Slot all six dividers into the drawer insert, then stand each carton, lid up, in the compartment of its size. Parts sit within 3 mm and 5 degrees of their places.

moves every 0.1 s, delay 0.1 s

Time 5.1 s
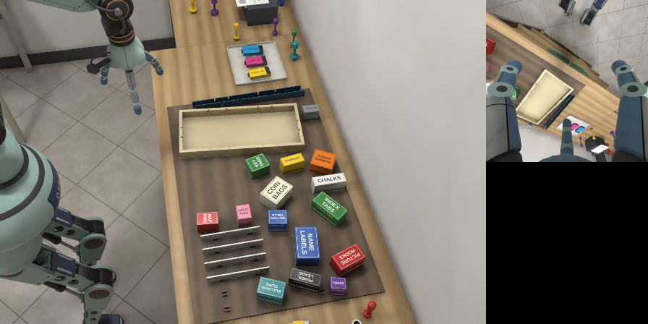C553 R430721479500600499475501597142t500418647i571541647m429541647e359621448

hold
B504497499
B515490497
B527482495
B533478494
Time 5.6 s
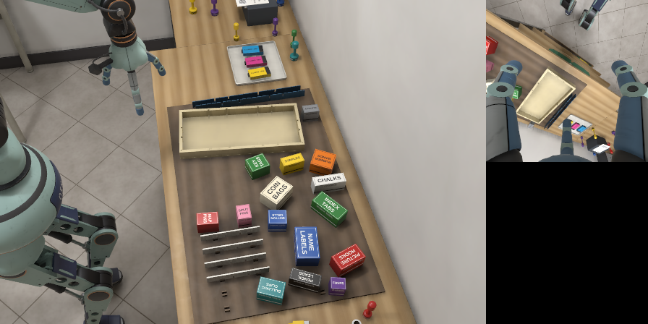C553 R434721477501600499476501597142t500418647i571541647m429541647e362621447

B531479494
B521486496
hold
B500500500
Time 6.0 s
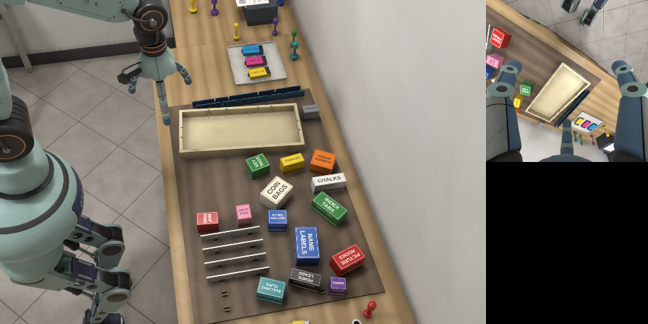C553 R450721470499600499477501597142t500418647i571541647m429541647e376621442

B499500500
B501499500
B503498499
B505498499
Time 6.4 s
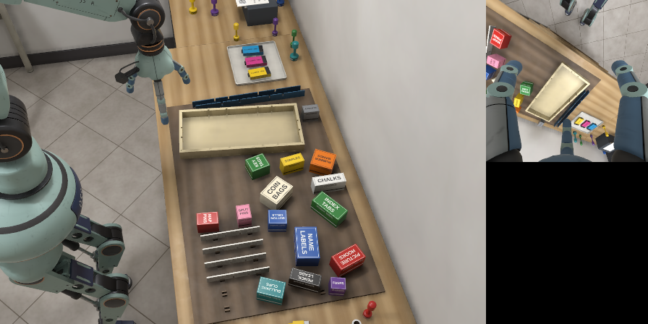C553 R448721470500600499477501597142t500418647i571541647m429541647e376621442

B505497499
B505496499
B506496499
B507496499
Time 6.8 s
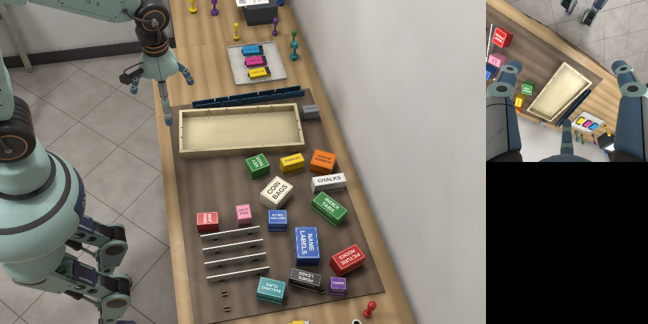C553 R450721470500600499478501597142t500418647i571541647m429541647e378621441

B507496499
B507495499
B507495499
B508494498
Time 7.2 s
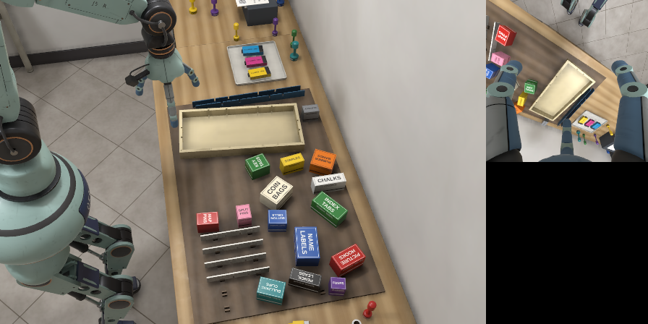C553 R454721468500600499478501598142t500418647i571541647m429541647e382621440

B509494498
B509494498
B509494498
B509494498
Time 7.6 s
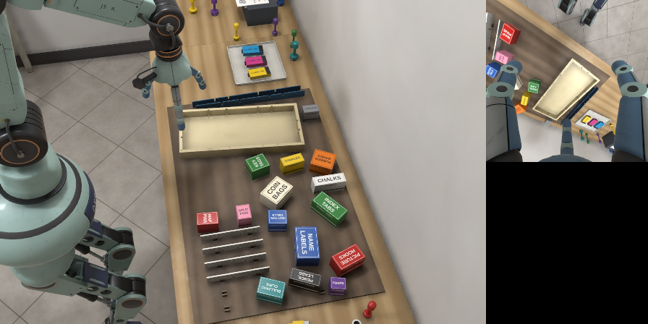C553 R459721466500600499479501598142t500418647i571541647m429541647e386621438

B509494499
B509494499
B509495498
B509495498
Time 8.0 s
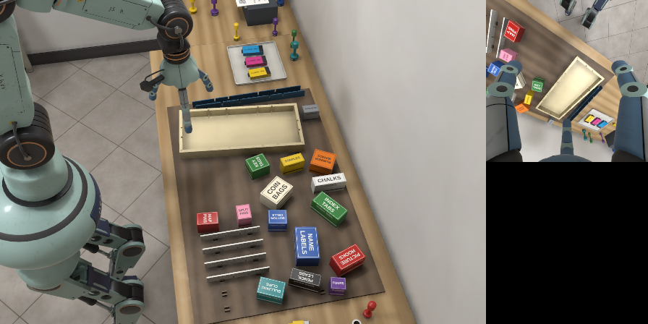C553 R463721464500600499479501598142t500418647i571541647m429541647e390621436

B508494498
B508494499
B508495499
B507495499
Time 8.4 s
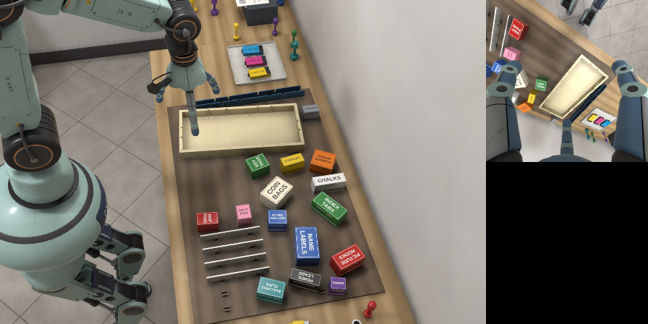C553 R468721462500600499479501598142t500418647i571541647m429541647e394621435

B507495498
B506496498
B506496499
B505497499
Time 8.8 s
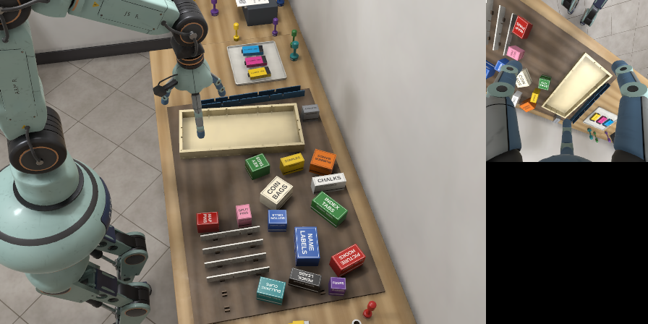C553 R471721460500600499480501598142t500418647i571541647m429541647e398621433

B505497499
B504498499
B503498500
B502498500
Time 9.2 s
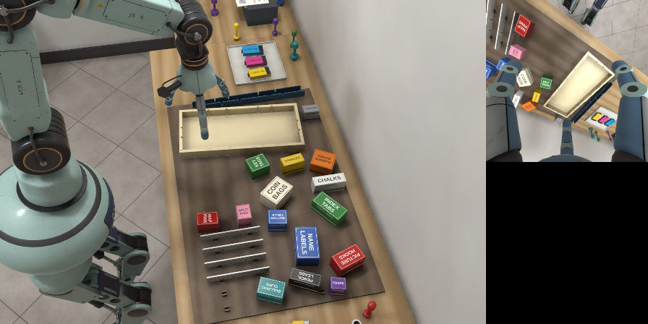C553 R473721459500600499480501598142t500418647i571541647m429541647e400621432

hold
hold
hold
hold
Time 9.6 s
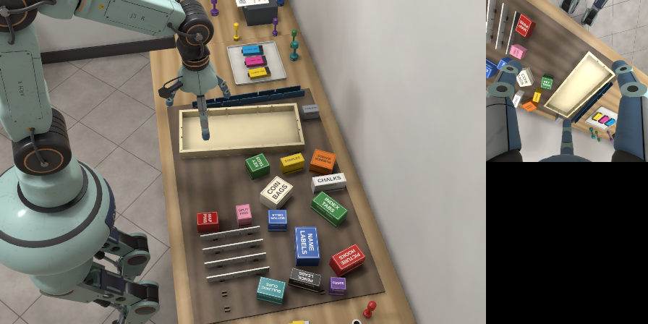C553 R474721459500600499480501598142t500418647i571541647m429541647e401621432

hold
hold
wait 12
R503496508t500502500i498499500m502499500
R507492518499500500500t500512500i490494500m510494500
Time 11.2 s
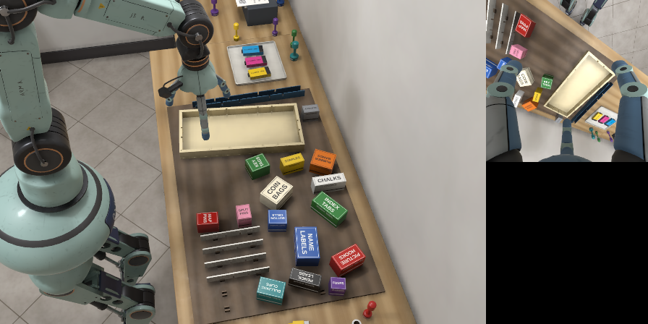C553 R474721459500600499480501598142t500418647i571541647m429541647e401621432

R513493534498500500500i490494500m510494500
R518496548497500500500t500510499i491495499m509495499
R522499557497500499500t500507499i491495499m509495499
R524500561497500499500t500506500i490495500m510495500
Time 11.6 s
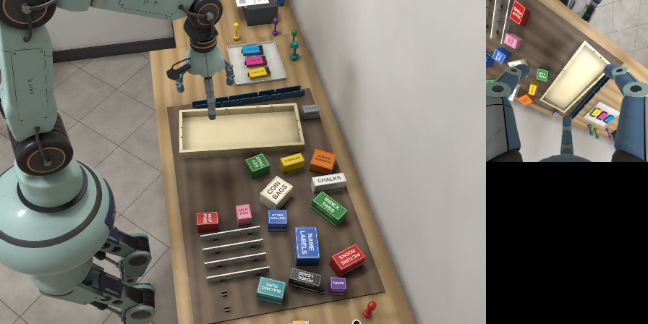C553 R479718472500600496480504598123t500430647i560535647m440535647e408623437

R523501560496499499500t500506500i489494500m511494500
R523502560496499499500t500506500i489494500m511494500
R523506560496500499500t500507500i490494500m510494500
R522513559496500498500t500508500i490494500m510494500
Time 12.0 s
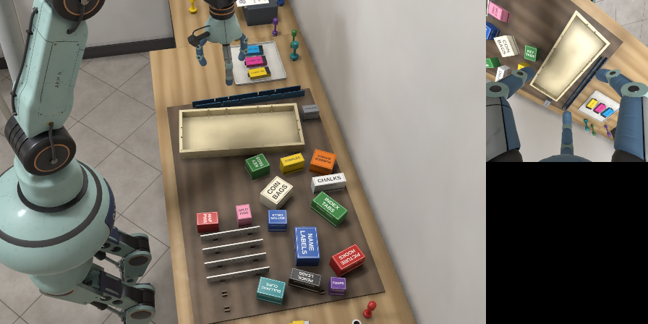C553 R489718498502599489479511597099t500438646i548528647m452528647e424631452

R520527553495499498500t500508500i490494500m510494500
R517539545495499499500t500509500i490494500m510494500
R514550534496500499500t500509500i490494500m510494500
R510558525496500498500t500511500i490494500m510494500
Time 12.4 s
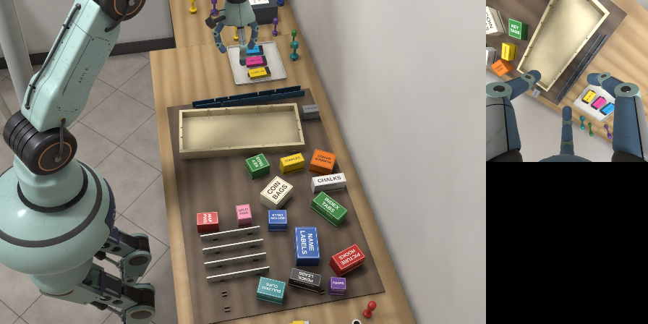C553 R497729521503598481479519596075t500448646i536521647m464521647e437647473

R507563517496500498500t500512500i490494500m510494500
R505564512497500498500t500512500i490494500m510494500
R503557507498499499500t500512500i490494500m511494500
R501547503499499499500t500512500i489494500m511494500
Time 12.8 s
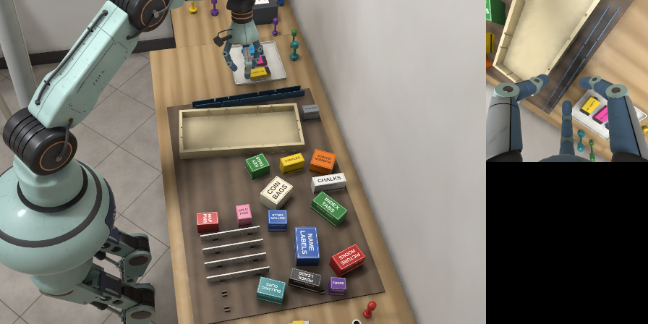C553 R501755530505597475480526595047t500462647i525514647m475514647e444664485

R501535500499500499500t500512500i494496500m506496500
R500522500t500512500i495497500m505497500
R500511500t500512500i497498500m503498500
Rt500503498i493496497m507496497
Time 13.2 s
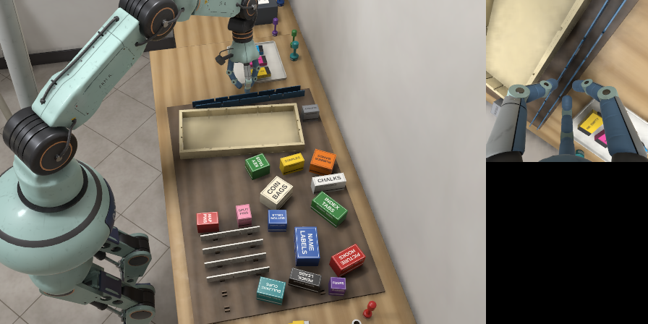C553 R501770531506596473480528594025t500475647i516509647m484509647e446672489

Rt500504500i498499500m501499500
Rt500504498i494497497m506497497
Rt500511496i489494494m511494494
Rt500501500i499499500m501499500
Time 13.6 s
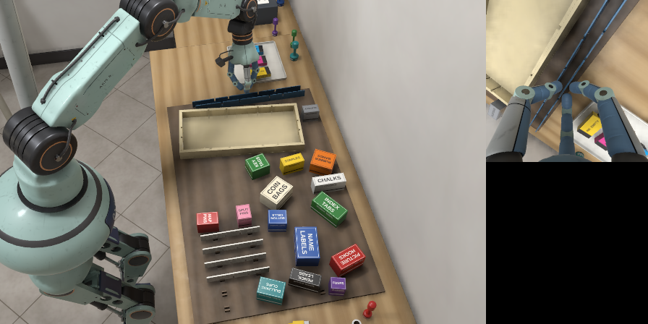C553 R501771531506596473480527594012t500484646i511506646m489506646e447672489

Rt500503499i495497498m505497498
Rt500496503i506504503m494504503
R500501500
R501503501499500500500
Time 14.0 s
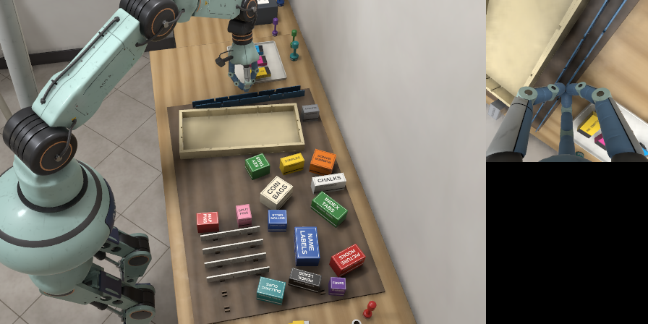C553 R501771531506596473480527594003t500488645i507504644m493504644e447672489

R503506502
R502510502
R501512500
R500510499
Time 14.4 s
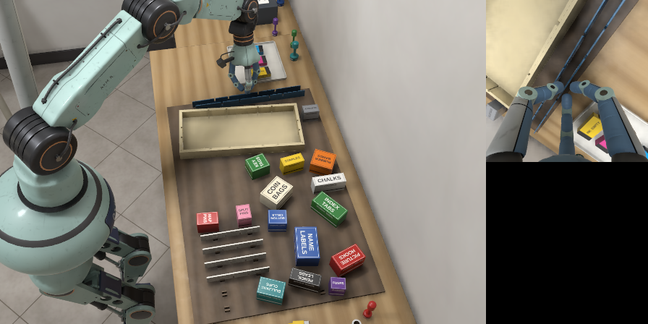C553 R502774531506596472480528594012t500485646i512507646m488507646e447675490

R500506500
R500504502
R500504503
R499503504
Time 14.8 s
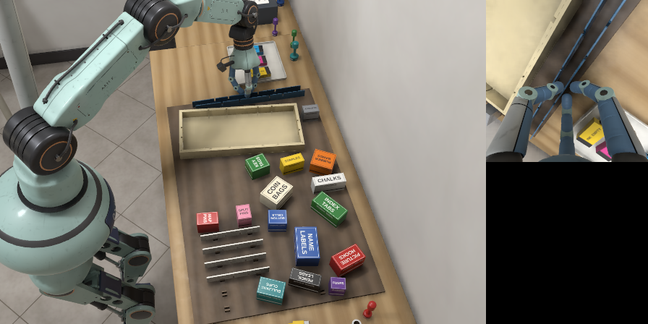C553 R502777531506596472480528594013t500485646i513507646m488507646e448677491

R499502504
hold
hold
hold
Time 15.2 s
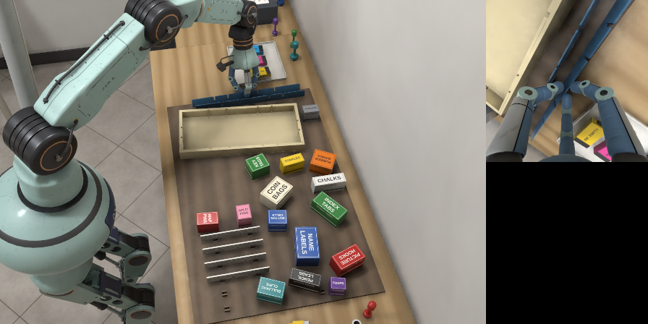C553 R502778533506596472480528594013t500485646i513507646m488507646e448678491

hold
Rt500505500i496498500m504498500
hold
Rt500505500i496498500m504498500
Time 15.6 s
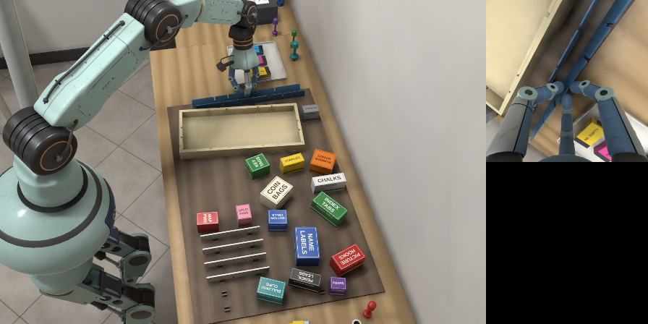C553 R502778533506596472480528594013t500485646i513507646m488507646e448678491

Rt500500499i496497500m504497500
Ri496497500m504497500
Ri495497500m505497500
Rt500501500i498499499m502499499
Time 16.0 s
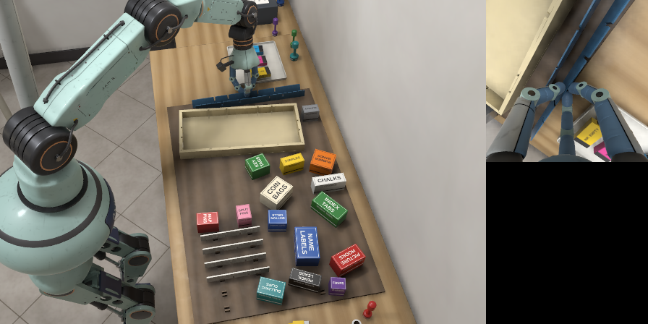C553 R502778533506596472480528594005t500488647i508505647m492505647e448678491

Rt500508497i492495494m508495494
Rt500514493i485491488m515491488
Rt500517491i481489485m519489485
R500495500
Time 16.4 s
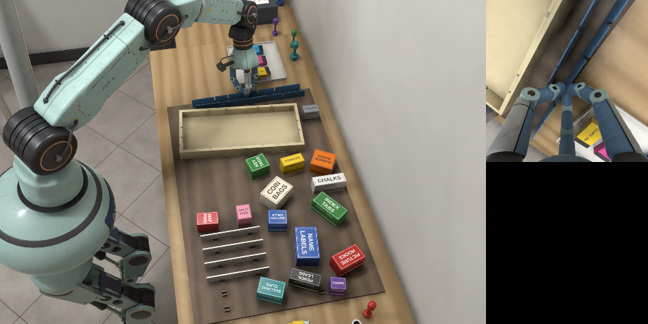C553 R502778533506596472480528594001t500489646i506504646m494504646e448678491

R500484500i482489487
R501471494500503500500m518489487
R502462483500507500500
R504461475501514500500
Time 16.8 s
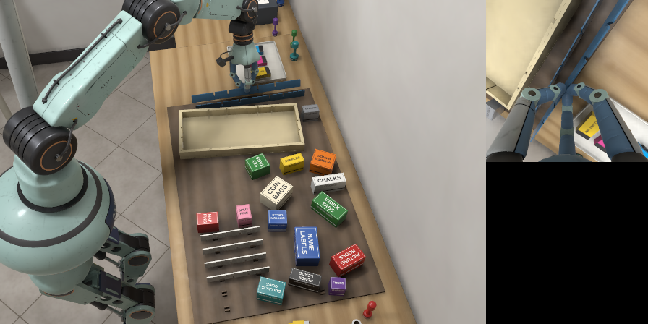C553 R502771532506596472481528594000t500490646i505504645m495504645e447674490

R504469471502522501500
R505479470502527501500
R505485471502529500500
R504487473502530500500
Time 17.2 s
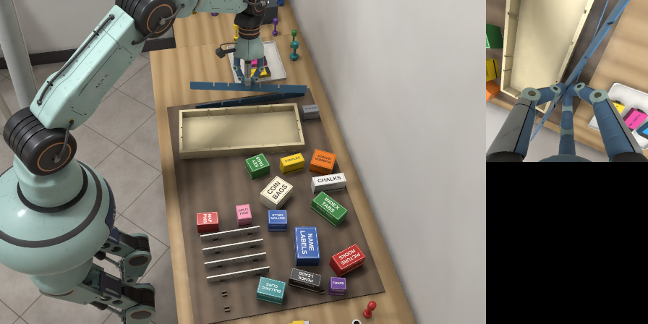C553 R503758520498597475509525596000t500490646i505504645m495504645e448663480

R503489474502530500500
R504491475502530499500
R503493476502529499500
R503492476502529499500
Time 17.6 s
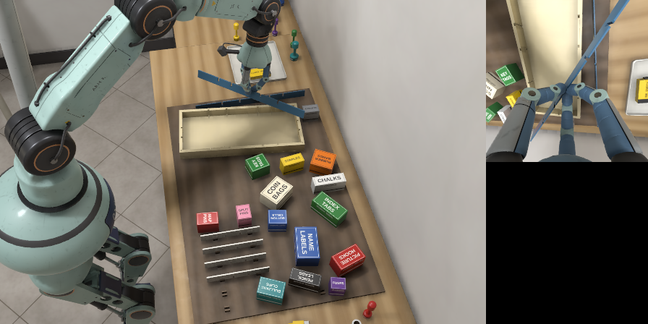C553 R505753509489598481551522583000t500490646i505504645m495504645e449657472

R503493477502529498500
R503494477501529498500
R502495477501529498500
R503495477501529498500
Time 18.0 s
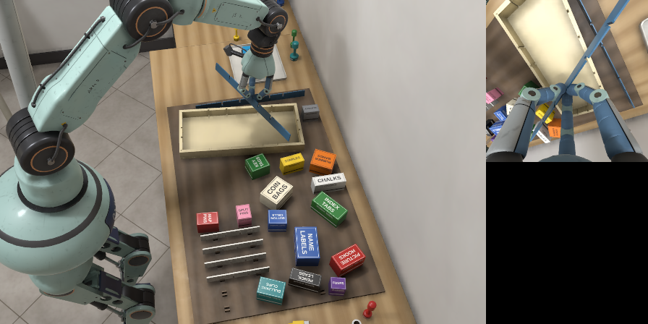C553 R506750499485598490582518554000t500490646i505504645m495504645e449652463

R502495478501529498500
R502495478500529498500
R502496478500529498500
R501497477500529498500
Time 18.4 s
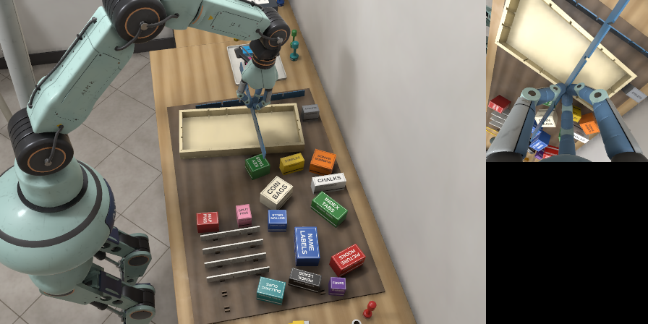C553 R507749491486599497597514519000t500490646i505504645m495504645e447646456

R501497477500529498500
R501497478499529498500
R501497477499529497500
R500498476498529497500
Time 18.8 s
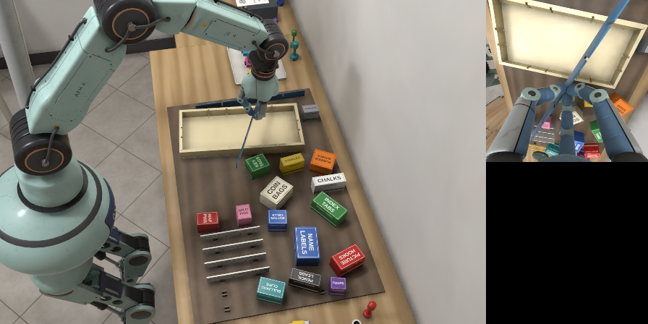C553 R507747481489599503596511475000t500490646i505504645m495504645e444642450

R499499476498530498500
R496501482498530498500
R490506493498529499500
R487509506498529499500
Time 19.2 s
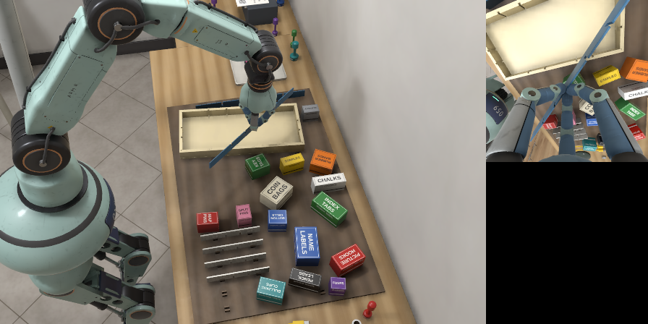C553 R507747471495600504576507436000t500490646i505504645m495504645e440638445

R488512517498529499500
R489514524497529499500
R489518528497530499500
R490523528498526499500
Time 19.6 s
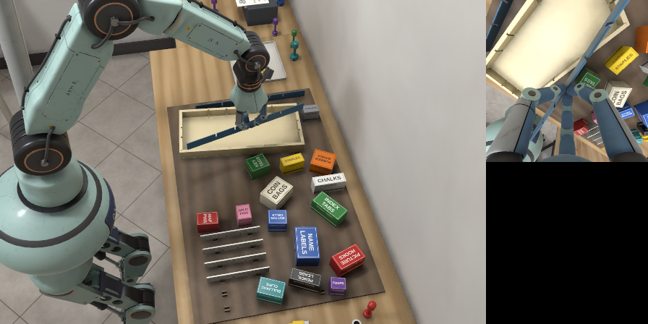C553 R502752476499600502537502407000t500490646i505503645m495504645e438637448

R491529525499518500500
R494529518500510500500
R498523509500504500500
R499514504
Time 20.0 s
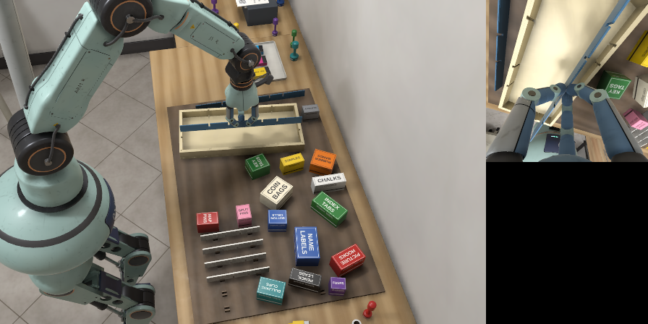C553 R498762486500600500511500401000t500490646i505503645m495503645e442642455

R499507501
hold
hold
hold
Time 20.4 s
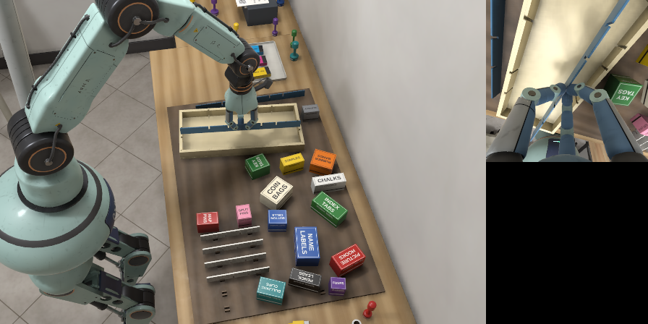C553 R498767487500600500509500400000t500490646i505503645m495503645e444644457

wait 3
R501501499500500499500
R501502498501500498500
R500504497502501498500
R500505498501501498500
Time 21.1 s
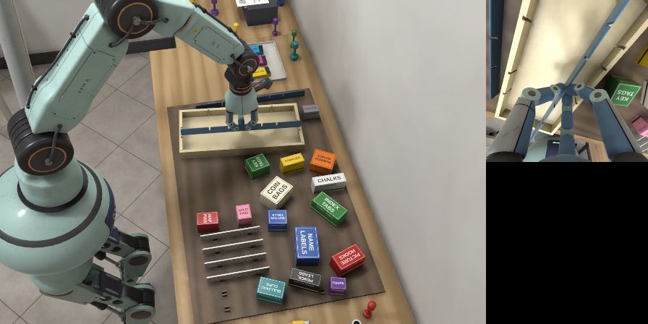C553 R498768487501600500509500400000t500490646i505503645m495503645e444644456

R500506499500500499500
R499505500
hold
R499502500
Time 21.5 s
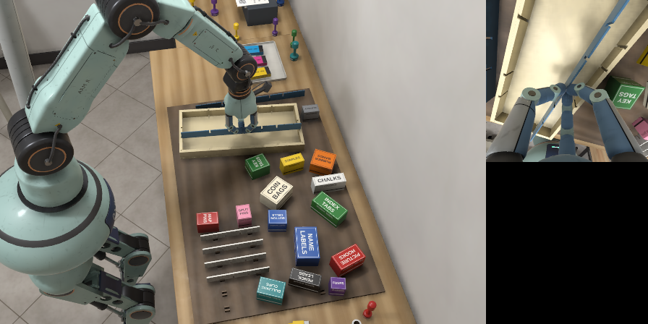C553 R498770486503600501509501400000t500490646i505503645m495503645e444644456

R499504500500500501500
R500506500
R501506500500500501500
R501505500500500502500
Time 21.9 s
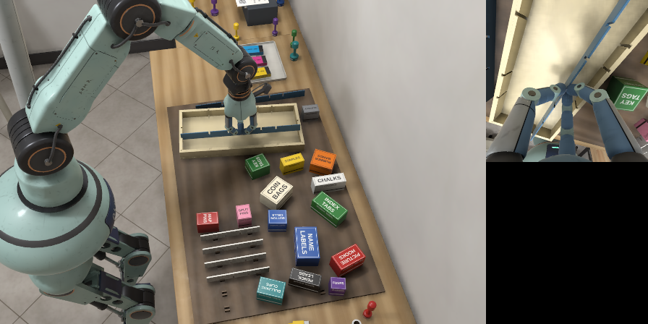C553 R498772486502600501509501400000t500490646i505503645m495503645e445645457

R501505500500500501500
R500506500
R500506500
R500506500
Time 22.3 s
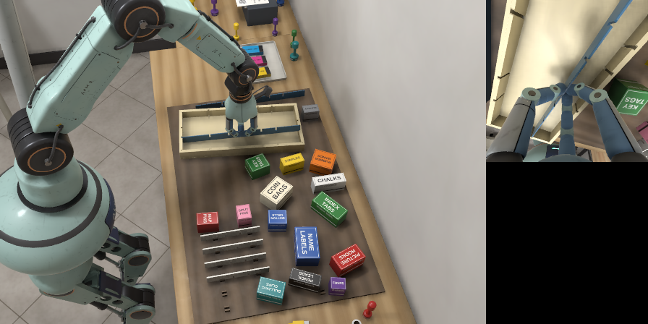C553 R498774486501600501509501400000t500490646i505503645m494503645e447647457

R501506500
R500505499
R500503499
hold
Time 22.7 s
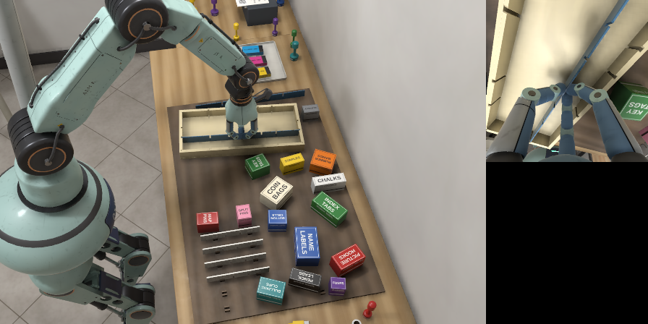C553 R498776486501600501509501400000t500490646i505503645m494503645e448648458

hold
R500500500
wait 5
Rt500509495i489493493m511493493
Rt500502499i498499499m502499499
Rt500498500i501501500m499501500
Rt500497500i503502500m497502500
Rt500497500m497501500
Ri502501500
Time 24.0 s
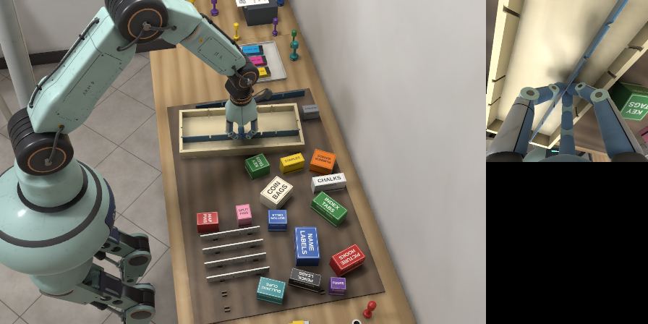C553 R498776486501600501509501400004t500487646i507505646m493505646e448648458

Ri503501500m497501500
Ri503502500m497502500
R500496500i503502500m497502500
R500487500500499500500i503501501
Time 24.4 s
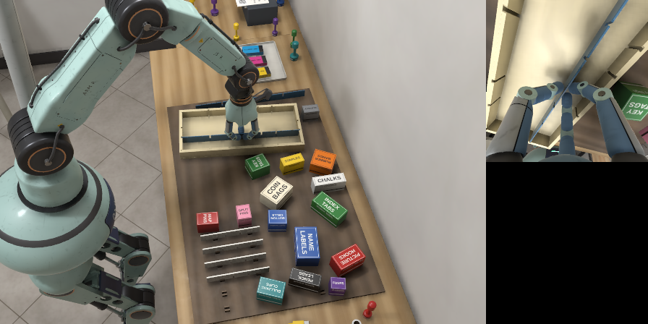C553 R498776486501600501509501400009t500485646i510506646m490506646e448648458

R502480508500498500500m498501501
R506480529500497500500
R509486548499496500500
R511493559499495500500
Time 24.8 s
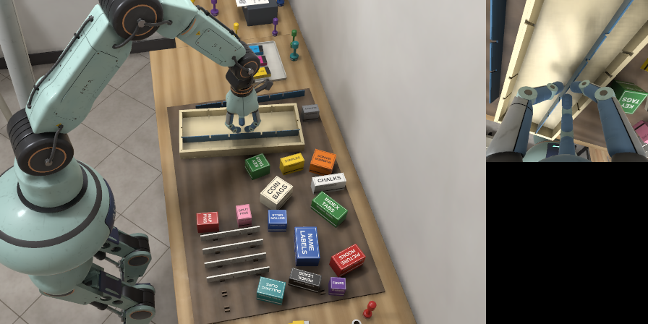C553 R499769491501600501511501401013t500485646i513507646m487507646e446646459

R511499560500495501500
R510503554500496501500
R508506542500497500500
R506508527
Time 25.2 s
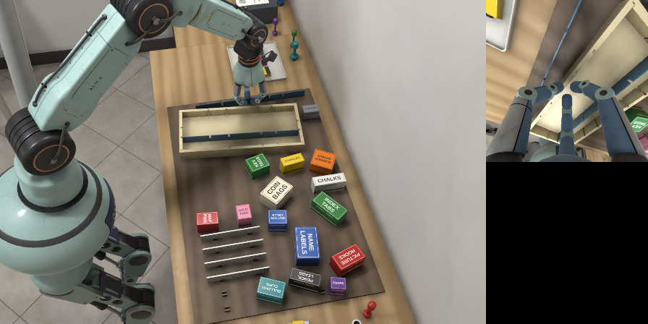C553 R504768516500600500518500402013t500485646i513507647m487508647e448656471

R503508515501499499500
R501505506
hold
hold
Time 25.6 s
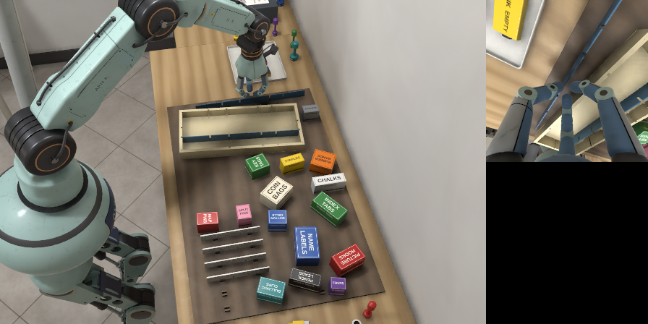C553 R505771524500600500520500402013t500485646i513507647m487508647e450662476

hold
hold
R501502499
R501506498
R501511499
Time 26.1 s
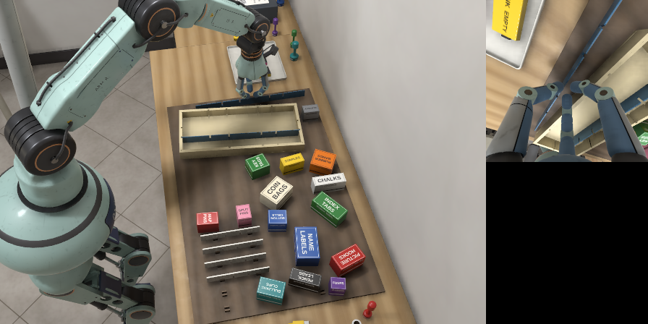C553 R505772524500600500520500402013t500485646i513507647m487508647e450662476

R501514499
R500512500
R500509500
hold
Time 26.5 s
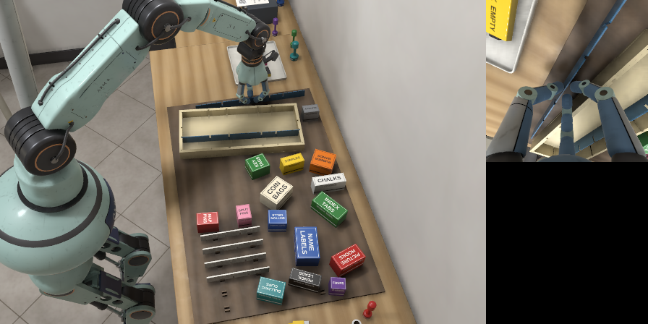C553 R506777524500600500520500402013t500485646i513507647m487508647e451665477

hold
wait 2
Rt500505500i496498500m505497500
hold
Ri495498500m505497500
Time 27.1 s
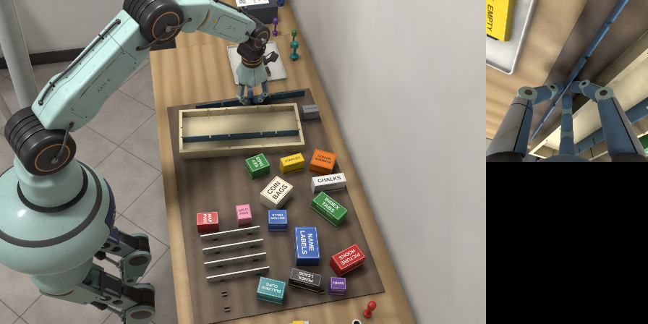C553 R506777524500600500520500402012t500486646i512507647m488507647e452665477

Rt500499500i495497500m505497500
Rt500499500i495497500m501499500
Ri495496499m500500499
Rt500507497i493496495m508495495
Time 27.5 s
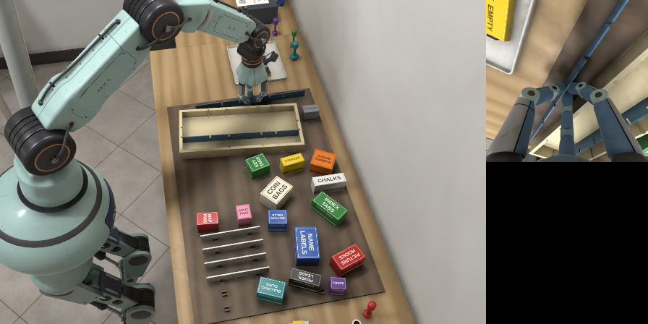C553 R506777524500600500520500402004t500487647i507505647m492505648e452665477

Rt500513494i487492490m516491490
R500499500t500518490i481489485m521488485
R500490500t500516491
R499480498500501500500i482489486
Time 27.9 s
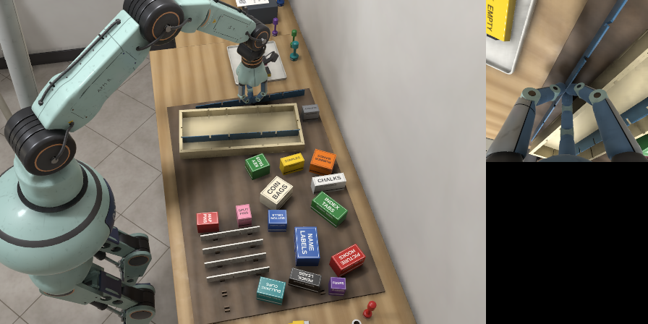C553 R506777524500600500520500402000t500489646i506504646m494504646e451665477

R496469489500502500500
R493463477500504500500
R488472461500505501500
R484488450499505501500
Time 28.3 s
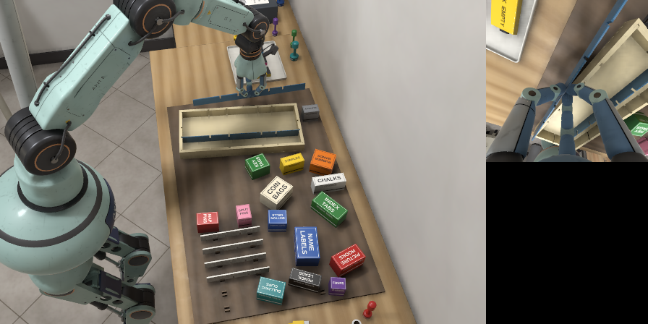C553 R504765519501600500517500401000t500490646i505503646m494504646e447656472

R485501451499505501500
R488508460500504500500
R493512476
R496513488
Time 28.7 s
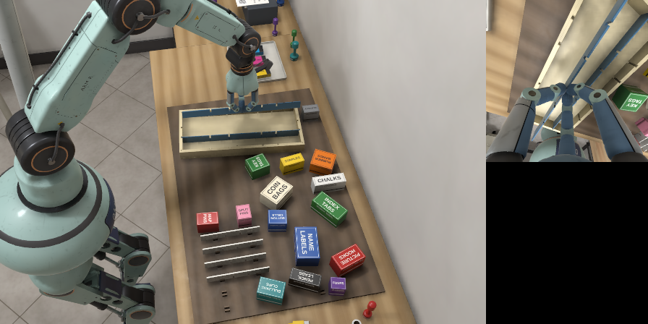C553 R498764499500600501510501400000t500490646i505503646m494504646e443646461

R499509496
hold
hold
hold
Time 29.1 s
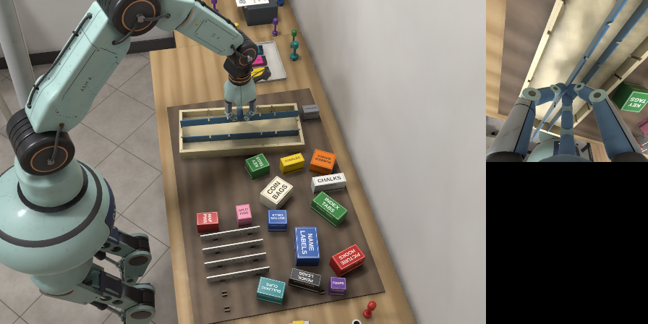C553 R497767496500600500510500400000t500490646i505503646m494504646e444646461

hold
R500500500
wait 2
R500501499501501500500
R501502498502502499500
R501504498502502499500
R501505499
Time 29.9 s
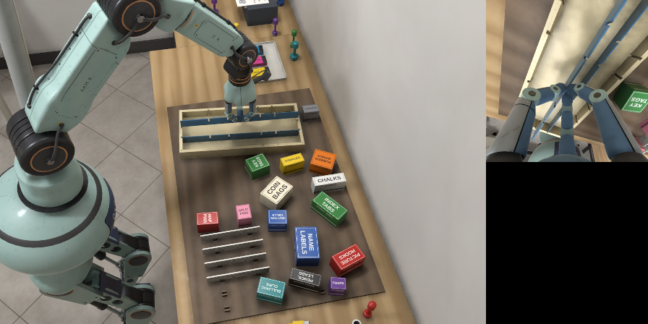C553 R497768496501600502508502400000t500490646i505503646m494504646e444646460

R500505500
R499504500
R498503500
R499503500
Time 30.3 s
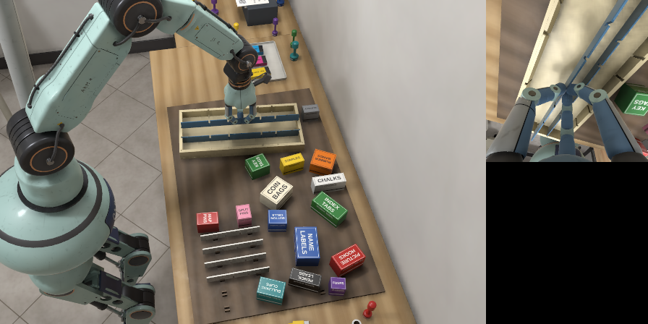C553 R497770495501600503507502400000t500490646i505503646m494504646e445646460

R500504500
R500506500500500501500
R501506500500500502500
R501505500
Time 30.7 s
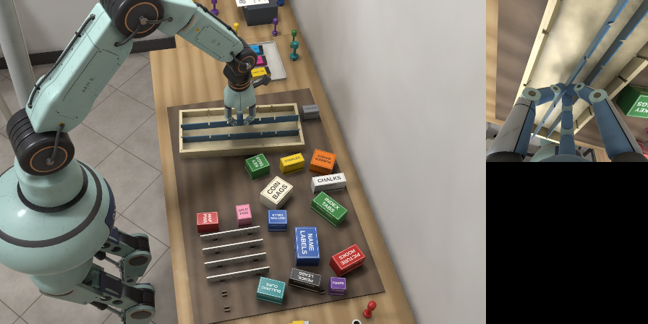C553 R497772495501600503507502400000t500490646i505503646m494504646e446647461

R500505500
R500506500
R500500500
hold
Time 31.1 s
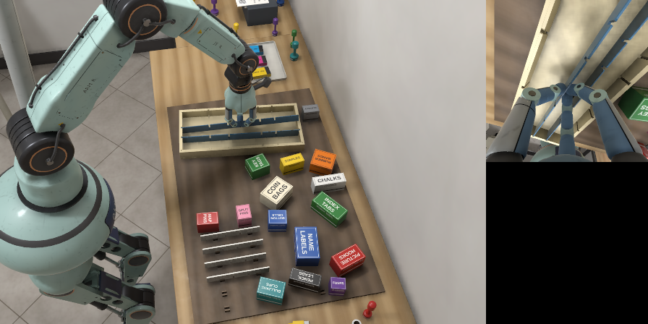C553 R497773496500600503507503400000t500490646i505503645m494504646e447649461

hold
hold
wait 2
R500496500
R500491500
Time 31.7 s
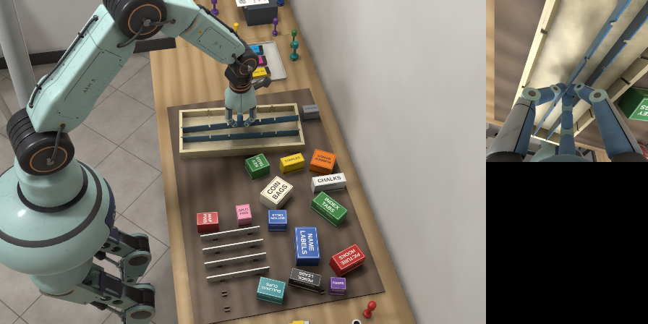C553 R497773495499600503507503400000t500490646i505503645m494504646e447649461

R500486500
R500483500
R500484500
R500487500
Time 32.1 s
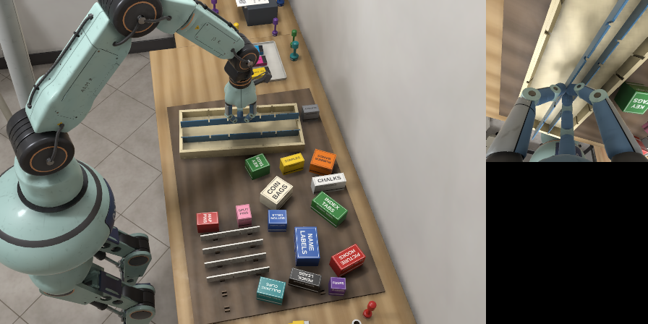C553 R497768495499600503507503400000t500490646i505503645m494504646e444646460

R500493500500500501500
R500498500
hold
hold
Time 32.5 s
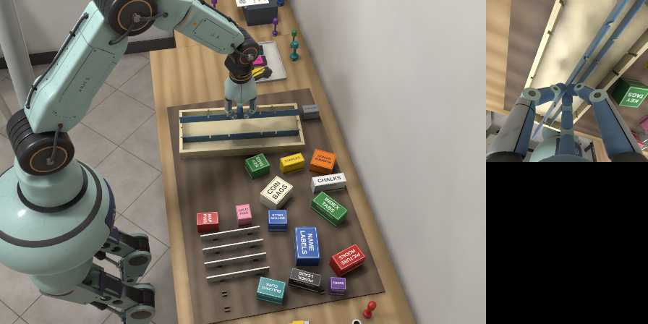C553 R497764495499600503507503400000t500490646i505503645m494504646e443644459

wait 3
R500501500
R500504501500500499500
R500506501
R500506501500500499500
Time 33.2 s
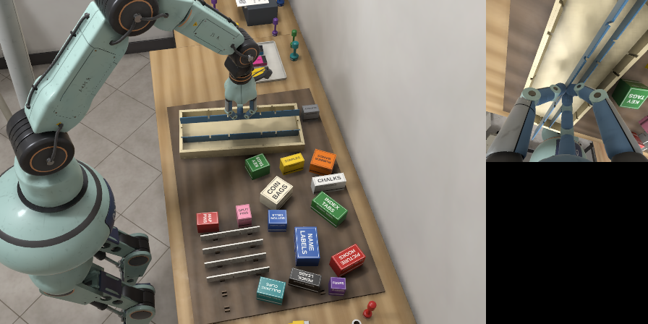C553 R497765496499600503507503400000t500490646i505503645m494504646e443645459

R501505501
R501505501500500499500
R500505501
R500506500
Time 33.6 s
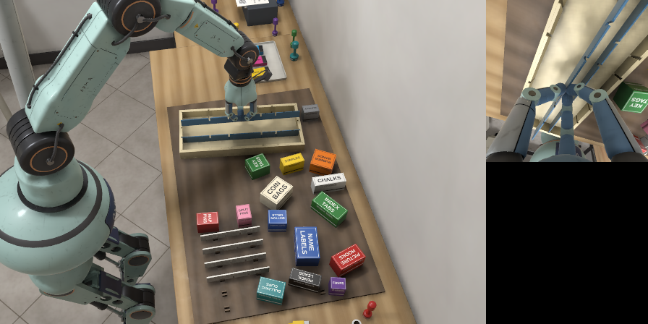C553 R498768496501600503507502400000t500490646i505503645m494504646e444646460

R500505498
R500504496
R500503498
R500503502
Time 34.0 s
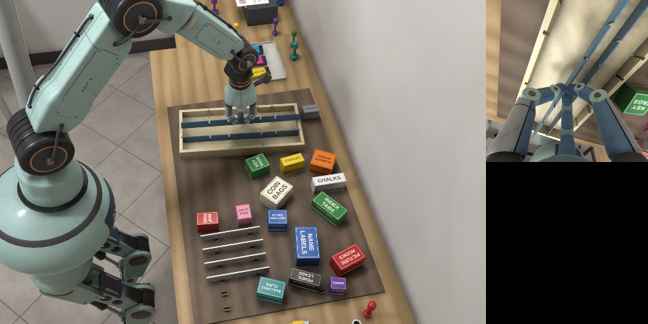C553 R497770495501600503507502400000t500490646i505503645m494504646e445646460

R500503502
R500502499
R500501498
R499500500
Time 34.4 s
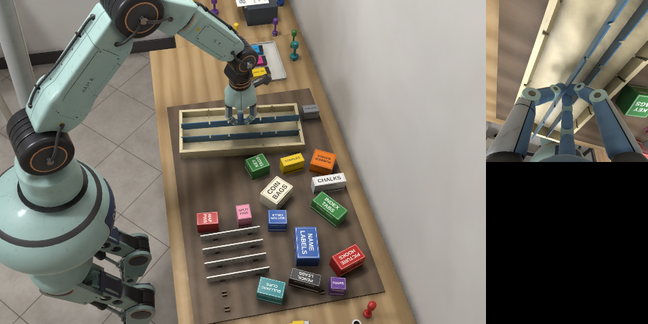C553 R497771495501600502507502400000t500490646i505503645m494504646e445647460

R498500501500500501500
R499501501
hold
R500501499
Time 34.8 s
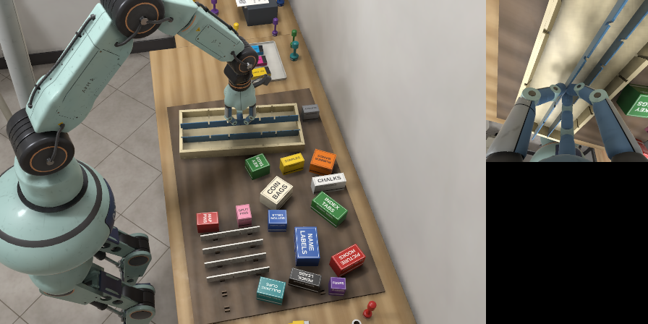C553 R497771496500600503507503400000t500490646i505503645m494504646e446647461

R501502499500500501500
R501504500500500502500
R501506500500500502500
R500506500
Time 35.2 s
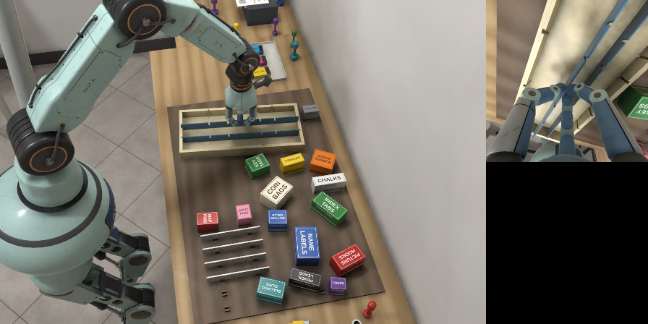C553 R497772496498600503507503400000t500490646i505503645m494504646e447648461

R500506500
R500506500
R500506500
R500506500
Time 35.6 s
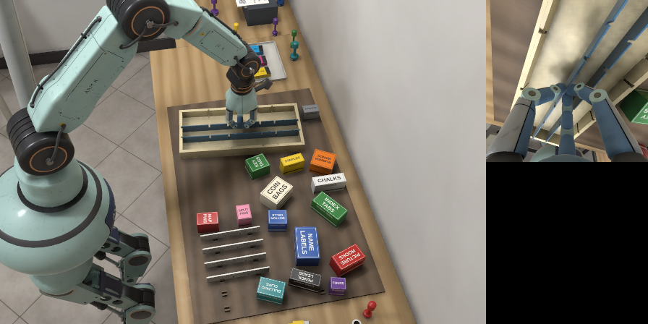C553 R497775496497600503507503400000t500490646i505503645m494504646e448650462

R500505499
R500503499
R500500500
hold
hold
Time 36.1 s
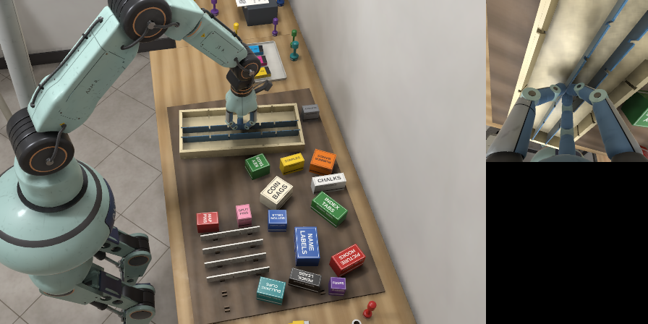C553 R497776496497600503507503400000t500490646i505503645m494504646e449651462

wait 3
Ri483490487m518489487
Rt500507497i491495495m509495495
Rt500499500i501500500m499500500
Rt500498500i502501500m498501500
Rt500496500i503502500m496502500
Rt500494500i507504500m493504500
Rt500493500i507504501
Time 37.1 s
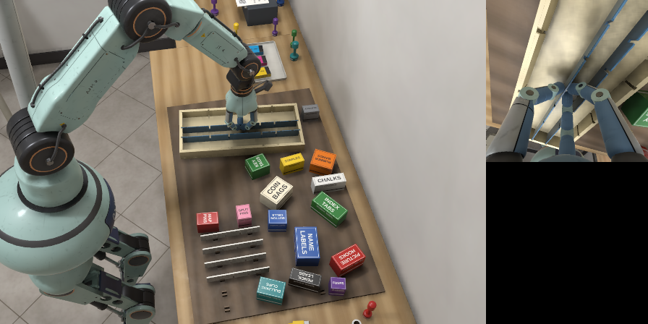C553 R497776496497600503507503400006t500486646i508505646m492505646e449651462

Rt500497500m495503501
hold
hold
R500494500t500501500i501500500m499500500
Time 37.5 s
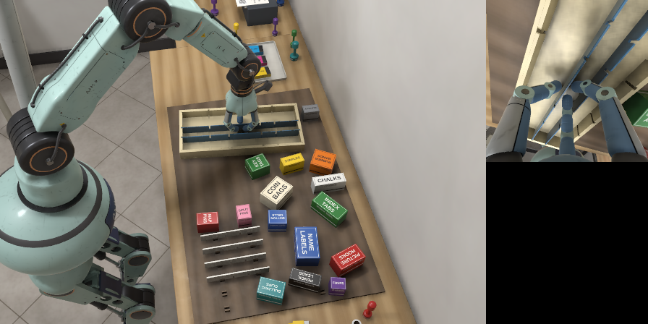C553 R497776496497600503507503400018t500482646i514509647m486509647e449651462

R500488500
R500483500
R500482500
R500488500
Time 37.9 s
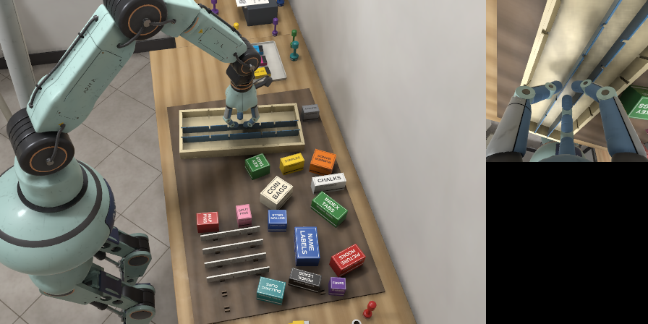C553 R497771495498600503507503400018t500483646i515508647m485509647e447649461

hold
hold
R500500500
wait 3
R501495493500495500500t500502500i497498499m503498499
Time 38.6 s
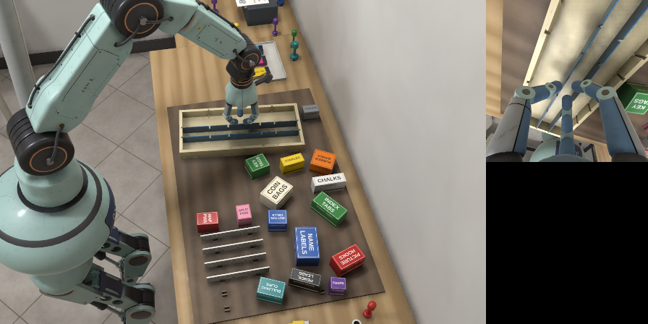C553 R497769495497600503507503400018t500483646i515508647m485509647e445647460

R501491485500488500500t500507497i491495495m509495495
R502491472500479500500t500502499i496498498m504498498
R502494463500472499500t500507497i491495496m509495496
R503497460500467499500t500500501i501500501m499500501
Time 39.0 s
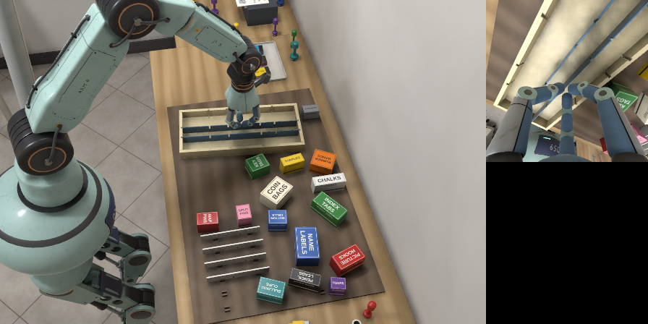C553 R498766487497600502530503405007t500487645i509505644m491505644e444645456

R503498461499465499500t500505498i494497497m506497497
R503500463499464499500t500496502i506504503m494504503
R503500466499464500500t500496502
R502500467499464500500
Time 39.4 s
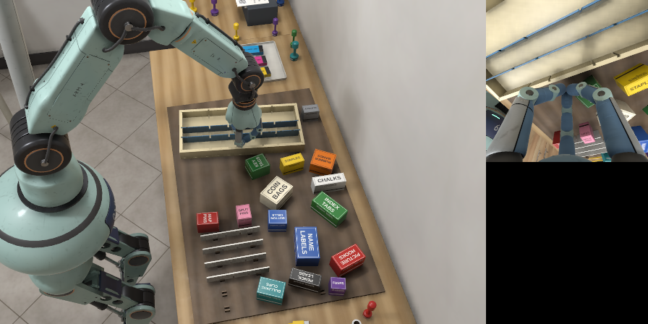C553 R499765472498600501568502427002t500490644i507504643m493504643e443641449

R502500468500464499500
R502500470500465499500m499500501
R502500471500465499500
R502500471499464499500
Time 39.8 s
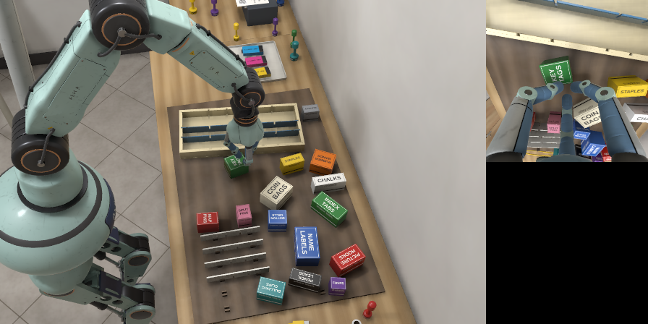C553 R500765457498600500598502479014t500485647i513508646m487508646e443640443

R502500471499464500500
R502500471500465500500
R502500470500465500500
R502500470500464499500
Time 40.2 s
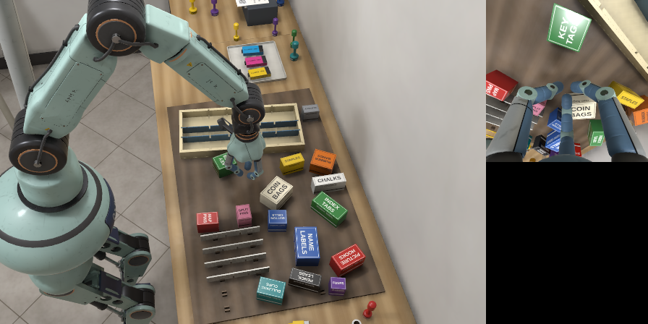C553 R501765444499600499595501531014t500485647i513508646m487507647e443639438

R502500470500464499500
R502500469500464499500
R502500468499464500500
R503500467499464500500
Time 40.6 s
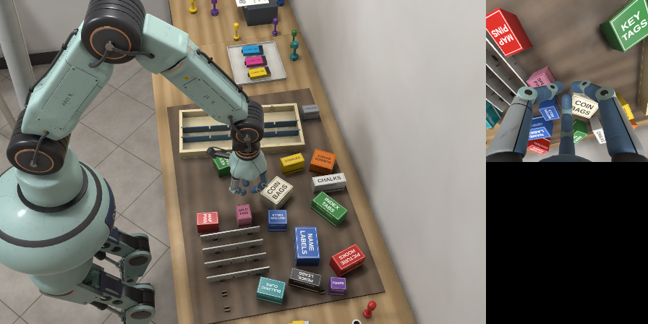C553 R502765431500600500566500575014t500485647i513508646m487507647e443639432

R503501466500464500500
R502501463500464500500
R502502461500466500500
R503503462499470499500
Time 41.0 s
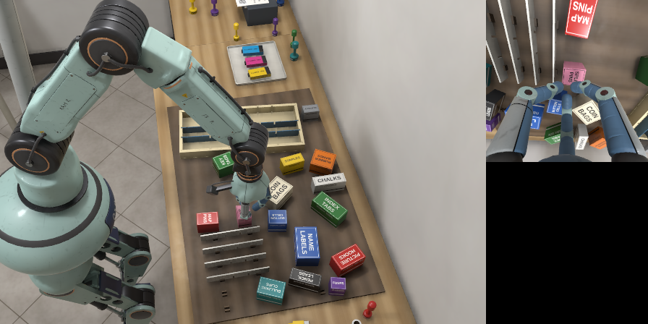C553 R503765415500600500519500598014t500485647i513508646m487507647e444639426

R503504465499474499500
R501505474500481500500
R501506482500488500500
R501504491499494500500
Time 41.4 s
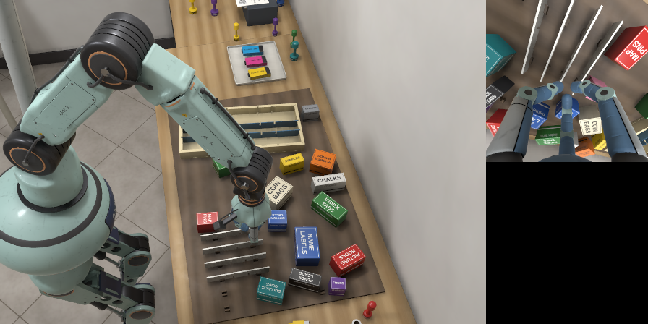C553 R504767402500600501485499599014t500485647i513508646m487507647e447642419

hold
hold
hold
hold
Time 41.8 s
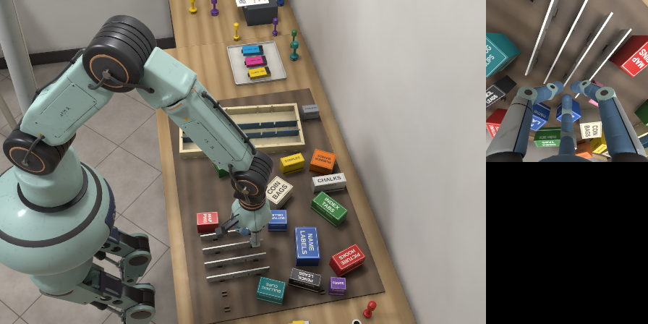C553 R504768401500600500481500598014t500485647i513508646m487507647e447642418

R498502502500499500500
R497505503
R497507503500499501500
R498509502
R499514501
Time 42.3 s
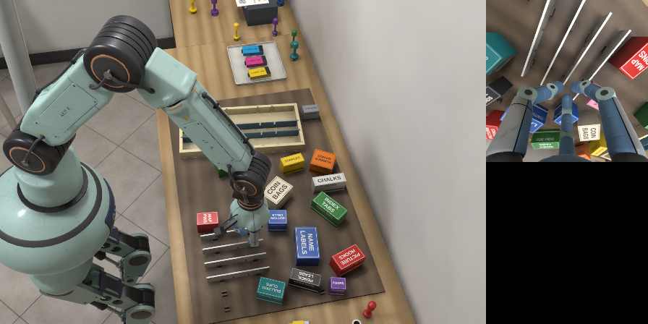C553 R503769401500600500480500598014t500485647i513508646m487507647e448643419

R499517500
R500515500
R500510500
R500506500
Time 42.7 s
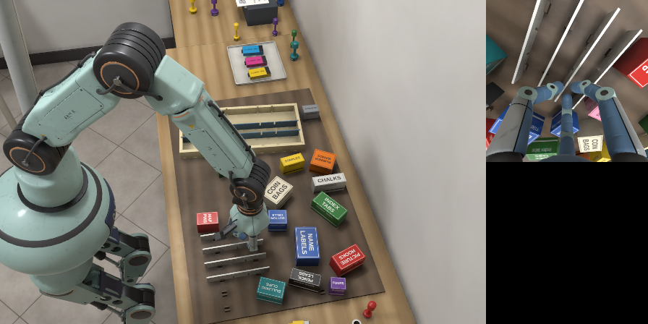C553 R503776402499600500480500598014t500485647i513508646m487507647e451646418

hold
hold
hold
Rt500505500i497498500m505498500
hold
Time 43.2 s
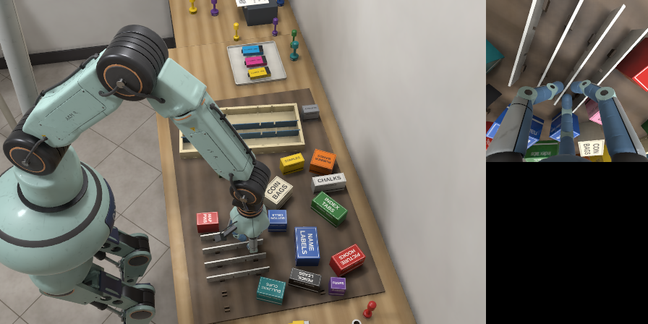C553 R503778402499600500480500598014t500485647i513508646m487507647e452647418

Rt500505500i496498500m505497500
Rt500501500i496498500m505497500
Ri496497500m501499499
Rt500500499i496497500
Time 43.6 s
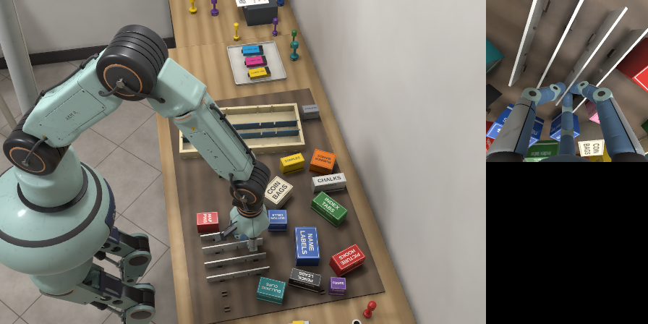C553 R503778402499600500480500598006t500489647i510506647m491506648e452647418

Ri495497499
Rt500504498i496497497m504497498
Rt500511495i489493492m512492493
Rt500516492i483490487m519489488
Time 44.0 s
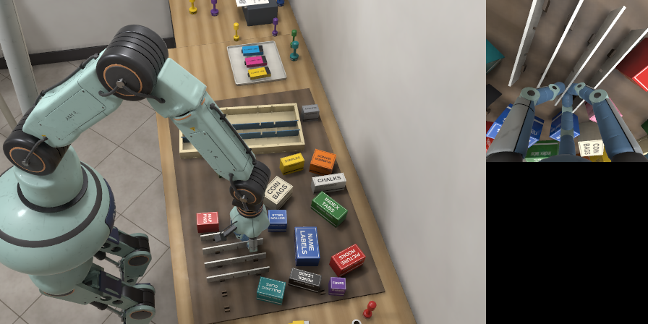C553 R503778402499600500480500598004t500488647i507505647m492505646e452647418

R500494500500498500500t500517491i481489486m520488486
R500484500500496500500
R500474510500493500500i482489487
R501467526500488500500m518489487
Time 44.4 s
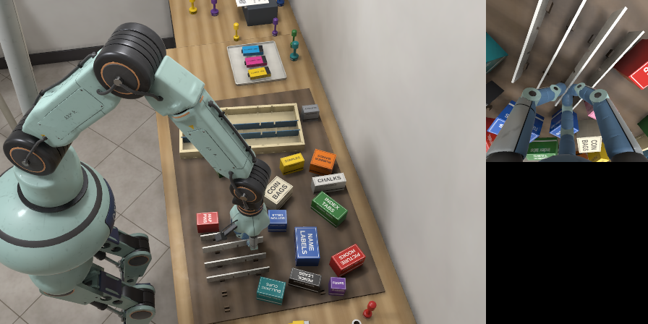C553 R503775402499600500477500597000t500490646i506504646m495504645e450645418

R501471543500483500500
R499482555500479500500
R498492562500476500500
R497498564500475500500
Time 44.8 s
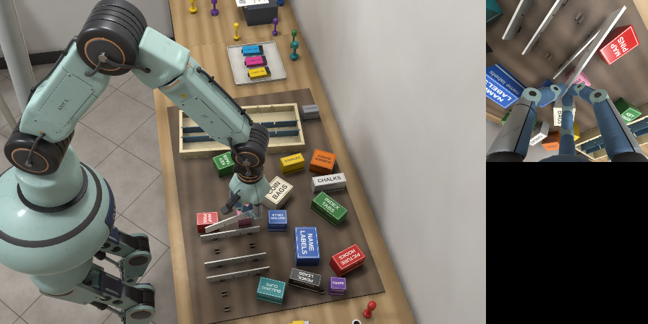C553 R503763418500600499455501589000t500490646i506504646m495504645e443638427

R495500563501473500500
R492500562501472500500
R491500563501471500500
R490500564501471500500
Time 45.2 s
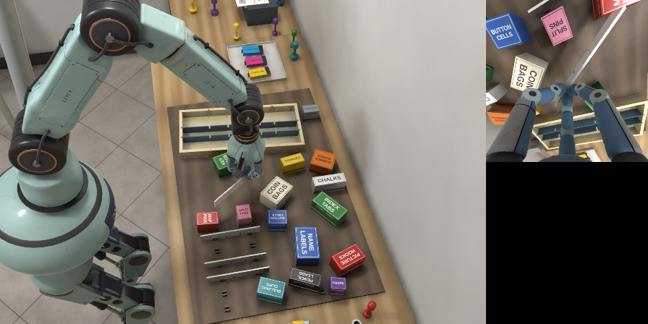C553 R501763445500600499424501564000t500490646i506504646m495504645e441637438

R488501563501472500500
R486501562501473500500
R485501562501474501500
R485501561501477501500
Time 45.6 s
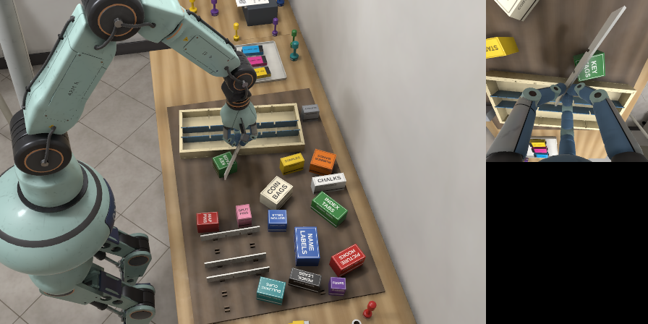C553 R495763473501600499404501527000t500490646i506504646m495504645e439638449

R485504556501481500500
R486507549501485500500
R489509538501489500500
R494511522501494500500
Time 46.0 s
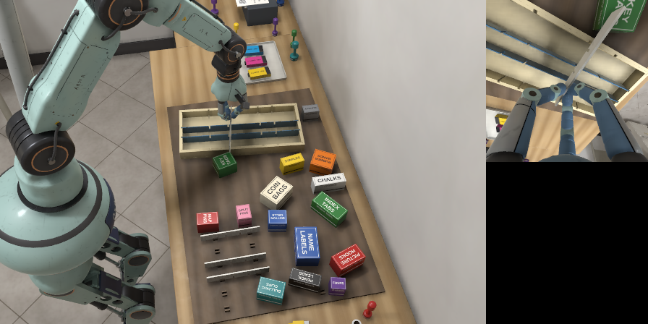C553 R489764497500600499400500497000t500490646i506504646m495504645e439642460

R497509511501497500500
hold
hold
hold
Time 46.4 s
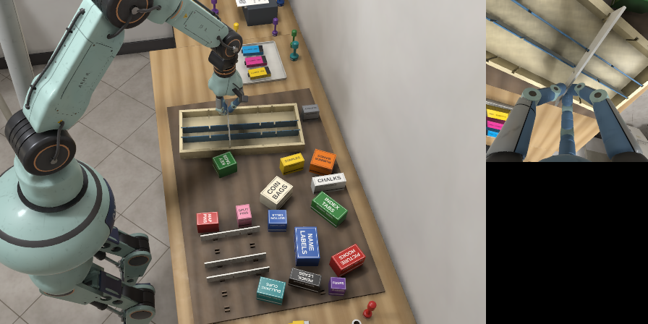C553 R487768504500600500400500491000t500490646i506504646m495504645e440644464

hold
hold
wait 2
R500501500501499500500
R500501500502499500500
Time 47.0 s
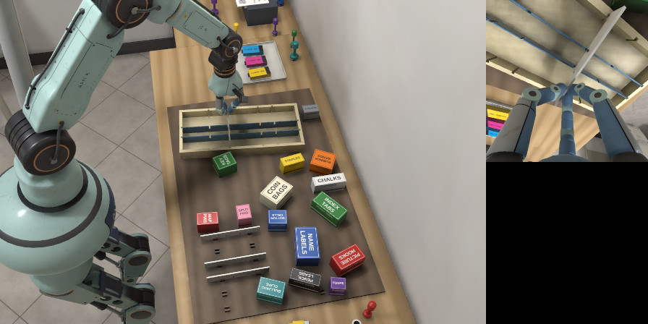C553 R487768503500600500400500491000t500490646i506504646m495504645e440644464

R500502500
R499503500501500500500
R499504500
R498504500
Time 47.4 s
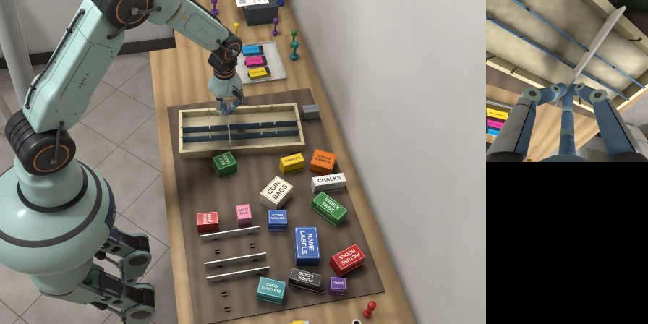C553 R487769503500600502400500490000t500490646i506504646m495504645e440644463

R498503500
R500502499
R501502499499500500500
R501503500498500500500
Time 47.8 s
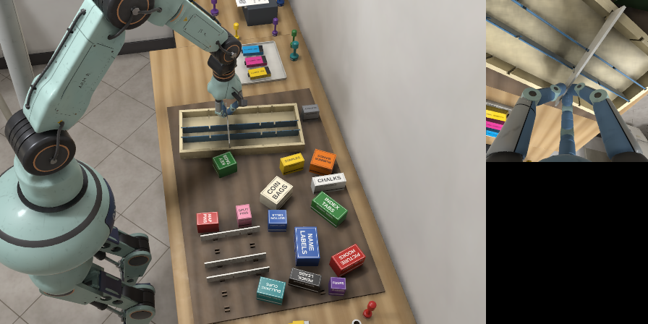C553 R486770503500600502400500490000t500490646i506504646m495504645e440644464

R500505501497500500500
R500505501497500500500
R500505501498500500500
R499506500
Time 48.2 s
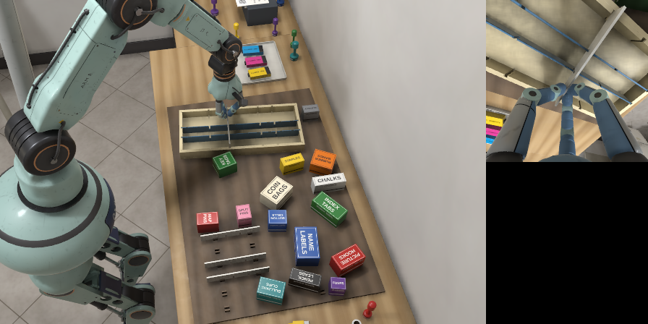C553 R487772503500600498400500490000t500490646i506504646m495504645e441646466

R500506500499500500500
R500506500
R500506500
R500506500
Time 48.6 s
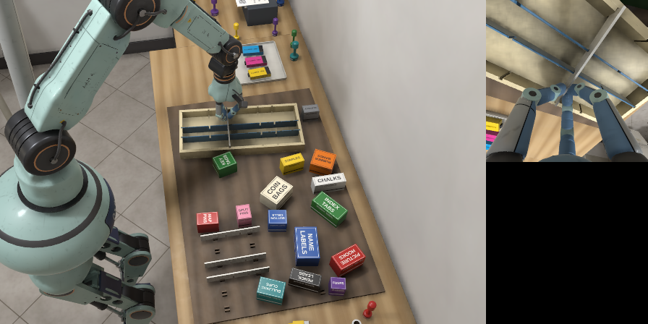C553 R487774503500600497400500490000t500490646i506504646m495504645e442648467

R500506500
R500505500
hold
hold
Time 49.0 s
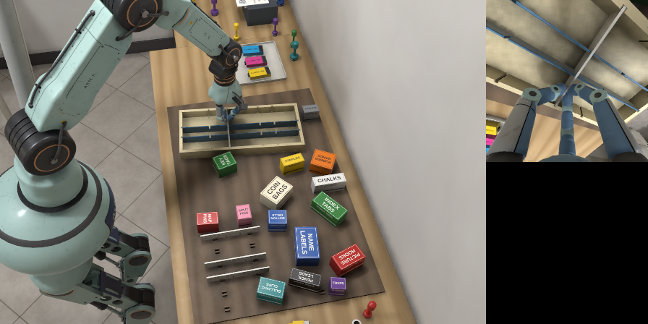C553 R487777503500600497400500490000t500490646i506504646m495504645e443649468

hold
Rt500510495i488493492m512492492
Rt500502499i497498498m503498498
Rt500498500i501501500m499501500
Rt500497500i503502500m497502500
Rt500496500i503502500m497502500
hold
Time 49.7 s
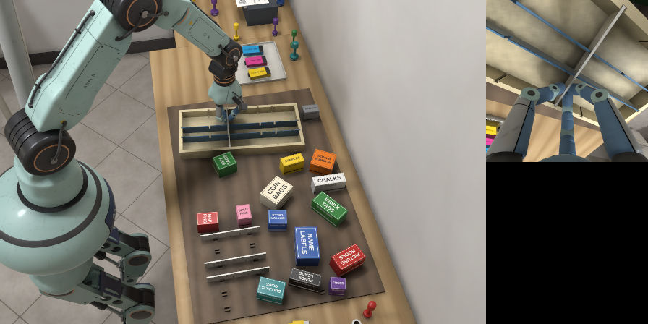C553 R487777503500600497400500490004t500488647i507505646m493505646e443649468

Rt500499500i503501500m497501500
Ri503501501m497501501
R500497499m497501501
R500490496i502501501
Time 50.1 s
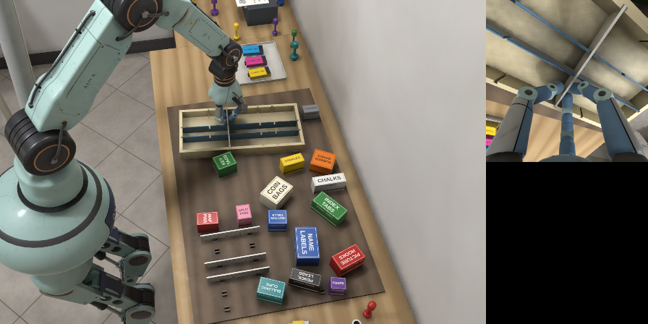C553 R487777503500600497400500490010t500485647i510507646m490507646e443649468

R499483488
R499481471500501500500m499500500
R499483455500504500500i501500500
R499489444500511500500
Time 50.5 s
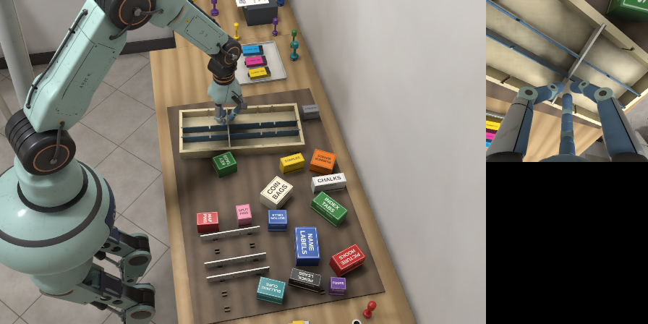C553 R486771497500600497400500491012t500485647i512507647m488507646e440644463

R499494441500518500500
R498498440500523500500
R498499439500526500500
R499500439500529500500
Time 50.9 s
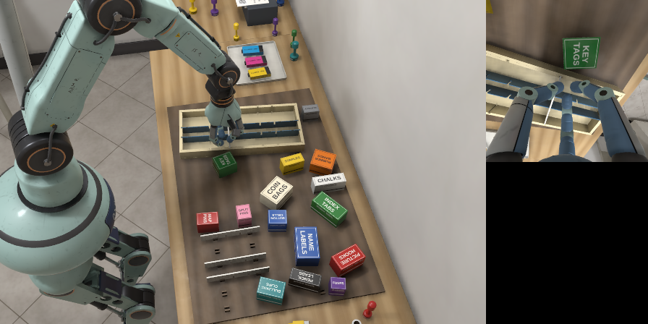C553 R486768472500600499401500515013t500485647i513507647m488507646e437637449

R499500439499531500500
R499500439499533500500
R498500440500533500500
R498500440500532500500
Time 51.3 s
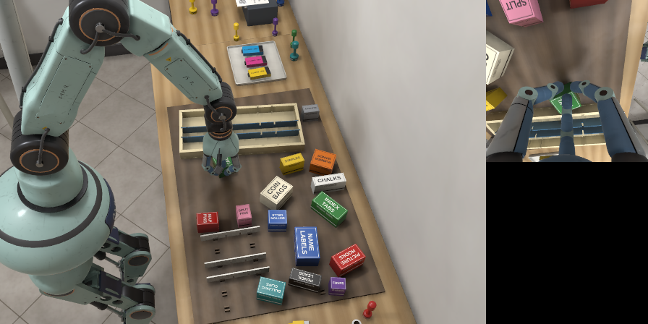C553 R485767446500600499418500558013t500485647i513507647m488507646e436634438

R499500439499531500500
R499500439499530500500
R499501438499528500500
R499502439499523500500
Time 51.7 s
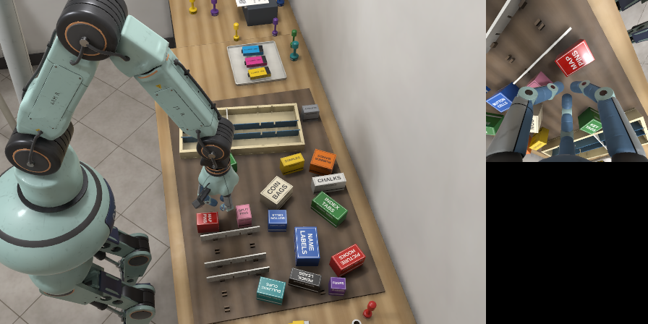C553 R484767420500600500453500588013t500485647i513507647m488507646e436634427

R499504442499518500500
R499506449499512500500
R499508460499505500500
R499510474
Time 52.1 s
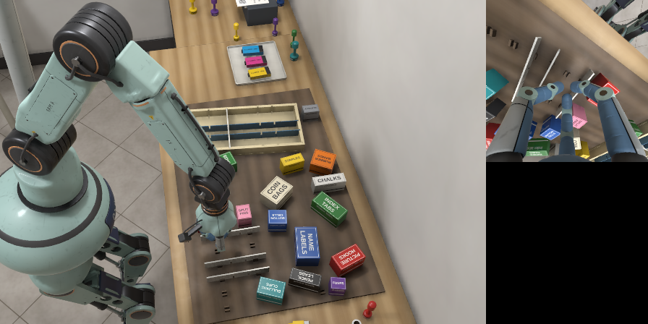C553 R484769395500600501479499598013t500485647i513507647m488507646e438636417

R500510486
hold
hold
R500500500
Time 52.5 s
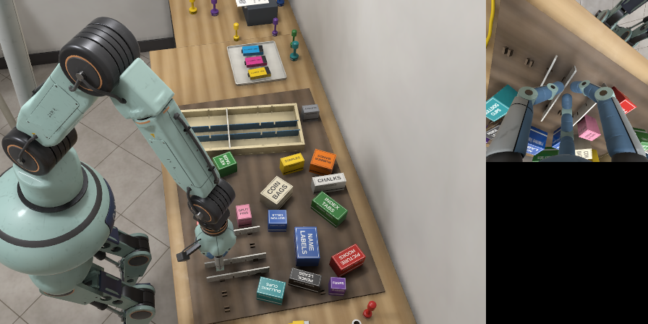C553 R484772388500600500480500598013t500485647i513507647m488507646e441639412

hold
hold
hold
R500503501
R500507501
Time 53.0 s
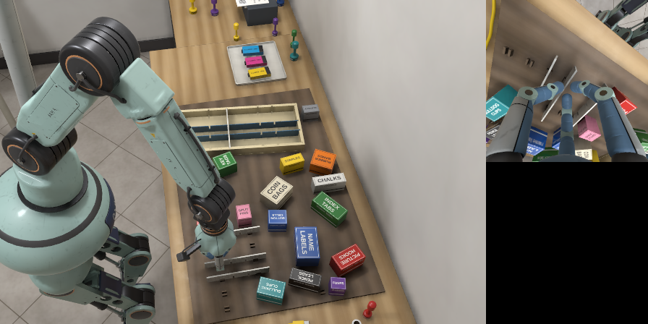C553 R484772388500600500480500598013t500485647i513507647m488507646e441639412

R500510501
R500511500
R500509500
R500506500
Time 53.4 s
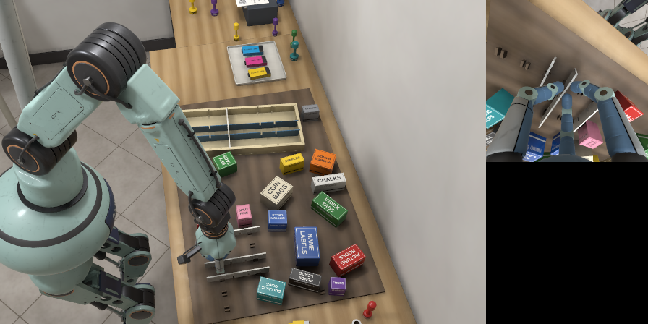C553 R484777388500600500480500598013t500485647i513507647m488507646e443641411

hold
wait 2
Rt500505500i495497500m504498500
hold
Rt500505500i495497500m504498500
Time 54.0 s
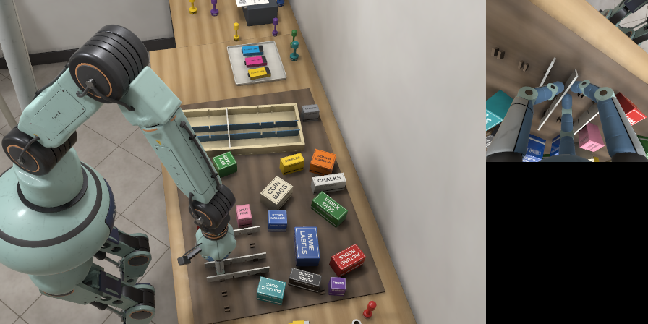C553 R484778388500600500480500598013t500486647i513507647m488507646e444641411

Rt500500499i494497499m504497500
Ri494496499m500499500
Rt500507497i492495495m507495496
Rt500514493i486491489m514492490
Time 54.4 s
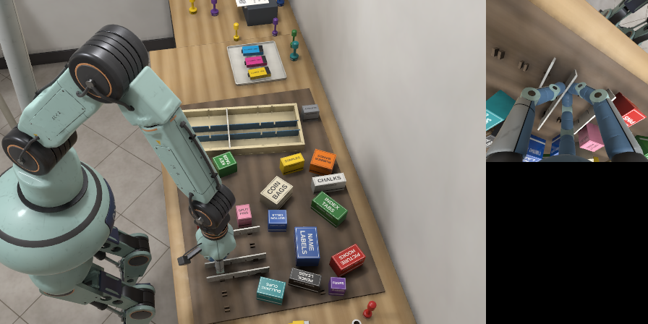C553 R484778388500600500480500598004t500488647i507505647m491505647e444641411

Rt500518491i481488485m520489486
R500495500500501500500i482488486m518489487
R500485501500503500500
R499475510500507500500
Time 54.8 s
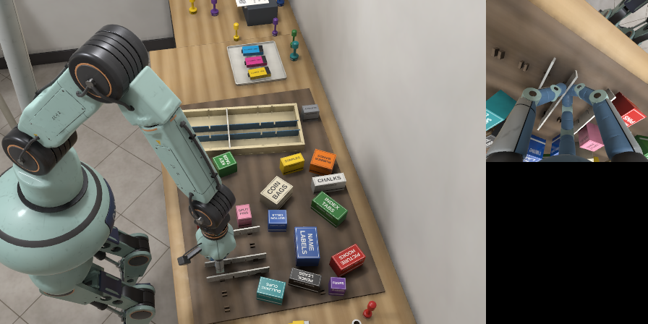C553 R484777388500600500481500598000t500491646i505504646m493504645e444641411

R497469526501512500500
R497471542501517500500
R496480553500521500500
R496489560500524501500i483488487m518490487
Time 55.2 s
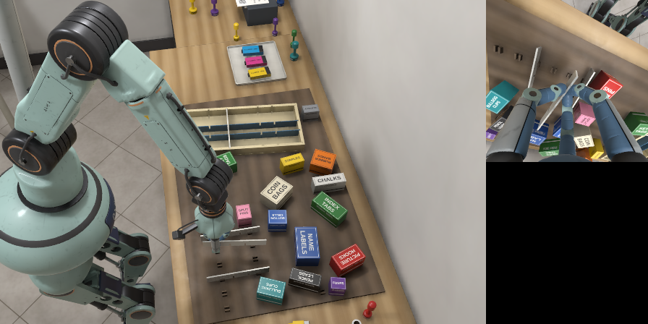C553 R483765398500600500497500600000t500491646i505504646m493504645e435633419

R495496562501526501500
R495499563501528500500
R495500562501528500500
R495500564502530500500
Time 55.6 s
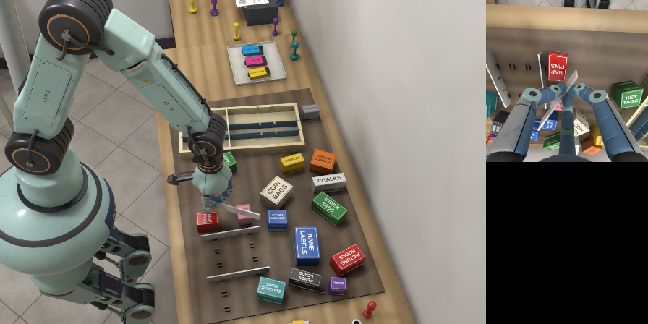C553 R481762424500600499535501594000t500491646i505504646m494505645e429630430

R495500564502530500500
R495500563501530500500i484488487m517489487
R495501563501530501500
R496501564501529501500
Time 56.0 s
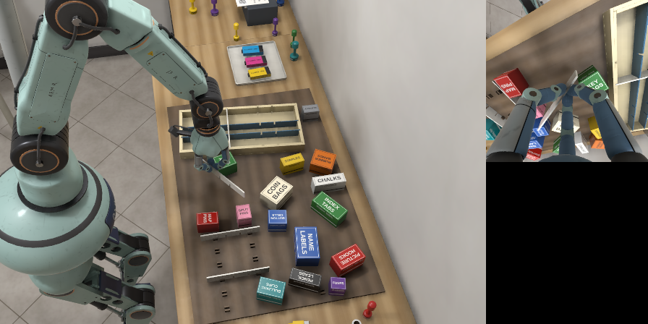C553 R478762451501600499572500570000t500491646i505504646m494505645e428630439

R496501562501527500500
R495501563501525500500
R494502563502524500500
R496505559502520500500
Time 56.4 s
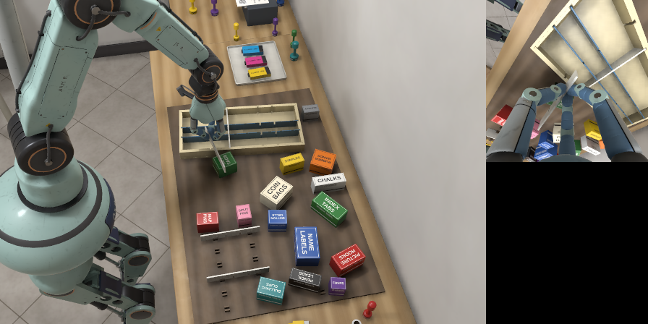C553 R476762478500600499593500536000t500491646i505504646m494504645e429632449

R496507551501515500500
R497510538501511501500
R498511523501507500500i484489488
R500509511501503500500
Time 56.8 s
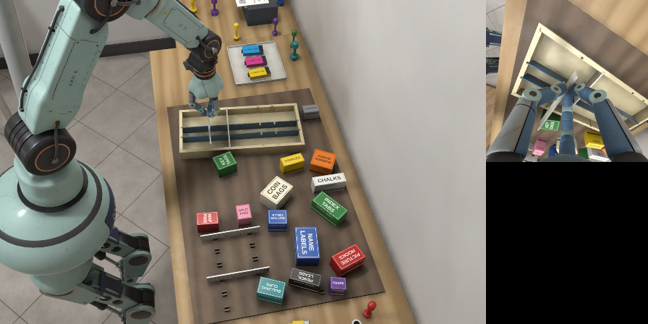C553 R474765499500600499599500512000t500491646i505504646m494504645e432637460

R500504505501501500500
hold
hold
hold
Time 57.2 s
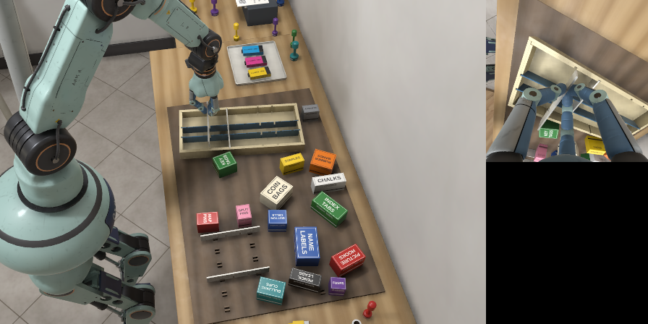C553 R474767502500600500600500509000t500491646i505504646m494504645e433639462

hold
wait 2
R501501500501500500500
R503502500502500500500
R503503500
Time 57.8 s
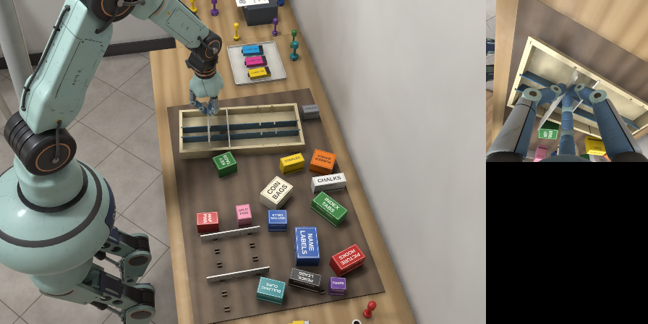C553 R474767502500600501600500509000t500491646i505504646m494504645e433639462

R502504500
R499505501t500516491i485489489
R497504500
R498503499
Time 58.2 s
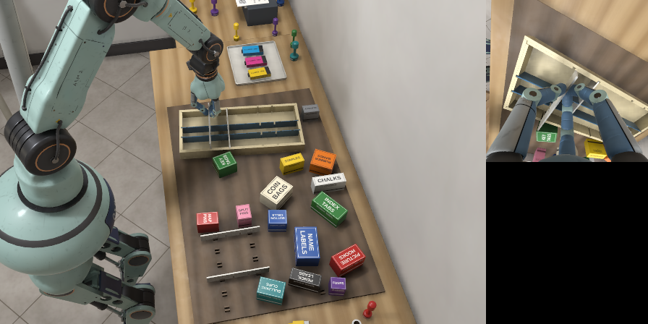C553 R474769502500600502600500509000t500491646i505504646m494504645e434640463

R500502499
R501502499499500500500
R501503500498500500500
R500505501498500500500
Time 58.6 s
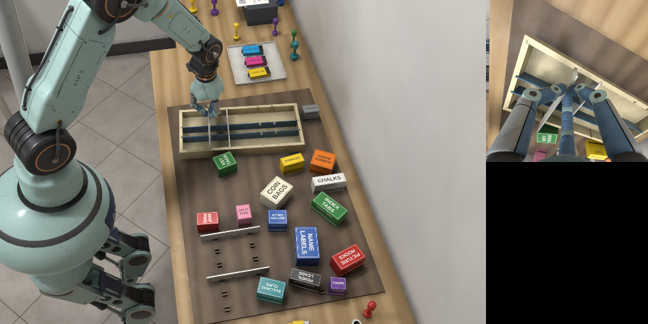C553 R474770502500600501600500509000t500491646i505505646m494504645e435640463

R500505501498500500500
R500505501498500500500
R500506501498500500500m518490487
R500506501
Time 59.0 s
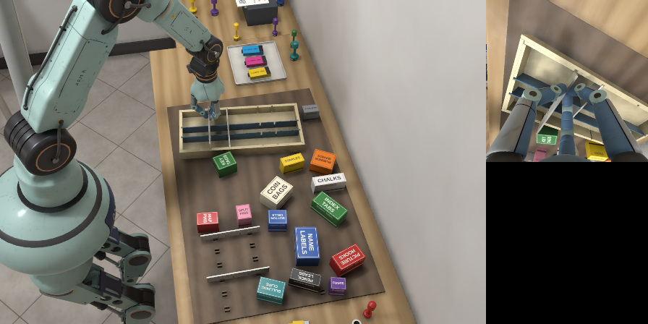C553 R474772502500600498600500509000t500491646i505505646m494504645e436642465

R500506501
R500506501i486489490m517489488
R500506501
R500506500
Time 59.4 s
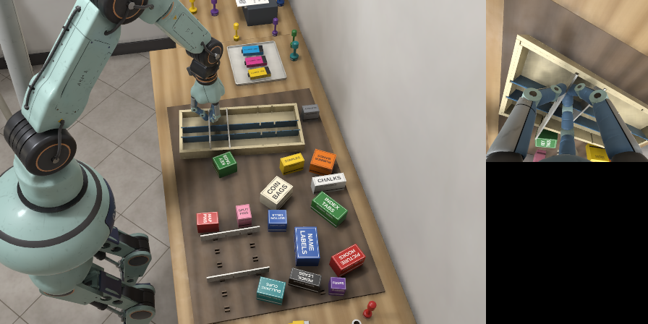C553 R474775502500600497600500509000t500491646i505505646m494505645e437644466

R500506499i482488486
R500500500t501516490
hold
Rt501516490
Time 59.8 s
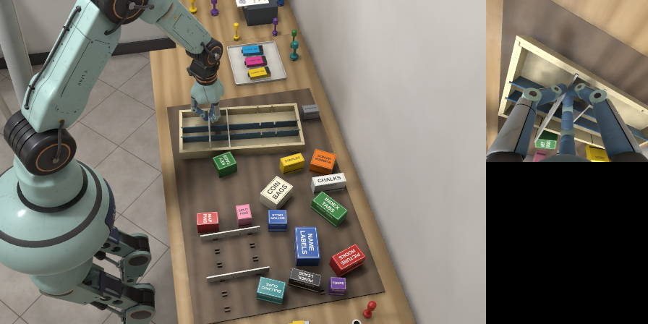C553 R474775502500600497600500509000t500491646i505505646m494505645e437644467

hold
Rt501516491
Rt501516491
Rt501516491
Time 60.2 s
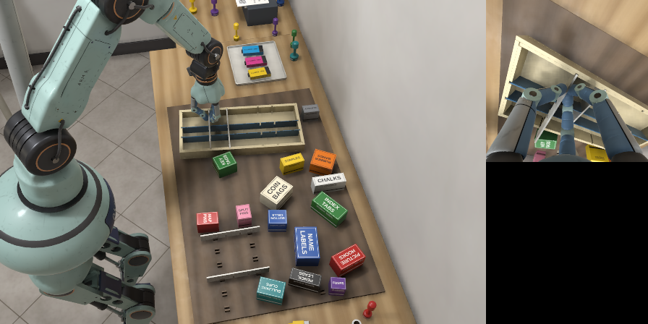C553 R474775502500600497600500509000t500491646i505505646m494505645e437644467

R500500501
hold
R500502500
R500504500
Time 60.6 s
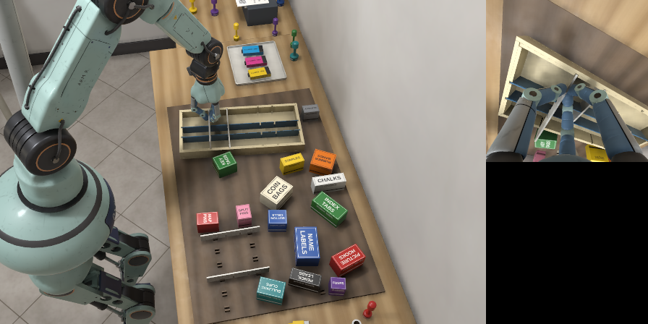C553 R474775503500600497600500509000t500491646i505505646m494505645e437644467

R500505500
R500506500
R500500500
Rt501516491
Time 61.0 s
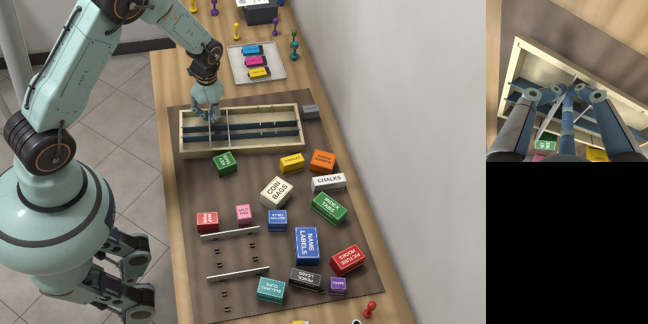C553 R474775503500600497600500509000t500491646i505505646m494505645e437644467

hold
hold
hold
hold
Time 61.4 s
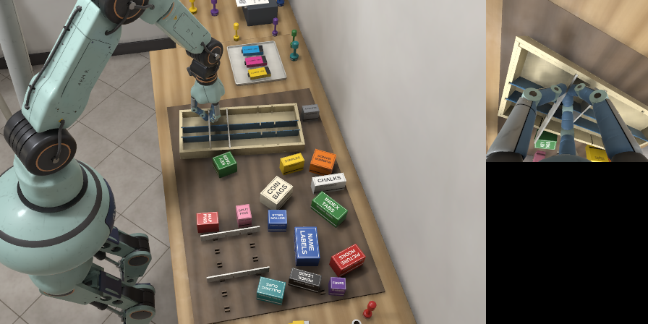C553 R474775503500600497600500509000t500491646i505505646m494505645e437644467

Rt500512493i487491490m513492491
Rt500504498i495497497m505497497
Rt500499500i501500500m499500500
Rt500497500i502501500m497501500
Rt500495500i504502500m496502500
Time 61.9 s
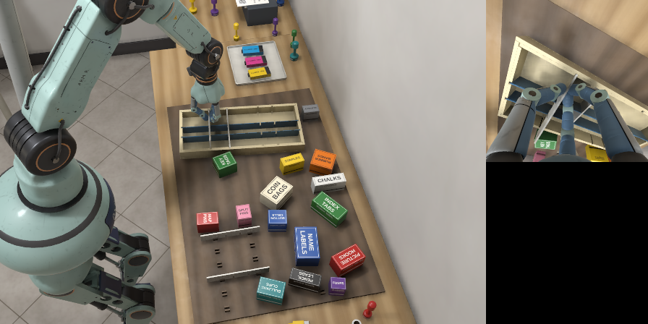C553 R474775503500600497600500509002t500490646i506506646m493506646e437644467

Rt500492500i507503500m494502500
Ri507503500m494502501
Rt500497500i506502500
Rm497501501
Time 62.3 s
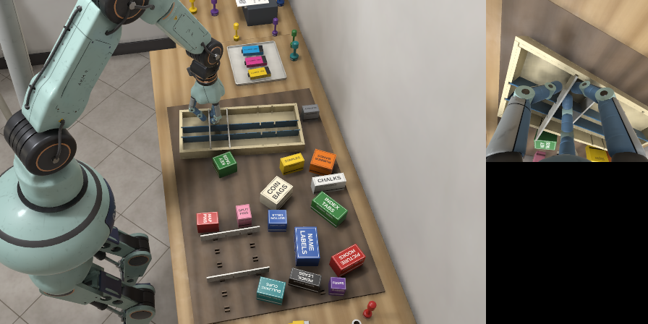C553 R474775503500600497600500509016t500482646i513509646m487508646e437644467

Rt500501501
hold
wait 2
R500494500
R500488500
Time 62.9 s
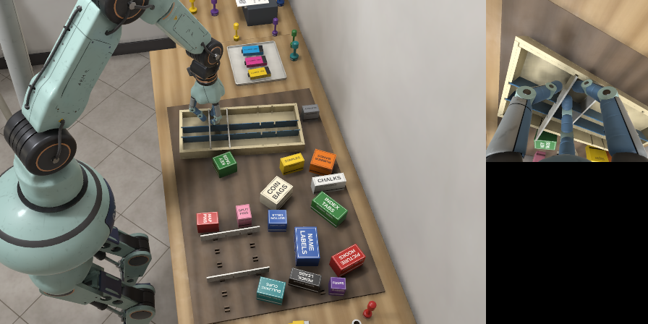C553 R474775503500600497600500509018t500483647i515509646m485509646e437644467

R500483500
R500482500
R500488500
hold
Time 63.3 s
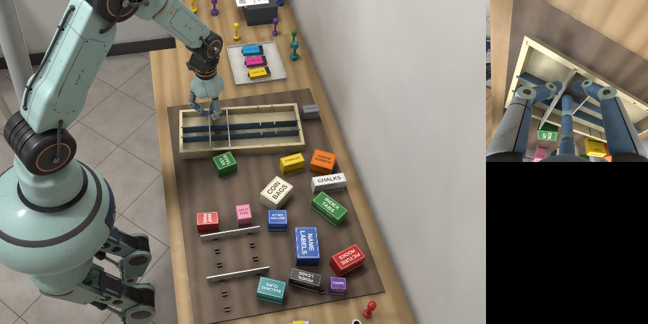C553 R474769503500600497600500509018t500483647i515509646m485509646e434641464

hold
hold
hold
R501496492500498500500t500503499i498498499m502498499
R502492482500495500500t500508496i492495496m509495495
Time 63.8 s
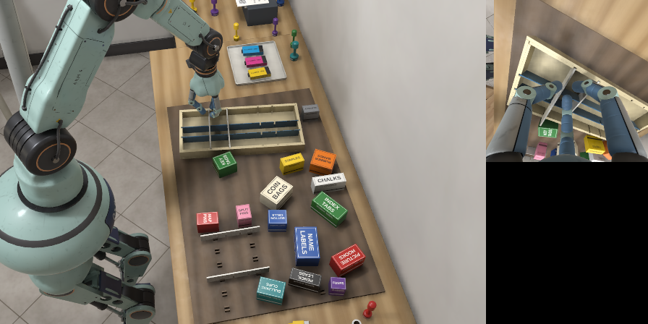C553 R474768503500600497600500509018t500483647i515509646m485509646e434640464

R503492464500490500500t500504499i497498499m503498499
R504495449500485500500t500507497i492495496m509495496
R505497441500481500500t500510495i487493493m513493493
R506499437500478500500t500496502i503502503m496502503
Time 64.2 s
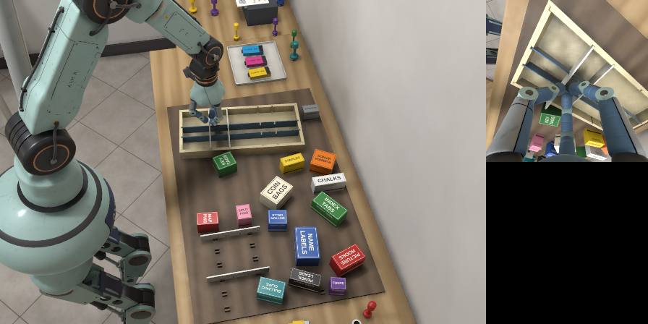C553 R476765489501600498597500523006t500489645i510506644m491505644e432636456

R506500437500476500500m493504504
R505500435500474500500
R505500435499472500500
R506500436499471499500
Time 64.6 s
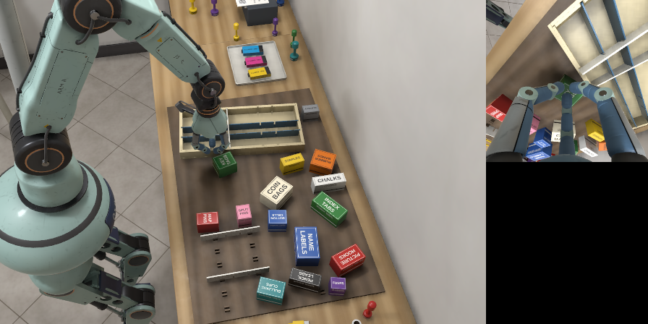C553 R478765465501600499586500551010t500486646i511507646m489506646e431632443

R506500436499470500500
R506500436499470500500
R506500435499471500500
R506500435499471500500
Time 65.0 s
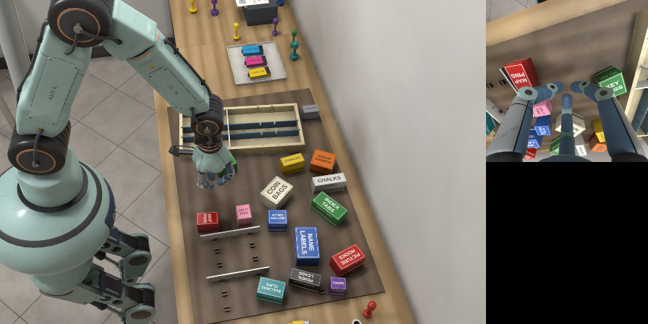C553 R481765434501600500552499586013t500485647i513508647m487507646e431631433

R506500436499472500500
R506501435499473500500
R506503435498476500500
R505506437498478500500
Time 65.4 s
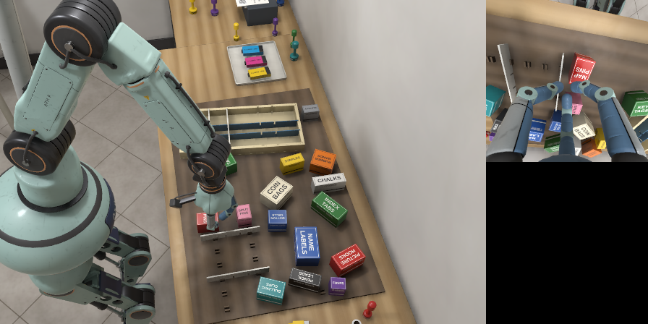C553 R483765406501600501513499599013t500485647i513508647m487507647e434632422

R505510445499482500500
R504514455499487500500
R503516471499491500500
R502515485499495500500
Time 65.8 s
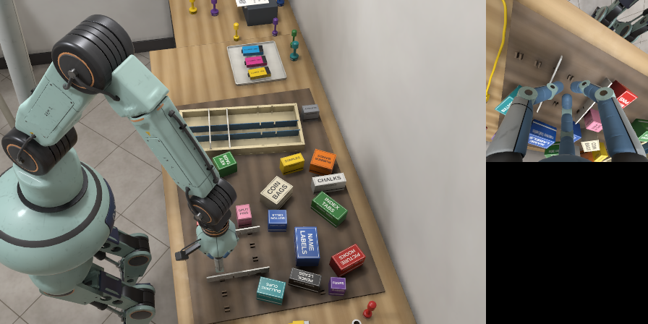C553 R485769383500600501486499599013t500485647i513508647m487507647e439638411

R501509495499498500500
hold
R500500500
hold
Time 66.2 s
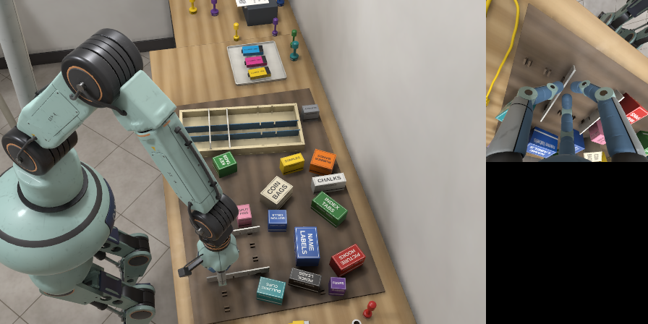C553 R485773379500600500481500598013t500485647i513508647m487507647e442641408

hold
R500503500500499500500
R500506500
R500509500
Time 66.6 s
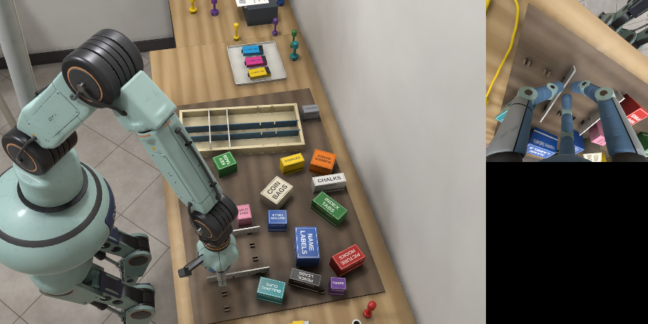C553 R485773379500600500481500598013t500485647i513508647m487507647e442641408

R500510500
R500509500
R500506500
hold
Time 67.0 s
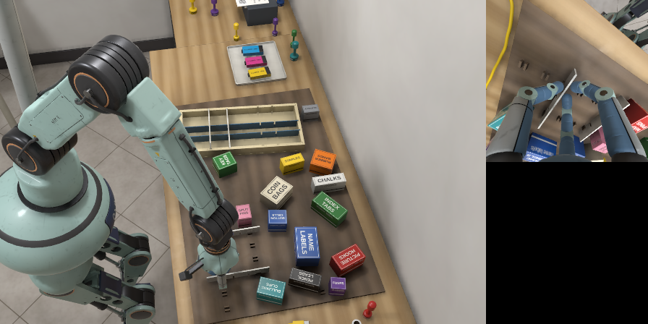C553 R485777379500600500480500598013t500485647i513508647m487507647e445643406

R500501500
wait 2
Rt500505500i496497500m504498500
hold
Rt500505500i495497500m504498500
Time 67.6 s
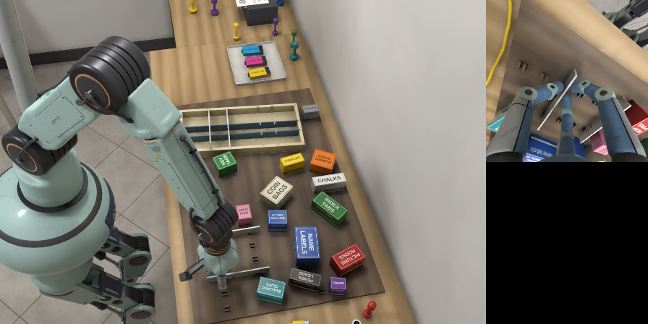C553 R485778379500600500480500598012t500486647i512507647m488507647e445643406

Rt500504500i495497500m505497500
Rt500500499i494497500m503498500
Rt500504498i496497497m504497498
Rt500511494i489493492m510493493
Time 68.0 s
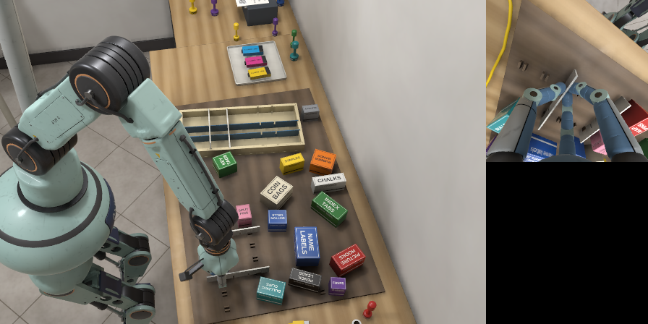C553 R485778379500600500480500598005t500489648i508506648m491506647e445643406

Rt500516491i483489486m517490487
R500498500t500517490i481488485m519489486
R500490501500502500500m518489487
R500480504500504500500t500516491i482489487
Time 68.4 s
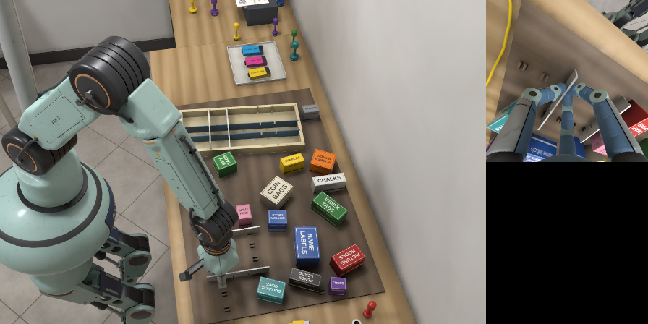C553 R485777379500600500480500598000t500491646i505504646m494504646e445643406

R503471518500508500500
R507468534500513500500
R511476548500517501500
R513486556501519501500
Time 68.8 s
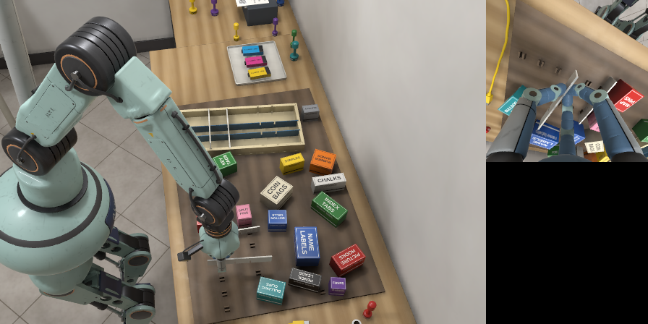C553 R486768384500600500490500599000t500491646i505504646m494504646e438637413

R513494560501521500500
R513498562501523500500
R513499563501525500500
R513500563501526500500
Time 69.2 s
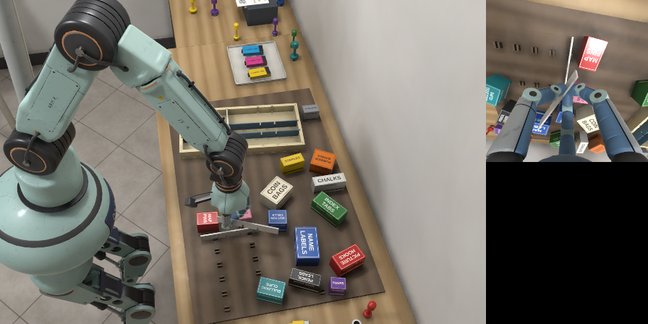C553 R491763408500600499519501598000t500491646i505504646m494504646e437634425

R513500562501527500500
R514501562501527500500t500516491i483488487
R514501563501527500500
R513501563501527500500
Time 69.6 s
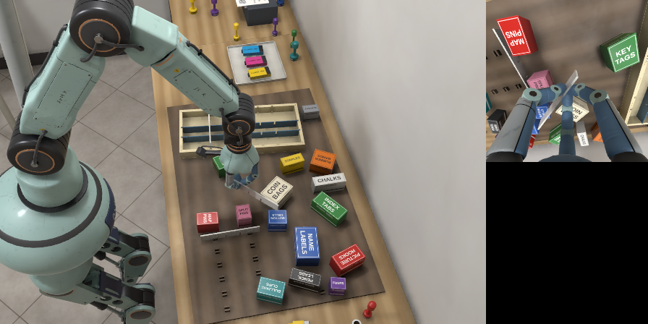C553 R497762438500600499559501581000t500491646i505504646m494504646e439636435

R513500563501527500500
R513501561501526500500
R514501562501525500500
R513501561501523500500
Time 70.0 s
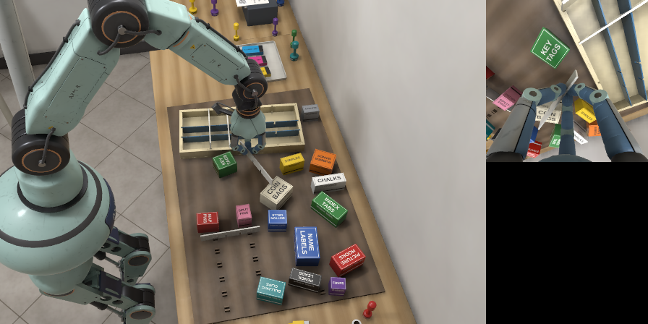C553 R502762462500600499583501556000t500491646i505504646m494504646e443640446

R513502562501521500500
R513503559501519500500
R511506552501516500500
R509508544501512499500
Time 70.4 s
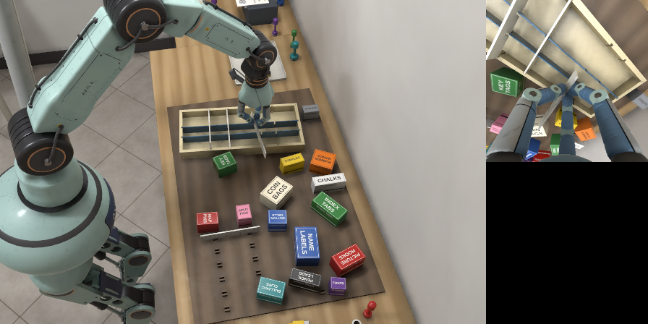C553 R508763488499600499597501526000t500491646i505504646m494504646e448649458

R506510529501507499500t500517491i484488488
R504511517501504500500
R502507507501502500500
hold
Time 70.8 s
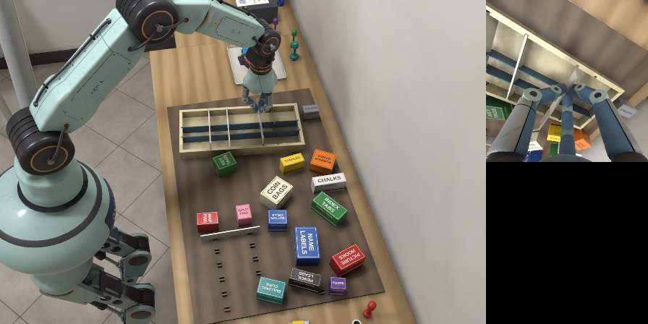C553 R511767505500600499600500510000t500491646i505505646m494505646e451656466

hold
hold
hold
hold
hold
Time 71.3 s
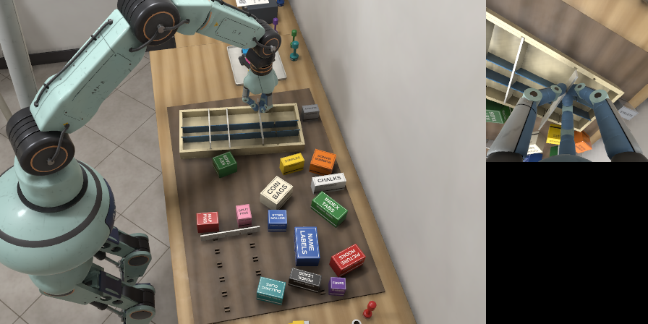C553 R511768506500600500600500509000t500491646i505505646m494505646e452656466

R501500500501500500500
R502500501502500501500
R502502501502500502500
R501504500
R499505500
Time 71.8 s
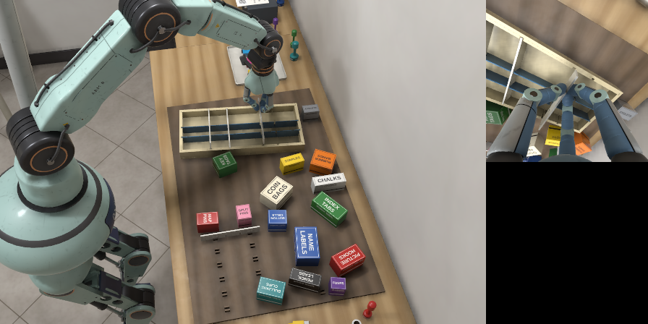C553 R512768506498600502600501509000t500491646i505505646m494505646e452657466

R497504500
R498503500
R500502499t500517490m517489488
R501503499499500500500t500516491i482488486m517489487
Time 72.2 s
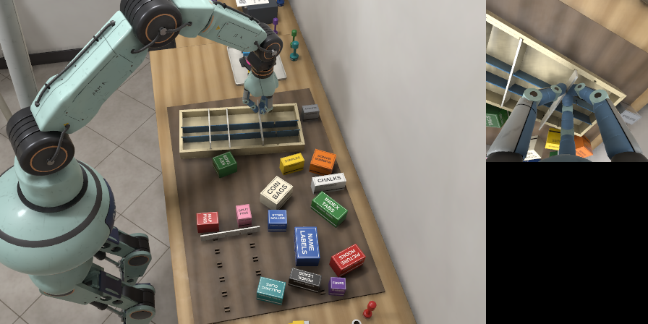C553 R511769506498600502600502509000t500491646i505505646m494505646e453658466

R501504500498500499500
R500504501497500499500
R500505501
R500506501498500500500
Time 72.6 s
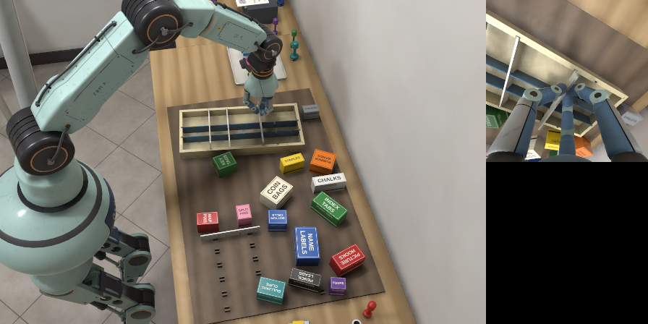C553 R512771506499600500600501509000t500491646i505505646m494505646e453659467

R500506501498500500500
R500505500
R500505500
R500506500
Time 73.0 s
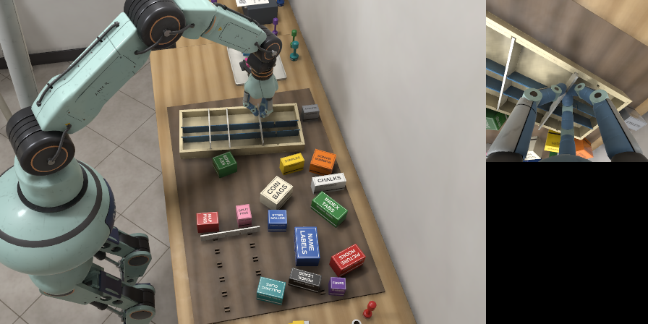C553 R512774506499600497600501509000t500491646i505505646m494505646e454661468

R500506500
R500505500
R500505500
hold
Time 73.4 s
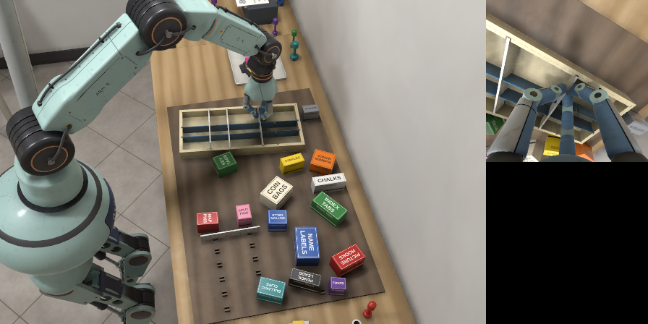C553 R512776506499600497600501509000t500491646i505505646m494505646e455662469

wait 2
Rt500511494i487491491m513492491
Rt500503499i496497498m504498498
Rt500499500i501501500m499501500
Rt500497500i503502500m497501500
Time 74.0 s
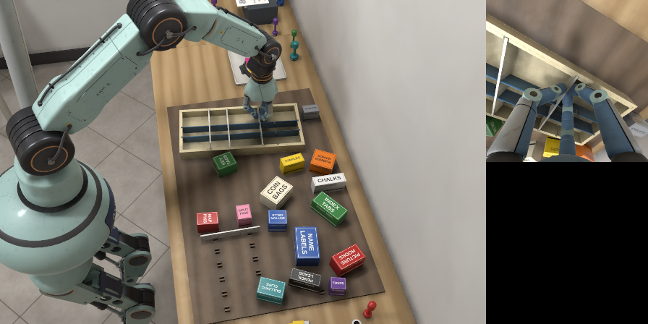C553 R512777506499600497600501509001t500490647i506505646m493505646e455662469

Rt500495499i504502499m496502499
Rm497501500
Rt500498500
Ri503501501m498500501
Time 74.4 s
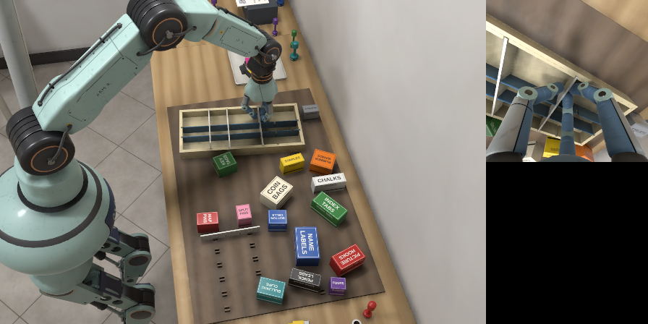C553 R512777506499600497600501509009t500486646i509507645m490507646e455662469

R500498500
R499489500
R493480500499500500500
R475476499497500499500i501500500
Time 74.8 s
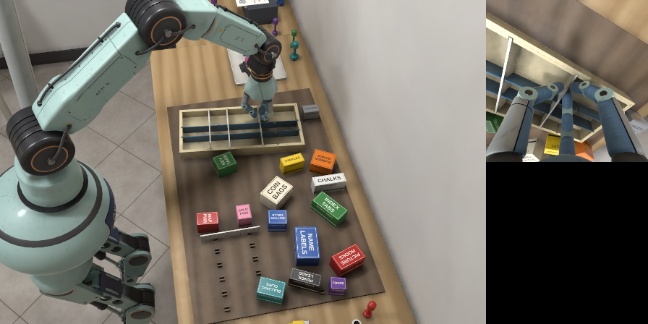C553 R511774506499600497600501509012t500486646i511508646m489507646e454661469

R457478498495500499500m499500500
R445486497494500499500t500499500
R440495496494500500500
R446502497495500500500i501500500m499500500
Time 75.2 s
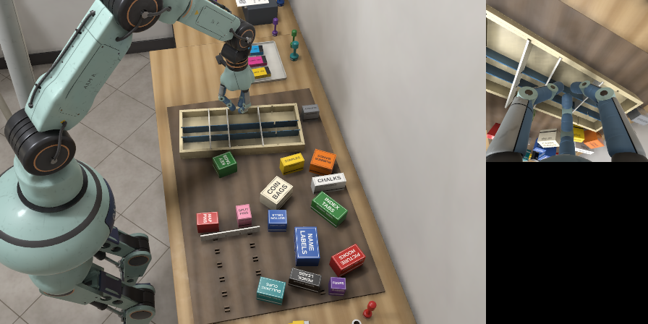C553 R492766504501600490600500509012t500485646i512508646m488507646e443649467

R455505497496500500500
R469507498497500500500
R483508499
R493506500
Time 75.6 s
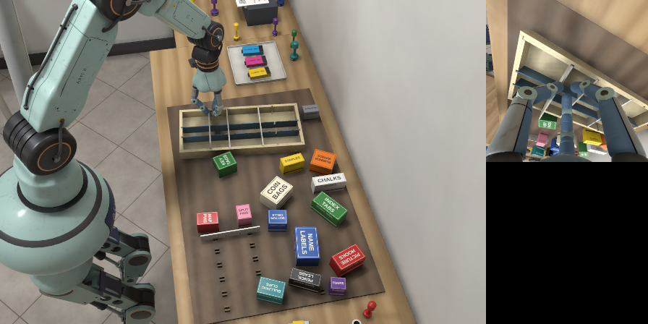C553 R476768503502599485600499509014t500485646i513508646m487507646e435643468

hold
hold
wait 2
R501503500
R502507499499500501500
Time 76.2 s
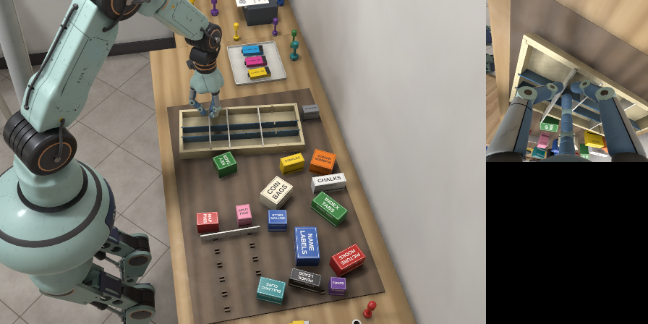C553 R475769503502599485600500509014t500485646i513508646m487507646e435643469

R502509499
R501508499500500500500
R499507499
R498505499
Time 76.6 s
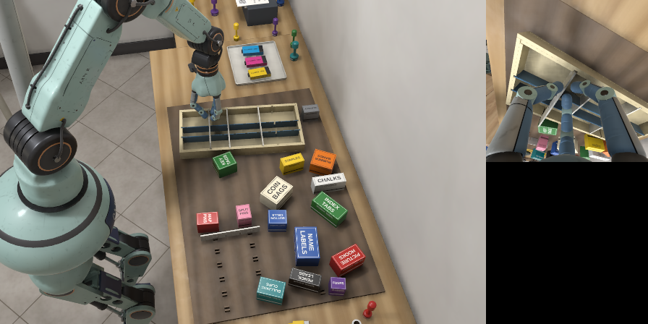C553 R475773503501599484600501509014t500485646i513508646m487507646e437645470

R499503500
R500501500
hold
hold
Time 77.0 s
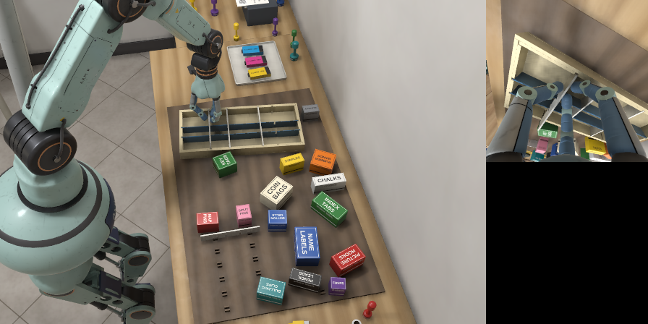C553 R475774503501599485600500509014t500485646i513508646m487507646e437646471

Rt500505500i497497500m504498500
hold
Rt500505500i496498500m504498500
Ri496498500m504498500
Rt500499500i496498500m500499500
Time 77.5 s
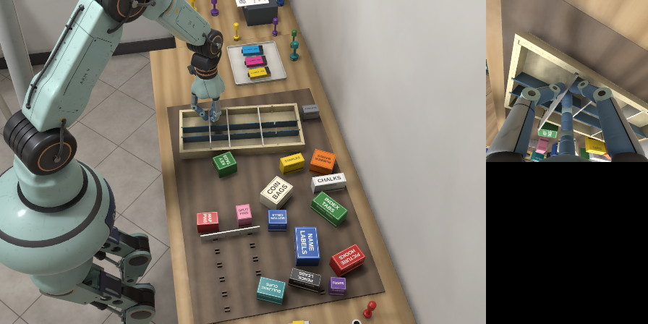C553 R475774502501599485600500509007t500489647i511506647m490506647e437646471

Rt500502499i499499499m501499499
Rt500508496i493495495m508495495
Rt500515493i487492491m516491490
Rt500517490i483489487m519488486
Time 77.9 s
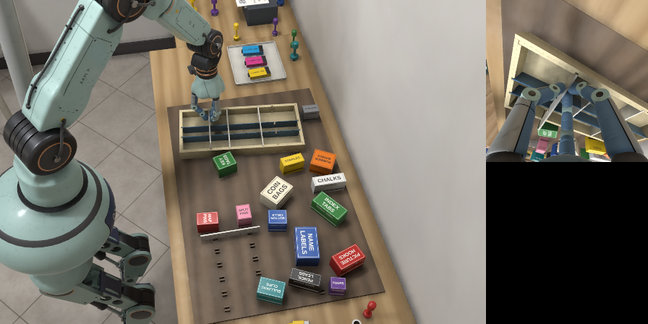C553 R475774502501599485600500509004t500489647i508505646m492505646e437646471

Ri484489488m516488488
R500498500501500500500t500516491
R500495500504500500500
R500494501505500500500
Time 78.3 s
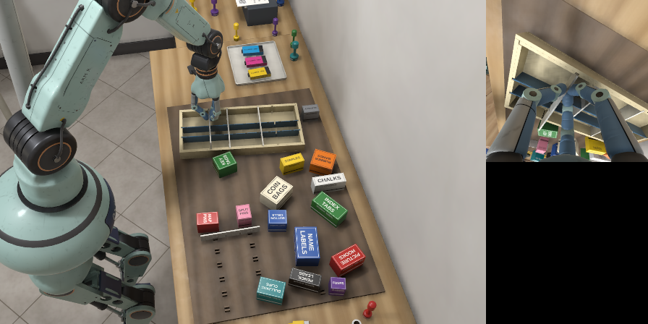C553 R475774502501599485600500509000t500491646i506505645m495505645e437646470

R500493501505500500500
R500495501504500500500
hold
hold
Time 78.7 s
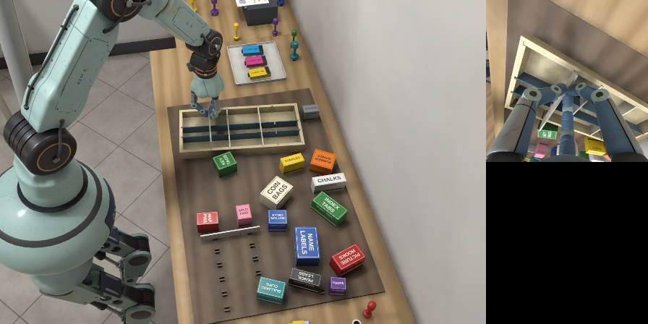C553 R474771503501600492600500509000t500491646i506505645m495505645e436643467

Ri485488489m514487489
hold
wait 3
R500500500500500501500
R501499500501501503500
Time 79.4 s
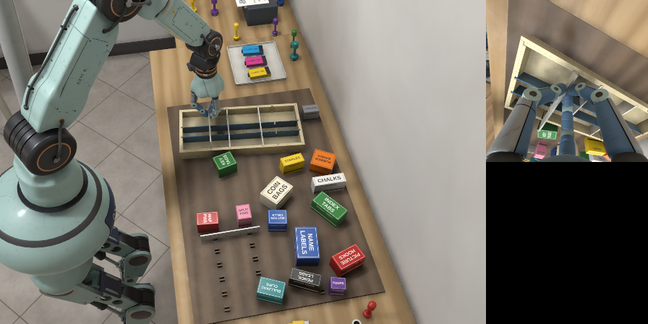C553 R475771503501600492600500509000t500491646i506504645m494504645e436643467

R501500499502501504500
R500501499503501502500i483490488m517489488
R500501499503501501500
R500501499503501500500
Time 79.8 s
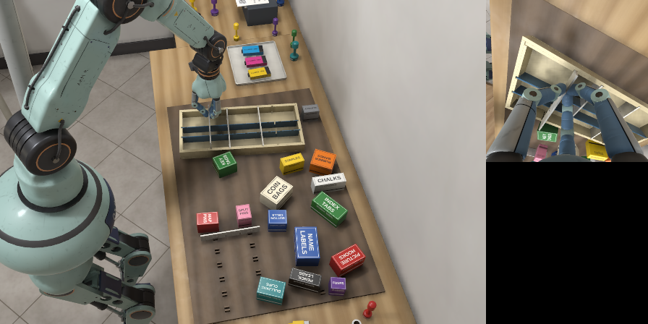C553 R475771503497600495600503508000t500491646i506504645m494504645e437643466

R500502499503500500500
R500503499503499500500
R501504499
R500505500
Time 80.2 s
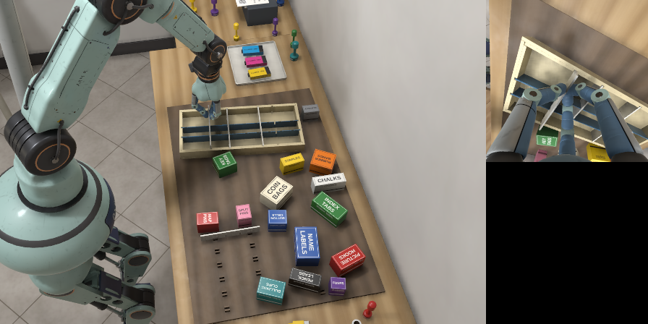C553 R475772502497600499600503508000t500491646i506505645m495505645e437643465

R500506500
R500506500
R500506500
R500506500
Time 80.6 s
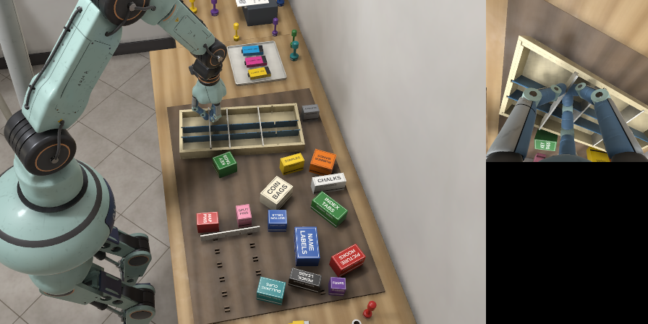C553 R475774502497600500600504508000t500491646i506504645m495504645e438644466

R500506500
hold
hold
hold
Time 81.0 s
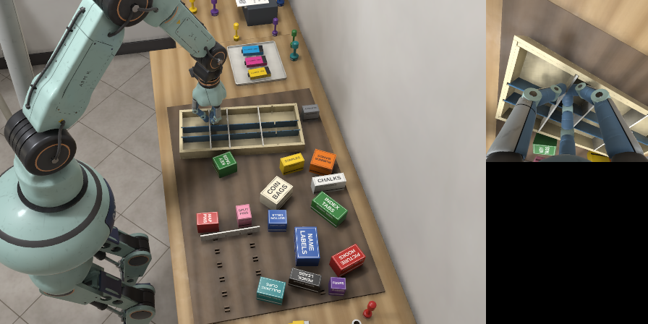C553 R475777502496600500600504508000t500491646i506505645m495504645e439645466

R500501500
R500502500
R500503500
R500500500
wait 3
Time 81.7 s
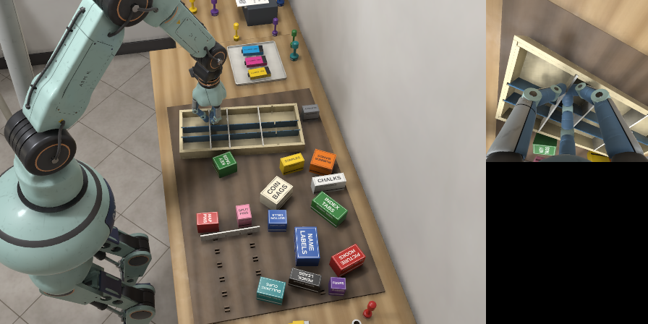C553 R475777502497600500600503508000t500491646i506505645m495505645e439645466

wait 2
Rt500514492i485490489m515489488
Rt500506497i493495496m507495496
Rt500499500i501500500m499500500
Rt500497500i502501500m498501500
Rt500496500i503502500m497502500
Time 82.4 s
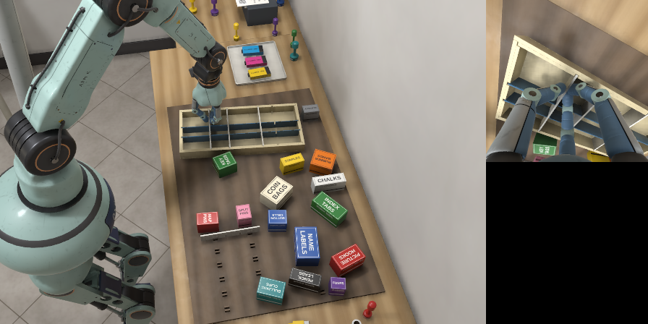C553 R475777502497600500600503508002t500489647i507505645m494505646e439645466

hold
Rm498501500
Ri502501500m497501500
Ri502501501m497501501
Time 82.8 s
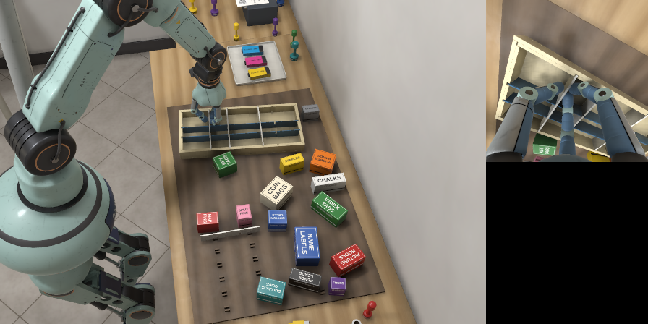C553 R475777502497600500600503508008t500486647i510507645m491507645e439645466

R501493498500502500500i503501501m497501501
R501483495500504500500t500499500
R504477480500510500500m498500501
R507476461500516500500
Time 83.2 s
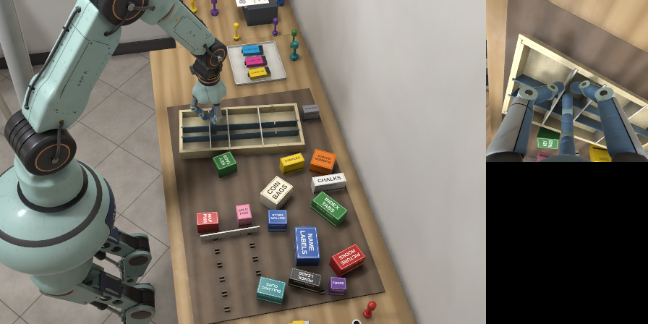C553 R475772501497600500600503504012t500485646i512508646m488508646e437643465

R510481446500521500500
R512489439500525499500
R512496437499529499500
R512499437499531500500
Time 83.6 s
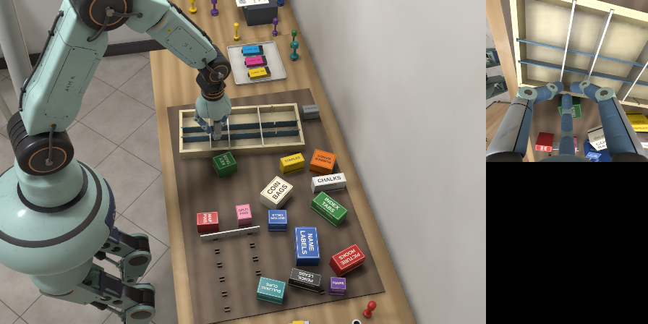C553 R479765477498600502596503471013t500485646i512508646m487507647e434635451

R512500436499532500500
R512500435498533500500
R512500435498533499500
R512500437498531499500
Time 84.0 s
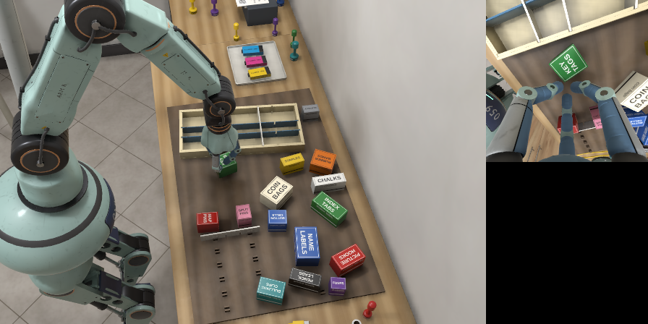C553 R485765450498600502571502429013t500485646i513508646m487507647e434633440

R512501436498530500500
R512502436499527500500
R512503441499523499500
R510504449498517500500
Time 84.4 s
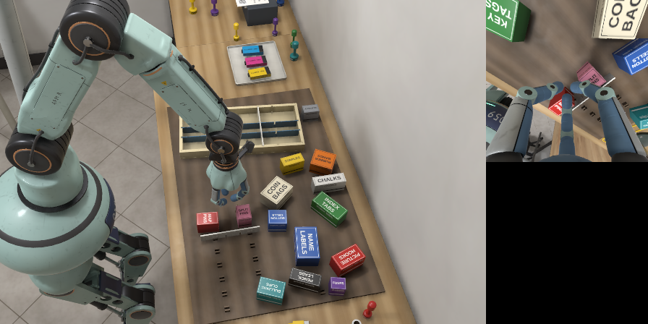C553 R490765423500600502535502406013t500485646i513508646m487507647e437634429

R507506462498512500500
R505508476499507500500
R503506488499503500500
hold
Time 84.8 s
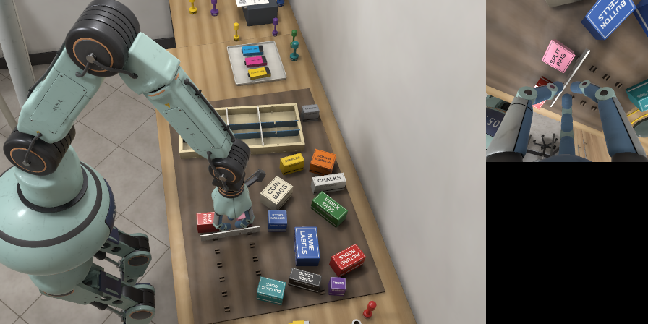C553 R493768408500600501520501402013t500485646i513508646m487507647e441637422

hold
hold
R500500500
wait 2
R500503499
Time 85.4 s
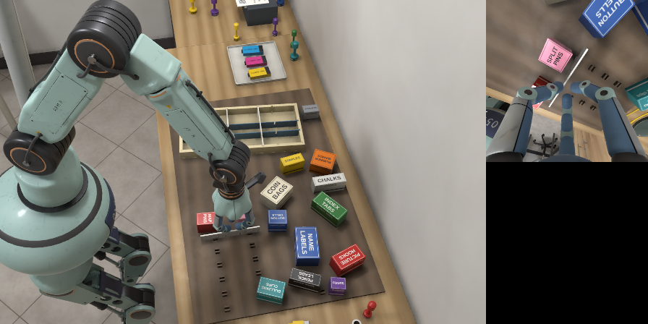C553 R493768408500600500520500402013t500485646i513508646m487507647e441637422

R500506498499499499500
R501511498
R501514499
R500515500
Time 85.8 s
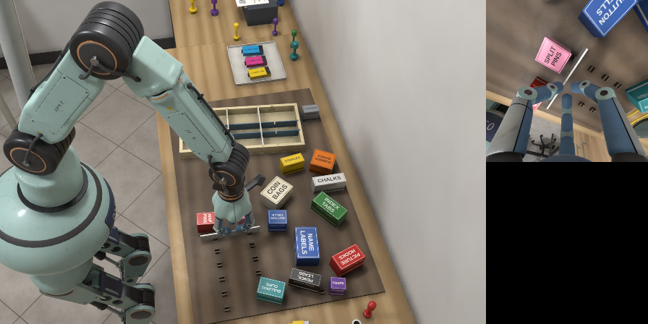C553 R493771407501600499520499402013t500485646i513508646m487507647e443639422

R500514500
R499510500
R500506500
R500503500
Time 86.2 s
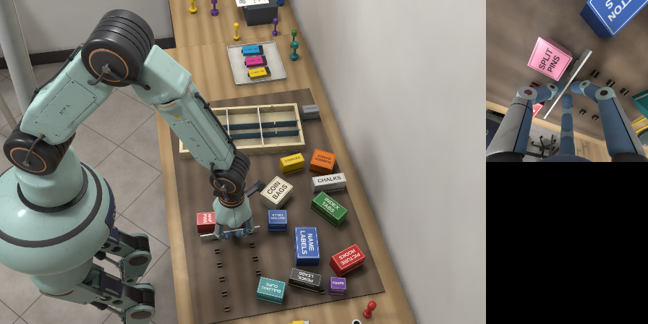C553 R493777407500600499520499402013t500485646i513508646m487507647e447642421

hold
hold
hold
Rt500505500i496497500m505497500
hold
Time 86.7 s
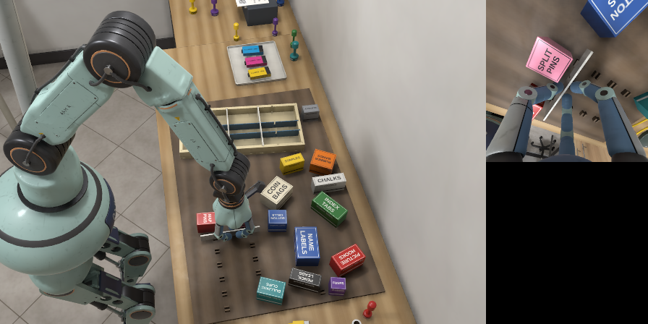C553 R493777407501600499520499402013t500485647i512508646m487507647e447642421

Rt500505500m505497499
Rt500501500i496497500m506497499
Ri496497500m501499500
Ri495497500
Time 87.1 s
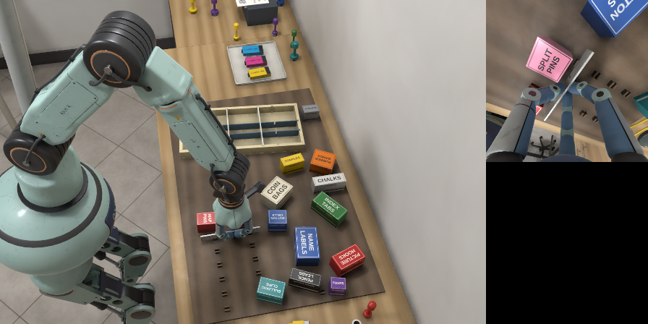C553 R493777407501600499520499402004t500488647i509505647m492505647e447642421

Rt500504498i496498498m504497498
Rt500510495i489494492m512493492
Rt500516492i483489487m519489487
Rt500517490i481488485m520488485
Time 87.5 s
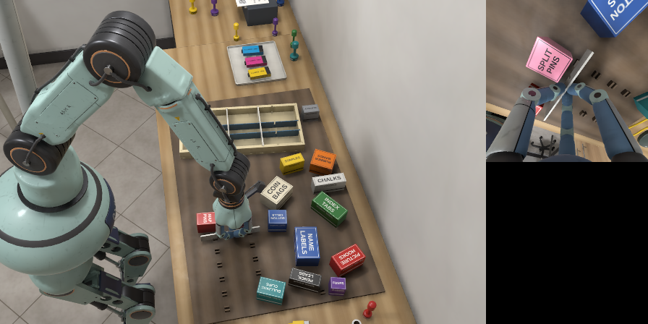C553 R493777407501600499520499402001t500489647i506504646m494504646e447642421

R500494500t500516491
R500484500i482489486
R500473501500497500500
R501463503500492500500
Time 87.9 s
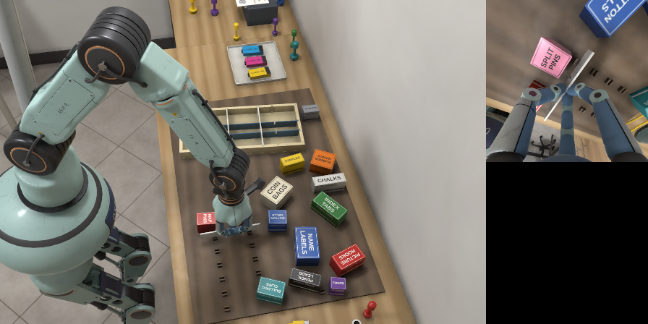C553 R493773407501600499521499402000t500490646i505504646m494504646e445640421

R504467511500483500500
R508482523500473500500
R511496529500466500500
R511500528500464500500
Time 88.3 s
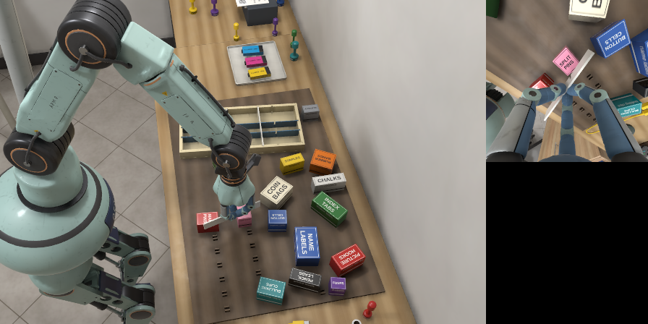C553 R495762414501600499550499413000t500490646i505504646m494504646e438635425

R509501525500463500500
R508500524500463500500
R508500522501464500500
R507501521501464500500
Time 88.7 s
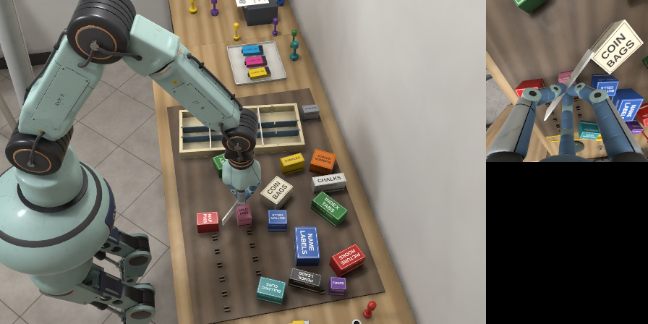C553 R499762425501600500588499453000t500490646i505504646m494504646e439636429

R507500520500464500500
R507499520500464500500
R507500520500464500500
R507500519500464500500
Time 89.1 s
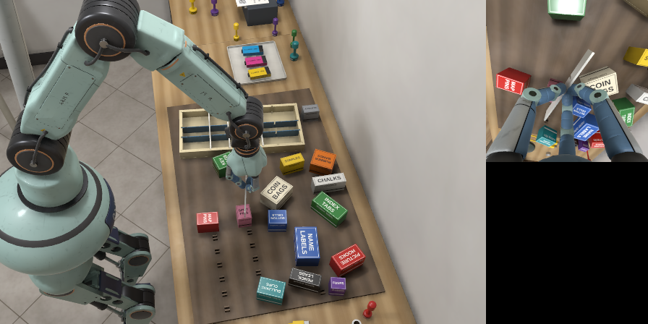C553 R502762434501600500600499505000t500490646i505504646m494504646e441637432

R506500519500463500500
R506500518500463500500
R507500518500464499500
R507500518501464499500
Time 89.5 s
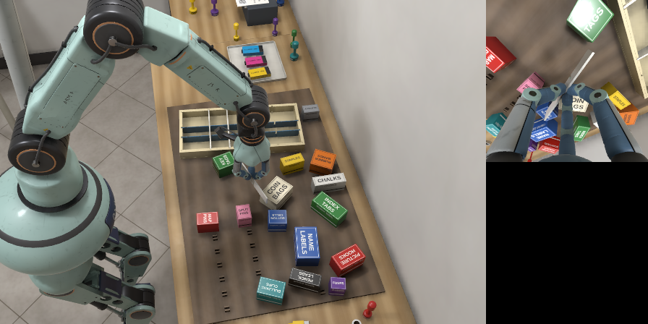C553 R505762442500600500582500557000t500490646i505504646m494504646e443639436

R506500519500464500500
R506501518500464500500
R507500518500464500500
R506500518500463500500
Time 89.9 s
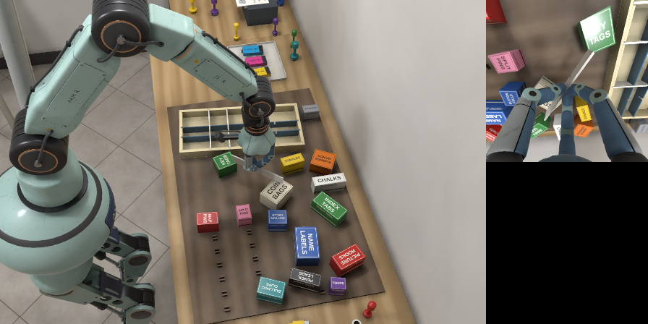C553 R508762450500600501541500591000t500490646i505504646m494504646e445640439

R506500519500463499500
R506500519500463499500
R507499519500464499500
R507500519500464500500
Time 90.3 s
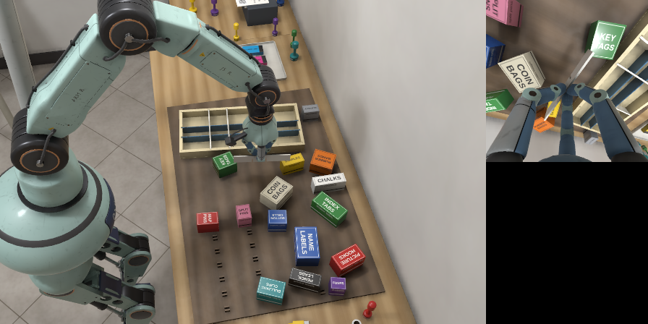C553 R510762458500600500487500599000t500490646i505504646m494504646e446642442

R507500520500463500500
R507500521500463500500
R507500522500463499500
R508500522500463499500
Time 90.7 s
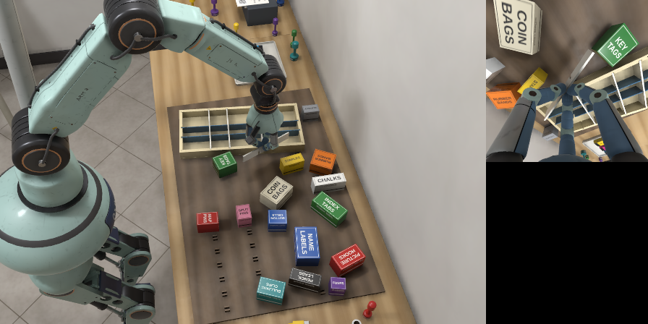C553 R513762467500600500437500577000t500490646i505504646m494504646e449645446

R508500522501464500500
R508500524501464500500
R509501527500463499500
R510500529500463499500
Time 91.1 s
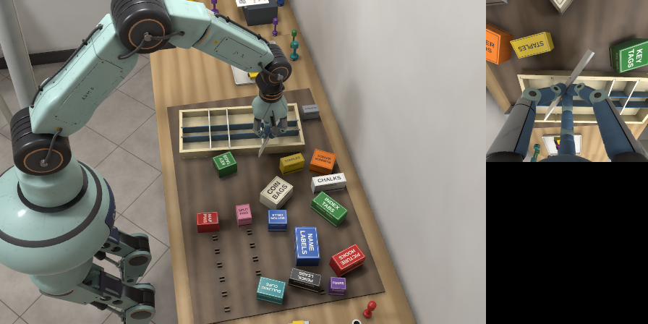C553 R517762477500600500406500533000t500490646i505504646m494504646e451648451

R511502532500469500500
R512505533500479500500
R510509528501488499500
R506512518501495499500
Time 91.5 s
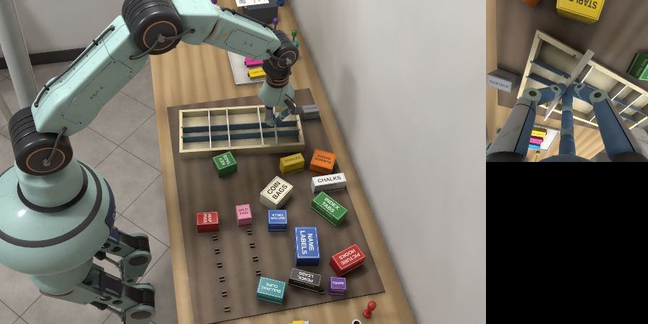C553 R522764491500600500400500493000t500490646i505504646m494504646e455655458

R503510509
R501506503
hold
hold
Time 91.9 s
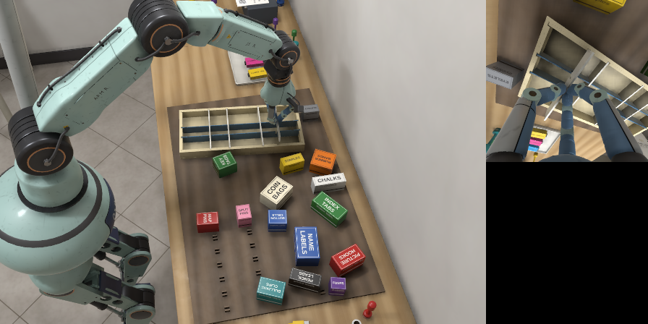C553 R523767494500600500400500491000t500490646i505504646m494504646e457659461

hold
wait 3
R499501500498500501500
R499502500495499502500
R500503501494499502500
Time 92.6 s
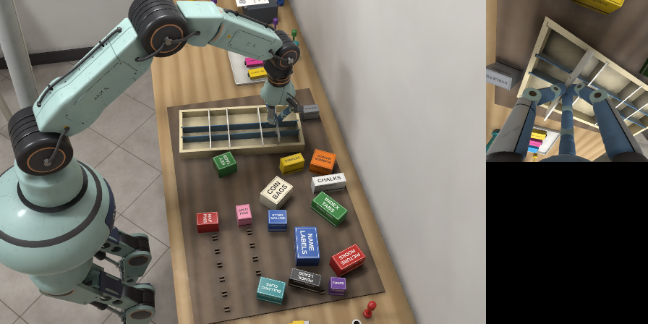C553 R523767494500600499400500491000t500490646i505504646m494504646e457660461

R500505500
R499505499
R498504499
R498503500
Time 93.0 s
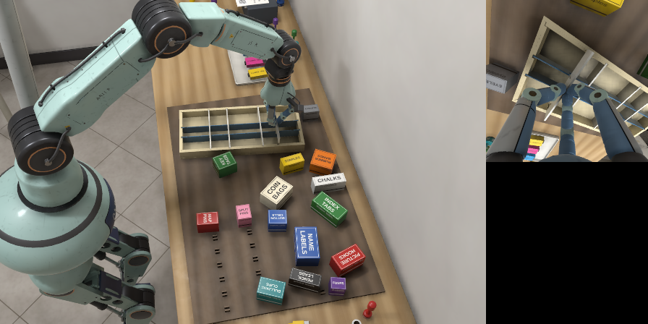C553 R522769494498600494400498490000t500490646i505504646m494504646e458662463

R500502501
R501502501501500501500
R501502500503500501500
R500504499503500500500
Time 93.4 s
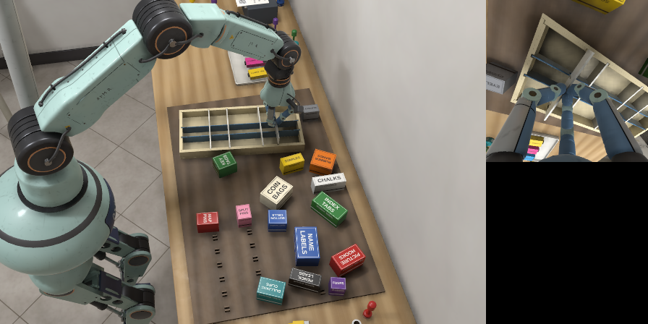C553 R522770494497600495401497490000t500490646i505504646m494504646e458663463

R500505499503500500500
R500505499502500500500
R500506499
R500506500501500500500
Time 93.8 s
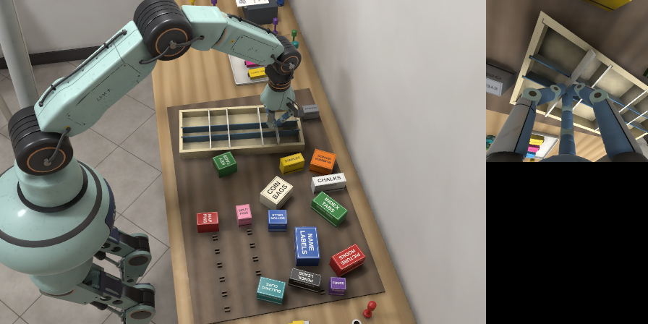C553 R522772494497600499401497490000t500490646i505504645m494504646e459663462

R500506500
hold
R500500500
hold
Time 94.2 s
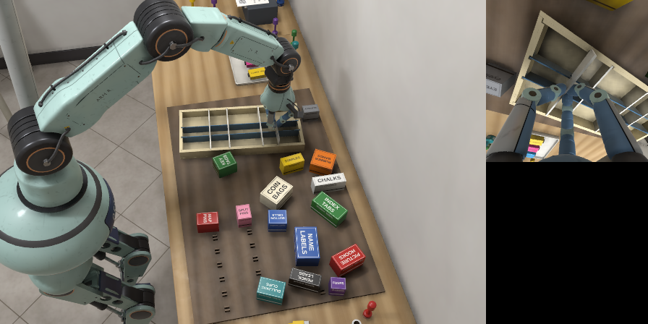C553 R522772494498600500401498490000t500491646i505504645m494504646e459663462

hold
hold
hold
hold
R500499500502500499500
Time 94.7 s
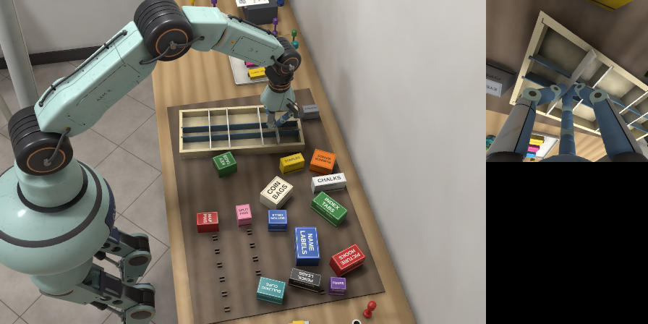C553 R522772494497600499401497490000t500491646i505504645m494504646e459663462

R500496500505500499500
R500495500506500499500
R500495500505501500500
R500497500503501500500
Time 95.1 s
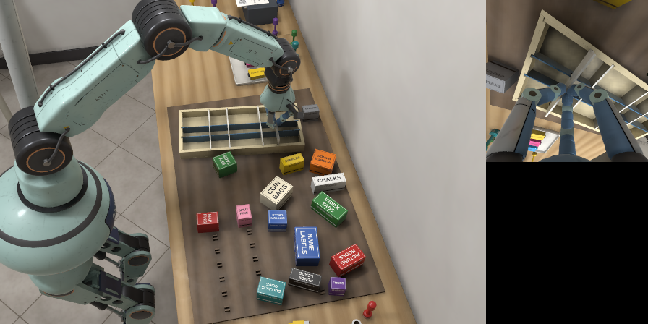C553 R522771494499600505401499490000t500491646i505504645m494504646e458661460

hold
hold
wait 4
R500501500
R499503499500500498500
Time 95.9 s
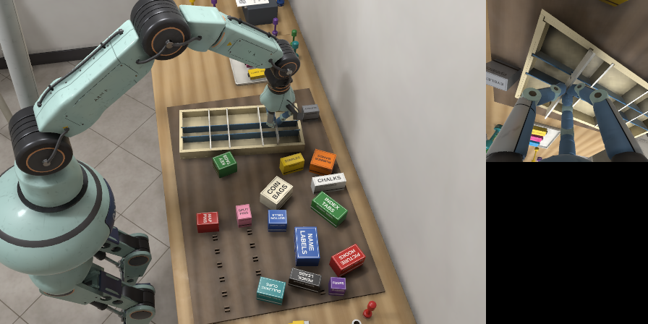C553 R522770494499600507400499491000t500491646i505504645m494504646e458660459

R499504499
R499505499
R500505500499500499500
R500505500
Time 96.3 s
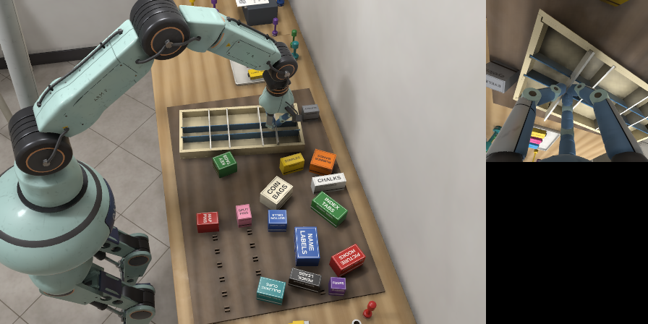C553 R522772494501600507400501491000t500491646i505504645m495504646e458660459

R500505500
R500505500
R500503500
R500502500
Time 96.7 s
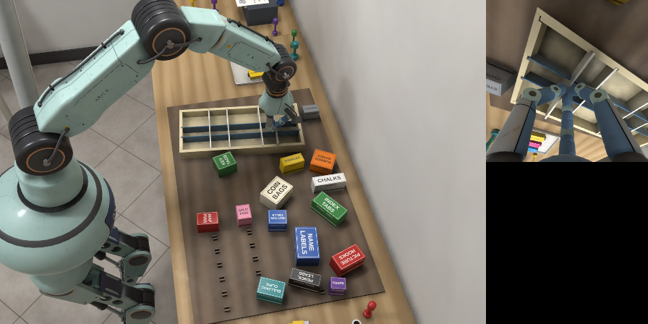C553 R522774494501600507400502491000t500491646i505504645m495504646e458661460

hold
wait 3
Rt500510495i488492492m513492492
Rt500502499i497498498m503498498
R500498500t500499500i501501500m499501500
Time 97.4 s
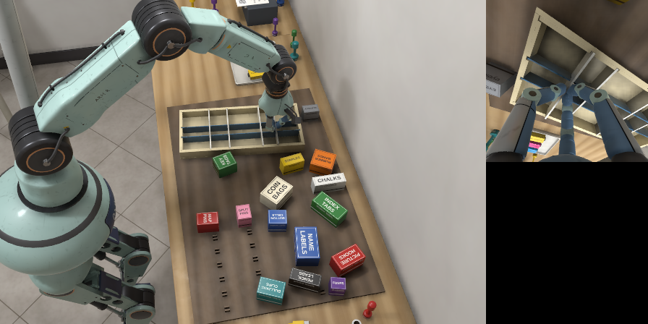C553 R522775494501600507400502491000t500490646i505504645m494504646e458661460

R500496501t500497500i503502500m497502500
R500494501499500500500t500494500i506503500m493504500
R500491500497500500500t500492499i507503500m492503500
R500488500496500501500t500495500i506503501
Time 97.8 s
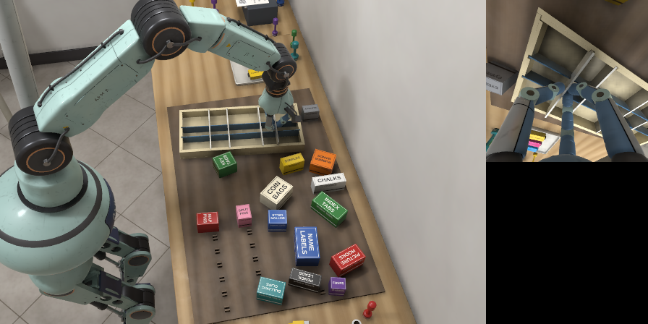C553 R522773494501600506400502491007t500486646i508506646m491506646e458660460

R500486501495500501500t500498500i504502500
R500487501496500501500i503501500m498501500
R500489501i502500500
R500494500499500500500
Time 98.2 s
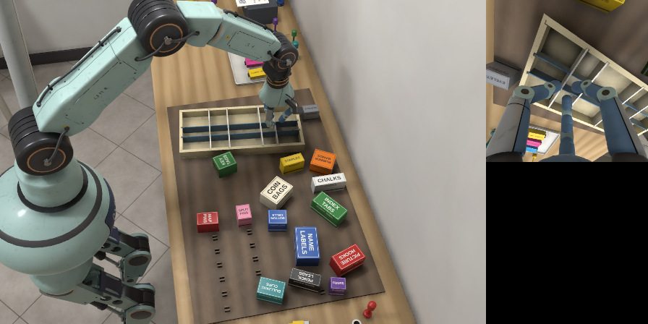C553 R522768494500600500400500491019t500481646i514509646m485508646e456659461

hold
R500500500
hold
hold
R503496493500501500500
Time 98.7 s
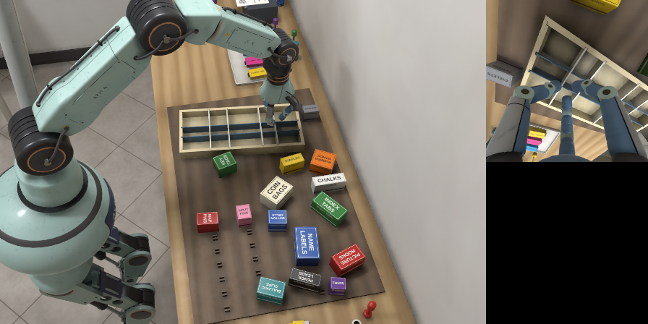C553 R522766494500600499400500491020t500481646i515509646m484509646e456658461

R506492484500504500500
R512493468500508500500
R517496454500511500500
R520498446500515500500
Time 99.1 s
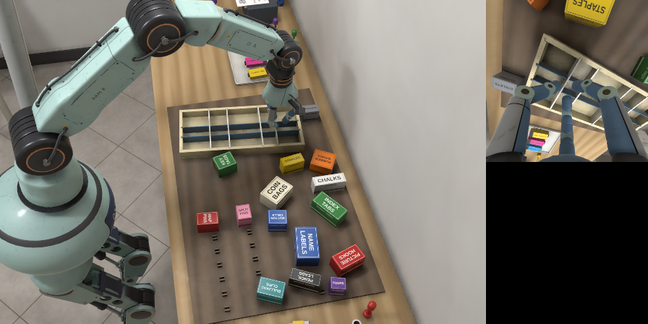C553 R525764487500600499400500497020t500481646i515509646m484509646e456657457

R522499443500518500500
R522500442500519500500
R522500441500521500500
R522500442500522500500
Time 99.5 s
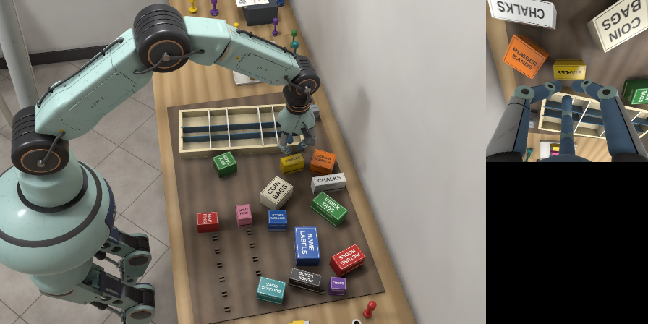C553 R534763463500600499402500522020t500481646i515509646m484509646e461658446

R522500443500522500500
R521500442500522500500
R521501441499523500500
R522500441499522500500
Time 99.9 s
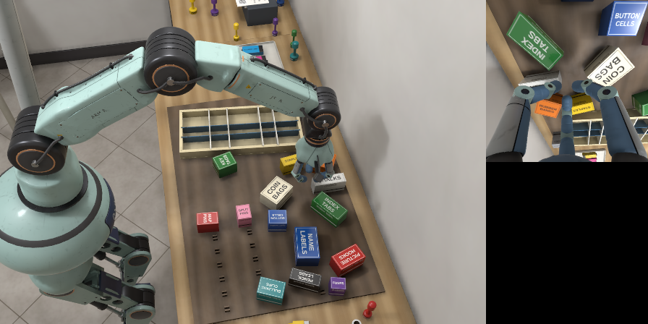C553 R543763441500600500413500549020t500481646i515509646m484509646e466663434

R522500442500521500500
R522502442500519499500
R521504444500517499500
R518506451500514500500
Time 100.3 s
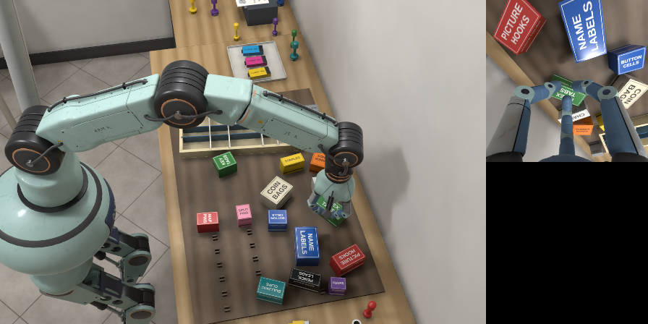C553 R553763412499600500436499577020t500481646i515509646m484509646e472674422

R516508459499510500500
R511510473499506499500
R506511485500504499500
R503506494
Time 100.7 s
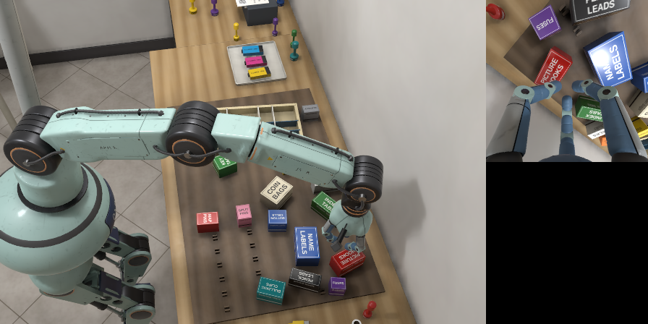C553 R560766395499600500449500586020t500481646i515509646m484509646e476690413

R501502498
hold
hold
hold
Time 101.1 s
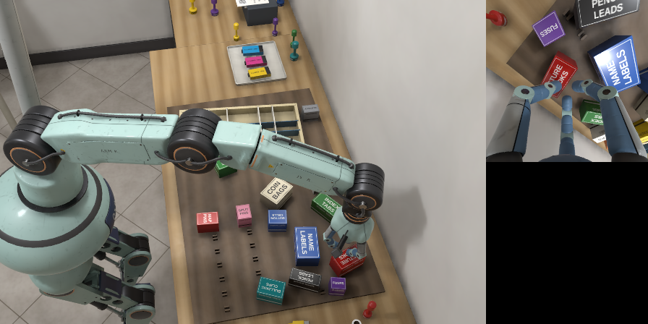C553 R561768393500600500451500587020t500481646i515509646m484509646e477692411

Rt500492499i499500500m501500500
Rt500490501
Rt500489501
Rt500487502
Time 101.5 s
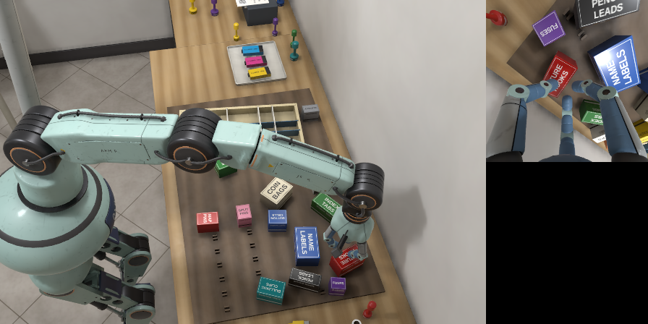C553 R561768393500600500451500587024t500474647i515509646m485509646e477692411

Rt500488501
Rt500488500
Rt500489500
Rt500489499
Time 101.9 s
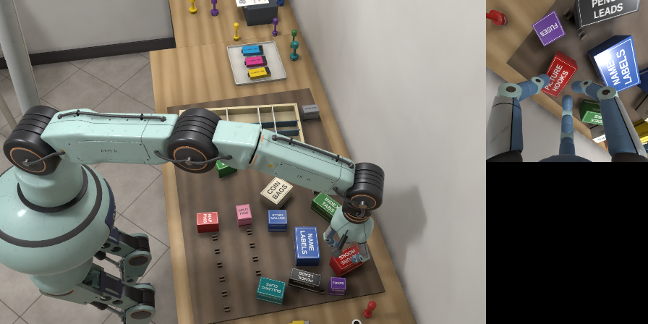C553 R561768393500600500451500587034t500459648i515509646m485509646e477692411

Rt500488499
hold
hold
hold
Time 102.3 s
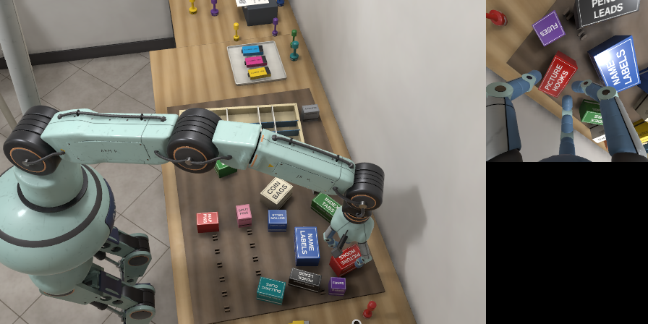C553 R561768393500600500451500587042t500447647i515509646m485509646e477692411

R499503500
R499506499499501501500
R499509499
R500511500
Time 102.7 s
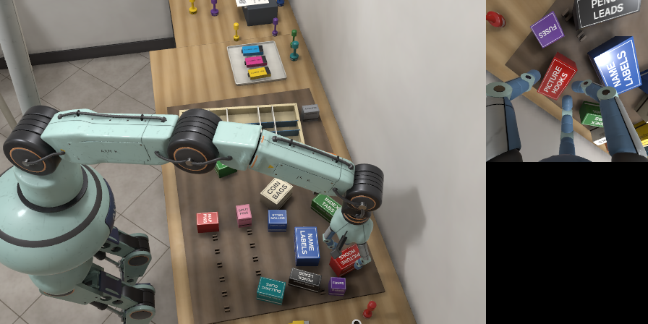C553 R560769393500600500451500587043t500446647i515509646m485509646e477693411

R500508500
R500506499
hold
hold
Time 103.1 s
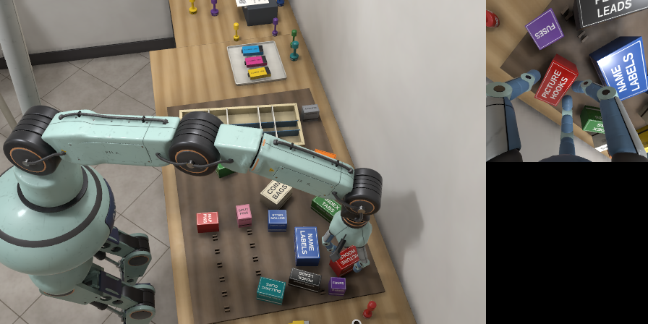C553 R560773393499600499451500587043t500446647i515509646m485509646e477695411

R500500500
hold
Rt500508500i498499500m502499500
hold
Rt500508499
Rt500507500i498499500m502499500
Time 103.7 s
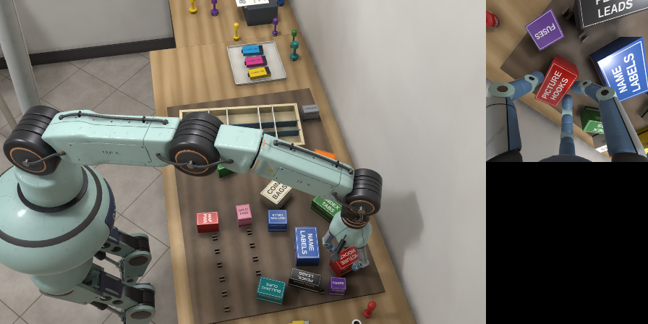C553 R560773392499600499451500587036t500452647i513508646m487508646e477695411

Rt500507499i498498500m502498500
Rt500507499
Rt500508499i499497500m501497500
Ri500496500m501496500
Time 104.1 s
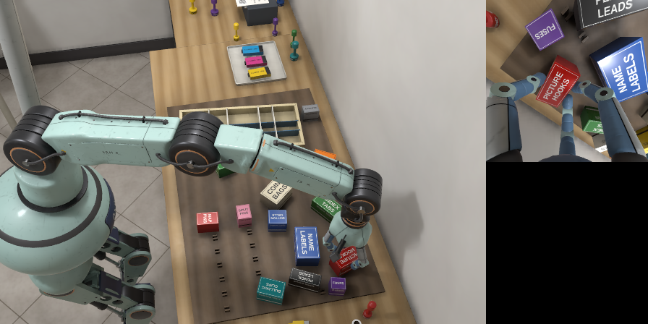C553 R560773392499600499451500587034t500455646i513509647m487509647e477695411

Rm500495500
hold
Ri500495500m501495499
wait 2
R500490501500501500500
R498478503
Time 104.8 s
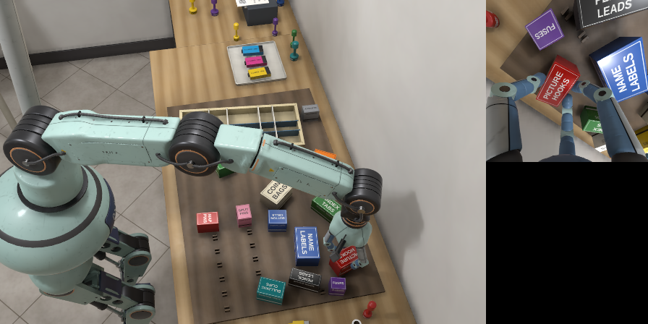C553 R560773393499600499452500587034t500455647i513508648m487508648e477695411

R489465511500502499500
R479460521500503500500
R467466532500504500500
R460478539500505500500
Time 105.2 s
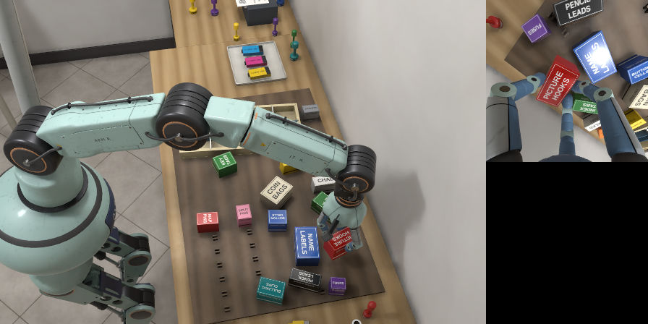C553 R554758399500600500455500589034t500455647i513508648m487508648e473678415

R455488544500506501500
R453495544500506501500
R453499545500506501500
R453500545501506501500
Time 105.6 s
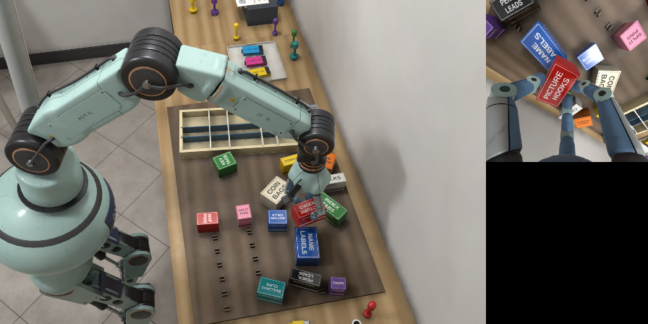C553 R534754418501600499463501593034t500455647i513508648m487508648e459654425

R453500545501506501500
R453500545500507501500
R453500545500507501500
R454500545501507501500
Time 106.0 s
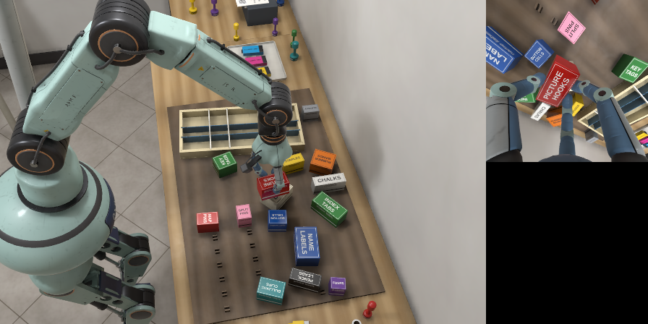C553 R516754435501600499471501596034t500455647i513508648m487508648e446641433

R454500545501506501500
R454500545500506501500
R454500546500506501500
R453501546501506501500
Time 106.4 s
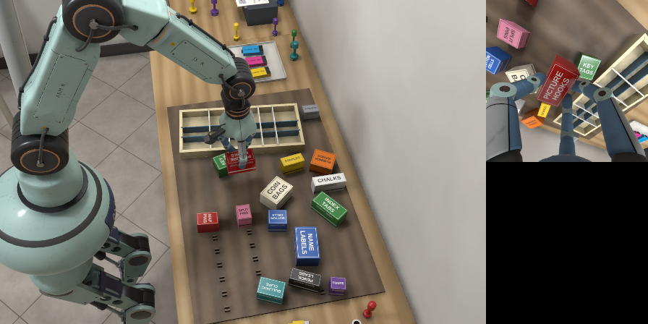C553 R494754456501600499481501598034t500455647i513508648m487508648e434633440

R454502545501505501500
R455504544501504501500
R460509539500504501500
R468513532500503501500
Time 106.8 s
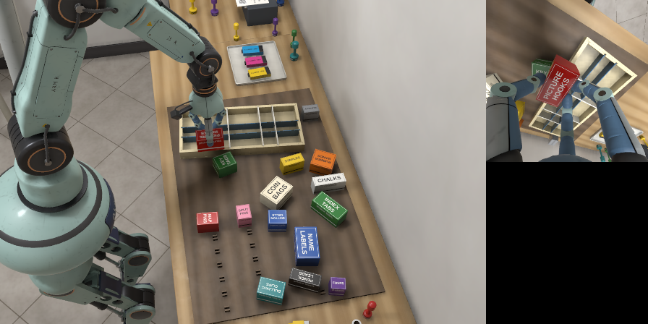C553 R476755473501600500488501599034t500455647i513508648m487508648e424629445

R479515521501502501500
R489514512
R496509504
hold
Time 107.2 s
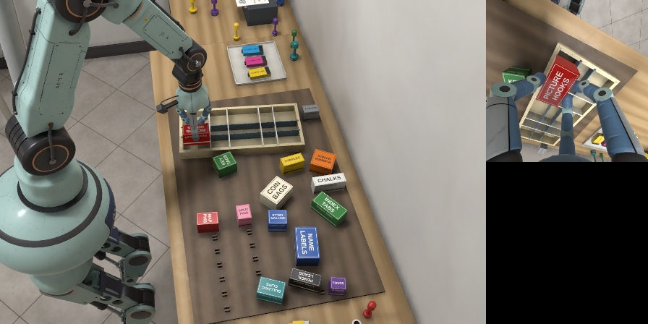C553 R466761483500600500491500600034t500455647i513508648m487508648e424630450

R501500500
hold
hold
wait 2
R499502500503500501500
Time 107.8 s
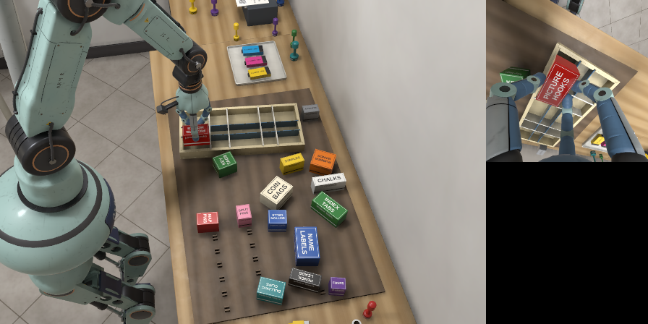C553 R466762483500600500491500600034t500455647i513508648m487508648e425630450

R499505500505500502500
R499511499504500502500
R500516499
R500517500
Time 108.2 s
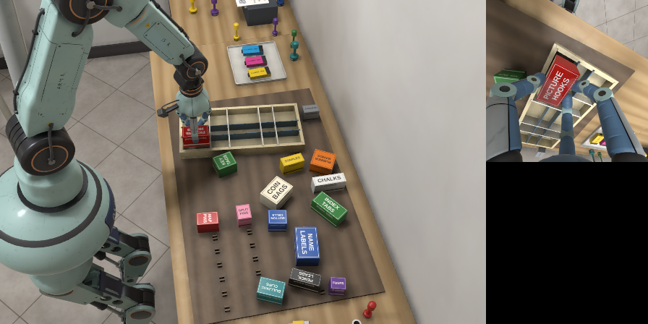C553 R465764483498600505491495599034t500455647i513508648m487508648e426631450

R500516500
R499512500
R500508501
hold
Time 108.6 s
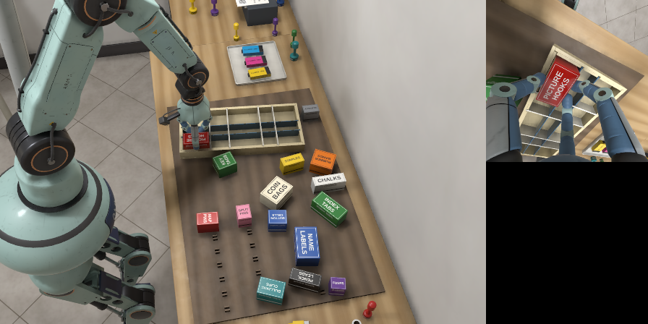C553 R465770483497600505491494599034t500455647i513508648m487508648e431634453

R500501501
hold
hold
Rt500492501i502501500m498501500
hold
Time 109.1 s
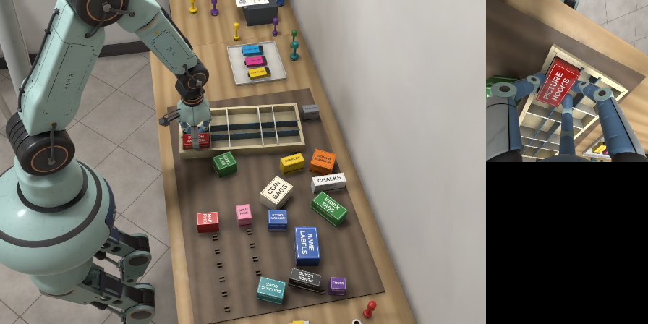C553 R465772483497600505491495599034t500455647i513508648m488508648e431635453

Rt500492500m497500500
Rt500494500i502501500m497500500
Rt500497499i502501500m498501500
hold
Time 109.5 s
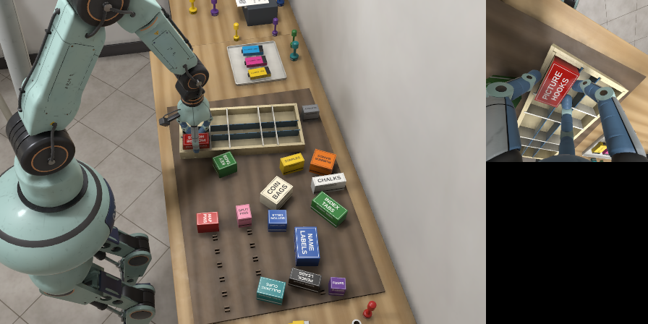C553 R465772483497600505491494599043t500446647i515509648m485508648e432635453

Rt500501499i501500499m500500499
Rt500501500i500500499m501500499
Ri499500499
Ri499500499
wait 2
R500490500
R502482497500501500500
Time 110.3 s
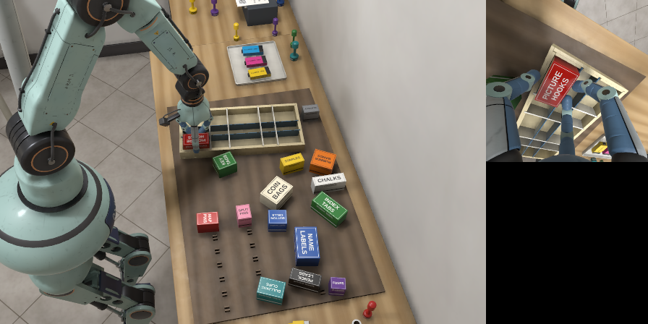C553 R465771483497600505491494599043t500446647i515509647m485509647e432635453

R513484484
R526491469500501500500
R535496458499502500500
R538498454
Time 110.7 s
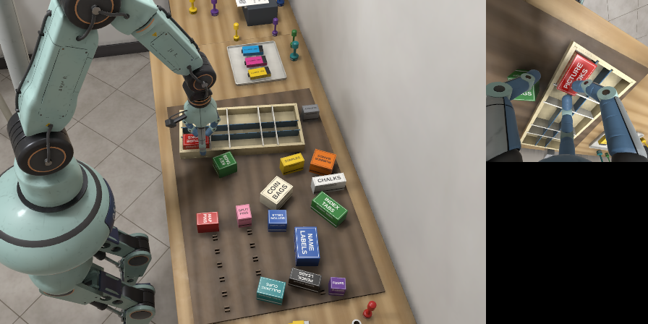C553 R473765474498600506493494600043t500446647i515509647m485509647e430632448

R539500453499502499500
R538500453
R539500452498502499500
R539500452498502499500
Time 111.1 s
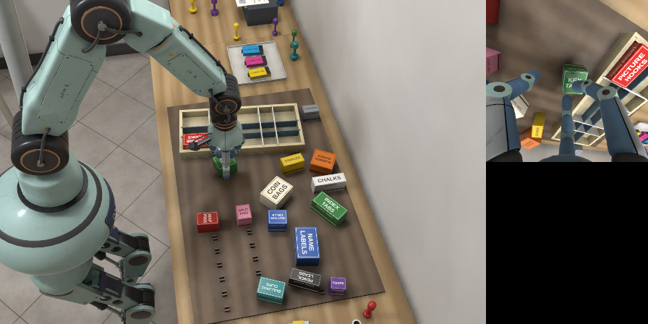C553 R489765454498600505495495600043t500446647i515509647m485509647e436635441

R539501453498502499500
R539500453498503499500
R538500453
R538500453499502499500
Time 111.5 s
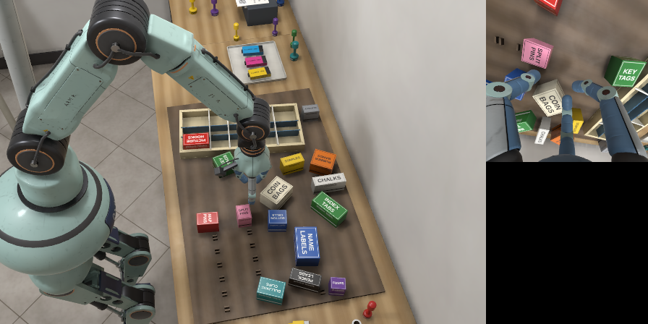C553 R506765434499600503499497600043t500446647i515509647m485509647e445640433

R538501454499502499500
R539501453498503499500
R538500454
R538500454499502499500
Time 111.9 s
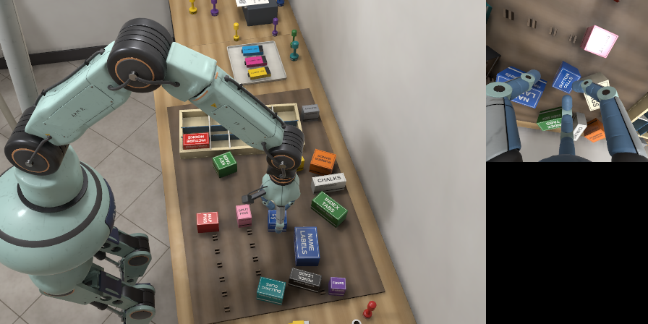C553 R523765414499600502502498600043t500446647i515509647m485509647e454648424

R538500454499502499500
R539501453499502499500
R538501454499502499500
R537501455
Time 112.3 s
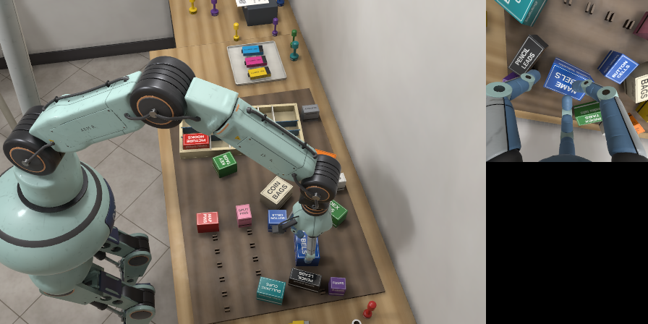C553 R540765394500600501505499600043t500446647i515509647m485509647e464662415

R533503461499501499500
R528505467
R519506477499501499500
R511506486
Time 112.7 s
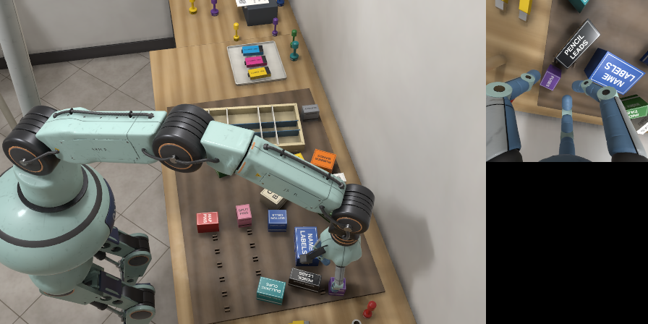C553 R553767378499600501507499600043t500446647i515509647m485509647e472683405

R505504495
R502501499
hold
hold
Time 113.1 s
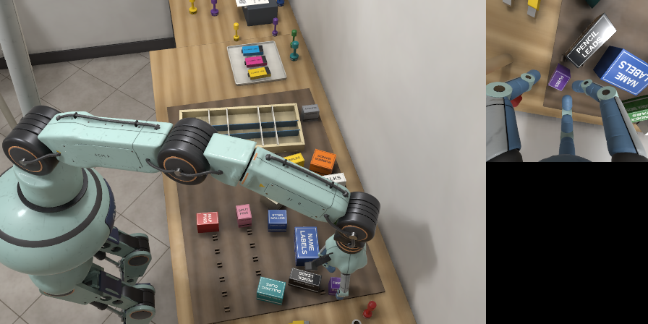C553 R555768375500600500507500600043t500446647i515509647m485509647e474690403

hold
R501505500
R501509500
R501511500
R501510500
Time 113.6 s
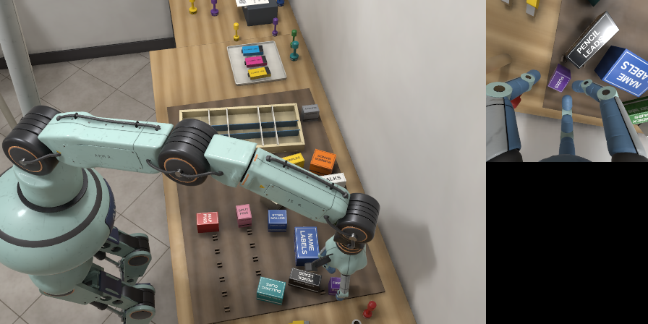C553 R555770375500600500507500600043t500446647i515509647m485509647e474691403

R500508500
R500506500
hold
hold
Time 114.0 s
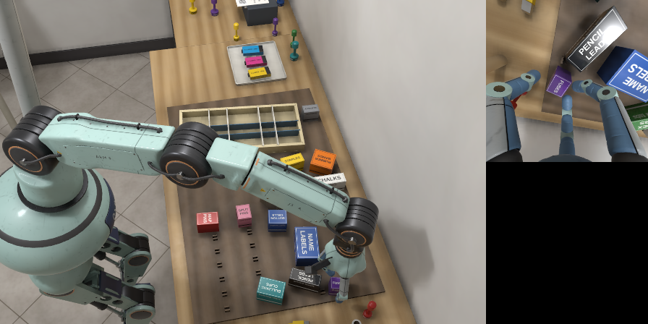C553 R555773375500600500507500600043t500446647i515509647m485509647e475693403

hold
Rt500508500i498499500m502499500
Rt500507500
Rt500506500
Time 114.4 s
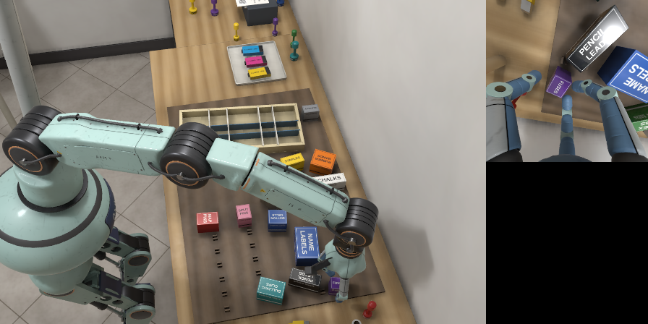C553 R555773375500600500507500600040t500450647i515509647m486508647e475693403

Rt500505500i498499500m502499500
Rt500505500i498499500m502499500
Ri498499500m502499500
Rt500504501i498499500m502499500
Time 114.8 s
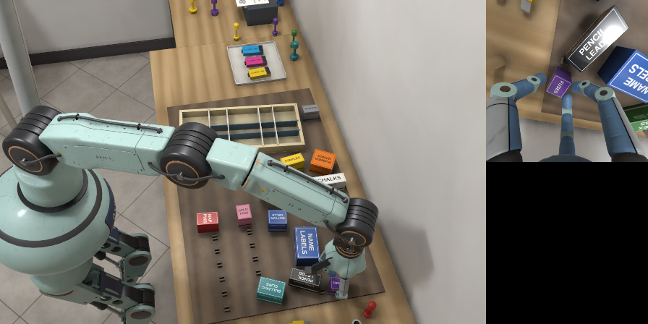C553 R555773375500600500507500600032t500456647i512507647m488507647e475693403

Rt500504501i498499500m502499500
Rt500504500
Rt500505500i499499500
Rt500505500
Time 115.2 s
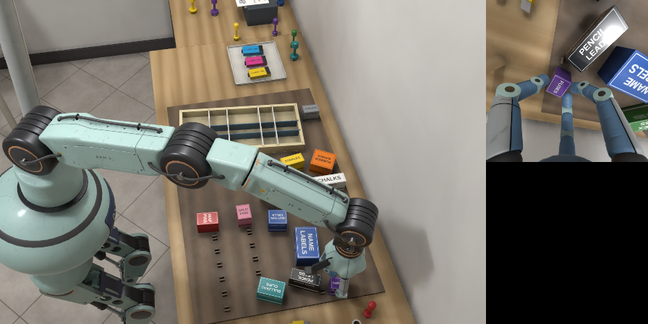C553 R555773375500600500507500600026t500461647i511506647m490506647e475693403

Rt500505500
Rt500507499
hold
Ri499498499m500498499
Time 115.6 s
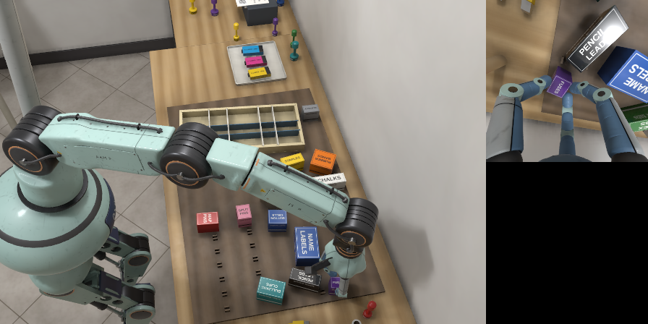C553 R555773375500600500507500600024t500464648i510507647m490507647e475693403

Ri499497499m500496499
Ri499496499
Ri499495499m500496499
Rm501496499
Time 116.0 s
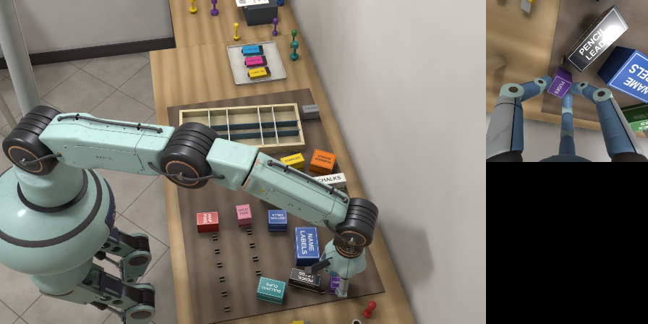C553 R555773375500600500507500600023t500465647i510506647m489506647e475693403

hold
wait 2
R500490500499499501500
R499479502
R496470515500499500500
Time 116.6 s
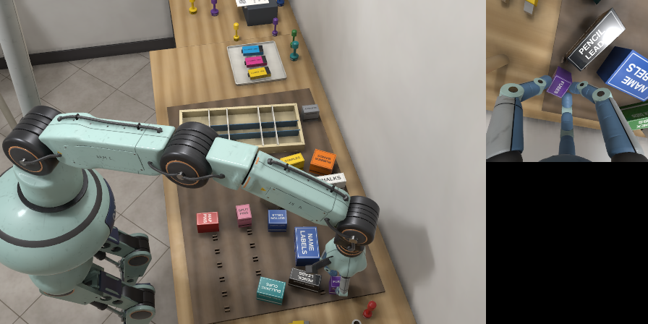C553 R555771375500600499506501600023t500465648i510506647m490506647e475693403

R491468530
R486475545500499500500
R483487555500498500500
R482495559500498500500
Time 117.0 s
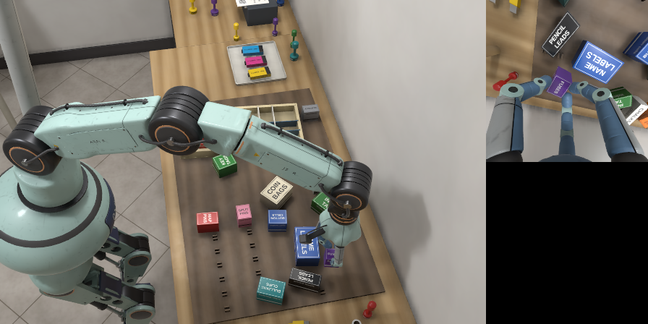C553 R551759390500600499505501600023t500465648i510506647m490506647e471676410

R482498560500498501500
R481500560501498501500
R481501560501498501500
R482500560500497500500
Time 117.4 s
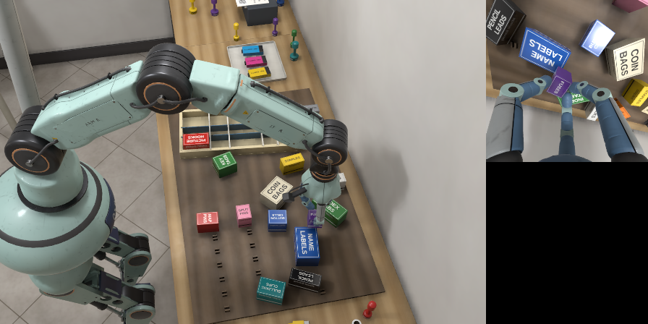C553 R543759416500600499502501600023t500465648i510506647m490506647e465661423

R482500560500497500500
R481500559501498501500
R481500560501498501500
R482500560501497500500
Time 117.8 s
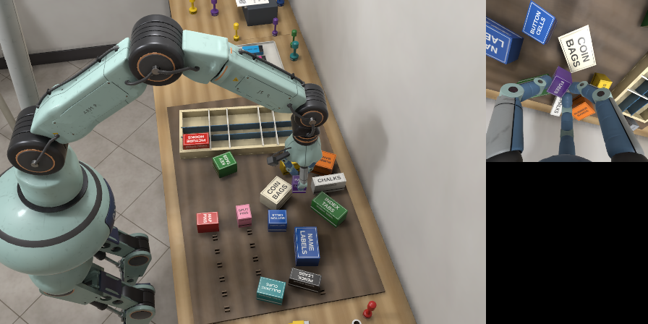C553 R534759442500600499498501600023t500465648i510506647m490506647e460654435

R482500559500497500500
R481500560500498501500
R482500560501498501500
R482501559501498500500
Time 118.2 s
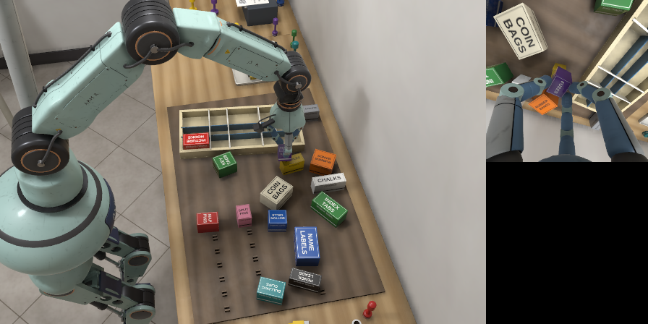C553 R526759468500600499494501600023t500465648i510506647m490506647e455652447

R482503557501498500500
R484505552
R487508542
R491510528500499500500
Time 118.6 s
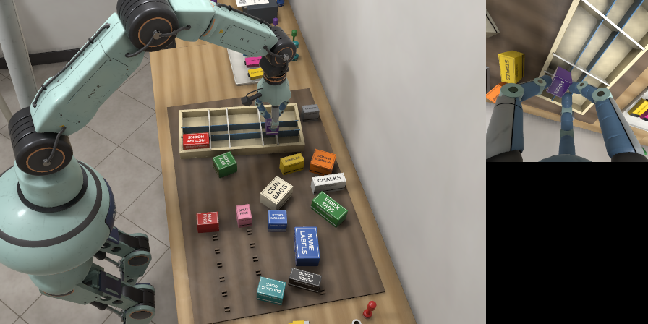C553 R519761491500600499492501600023t500465648i510506647m490506647e453653457

R495511515
R498507506
hold
hold
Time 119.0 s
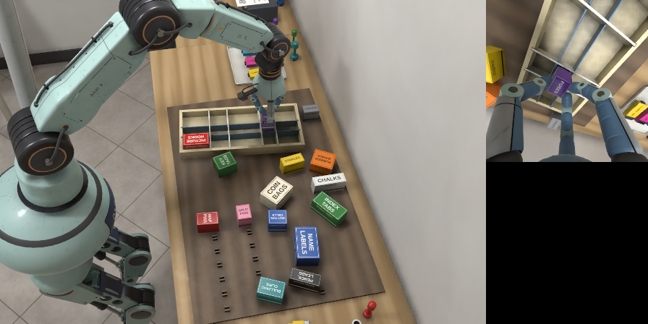C553 R517764497500600499491501600023t500465648i510506647m490506647e453655462

hold
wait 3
R501503501
R502507501
R502511501
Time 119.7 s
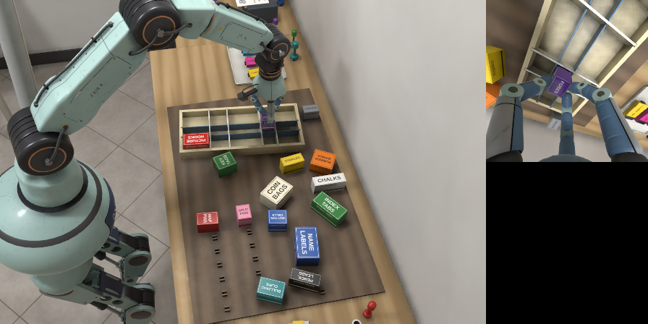C553 R517765497500600499491501600023t500465648i510506647m490506647e453656462

R501512500501500500500
R500513500
R500513500
R500510501
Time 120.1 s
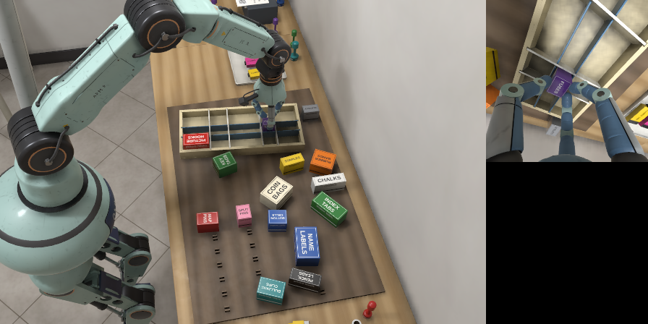C553 R518770497500600500491500600023t500465648i510506647m490506647e455658463

R500506501
hold
hold
hold
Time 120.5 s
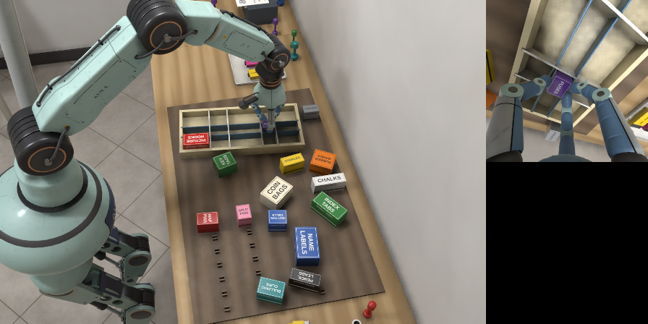C553 R518772498500600500491500600023t500464648i510505647m490505647e456660463

Rt500493501i502501500m498501500
hold
Rt500492501
Rt500494500i502501500m498501500
Ri502501500m498501500
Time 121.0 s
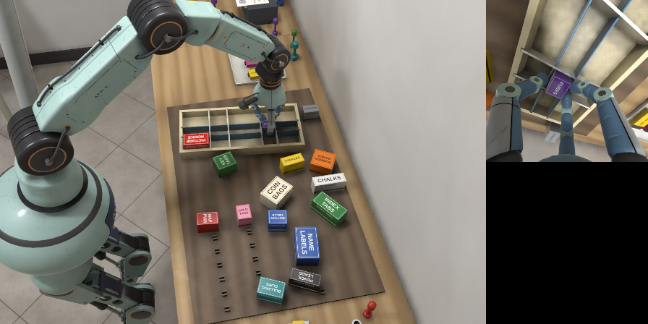C553 R518773498500600500491500600030t500457649i511506647m488506647e456660463

Rt500497499i502501500m498501500
Rt500497499i502501500m498501500
Rt500497499i502501500m498501500
hold
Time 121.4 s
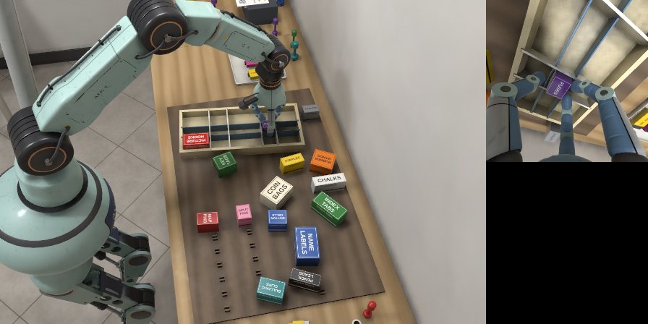C553 R518773498500600500491500600035t500453648i513507647m487507646e456660463

Rt500499499i501501500m499501500
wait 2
R500490500500503500500
R499480497500508500500
R496480477500515500500
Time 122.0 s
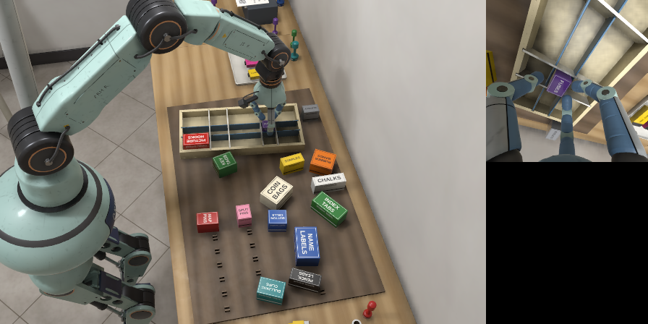C553 R518771498500600500492500600039t500451647i515508647m485509646e455659463

R492488455500522501500
R490494443500529501500
R490498439499533500500
R490500439499535500500
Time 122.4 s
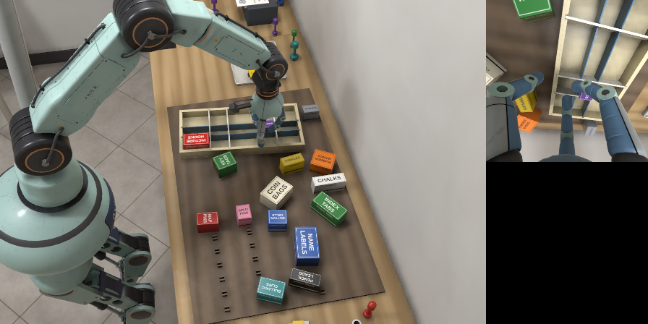C553 R514765478500600501530500595039t500451647i515509647m485509646e452650454

R489500440499537501500
R489500441500537501500
R490500440500536500500
R490500439499535500500
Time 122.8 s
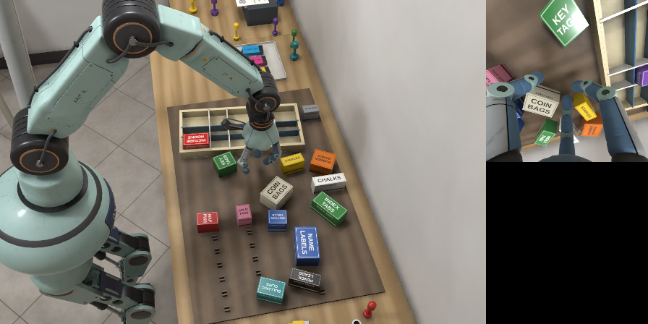C553 R510765452500600501575500566039t500451647i515509647m485509646e448644442

R489501439499533501500
R490502445499527501500
R492504454499520500500
R494506468499513500500
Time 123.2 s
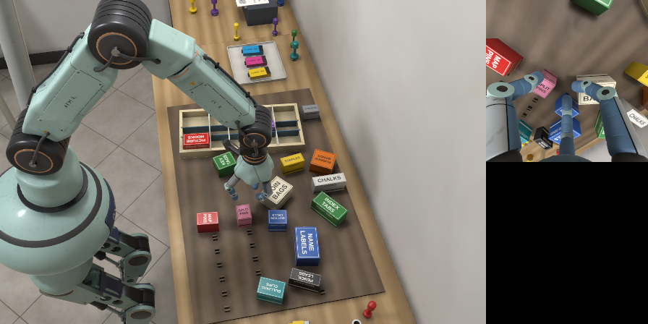C553 R505766428500600500596500527039t500451647i515509647m485509646e446641431

R496507480499507500500
R499505491
hold
R500501500500500500500
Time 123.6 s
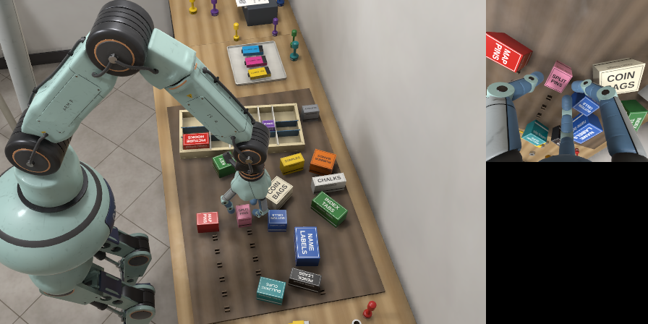C553 R504768420500600500598500518039t500451647i515509647m485509646e446641427

R500500501
hold
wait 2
R500503500
R500506501500499500500
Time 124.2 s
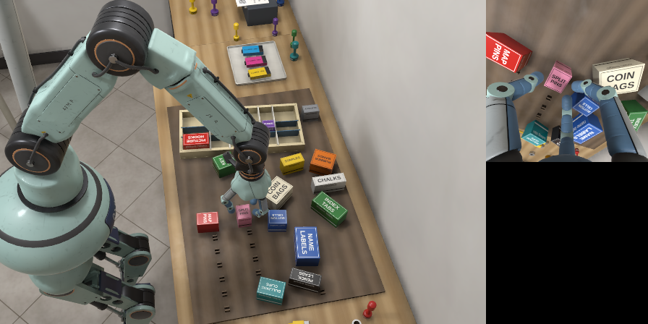C553 R504768420500600500598500517039t500451647i515509647m485509646e447641427

R500509501
R500510500
R500509500
R500507500
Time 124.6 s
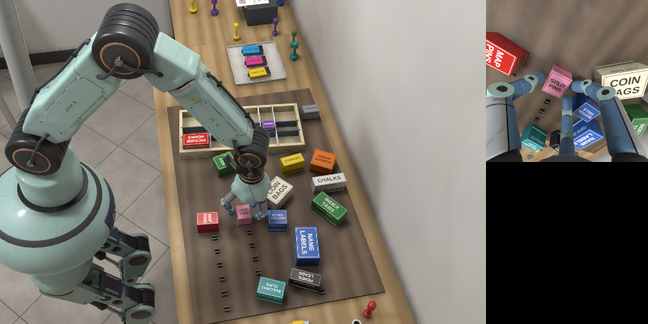C553 R504772420500600500598500518039t500451647i515509647m485509646e449643427

hold
hold
hold
Rt500506500i498499500m502499500
hold
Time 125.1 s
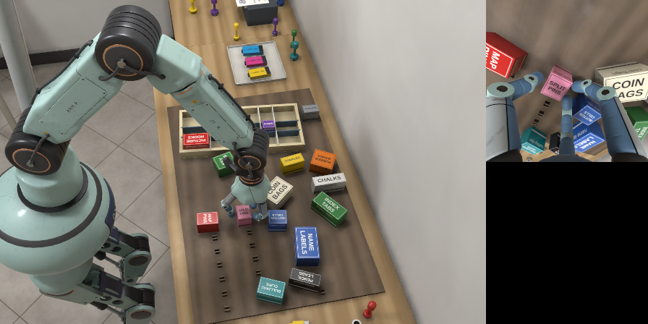C553 R504773421500600500598500518039t500451647i515509647m485509646e450644427

Rt500506500
Rt500505500i498499500m502499500
Rt500505500i498499500m502499500
Rt500505500m502499500
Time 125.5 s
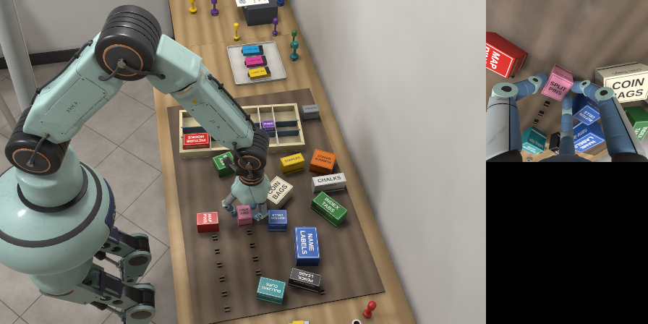C553 R504773420500600500598500518032t500458647i513508647m487508647e450644427

Rt500505500i498498500
Rm502498500
Ri499497500
Rm501497500
R500501500i498496499m501496500
Ri497495498m502496499
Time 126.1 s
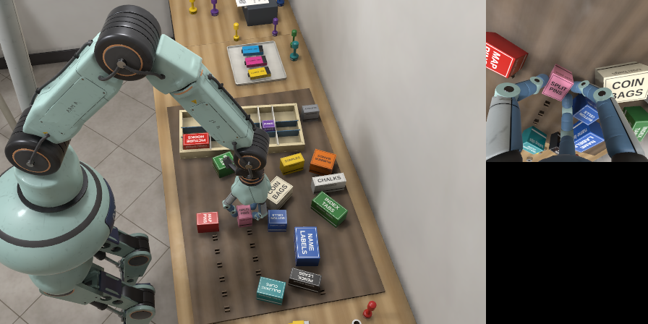C553 R504773420500600500598500518029t500459647i512507648m488507648e450644427

R500499500
R500490501
R501479505
R505470519500501501500
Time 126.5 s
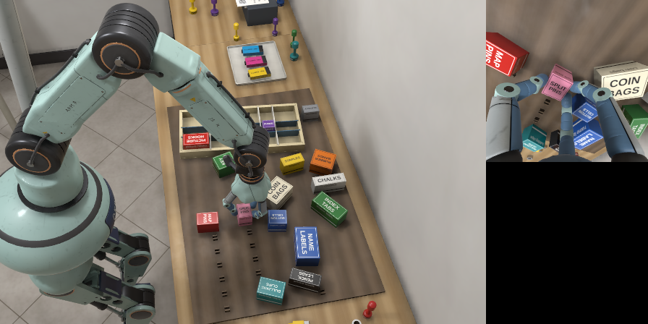C553 R504772421500600500598500518029t500459647i512506647m488506648e448643427

R511467536500502501500
R515475550500502500500
R518485559500503500500
R518494562500503500500
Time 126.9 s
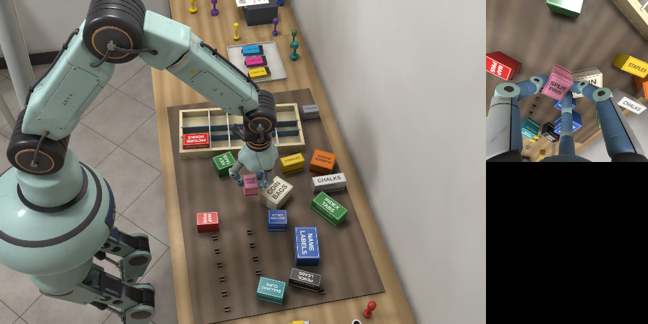C553 R509758438500600499599500516029t500459647i512506647m488506648e444639433

R518498562501503500500
R518500562501503500500
R518502561501502500500
R516504554501501500500
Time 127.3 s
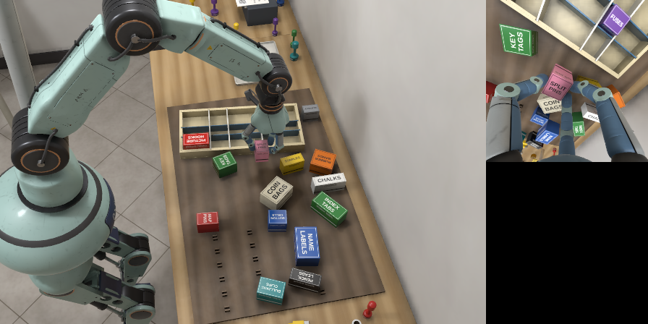C553 R517758464500600499599501511029t500459647i512506647m488506648e448644444

R514504546501501500500
R510505532
R506506520
R503504509
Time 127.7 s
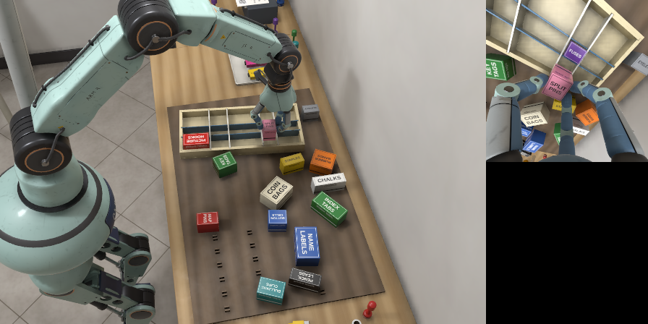C553 R522759481499600499600501510029t500459647i512506647m488506648e453652454

hold
hold
hold
R500501500500501500500
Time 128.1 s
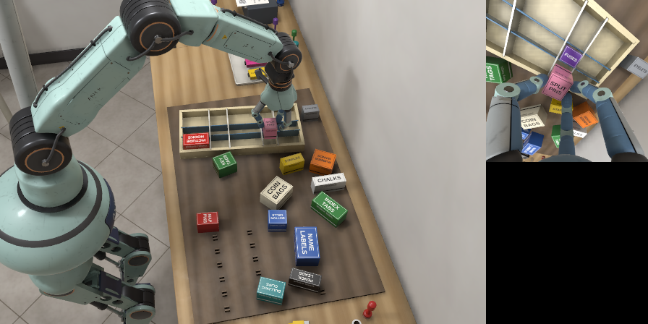C553 R523760483500600500600500510029t500459647i512506647m488506648e454653455

hold
R500500500
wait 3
R500503500500500499500
R500506499500499498500
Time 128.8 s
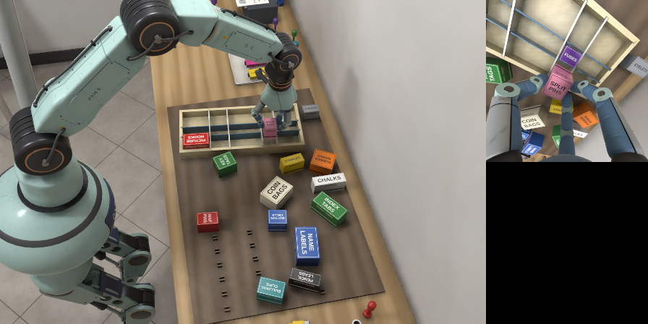C553 R523760483500600500600500509029t500459647i512506647m488506648e454653455

R500512499
R500518500
R500521500
R500519500
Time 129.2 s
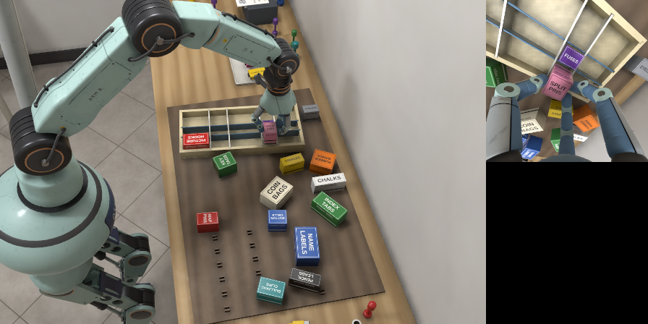C553 R523766483501600500600499510029t500459647i512506647m488506648e455655455

R500514500
R501508500
R501504500
hold
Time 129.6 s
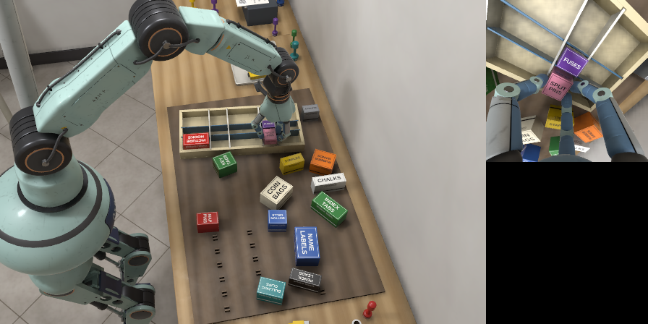C553 R523772483501600500600499510029t500459647i512506647m488506648e458658456

hold
Rt500493500i502501500m498501500
hold
Rt500493500
Rt500493500
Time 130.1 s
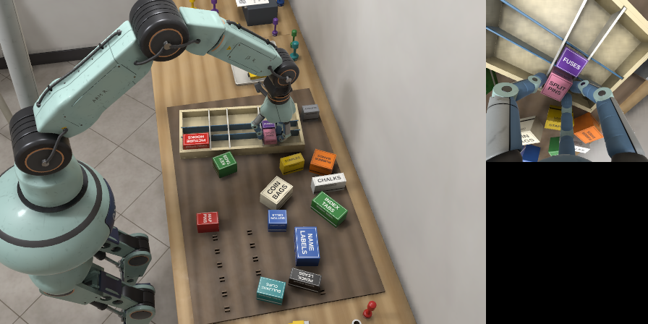C553 R523772483501600500600499510033t500454647i512507647m488507647e458658456

Rt500493500
Rt500493500
Rt500493500
Rt500493499
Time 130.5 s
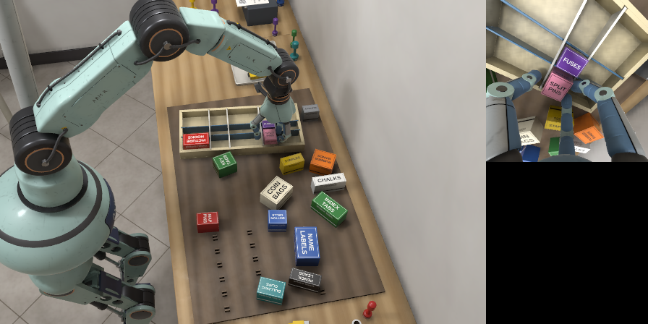C553 R523772483501600500600499510039t500447647i513507647m487507648e458658456

Rt500493499m499501499
Rt500493499i501501500m498501500
Ri502502500
Rt500497500m499501500
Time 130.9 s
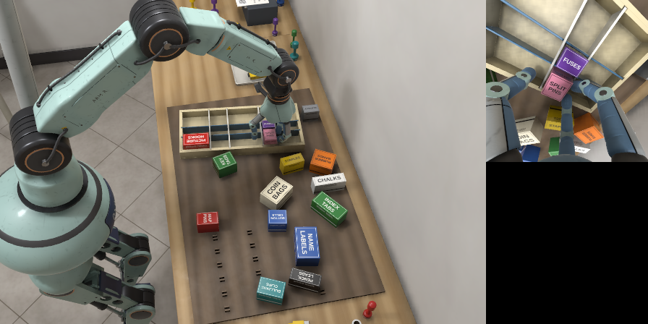C553 R523772483501600500600499510046t500437647i514507647m486508647e458658456

R500499500t500498500
R500491497t500498500i500500499
R501483491500502500500t500498500
R502483473500508500500t500498500
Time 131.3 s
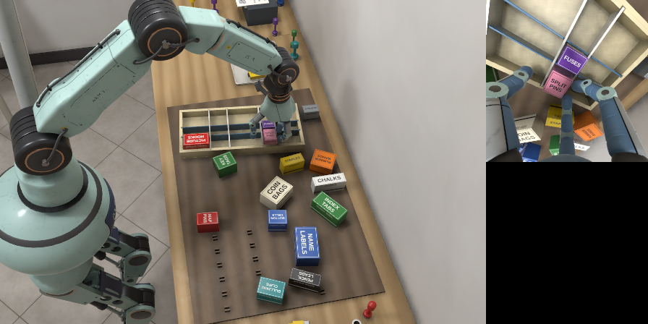C553 R523770482501600500600499509051t500434647i515509647m485508647e457657456

R504487455500516500500t500498500
R505492444500525501500t500498500
R505496440500532501500
R505499440500534501500t500498500
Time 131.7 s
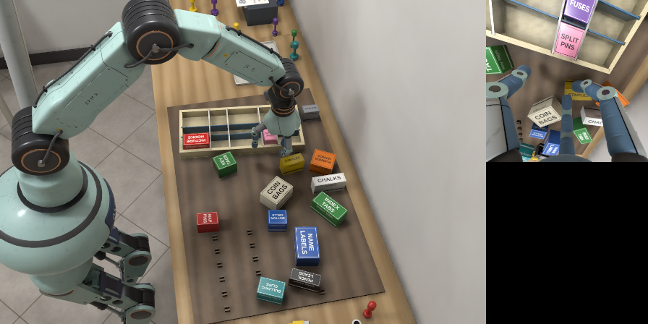C553 R525765463501600500598499481052t500431647i515508646m485508647e456652447

R505502441500533501500
R504504448500525500500t500498500
R503506456499518500500t500498500
R502508470499509500500
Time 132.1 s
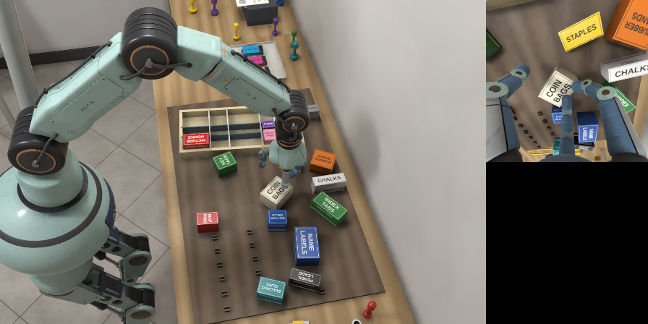C553 R527766439500600501581500441054t500429647i515508646m485508647e457651436

R502509482t500498500
R501506493
hold
hold
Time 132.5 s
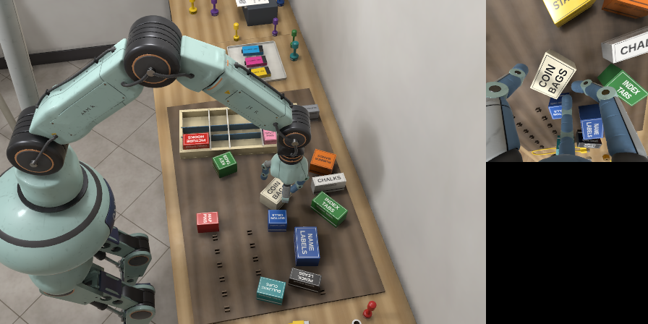C553 R527769432500600500578500437055t500427647i515508646m485508647e459653432

R500500500
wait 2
R500503499
R500506499
R500509499
R500510500
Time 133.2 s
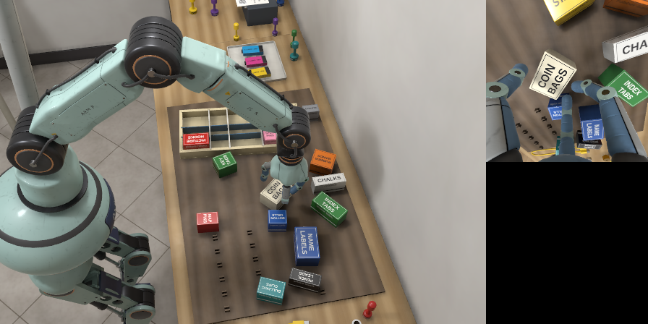C553 R527770432500600500578500438055t500427647i515508646m485508647e459654432

R500509500
R500506500
R500503500
hold
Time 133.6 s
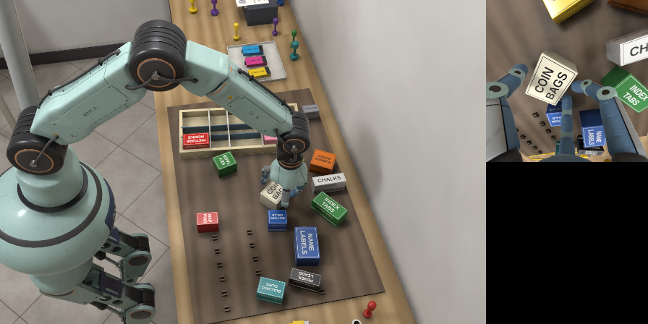C553 R527773432500600500578500438055t500427647i515508646m485508647e461655432

hold
Rt500507501i498499500m502499500
Rt500508501
Rt500508501
Rt500507501i498499500m502499500
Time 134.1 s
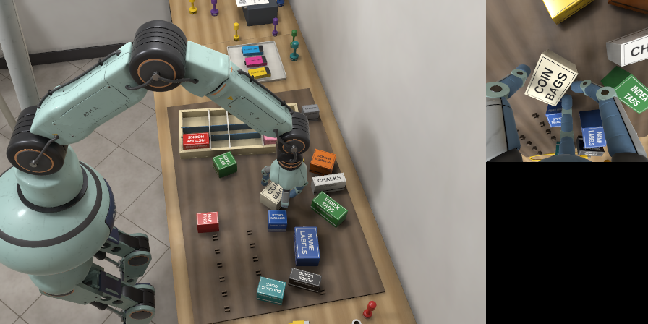C553 R527774432500600500578500438050t500432647i514508646m486508647e461655432

Rt500506501i498499500m503499500
Rt500507500i498499500
Rt500507500i498499500m502499499
Rt500508500i498498500m503497498
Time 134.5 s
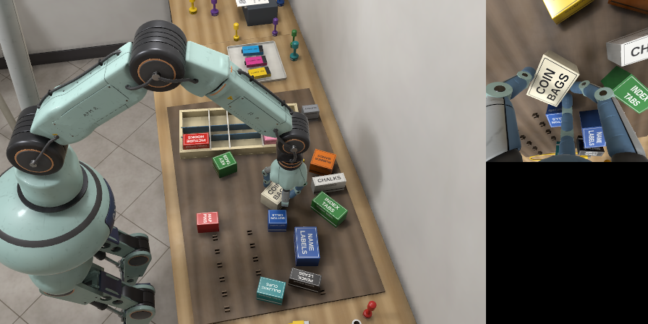C553 R527774432500600500578500438043t500439648i512507647m488507647e461655432

Rt500509500i499497500m503496498
Rt500509500i499496500m502495498
Rt500509500i499495499m502494498
Rt500509500
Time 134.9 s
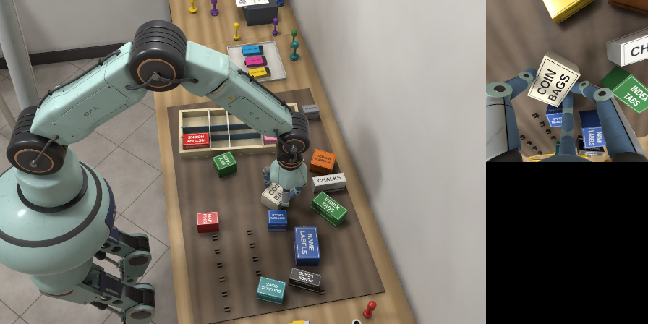C553 R527774432500600500578500438041t500441648i512508648m489508647e461655432

R500499500i497494498
R499490501500501500500
R497479503500503500500
R488468512500507500500
R477464523500510501500
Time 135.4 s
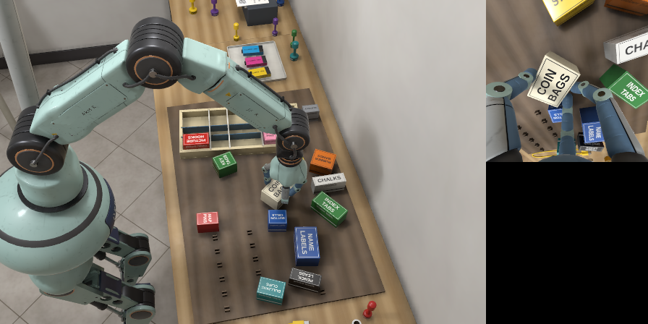C553 R527771432500600500577500437041t500441648i511508648m489507647e458653432

R467470535500512501500
R460482542500514501500
R457491544500516501500
R456496545500518501500
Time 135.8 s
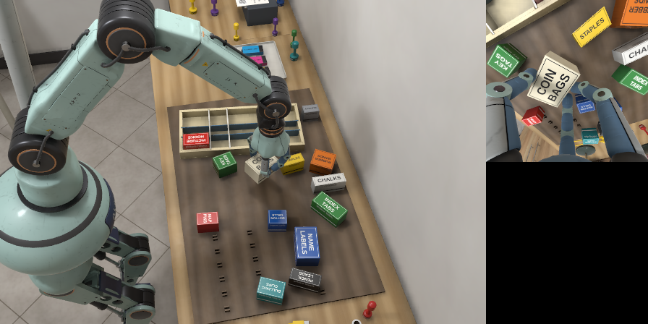C553 R516758443500600499567499425041t500441648i511507648m489507647e446641438

R455499546501518501500
R456500545501518501500
R456500545501518500500
R456500545501518500500
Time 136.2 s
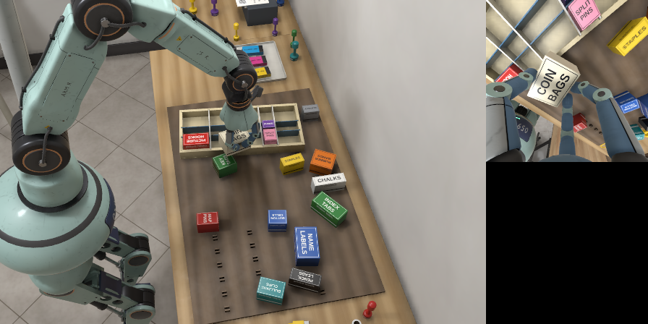C553 R494756465500600499542499409041t500441648i511507648m489507647e435634444

R455500545500516501500
R457501544500514501500
R461503540501512501500
R468504533501509501500
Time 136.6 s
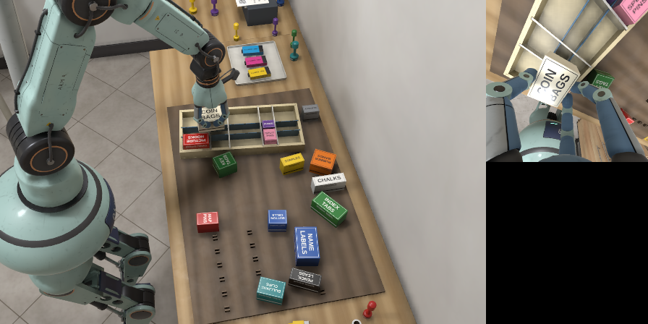C553 R477757482501600499522499402041t500441648i511507648m489507647e426631450

R478506523501506501500
R486507515501503501500
R494504507
hold
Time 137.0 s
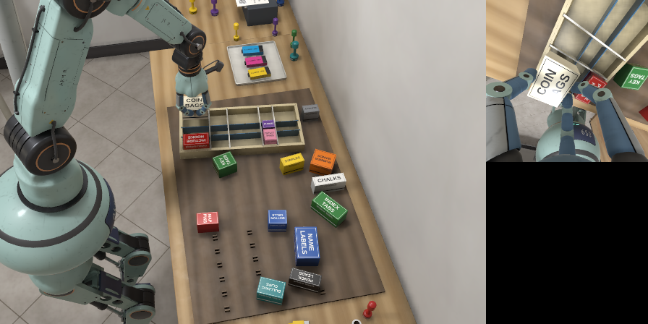C553 R464759495500600500510500400041t500441648i511507648m489507647e424631455

hold
hold
R500500500500501500500
hold
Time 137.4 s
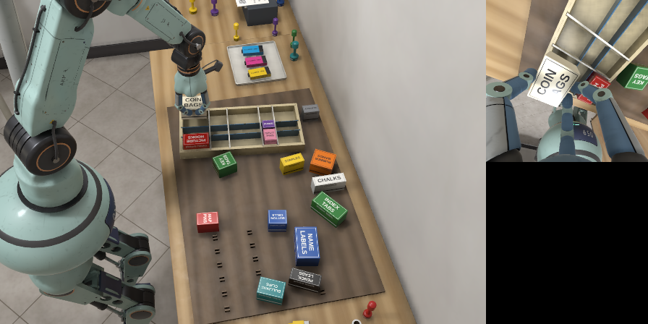C553 R464759496500600500510500400041t500441648i511507648m489507647e424632455

hold
R501503499499500498500
R501506499498500497500
R501513499498500498500
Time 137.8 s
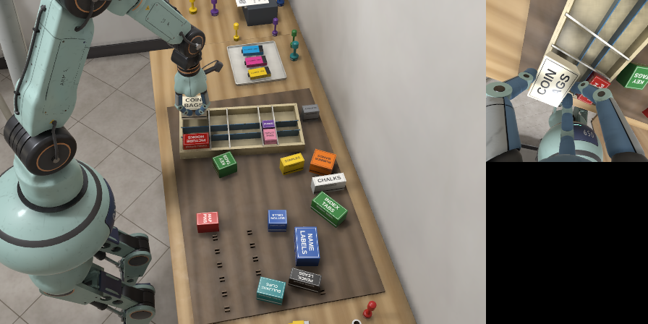C553 R464760495501600499509499400041t500441648i511507648m489507647e424632455

R500520499
R500522500
R500521500
R500516499
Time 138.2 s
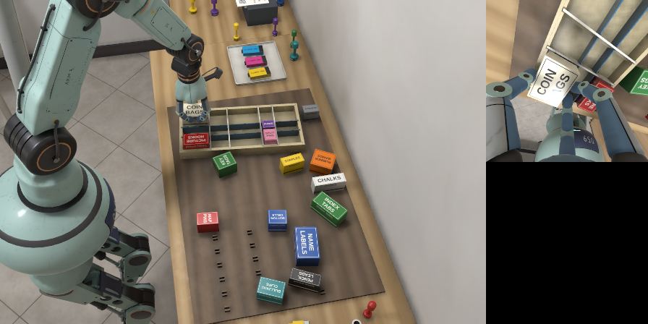C553 R464767495503600497509497400041t500441648i511507648m489507647e428635459

R500510498
R500504498
hold
hold
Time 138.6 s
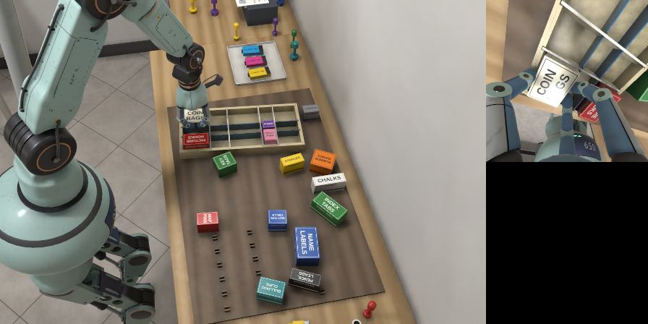C553 R464772495503600498509497400041t500441647i511507648m489507647e431637461

Rt500493499i502501500m498501500
Rt500501501
Rt500503502
Rt500503501i502501500m498501500
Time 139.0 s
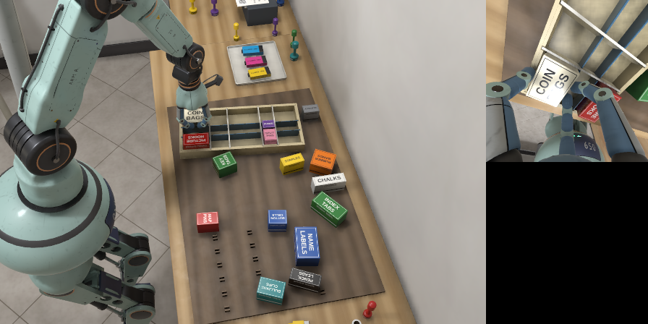C553 R465772495503600498509497400044t500439648i512508647m487508647e431637461

Rt500503501m499500500
Rt500502501
Ri501498500m500498500
Rt500501501i500497500
Rt500498500i499497500m500497500
Rt500496500i499497500m501497500
Rt500493499
Rt500493499i499498500
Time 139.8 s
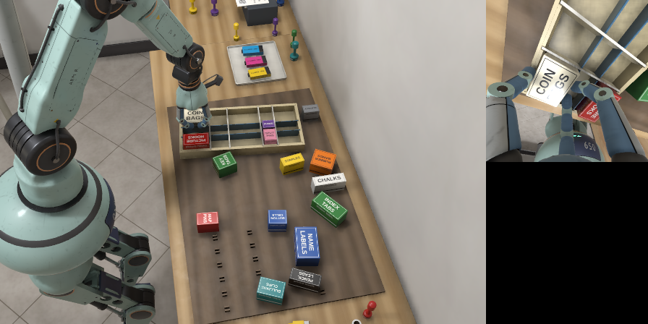C553 R465772495503600498509497400046t500437649i513507648m487507647e431637461

Rt500499499i502501500m498501500
Rt500498500
Rt500500501i502502500m498502500
Rt500500501i502502500
Rt500499500
Rt500497500
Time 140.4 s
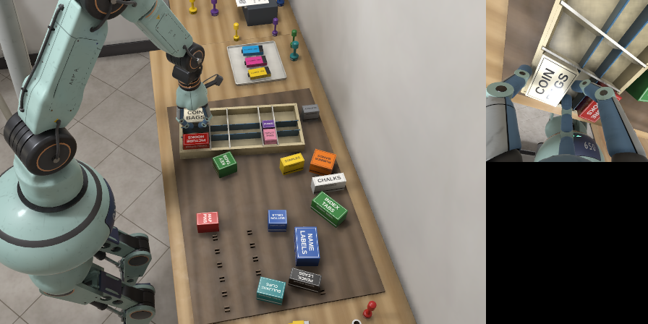C553 R465772495503600498509497400051t500432649i514508648m485508647e431637461

Ri500500499m500500499
hold
Rt500497499
hold
Rt500497500
Rt500499500
Rt500499500
R500499500t500498499
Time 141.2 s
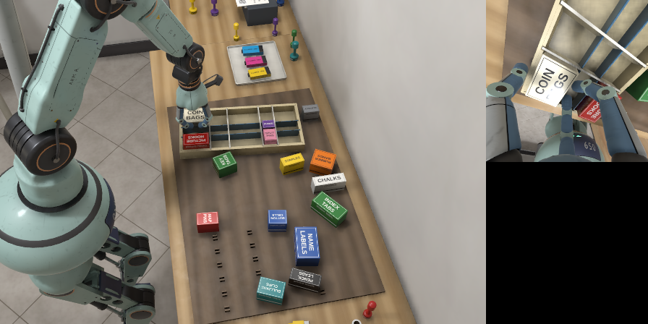C553 R465772495503600498509497400056t500426648i515509647m485508646e431637461

R501491498500499500500t500498500
R504482494500497500500
R514480479500494500500t500499500
R525483463500492500500t500498499
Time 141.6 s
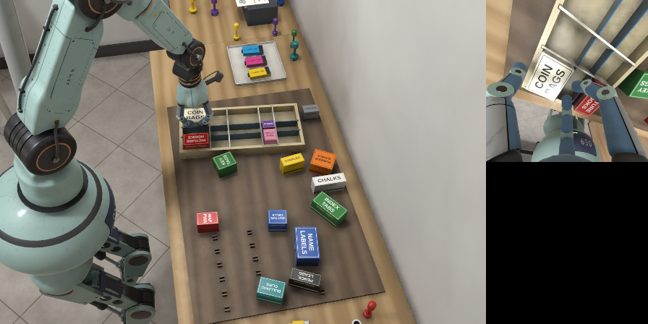C553 R465768494503600498511497401057t500424648i515509647m485508646e429635459

R531490453500490500500t500497499
R534495449500488500500t500498500
R534498448500486500500
R535499447499485500500t500499500
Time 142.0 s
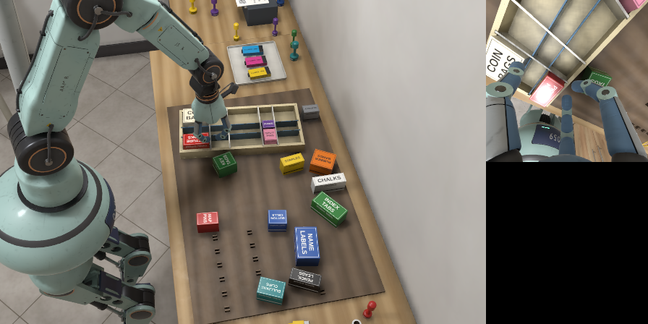C553 R479763472502600499528498404059t500421648i515509647m485508646e430633449

R535500446499484500500t500497499
R534500448500484500500
R534500448500483500500t500497499
R534501448499482499500
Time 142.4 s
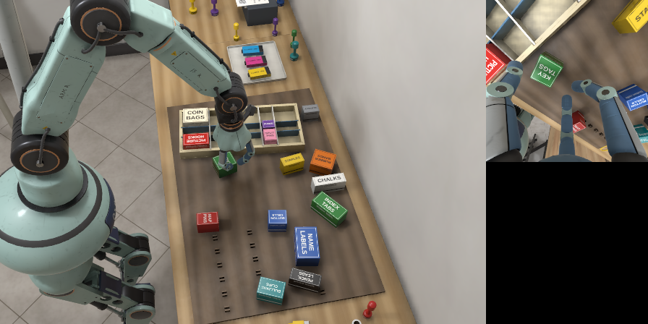C553 R494763450502600500549500413061t500419647i515509647m485508646e436635440

R535501447499482499500t500498499
R535500447499482500500
R535500447499482500500
R535500447499482500500
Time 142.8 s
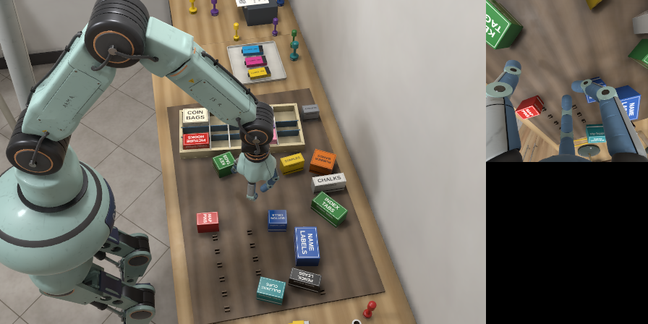C553 R510763427501600501571500429062t500416646i515509647m485508646e445640431

R534500448499483500500
R534500449499484500500
R534500448499484500500
R534500448499485499500
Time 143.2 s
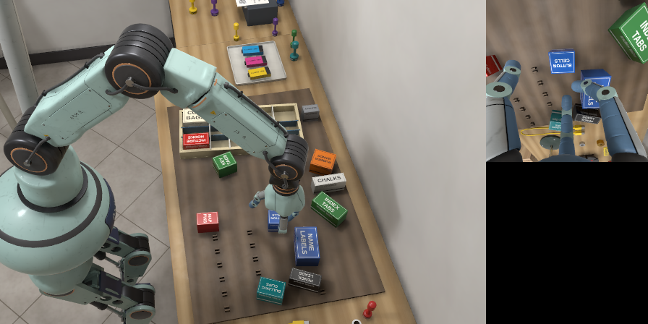C553 R525763404500600501586500449062t500416646i515509647m485508646e454649421

R534501448499487499500
R533503450499488500500
R529506456499490500500
R524508463500493499500
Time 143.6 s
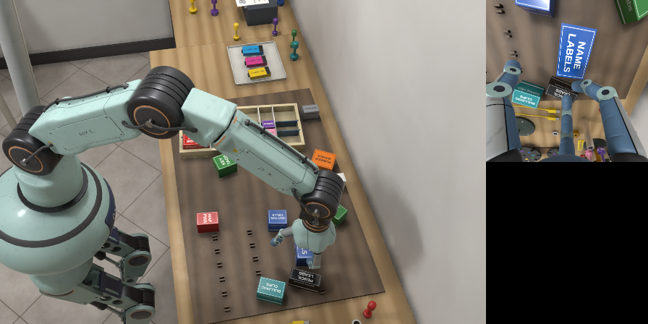C553 R539763382499600500594501467062t500416646i515509647m485508646e464663410

R516509476500496499500
R509510486499497499500
R504507495
hold
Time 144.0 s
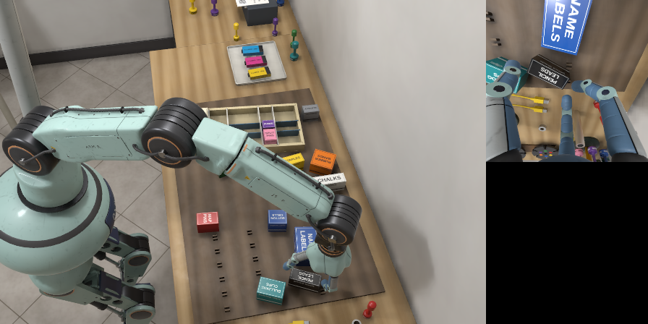C553 R545768373500600500596500473062t500416646i515509647m485508646e469676403

hold
hold
R501500500
hold
R500500500
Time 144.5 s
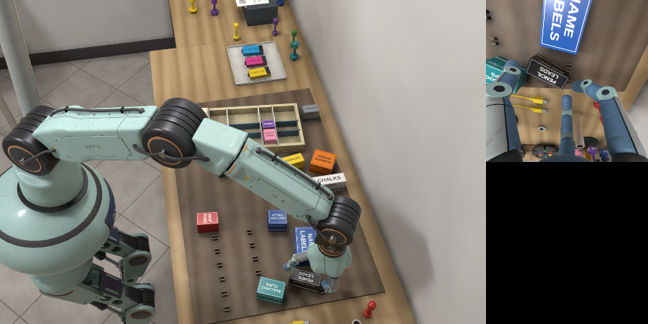C553 R545768373500600500596500473062t500416646i515509647m485508646e469676403

hold
hold
R500503499
R500507499500501501500
R500511500
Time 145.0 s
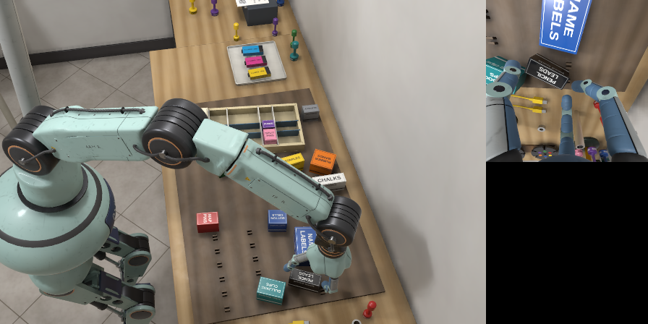C553 R545769373500600500596500473062t500416646i515509647m485508646e469676403

R500513500500500500500
R499511500
R499506500
R500503500
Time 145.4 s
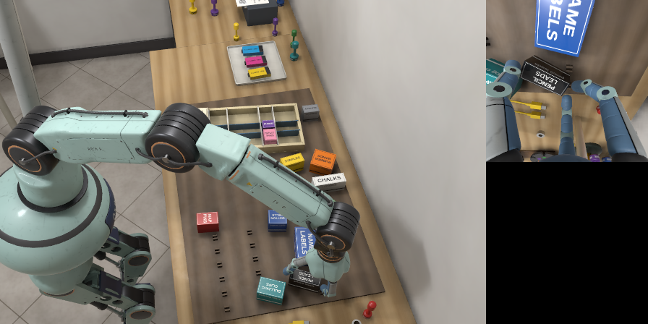C553 R545773373500600500596500472062t500416646i515509647m485508646e470679402

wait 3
Rt500499499i498499500m502499500
hold
Rt500500499
Rt500502500i498499500m502499500
Rt500503500i498499500m502499500
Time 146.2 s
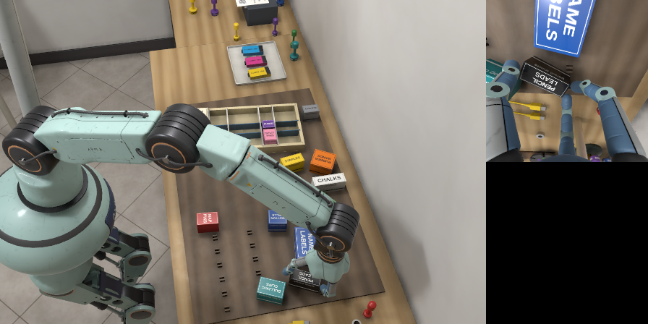C553 R545774373500600500596500472059t500416645i513508647m487507646e470679402

Rt500504501i498499500m502499500
Rt500505501i498499500m502499500
Rt500506502i498499500m502499500
Rt500507502i498498500
Rt500508502i497498499m502498500
Rt500508502i497497499
Rt500509502i497496498m502497499
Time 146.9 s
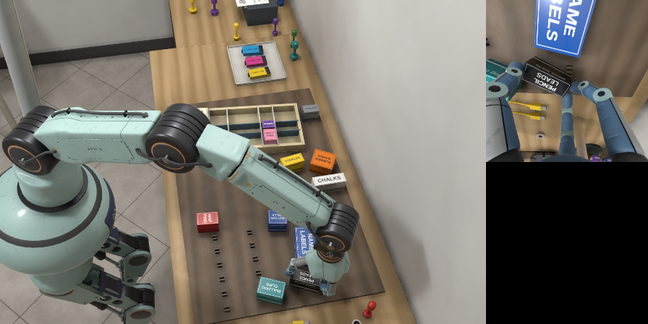C553 R545774373500600500596500472054t500422646i511507647m489507647e470679402

R500499500i497495498m502495498
R500491501i498494498
R499480503500499500500
R493467511500498500500
R486461522500497500500
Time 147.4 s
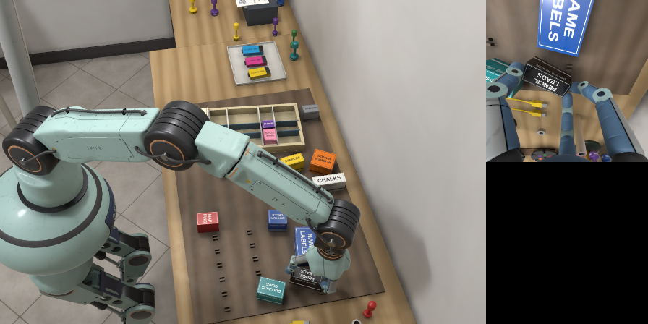C553 R545769373500600500596500473053t500422646i511507647m489507647e469677403

R479466536500497500500
R473477545500497501500
R470487551500496501500
R469494553501495500500
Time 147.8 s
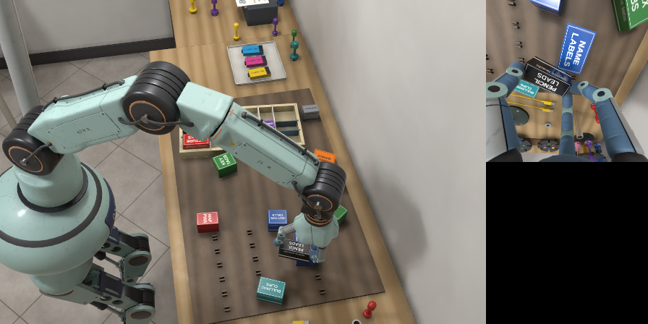C553 R536756387500600499597500477053t500422646i511507647m489507647e461658412

R468498552501495501500
R468499552500495501500
R469500552500495501500
R468500553501495501500
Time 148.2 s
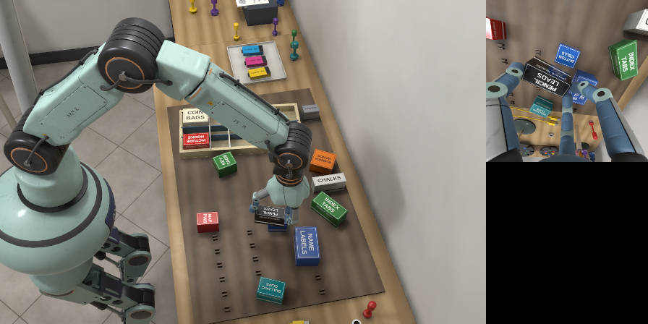C553 R524754407500600499599500484053t500422646i511507647m489507647e451645423

R469499552501495501500
R469499553501495500500
R468500553501494500500
R467500553501494501500
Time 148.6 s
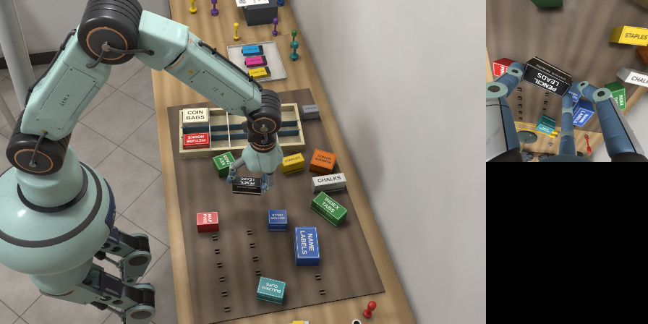C553 R509754432501600499600499492053t500422646i511507647m489507647e441637432

R468500553500495501500
R469500553500495501500
R469500553501495501500
R469500552501496501500
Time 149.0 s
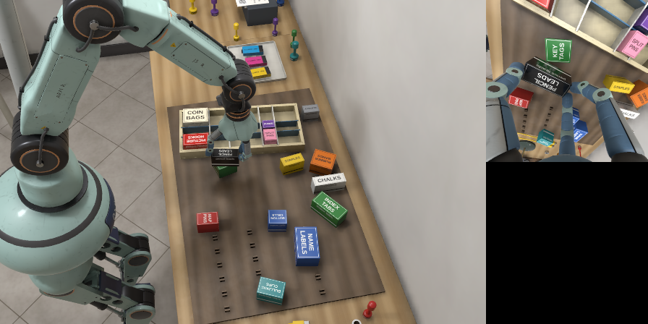C553 R495754455500600499600500500053t500422646i511507647m489507647e433633440

R469501552501496500500
R469503552501496500500
R472506546501497501500
R478508536501498501500
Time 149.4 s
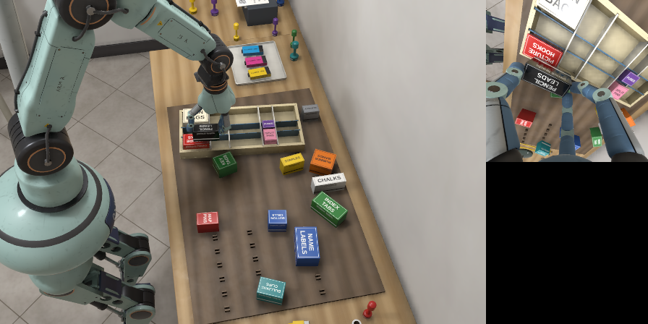C553 R483755475501600499600499506053t500422646i511507647m489507647e427631447

R486510525
R492510514
R497506506
hold
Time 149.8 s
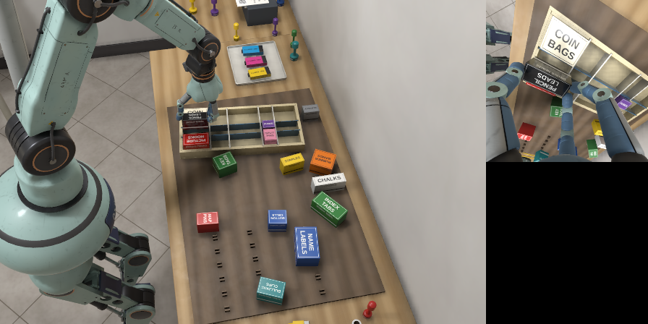C553 R474758489500600500600500509053t500422646i511507647m489507647e428632453

hold
hold
hold
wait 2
R500504501
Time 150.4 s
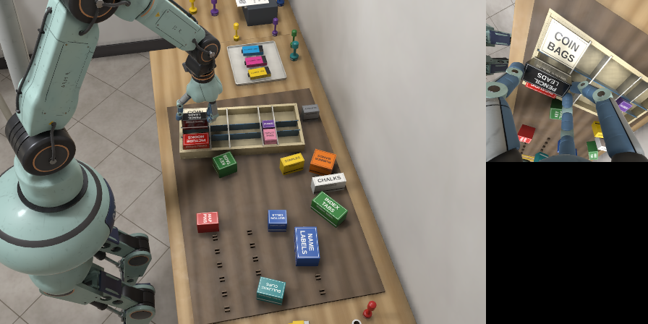C553 R474759490500600500600500509053t500422646i511507647m489507647e428633453

R499508502501500500500
R499515502
R500520500
R500523500
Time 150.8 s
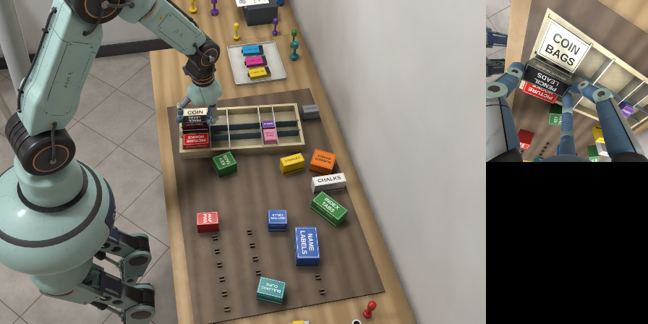C553 R473764490500600501600500509053t500422646i511507647m489507647e430634455

R500521500
R501516500
R502510500
hold
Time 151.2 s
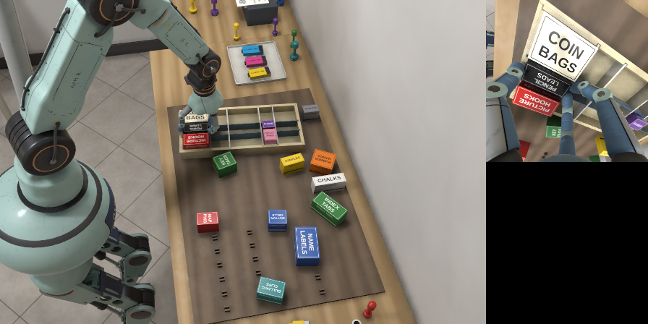C553 R474772490500600501600500509053t500422646i511507647m489507647e435638458

hold
Rt500503502i502501500m498501500
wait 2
R500501500t500503502i503500500m497500500
hold
Ri503499500m497499500
Rt500503502i504499500m496499500
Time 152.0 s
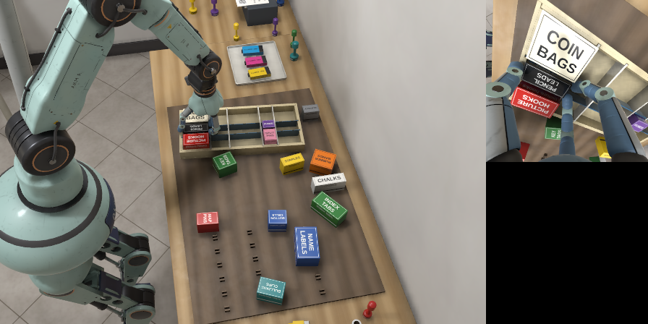C553 R474773490500600501600500509057t500421647i513508647m487508647e435639458

hold
hold
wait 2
Rt500500501i497501499m503501500
Rt500501501i496502499m504502499
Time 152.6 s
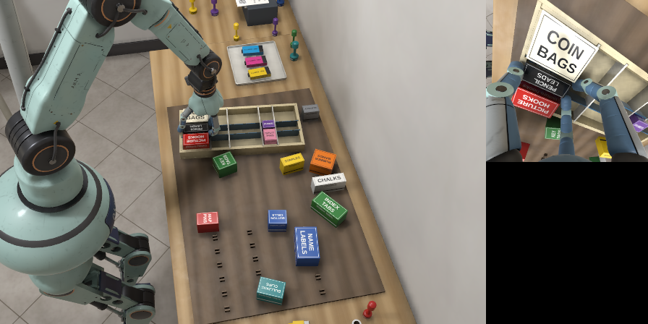C553 R474772490500600501600500509061t500420647i517508647m483508647e435639458

Rt500501501m505502499
Rt500498499i499500499m501500499
Rt500496498i501499500m499499500
Rt500494497m498499500
hold
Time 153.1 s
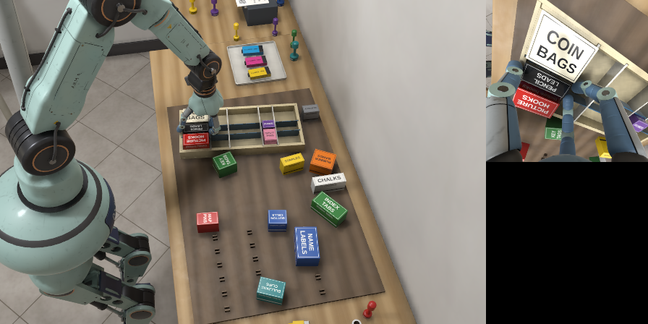C553 R474773490500600501600500509060t500417647i513509646m487509646e435639458

Rt500498499
Rt500499500
hold
Rt500499499
Rt500497499
Rt500499499i498498500m502498500
hold
Rt500499499
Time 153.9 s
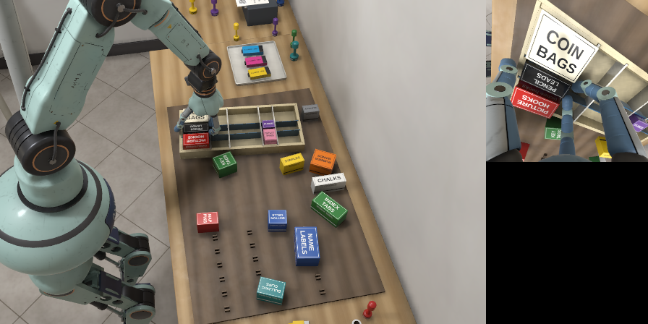C553 R474773490500600501600500509064t500411644i514508646m486508646e435639458

Rt500501500i498499500m502499500
Rt500502500i498499500m502499500
Ri498499500m502499500
Rt500503501m502499500
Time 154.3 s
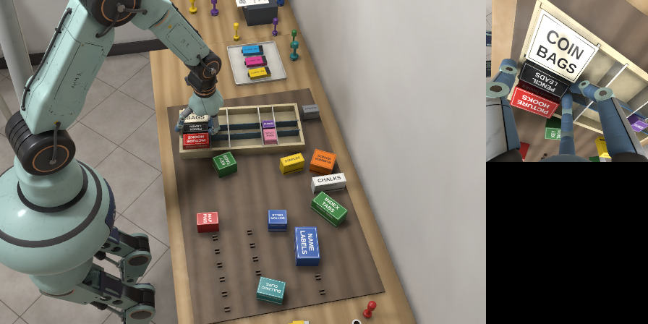C553 R474773490500600501600500509061t500412644i512507647m488507646e435639458

Rt500505501i499499500
hold
Rt500504501
Rt500506502
Rt500508502i499499500
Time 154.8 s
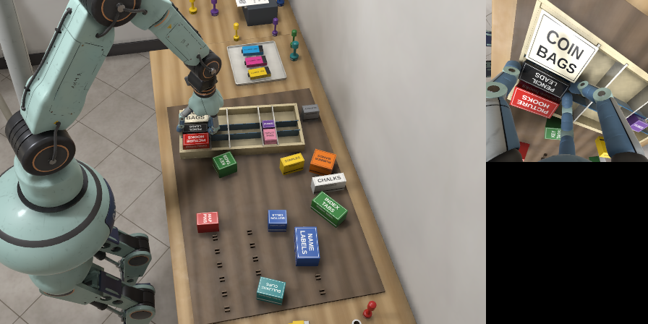C553 R474773490500600501600500509054t500418645i511507647m490506646e435639458

Rt500508503i499498500
Rt500509502i498497499m500498500
R501500499500499501500t500509502i499495499m500497500
R502500499500498502500t500508502i498495498m500495500
R502501500t500508502
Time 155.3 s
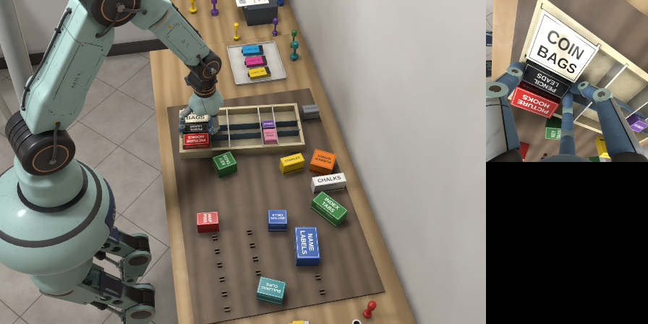C553 R474773490499600501600500509053t500422646i510508647m490507647e436639458

R502502500
R501502500
Rt500507502m500498500
hold
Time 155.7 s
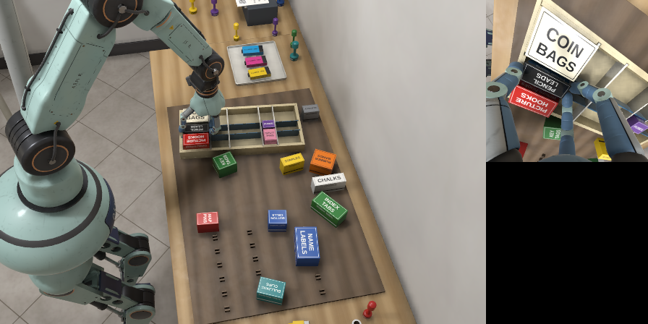C553 R474773490498600501599502510052t500421645i510507647m490506647e436639458

Rm499498500
R500502500
hold
Rt500503502i502501500m498501500
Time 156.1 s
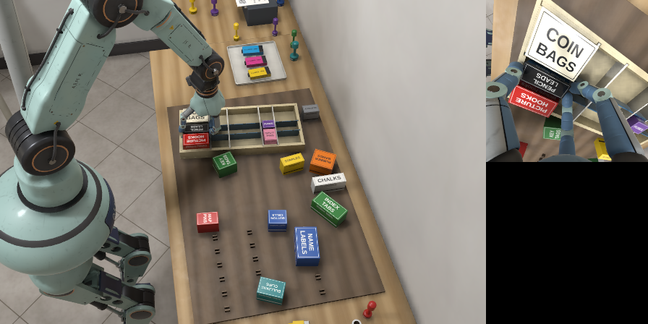C553 R474773490498600501599502510052t500421645i510507647m490506647e436639458

hold
Rt500503502
Rt500503502i503500500m498500500
Rm497500500
hold
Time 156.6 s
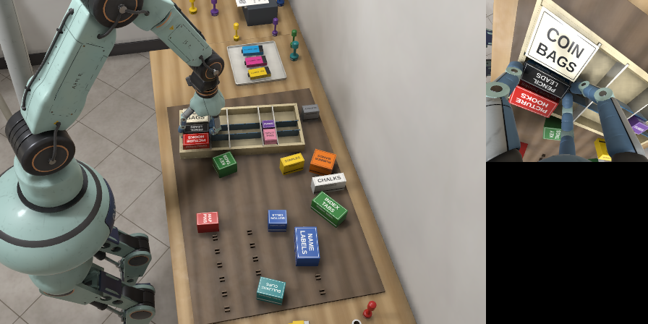C553 R474773490498600501599502510055t500420646i512508646m490507646e436639458

R500501500500500500500t500503502i503500500m496500501
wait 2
Rt500495498i500501500m498501501
Rt500493497i498500500
Rt500493497i499500500m498502501
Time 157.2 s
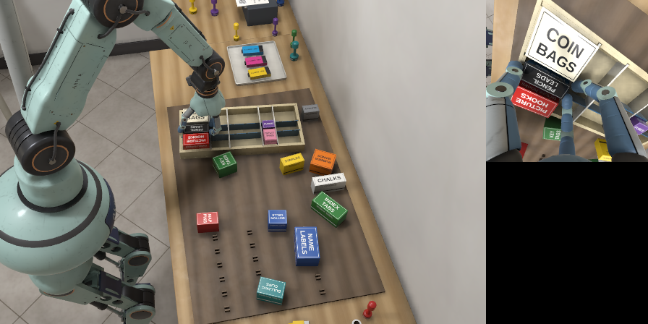C553 R474773490498600501599502510060t500417646i515509646m488507646e437640459

hold
R500499500t500499500i499500501
R500490500500503500500i498500500
R502481497500507500500t500499500i499500500m499502501
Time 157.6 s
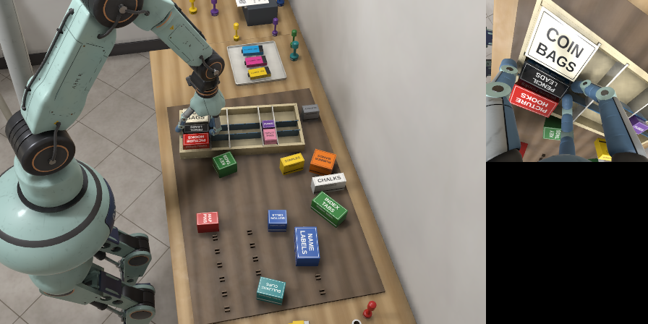C553 R474772490498600501600502510064t500412644i513508647m487508647e436639458

R511481480500513500500i501500500m499500500
R517488471500515500500i502500500
R511496482t500498500
R503499496499502500500
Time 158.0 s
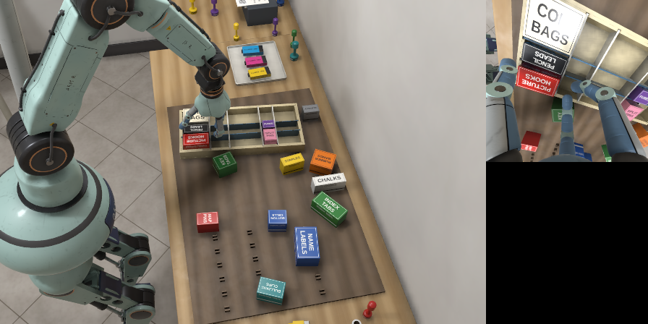C553 R479766482498600502600502492065t500411644i514508647m486509647e434636453

hold
Rt500499499
hold
R501499498500501500500
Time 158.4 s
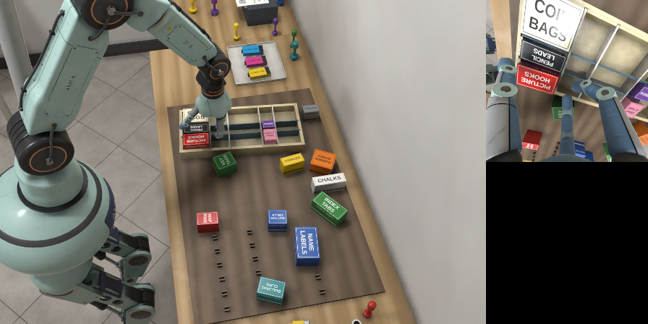C553 R479766482498600501600502492067t500409644i514508647m485509647e434636452

R505495492500504500500t500501500
R511492481500508500500t500501500
R520493466500516500500
R528496453500524500500t500499500
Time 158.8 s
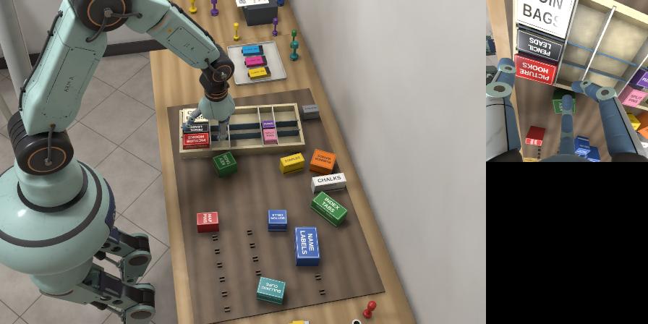C553 R482763476498600501598502483066t500410643i514508647m485509647e434635450

R531498447499530500500t500500501
R531499446499533499500t500499500
R531500446499536499500t500501500
R530501447499537500500t500499499
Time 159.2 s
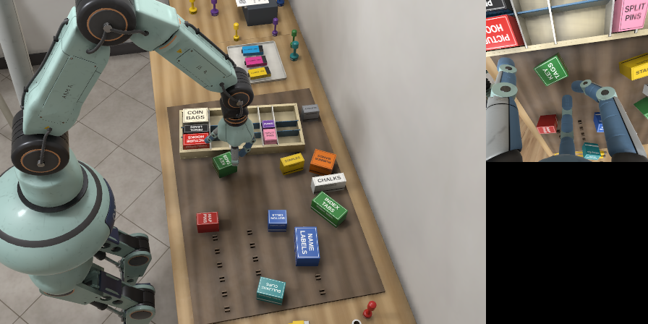C553 R494762457499600502585502447067t500409644i514508647m485509647e438636441

R530500448499537500500
R531501447499537500500t500499500
R531502446499534500500
R531504446498532499500t500502501
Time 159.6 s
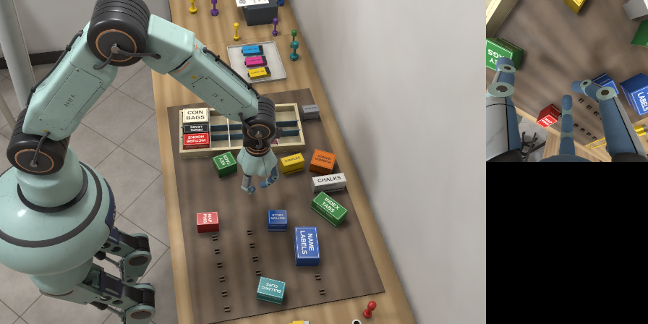C553 R509763431499600502537502407068t500408643i514508647m485509647e445640433

R528506453498526499500t500499499
R522509463499518500500t500499499
R514511475499511500500t500501500
R507510487499506499500t500501501
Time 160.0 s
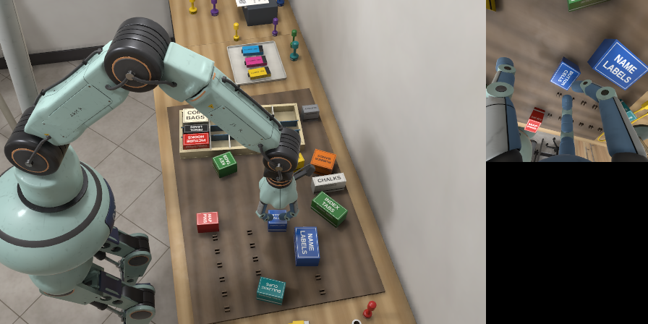C553 R520766412499600501503501400068t500408643i514508647m485509647e454648424

R503506495
hold
R500500501500500500500t500499499
hold
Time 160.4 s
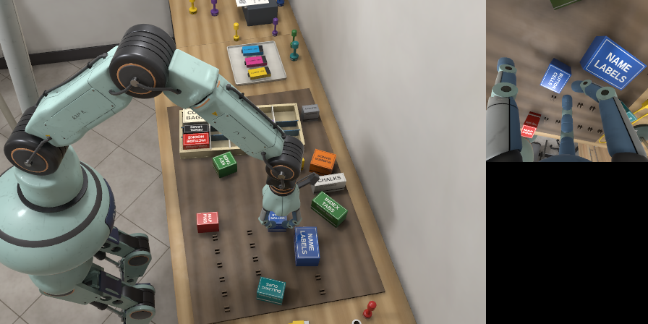C553 R521768410500600500500500400067t500409644i514508647m485509647e456650422

R500500500
Rt500501501
Rt500501501
Rt500502501
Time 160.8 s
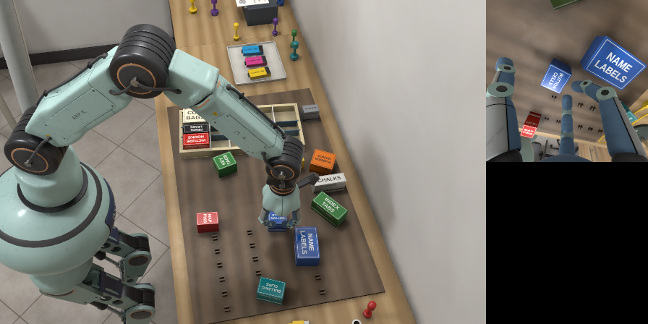C553 R521768410500600500500500400068t500408643i514508647m485509647e456650422

Rt500499499
Rt500497498
Rt500498499
hold
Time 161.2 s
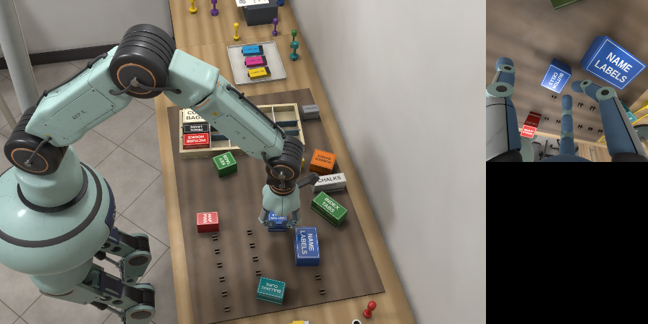C553 R521768410500600500500500400068t500408643i514508647m485509647e456650422

Rt500500499
Rt500498499
Rt500499500
Rt500503502
Rt500499499
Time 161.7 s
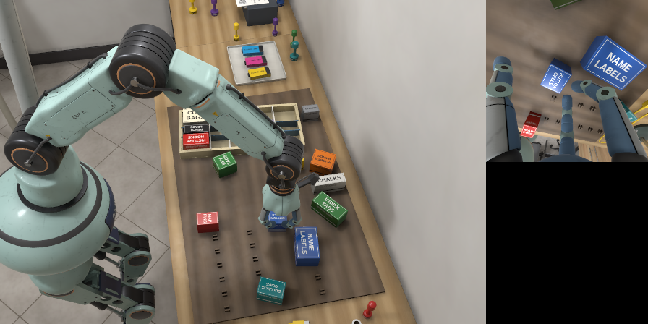C553 R521768410500600500500500400069t500405641i514508647m485509647e456650422

Rt500497498
Rt500498499
Rt500501501
Rt500500499
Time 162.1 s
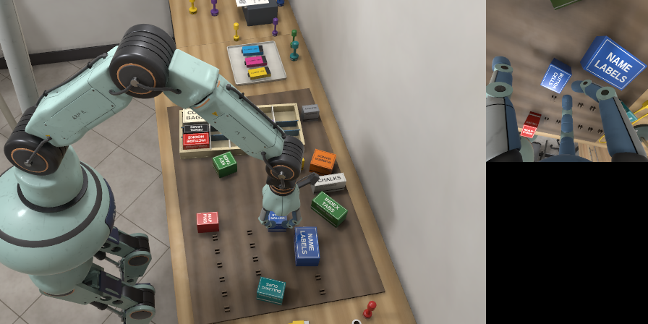C553 R521768410500600500500500400070t500404641i514508647m485509647e456650422

Rt500499499
hold
Rt500504503
Rt500504503
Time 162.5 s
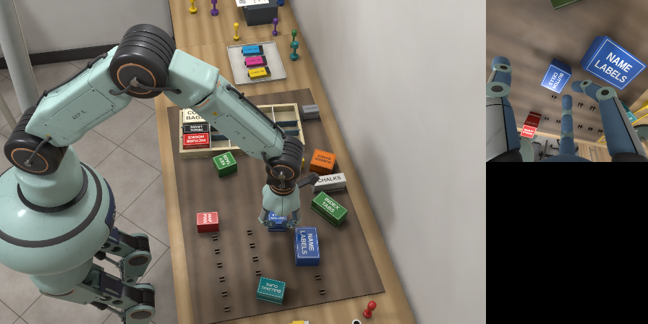C553 R521768410500600500500500400070t500404640i514508647m485509647e456650422

Rt500501501
Rt500497498
hold
Rt500497498
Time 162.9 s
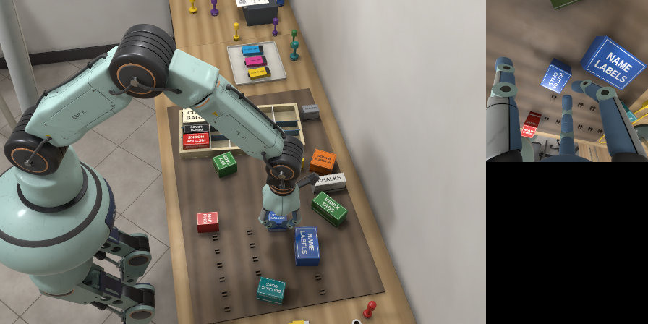C553 R521768410500600500500500400069t500406642i514508647m485509647e456650422

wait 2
Rt500499499
Rt500501501
Rt500502501
Rt500503502
Rt500500499
Rt500501501
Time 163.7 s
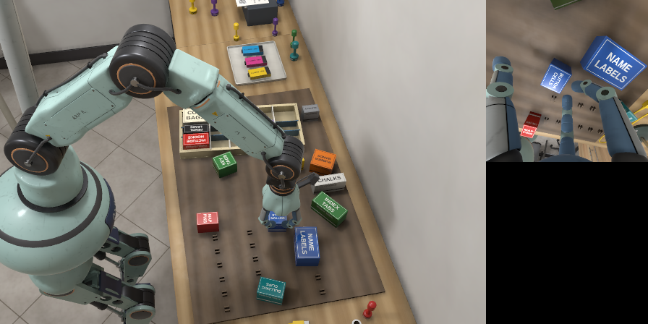C553 R521768410500600500500500400069t500405641i514508647m485509647e456650422

Rt500502501
Rt500504503
Rt500500499
Rt500499500
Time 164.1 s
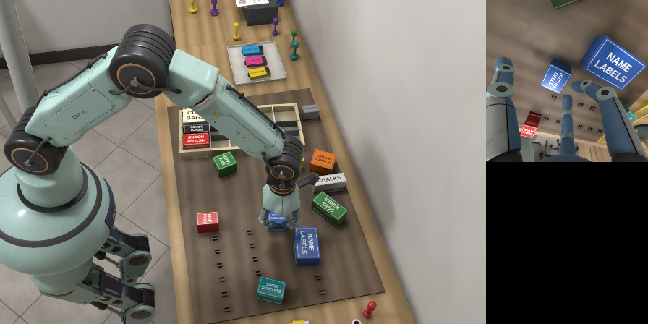C553 R521768410500600500500500400068t500407643i514508647m485509647e456650422

Rt500498499
Rt500502501
Rt500499499
Rt500499500
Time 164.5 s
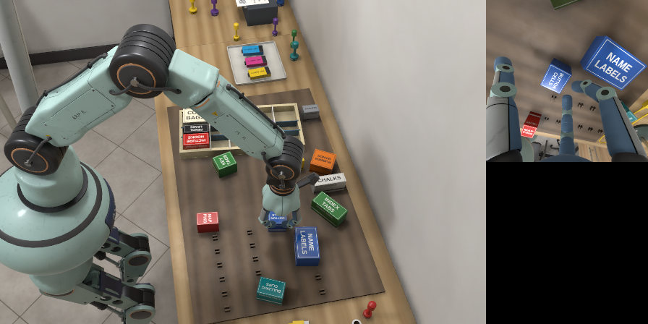C553 R521768410500600500500500400069t500407642i514508647m485509647e456650422

Rt500503502
Rt500503502
Rt500498499
Rt500497498
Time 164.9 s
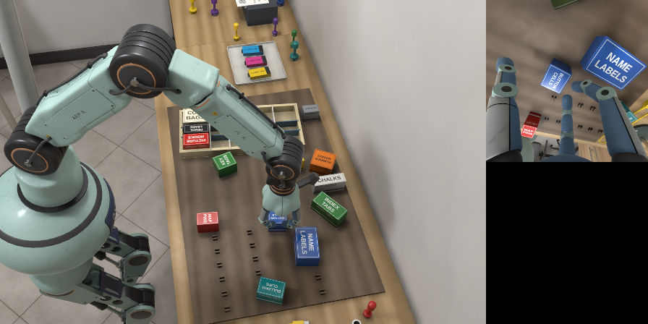C553 R521768410500600500500500400067t500409644i514508647m485509647e456650422

Rt500497498
hold
Rt500501501
Rt500503502
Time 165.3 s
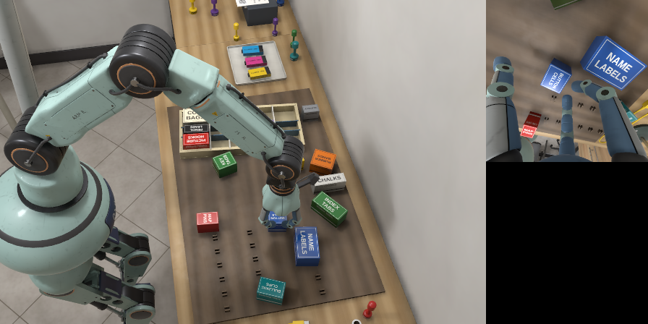C553 R521768410500600500500500400069t500405641i514508647m485509647e456650422

Rt500501501
Rt500498499
hold
Rt500499499
Rt500499499
Rt500504502
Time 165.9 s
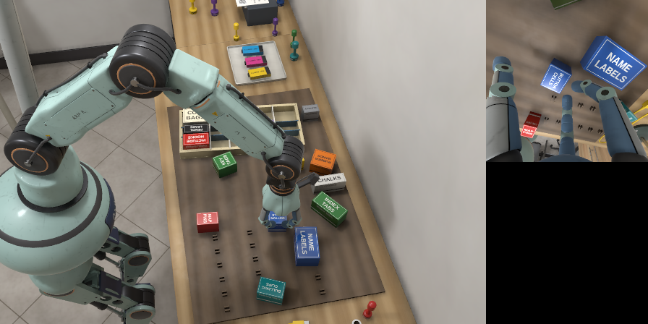C553 R521768410500600500500500400070t500405641i514508647m485509647e456650422

Rt500507504
Rt500507504
Rt500506503
hold
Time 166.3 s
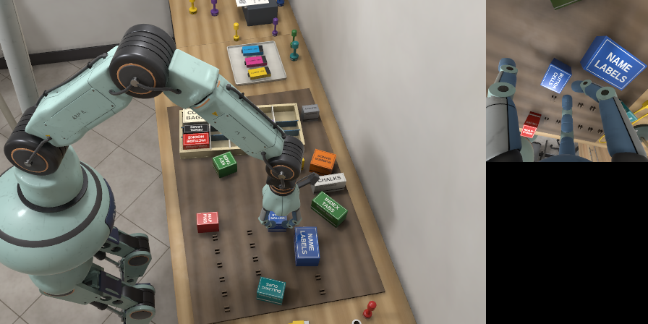C553 R521768410500600500500500400066t500411645i514508647m485509647e456650422

Rt500503501
Rt500503501
Rt500503502
Rt500504502
Rt500502501
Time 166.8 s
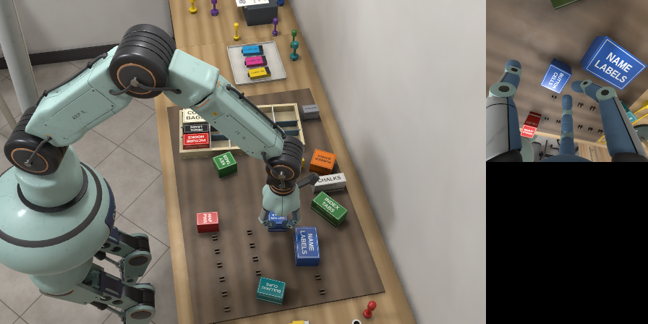C553 R521768410500600500500500400062t500416647i514508647m485509647e456650422

Rt500497499
Rt500499499
Rt500497499
Rt500497498
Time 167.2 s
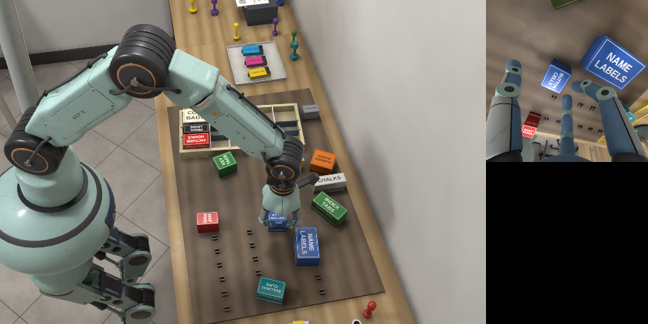C553 R521768410500600500500500400062t500417647i514508647m485509647e456650422

Rt500498499
Rt500497498
Rt500501500
Rt500502501
Rt500504502
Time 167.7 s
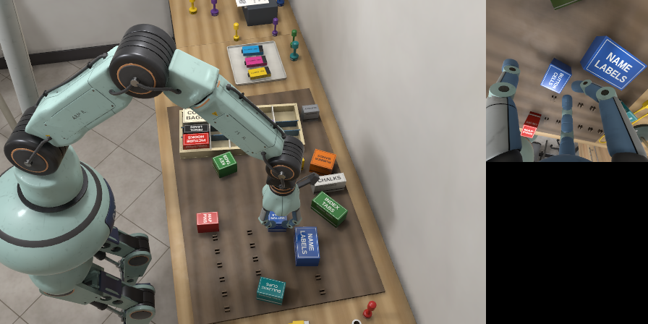C553 R521768410500600500500500400064t500414646i514508647m485509647e456650422

Rt500504502
Rt500501501
hold
Rt500498499
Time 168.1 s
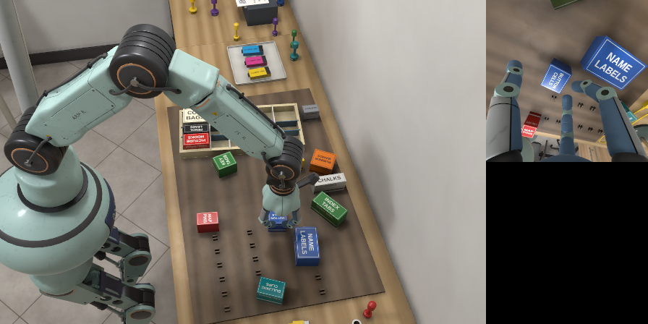C553 R521768410500600500500500400062t500417648i514508647m485509647e456650422

Rt500497498
hold
R500503500t500499499
R499506500500499500500t500502501
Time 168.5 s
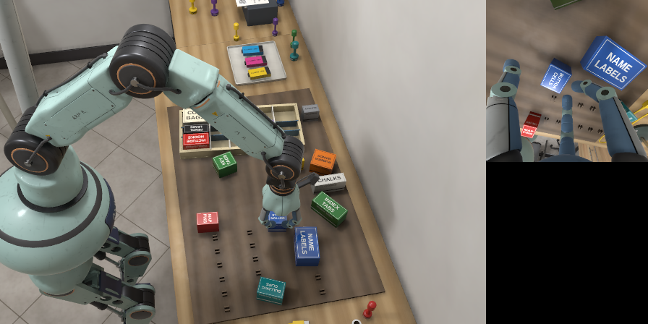C553 R521768410500600500500500400063t500414646i514508647m485509647e456650422

R499510500t500504502
R500512500
R500510500t500501500
R500507500
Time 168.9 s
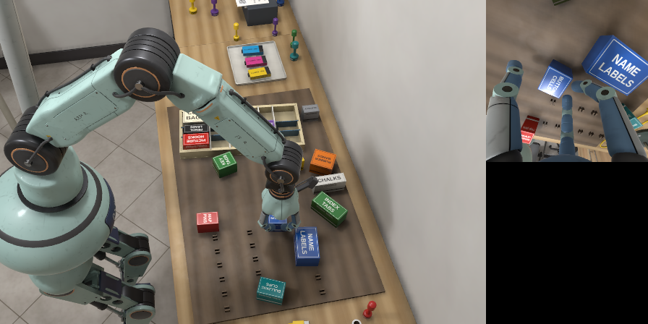C553 R521772410500600500501500400061t500418648i514508647m485509647e457652422

Rt500500499
Rt500503501
Rt500504502
Rt500505502
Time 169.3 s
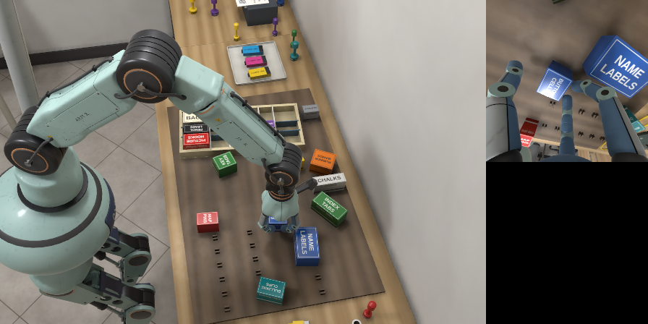C553 R521774410500600500501500400060t500419648i514508647m485509647e458653422

Rt500499499i498499500m502499500
Rt500501500
Rt500507502
Ri498499500m502498500
Rt500508502i498499500m502498500
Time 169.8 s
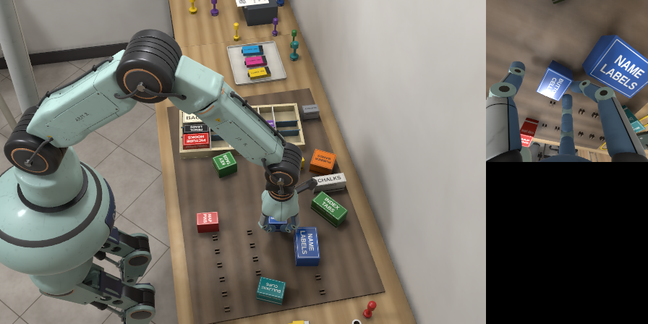C553 R521773410500600500501500400055t500423649i513508647m487508647e458653422

Rt500505501i498498500m502498500
Rt500504501m502499500
Rt500504501
hold
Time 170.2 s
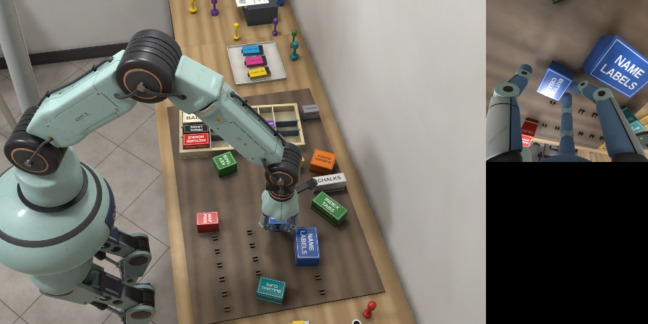C553 R521773410500600500501500400046t500432651i511506647m489506647e458653422

Rt500502500
Rt500502500
hold
Rt500502500
Rt500502500
Rt500502500
Rt500502500
Rt500502500
Rt500502500
Rt500502500
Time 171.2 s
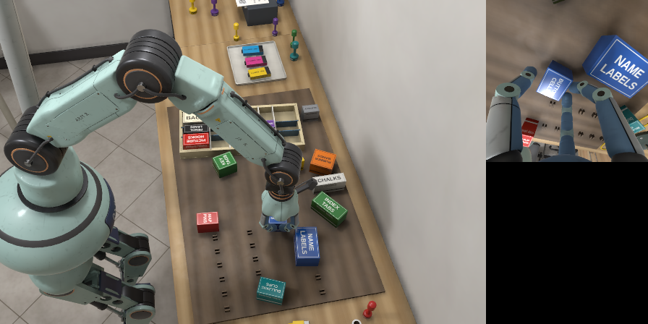C553 R521773410500600500501500400040t500440652i511506647m490506647e458653422

Rt500502500
Rt500502500
Rt500502500
Rt500502500
hold
Rt500502500
hold
hold
Rt500501500
hold
hold
Rt500501500
hold
hold
Rt500501499
hold
Rt500501500
Rt500503500
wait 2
Rt500499499i502502500m498501500
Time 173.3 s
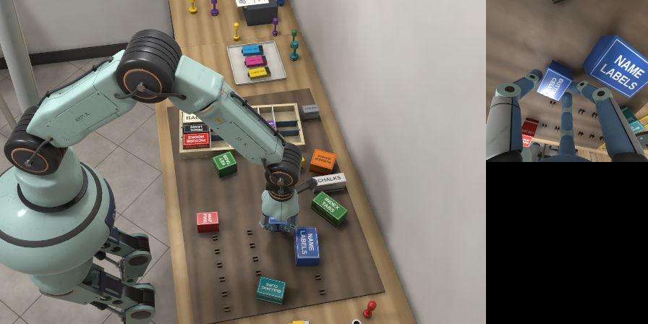C553 R521773410500600500501500400034t500449651i511506647m490506647e458653422

hold
Rt500499499
Rt500499499i502501500m498501500
Rt500499499i502501500m498501500
Rt500499499i502501500m498501500
Rt500498499i502501500m498501500
Rt500498499
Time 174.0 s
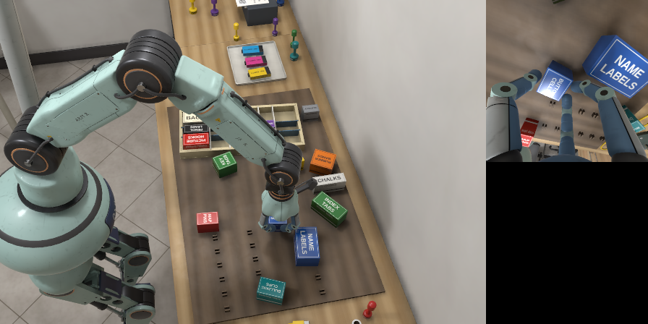C553 R521773410500600500501500400041t500446649i514508647m486508647e458653422

Rt500497499
Rt500497499
Rt500496499
Rt500496499
hold
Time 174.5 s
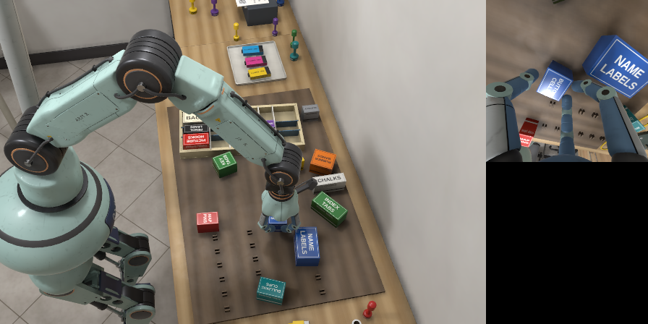C553 R521773410500600500501500400045t500443648i515509647m485508647e458653422

R500496500
R500492500
R500489500
R500488500
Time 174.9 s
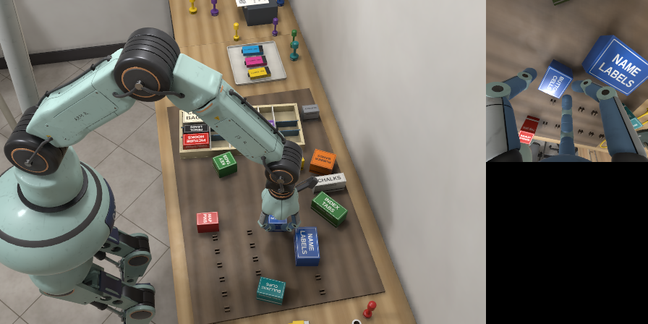C553 R521771410500600500501500400046t500440647i515509647m485508647e457652422

R500488500
R500490500
hold
hold
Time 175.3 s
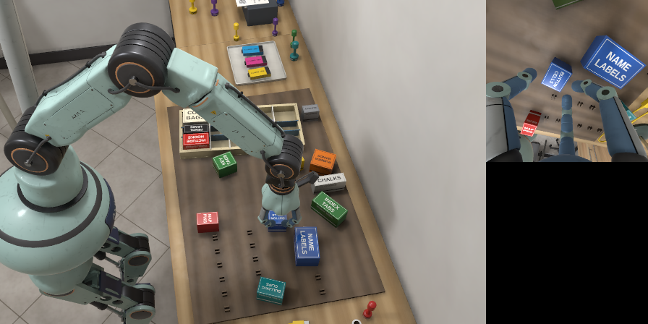C553 R521767410500600500501500400046t500440647i515509647m485508647e455649422

R500500500
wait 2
R500506500499500500500
R500511500
R501514500
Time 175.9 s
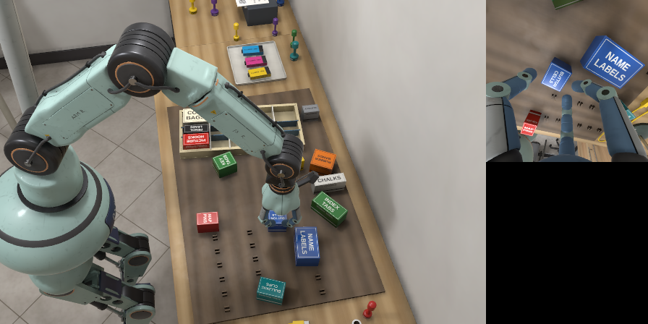C553 R521767410500600500501500400046t500440647i515509647m485508647e455650422

R500513500
R500510501
R500507501
hold
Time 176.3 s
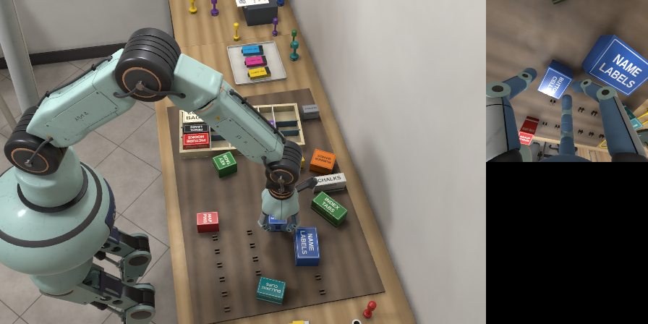C553 R521773410500600499501499400046t500440647i515509647m485508647e458652422

hold
hold
Rt500508500i498499500m502499500
hold
Rt500508500
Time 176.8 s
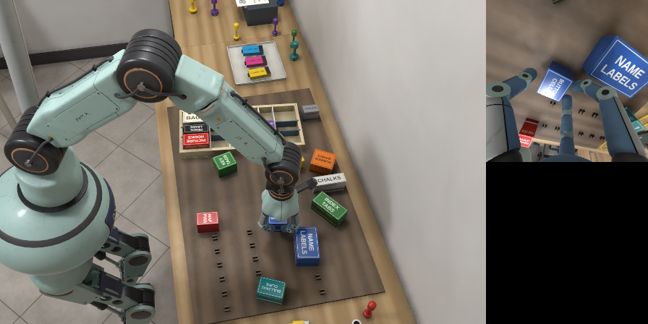C553 R521774410500600499501499400045t500441647i515509647m486508647e458653422

Rt500508500i498499500m502499500
Rt500508500i498499500m503499500
Rt500508500i498499500
Rt500508499i498498500m503498499
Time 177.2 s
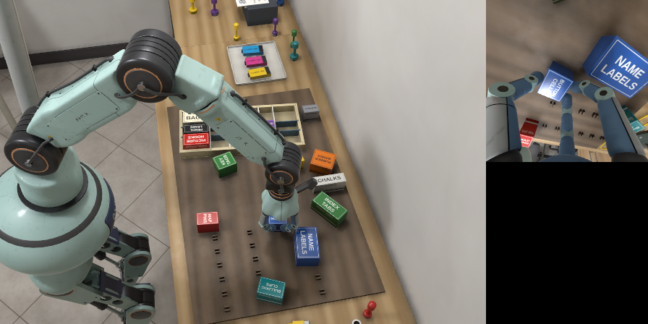C553 R521774410500600499501499400035t500452647i513507647m488507647e458653422

Rt500508499m503497499
Rt500508499m503495498
Rt500508499i497496499m503494498
Ri497495498
Rt500509499m502494498
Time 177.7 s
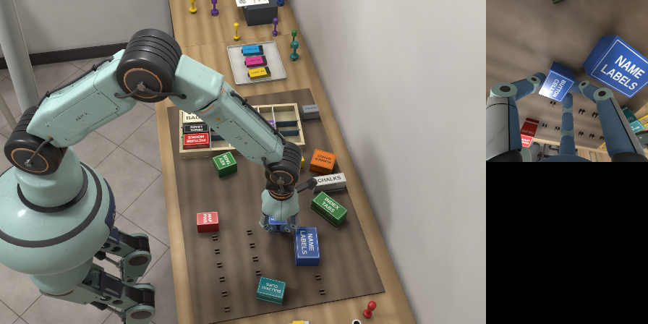C553 R521774411500600499501499400032t500455647i512507648m489507647e458653422

R500499500
R500490500
R498479503
R492469515500499500500
R484465528
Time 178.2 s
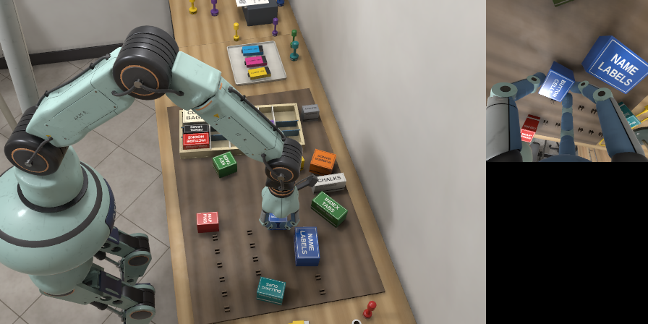C553 R521769411500600499501499400032t500455647i511507648m489507647e456650423

R477471541500498500500
R471481549
R469491553501498501500
R469496555501498501500
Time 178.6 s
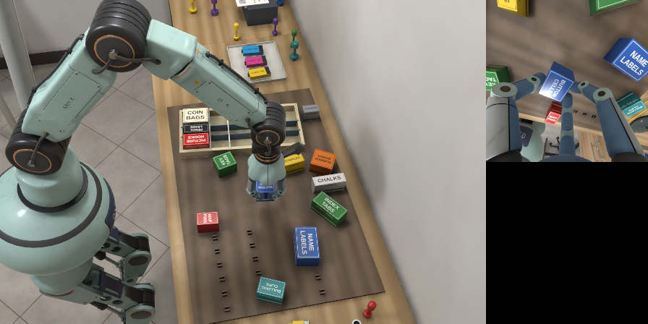C553 R511757427501600499503499400032t500455647i511507648m489507647e444639430

R469499555501498501500
R468500555501498500500
R468501555501498500500
R469502554501498501500
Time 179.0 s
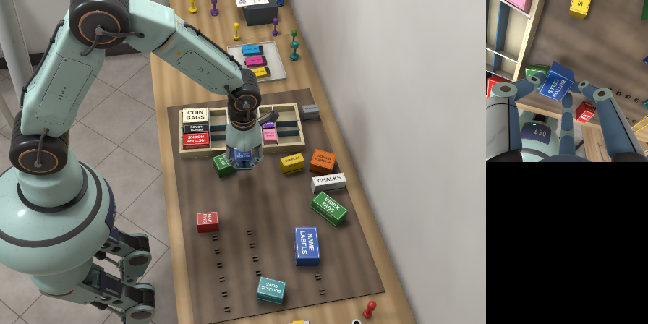C553 R498756450501600499506499400032t500455647i511507648m489507647e436634439

R473503548500498501500
R478504540
R484506528
R490507516
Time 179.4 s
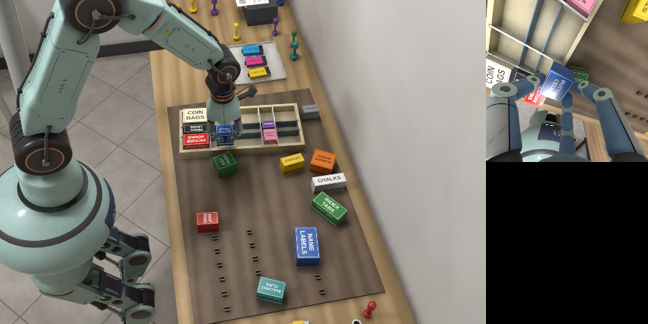C553 R487757469501600499509499400032t500455647i511507648m489507647e431632446

R495505507
hold
R500500500501500500500
hold
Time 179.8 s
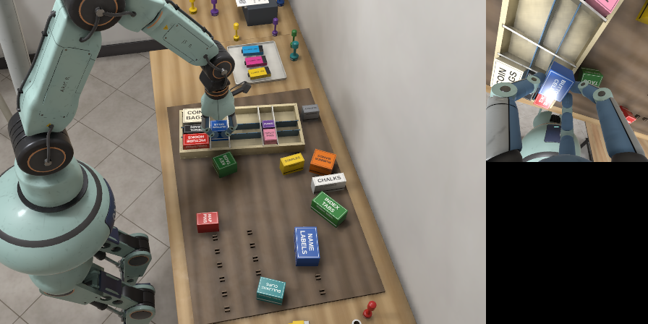C553 R483760475500600499509499400032t500455647i511507648m489507647e431633448

hold
hold
hold
R500503500499500500500
R500507500498500499500
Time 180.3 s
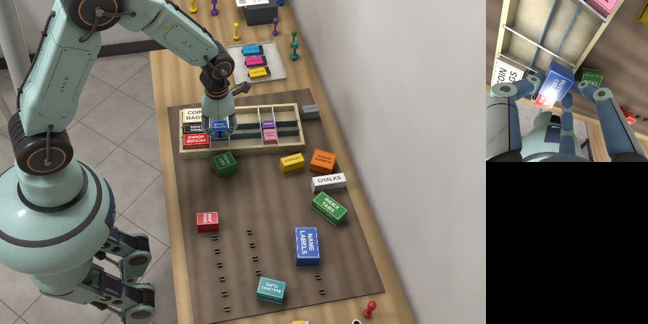C553 R483760475500600500509500400032t500455647i511507648m489507647e431633448

R500514500
R500520499
R500523499
R500520500
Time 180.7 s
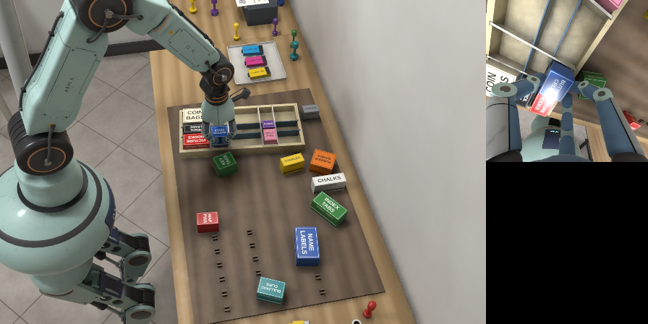C553 R483766475501600498509498400032t500455647i511507648m489507647e434635450

R500515499
R500510499
R500505499
hold
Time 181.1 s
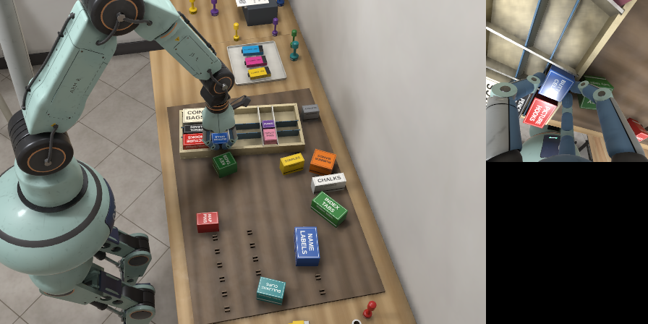C553 R483772475501600498509498400032t500455647i511507647m489507647e439639452

hold
Rt500492500i502501500m498501500
hold
Rt500492500
Rt500493500i502501500m498501500
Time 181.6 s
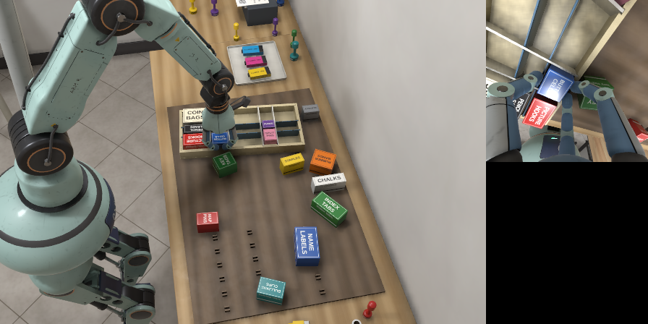C553 R483773475501600498509498400038t500448647i512508647m488507647e439639452

Rt500497500m498501500
Rt500500499m498501500
hold
hold
Ri501500499m499500499
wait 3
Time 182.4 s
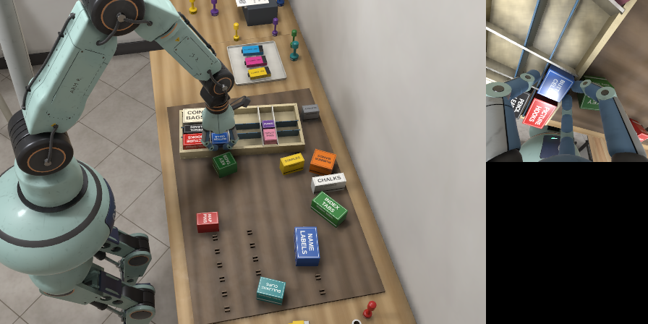C553 R483772475501600498509498400043t500445646i514508646m485508646e439639452

R500491496
R499483489
R497481472
R496485456
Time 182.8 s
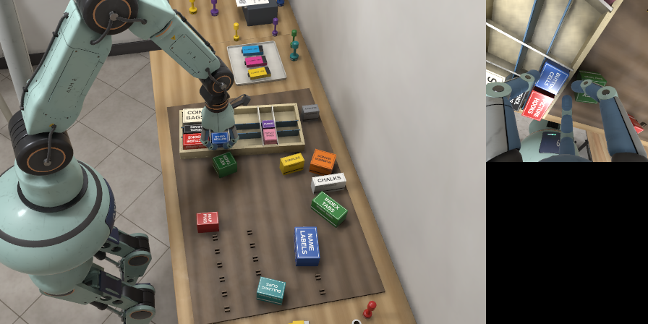C553 R483769473501600498509498400043t500445646i515508646m485509646e436636450

R496490444
R495495440
R494498438500499501500
R494499438
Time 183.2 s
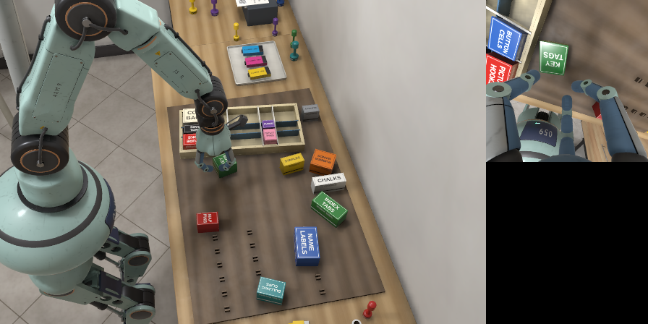C553 R481764447501600499509499400043t500445646i515508646m485509646e431631439

R494501437500500500500
R495503440
R495505447
R496507456
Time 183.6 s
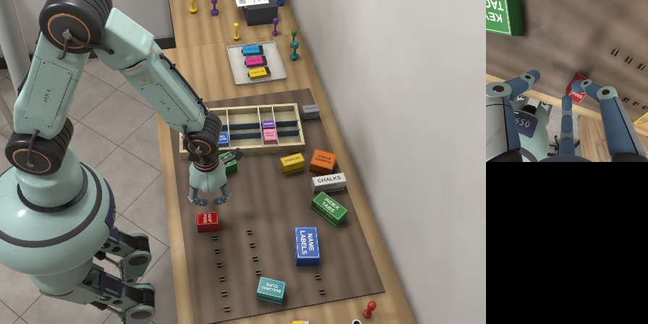C553 R478765421501600501509501400043t500445646i515508646m485509646e430630429

R498509469
R499510483
R500507493
R500502498
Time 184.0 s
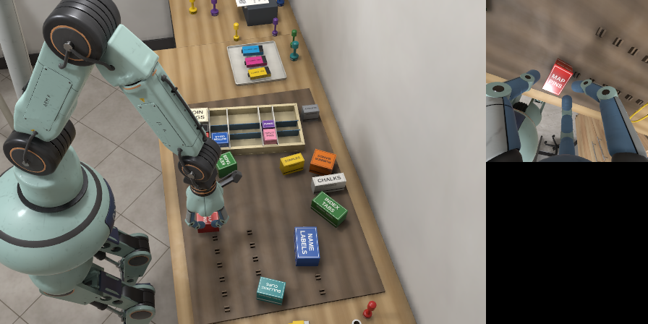C553 R477768410500600500509500400043t500445646i515508646m485509646e433632424

hold
hold
hold
R499503501500499501500
R499507501500498500500
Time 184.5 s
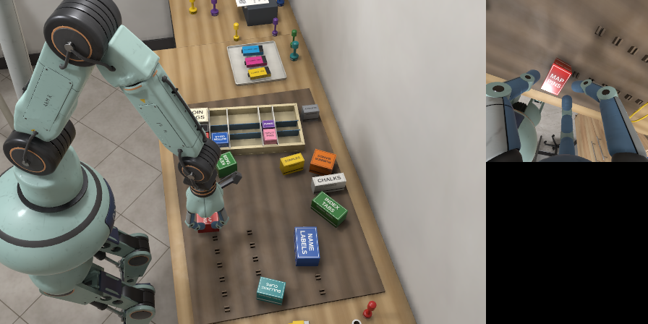C553 R477768410501600500509500400043t500445646i515508646m485509646e433632423

R499510501
R499510500
R500509500
R500506501
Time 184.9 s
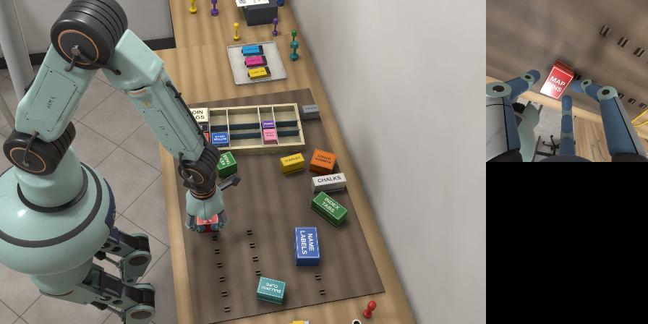C553 R477772410501600500511500401043t500445646i515508646m485509646e436634423

R500503501
hold
hold
hold
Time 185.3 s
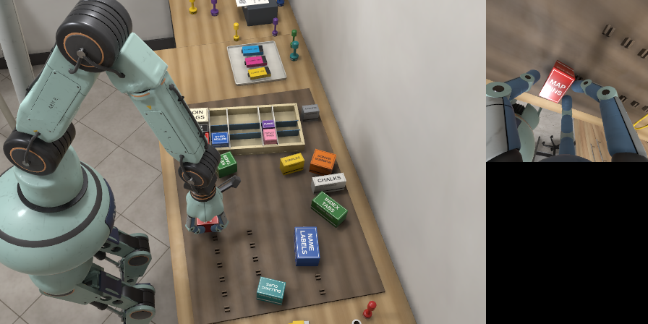C553 R477774410501600500511500401043t500445646i515508646m485509646e437635423

Rt500507500i498499500m502499500
hold
Rt500507500
Rt500506500i498499500m502499500
Rt500505500i498499500m502499500
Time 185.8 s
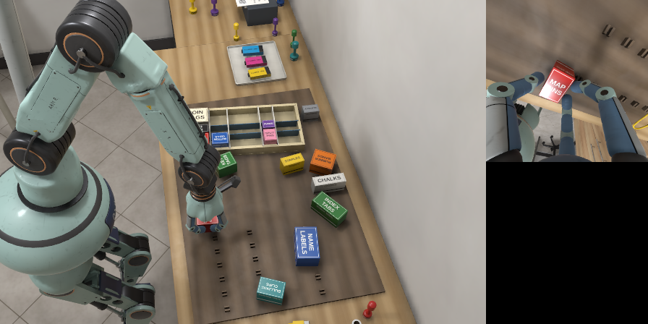C553 R477774410501600500511500401036t500453646i513507646m487508646e437635423

Rt500505500i498499500m502499500
Rt500505500i498499500m502499500
Rm502499500
Rt500504500i498499500
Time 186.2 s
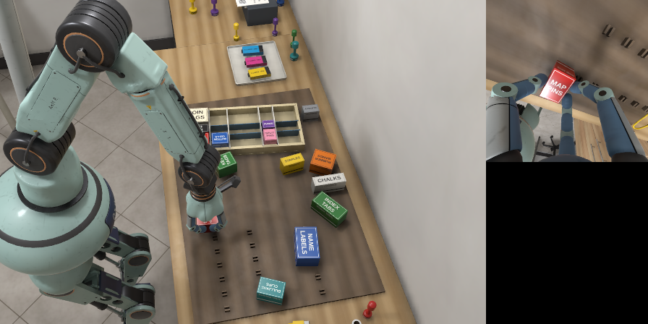C553 R477774410501600500511500401030t500458646i511507647m488507646e437635423

Ri498498500
Rm502498500
Rt500503500i499497500
R500498500i499496499
R501489500500497501500m502497499
R502479504500494500500
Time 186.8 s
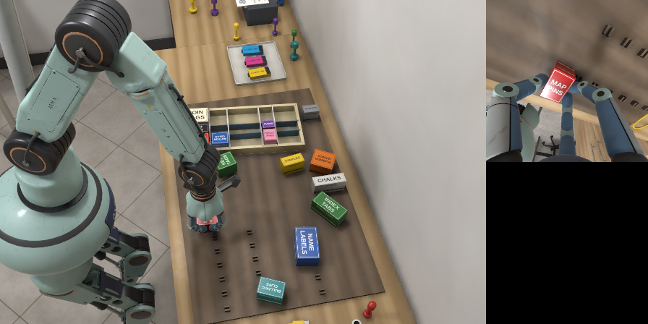C553 R477773410500600500512500401028t500458647i511506647m490506647e437635423

R508469517500490500500
R514464531500485500500
R520471545500480500500
R525482554501476500500
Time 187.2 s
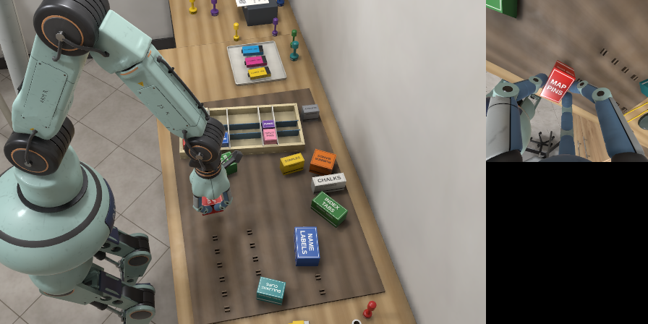C553 R481760419501600499530499404028t500458647i511506647m490506647e429630427

R527492557501473501500
R528497559501471501500
R527500560501470500500
R527501559501470500500
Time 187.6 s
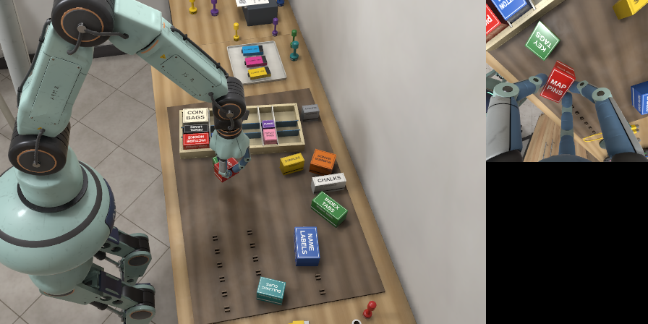C553 R491756441500600499561500421028t500458647i511505647m490506647e431631435

R527501559501470500500
R527501560501469499500
R527501559501470499500
R527501559501472500500
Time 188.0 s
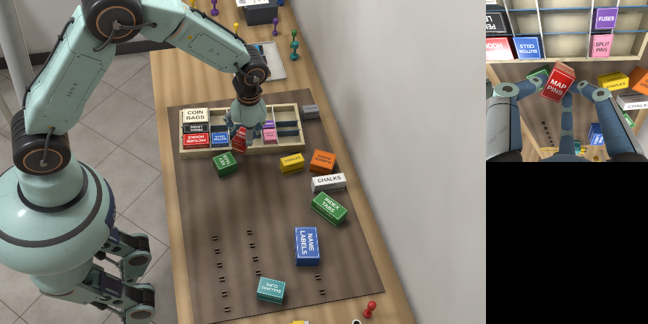C553 R504756470500600499592500461028t500458647i511505647m490506647e440638445

R527502559501474500500
R526502557501477500500
R523503551501481500500
R520505543501486499500
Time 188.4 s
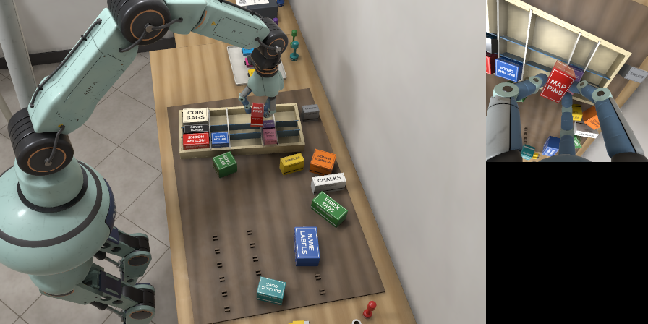C553 R515757495499600499600501497028t500458647i511505647m490506647e449649458

R514507530501491499500
R508507518501495499500
R504504508
hold
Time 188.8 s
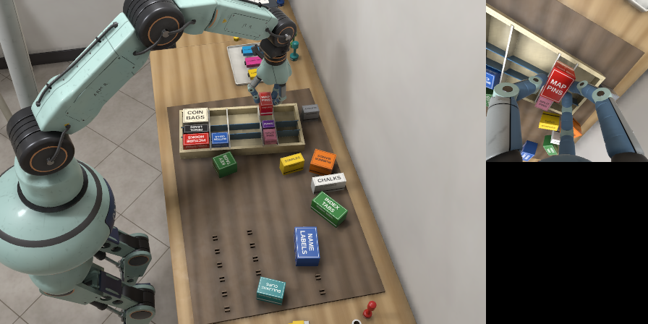C553 R520760506500600500600500509028t500458647i511505647m490506647e454659466

hold
hold
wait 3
R501503499
R502507499501500499500
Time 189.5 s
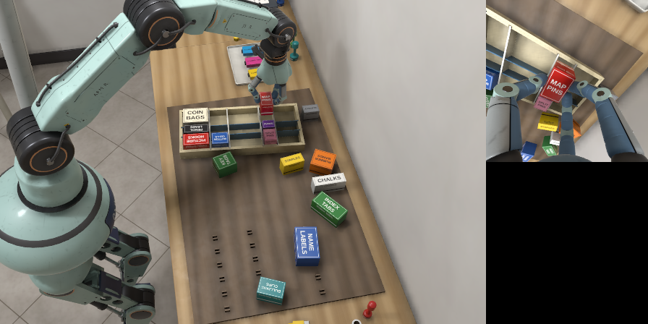C553 R521759507500600500600500509028t500458647i511505647m490506647e454659466

R502514499
R500519499500500499500
R500522499
R500521500
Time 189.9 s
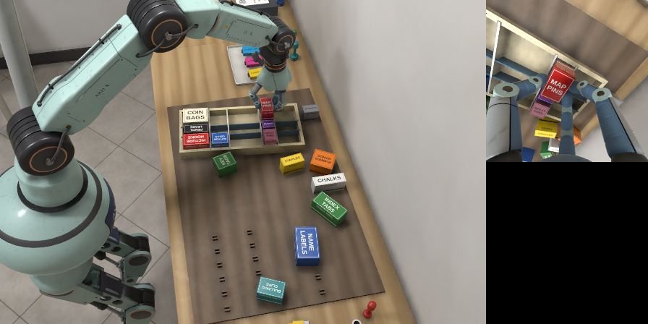C553 R521766506501600501600499509028t500458647i511505647m490506647e455661466

R500516500
R500510500
R501504500
hold
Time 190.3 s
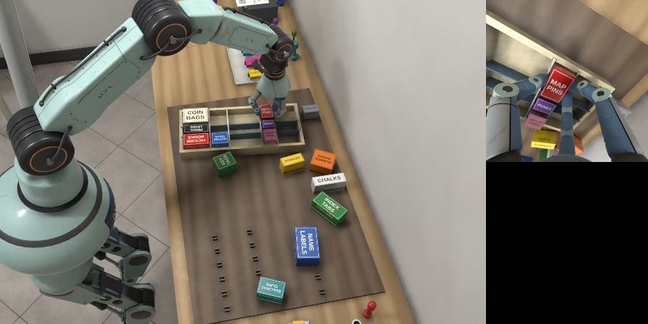C553 R521772506501600501600498509028t500458647i511505647m490506647e457664467

R500501500
hold
Rt500493501i502501500m498501500
Rt500493500
Rt500493500
Rt500493500i502501500m498501500
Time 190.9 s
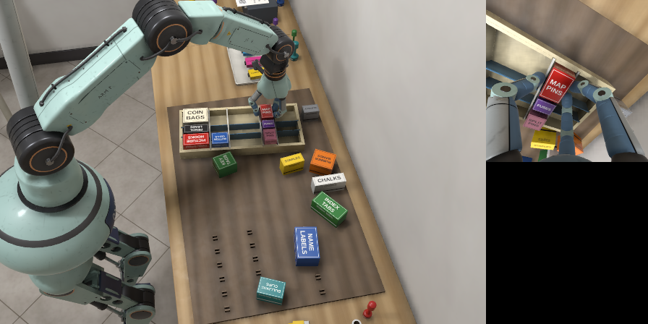C553 R521772506501600501600498509033t500452648i512506647m489506647e457665467

Rt500493500i502501500m498501500
Rt500493500m498501500
Rt500493500i501501500m498501500
Rt500493500i501501500m498501500
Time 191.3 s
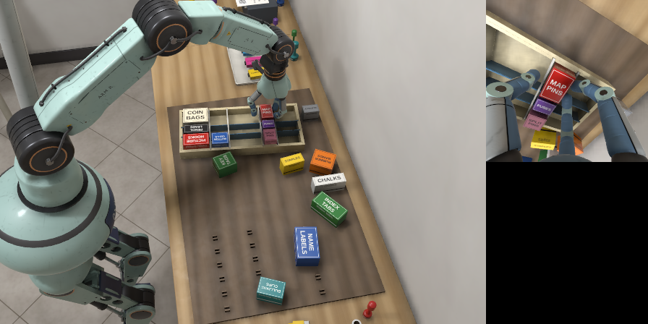C553 R521772506502600501600498509041t500444648i514507647m487507647e457665467

Rt500493499
Rt500493499
Rt500494499
hold
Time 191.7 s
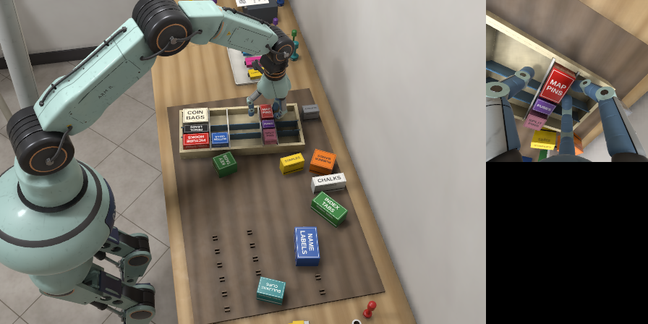C553 R521772506502600501600498509049t500435647i515508647m486508647e457665467

Rt500497500
R500498500
R500490500500499500500t500498500
R498482497500498500500t500498500
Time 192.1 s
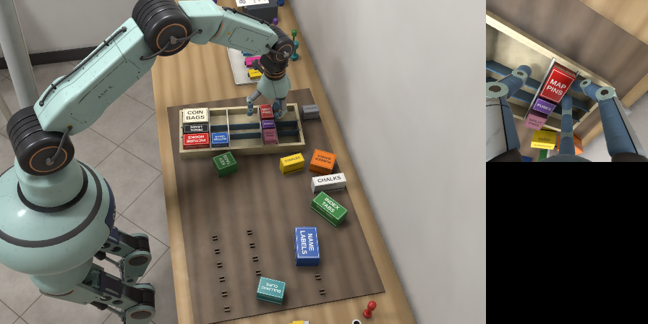C553 R521772506501600501600498509052t500431647i515508647m485508647e457664467

R488481482500495500500t500498500
R476486465500491501500t500498500
R469492454499488501500t500498500
R466497450499487501500t500498500
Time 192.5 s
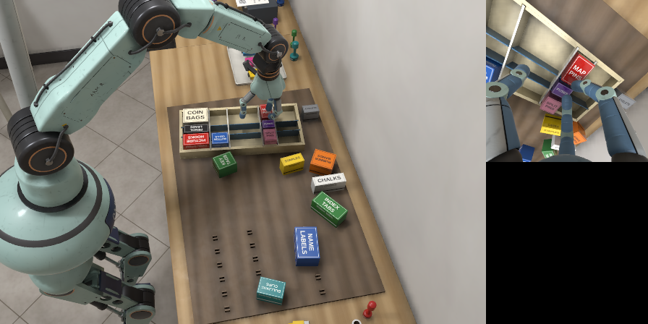C553 R516765499501600501599499517053t500429647i515508647m485508647e453655462

R465500449499487501500t500498500
R466501450499487501500
R469501455499489501500
R475502463499492501500
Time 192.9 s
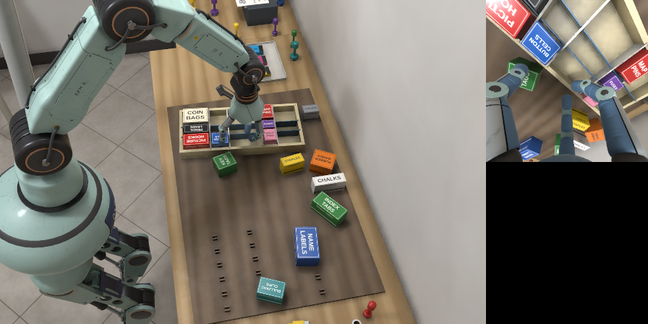C553 R500765474500600501593499538055t500427647i515508647m485508647e444642451

R483504474499495501500
R490505484
R495504492
R498501498500500500500
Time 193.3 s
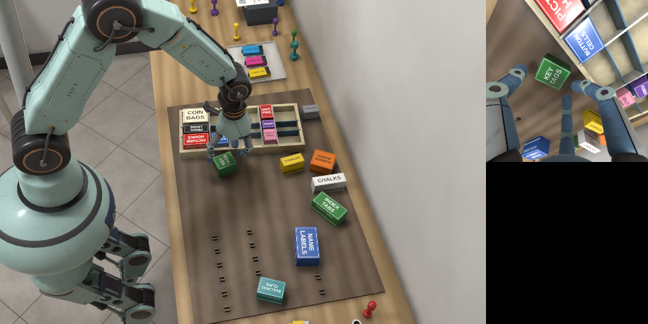C553 R493766465500600500590500544055t500427647i515508647m485508647e440638446

hold
R500500501
hold
hold
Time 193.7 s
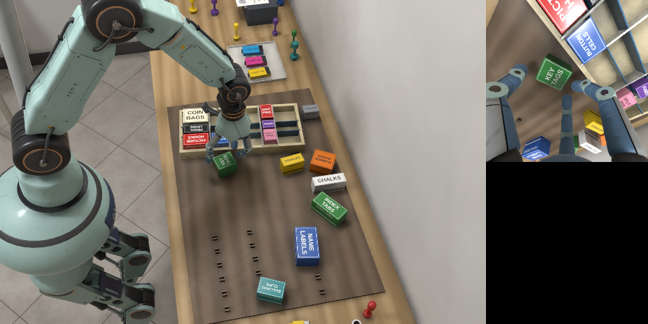C553 R493767464500600500590500544055t500427647i515508647m485508647e440638446

hold
R501504501
R501509501499500500500
R501513501
R500515501
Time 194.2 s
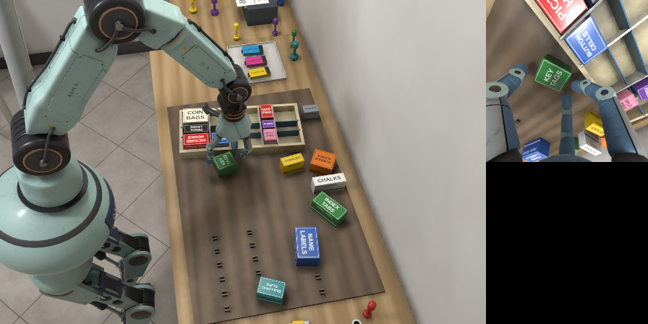C553 R493768464500600500590501544055t500427647i515508647m485508647e441639446

R500513500
R499508499
R499504499
R500501500
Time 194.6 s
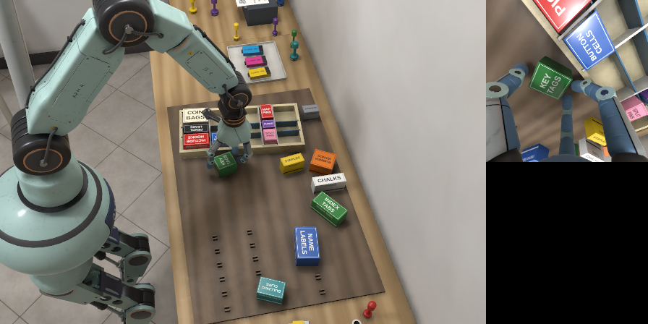C553 R493774464500600499590501544055t500427647i515508647m485508647e444642447

hold
hold
Rt500507501i498499500m502499500
Rt500508502
Rt500508501i498499500
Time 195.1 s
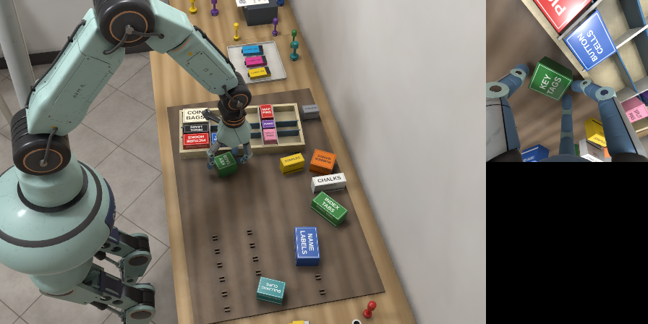C553 R493774464500600499590501544052t500430647i514508647m486508647e444642447

Rt500507501i497499500m502499500
Ri497499499m502499500
Rt500505500m503499500
Rt500504500i498498499
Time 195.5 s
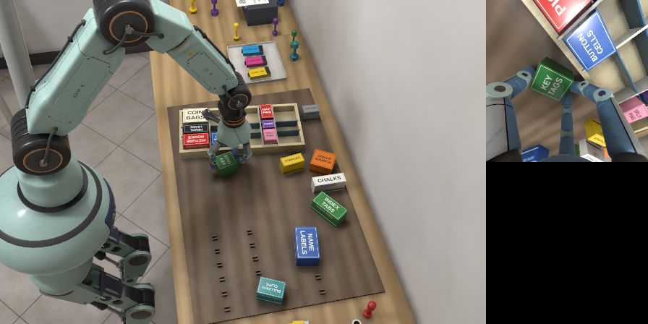C553 R493774464500600499590501544044t500438648i511507647m488507647e444642447

Rt500505500i497497499m502498499
Rt500506500i498497499m503497498
Rt500506500i498496499m503496498
Rt500507500m503495498
Rt500508500i498495498
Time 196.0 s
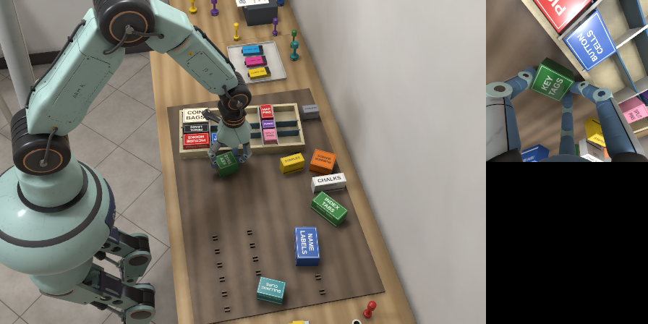C553 R493774464500600499590501544041t500440648i511507647m490507647e444642447

R500499500500499500500t500509500m502495498
R500491500500496500500
R500480501500493500500
R499466504500485500500
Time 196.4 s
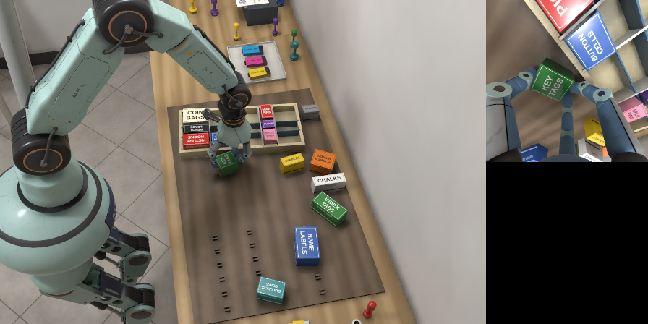C553 R493772464500600499589501546040t500441648i511507647m490507647e444641447

R497458510500477500500
R492467526500471500500
R488483542500467500500
R487494549500465500500
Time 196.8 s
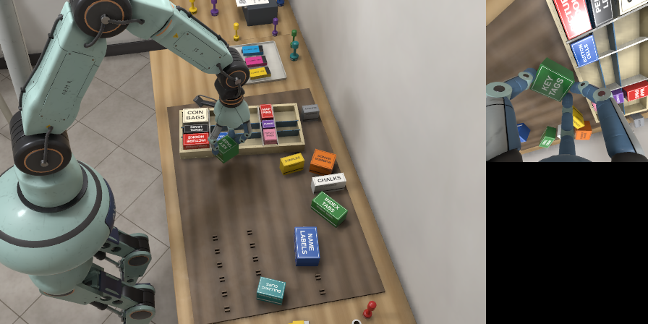C553 R491758470500600499571500571040t500441648i511507647m490507647e434634446

R487498550501465501500
R486500551501466501500
R485501551501468500500
R486503547501473500500
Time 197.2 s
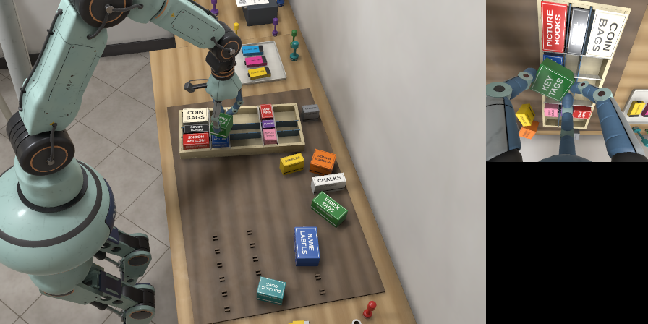C553 R486756491500600500526500597040t500441648i511507647m490507647e433636454

R489505539500479500500
R493508526500487500500
R496509514501493500500
R498506506
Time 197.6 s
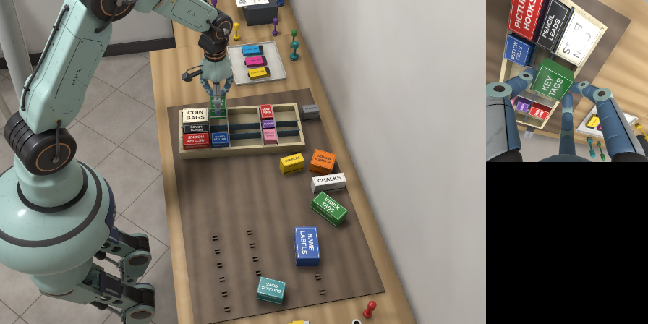C553 R481758508500600499494501600040t500441648i511507647m490507647e433639463

hold
hold
hold
hold
hold
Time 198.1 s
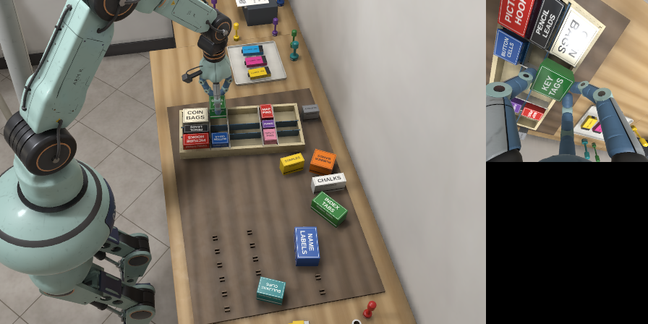C553 R480760510500600500491500600040t500441648i511507647m490507647e434640464

hold
R500503499501500500500
R500507499501499501500
R500514499501499501500
R500519500
R500521500
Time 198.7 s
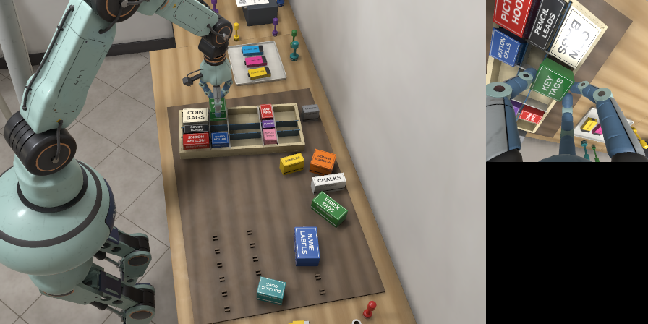C553 R480762509499600501490499600040t500441648i511507647m490507647e435641465

R500520500
R500515500
R500510501
hold
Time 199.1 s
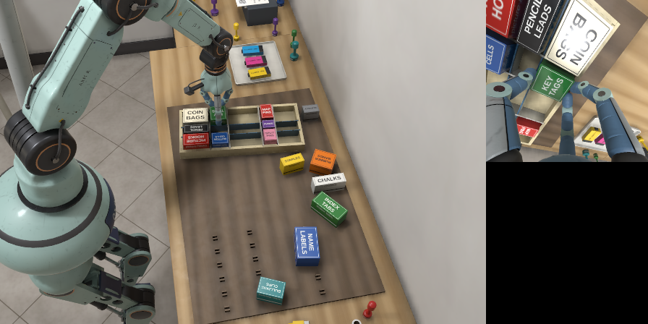C553 R480771509499600502490498600040t500441648i511507647m490507647e438645467

hold
hold
hold
Rt500493499i502501500m498501500
hold
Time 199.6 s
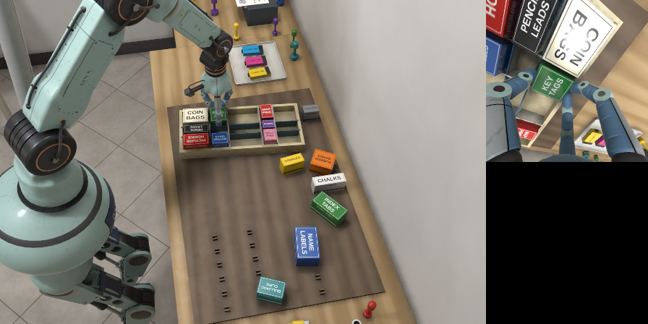C553 R480772510499600502490498600040t500441648i511507647m490507647e439646468

Rt500493499
Rt500494499i502501500m498501500
Rt500497500i502501500m498501500
Rt500498500i502501500m498501500
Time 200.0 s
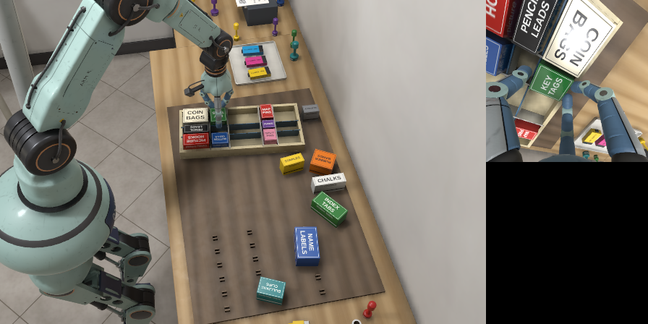C553 R480772510499600502490498600049t500432646i513508647m488508647e439646468

Rt500499500m498501500
Rt500499500
Rt500499500m499500500
Rt500499500
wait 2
R502491500500496500500
R508482500500490500500
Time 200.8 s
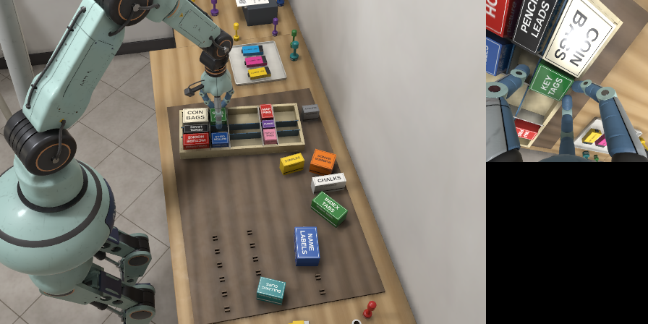C553 R480772510499600501489498599053t500429646i514509647m485509647e439646468

R525480499501481500500
R541484499501472500500
R549491499501467500500
R548496499501465500500
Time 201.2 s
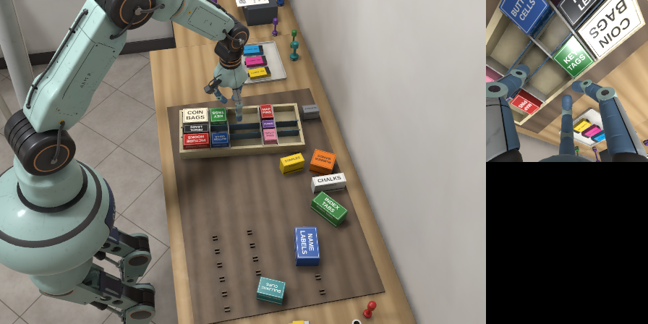C553 R493764509498600502458497591053t500429646i515509647m485509647e441646466

R545498499501463499500
R543499499501463499500
R544500499501464500500
R545501499501464500500
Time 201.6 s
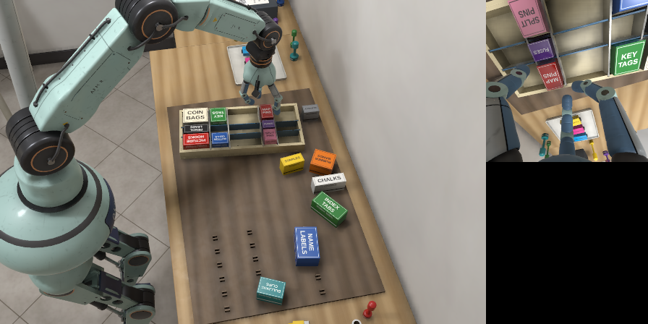C553 R510763509496600502421496562053t500429646i515509647m485509647e451656467

R546502498501463500500
R547503499501465499500
R547505499500469499500
R542506500500474499500
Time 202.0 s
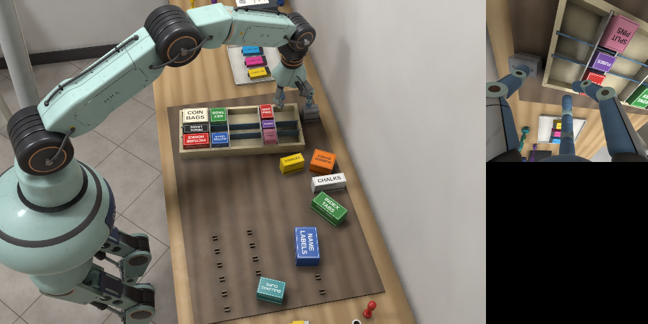C553 R532764509494600500400494507053t500429646i515509647m485509647e462673468

R530509500501482499500
R518510500501490499500
R509506500500496499500
R503502500500499500500
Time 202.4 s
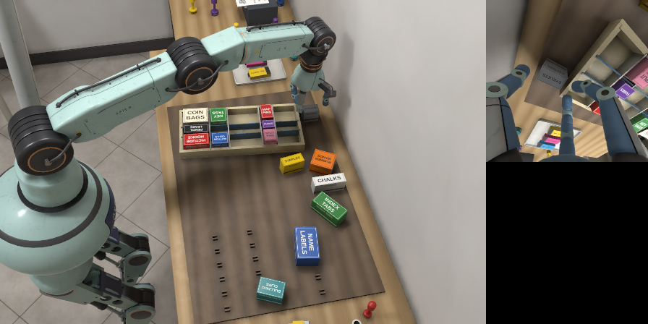C553 R543768508494600499401494484053t500429646i515509647m485509647e470695470

hold
hold
hold
R500502500
R500505500
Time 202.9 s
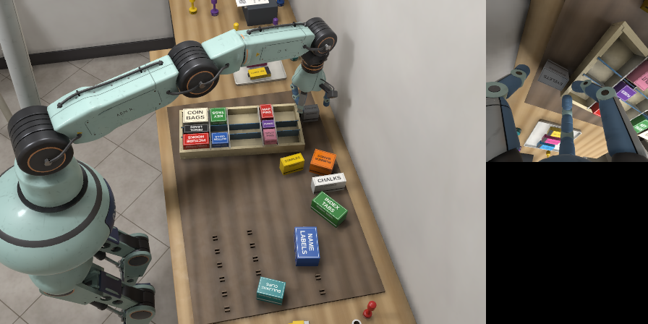C553 R544768508494600499402494483053t500429646i515509647m485509647e470698470

R500507499
R500508499499500500500
R500507500
R500505501
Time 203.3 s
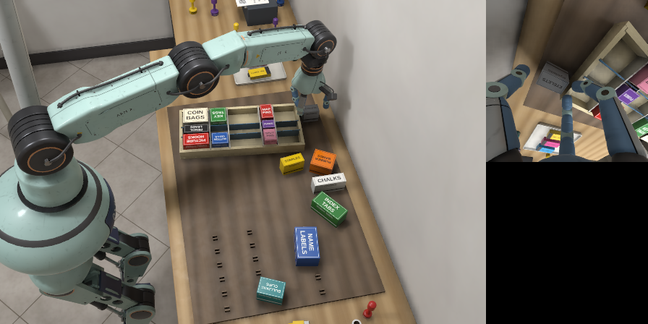C553 R544771508494600499402494483053t500429646i515509647m485509647e470699470

hold
hold
hold
Rt500508501i498498500m502499500
hold
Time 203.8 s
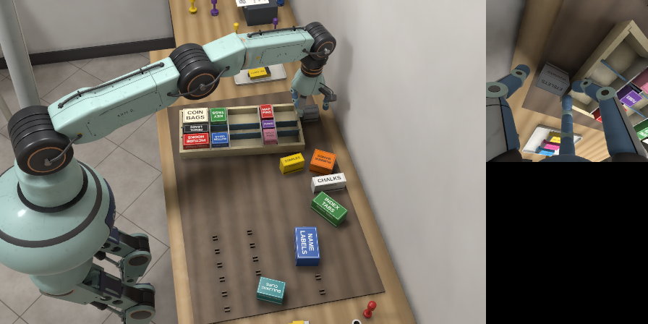C553 R544772508494600498402494483053t500430646i515509647m485509647e470700471

Rt500508501
Rt500508501i497499500m502499500
Rt500508500i497499499m502499500
Rt500508500m502498500
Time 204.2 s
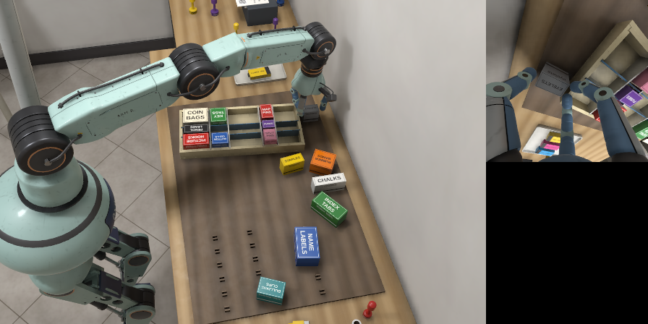C553 R544772508494600498402494483042t500441648i512507647m488507647e470700471

Rt500508500i499499500
Rt500508500m501499500
Rt500508500i499498500m502499500
Rt500508500i498497500m502498499
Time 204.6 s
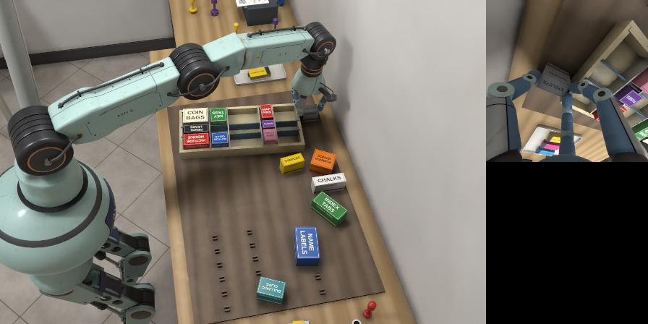C553 R544772508494600498402494483036t500447648i511507647m489507647e470700471

Rt500509499i498495498m503496498
Rm503495498
R500499500t500509499i499495498m502494498
R500491500
R498480499500501500500
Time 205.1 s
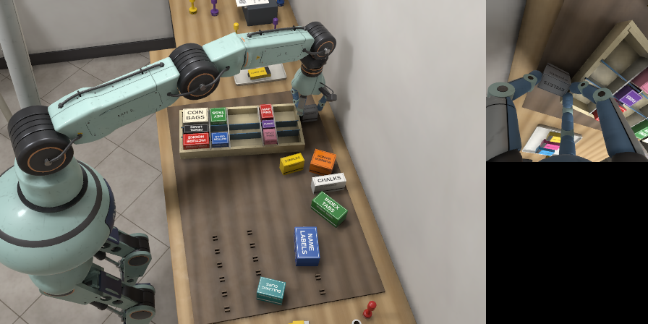C553 R544771508494600498402494483035t500449647i511507647m490507647e470700471

R490466497
R478459495500501501500
R465465491500502501500
R454476488500502502500
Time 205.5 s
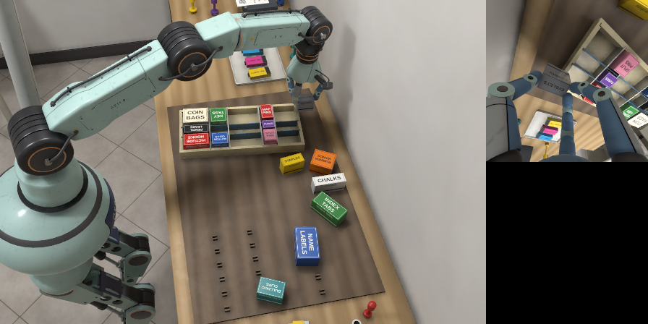C553 R539759507494600499401494485035t500449647i511507647m490507647e467684469

R446486486500502502500
R442494485500502502500
R441499484499502503500
R440500484499502503500
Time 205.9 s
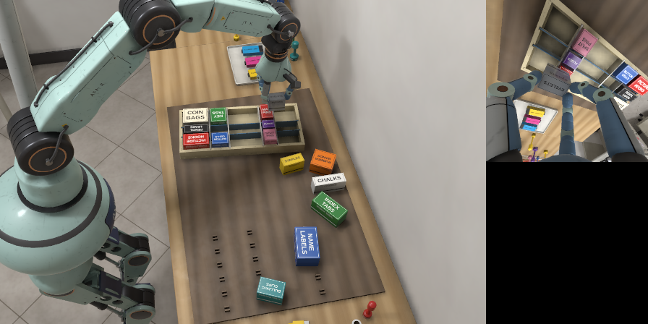C553 R518752501493600499401493488035t500449647i511507647m490507647e453656463

R440501485
R441502485500501502500
R448505486500502503500
R457508489
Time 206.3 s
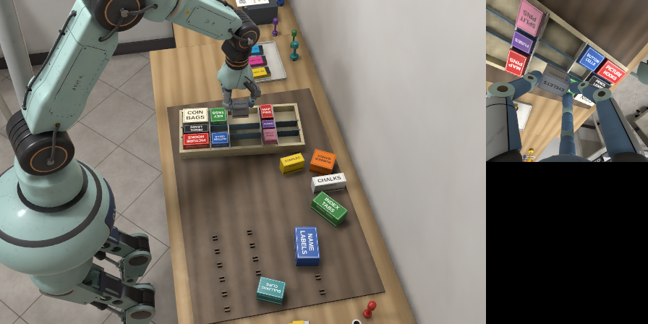C553 R489753494490600500401490490035t500449647i511507647m490507647e438640456

R470510492
R482511496
R492508498
R497503499499500501500
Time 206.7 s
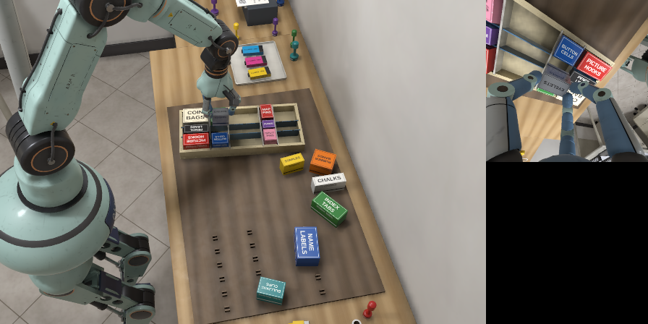C553 R477757491489599499401489491035t500449647i511507647m490507647e433635454

R500500500
hold
hold
R500500500
hold
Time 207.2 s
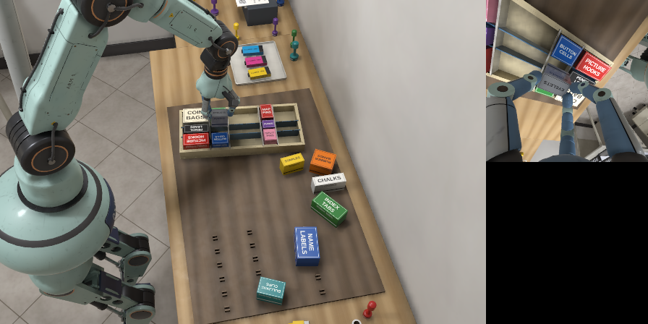C553 R477757490488599499401488491035t500449647i511507647m490507647e433636455

hold
R500503499499500503500
R500507498499499506500
R501514499499499505500
R501519500
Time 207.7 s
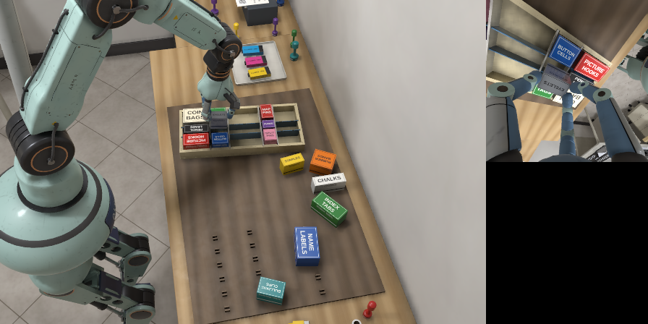C553 R477759490483598497402483490035t500449647i511507647m490507647e435637455

R500521500
R499520499
R499515499
R499509500
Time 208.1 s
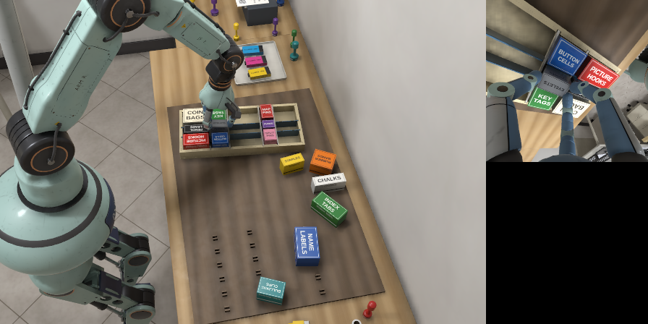C553 R477768490482598497402482490035t500449647i511507647m490507647e440642458

R499504500
hold
hold
R500497500
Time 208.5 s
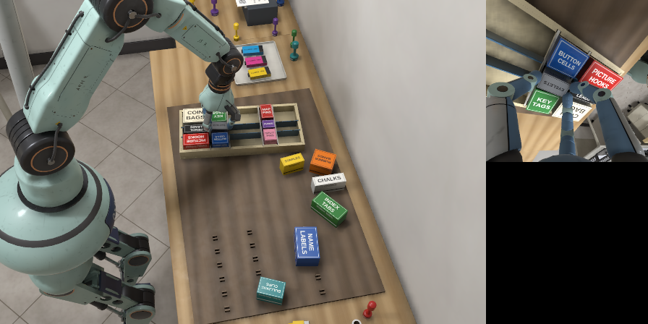C553 R477769490482598497402482490035t500449647i511507647m490507647e441643459

R500492500
R500486500
R500482501
R500480501
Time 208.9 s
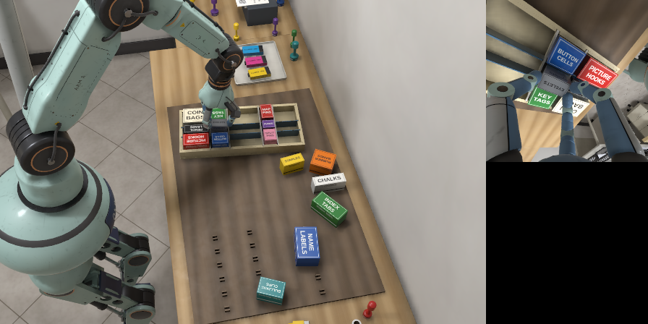C553 R477766490482598497402482490035t500449647i511507647m490507647e439641458

R500481500
R500485500
R500490500
hold
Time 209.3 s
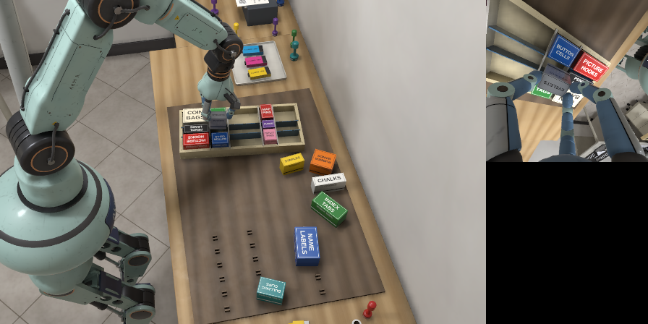C553 R477758490482598497402482491035t500449647i511507647m490507647e435638456

hold
R500500500
hold
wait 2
R501503500500500498500
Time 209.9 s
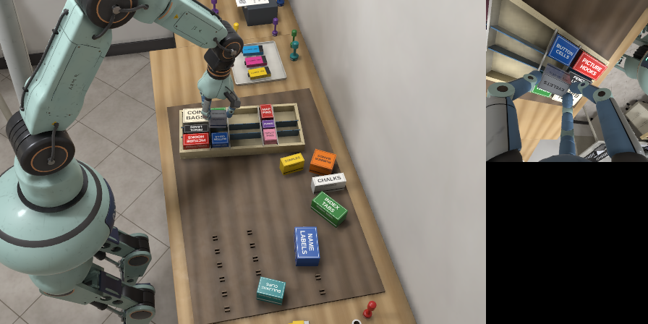C553 R477757490482598497402482490035t500449647i511507647m490507647e435637455

R501507500500500497500
R500513500
R500518500500501499500
R500520500
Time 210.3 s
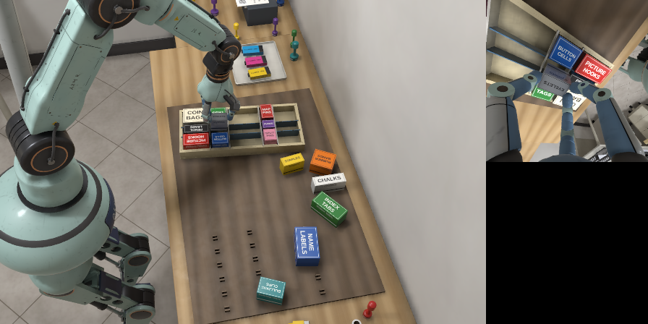C553 R477760490485599497402485490035t500449647i511507647m490507647e436638456

R500519500
R499515500
R498510499
hold
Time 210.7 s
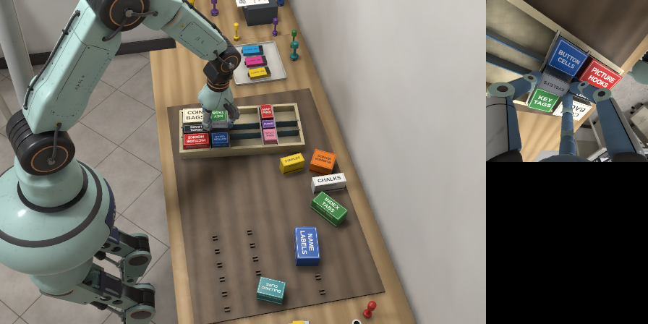C553 R477769490485599497402485491035t500449647i511507647m490507647e439641458

hold
hold
R500497500
R500492500
R500486500
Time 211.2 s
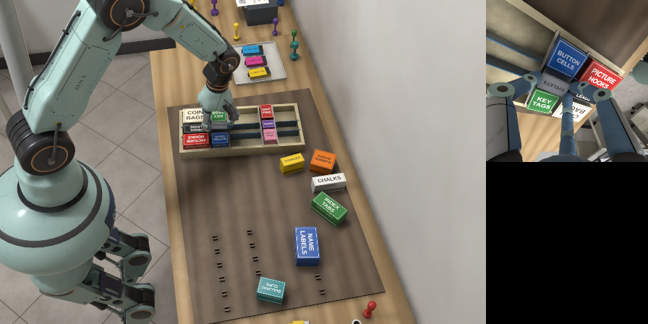C553 R477769490485599497402485491035t500449647i511507647m490507647e439641459

R500483501
R500481501
R500481500
R500485500
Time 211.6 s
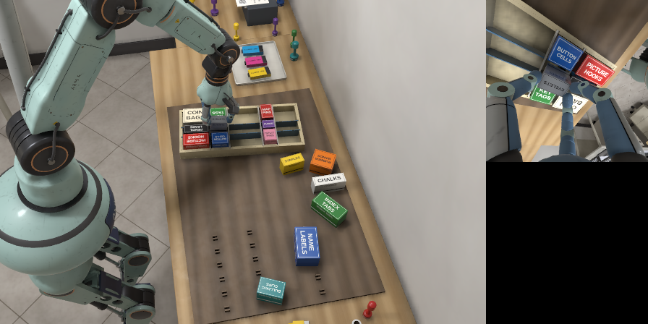C553 R477762490485599497401485491035t500449647i511507647m490507647e436638456

R500490500
R500495500
hold
hold
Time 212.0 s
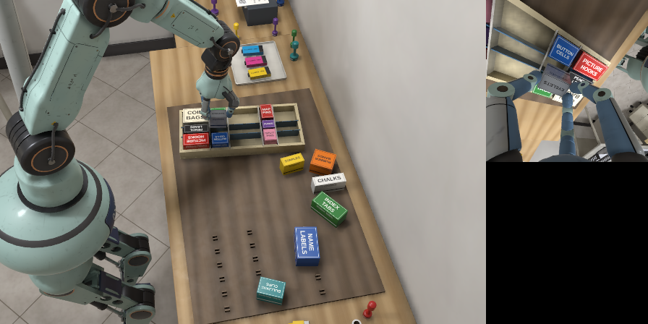C553 R476757490485599497401485491035t500449647i511507647m490507647e434636455

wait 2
R501503500
R502507500
R502513500
R501519500
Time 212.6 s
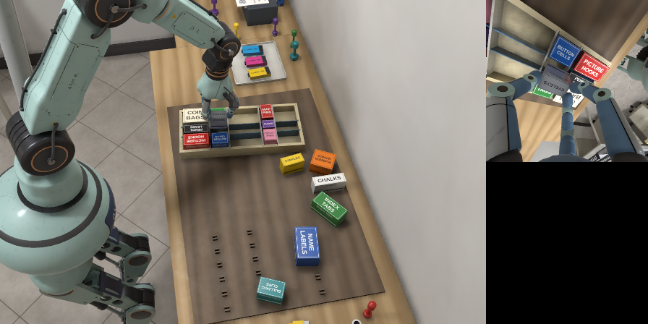C553 R477758490485599497402485491035t500449647i511507647m490507647e435637455

R500521500
R500519500
R499514500
R498509499
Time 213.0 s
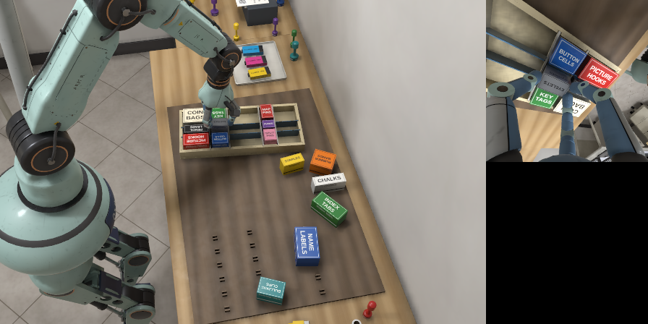C553 R477767490485599497402485491035t500449647i511507647m490507647e439641458

R499504500
R500501500
R500500500
hold
Rt500493500i502501500m498501500
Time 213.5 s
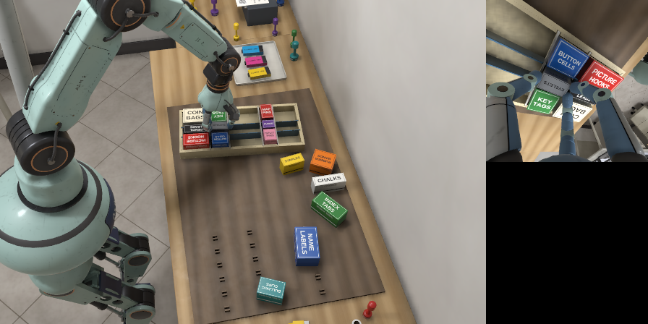C553 R477769490485599497402485491035t500449647i511507647m490507647e440642459

hold
Rt500493500
Rt500493499i502501500m498501500
Rt500493499i502501500m498501500
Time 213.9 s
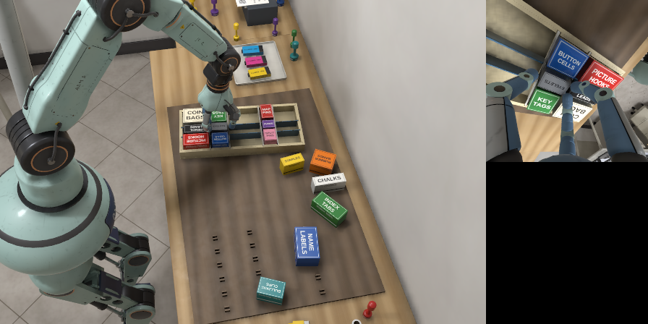C553 R477769490485599497402485491042t500441647i512508647m488508647e440642459

Rt500494499i502501500m498501500
Rm498500500
Rt500497500
hold
Rt500498500
Rt500498500
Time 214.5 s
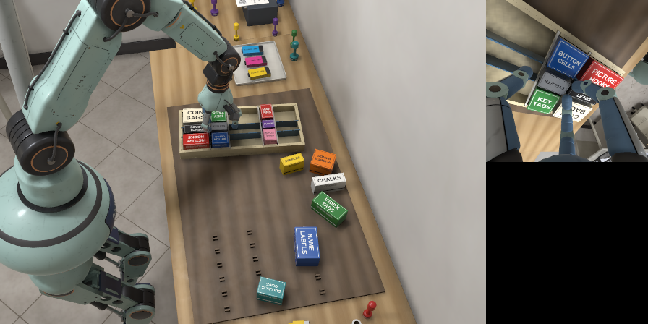C553 R477769490485599497402485491051t500433647i514509647m485508647e440642459

hold
Rt500498500
R501499500t500498500
R505493499500504500500
R513487496501509500500t500498500
R528487492501517499500
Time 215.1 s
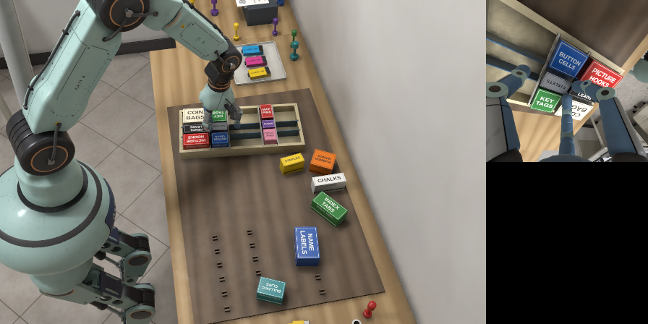C553 R478767490485599498401485495053t500430647i514509647m485508647e439641458

R542490488500525498500t500498500
R548494487499530498500t500498500
R547497487499532498500
R544500488499533497500t500499500
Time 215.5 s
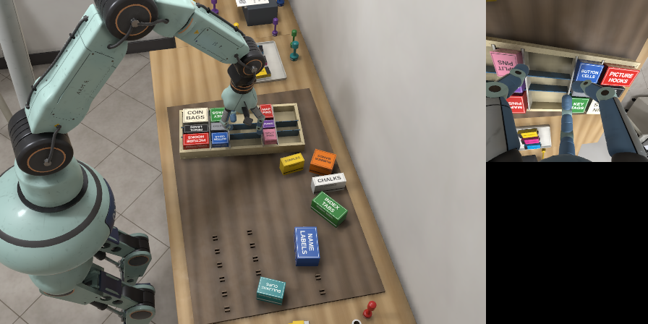C553 R496763485488599503406488532055t500427647i514509647m485508647e444643454

R542500489499533497500
R540500489498533498500
R539500490498533498500
R539500490498533498500
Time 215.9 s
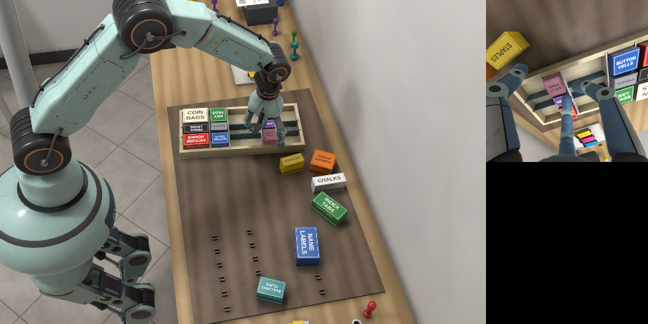C553 R512763481493600505429491570055t500427646i514509647m485508647e452649452

R540500490498533498500
R540501489498533498500
R542501489498533499500
R545502489497533499500
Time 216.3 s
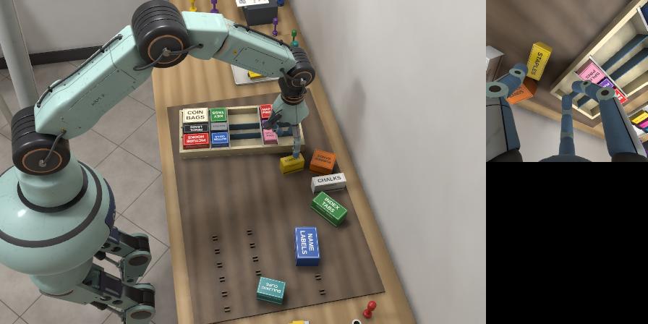C553 R532763476498600504476495597055t500427646i514509647m485508647e459658451

R547503489497533499500
R545505489498528500500
R539508490499522500500
R527510493499515499500
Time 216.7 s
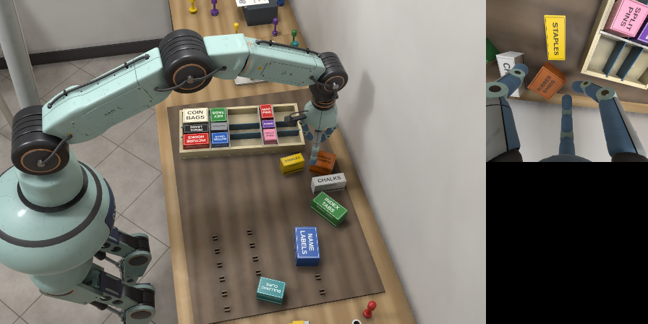C553 R551765471499600501521499598055t500427646i514509647m485508647e470675450

R516510495499509499500
R508506498500504499500
hold
hold
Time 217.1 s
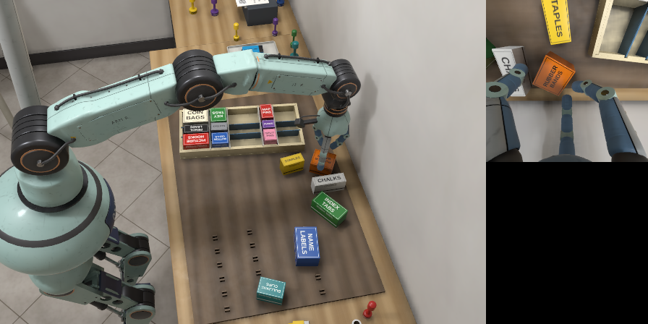C553 R558768469500600500533500595055t500427646i514509647m485508647e475688450

hold
hold
R500504501499501500500
R500509501
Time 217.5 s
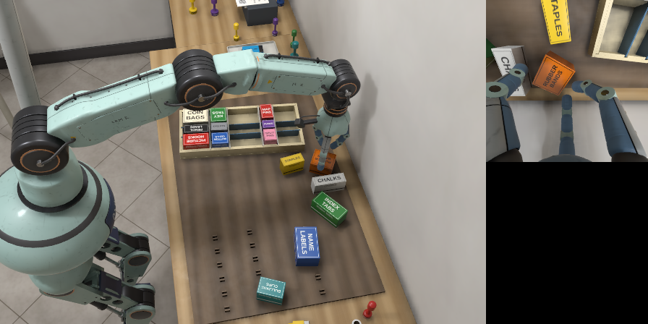C553 R558768469500600500533500595055t500427646i514509647m485508647e475687450

R500511501500501500500
R500510500
R500508499
R500505499
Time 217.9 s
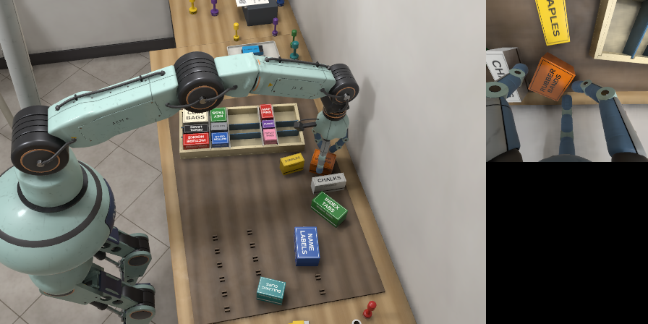C553 R557773469500600500534500594055t500427646i514509647m485508647e475689450

R500503500
hold
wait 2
Rt500508501i498498500m502499500
hold
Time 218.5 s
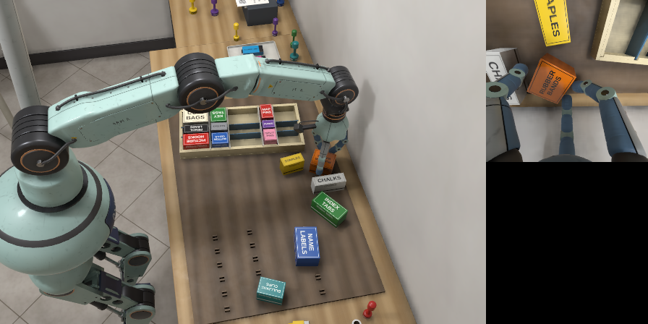C553 R557774469500600500534500594055t500427646i514509647m485508647e476690450

Rt500508501
Rt500507501i497498500m502499500
Rt500506501m503499500
Rt500506500i498499499
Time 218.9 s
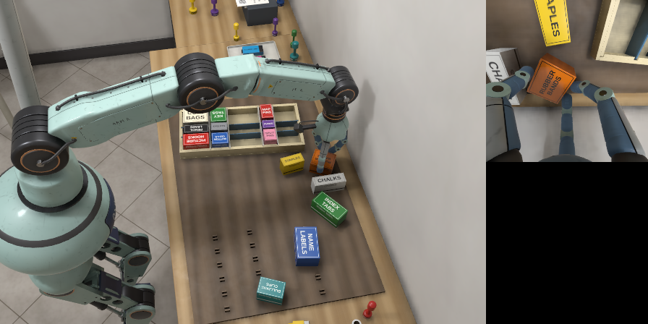C553 R558774469500600500534500594046t500436648i512507647m487507647e475690450

Rt500506500i498498499m502498499
Rt500506500i497497498m503497498
Rt500508500i496496498m504496498
Rt500509500i497495498m503495498
Rt500509500i497494498
Rt500509500m503494498
R500498500
R500491500500499500500
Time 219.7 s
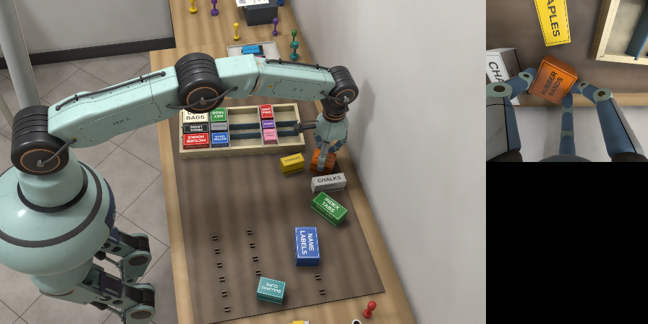C553 R558774469500600500534500594040t500441648i511507647m489507647e475690450

R499482501500498500500
R495471508500495500500
R489465518500492500500
R480472531499490500500
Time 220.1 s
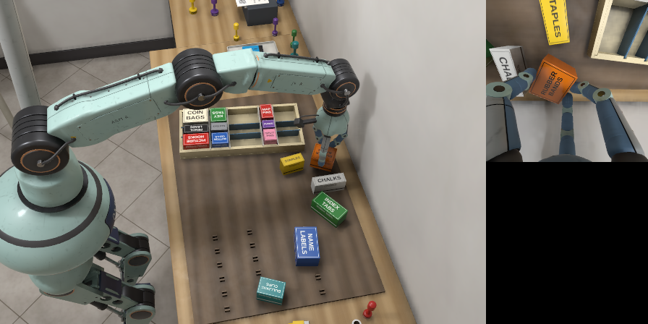C553 R557766471500600500530500595040t500441648i511507647m489507647e474686451

R474483542500488500500
R471492548500486501500
R470497548500486501500
R471500548500487500500
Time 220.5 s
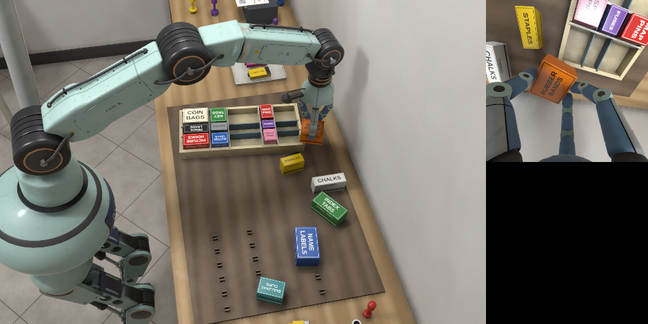C553 R548758485501600500515500599040t500441648i511507647m489507647e467675458

R472500546500488500500
R475501540500491501500
R480502533501494500500
R486505522501496500500
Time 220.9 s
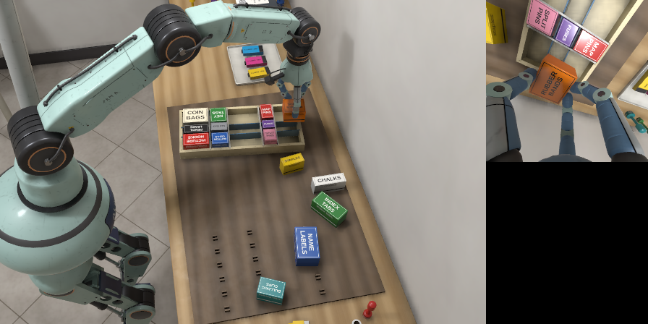C553 R534758507500600499495501600040t500441648i511507647m489507647e461671467

R491505514
R496503507500499500500
R499501502
hold
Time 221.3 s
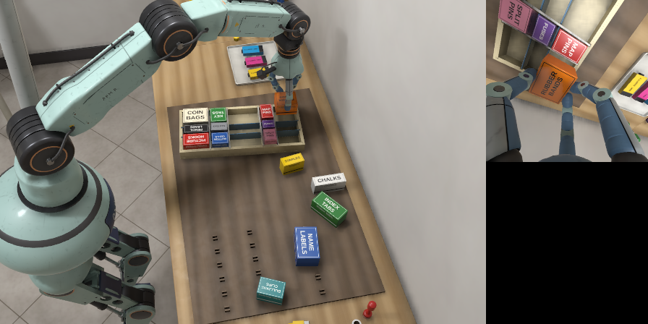C553 R530760514500600500491500600040t500441648i511507647m489507647e459671471

hold
hold
hold
hold
R500502499502500500500
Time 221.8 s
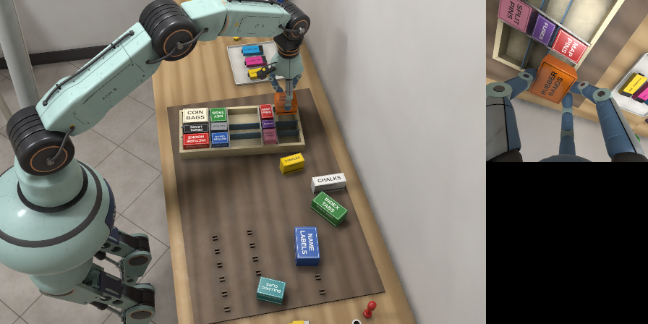C553 R530760514500600500491500600040t500441648i511507647m489507647e459671471

R500505499504500501500
R499512499
R500519499
R500521500
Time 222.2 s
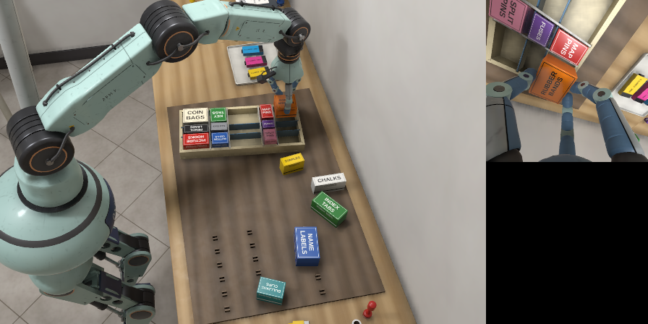C553 R530764513499600504491496600040t500441648i511507647m489507647e460671470

R500520500
R500515501
R500510501
R500504501
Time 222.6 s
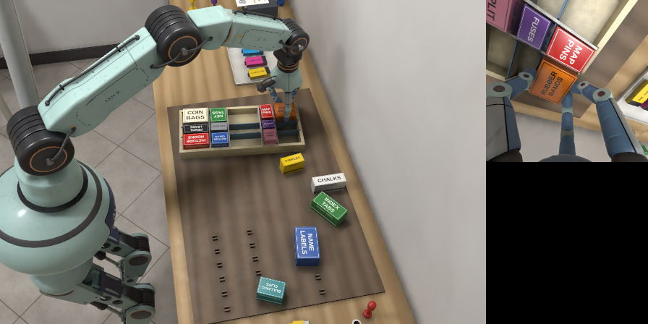C553 R530771514499600503491496600040t500441648i511507647m489507647e462675471

hold
hold
Rt500493499i502501500m498501500
hold
Rt500493499
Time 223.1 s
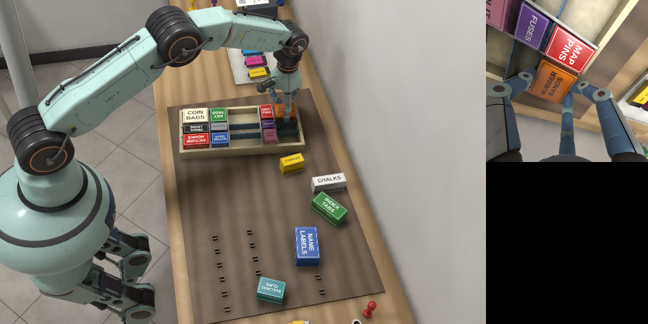C553 R530772514499600503491496600041t500440647i511507647m489507647e462675471

Rt500494499i502501500m498501500
Rt500497500i502501500m498501500
Ri502501500m498501500
Rt500499501
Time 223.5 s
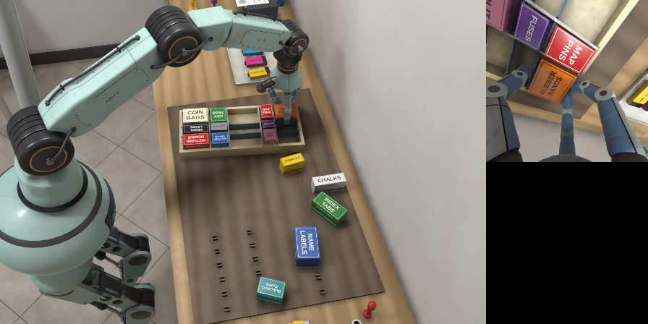C553 R530772514499600504491496600051t500431646i513509647m487508647e462675471

Rt500499500
Rt500498500i501500499m499500499
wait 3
R500490500500501500500
R501481497500503500500
R507483480500507499500
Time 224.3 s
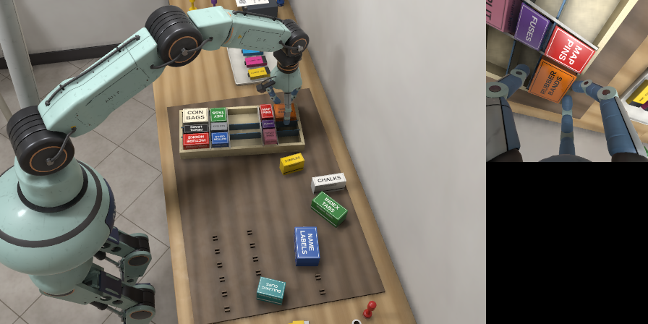C553 R530771514499600503492496600054t500429647i515509646m485509646e462674471

R514491460499510500500
R519495447499513500500
R520498443499515500500
R521499441499518500500
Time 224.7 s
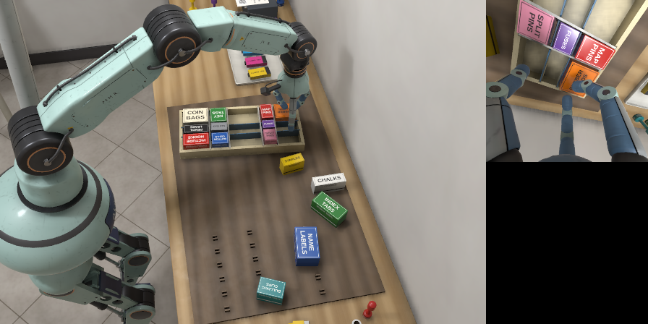C553 R535765499500600503506497600054t500429647i515509646m485509646e463669463

R521500441499519500500
R521501442499519500500
R520500443499519501500
R520500443499519501500
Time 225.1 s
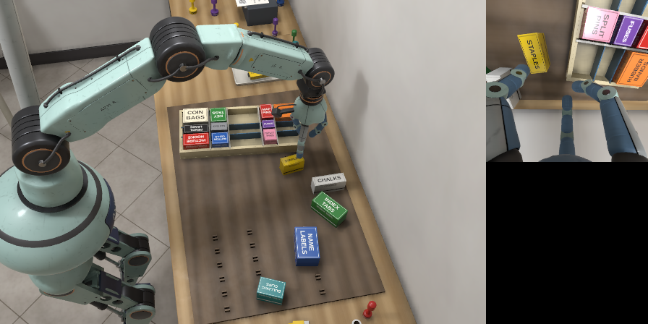C553 R544765474501600502533498594054t500429647i515509646m485509646e467669451

R520500442499519500500
R520501442499517500500
R520501444499515500500
R518503450499512500500
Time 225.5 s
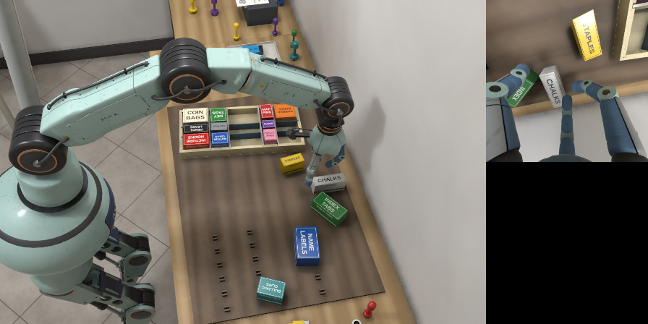C553 R553765449500600501557499582054t500429647i515509646m485509646e471674440

R514505459499509500500
R510506472500506500500
R506507483500503500500
R503505492
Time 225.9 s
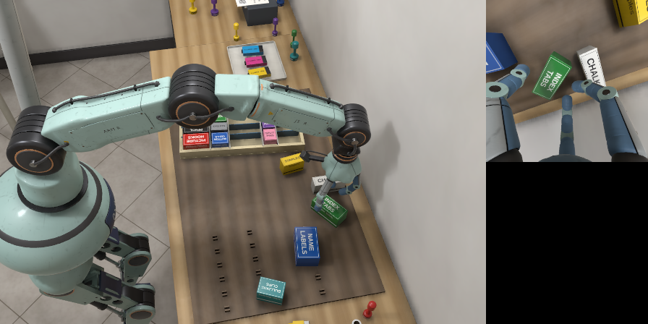C553 R559767431500600501569500573054t500429647i515509646m485509646e475682431

hold
hold
hold
hold
R499503500500501500500
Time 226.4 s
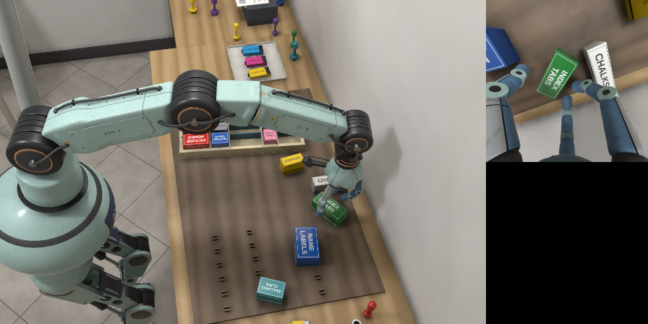C553 R560768429500600500569500572054t500429647i515509646m485509646e476684430

R498506500
R499509500
R500510500
R500509499
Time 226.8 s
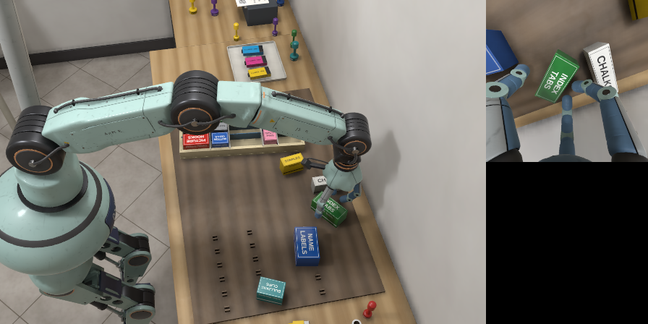C553 R560771429500600500570500571054t500429647i515509646m485509646e476684430

R500507499
hold
hold
hold
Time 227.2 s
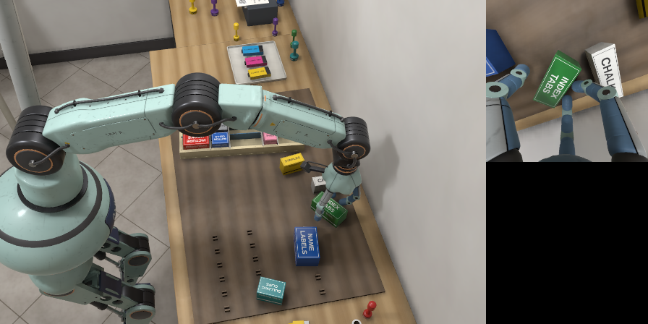C553 R560774429500600500570500572054t500429647i515509646m485509646e477686430

Rt500508501i498499500m502499500
hold
Rt500508501
Rt500508501i498499500m502499500
Rt500508500i498499500m502499500
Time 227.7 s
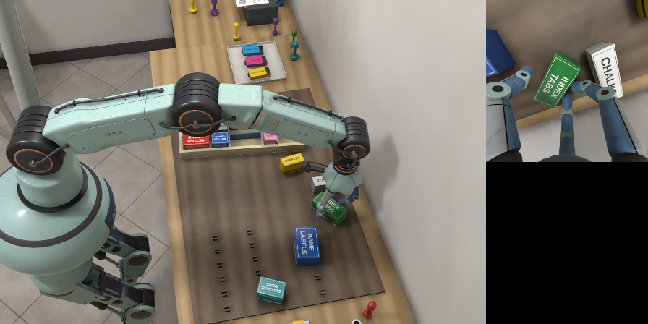C553 R560774429500600500570500572047t500437648i513508646m487508646e477686430

Rt500508500i498499500m502499500
Rt500508500i498499500m502499500
Rt500508500i498499500m502499500
Rt500508499
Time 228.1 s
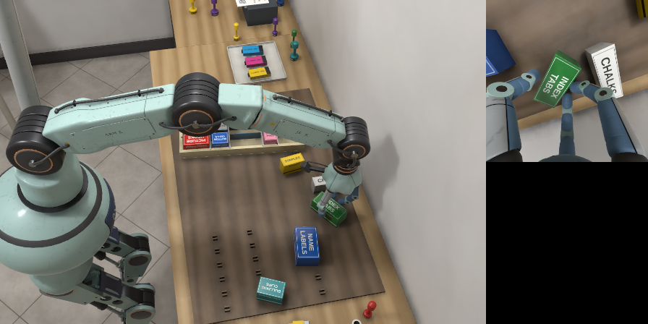C553 R560774429500600500570500572037t500447648i511507646m489507646e477686430

Rt500508499i499499500
Rt500508499
Rt500508499i499498500m500498500
R500499500t500508499i499497500m500496500
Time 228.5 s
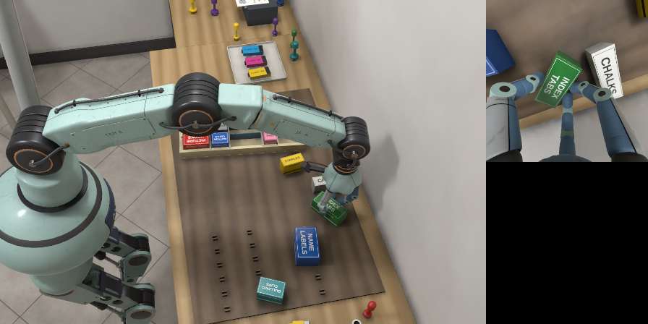C553 R560774429500600500570500572032t500453647i511507647m490507647e477686430

R499490500499499500500t500509499i500495500
R499479501499497500500i499495499
R496465505500493500500i498495498m501495499
R490458511500490500500i499495498m502494498
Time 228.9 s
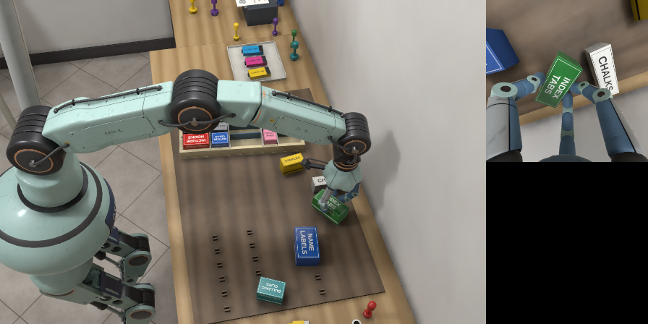C553 R559769429500600499568500573031t500455647i511508648m489507647e476683430

R476469524500487500500
R463485537500484500500
R457495543500483501500
R456498545500481501500
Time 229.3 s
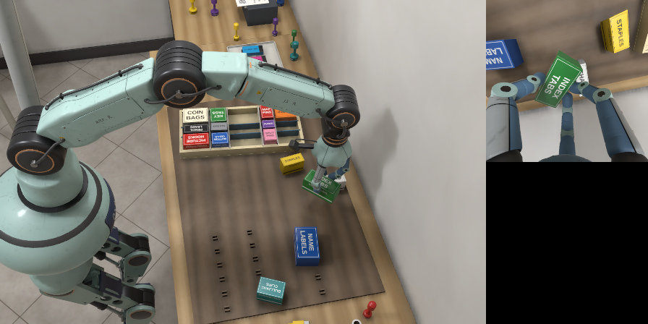C553 R550757438501600500553500585031t500455647i510507647m490507647e468666435

R456500544500480500500
R455500544500480500500
R455500544500481501500
R456500545500482501500
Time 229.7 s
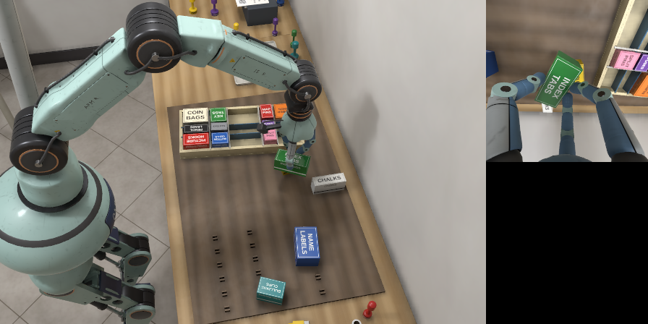C553 R531757457501600500527500596031t500455647i510507647m490507647e456651443

R457500544500483501500
R458500543500485501500
R463501538501488501500
R469503531501491501500
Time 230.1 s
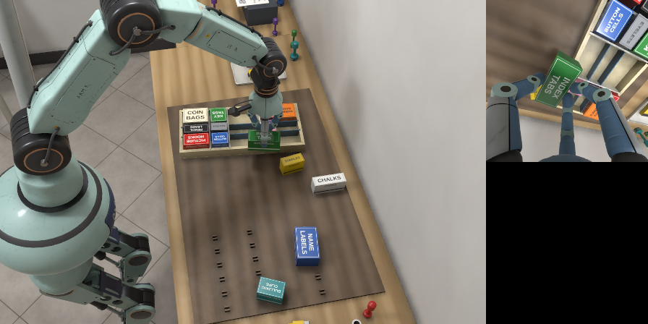C553 R514757474501600499504501600031t500455647i510507647m490507647e446644450

R479506521500494500500
R487508513500497500500
R495505505
R498502501
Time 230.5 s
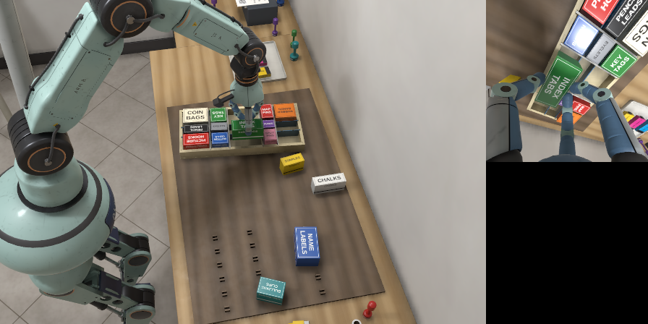C553 R501759486501600499492501600031t500455647i510507647m490507647e442642454

hold
hold
hold
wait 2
R500502499503499501500
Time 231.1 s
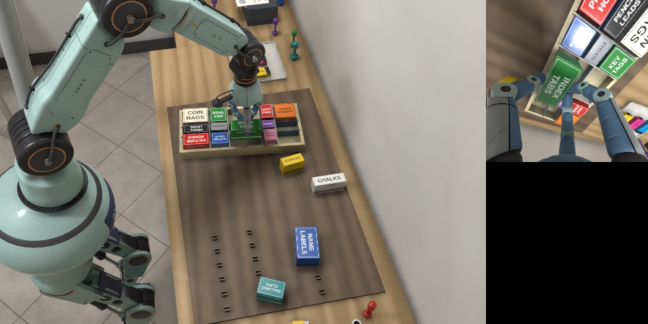C553 R501760487500600500492500600031t500455647i510507647m490507647e442642455

R501505498505499501500
R501513498
R500519499
R500522501
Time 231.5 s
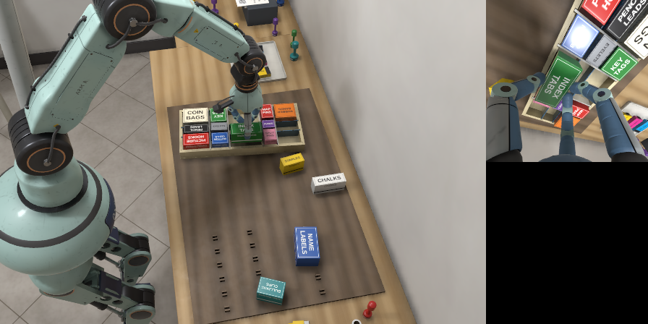C553 R501762486499600504491496599031t500455647i510507647m490507647e443643454

R500521500
R500516500
R500510501
hold
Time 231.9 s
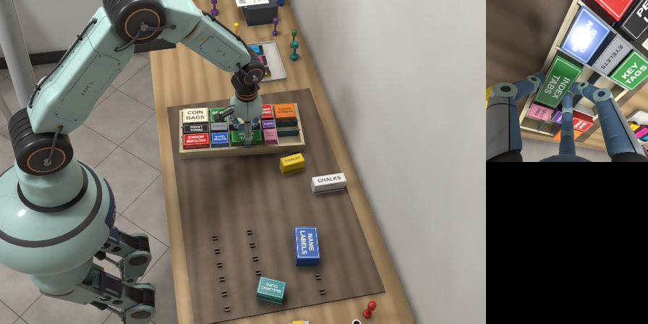C553 R501771486499600504491496599031t500455647i510507647m490507647e447647456

hold
hold
Rt500492500i502501500m498501500
hold
Rt500492500
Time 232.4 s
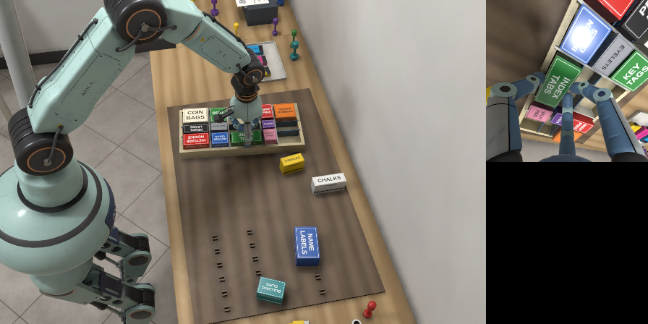C553 R501772487499600504491496599033t500451647i511507647m489507647e448647456

R500501500t500493500i502501500m498501500
Ri502501500m498501500
Rt500499499i502501500m498501500
Ri502500500
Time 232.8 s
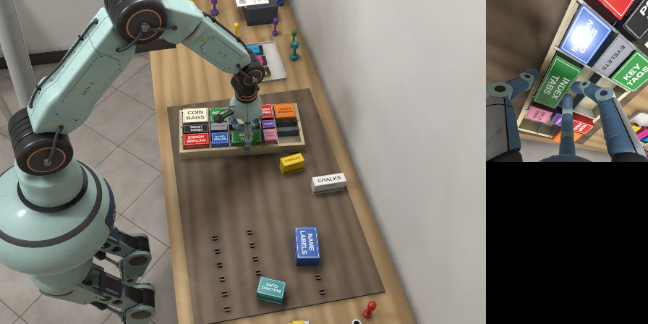C553 R501772487499600504491496599042t500443647i513508647m487508647e448648456

Rt500502500m498500500
Rt500501500
Rt500501500
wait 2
R500489500
R503480498
R519482487501499500500
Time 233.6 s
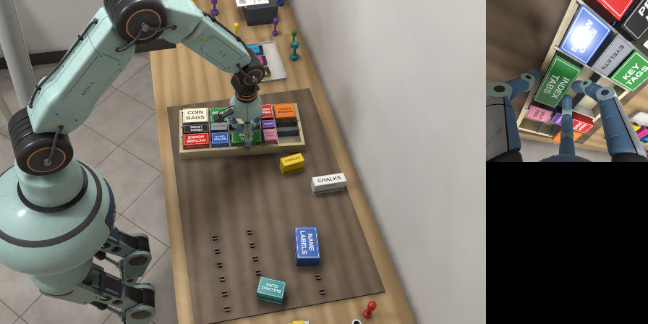C553 R501771487499600504491496599043t500446647i515508647m485509647e447647456

R538491474501498500500
R550497466501497500500
R553499464501497500500
R553500464501497500500
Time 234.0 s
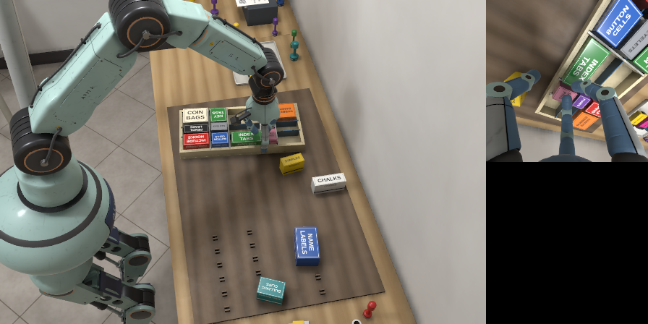C553 R515765477499600505488494599043t500446647i515508647m485509647e452649451

R552500463501497499500
R552501464501497499500
R551501465500498499500
R546503469500498499500
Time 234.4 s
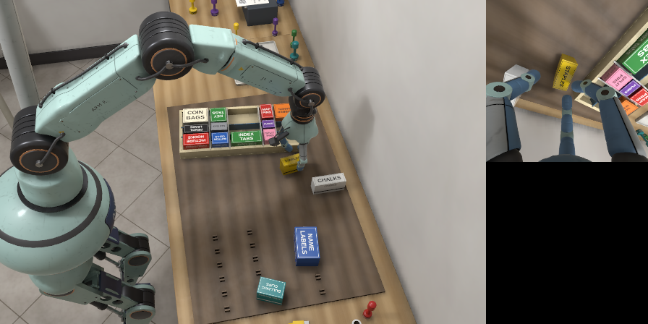C553 R538765462498600507484493598043t500446647i515508647m485509647e464662444

R539503473
R527505481500499499500
R517506489
R508505496
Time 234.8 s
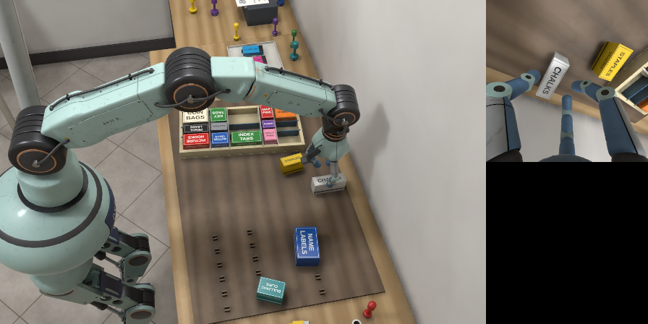C553 R555767450498600507482492598043t500446647i515508647m485509647e473678438

hold
hold
hold
hold
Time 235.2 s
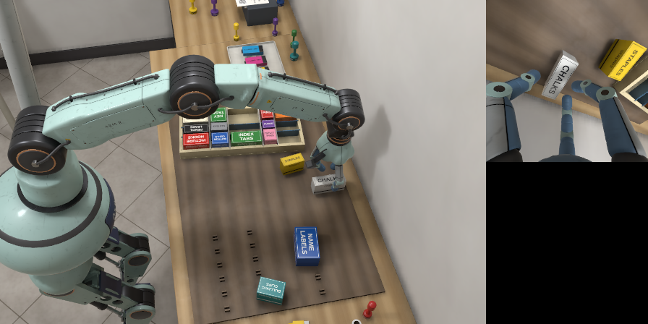C553 R557768449499600507481493598043t500446647i515508647m485509647e475681438

R500504500
R499508500
R499509500
R500508500
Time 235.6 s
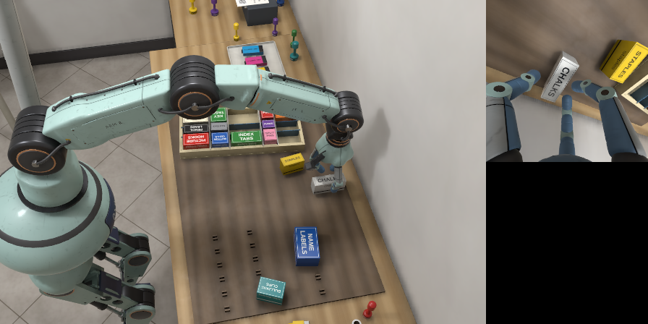C553 R556770449499600507481493598043t500446647i515508647m485509647e475681438

R500507500
R500505499
hold
hold
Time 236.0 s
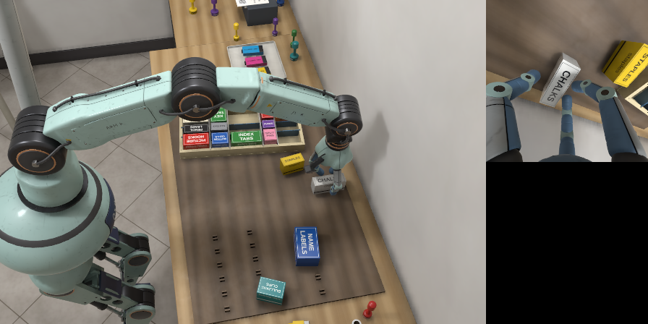C553 R556773449499600507481493598043t500446647i515508647m485509647e475682438

hold
Rt500508500i498499500m502499500
Rt500507500
Rt500506500
Rt500505500i498499500m502499500
Rt500505501i498499500m503499500
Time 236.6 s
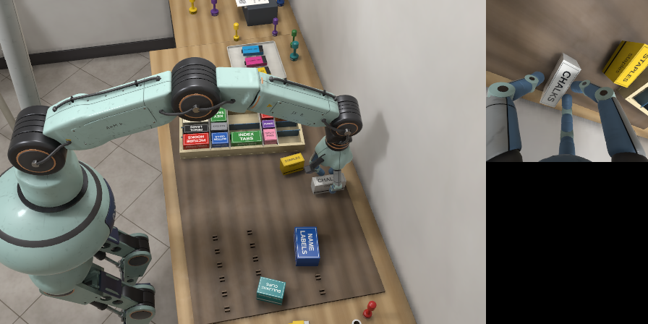C553 R556773449499600507481493598036t500452647i513508647m487508647e475682438

Ri497498500m503498500
Rt500505500
Rt500506500
Rt500506500
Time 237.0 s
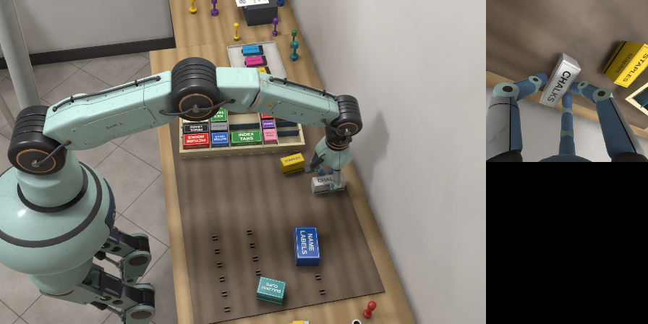C553 R556773449499600507481493598029t500458648i511506647m489506647e475682438

Rt500505500
Rt500505500
Rt500506499i500500499m500500499
Rt500506499i501500499
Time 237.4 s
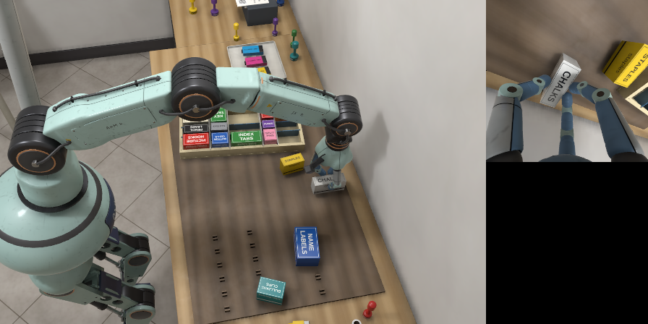C553 R556773449499600507481493598024t500463648i510506647m490506647e475682438

Rt500506499i502500500m499500500
Ri502498500m499498499
Ri501497500m500496499
Ri500496500
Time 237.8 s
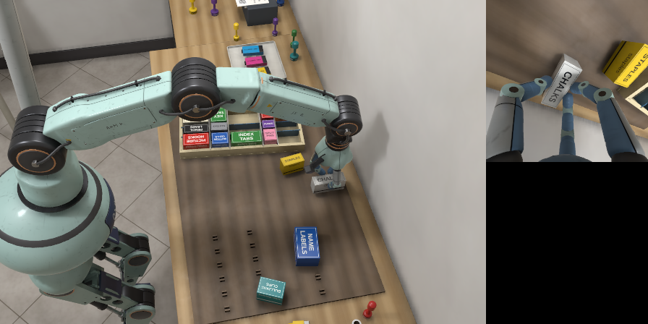C553 R556773449499600507481493598024t500466647i511507647m490508647e475682438

Ri499495499m501495499
Rm500495500
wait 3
R500492500500506500500
R499483501500512501500
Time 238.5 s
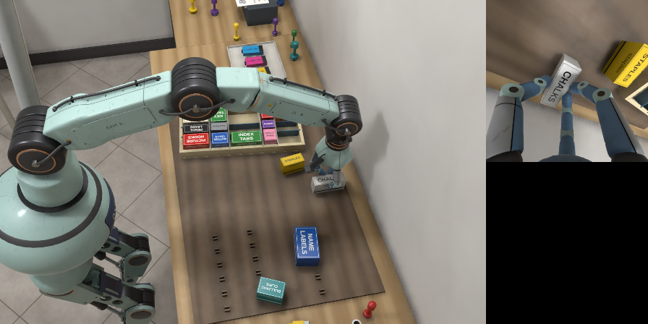C553 R556773449499600507481493598023t500465648i510506647m490506647e475682438

R494475504501521501500
R489472508501528500500
R484474512500532500500
R480480515500534501500
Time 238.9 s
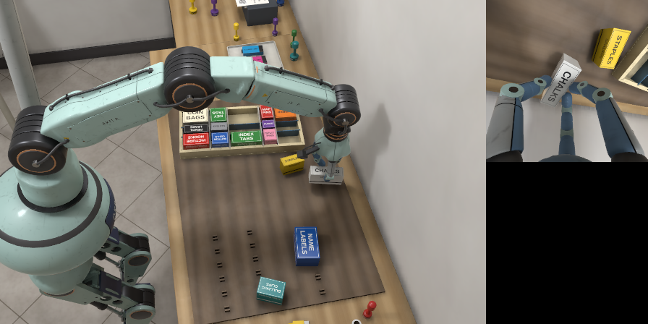C553 R554763450501600508511492599023t500465648i510506647m489506647e472674438

R479486516501535500500
R479490515501536500500
R478493516501536500500
R479495516501535500500
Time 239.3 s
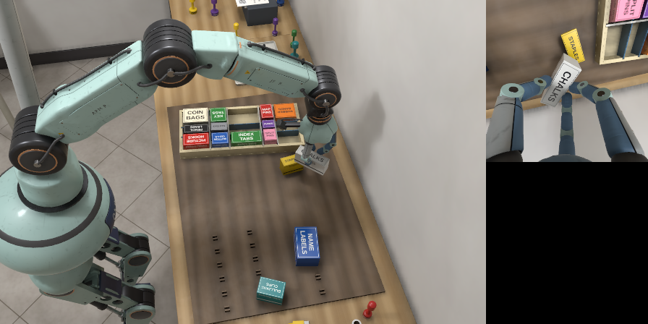C553 R545757457506600507559491581023t500465648i510506647m489506647e463660441

R480497515501535500500
R481498514500535501500
R481499515500535501500
R481499515500535500500
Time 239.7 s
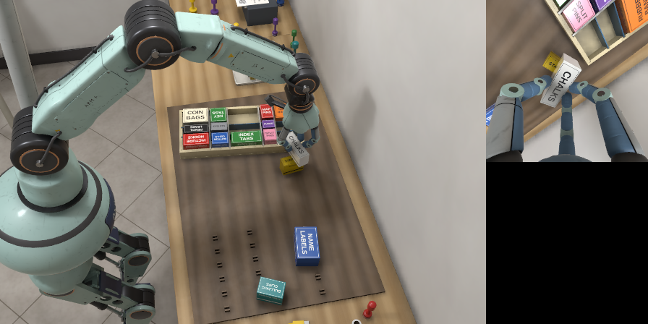C553 R536755463509599504591490540023t500465648i510506647m489506647e456652444

R480500515500535500500
R480499515500536500500
R480500514500536500500
R480500515500536500500
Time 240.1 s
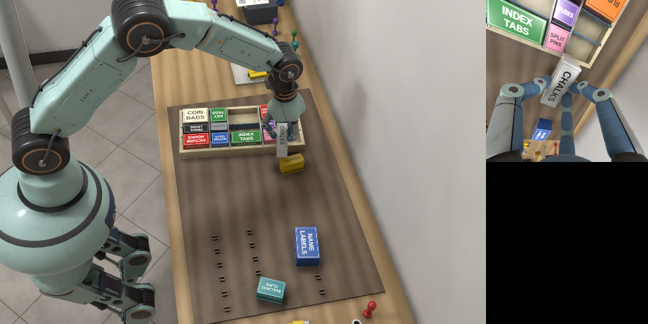C553 R528755470511599498599489489023t500465648i510506647m489506647e451648448

R480500516500535500500
R480500516500535500500
R479500516499535500500
R477501517499535500500
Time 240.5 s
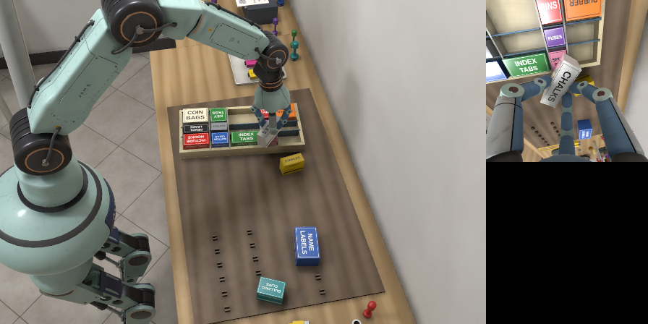C553 R519755476510599493579488441023t500465648i510506647m489506647e447645452

R476501519500535500500
R475502519500535500500
R476502518499531500500
R478503517499526500500
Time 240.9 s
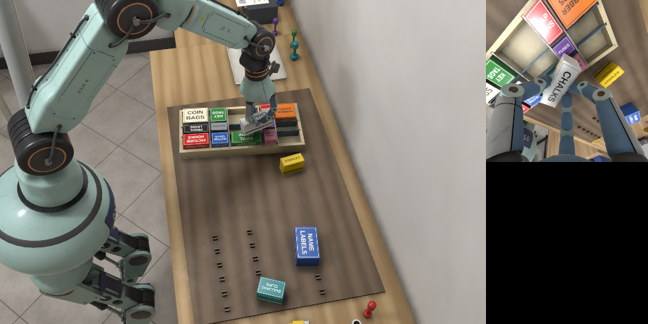C553 R509756484505599488539487409023t500465648i510506647m489506647e444644456

R483505514500519501500
R488506509500512501500
R494504504500506500500
hold
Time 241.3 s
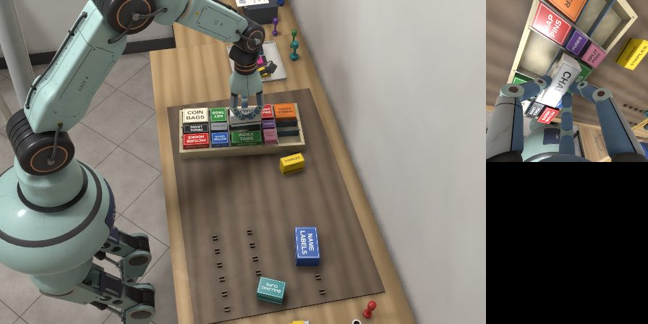C553 R501757490501599486511486402023t500465648i510506647m489506647e442644460

hold
hold
hold
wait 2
R501503499501501501500
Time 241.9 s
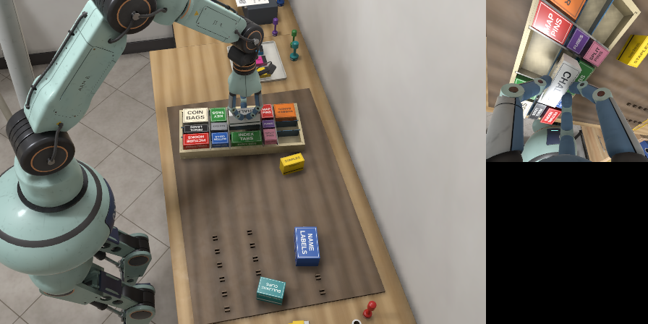C553 R501758490501599486509486401023t500465648i510506647m489506647e442644460

R502506498501501502500
R502512499501500502500
R501518500
R500520500
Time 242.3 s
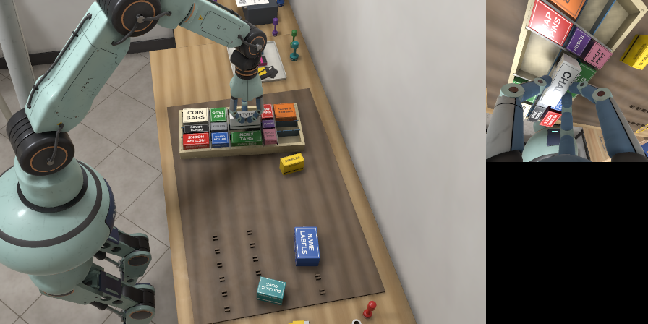C553 R501762489499599487509488401023t500465648i510506647m489506647e444646460

R499518499
R500513499
R500509499
hold
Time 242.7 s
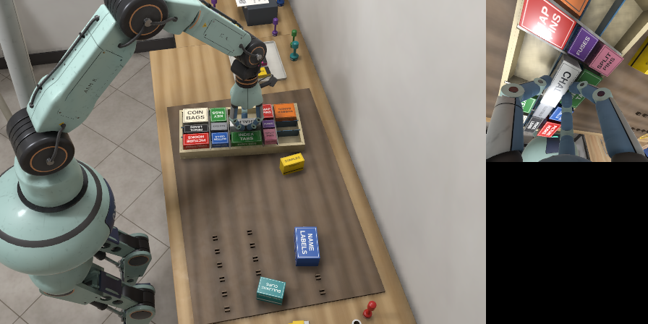C553 R501769489499599487509488401023t500465648i510506647m489506647e447649462

hold
hold
Rt500492501i502501500m498501500
hold
R500500500t500492501
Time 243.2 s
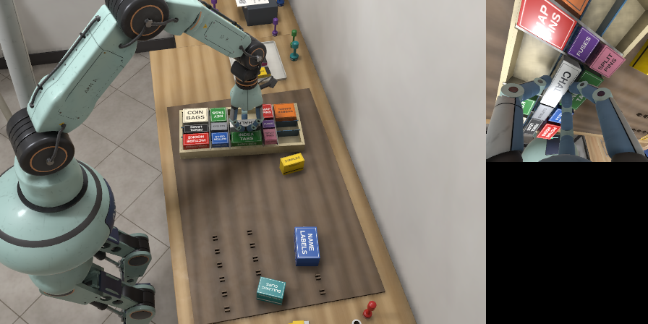C553 R501769489499599487509488401023t500464648i510506647m489506647e447650462

Rt500494500i502501500m498501500
Rt500496499i502501500m498502500
Rt500497499i502501500
Rt500497499i502501500m498502500
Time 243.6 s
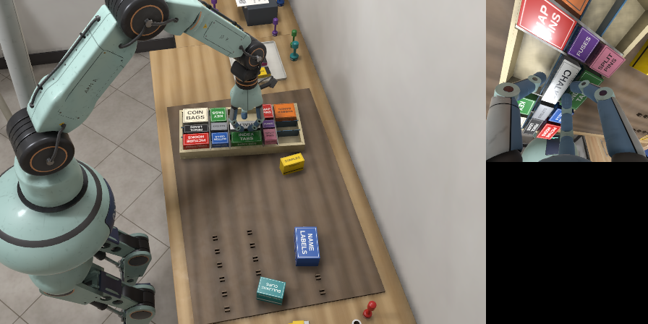C553 R501769489499599487509488401034t500454649i513507647m487507647e447650462

Rt500496499
Rt500496499i501501500
Rt500496499
Rt500496499
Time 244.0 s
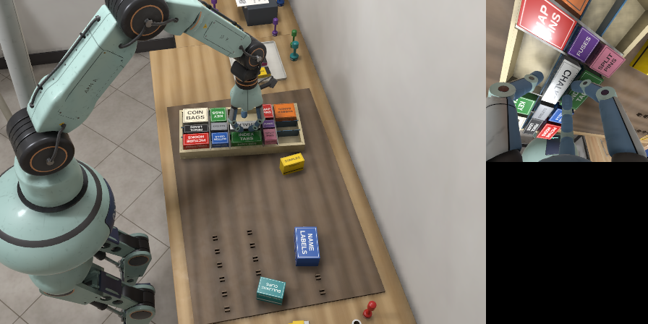C553 R501769489499599487509488401040t500450647i514508647m485509647e447650462

hold
R500499499
R501492495500501500500
R501485488
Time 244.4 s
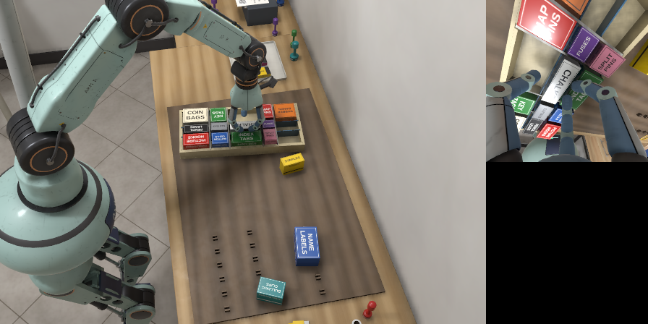C553 R501769489499599487509488401043t500446646i515508647m485509647e447649462

R503486469501502500500
R506491450501503500500
R507496439501504500500
R507498436501504500500
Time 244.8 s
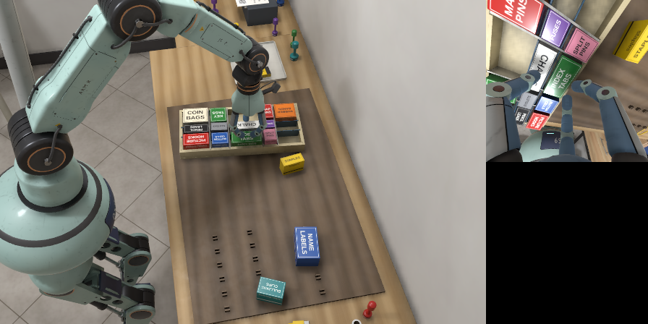C553 R503764476499599489506489401043t500446646i515508647m485509647e445644454

R507499435501505499500
R507500434501505499500
R507500435502505500500
R507500434502505500500
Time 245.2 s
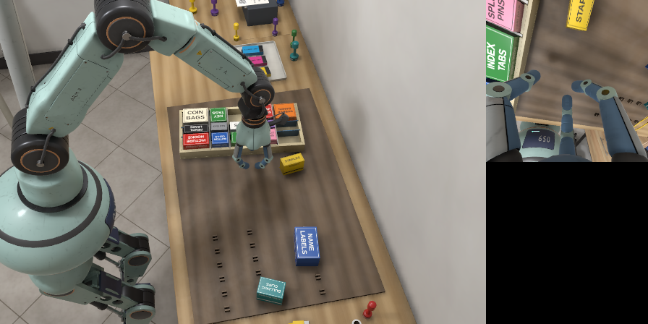C553 R506763448498600491499491400043t500446646i515509647m485509647e445641441

R507500434501506499500
R507500435501506499500
R507500435501506499500
R507500434501506499500
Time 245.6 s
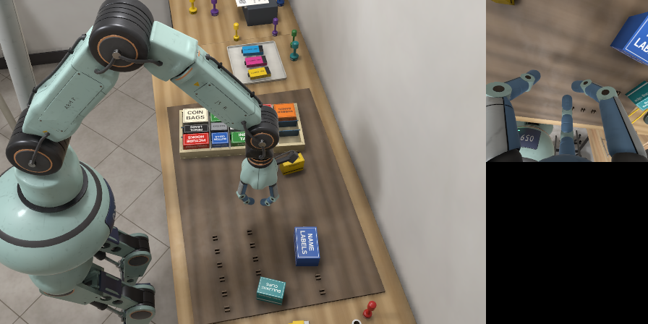C553 R509763420498600495490495401043t500446646i515509647m485509647e447641429

R507500435501505499500
R507500435501505499500
R507501436501505499500
R507502437501504499500
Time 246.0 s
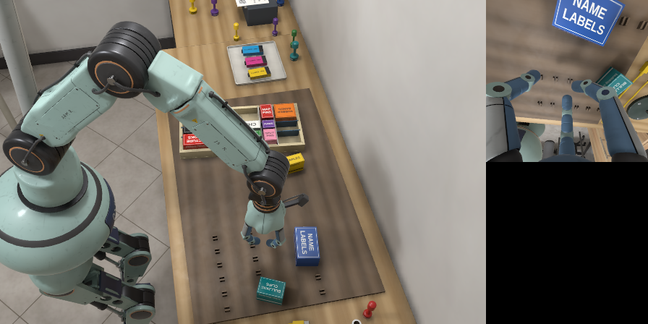C553 R512763392499600498482498402043t500446646i515509647m485509647e450645415

R506505444501503499500
R505508452
R503510467499502500500
R501511483
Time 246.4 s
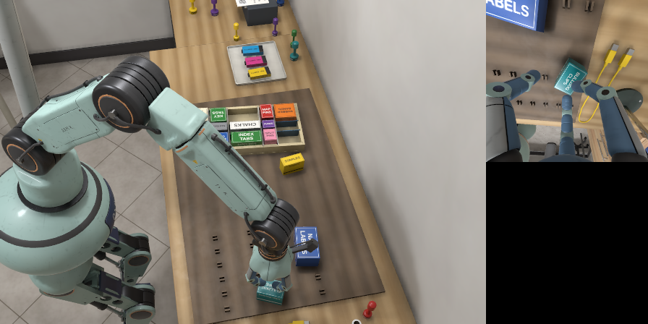C553 R515765368500600500477500403043t500446646i515509647m485509647e453653402

R501507493
hold
R500500500
hold
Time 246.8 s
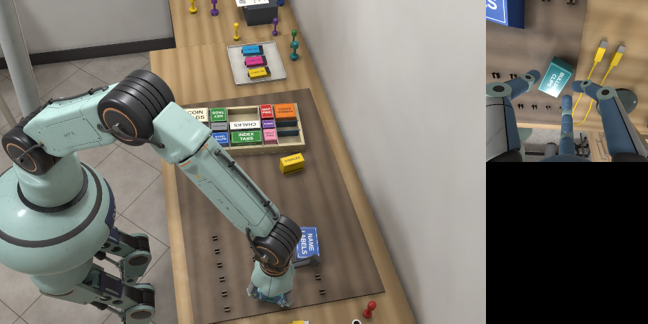C553 R515768363500600500476500403043t500446646i515509647m485509647e455656399

hold
R498503501
R496507502501500500500
R497510501
R499511500
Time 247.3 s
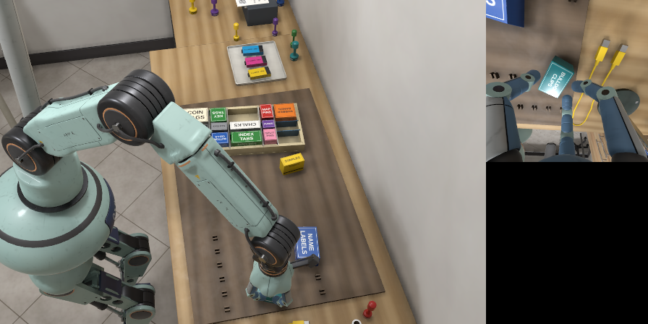C553 R515769363500600500476500403043t500446646i515509647m485509647e455656399

R500509501
R500506501
hold
R500501500
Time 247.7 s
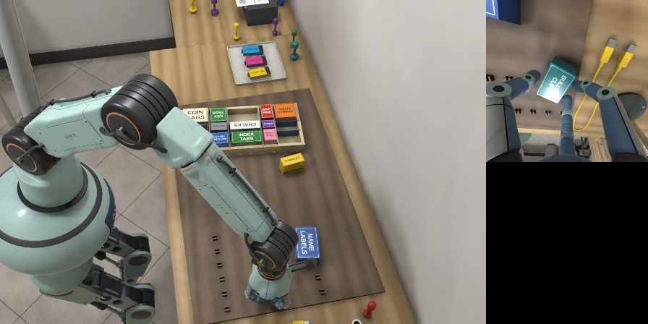C553 R514774364500600500476500403043t500446646i515509647m485509647e456657399

hold
hold
Rt500507500i498499500m502499500
hold
Rt500507500
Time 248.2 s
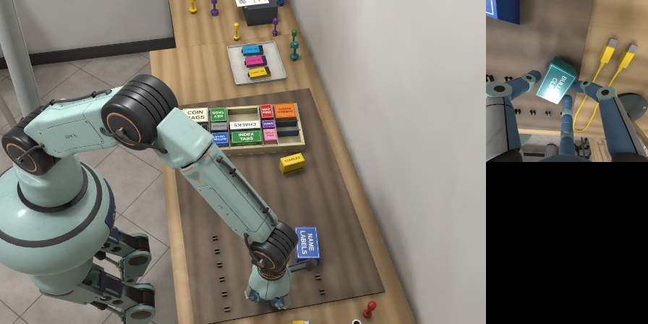C553 R514774364500600500476500403040t500449646i514508647m486509647e456658399

Rt500506500i498499500m502498500
Rt500506500m502498500
Rt500506500i498498500
Rm503498499
Ri499497500m503497499
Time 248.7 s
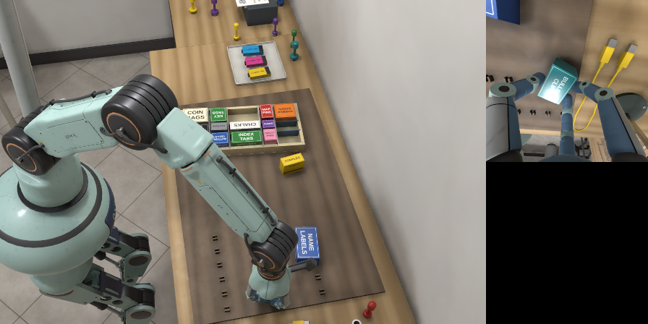C553 R514774364500600500476500403034t500454647i513508648m487508648e456658399

Ri499496500m503496499
Rm503495498
Ri498495499m503494498
hold
R500498500
R500490501
R501479504500499500500
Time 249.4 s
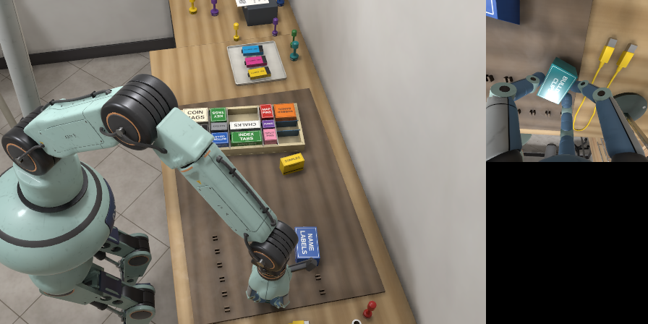C553 R514773363500600500476500403033t500453647i513506648m488506648e456657399

R503469517500498500500
R505465532500497500500
R508470547500496500500
R510481557500496500500
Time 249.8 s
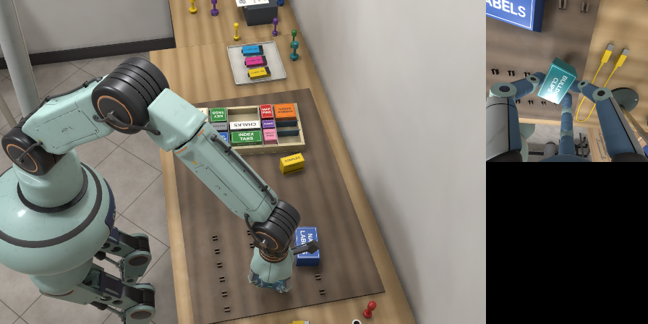C553 R515762371500600500479500402033t500453647i513506648m488506648e452650404

R510491562500495500500
R510496563501495500500
R510499563501495500500
R511499562500494500500
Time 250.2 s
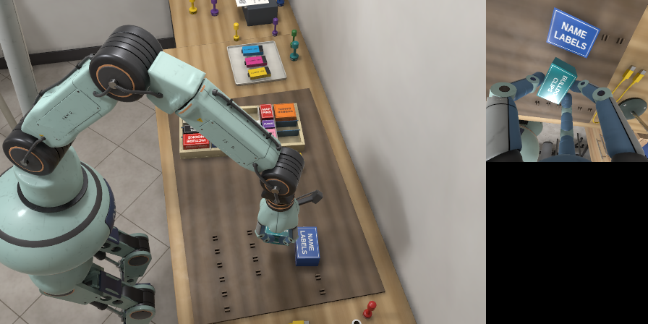C553 R519756396500600500486500401033t500453647i513506648m488506648e450645417

R511500563500494500500
R511500563501494500500
R510500563501494500500
R510500563501494500500
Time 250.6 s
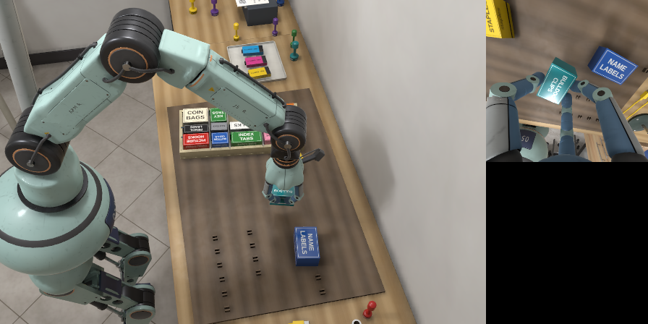C553 R523756420500600499493499400033t500453647i513506648m488506648e452646429

R510500563501495500500
R510500562501495500500
R511501563501495500500
R510502561501496500500
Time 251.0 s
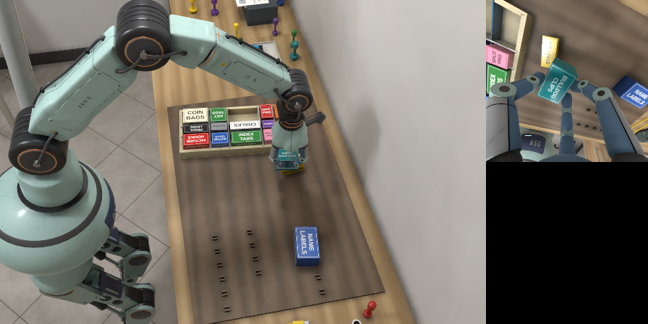C553 R528756447500600500501500400033t500453647i513506648m488506648e454649440

R509503553501497500500
R507503545500497500500
R505505531
R503507519501499500500
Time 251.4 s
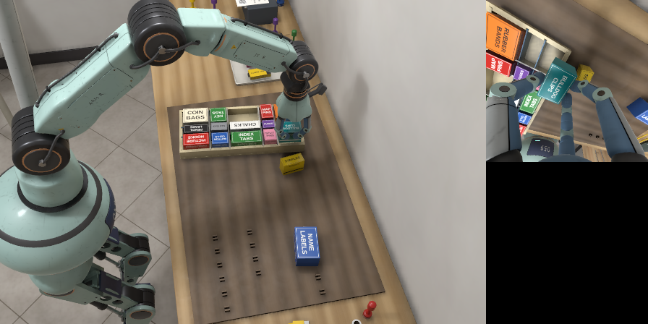C553 R532757474500600499508499400033t500453647i513506648m488506648e458656451

R502504509
hold
hold
R500500499
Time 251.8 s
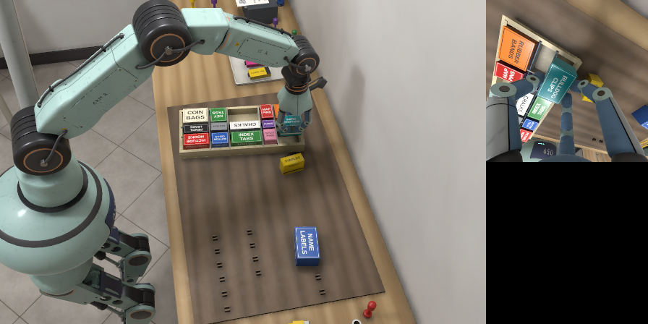C553 R533759479500600500509500400033t500453647i513506648m488506648e459659453

hold
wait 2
R499501500498500499500
R499502499496501497500
R498504499496501497500
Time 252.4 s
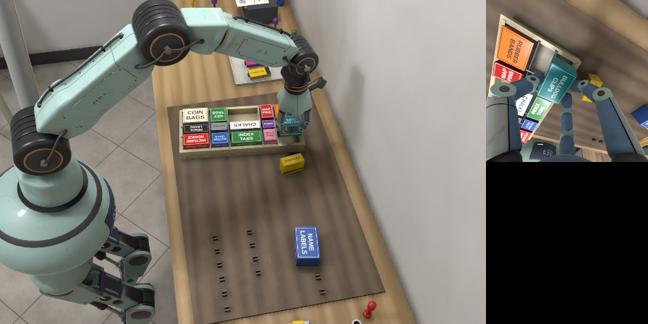C553 R533759479501600498509498400033t500453647i513506648m488506648e459659454

R499506500497500499500
R499513500
R500520500
R500522500
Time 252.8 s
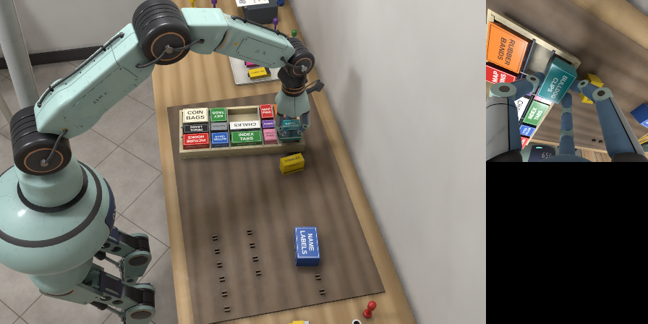C553 R532764479503600495508494400033t500453647i513506648m488506648e459659455

R500521500
R499517498
R500512498i499501499m499500500
R500508499
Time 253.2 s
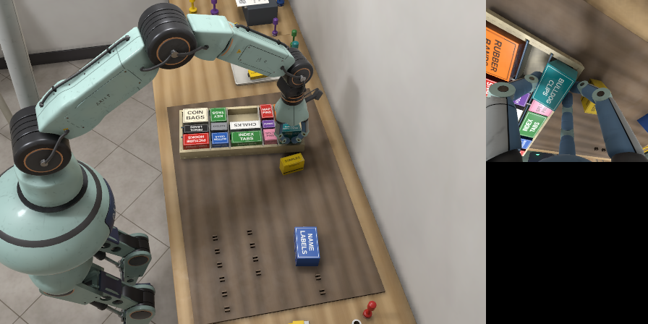C553 R532771479503600495508495400032t500451647i511506647m491506646e461663456

Rm498500501
Ri501499500m498498500
hold
R500501499t500506500
R500497500
R500492500
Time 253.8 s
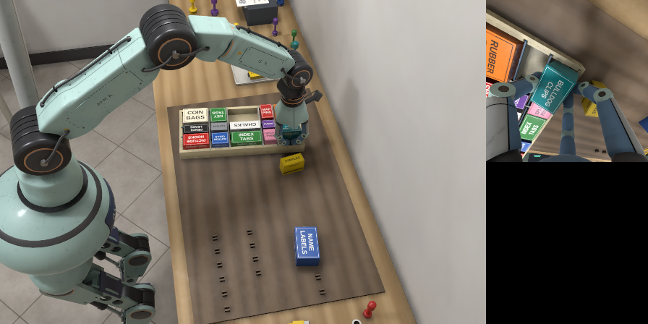C553 R532772479503600495508495400032t500453647i510508647m490508647e462664456

R500485500
R500481501
R500479501
R500480500
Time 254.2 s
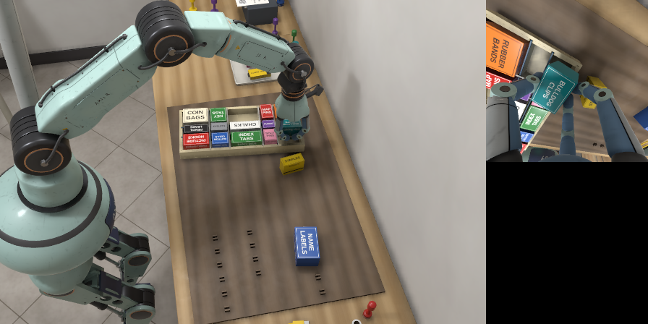C553 R532765479503600495508495400033t500454647i510509647m489509647e460661455

R500485500
R500490500
R500495500
hold
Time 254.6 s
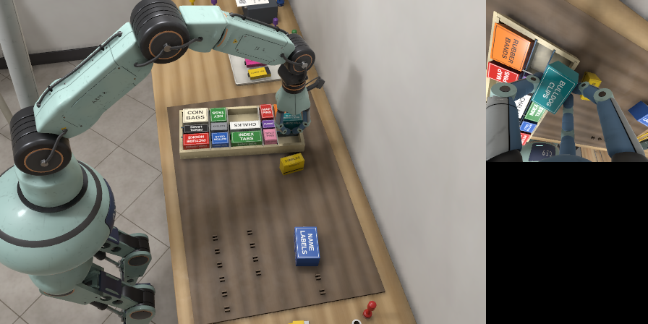C553 R532760479503600495508495400033t500454647i510509647m489509647e458658455

hold
R500500500
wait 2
R497497496501500500500
R492495489502500500500
R482495477504500500500
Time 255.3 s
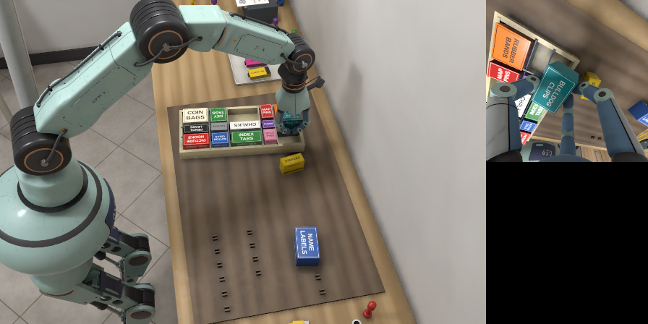C553 R532759478503600495508495400033t500454647i510509647m489509647e458657454

R474498467506500500500
R469501460508500500500
R467505457510500501500
R470515460510500501500
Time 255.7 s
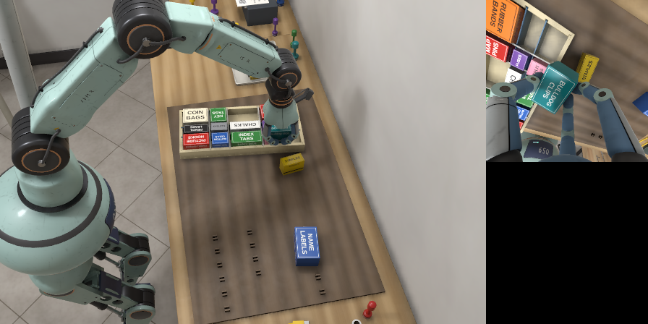C553 R522758466503600504508504400033t500454647i510509647m489509647e451647445

R475526466509500501500
R483532477507500501500
R491533487505500501500
R496526495503500501500
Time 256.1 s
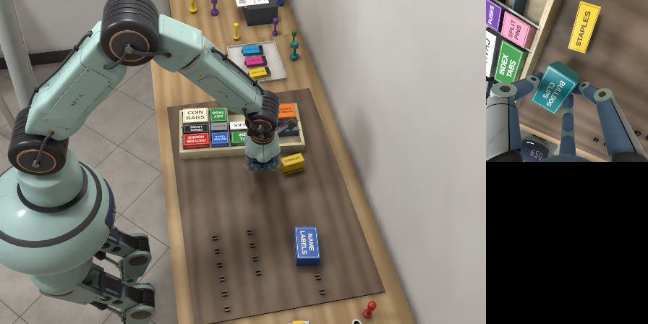C553 R512766453502599517508516402033t500454647i510509647m489509647e450644436

R498517498
R499509500501500500500
R500503500
hold
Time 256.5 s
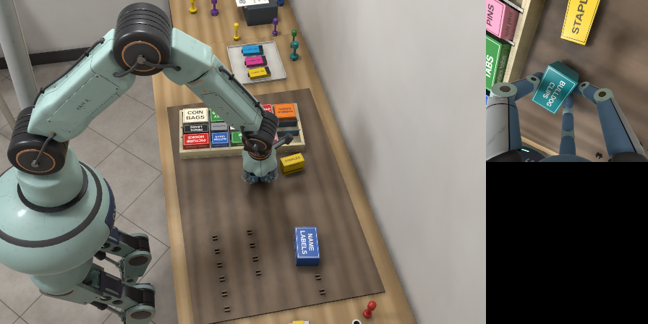C553 R510776450501598521508521403033t500454647i510509647m489509647e454648435

hold
hold
R500501501
R499503501
R498505501
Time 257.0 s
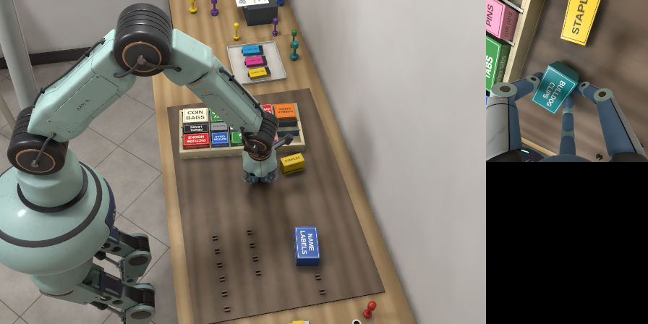C553 R510777451501598521508521403033t500454647i510509647m489509647e454648435

R498505500
R500505500
R500506500
R500505500
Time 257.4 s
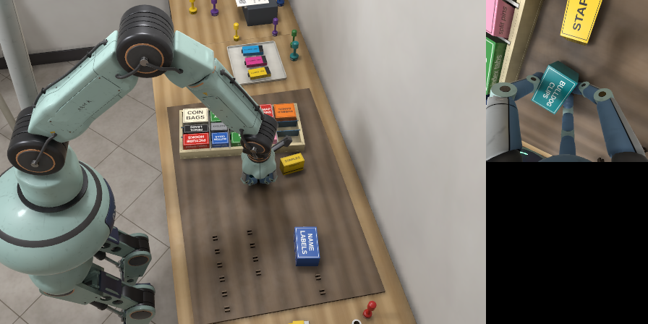C553 R509779451501598521508521403033t500454647i510509647m489509647e455649435

R500503500
R500500500
hold
hold
hold
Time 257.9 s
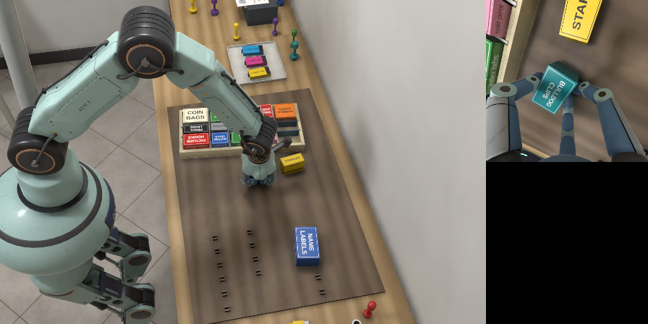C553 R509780451501598521508521403033t500454647i510509647m489508647e456650435

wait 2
Rt500492500i502501500m498501500
hold
Rt500492500
Rt500494500i502501500m498501500
Rt500498500i503500500m498500500
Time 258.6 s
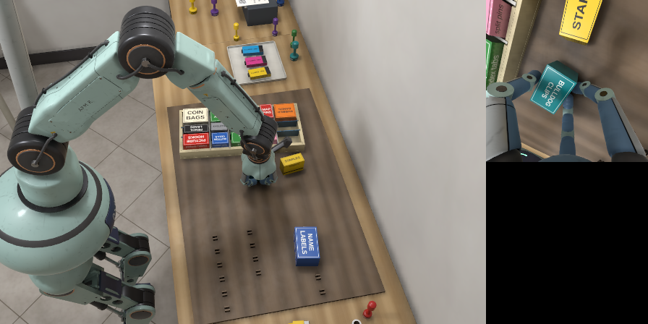C553 R509780451501598521508521403040t500446647i512509647m488509647e456650435

hold
Rt500502499i502499500m498499500
hold
hold
hold
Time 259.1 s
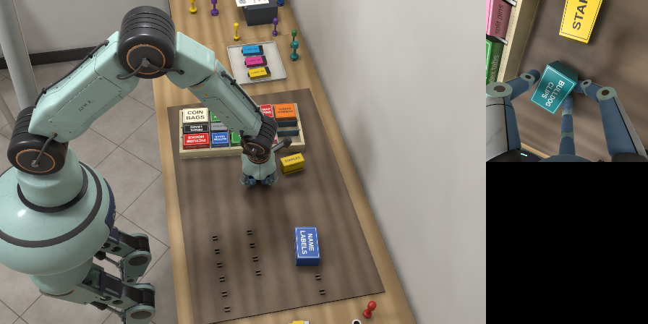C553 R509780451501598521508521403043t500445647i515509647m486509647e456650435

R500490500499500500500
R500479500498500500500
R500465501497500500500
R500454501497500501500
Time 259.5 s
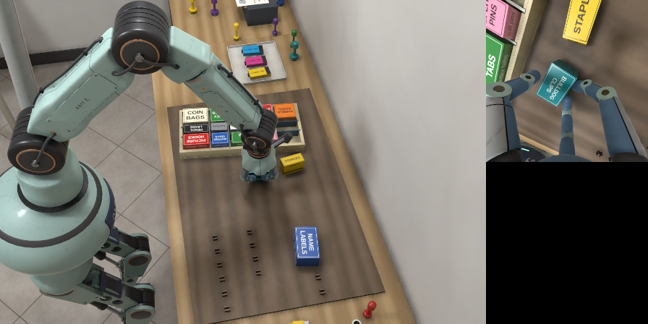C553 R509774451501598519508519402043t500446646i515509647m485509647e453647435

R500445501495500501500
R500444501494500501500
R500452500493500501500
R501469499493500501500
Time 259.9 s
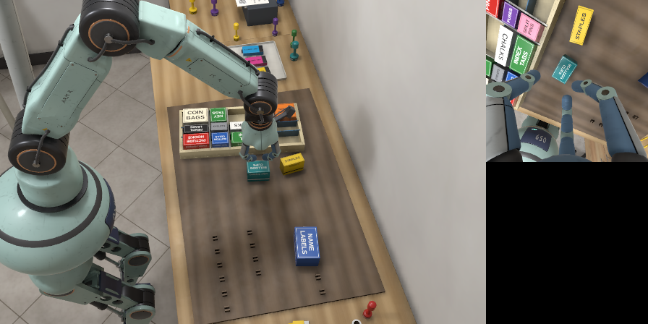C553 R509751451501599512508512401043t500446646i515509647m485509647e441637436

R501505499494500501500
R501539500494500501500
R501550500495500500500
R500543500497500500500
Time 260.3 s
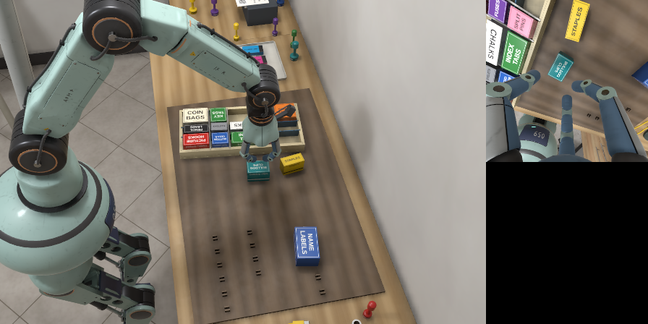C553 R510756450500600502507502400043t500446646i515509647m485509647e442638438

R499529500498500500500
R499519500
R500510500
hold
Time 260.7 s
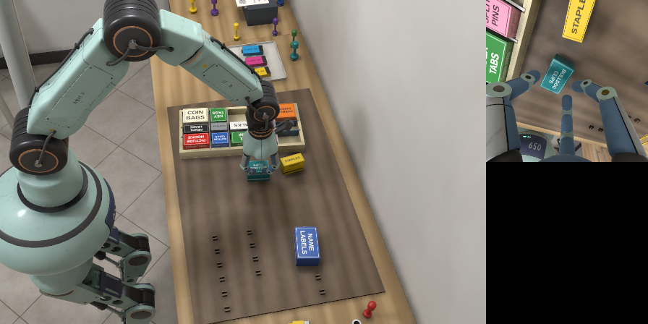C553 R510768450500600500507500400043t500446646i515509647m485509647e449644440

R500500500
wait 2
R500504500
R500508500499500500500
R500510500
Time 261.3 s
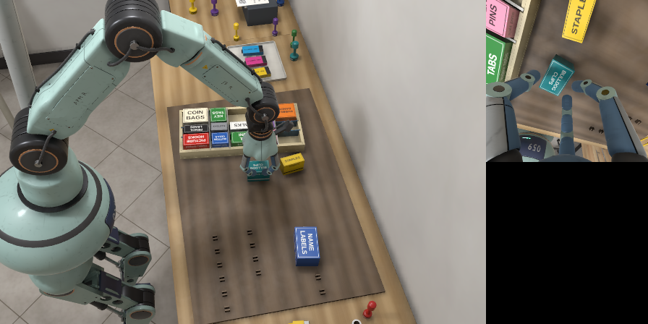C553 R510769450500600500508500400043t500446646i515509647m485509647e450645440

R500511500
R500509500
R500506501
hold
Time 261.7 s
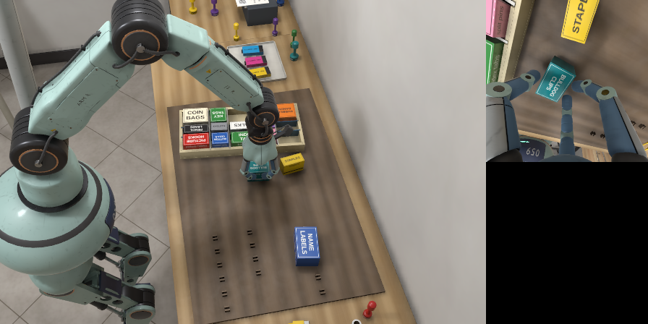C553 R510773450500600499508499400043t500446646i515509647m485509647e452647441

R500501500
hold
hold
Rt500507500i498499500m502499500
Rt500508500
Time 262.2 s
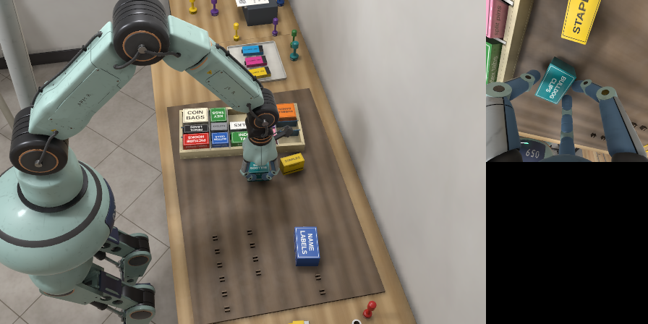C553 R510774450500600499508499400043t500446646i515509647m485509647e452647441

Rt500507500
Rt500507500i498499500m502499500
Rt500507499m502499500
Rt500507499i498498500
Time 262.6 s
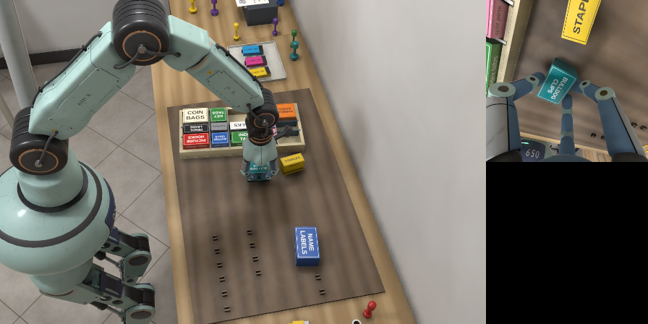C553 R510774450500600499508499400035t500454647i513508647m487508647e452647441

Rm501498500
Ri499496500m501497500
Rm501496500
Ri498494498m501495499
Ri497494498m503494498
hold
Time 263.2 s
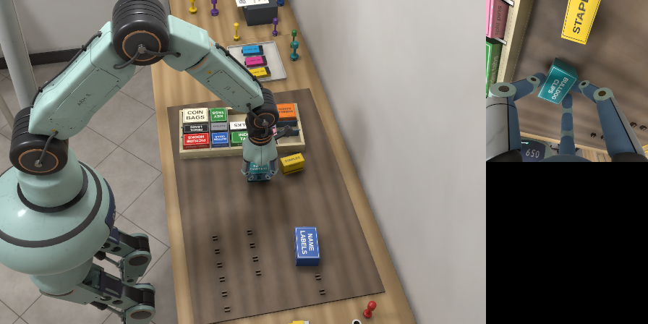C553 R510774450500600499508499400034t500455646i513507648m487508648e452647441

R500499500
R500492500
R501482502
R505470507
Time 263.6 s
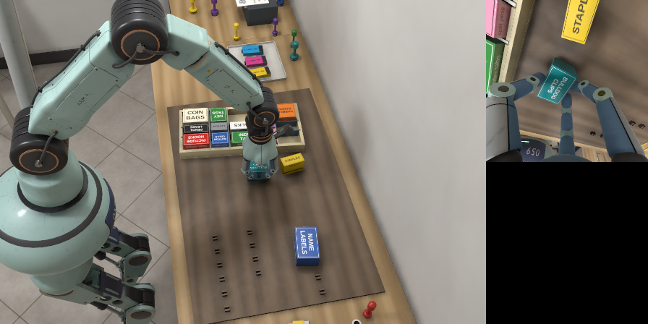C553 R510773450500600499508499400033t500454646i512507648m488507648e452647441

R511463514
R521468525501499500500
R529477536
R532490541
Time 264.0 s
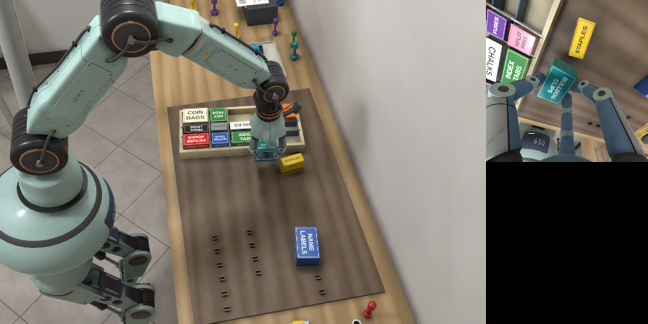C553 R515759456500600499508499400033t500454646i512507648m488507648e448643442

R533497541
R529503536
R523505529
R515507519501499499500
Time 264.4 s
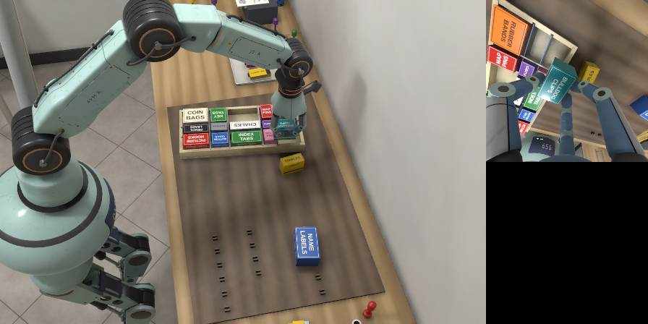C553 R529757475499600499508499400033t500454646i512507648m488507648e456653450

R508508511
R504505504
R501502501
hold
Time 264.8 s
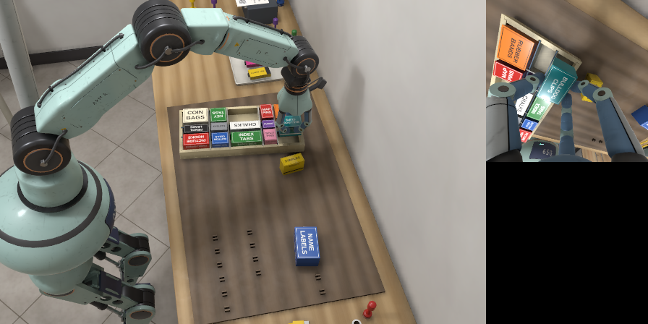C553 R533759479500600500509500400033t500454646i512507648m488507648e459659453

hold
hold
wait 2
R500503500497500500500
R500506500495500500500
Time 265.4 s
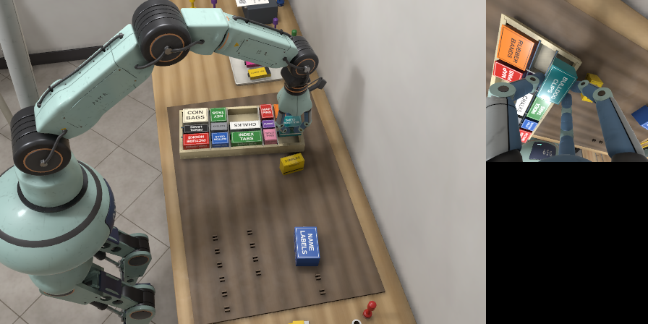C553 R533760479500600500509500400033t500454646i512507648m488507648e459659453

R500513501496500500500
R500520500
R500523500
R501520500
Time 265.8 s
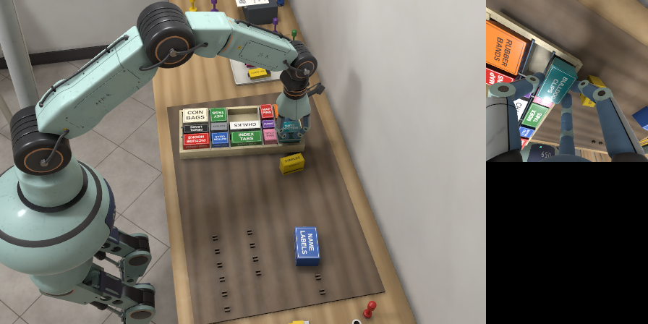C553 R533766479500600495509495401033t500454646i512507648m488507648e461662455

R500516499
R500510499
R500505499
hold
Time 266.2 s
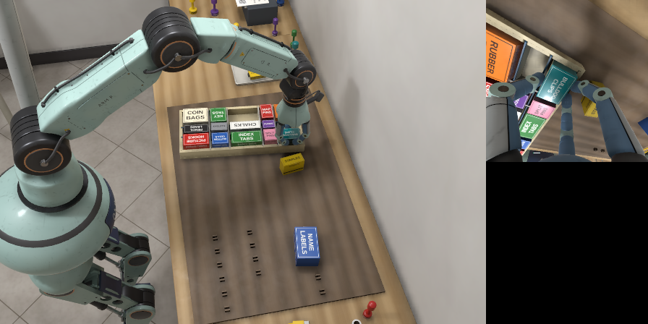C553 R533772479500600495509495401033t500454646i512507648m488507648e463665456

hold
Rt500493500i502501500m498501500
hold
Rt500493500
Rt500493500i502501500m498501500
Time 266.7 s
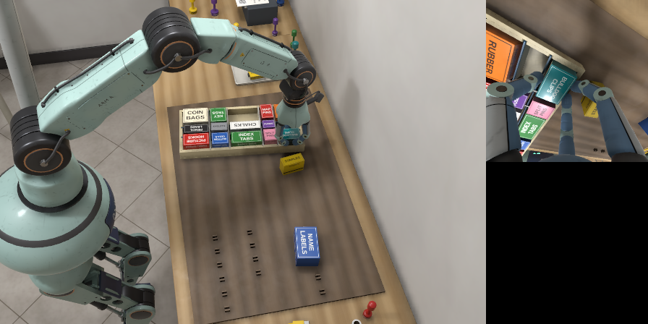C553 R533772479500600495509495401038t500449646i513507648m487507648e463665456

Rt500493500
Rt500494500i501501500m499501500
Rt500495500
Rt500496500
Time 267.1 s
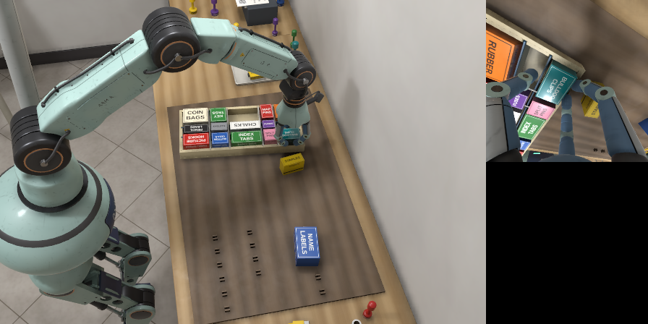C553 R533772479500600495509495401046t500441646i515508648m485508648e463665456

Rt500497500m500501499
Rt500497500
Rt500497500
hold
R500498499t500498500i501501499
R500490496500497500500t500498500
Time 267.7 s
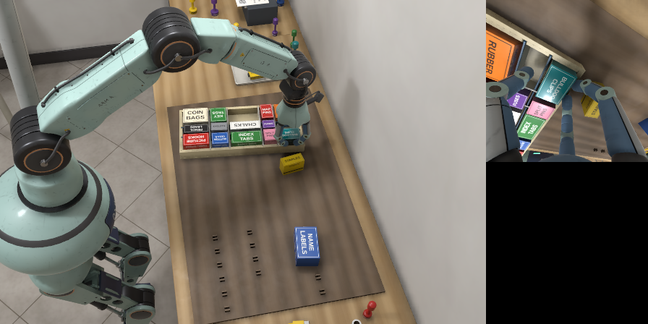C553 R533772479500600495509495401050t500435646i515508648m485509647e463665456

R502482489500493500500t500498500i500500499
R505480471500486500500t500498500
R508483453500478500500t500498500
R509489441500471500500t500498500
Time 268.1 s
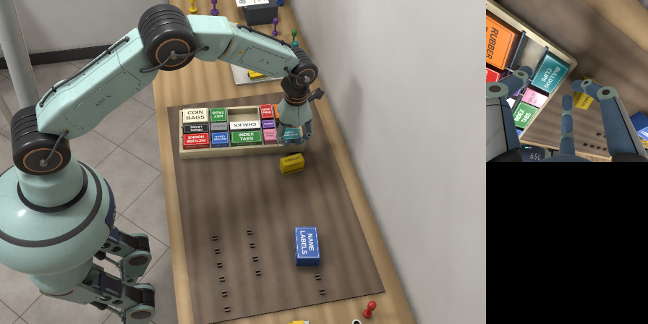C553 R534766473501600495520495402052t500433647i516509647m485509647e461661452

R510494437500467500500t500498500
R510497438500464500500t500498500
R510499438499462499500t500498500
R509500438499462499500t500498500
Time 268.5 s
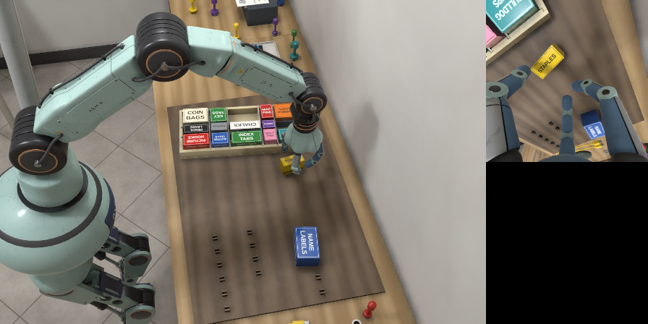C553 R538763446503600497563496423053t500431647i515509647m485509647e462657439

R509500438499463500500t500498500
R510502436499464500500t500498500
R510503437499466500500t500498500
R509505443500472500500
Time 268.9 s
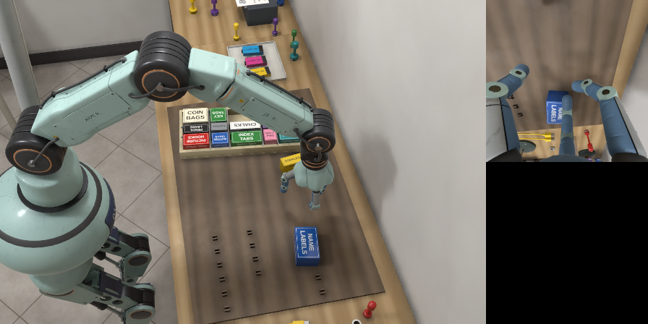C553 R542763420504600498594495467055t500428647i515509647m485509647e464659427

R507508453500479500500
R505510468499486499500
R503510482499492499500
R501507492
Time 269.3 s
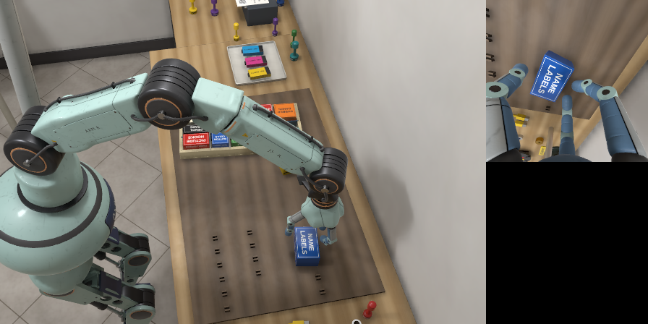C553 R545766400505600500600495499056t500427647i515509647m485509647e467665416

hold
hold
R500500501
hold
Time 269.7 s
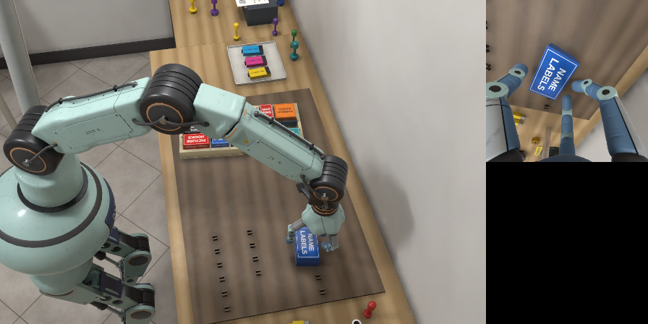C553 R546768397505600500600495502056t500427647i515509647m485509647e467667415

hold
R500503501
R500506501
R499508500
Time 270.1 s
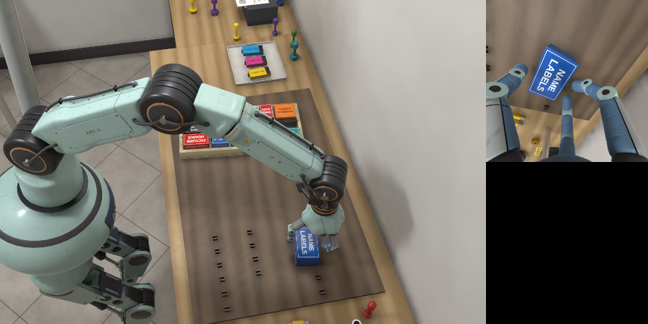C553 R546769398505600500600495502056t500427647i515509647m485509647e467667415

R499508500
R500506500
R500504500
hold
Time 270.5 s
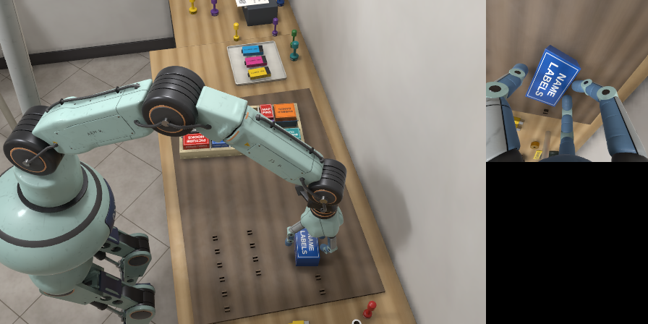C553 R546772398505600500600495502056t500427647i515509647m485509647e468668415

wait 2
Rt500508501i498499500m502499500
hold
Rt500508501i498499500
Rt500507501i498499500m502499500
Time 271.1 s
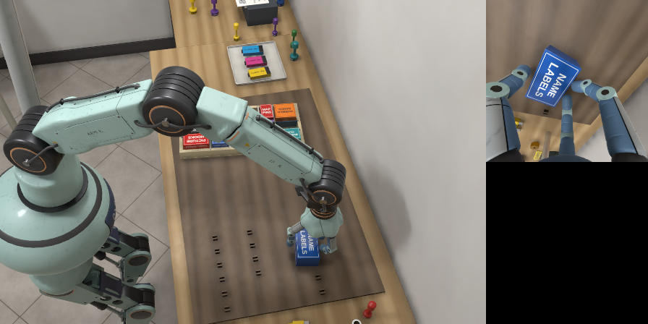C553 R546772398505600500600495502051t500433647i514508647m486508647e468668415

Rt500506500i498499500m502499500
Rt500505500i498499500m502499500
Rt500506500i498499500m502498500
Rt500508500
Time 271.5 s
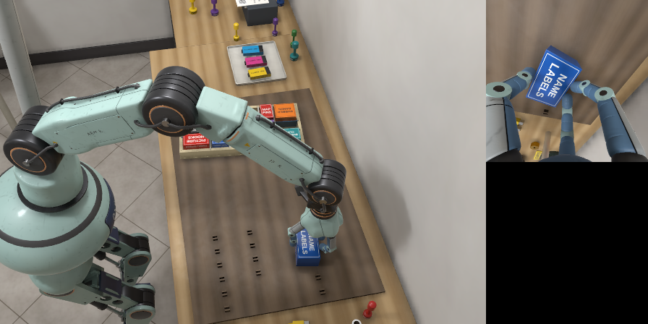C553 R546772398505600500600495502044t500439648i513508647m488508647e468668415

Rt500509500i498498500
Rt500509500m502496499
Rt500509500i499495499m502495499
Rt500509500i498494498m502494498
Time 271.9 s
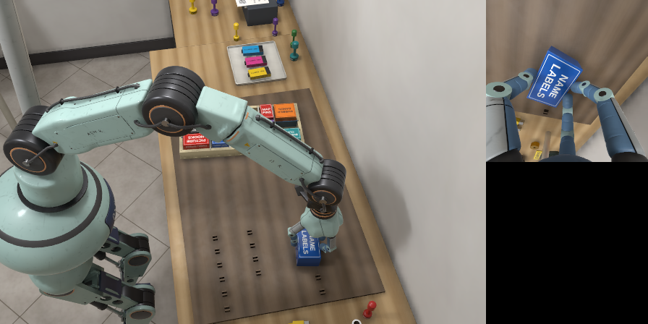C553 R546772398505600500600495502042t500441647i512509648m488508648e468668415

R500499500500501501500i497494498m503494498
R500491501500502501500
R499480503500504500500
R494469513500509499500
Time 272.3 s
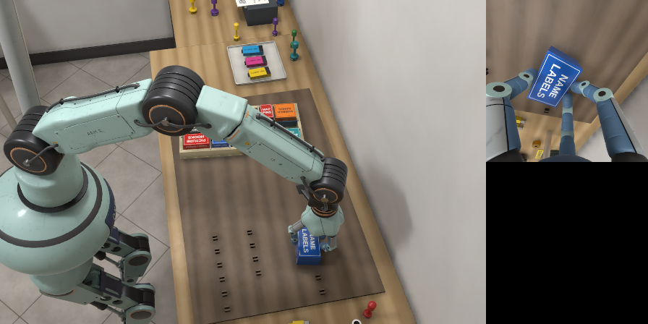C553 R546769398504600500600496499042t500442647i512508648m488508648e468668415

R488463526500513500500
R482468540500516500500
R478478550500520500500
R476489554500522500500
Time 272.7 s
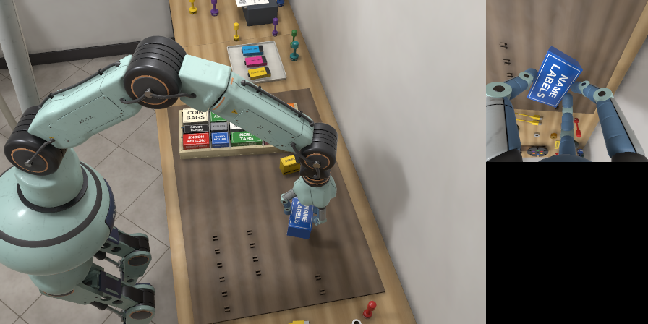C553 R540756411506600498598494479042t500442647i512508648m488508648e461656422

R476495556500524500500
R475498557500525500500
R475499557500526500500
R475500556500527499500
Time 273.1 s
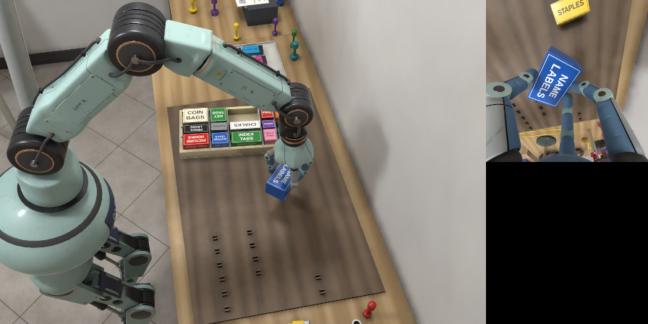C553 R529754435506600495584493446042t500442647i512508648m488508648e452646433

R475500556500527499500
R475500557500527500500
R476500556500526500500
R476500556499525500500
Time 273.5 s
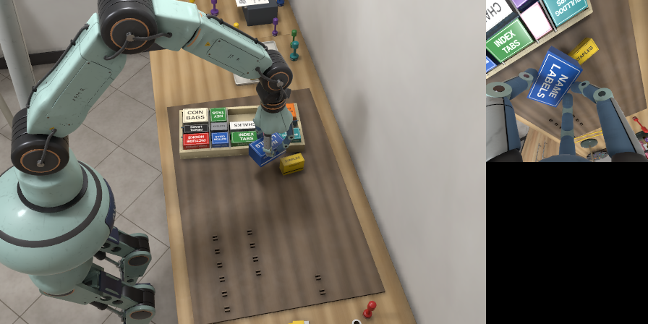C553 R518754459505600492556491418042t500442647i512508648m488508648e447643444

R475500557499524500500
R475500556500522501500
R476501554500520501500
R478503548500516500500
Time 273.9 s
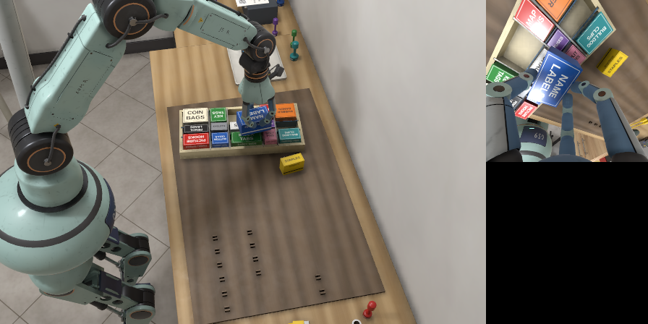C553 R507754483502599489525489404042t500442647i512508648m488508648e443643454

R482505540500512500500
R488506527501508500500
R493506517501505500500
R497503508
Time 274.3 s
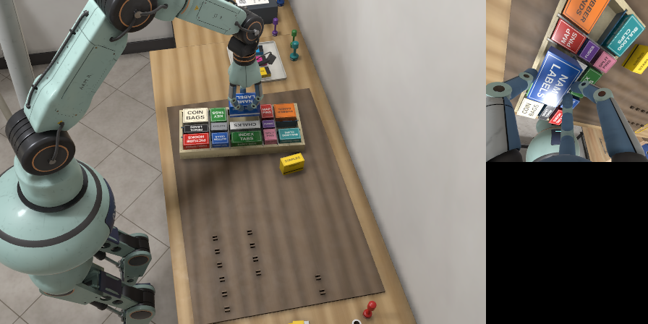C553 R500756498501599488509488401042t500442647i512508648m488508648e442645462

R499501502
hold
hold
hold
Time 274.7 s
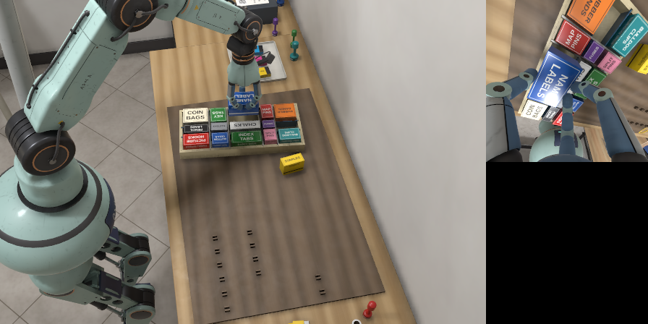C553 R500757499501599489508489401042t500442647i512508648m488508648e442646463

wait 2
R500502500498500500500
R501505500495500500500
R501512501
R500519500
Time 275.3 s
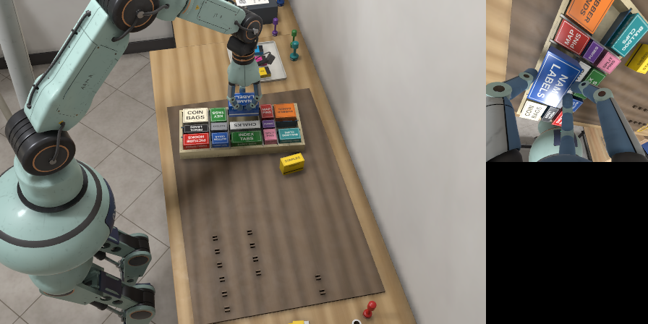C553 R500758499501599486508486401042t500442647i512508648m488508648e443647465

R500521500
R500520499
R500514499
R499509498
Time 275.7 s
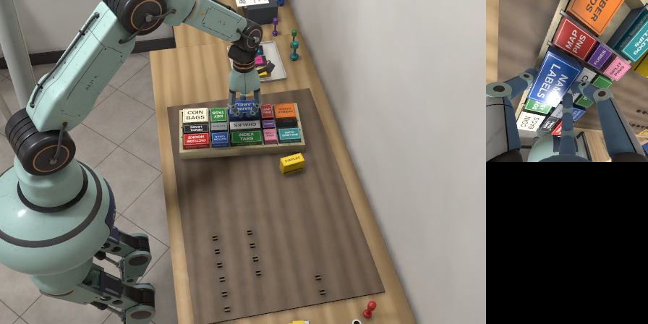C553 R500766499501599484508484402042t500442647i512508648m488508648e446651467

R500504499
R500501499
hold
hold
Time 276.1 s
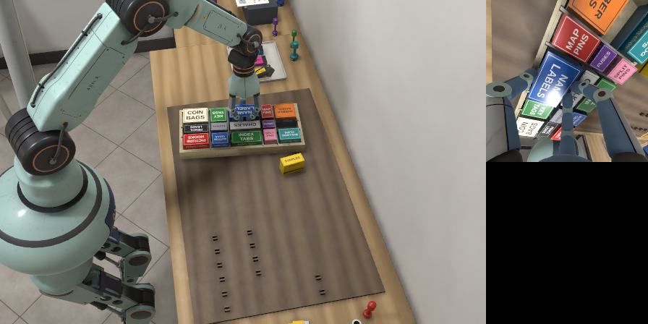C553 R500769499501599484509484402042t500442647i512508648m488508648e446652468

Rt500493499i503500500m497500500
Ri503499500m497499500
Rt500493499i504498500m496499500
Rt500496500i503500500m497500500
Rt500499501i502502500m498502500
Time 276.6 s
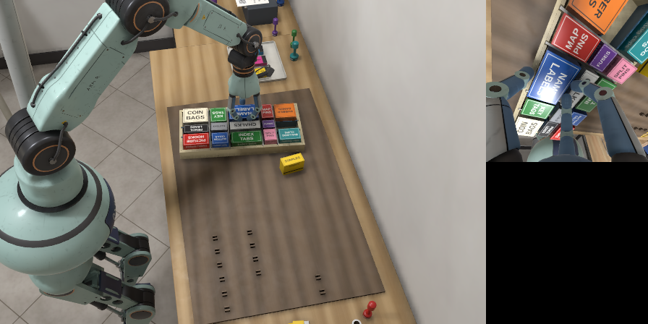C553 R500769499501599485509484402048t500435646i514507648m486507648e446652467

Rt500500501
Rt500499500i500502499m500502499
Rt500498500
Ri499500499m501500499
hold
Rt500498500
hold
R501499500500499500500t500498500
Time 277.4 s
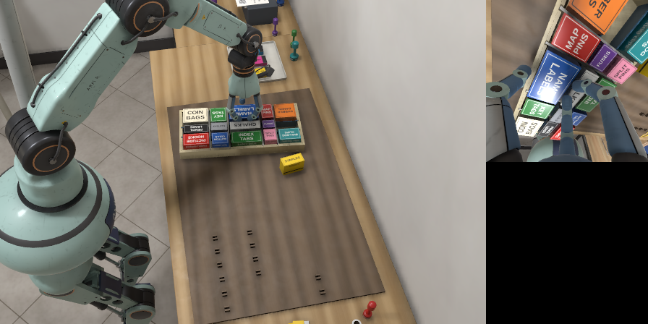C553 R500769499501599485509485402054t500431647i515509647m485509647e446652467

R503492498500494500500t500498500
R507484494501488500500
R515482486502481500500t500498500
R523486479503474501500t500498500
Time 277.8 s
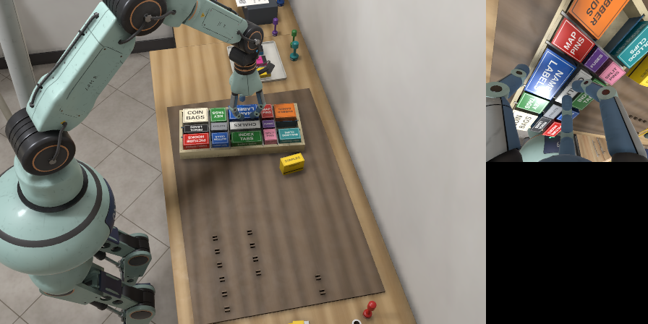C553 R502764497503599486521486403055t500428647i515509647m485509647e445650466

R526491477504469501500
R526495477504467502500t500498500
R525497477503466502500t500498500
R524498479503467502500t500498500
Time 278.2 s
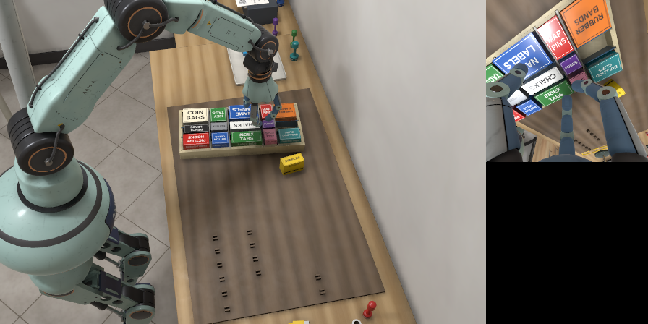C553 R512761489505600492557491418057t500426647i515509647m485509647e447648459

R524499480503467503500t500498500
R524500479502466503500t500498500
R525501479502466503500t500497500
R524502479501466503500t500497499
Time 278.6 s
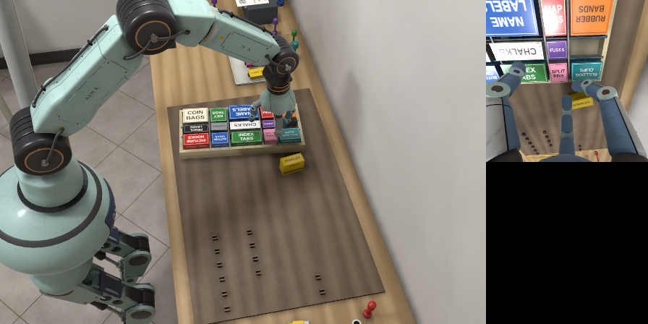C553 R524760479502600499592498461059t500423647i515509647m485509647e453651453

R526503478500466503500t500497499
R527505478500467504500
R526508478500471504500
R523510481500476502500t500499500
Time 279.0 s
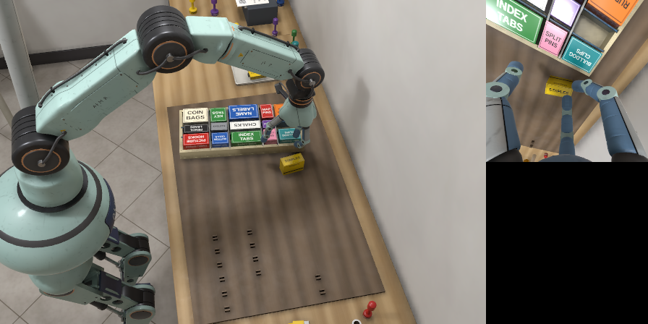C553 R535762469496600499600504509061t500420646i515509647m485509647e461660450

R516512486500482501500
R509513492499488501500
R504508497499494500500
hold
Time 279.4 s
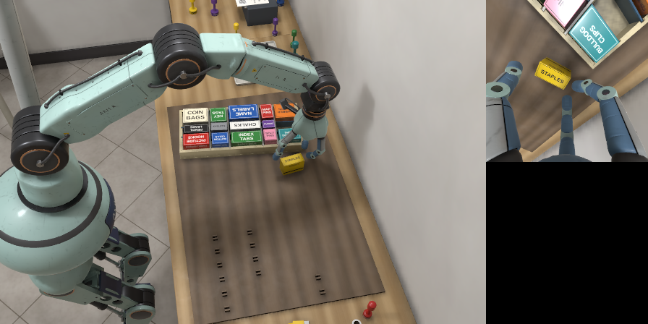C553 R541766464493600498595507531061t500419646i515509647m485509647e468669448

hold
hold
hold
R500504501
R500509501
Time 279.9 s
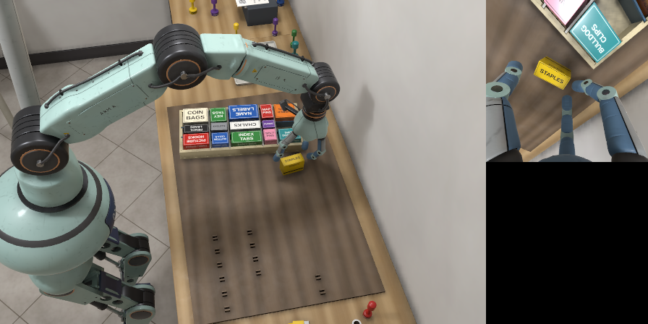C553 R541767464494600498594507533061t500419646i515509647m485509647e468669448

R499511500
R499510500
R500508500
R500506500
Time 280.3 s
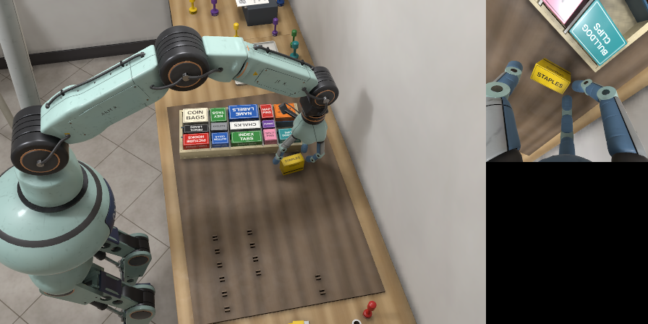C553 R541771464494600497594507533061t500419646i515509647m485509647e469671448

hold
hold
hold
Rt500504500i498499500m502499500
hold
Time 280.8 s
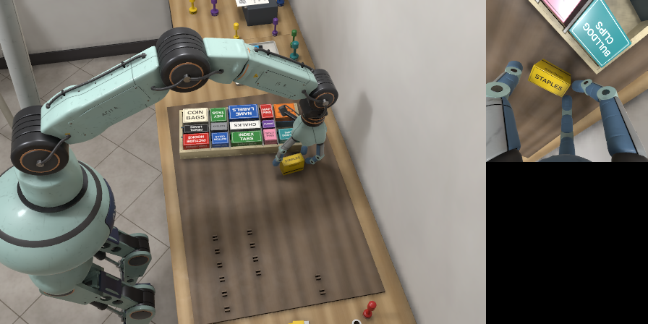C553 R541773464494600498594506533061t500419646i515509647m485509647e469672448

Rt500504501i498499500m502499500
Rt500506501i498499500m502499500
Ri498499500m502499500
Ri498499500m502499500
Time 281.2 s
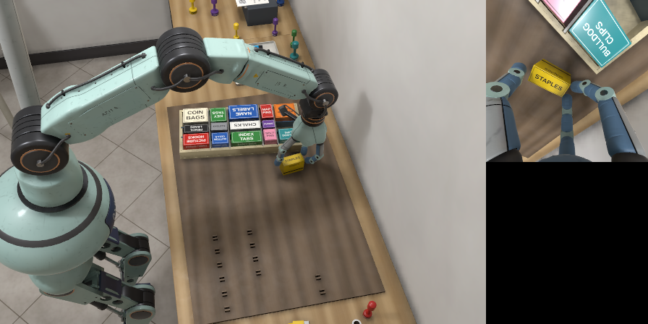C553 R541772464494600498594506533055t500424647i513508647m487508647e469672448

Rt500504500i498499500m502499500
Rt500504500i498499500m502499500
Rt500504500
Rt500505500
Rt500505500
Rt500506500i498498499m501498499
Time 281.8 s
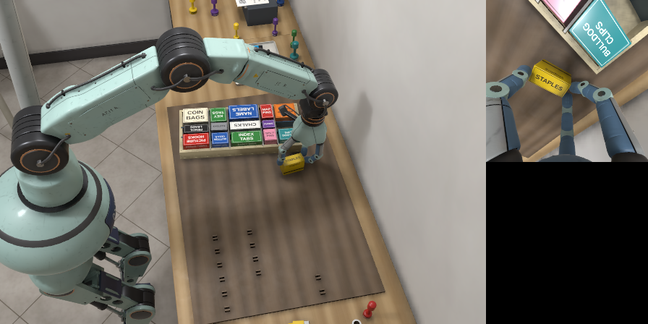C553 R541772464494600498594506533046t500432647i511507647m489507647e469672448

R500499500t500507501m502497499
R500490500500501500500t500509501i497496498m502496499
R500479503500502501500t500509501i497495498m502495498
R500467512500505502500t500509501i498494498
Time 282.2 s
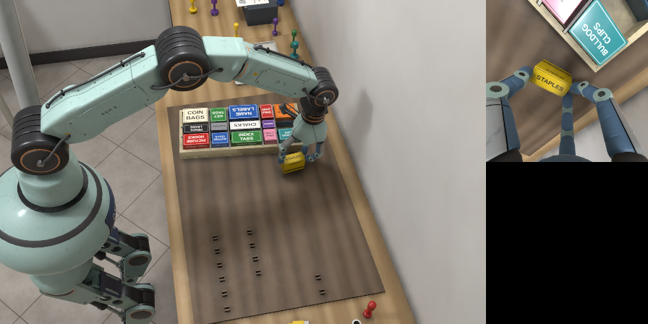C553 R541769464494600498595507532044t500434647i510507647m489507647e468671448

R499460525499508502500
R499468541499511503500
R498485553500511503500
R499498553500510503500
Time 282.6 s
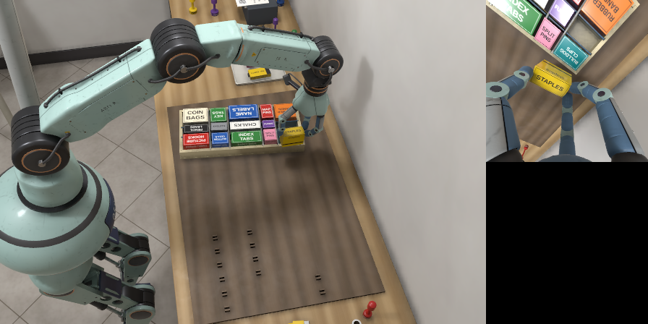C553 R540756474491600498597509521044t500435647i510507647m490507647e467669452

R499503546500508502500
R499507531500505501500
R499509518500502501500
R500506508
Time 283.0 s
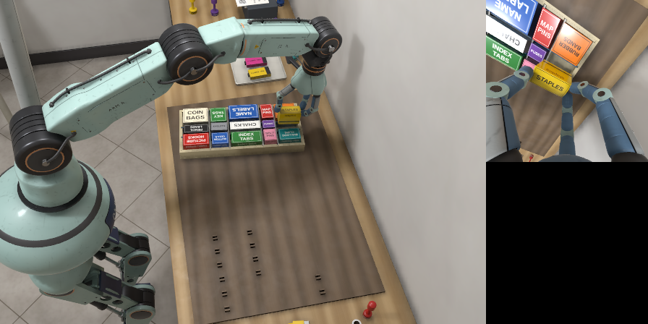C553 R540757494488599498599512509044t500435647i510507647m490507647e468680462

hold
hold
hold
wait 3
R500503499501501499500
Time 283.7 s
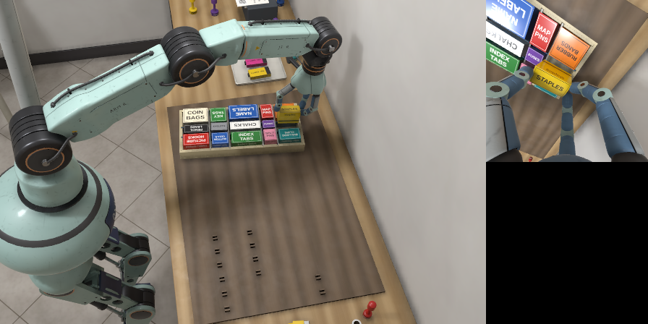C553 R540758496487599498599513509044t500435647i510507647m490507647e469683463

R500507498502501498500
R500513499
R500519500
R500522501
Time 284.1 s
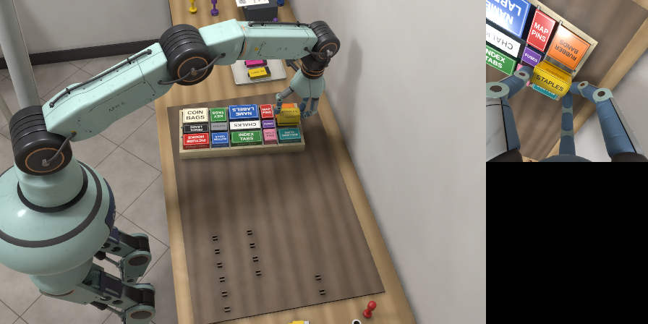C553 R540761495489599500599511509044t500435647i510507647m490507647e469681462

R500520500
R500514500
R500510499
hold
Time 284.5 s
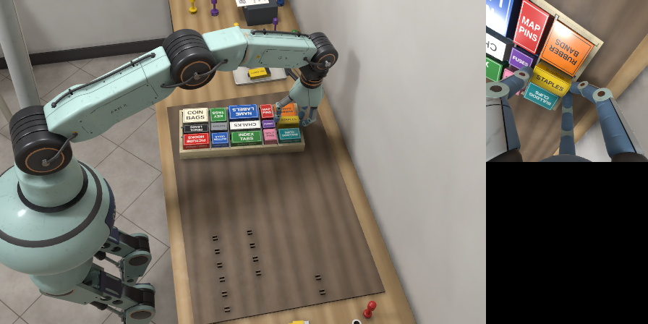C553 R540769495489599500599511509044t500435647i510507647m490507647e470685463

R500501500
hold
hold
Rt500497500i502501500m498501500
Rt500496500
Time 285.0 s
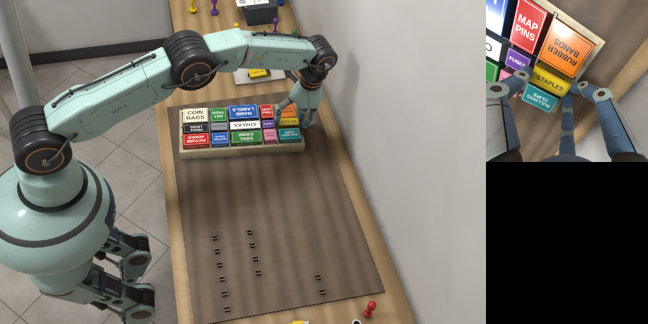C553 R540771495489599500599511509044t500434647i510507647m490507647e470685463

Rt500496500
Rt500496499i502501500m498501500
Rt500497500i502501500m498501500
Ri502501500m498501500
hold
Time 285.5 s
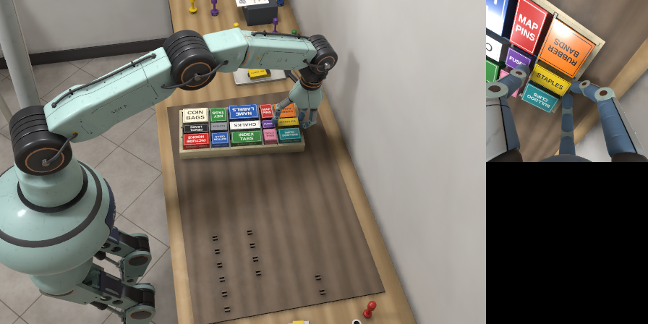C553 R540771495489599500599511509052t500428647i513508647m487508647e470685463

Rt500498500i501500500m499500500
Rm499500500
Rt500498500
Rt500498500
Rt500498500i501500500
R500499500t500516502i516509501m484509501
R500492500t500518500i536520500m465520500
R500482500500500499500t500503499i543525499m457525499
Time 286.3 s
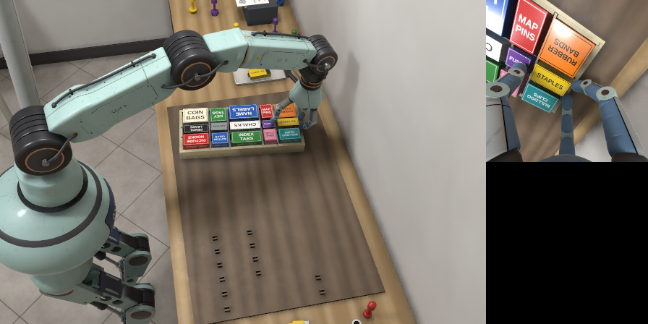C553 R540771495489599500599511509058t500428647i517510647m483510647e470685463

R498469500500500498500t500486498i538522498m462522498
R494458499500500497500t500485499m477513498
R483455497500500497500t500491500
R470459495500500496500t500497500
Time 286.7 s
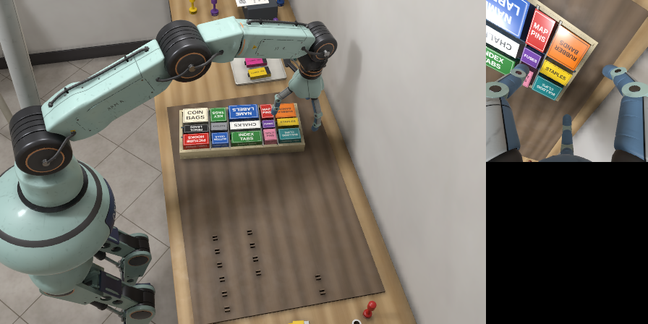C553 R539758495492600500599508509129t500426647i562536647m438536647e466676462

R458472493500500496500
R451486492499500496500t500501500
R454496492499500498500
R462501493500500499500
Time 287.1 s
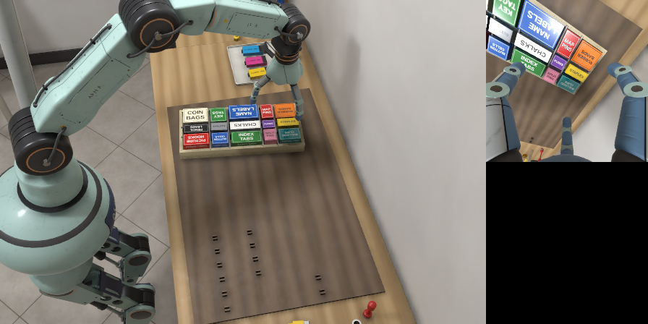C553 R523746492499600500600501509135t500423647i565538646m435538647e451651457

R473503495
R483503497499500500500
R492503498
hold
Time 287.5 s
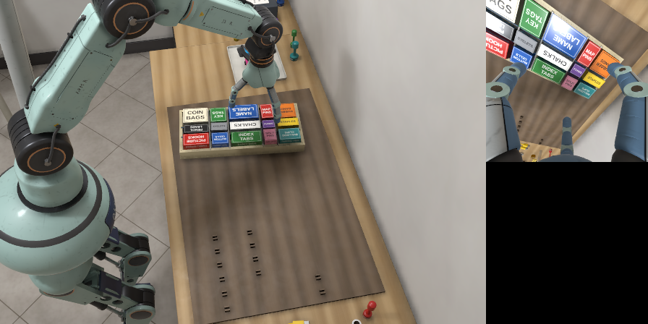C553 R510746490500600500600500509135t500424647i565538646m435538647e443642454

hold
hold
hold
hold
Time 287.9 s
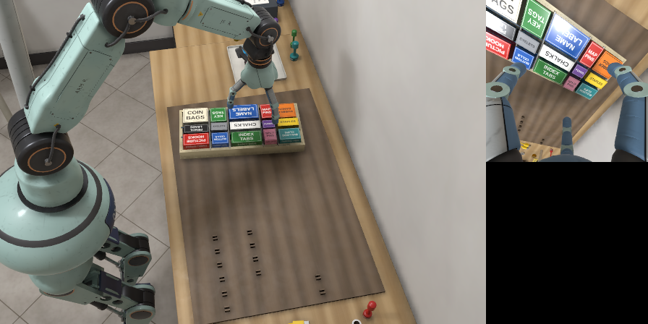C553 R510747490500600500600500509135t500424647i565538646m435538647e442642454

hold
hold
hold
hold
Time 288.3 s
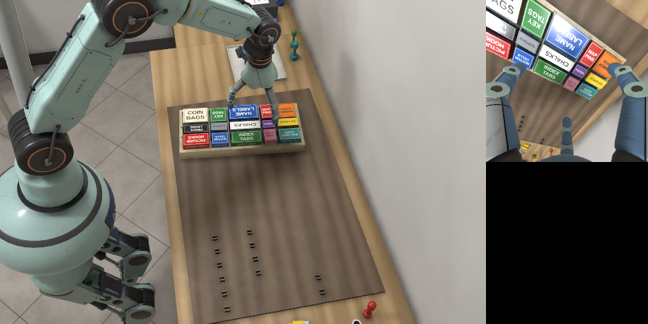C553 R510747490500600500600500509135t500424647i565538646m435538647e443642455

hold
hold
hold
hold
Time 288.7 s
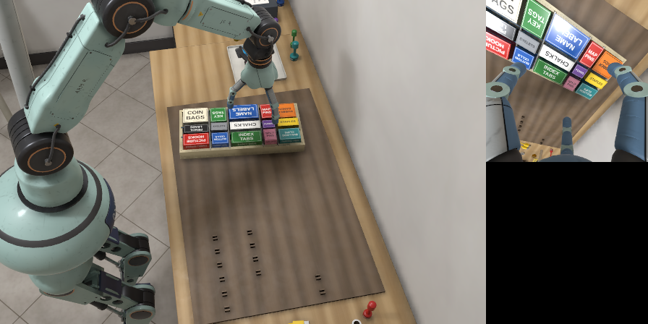C553 R510747490500600500600500509135t500424647i565538646m435538647e443642455

done
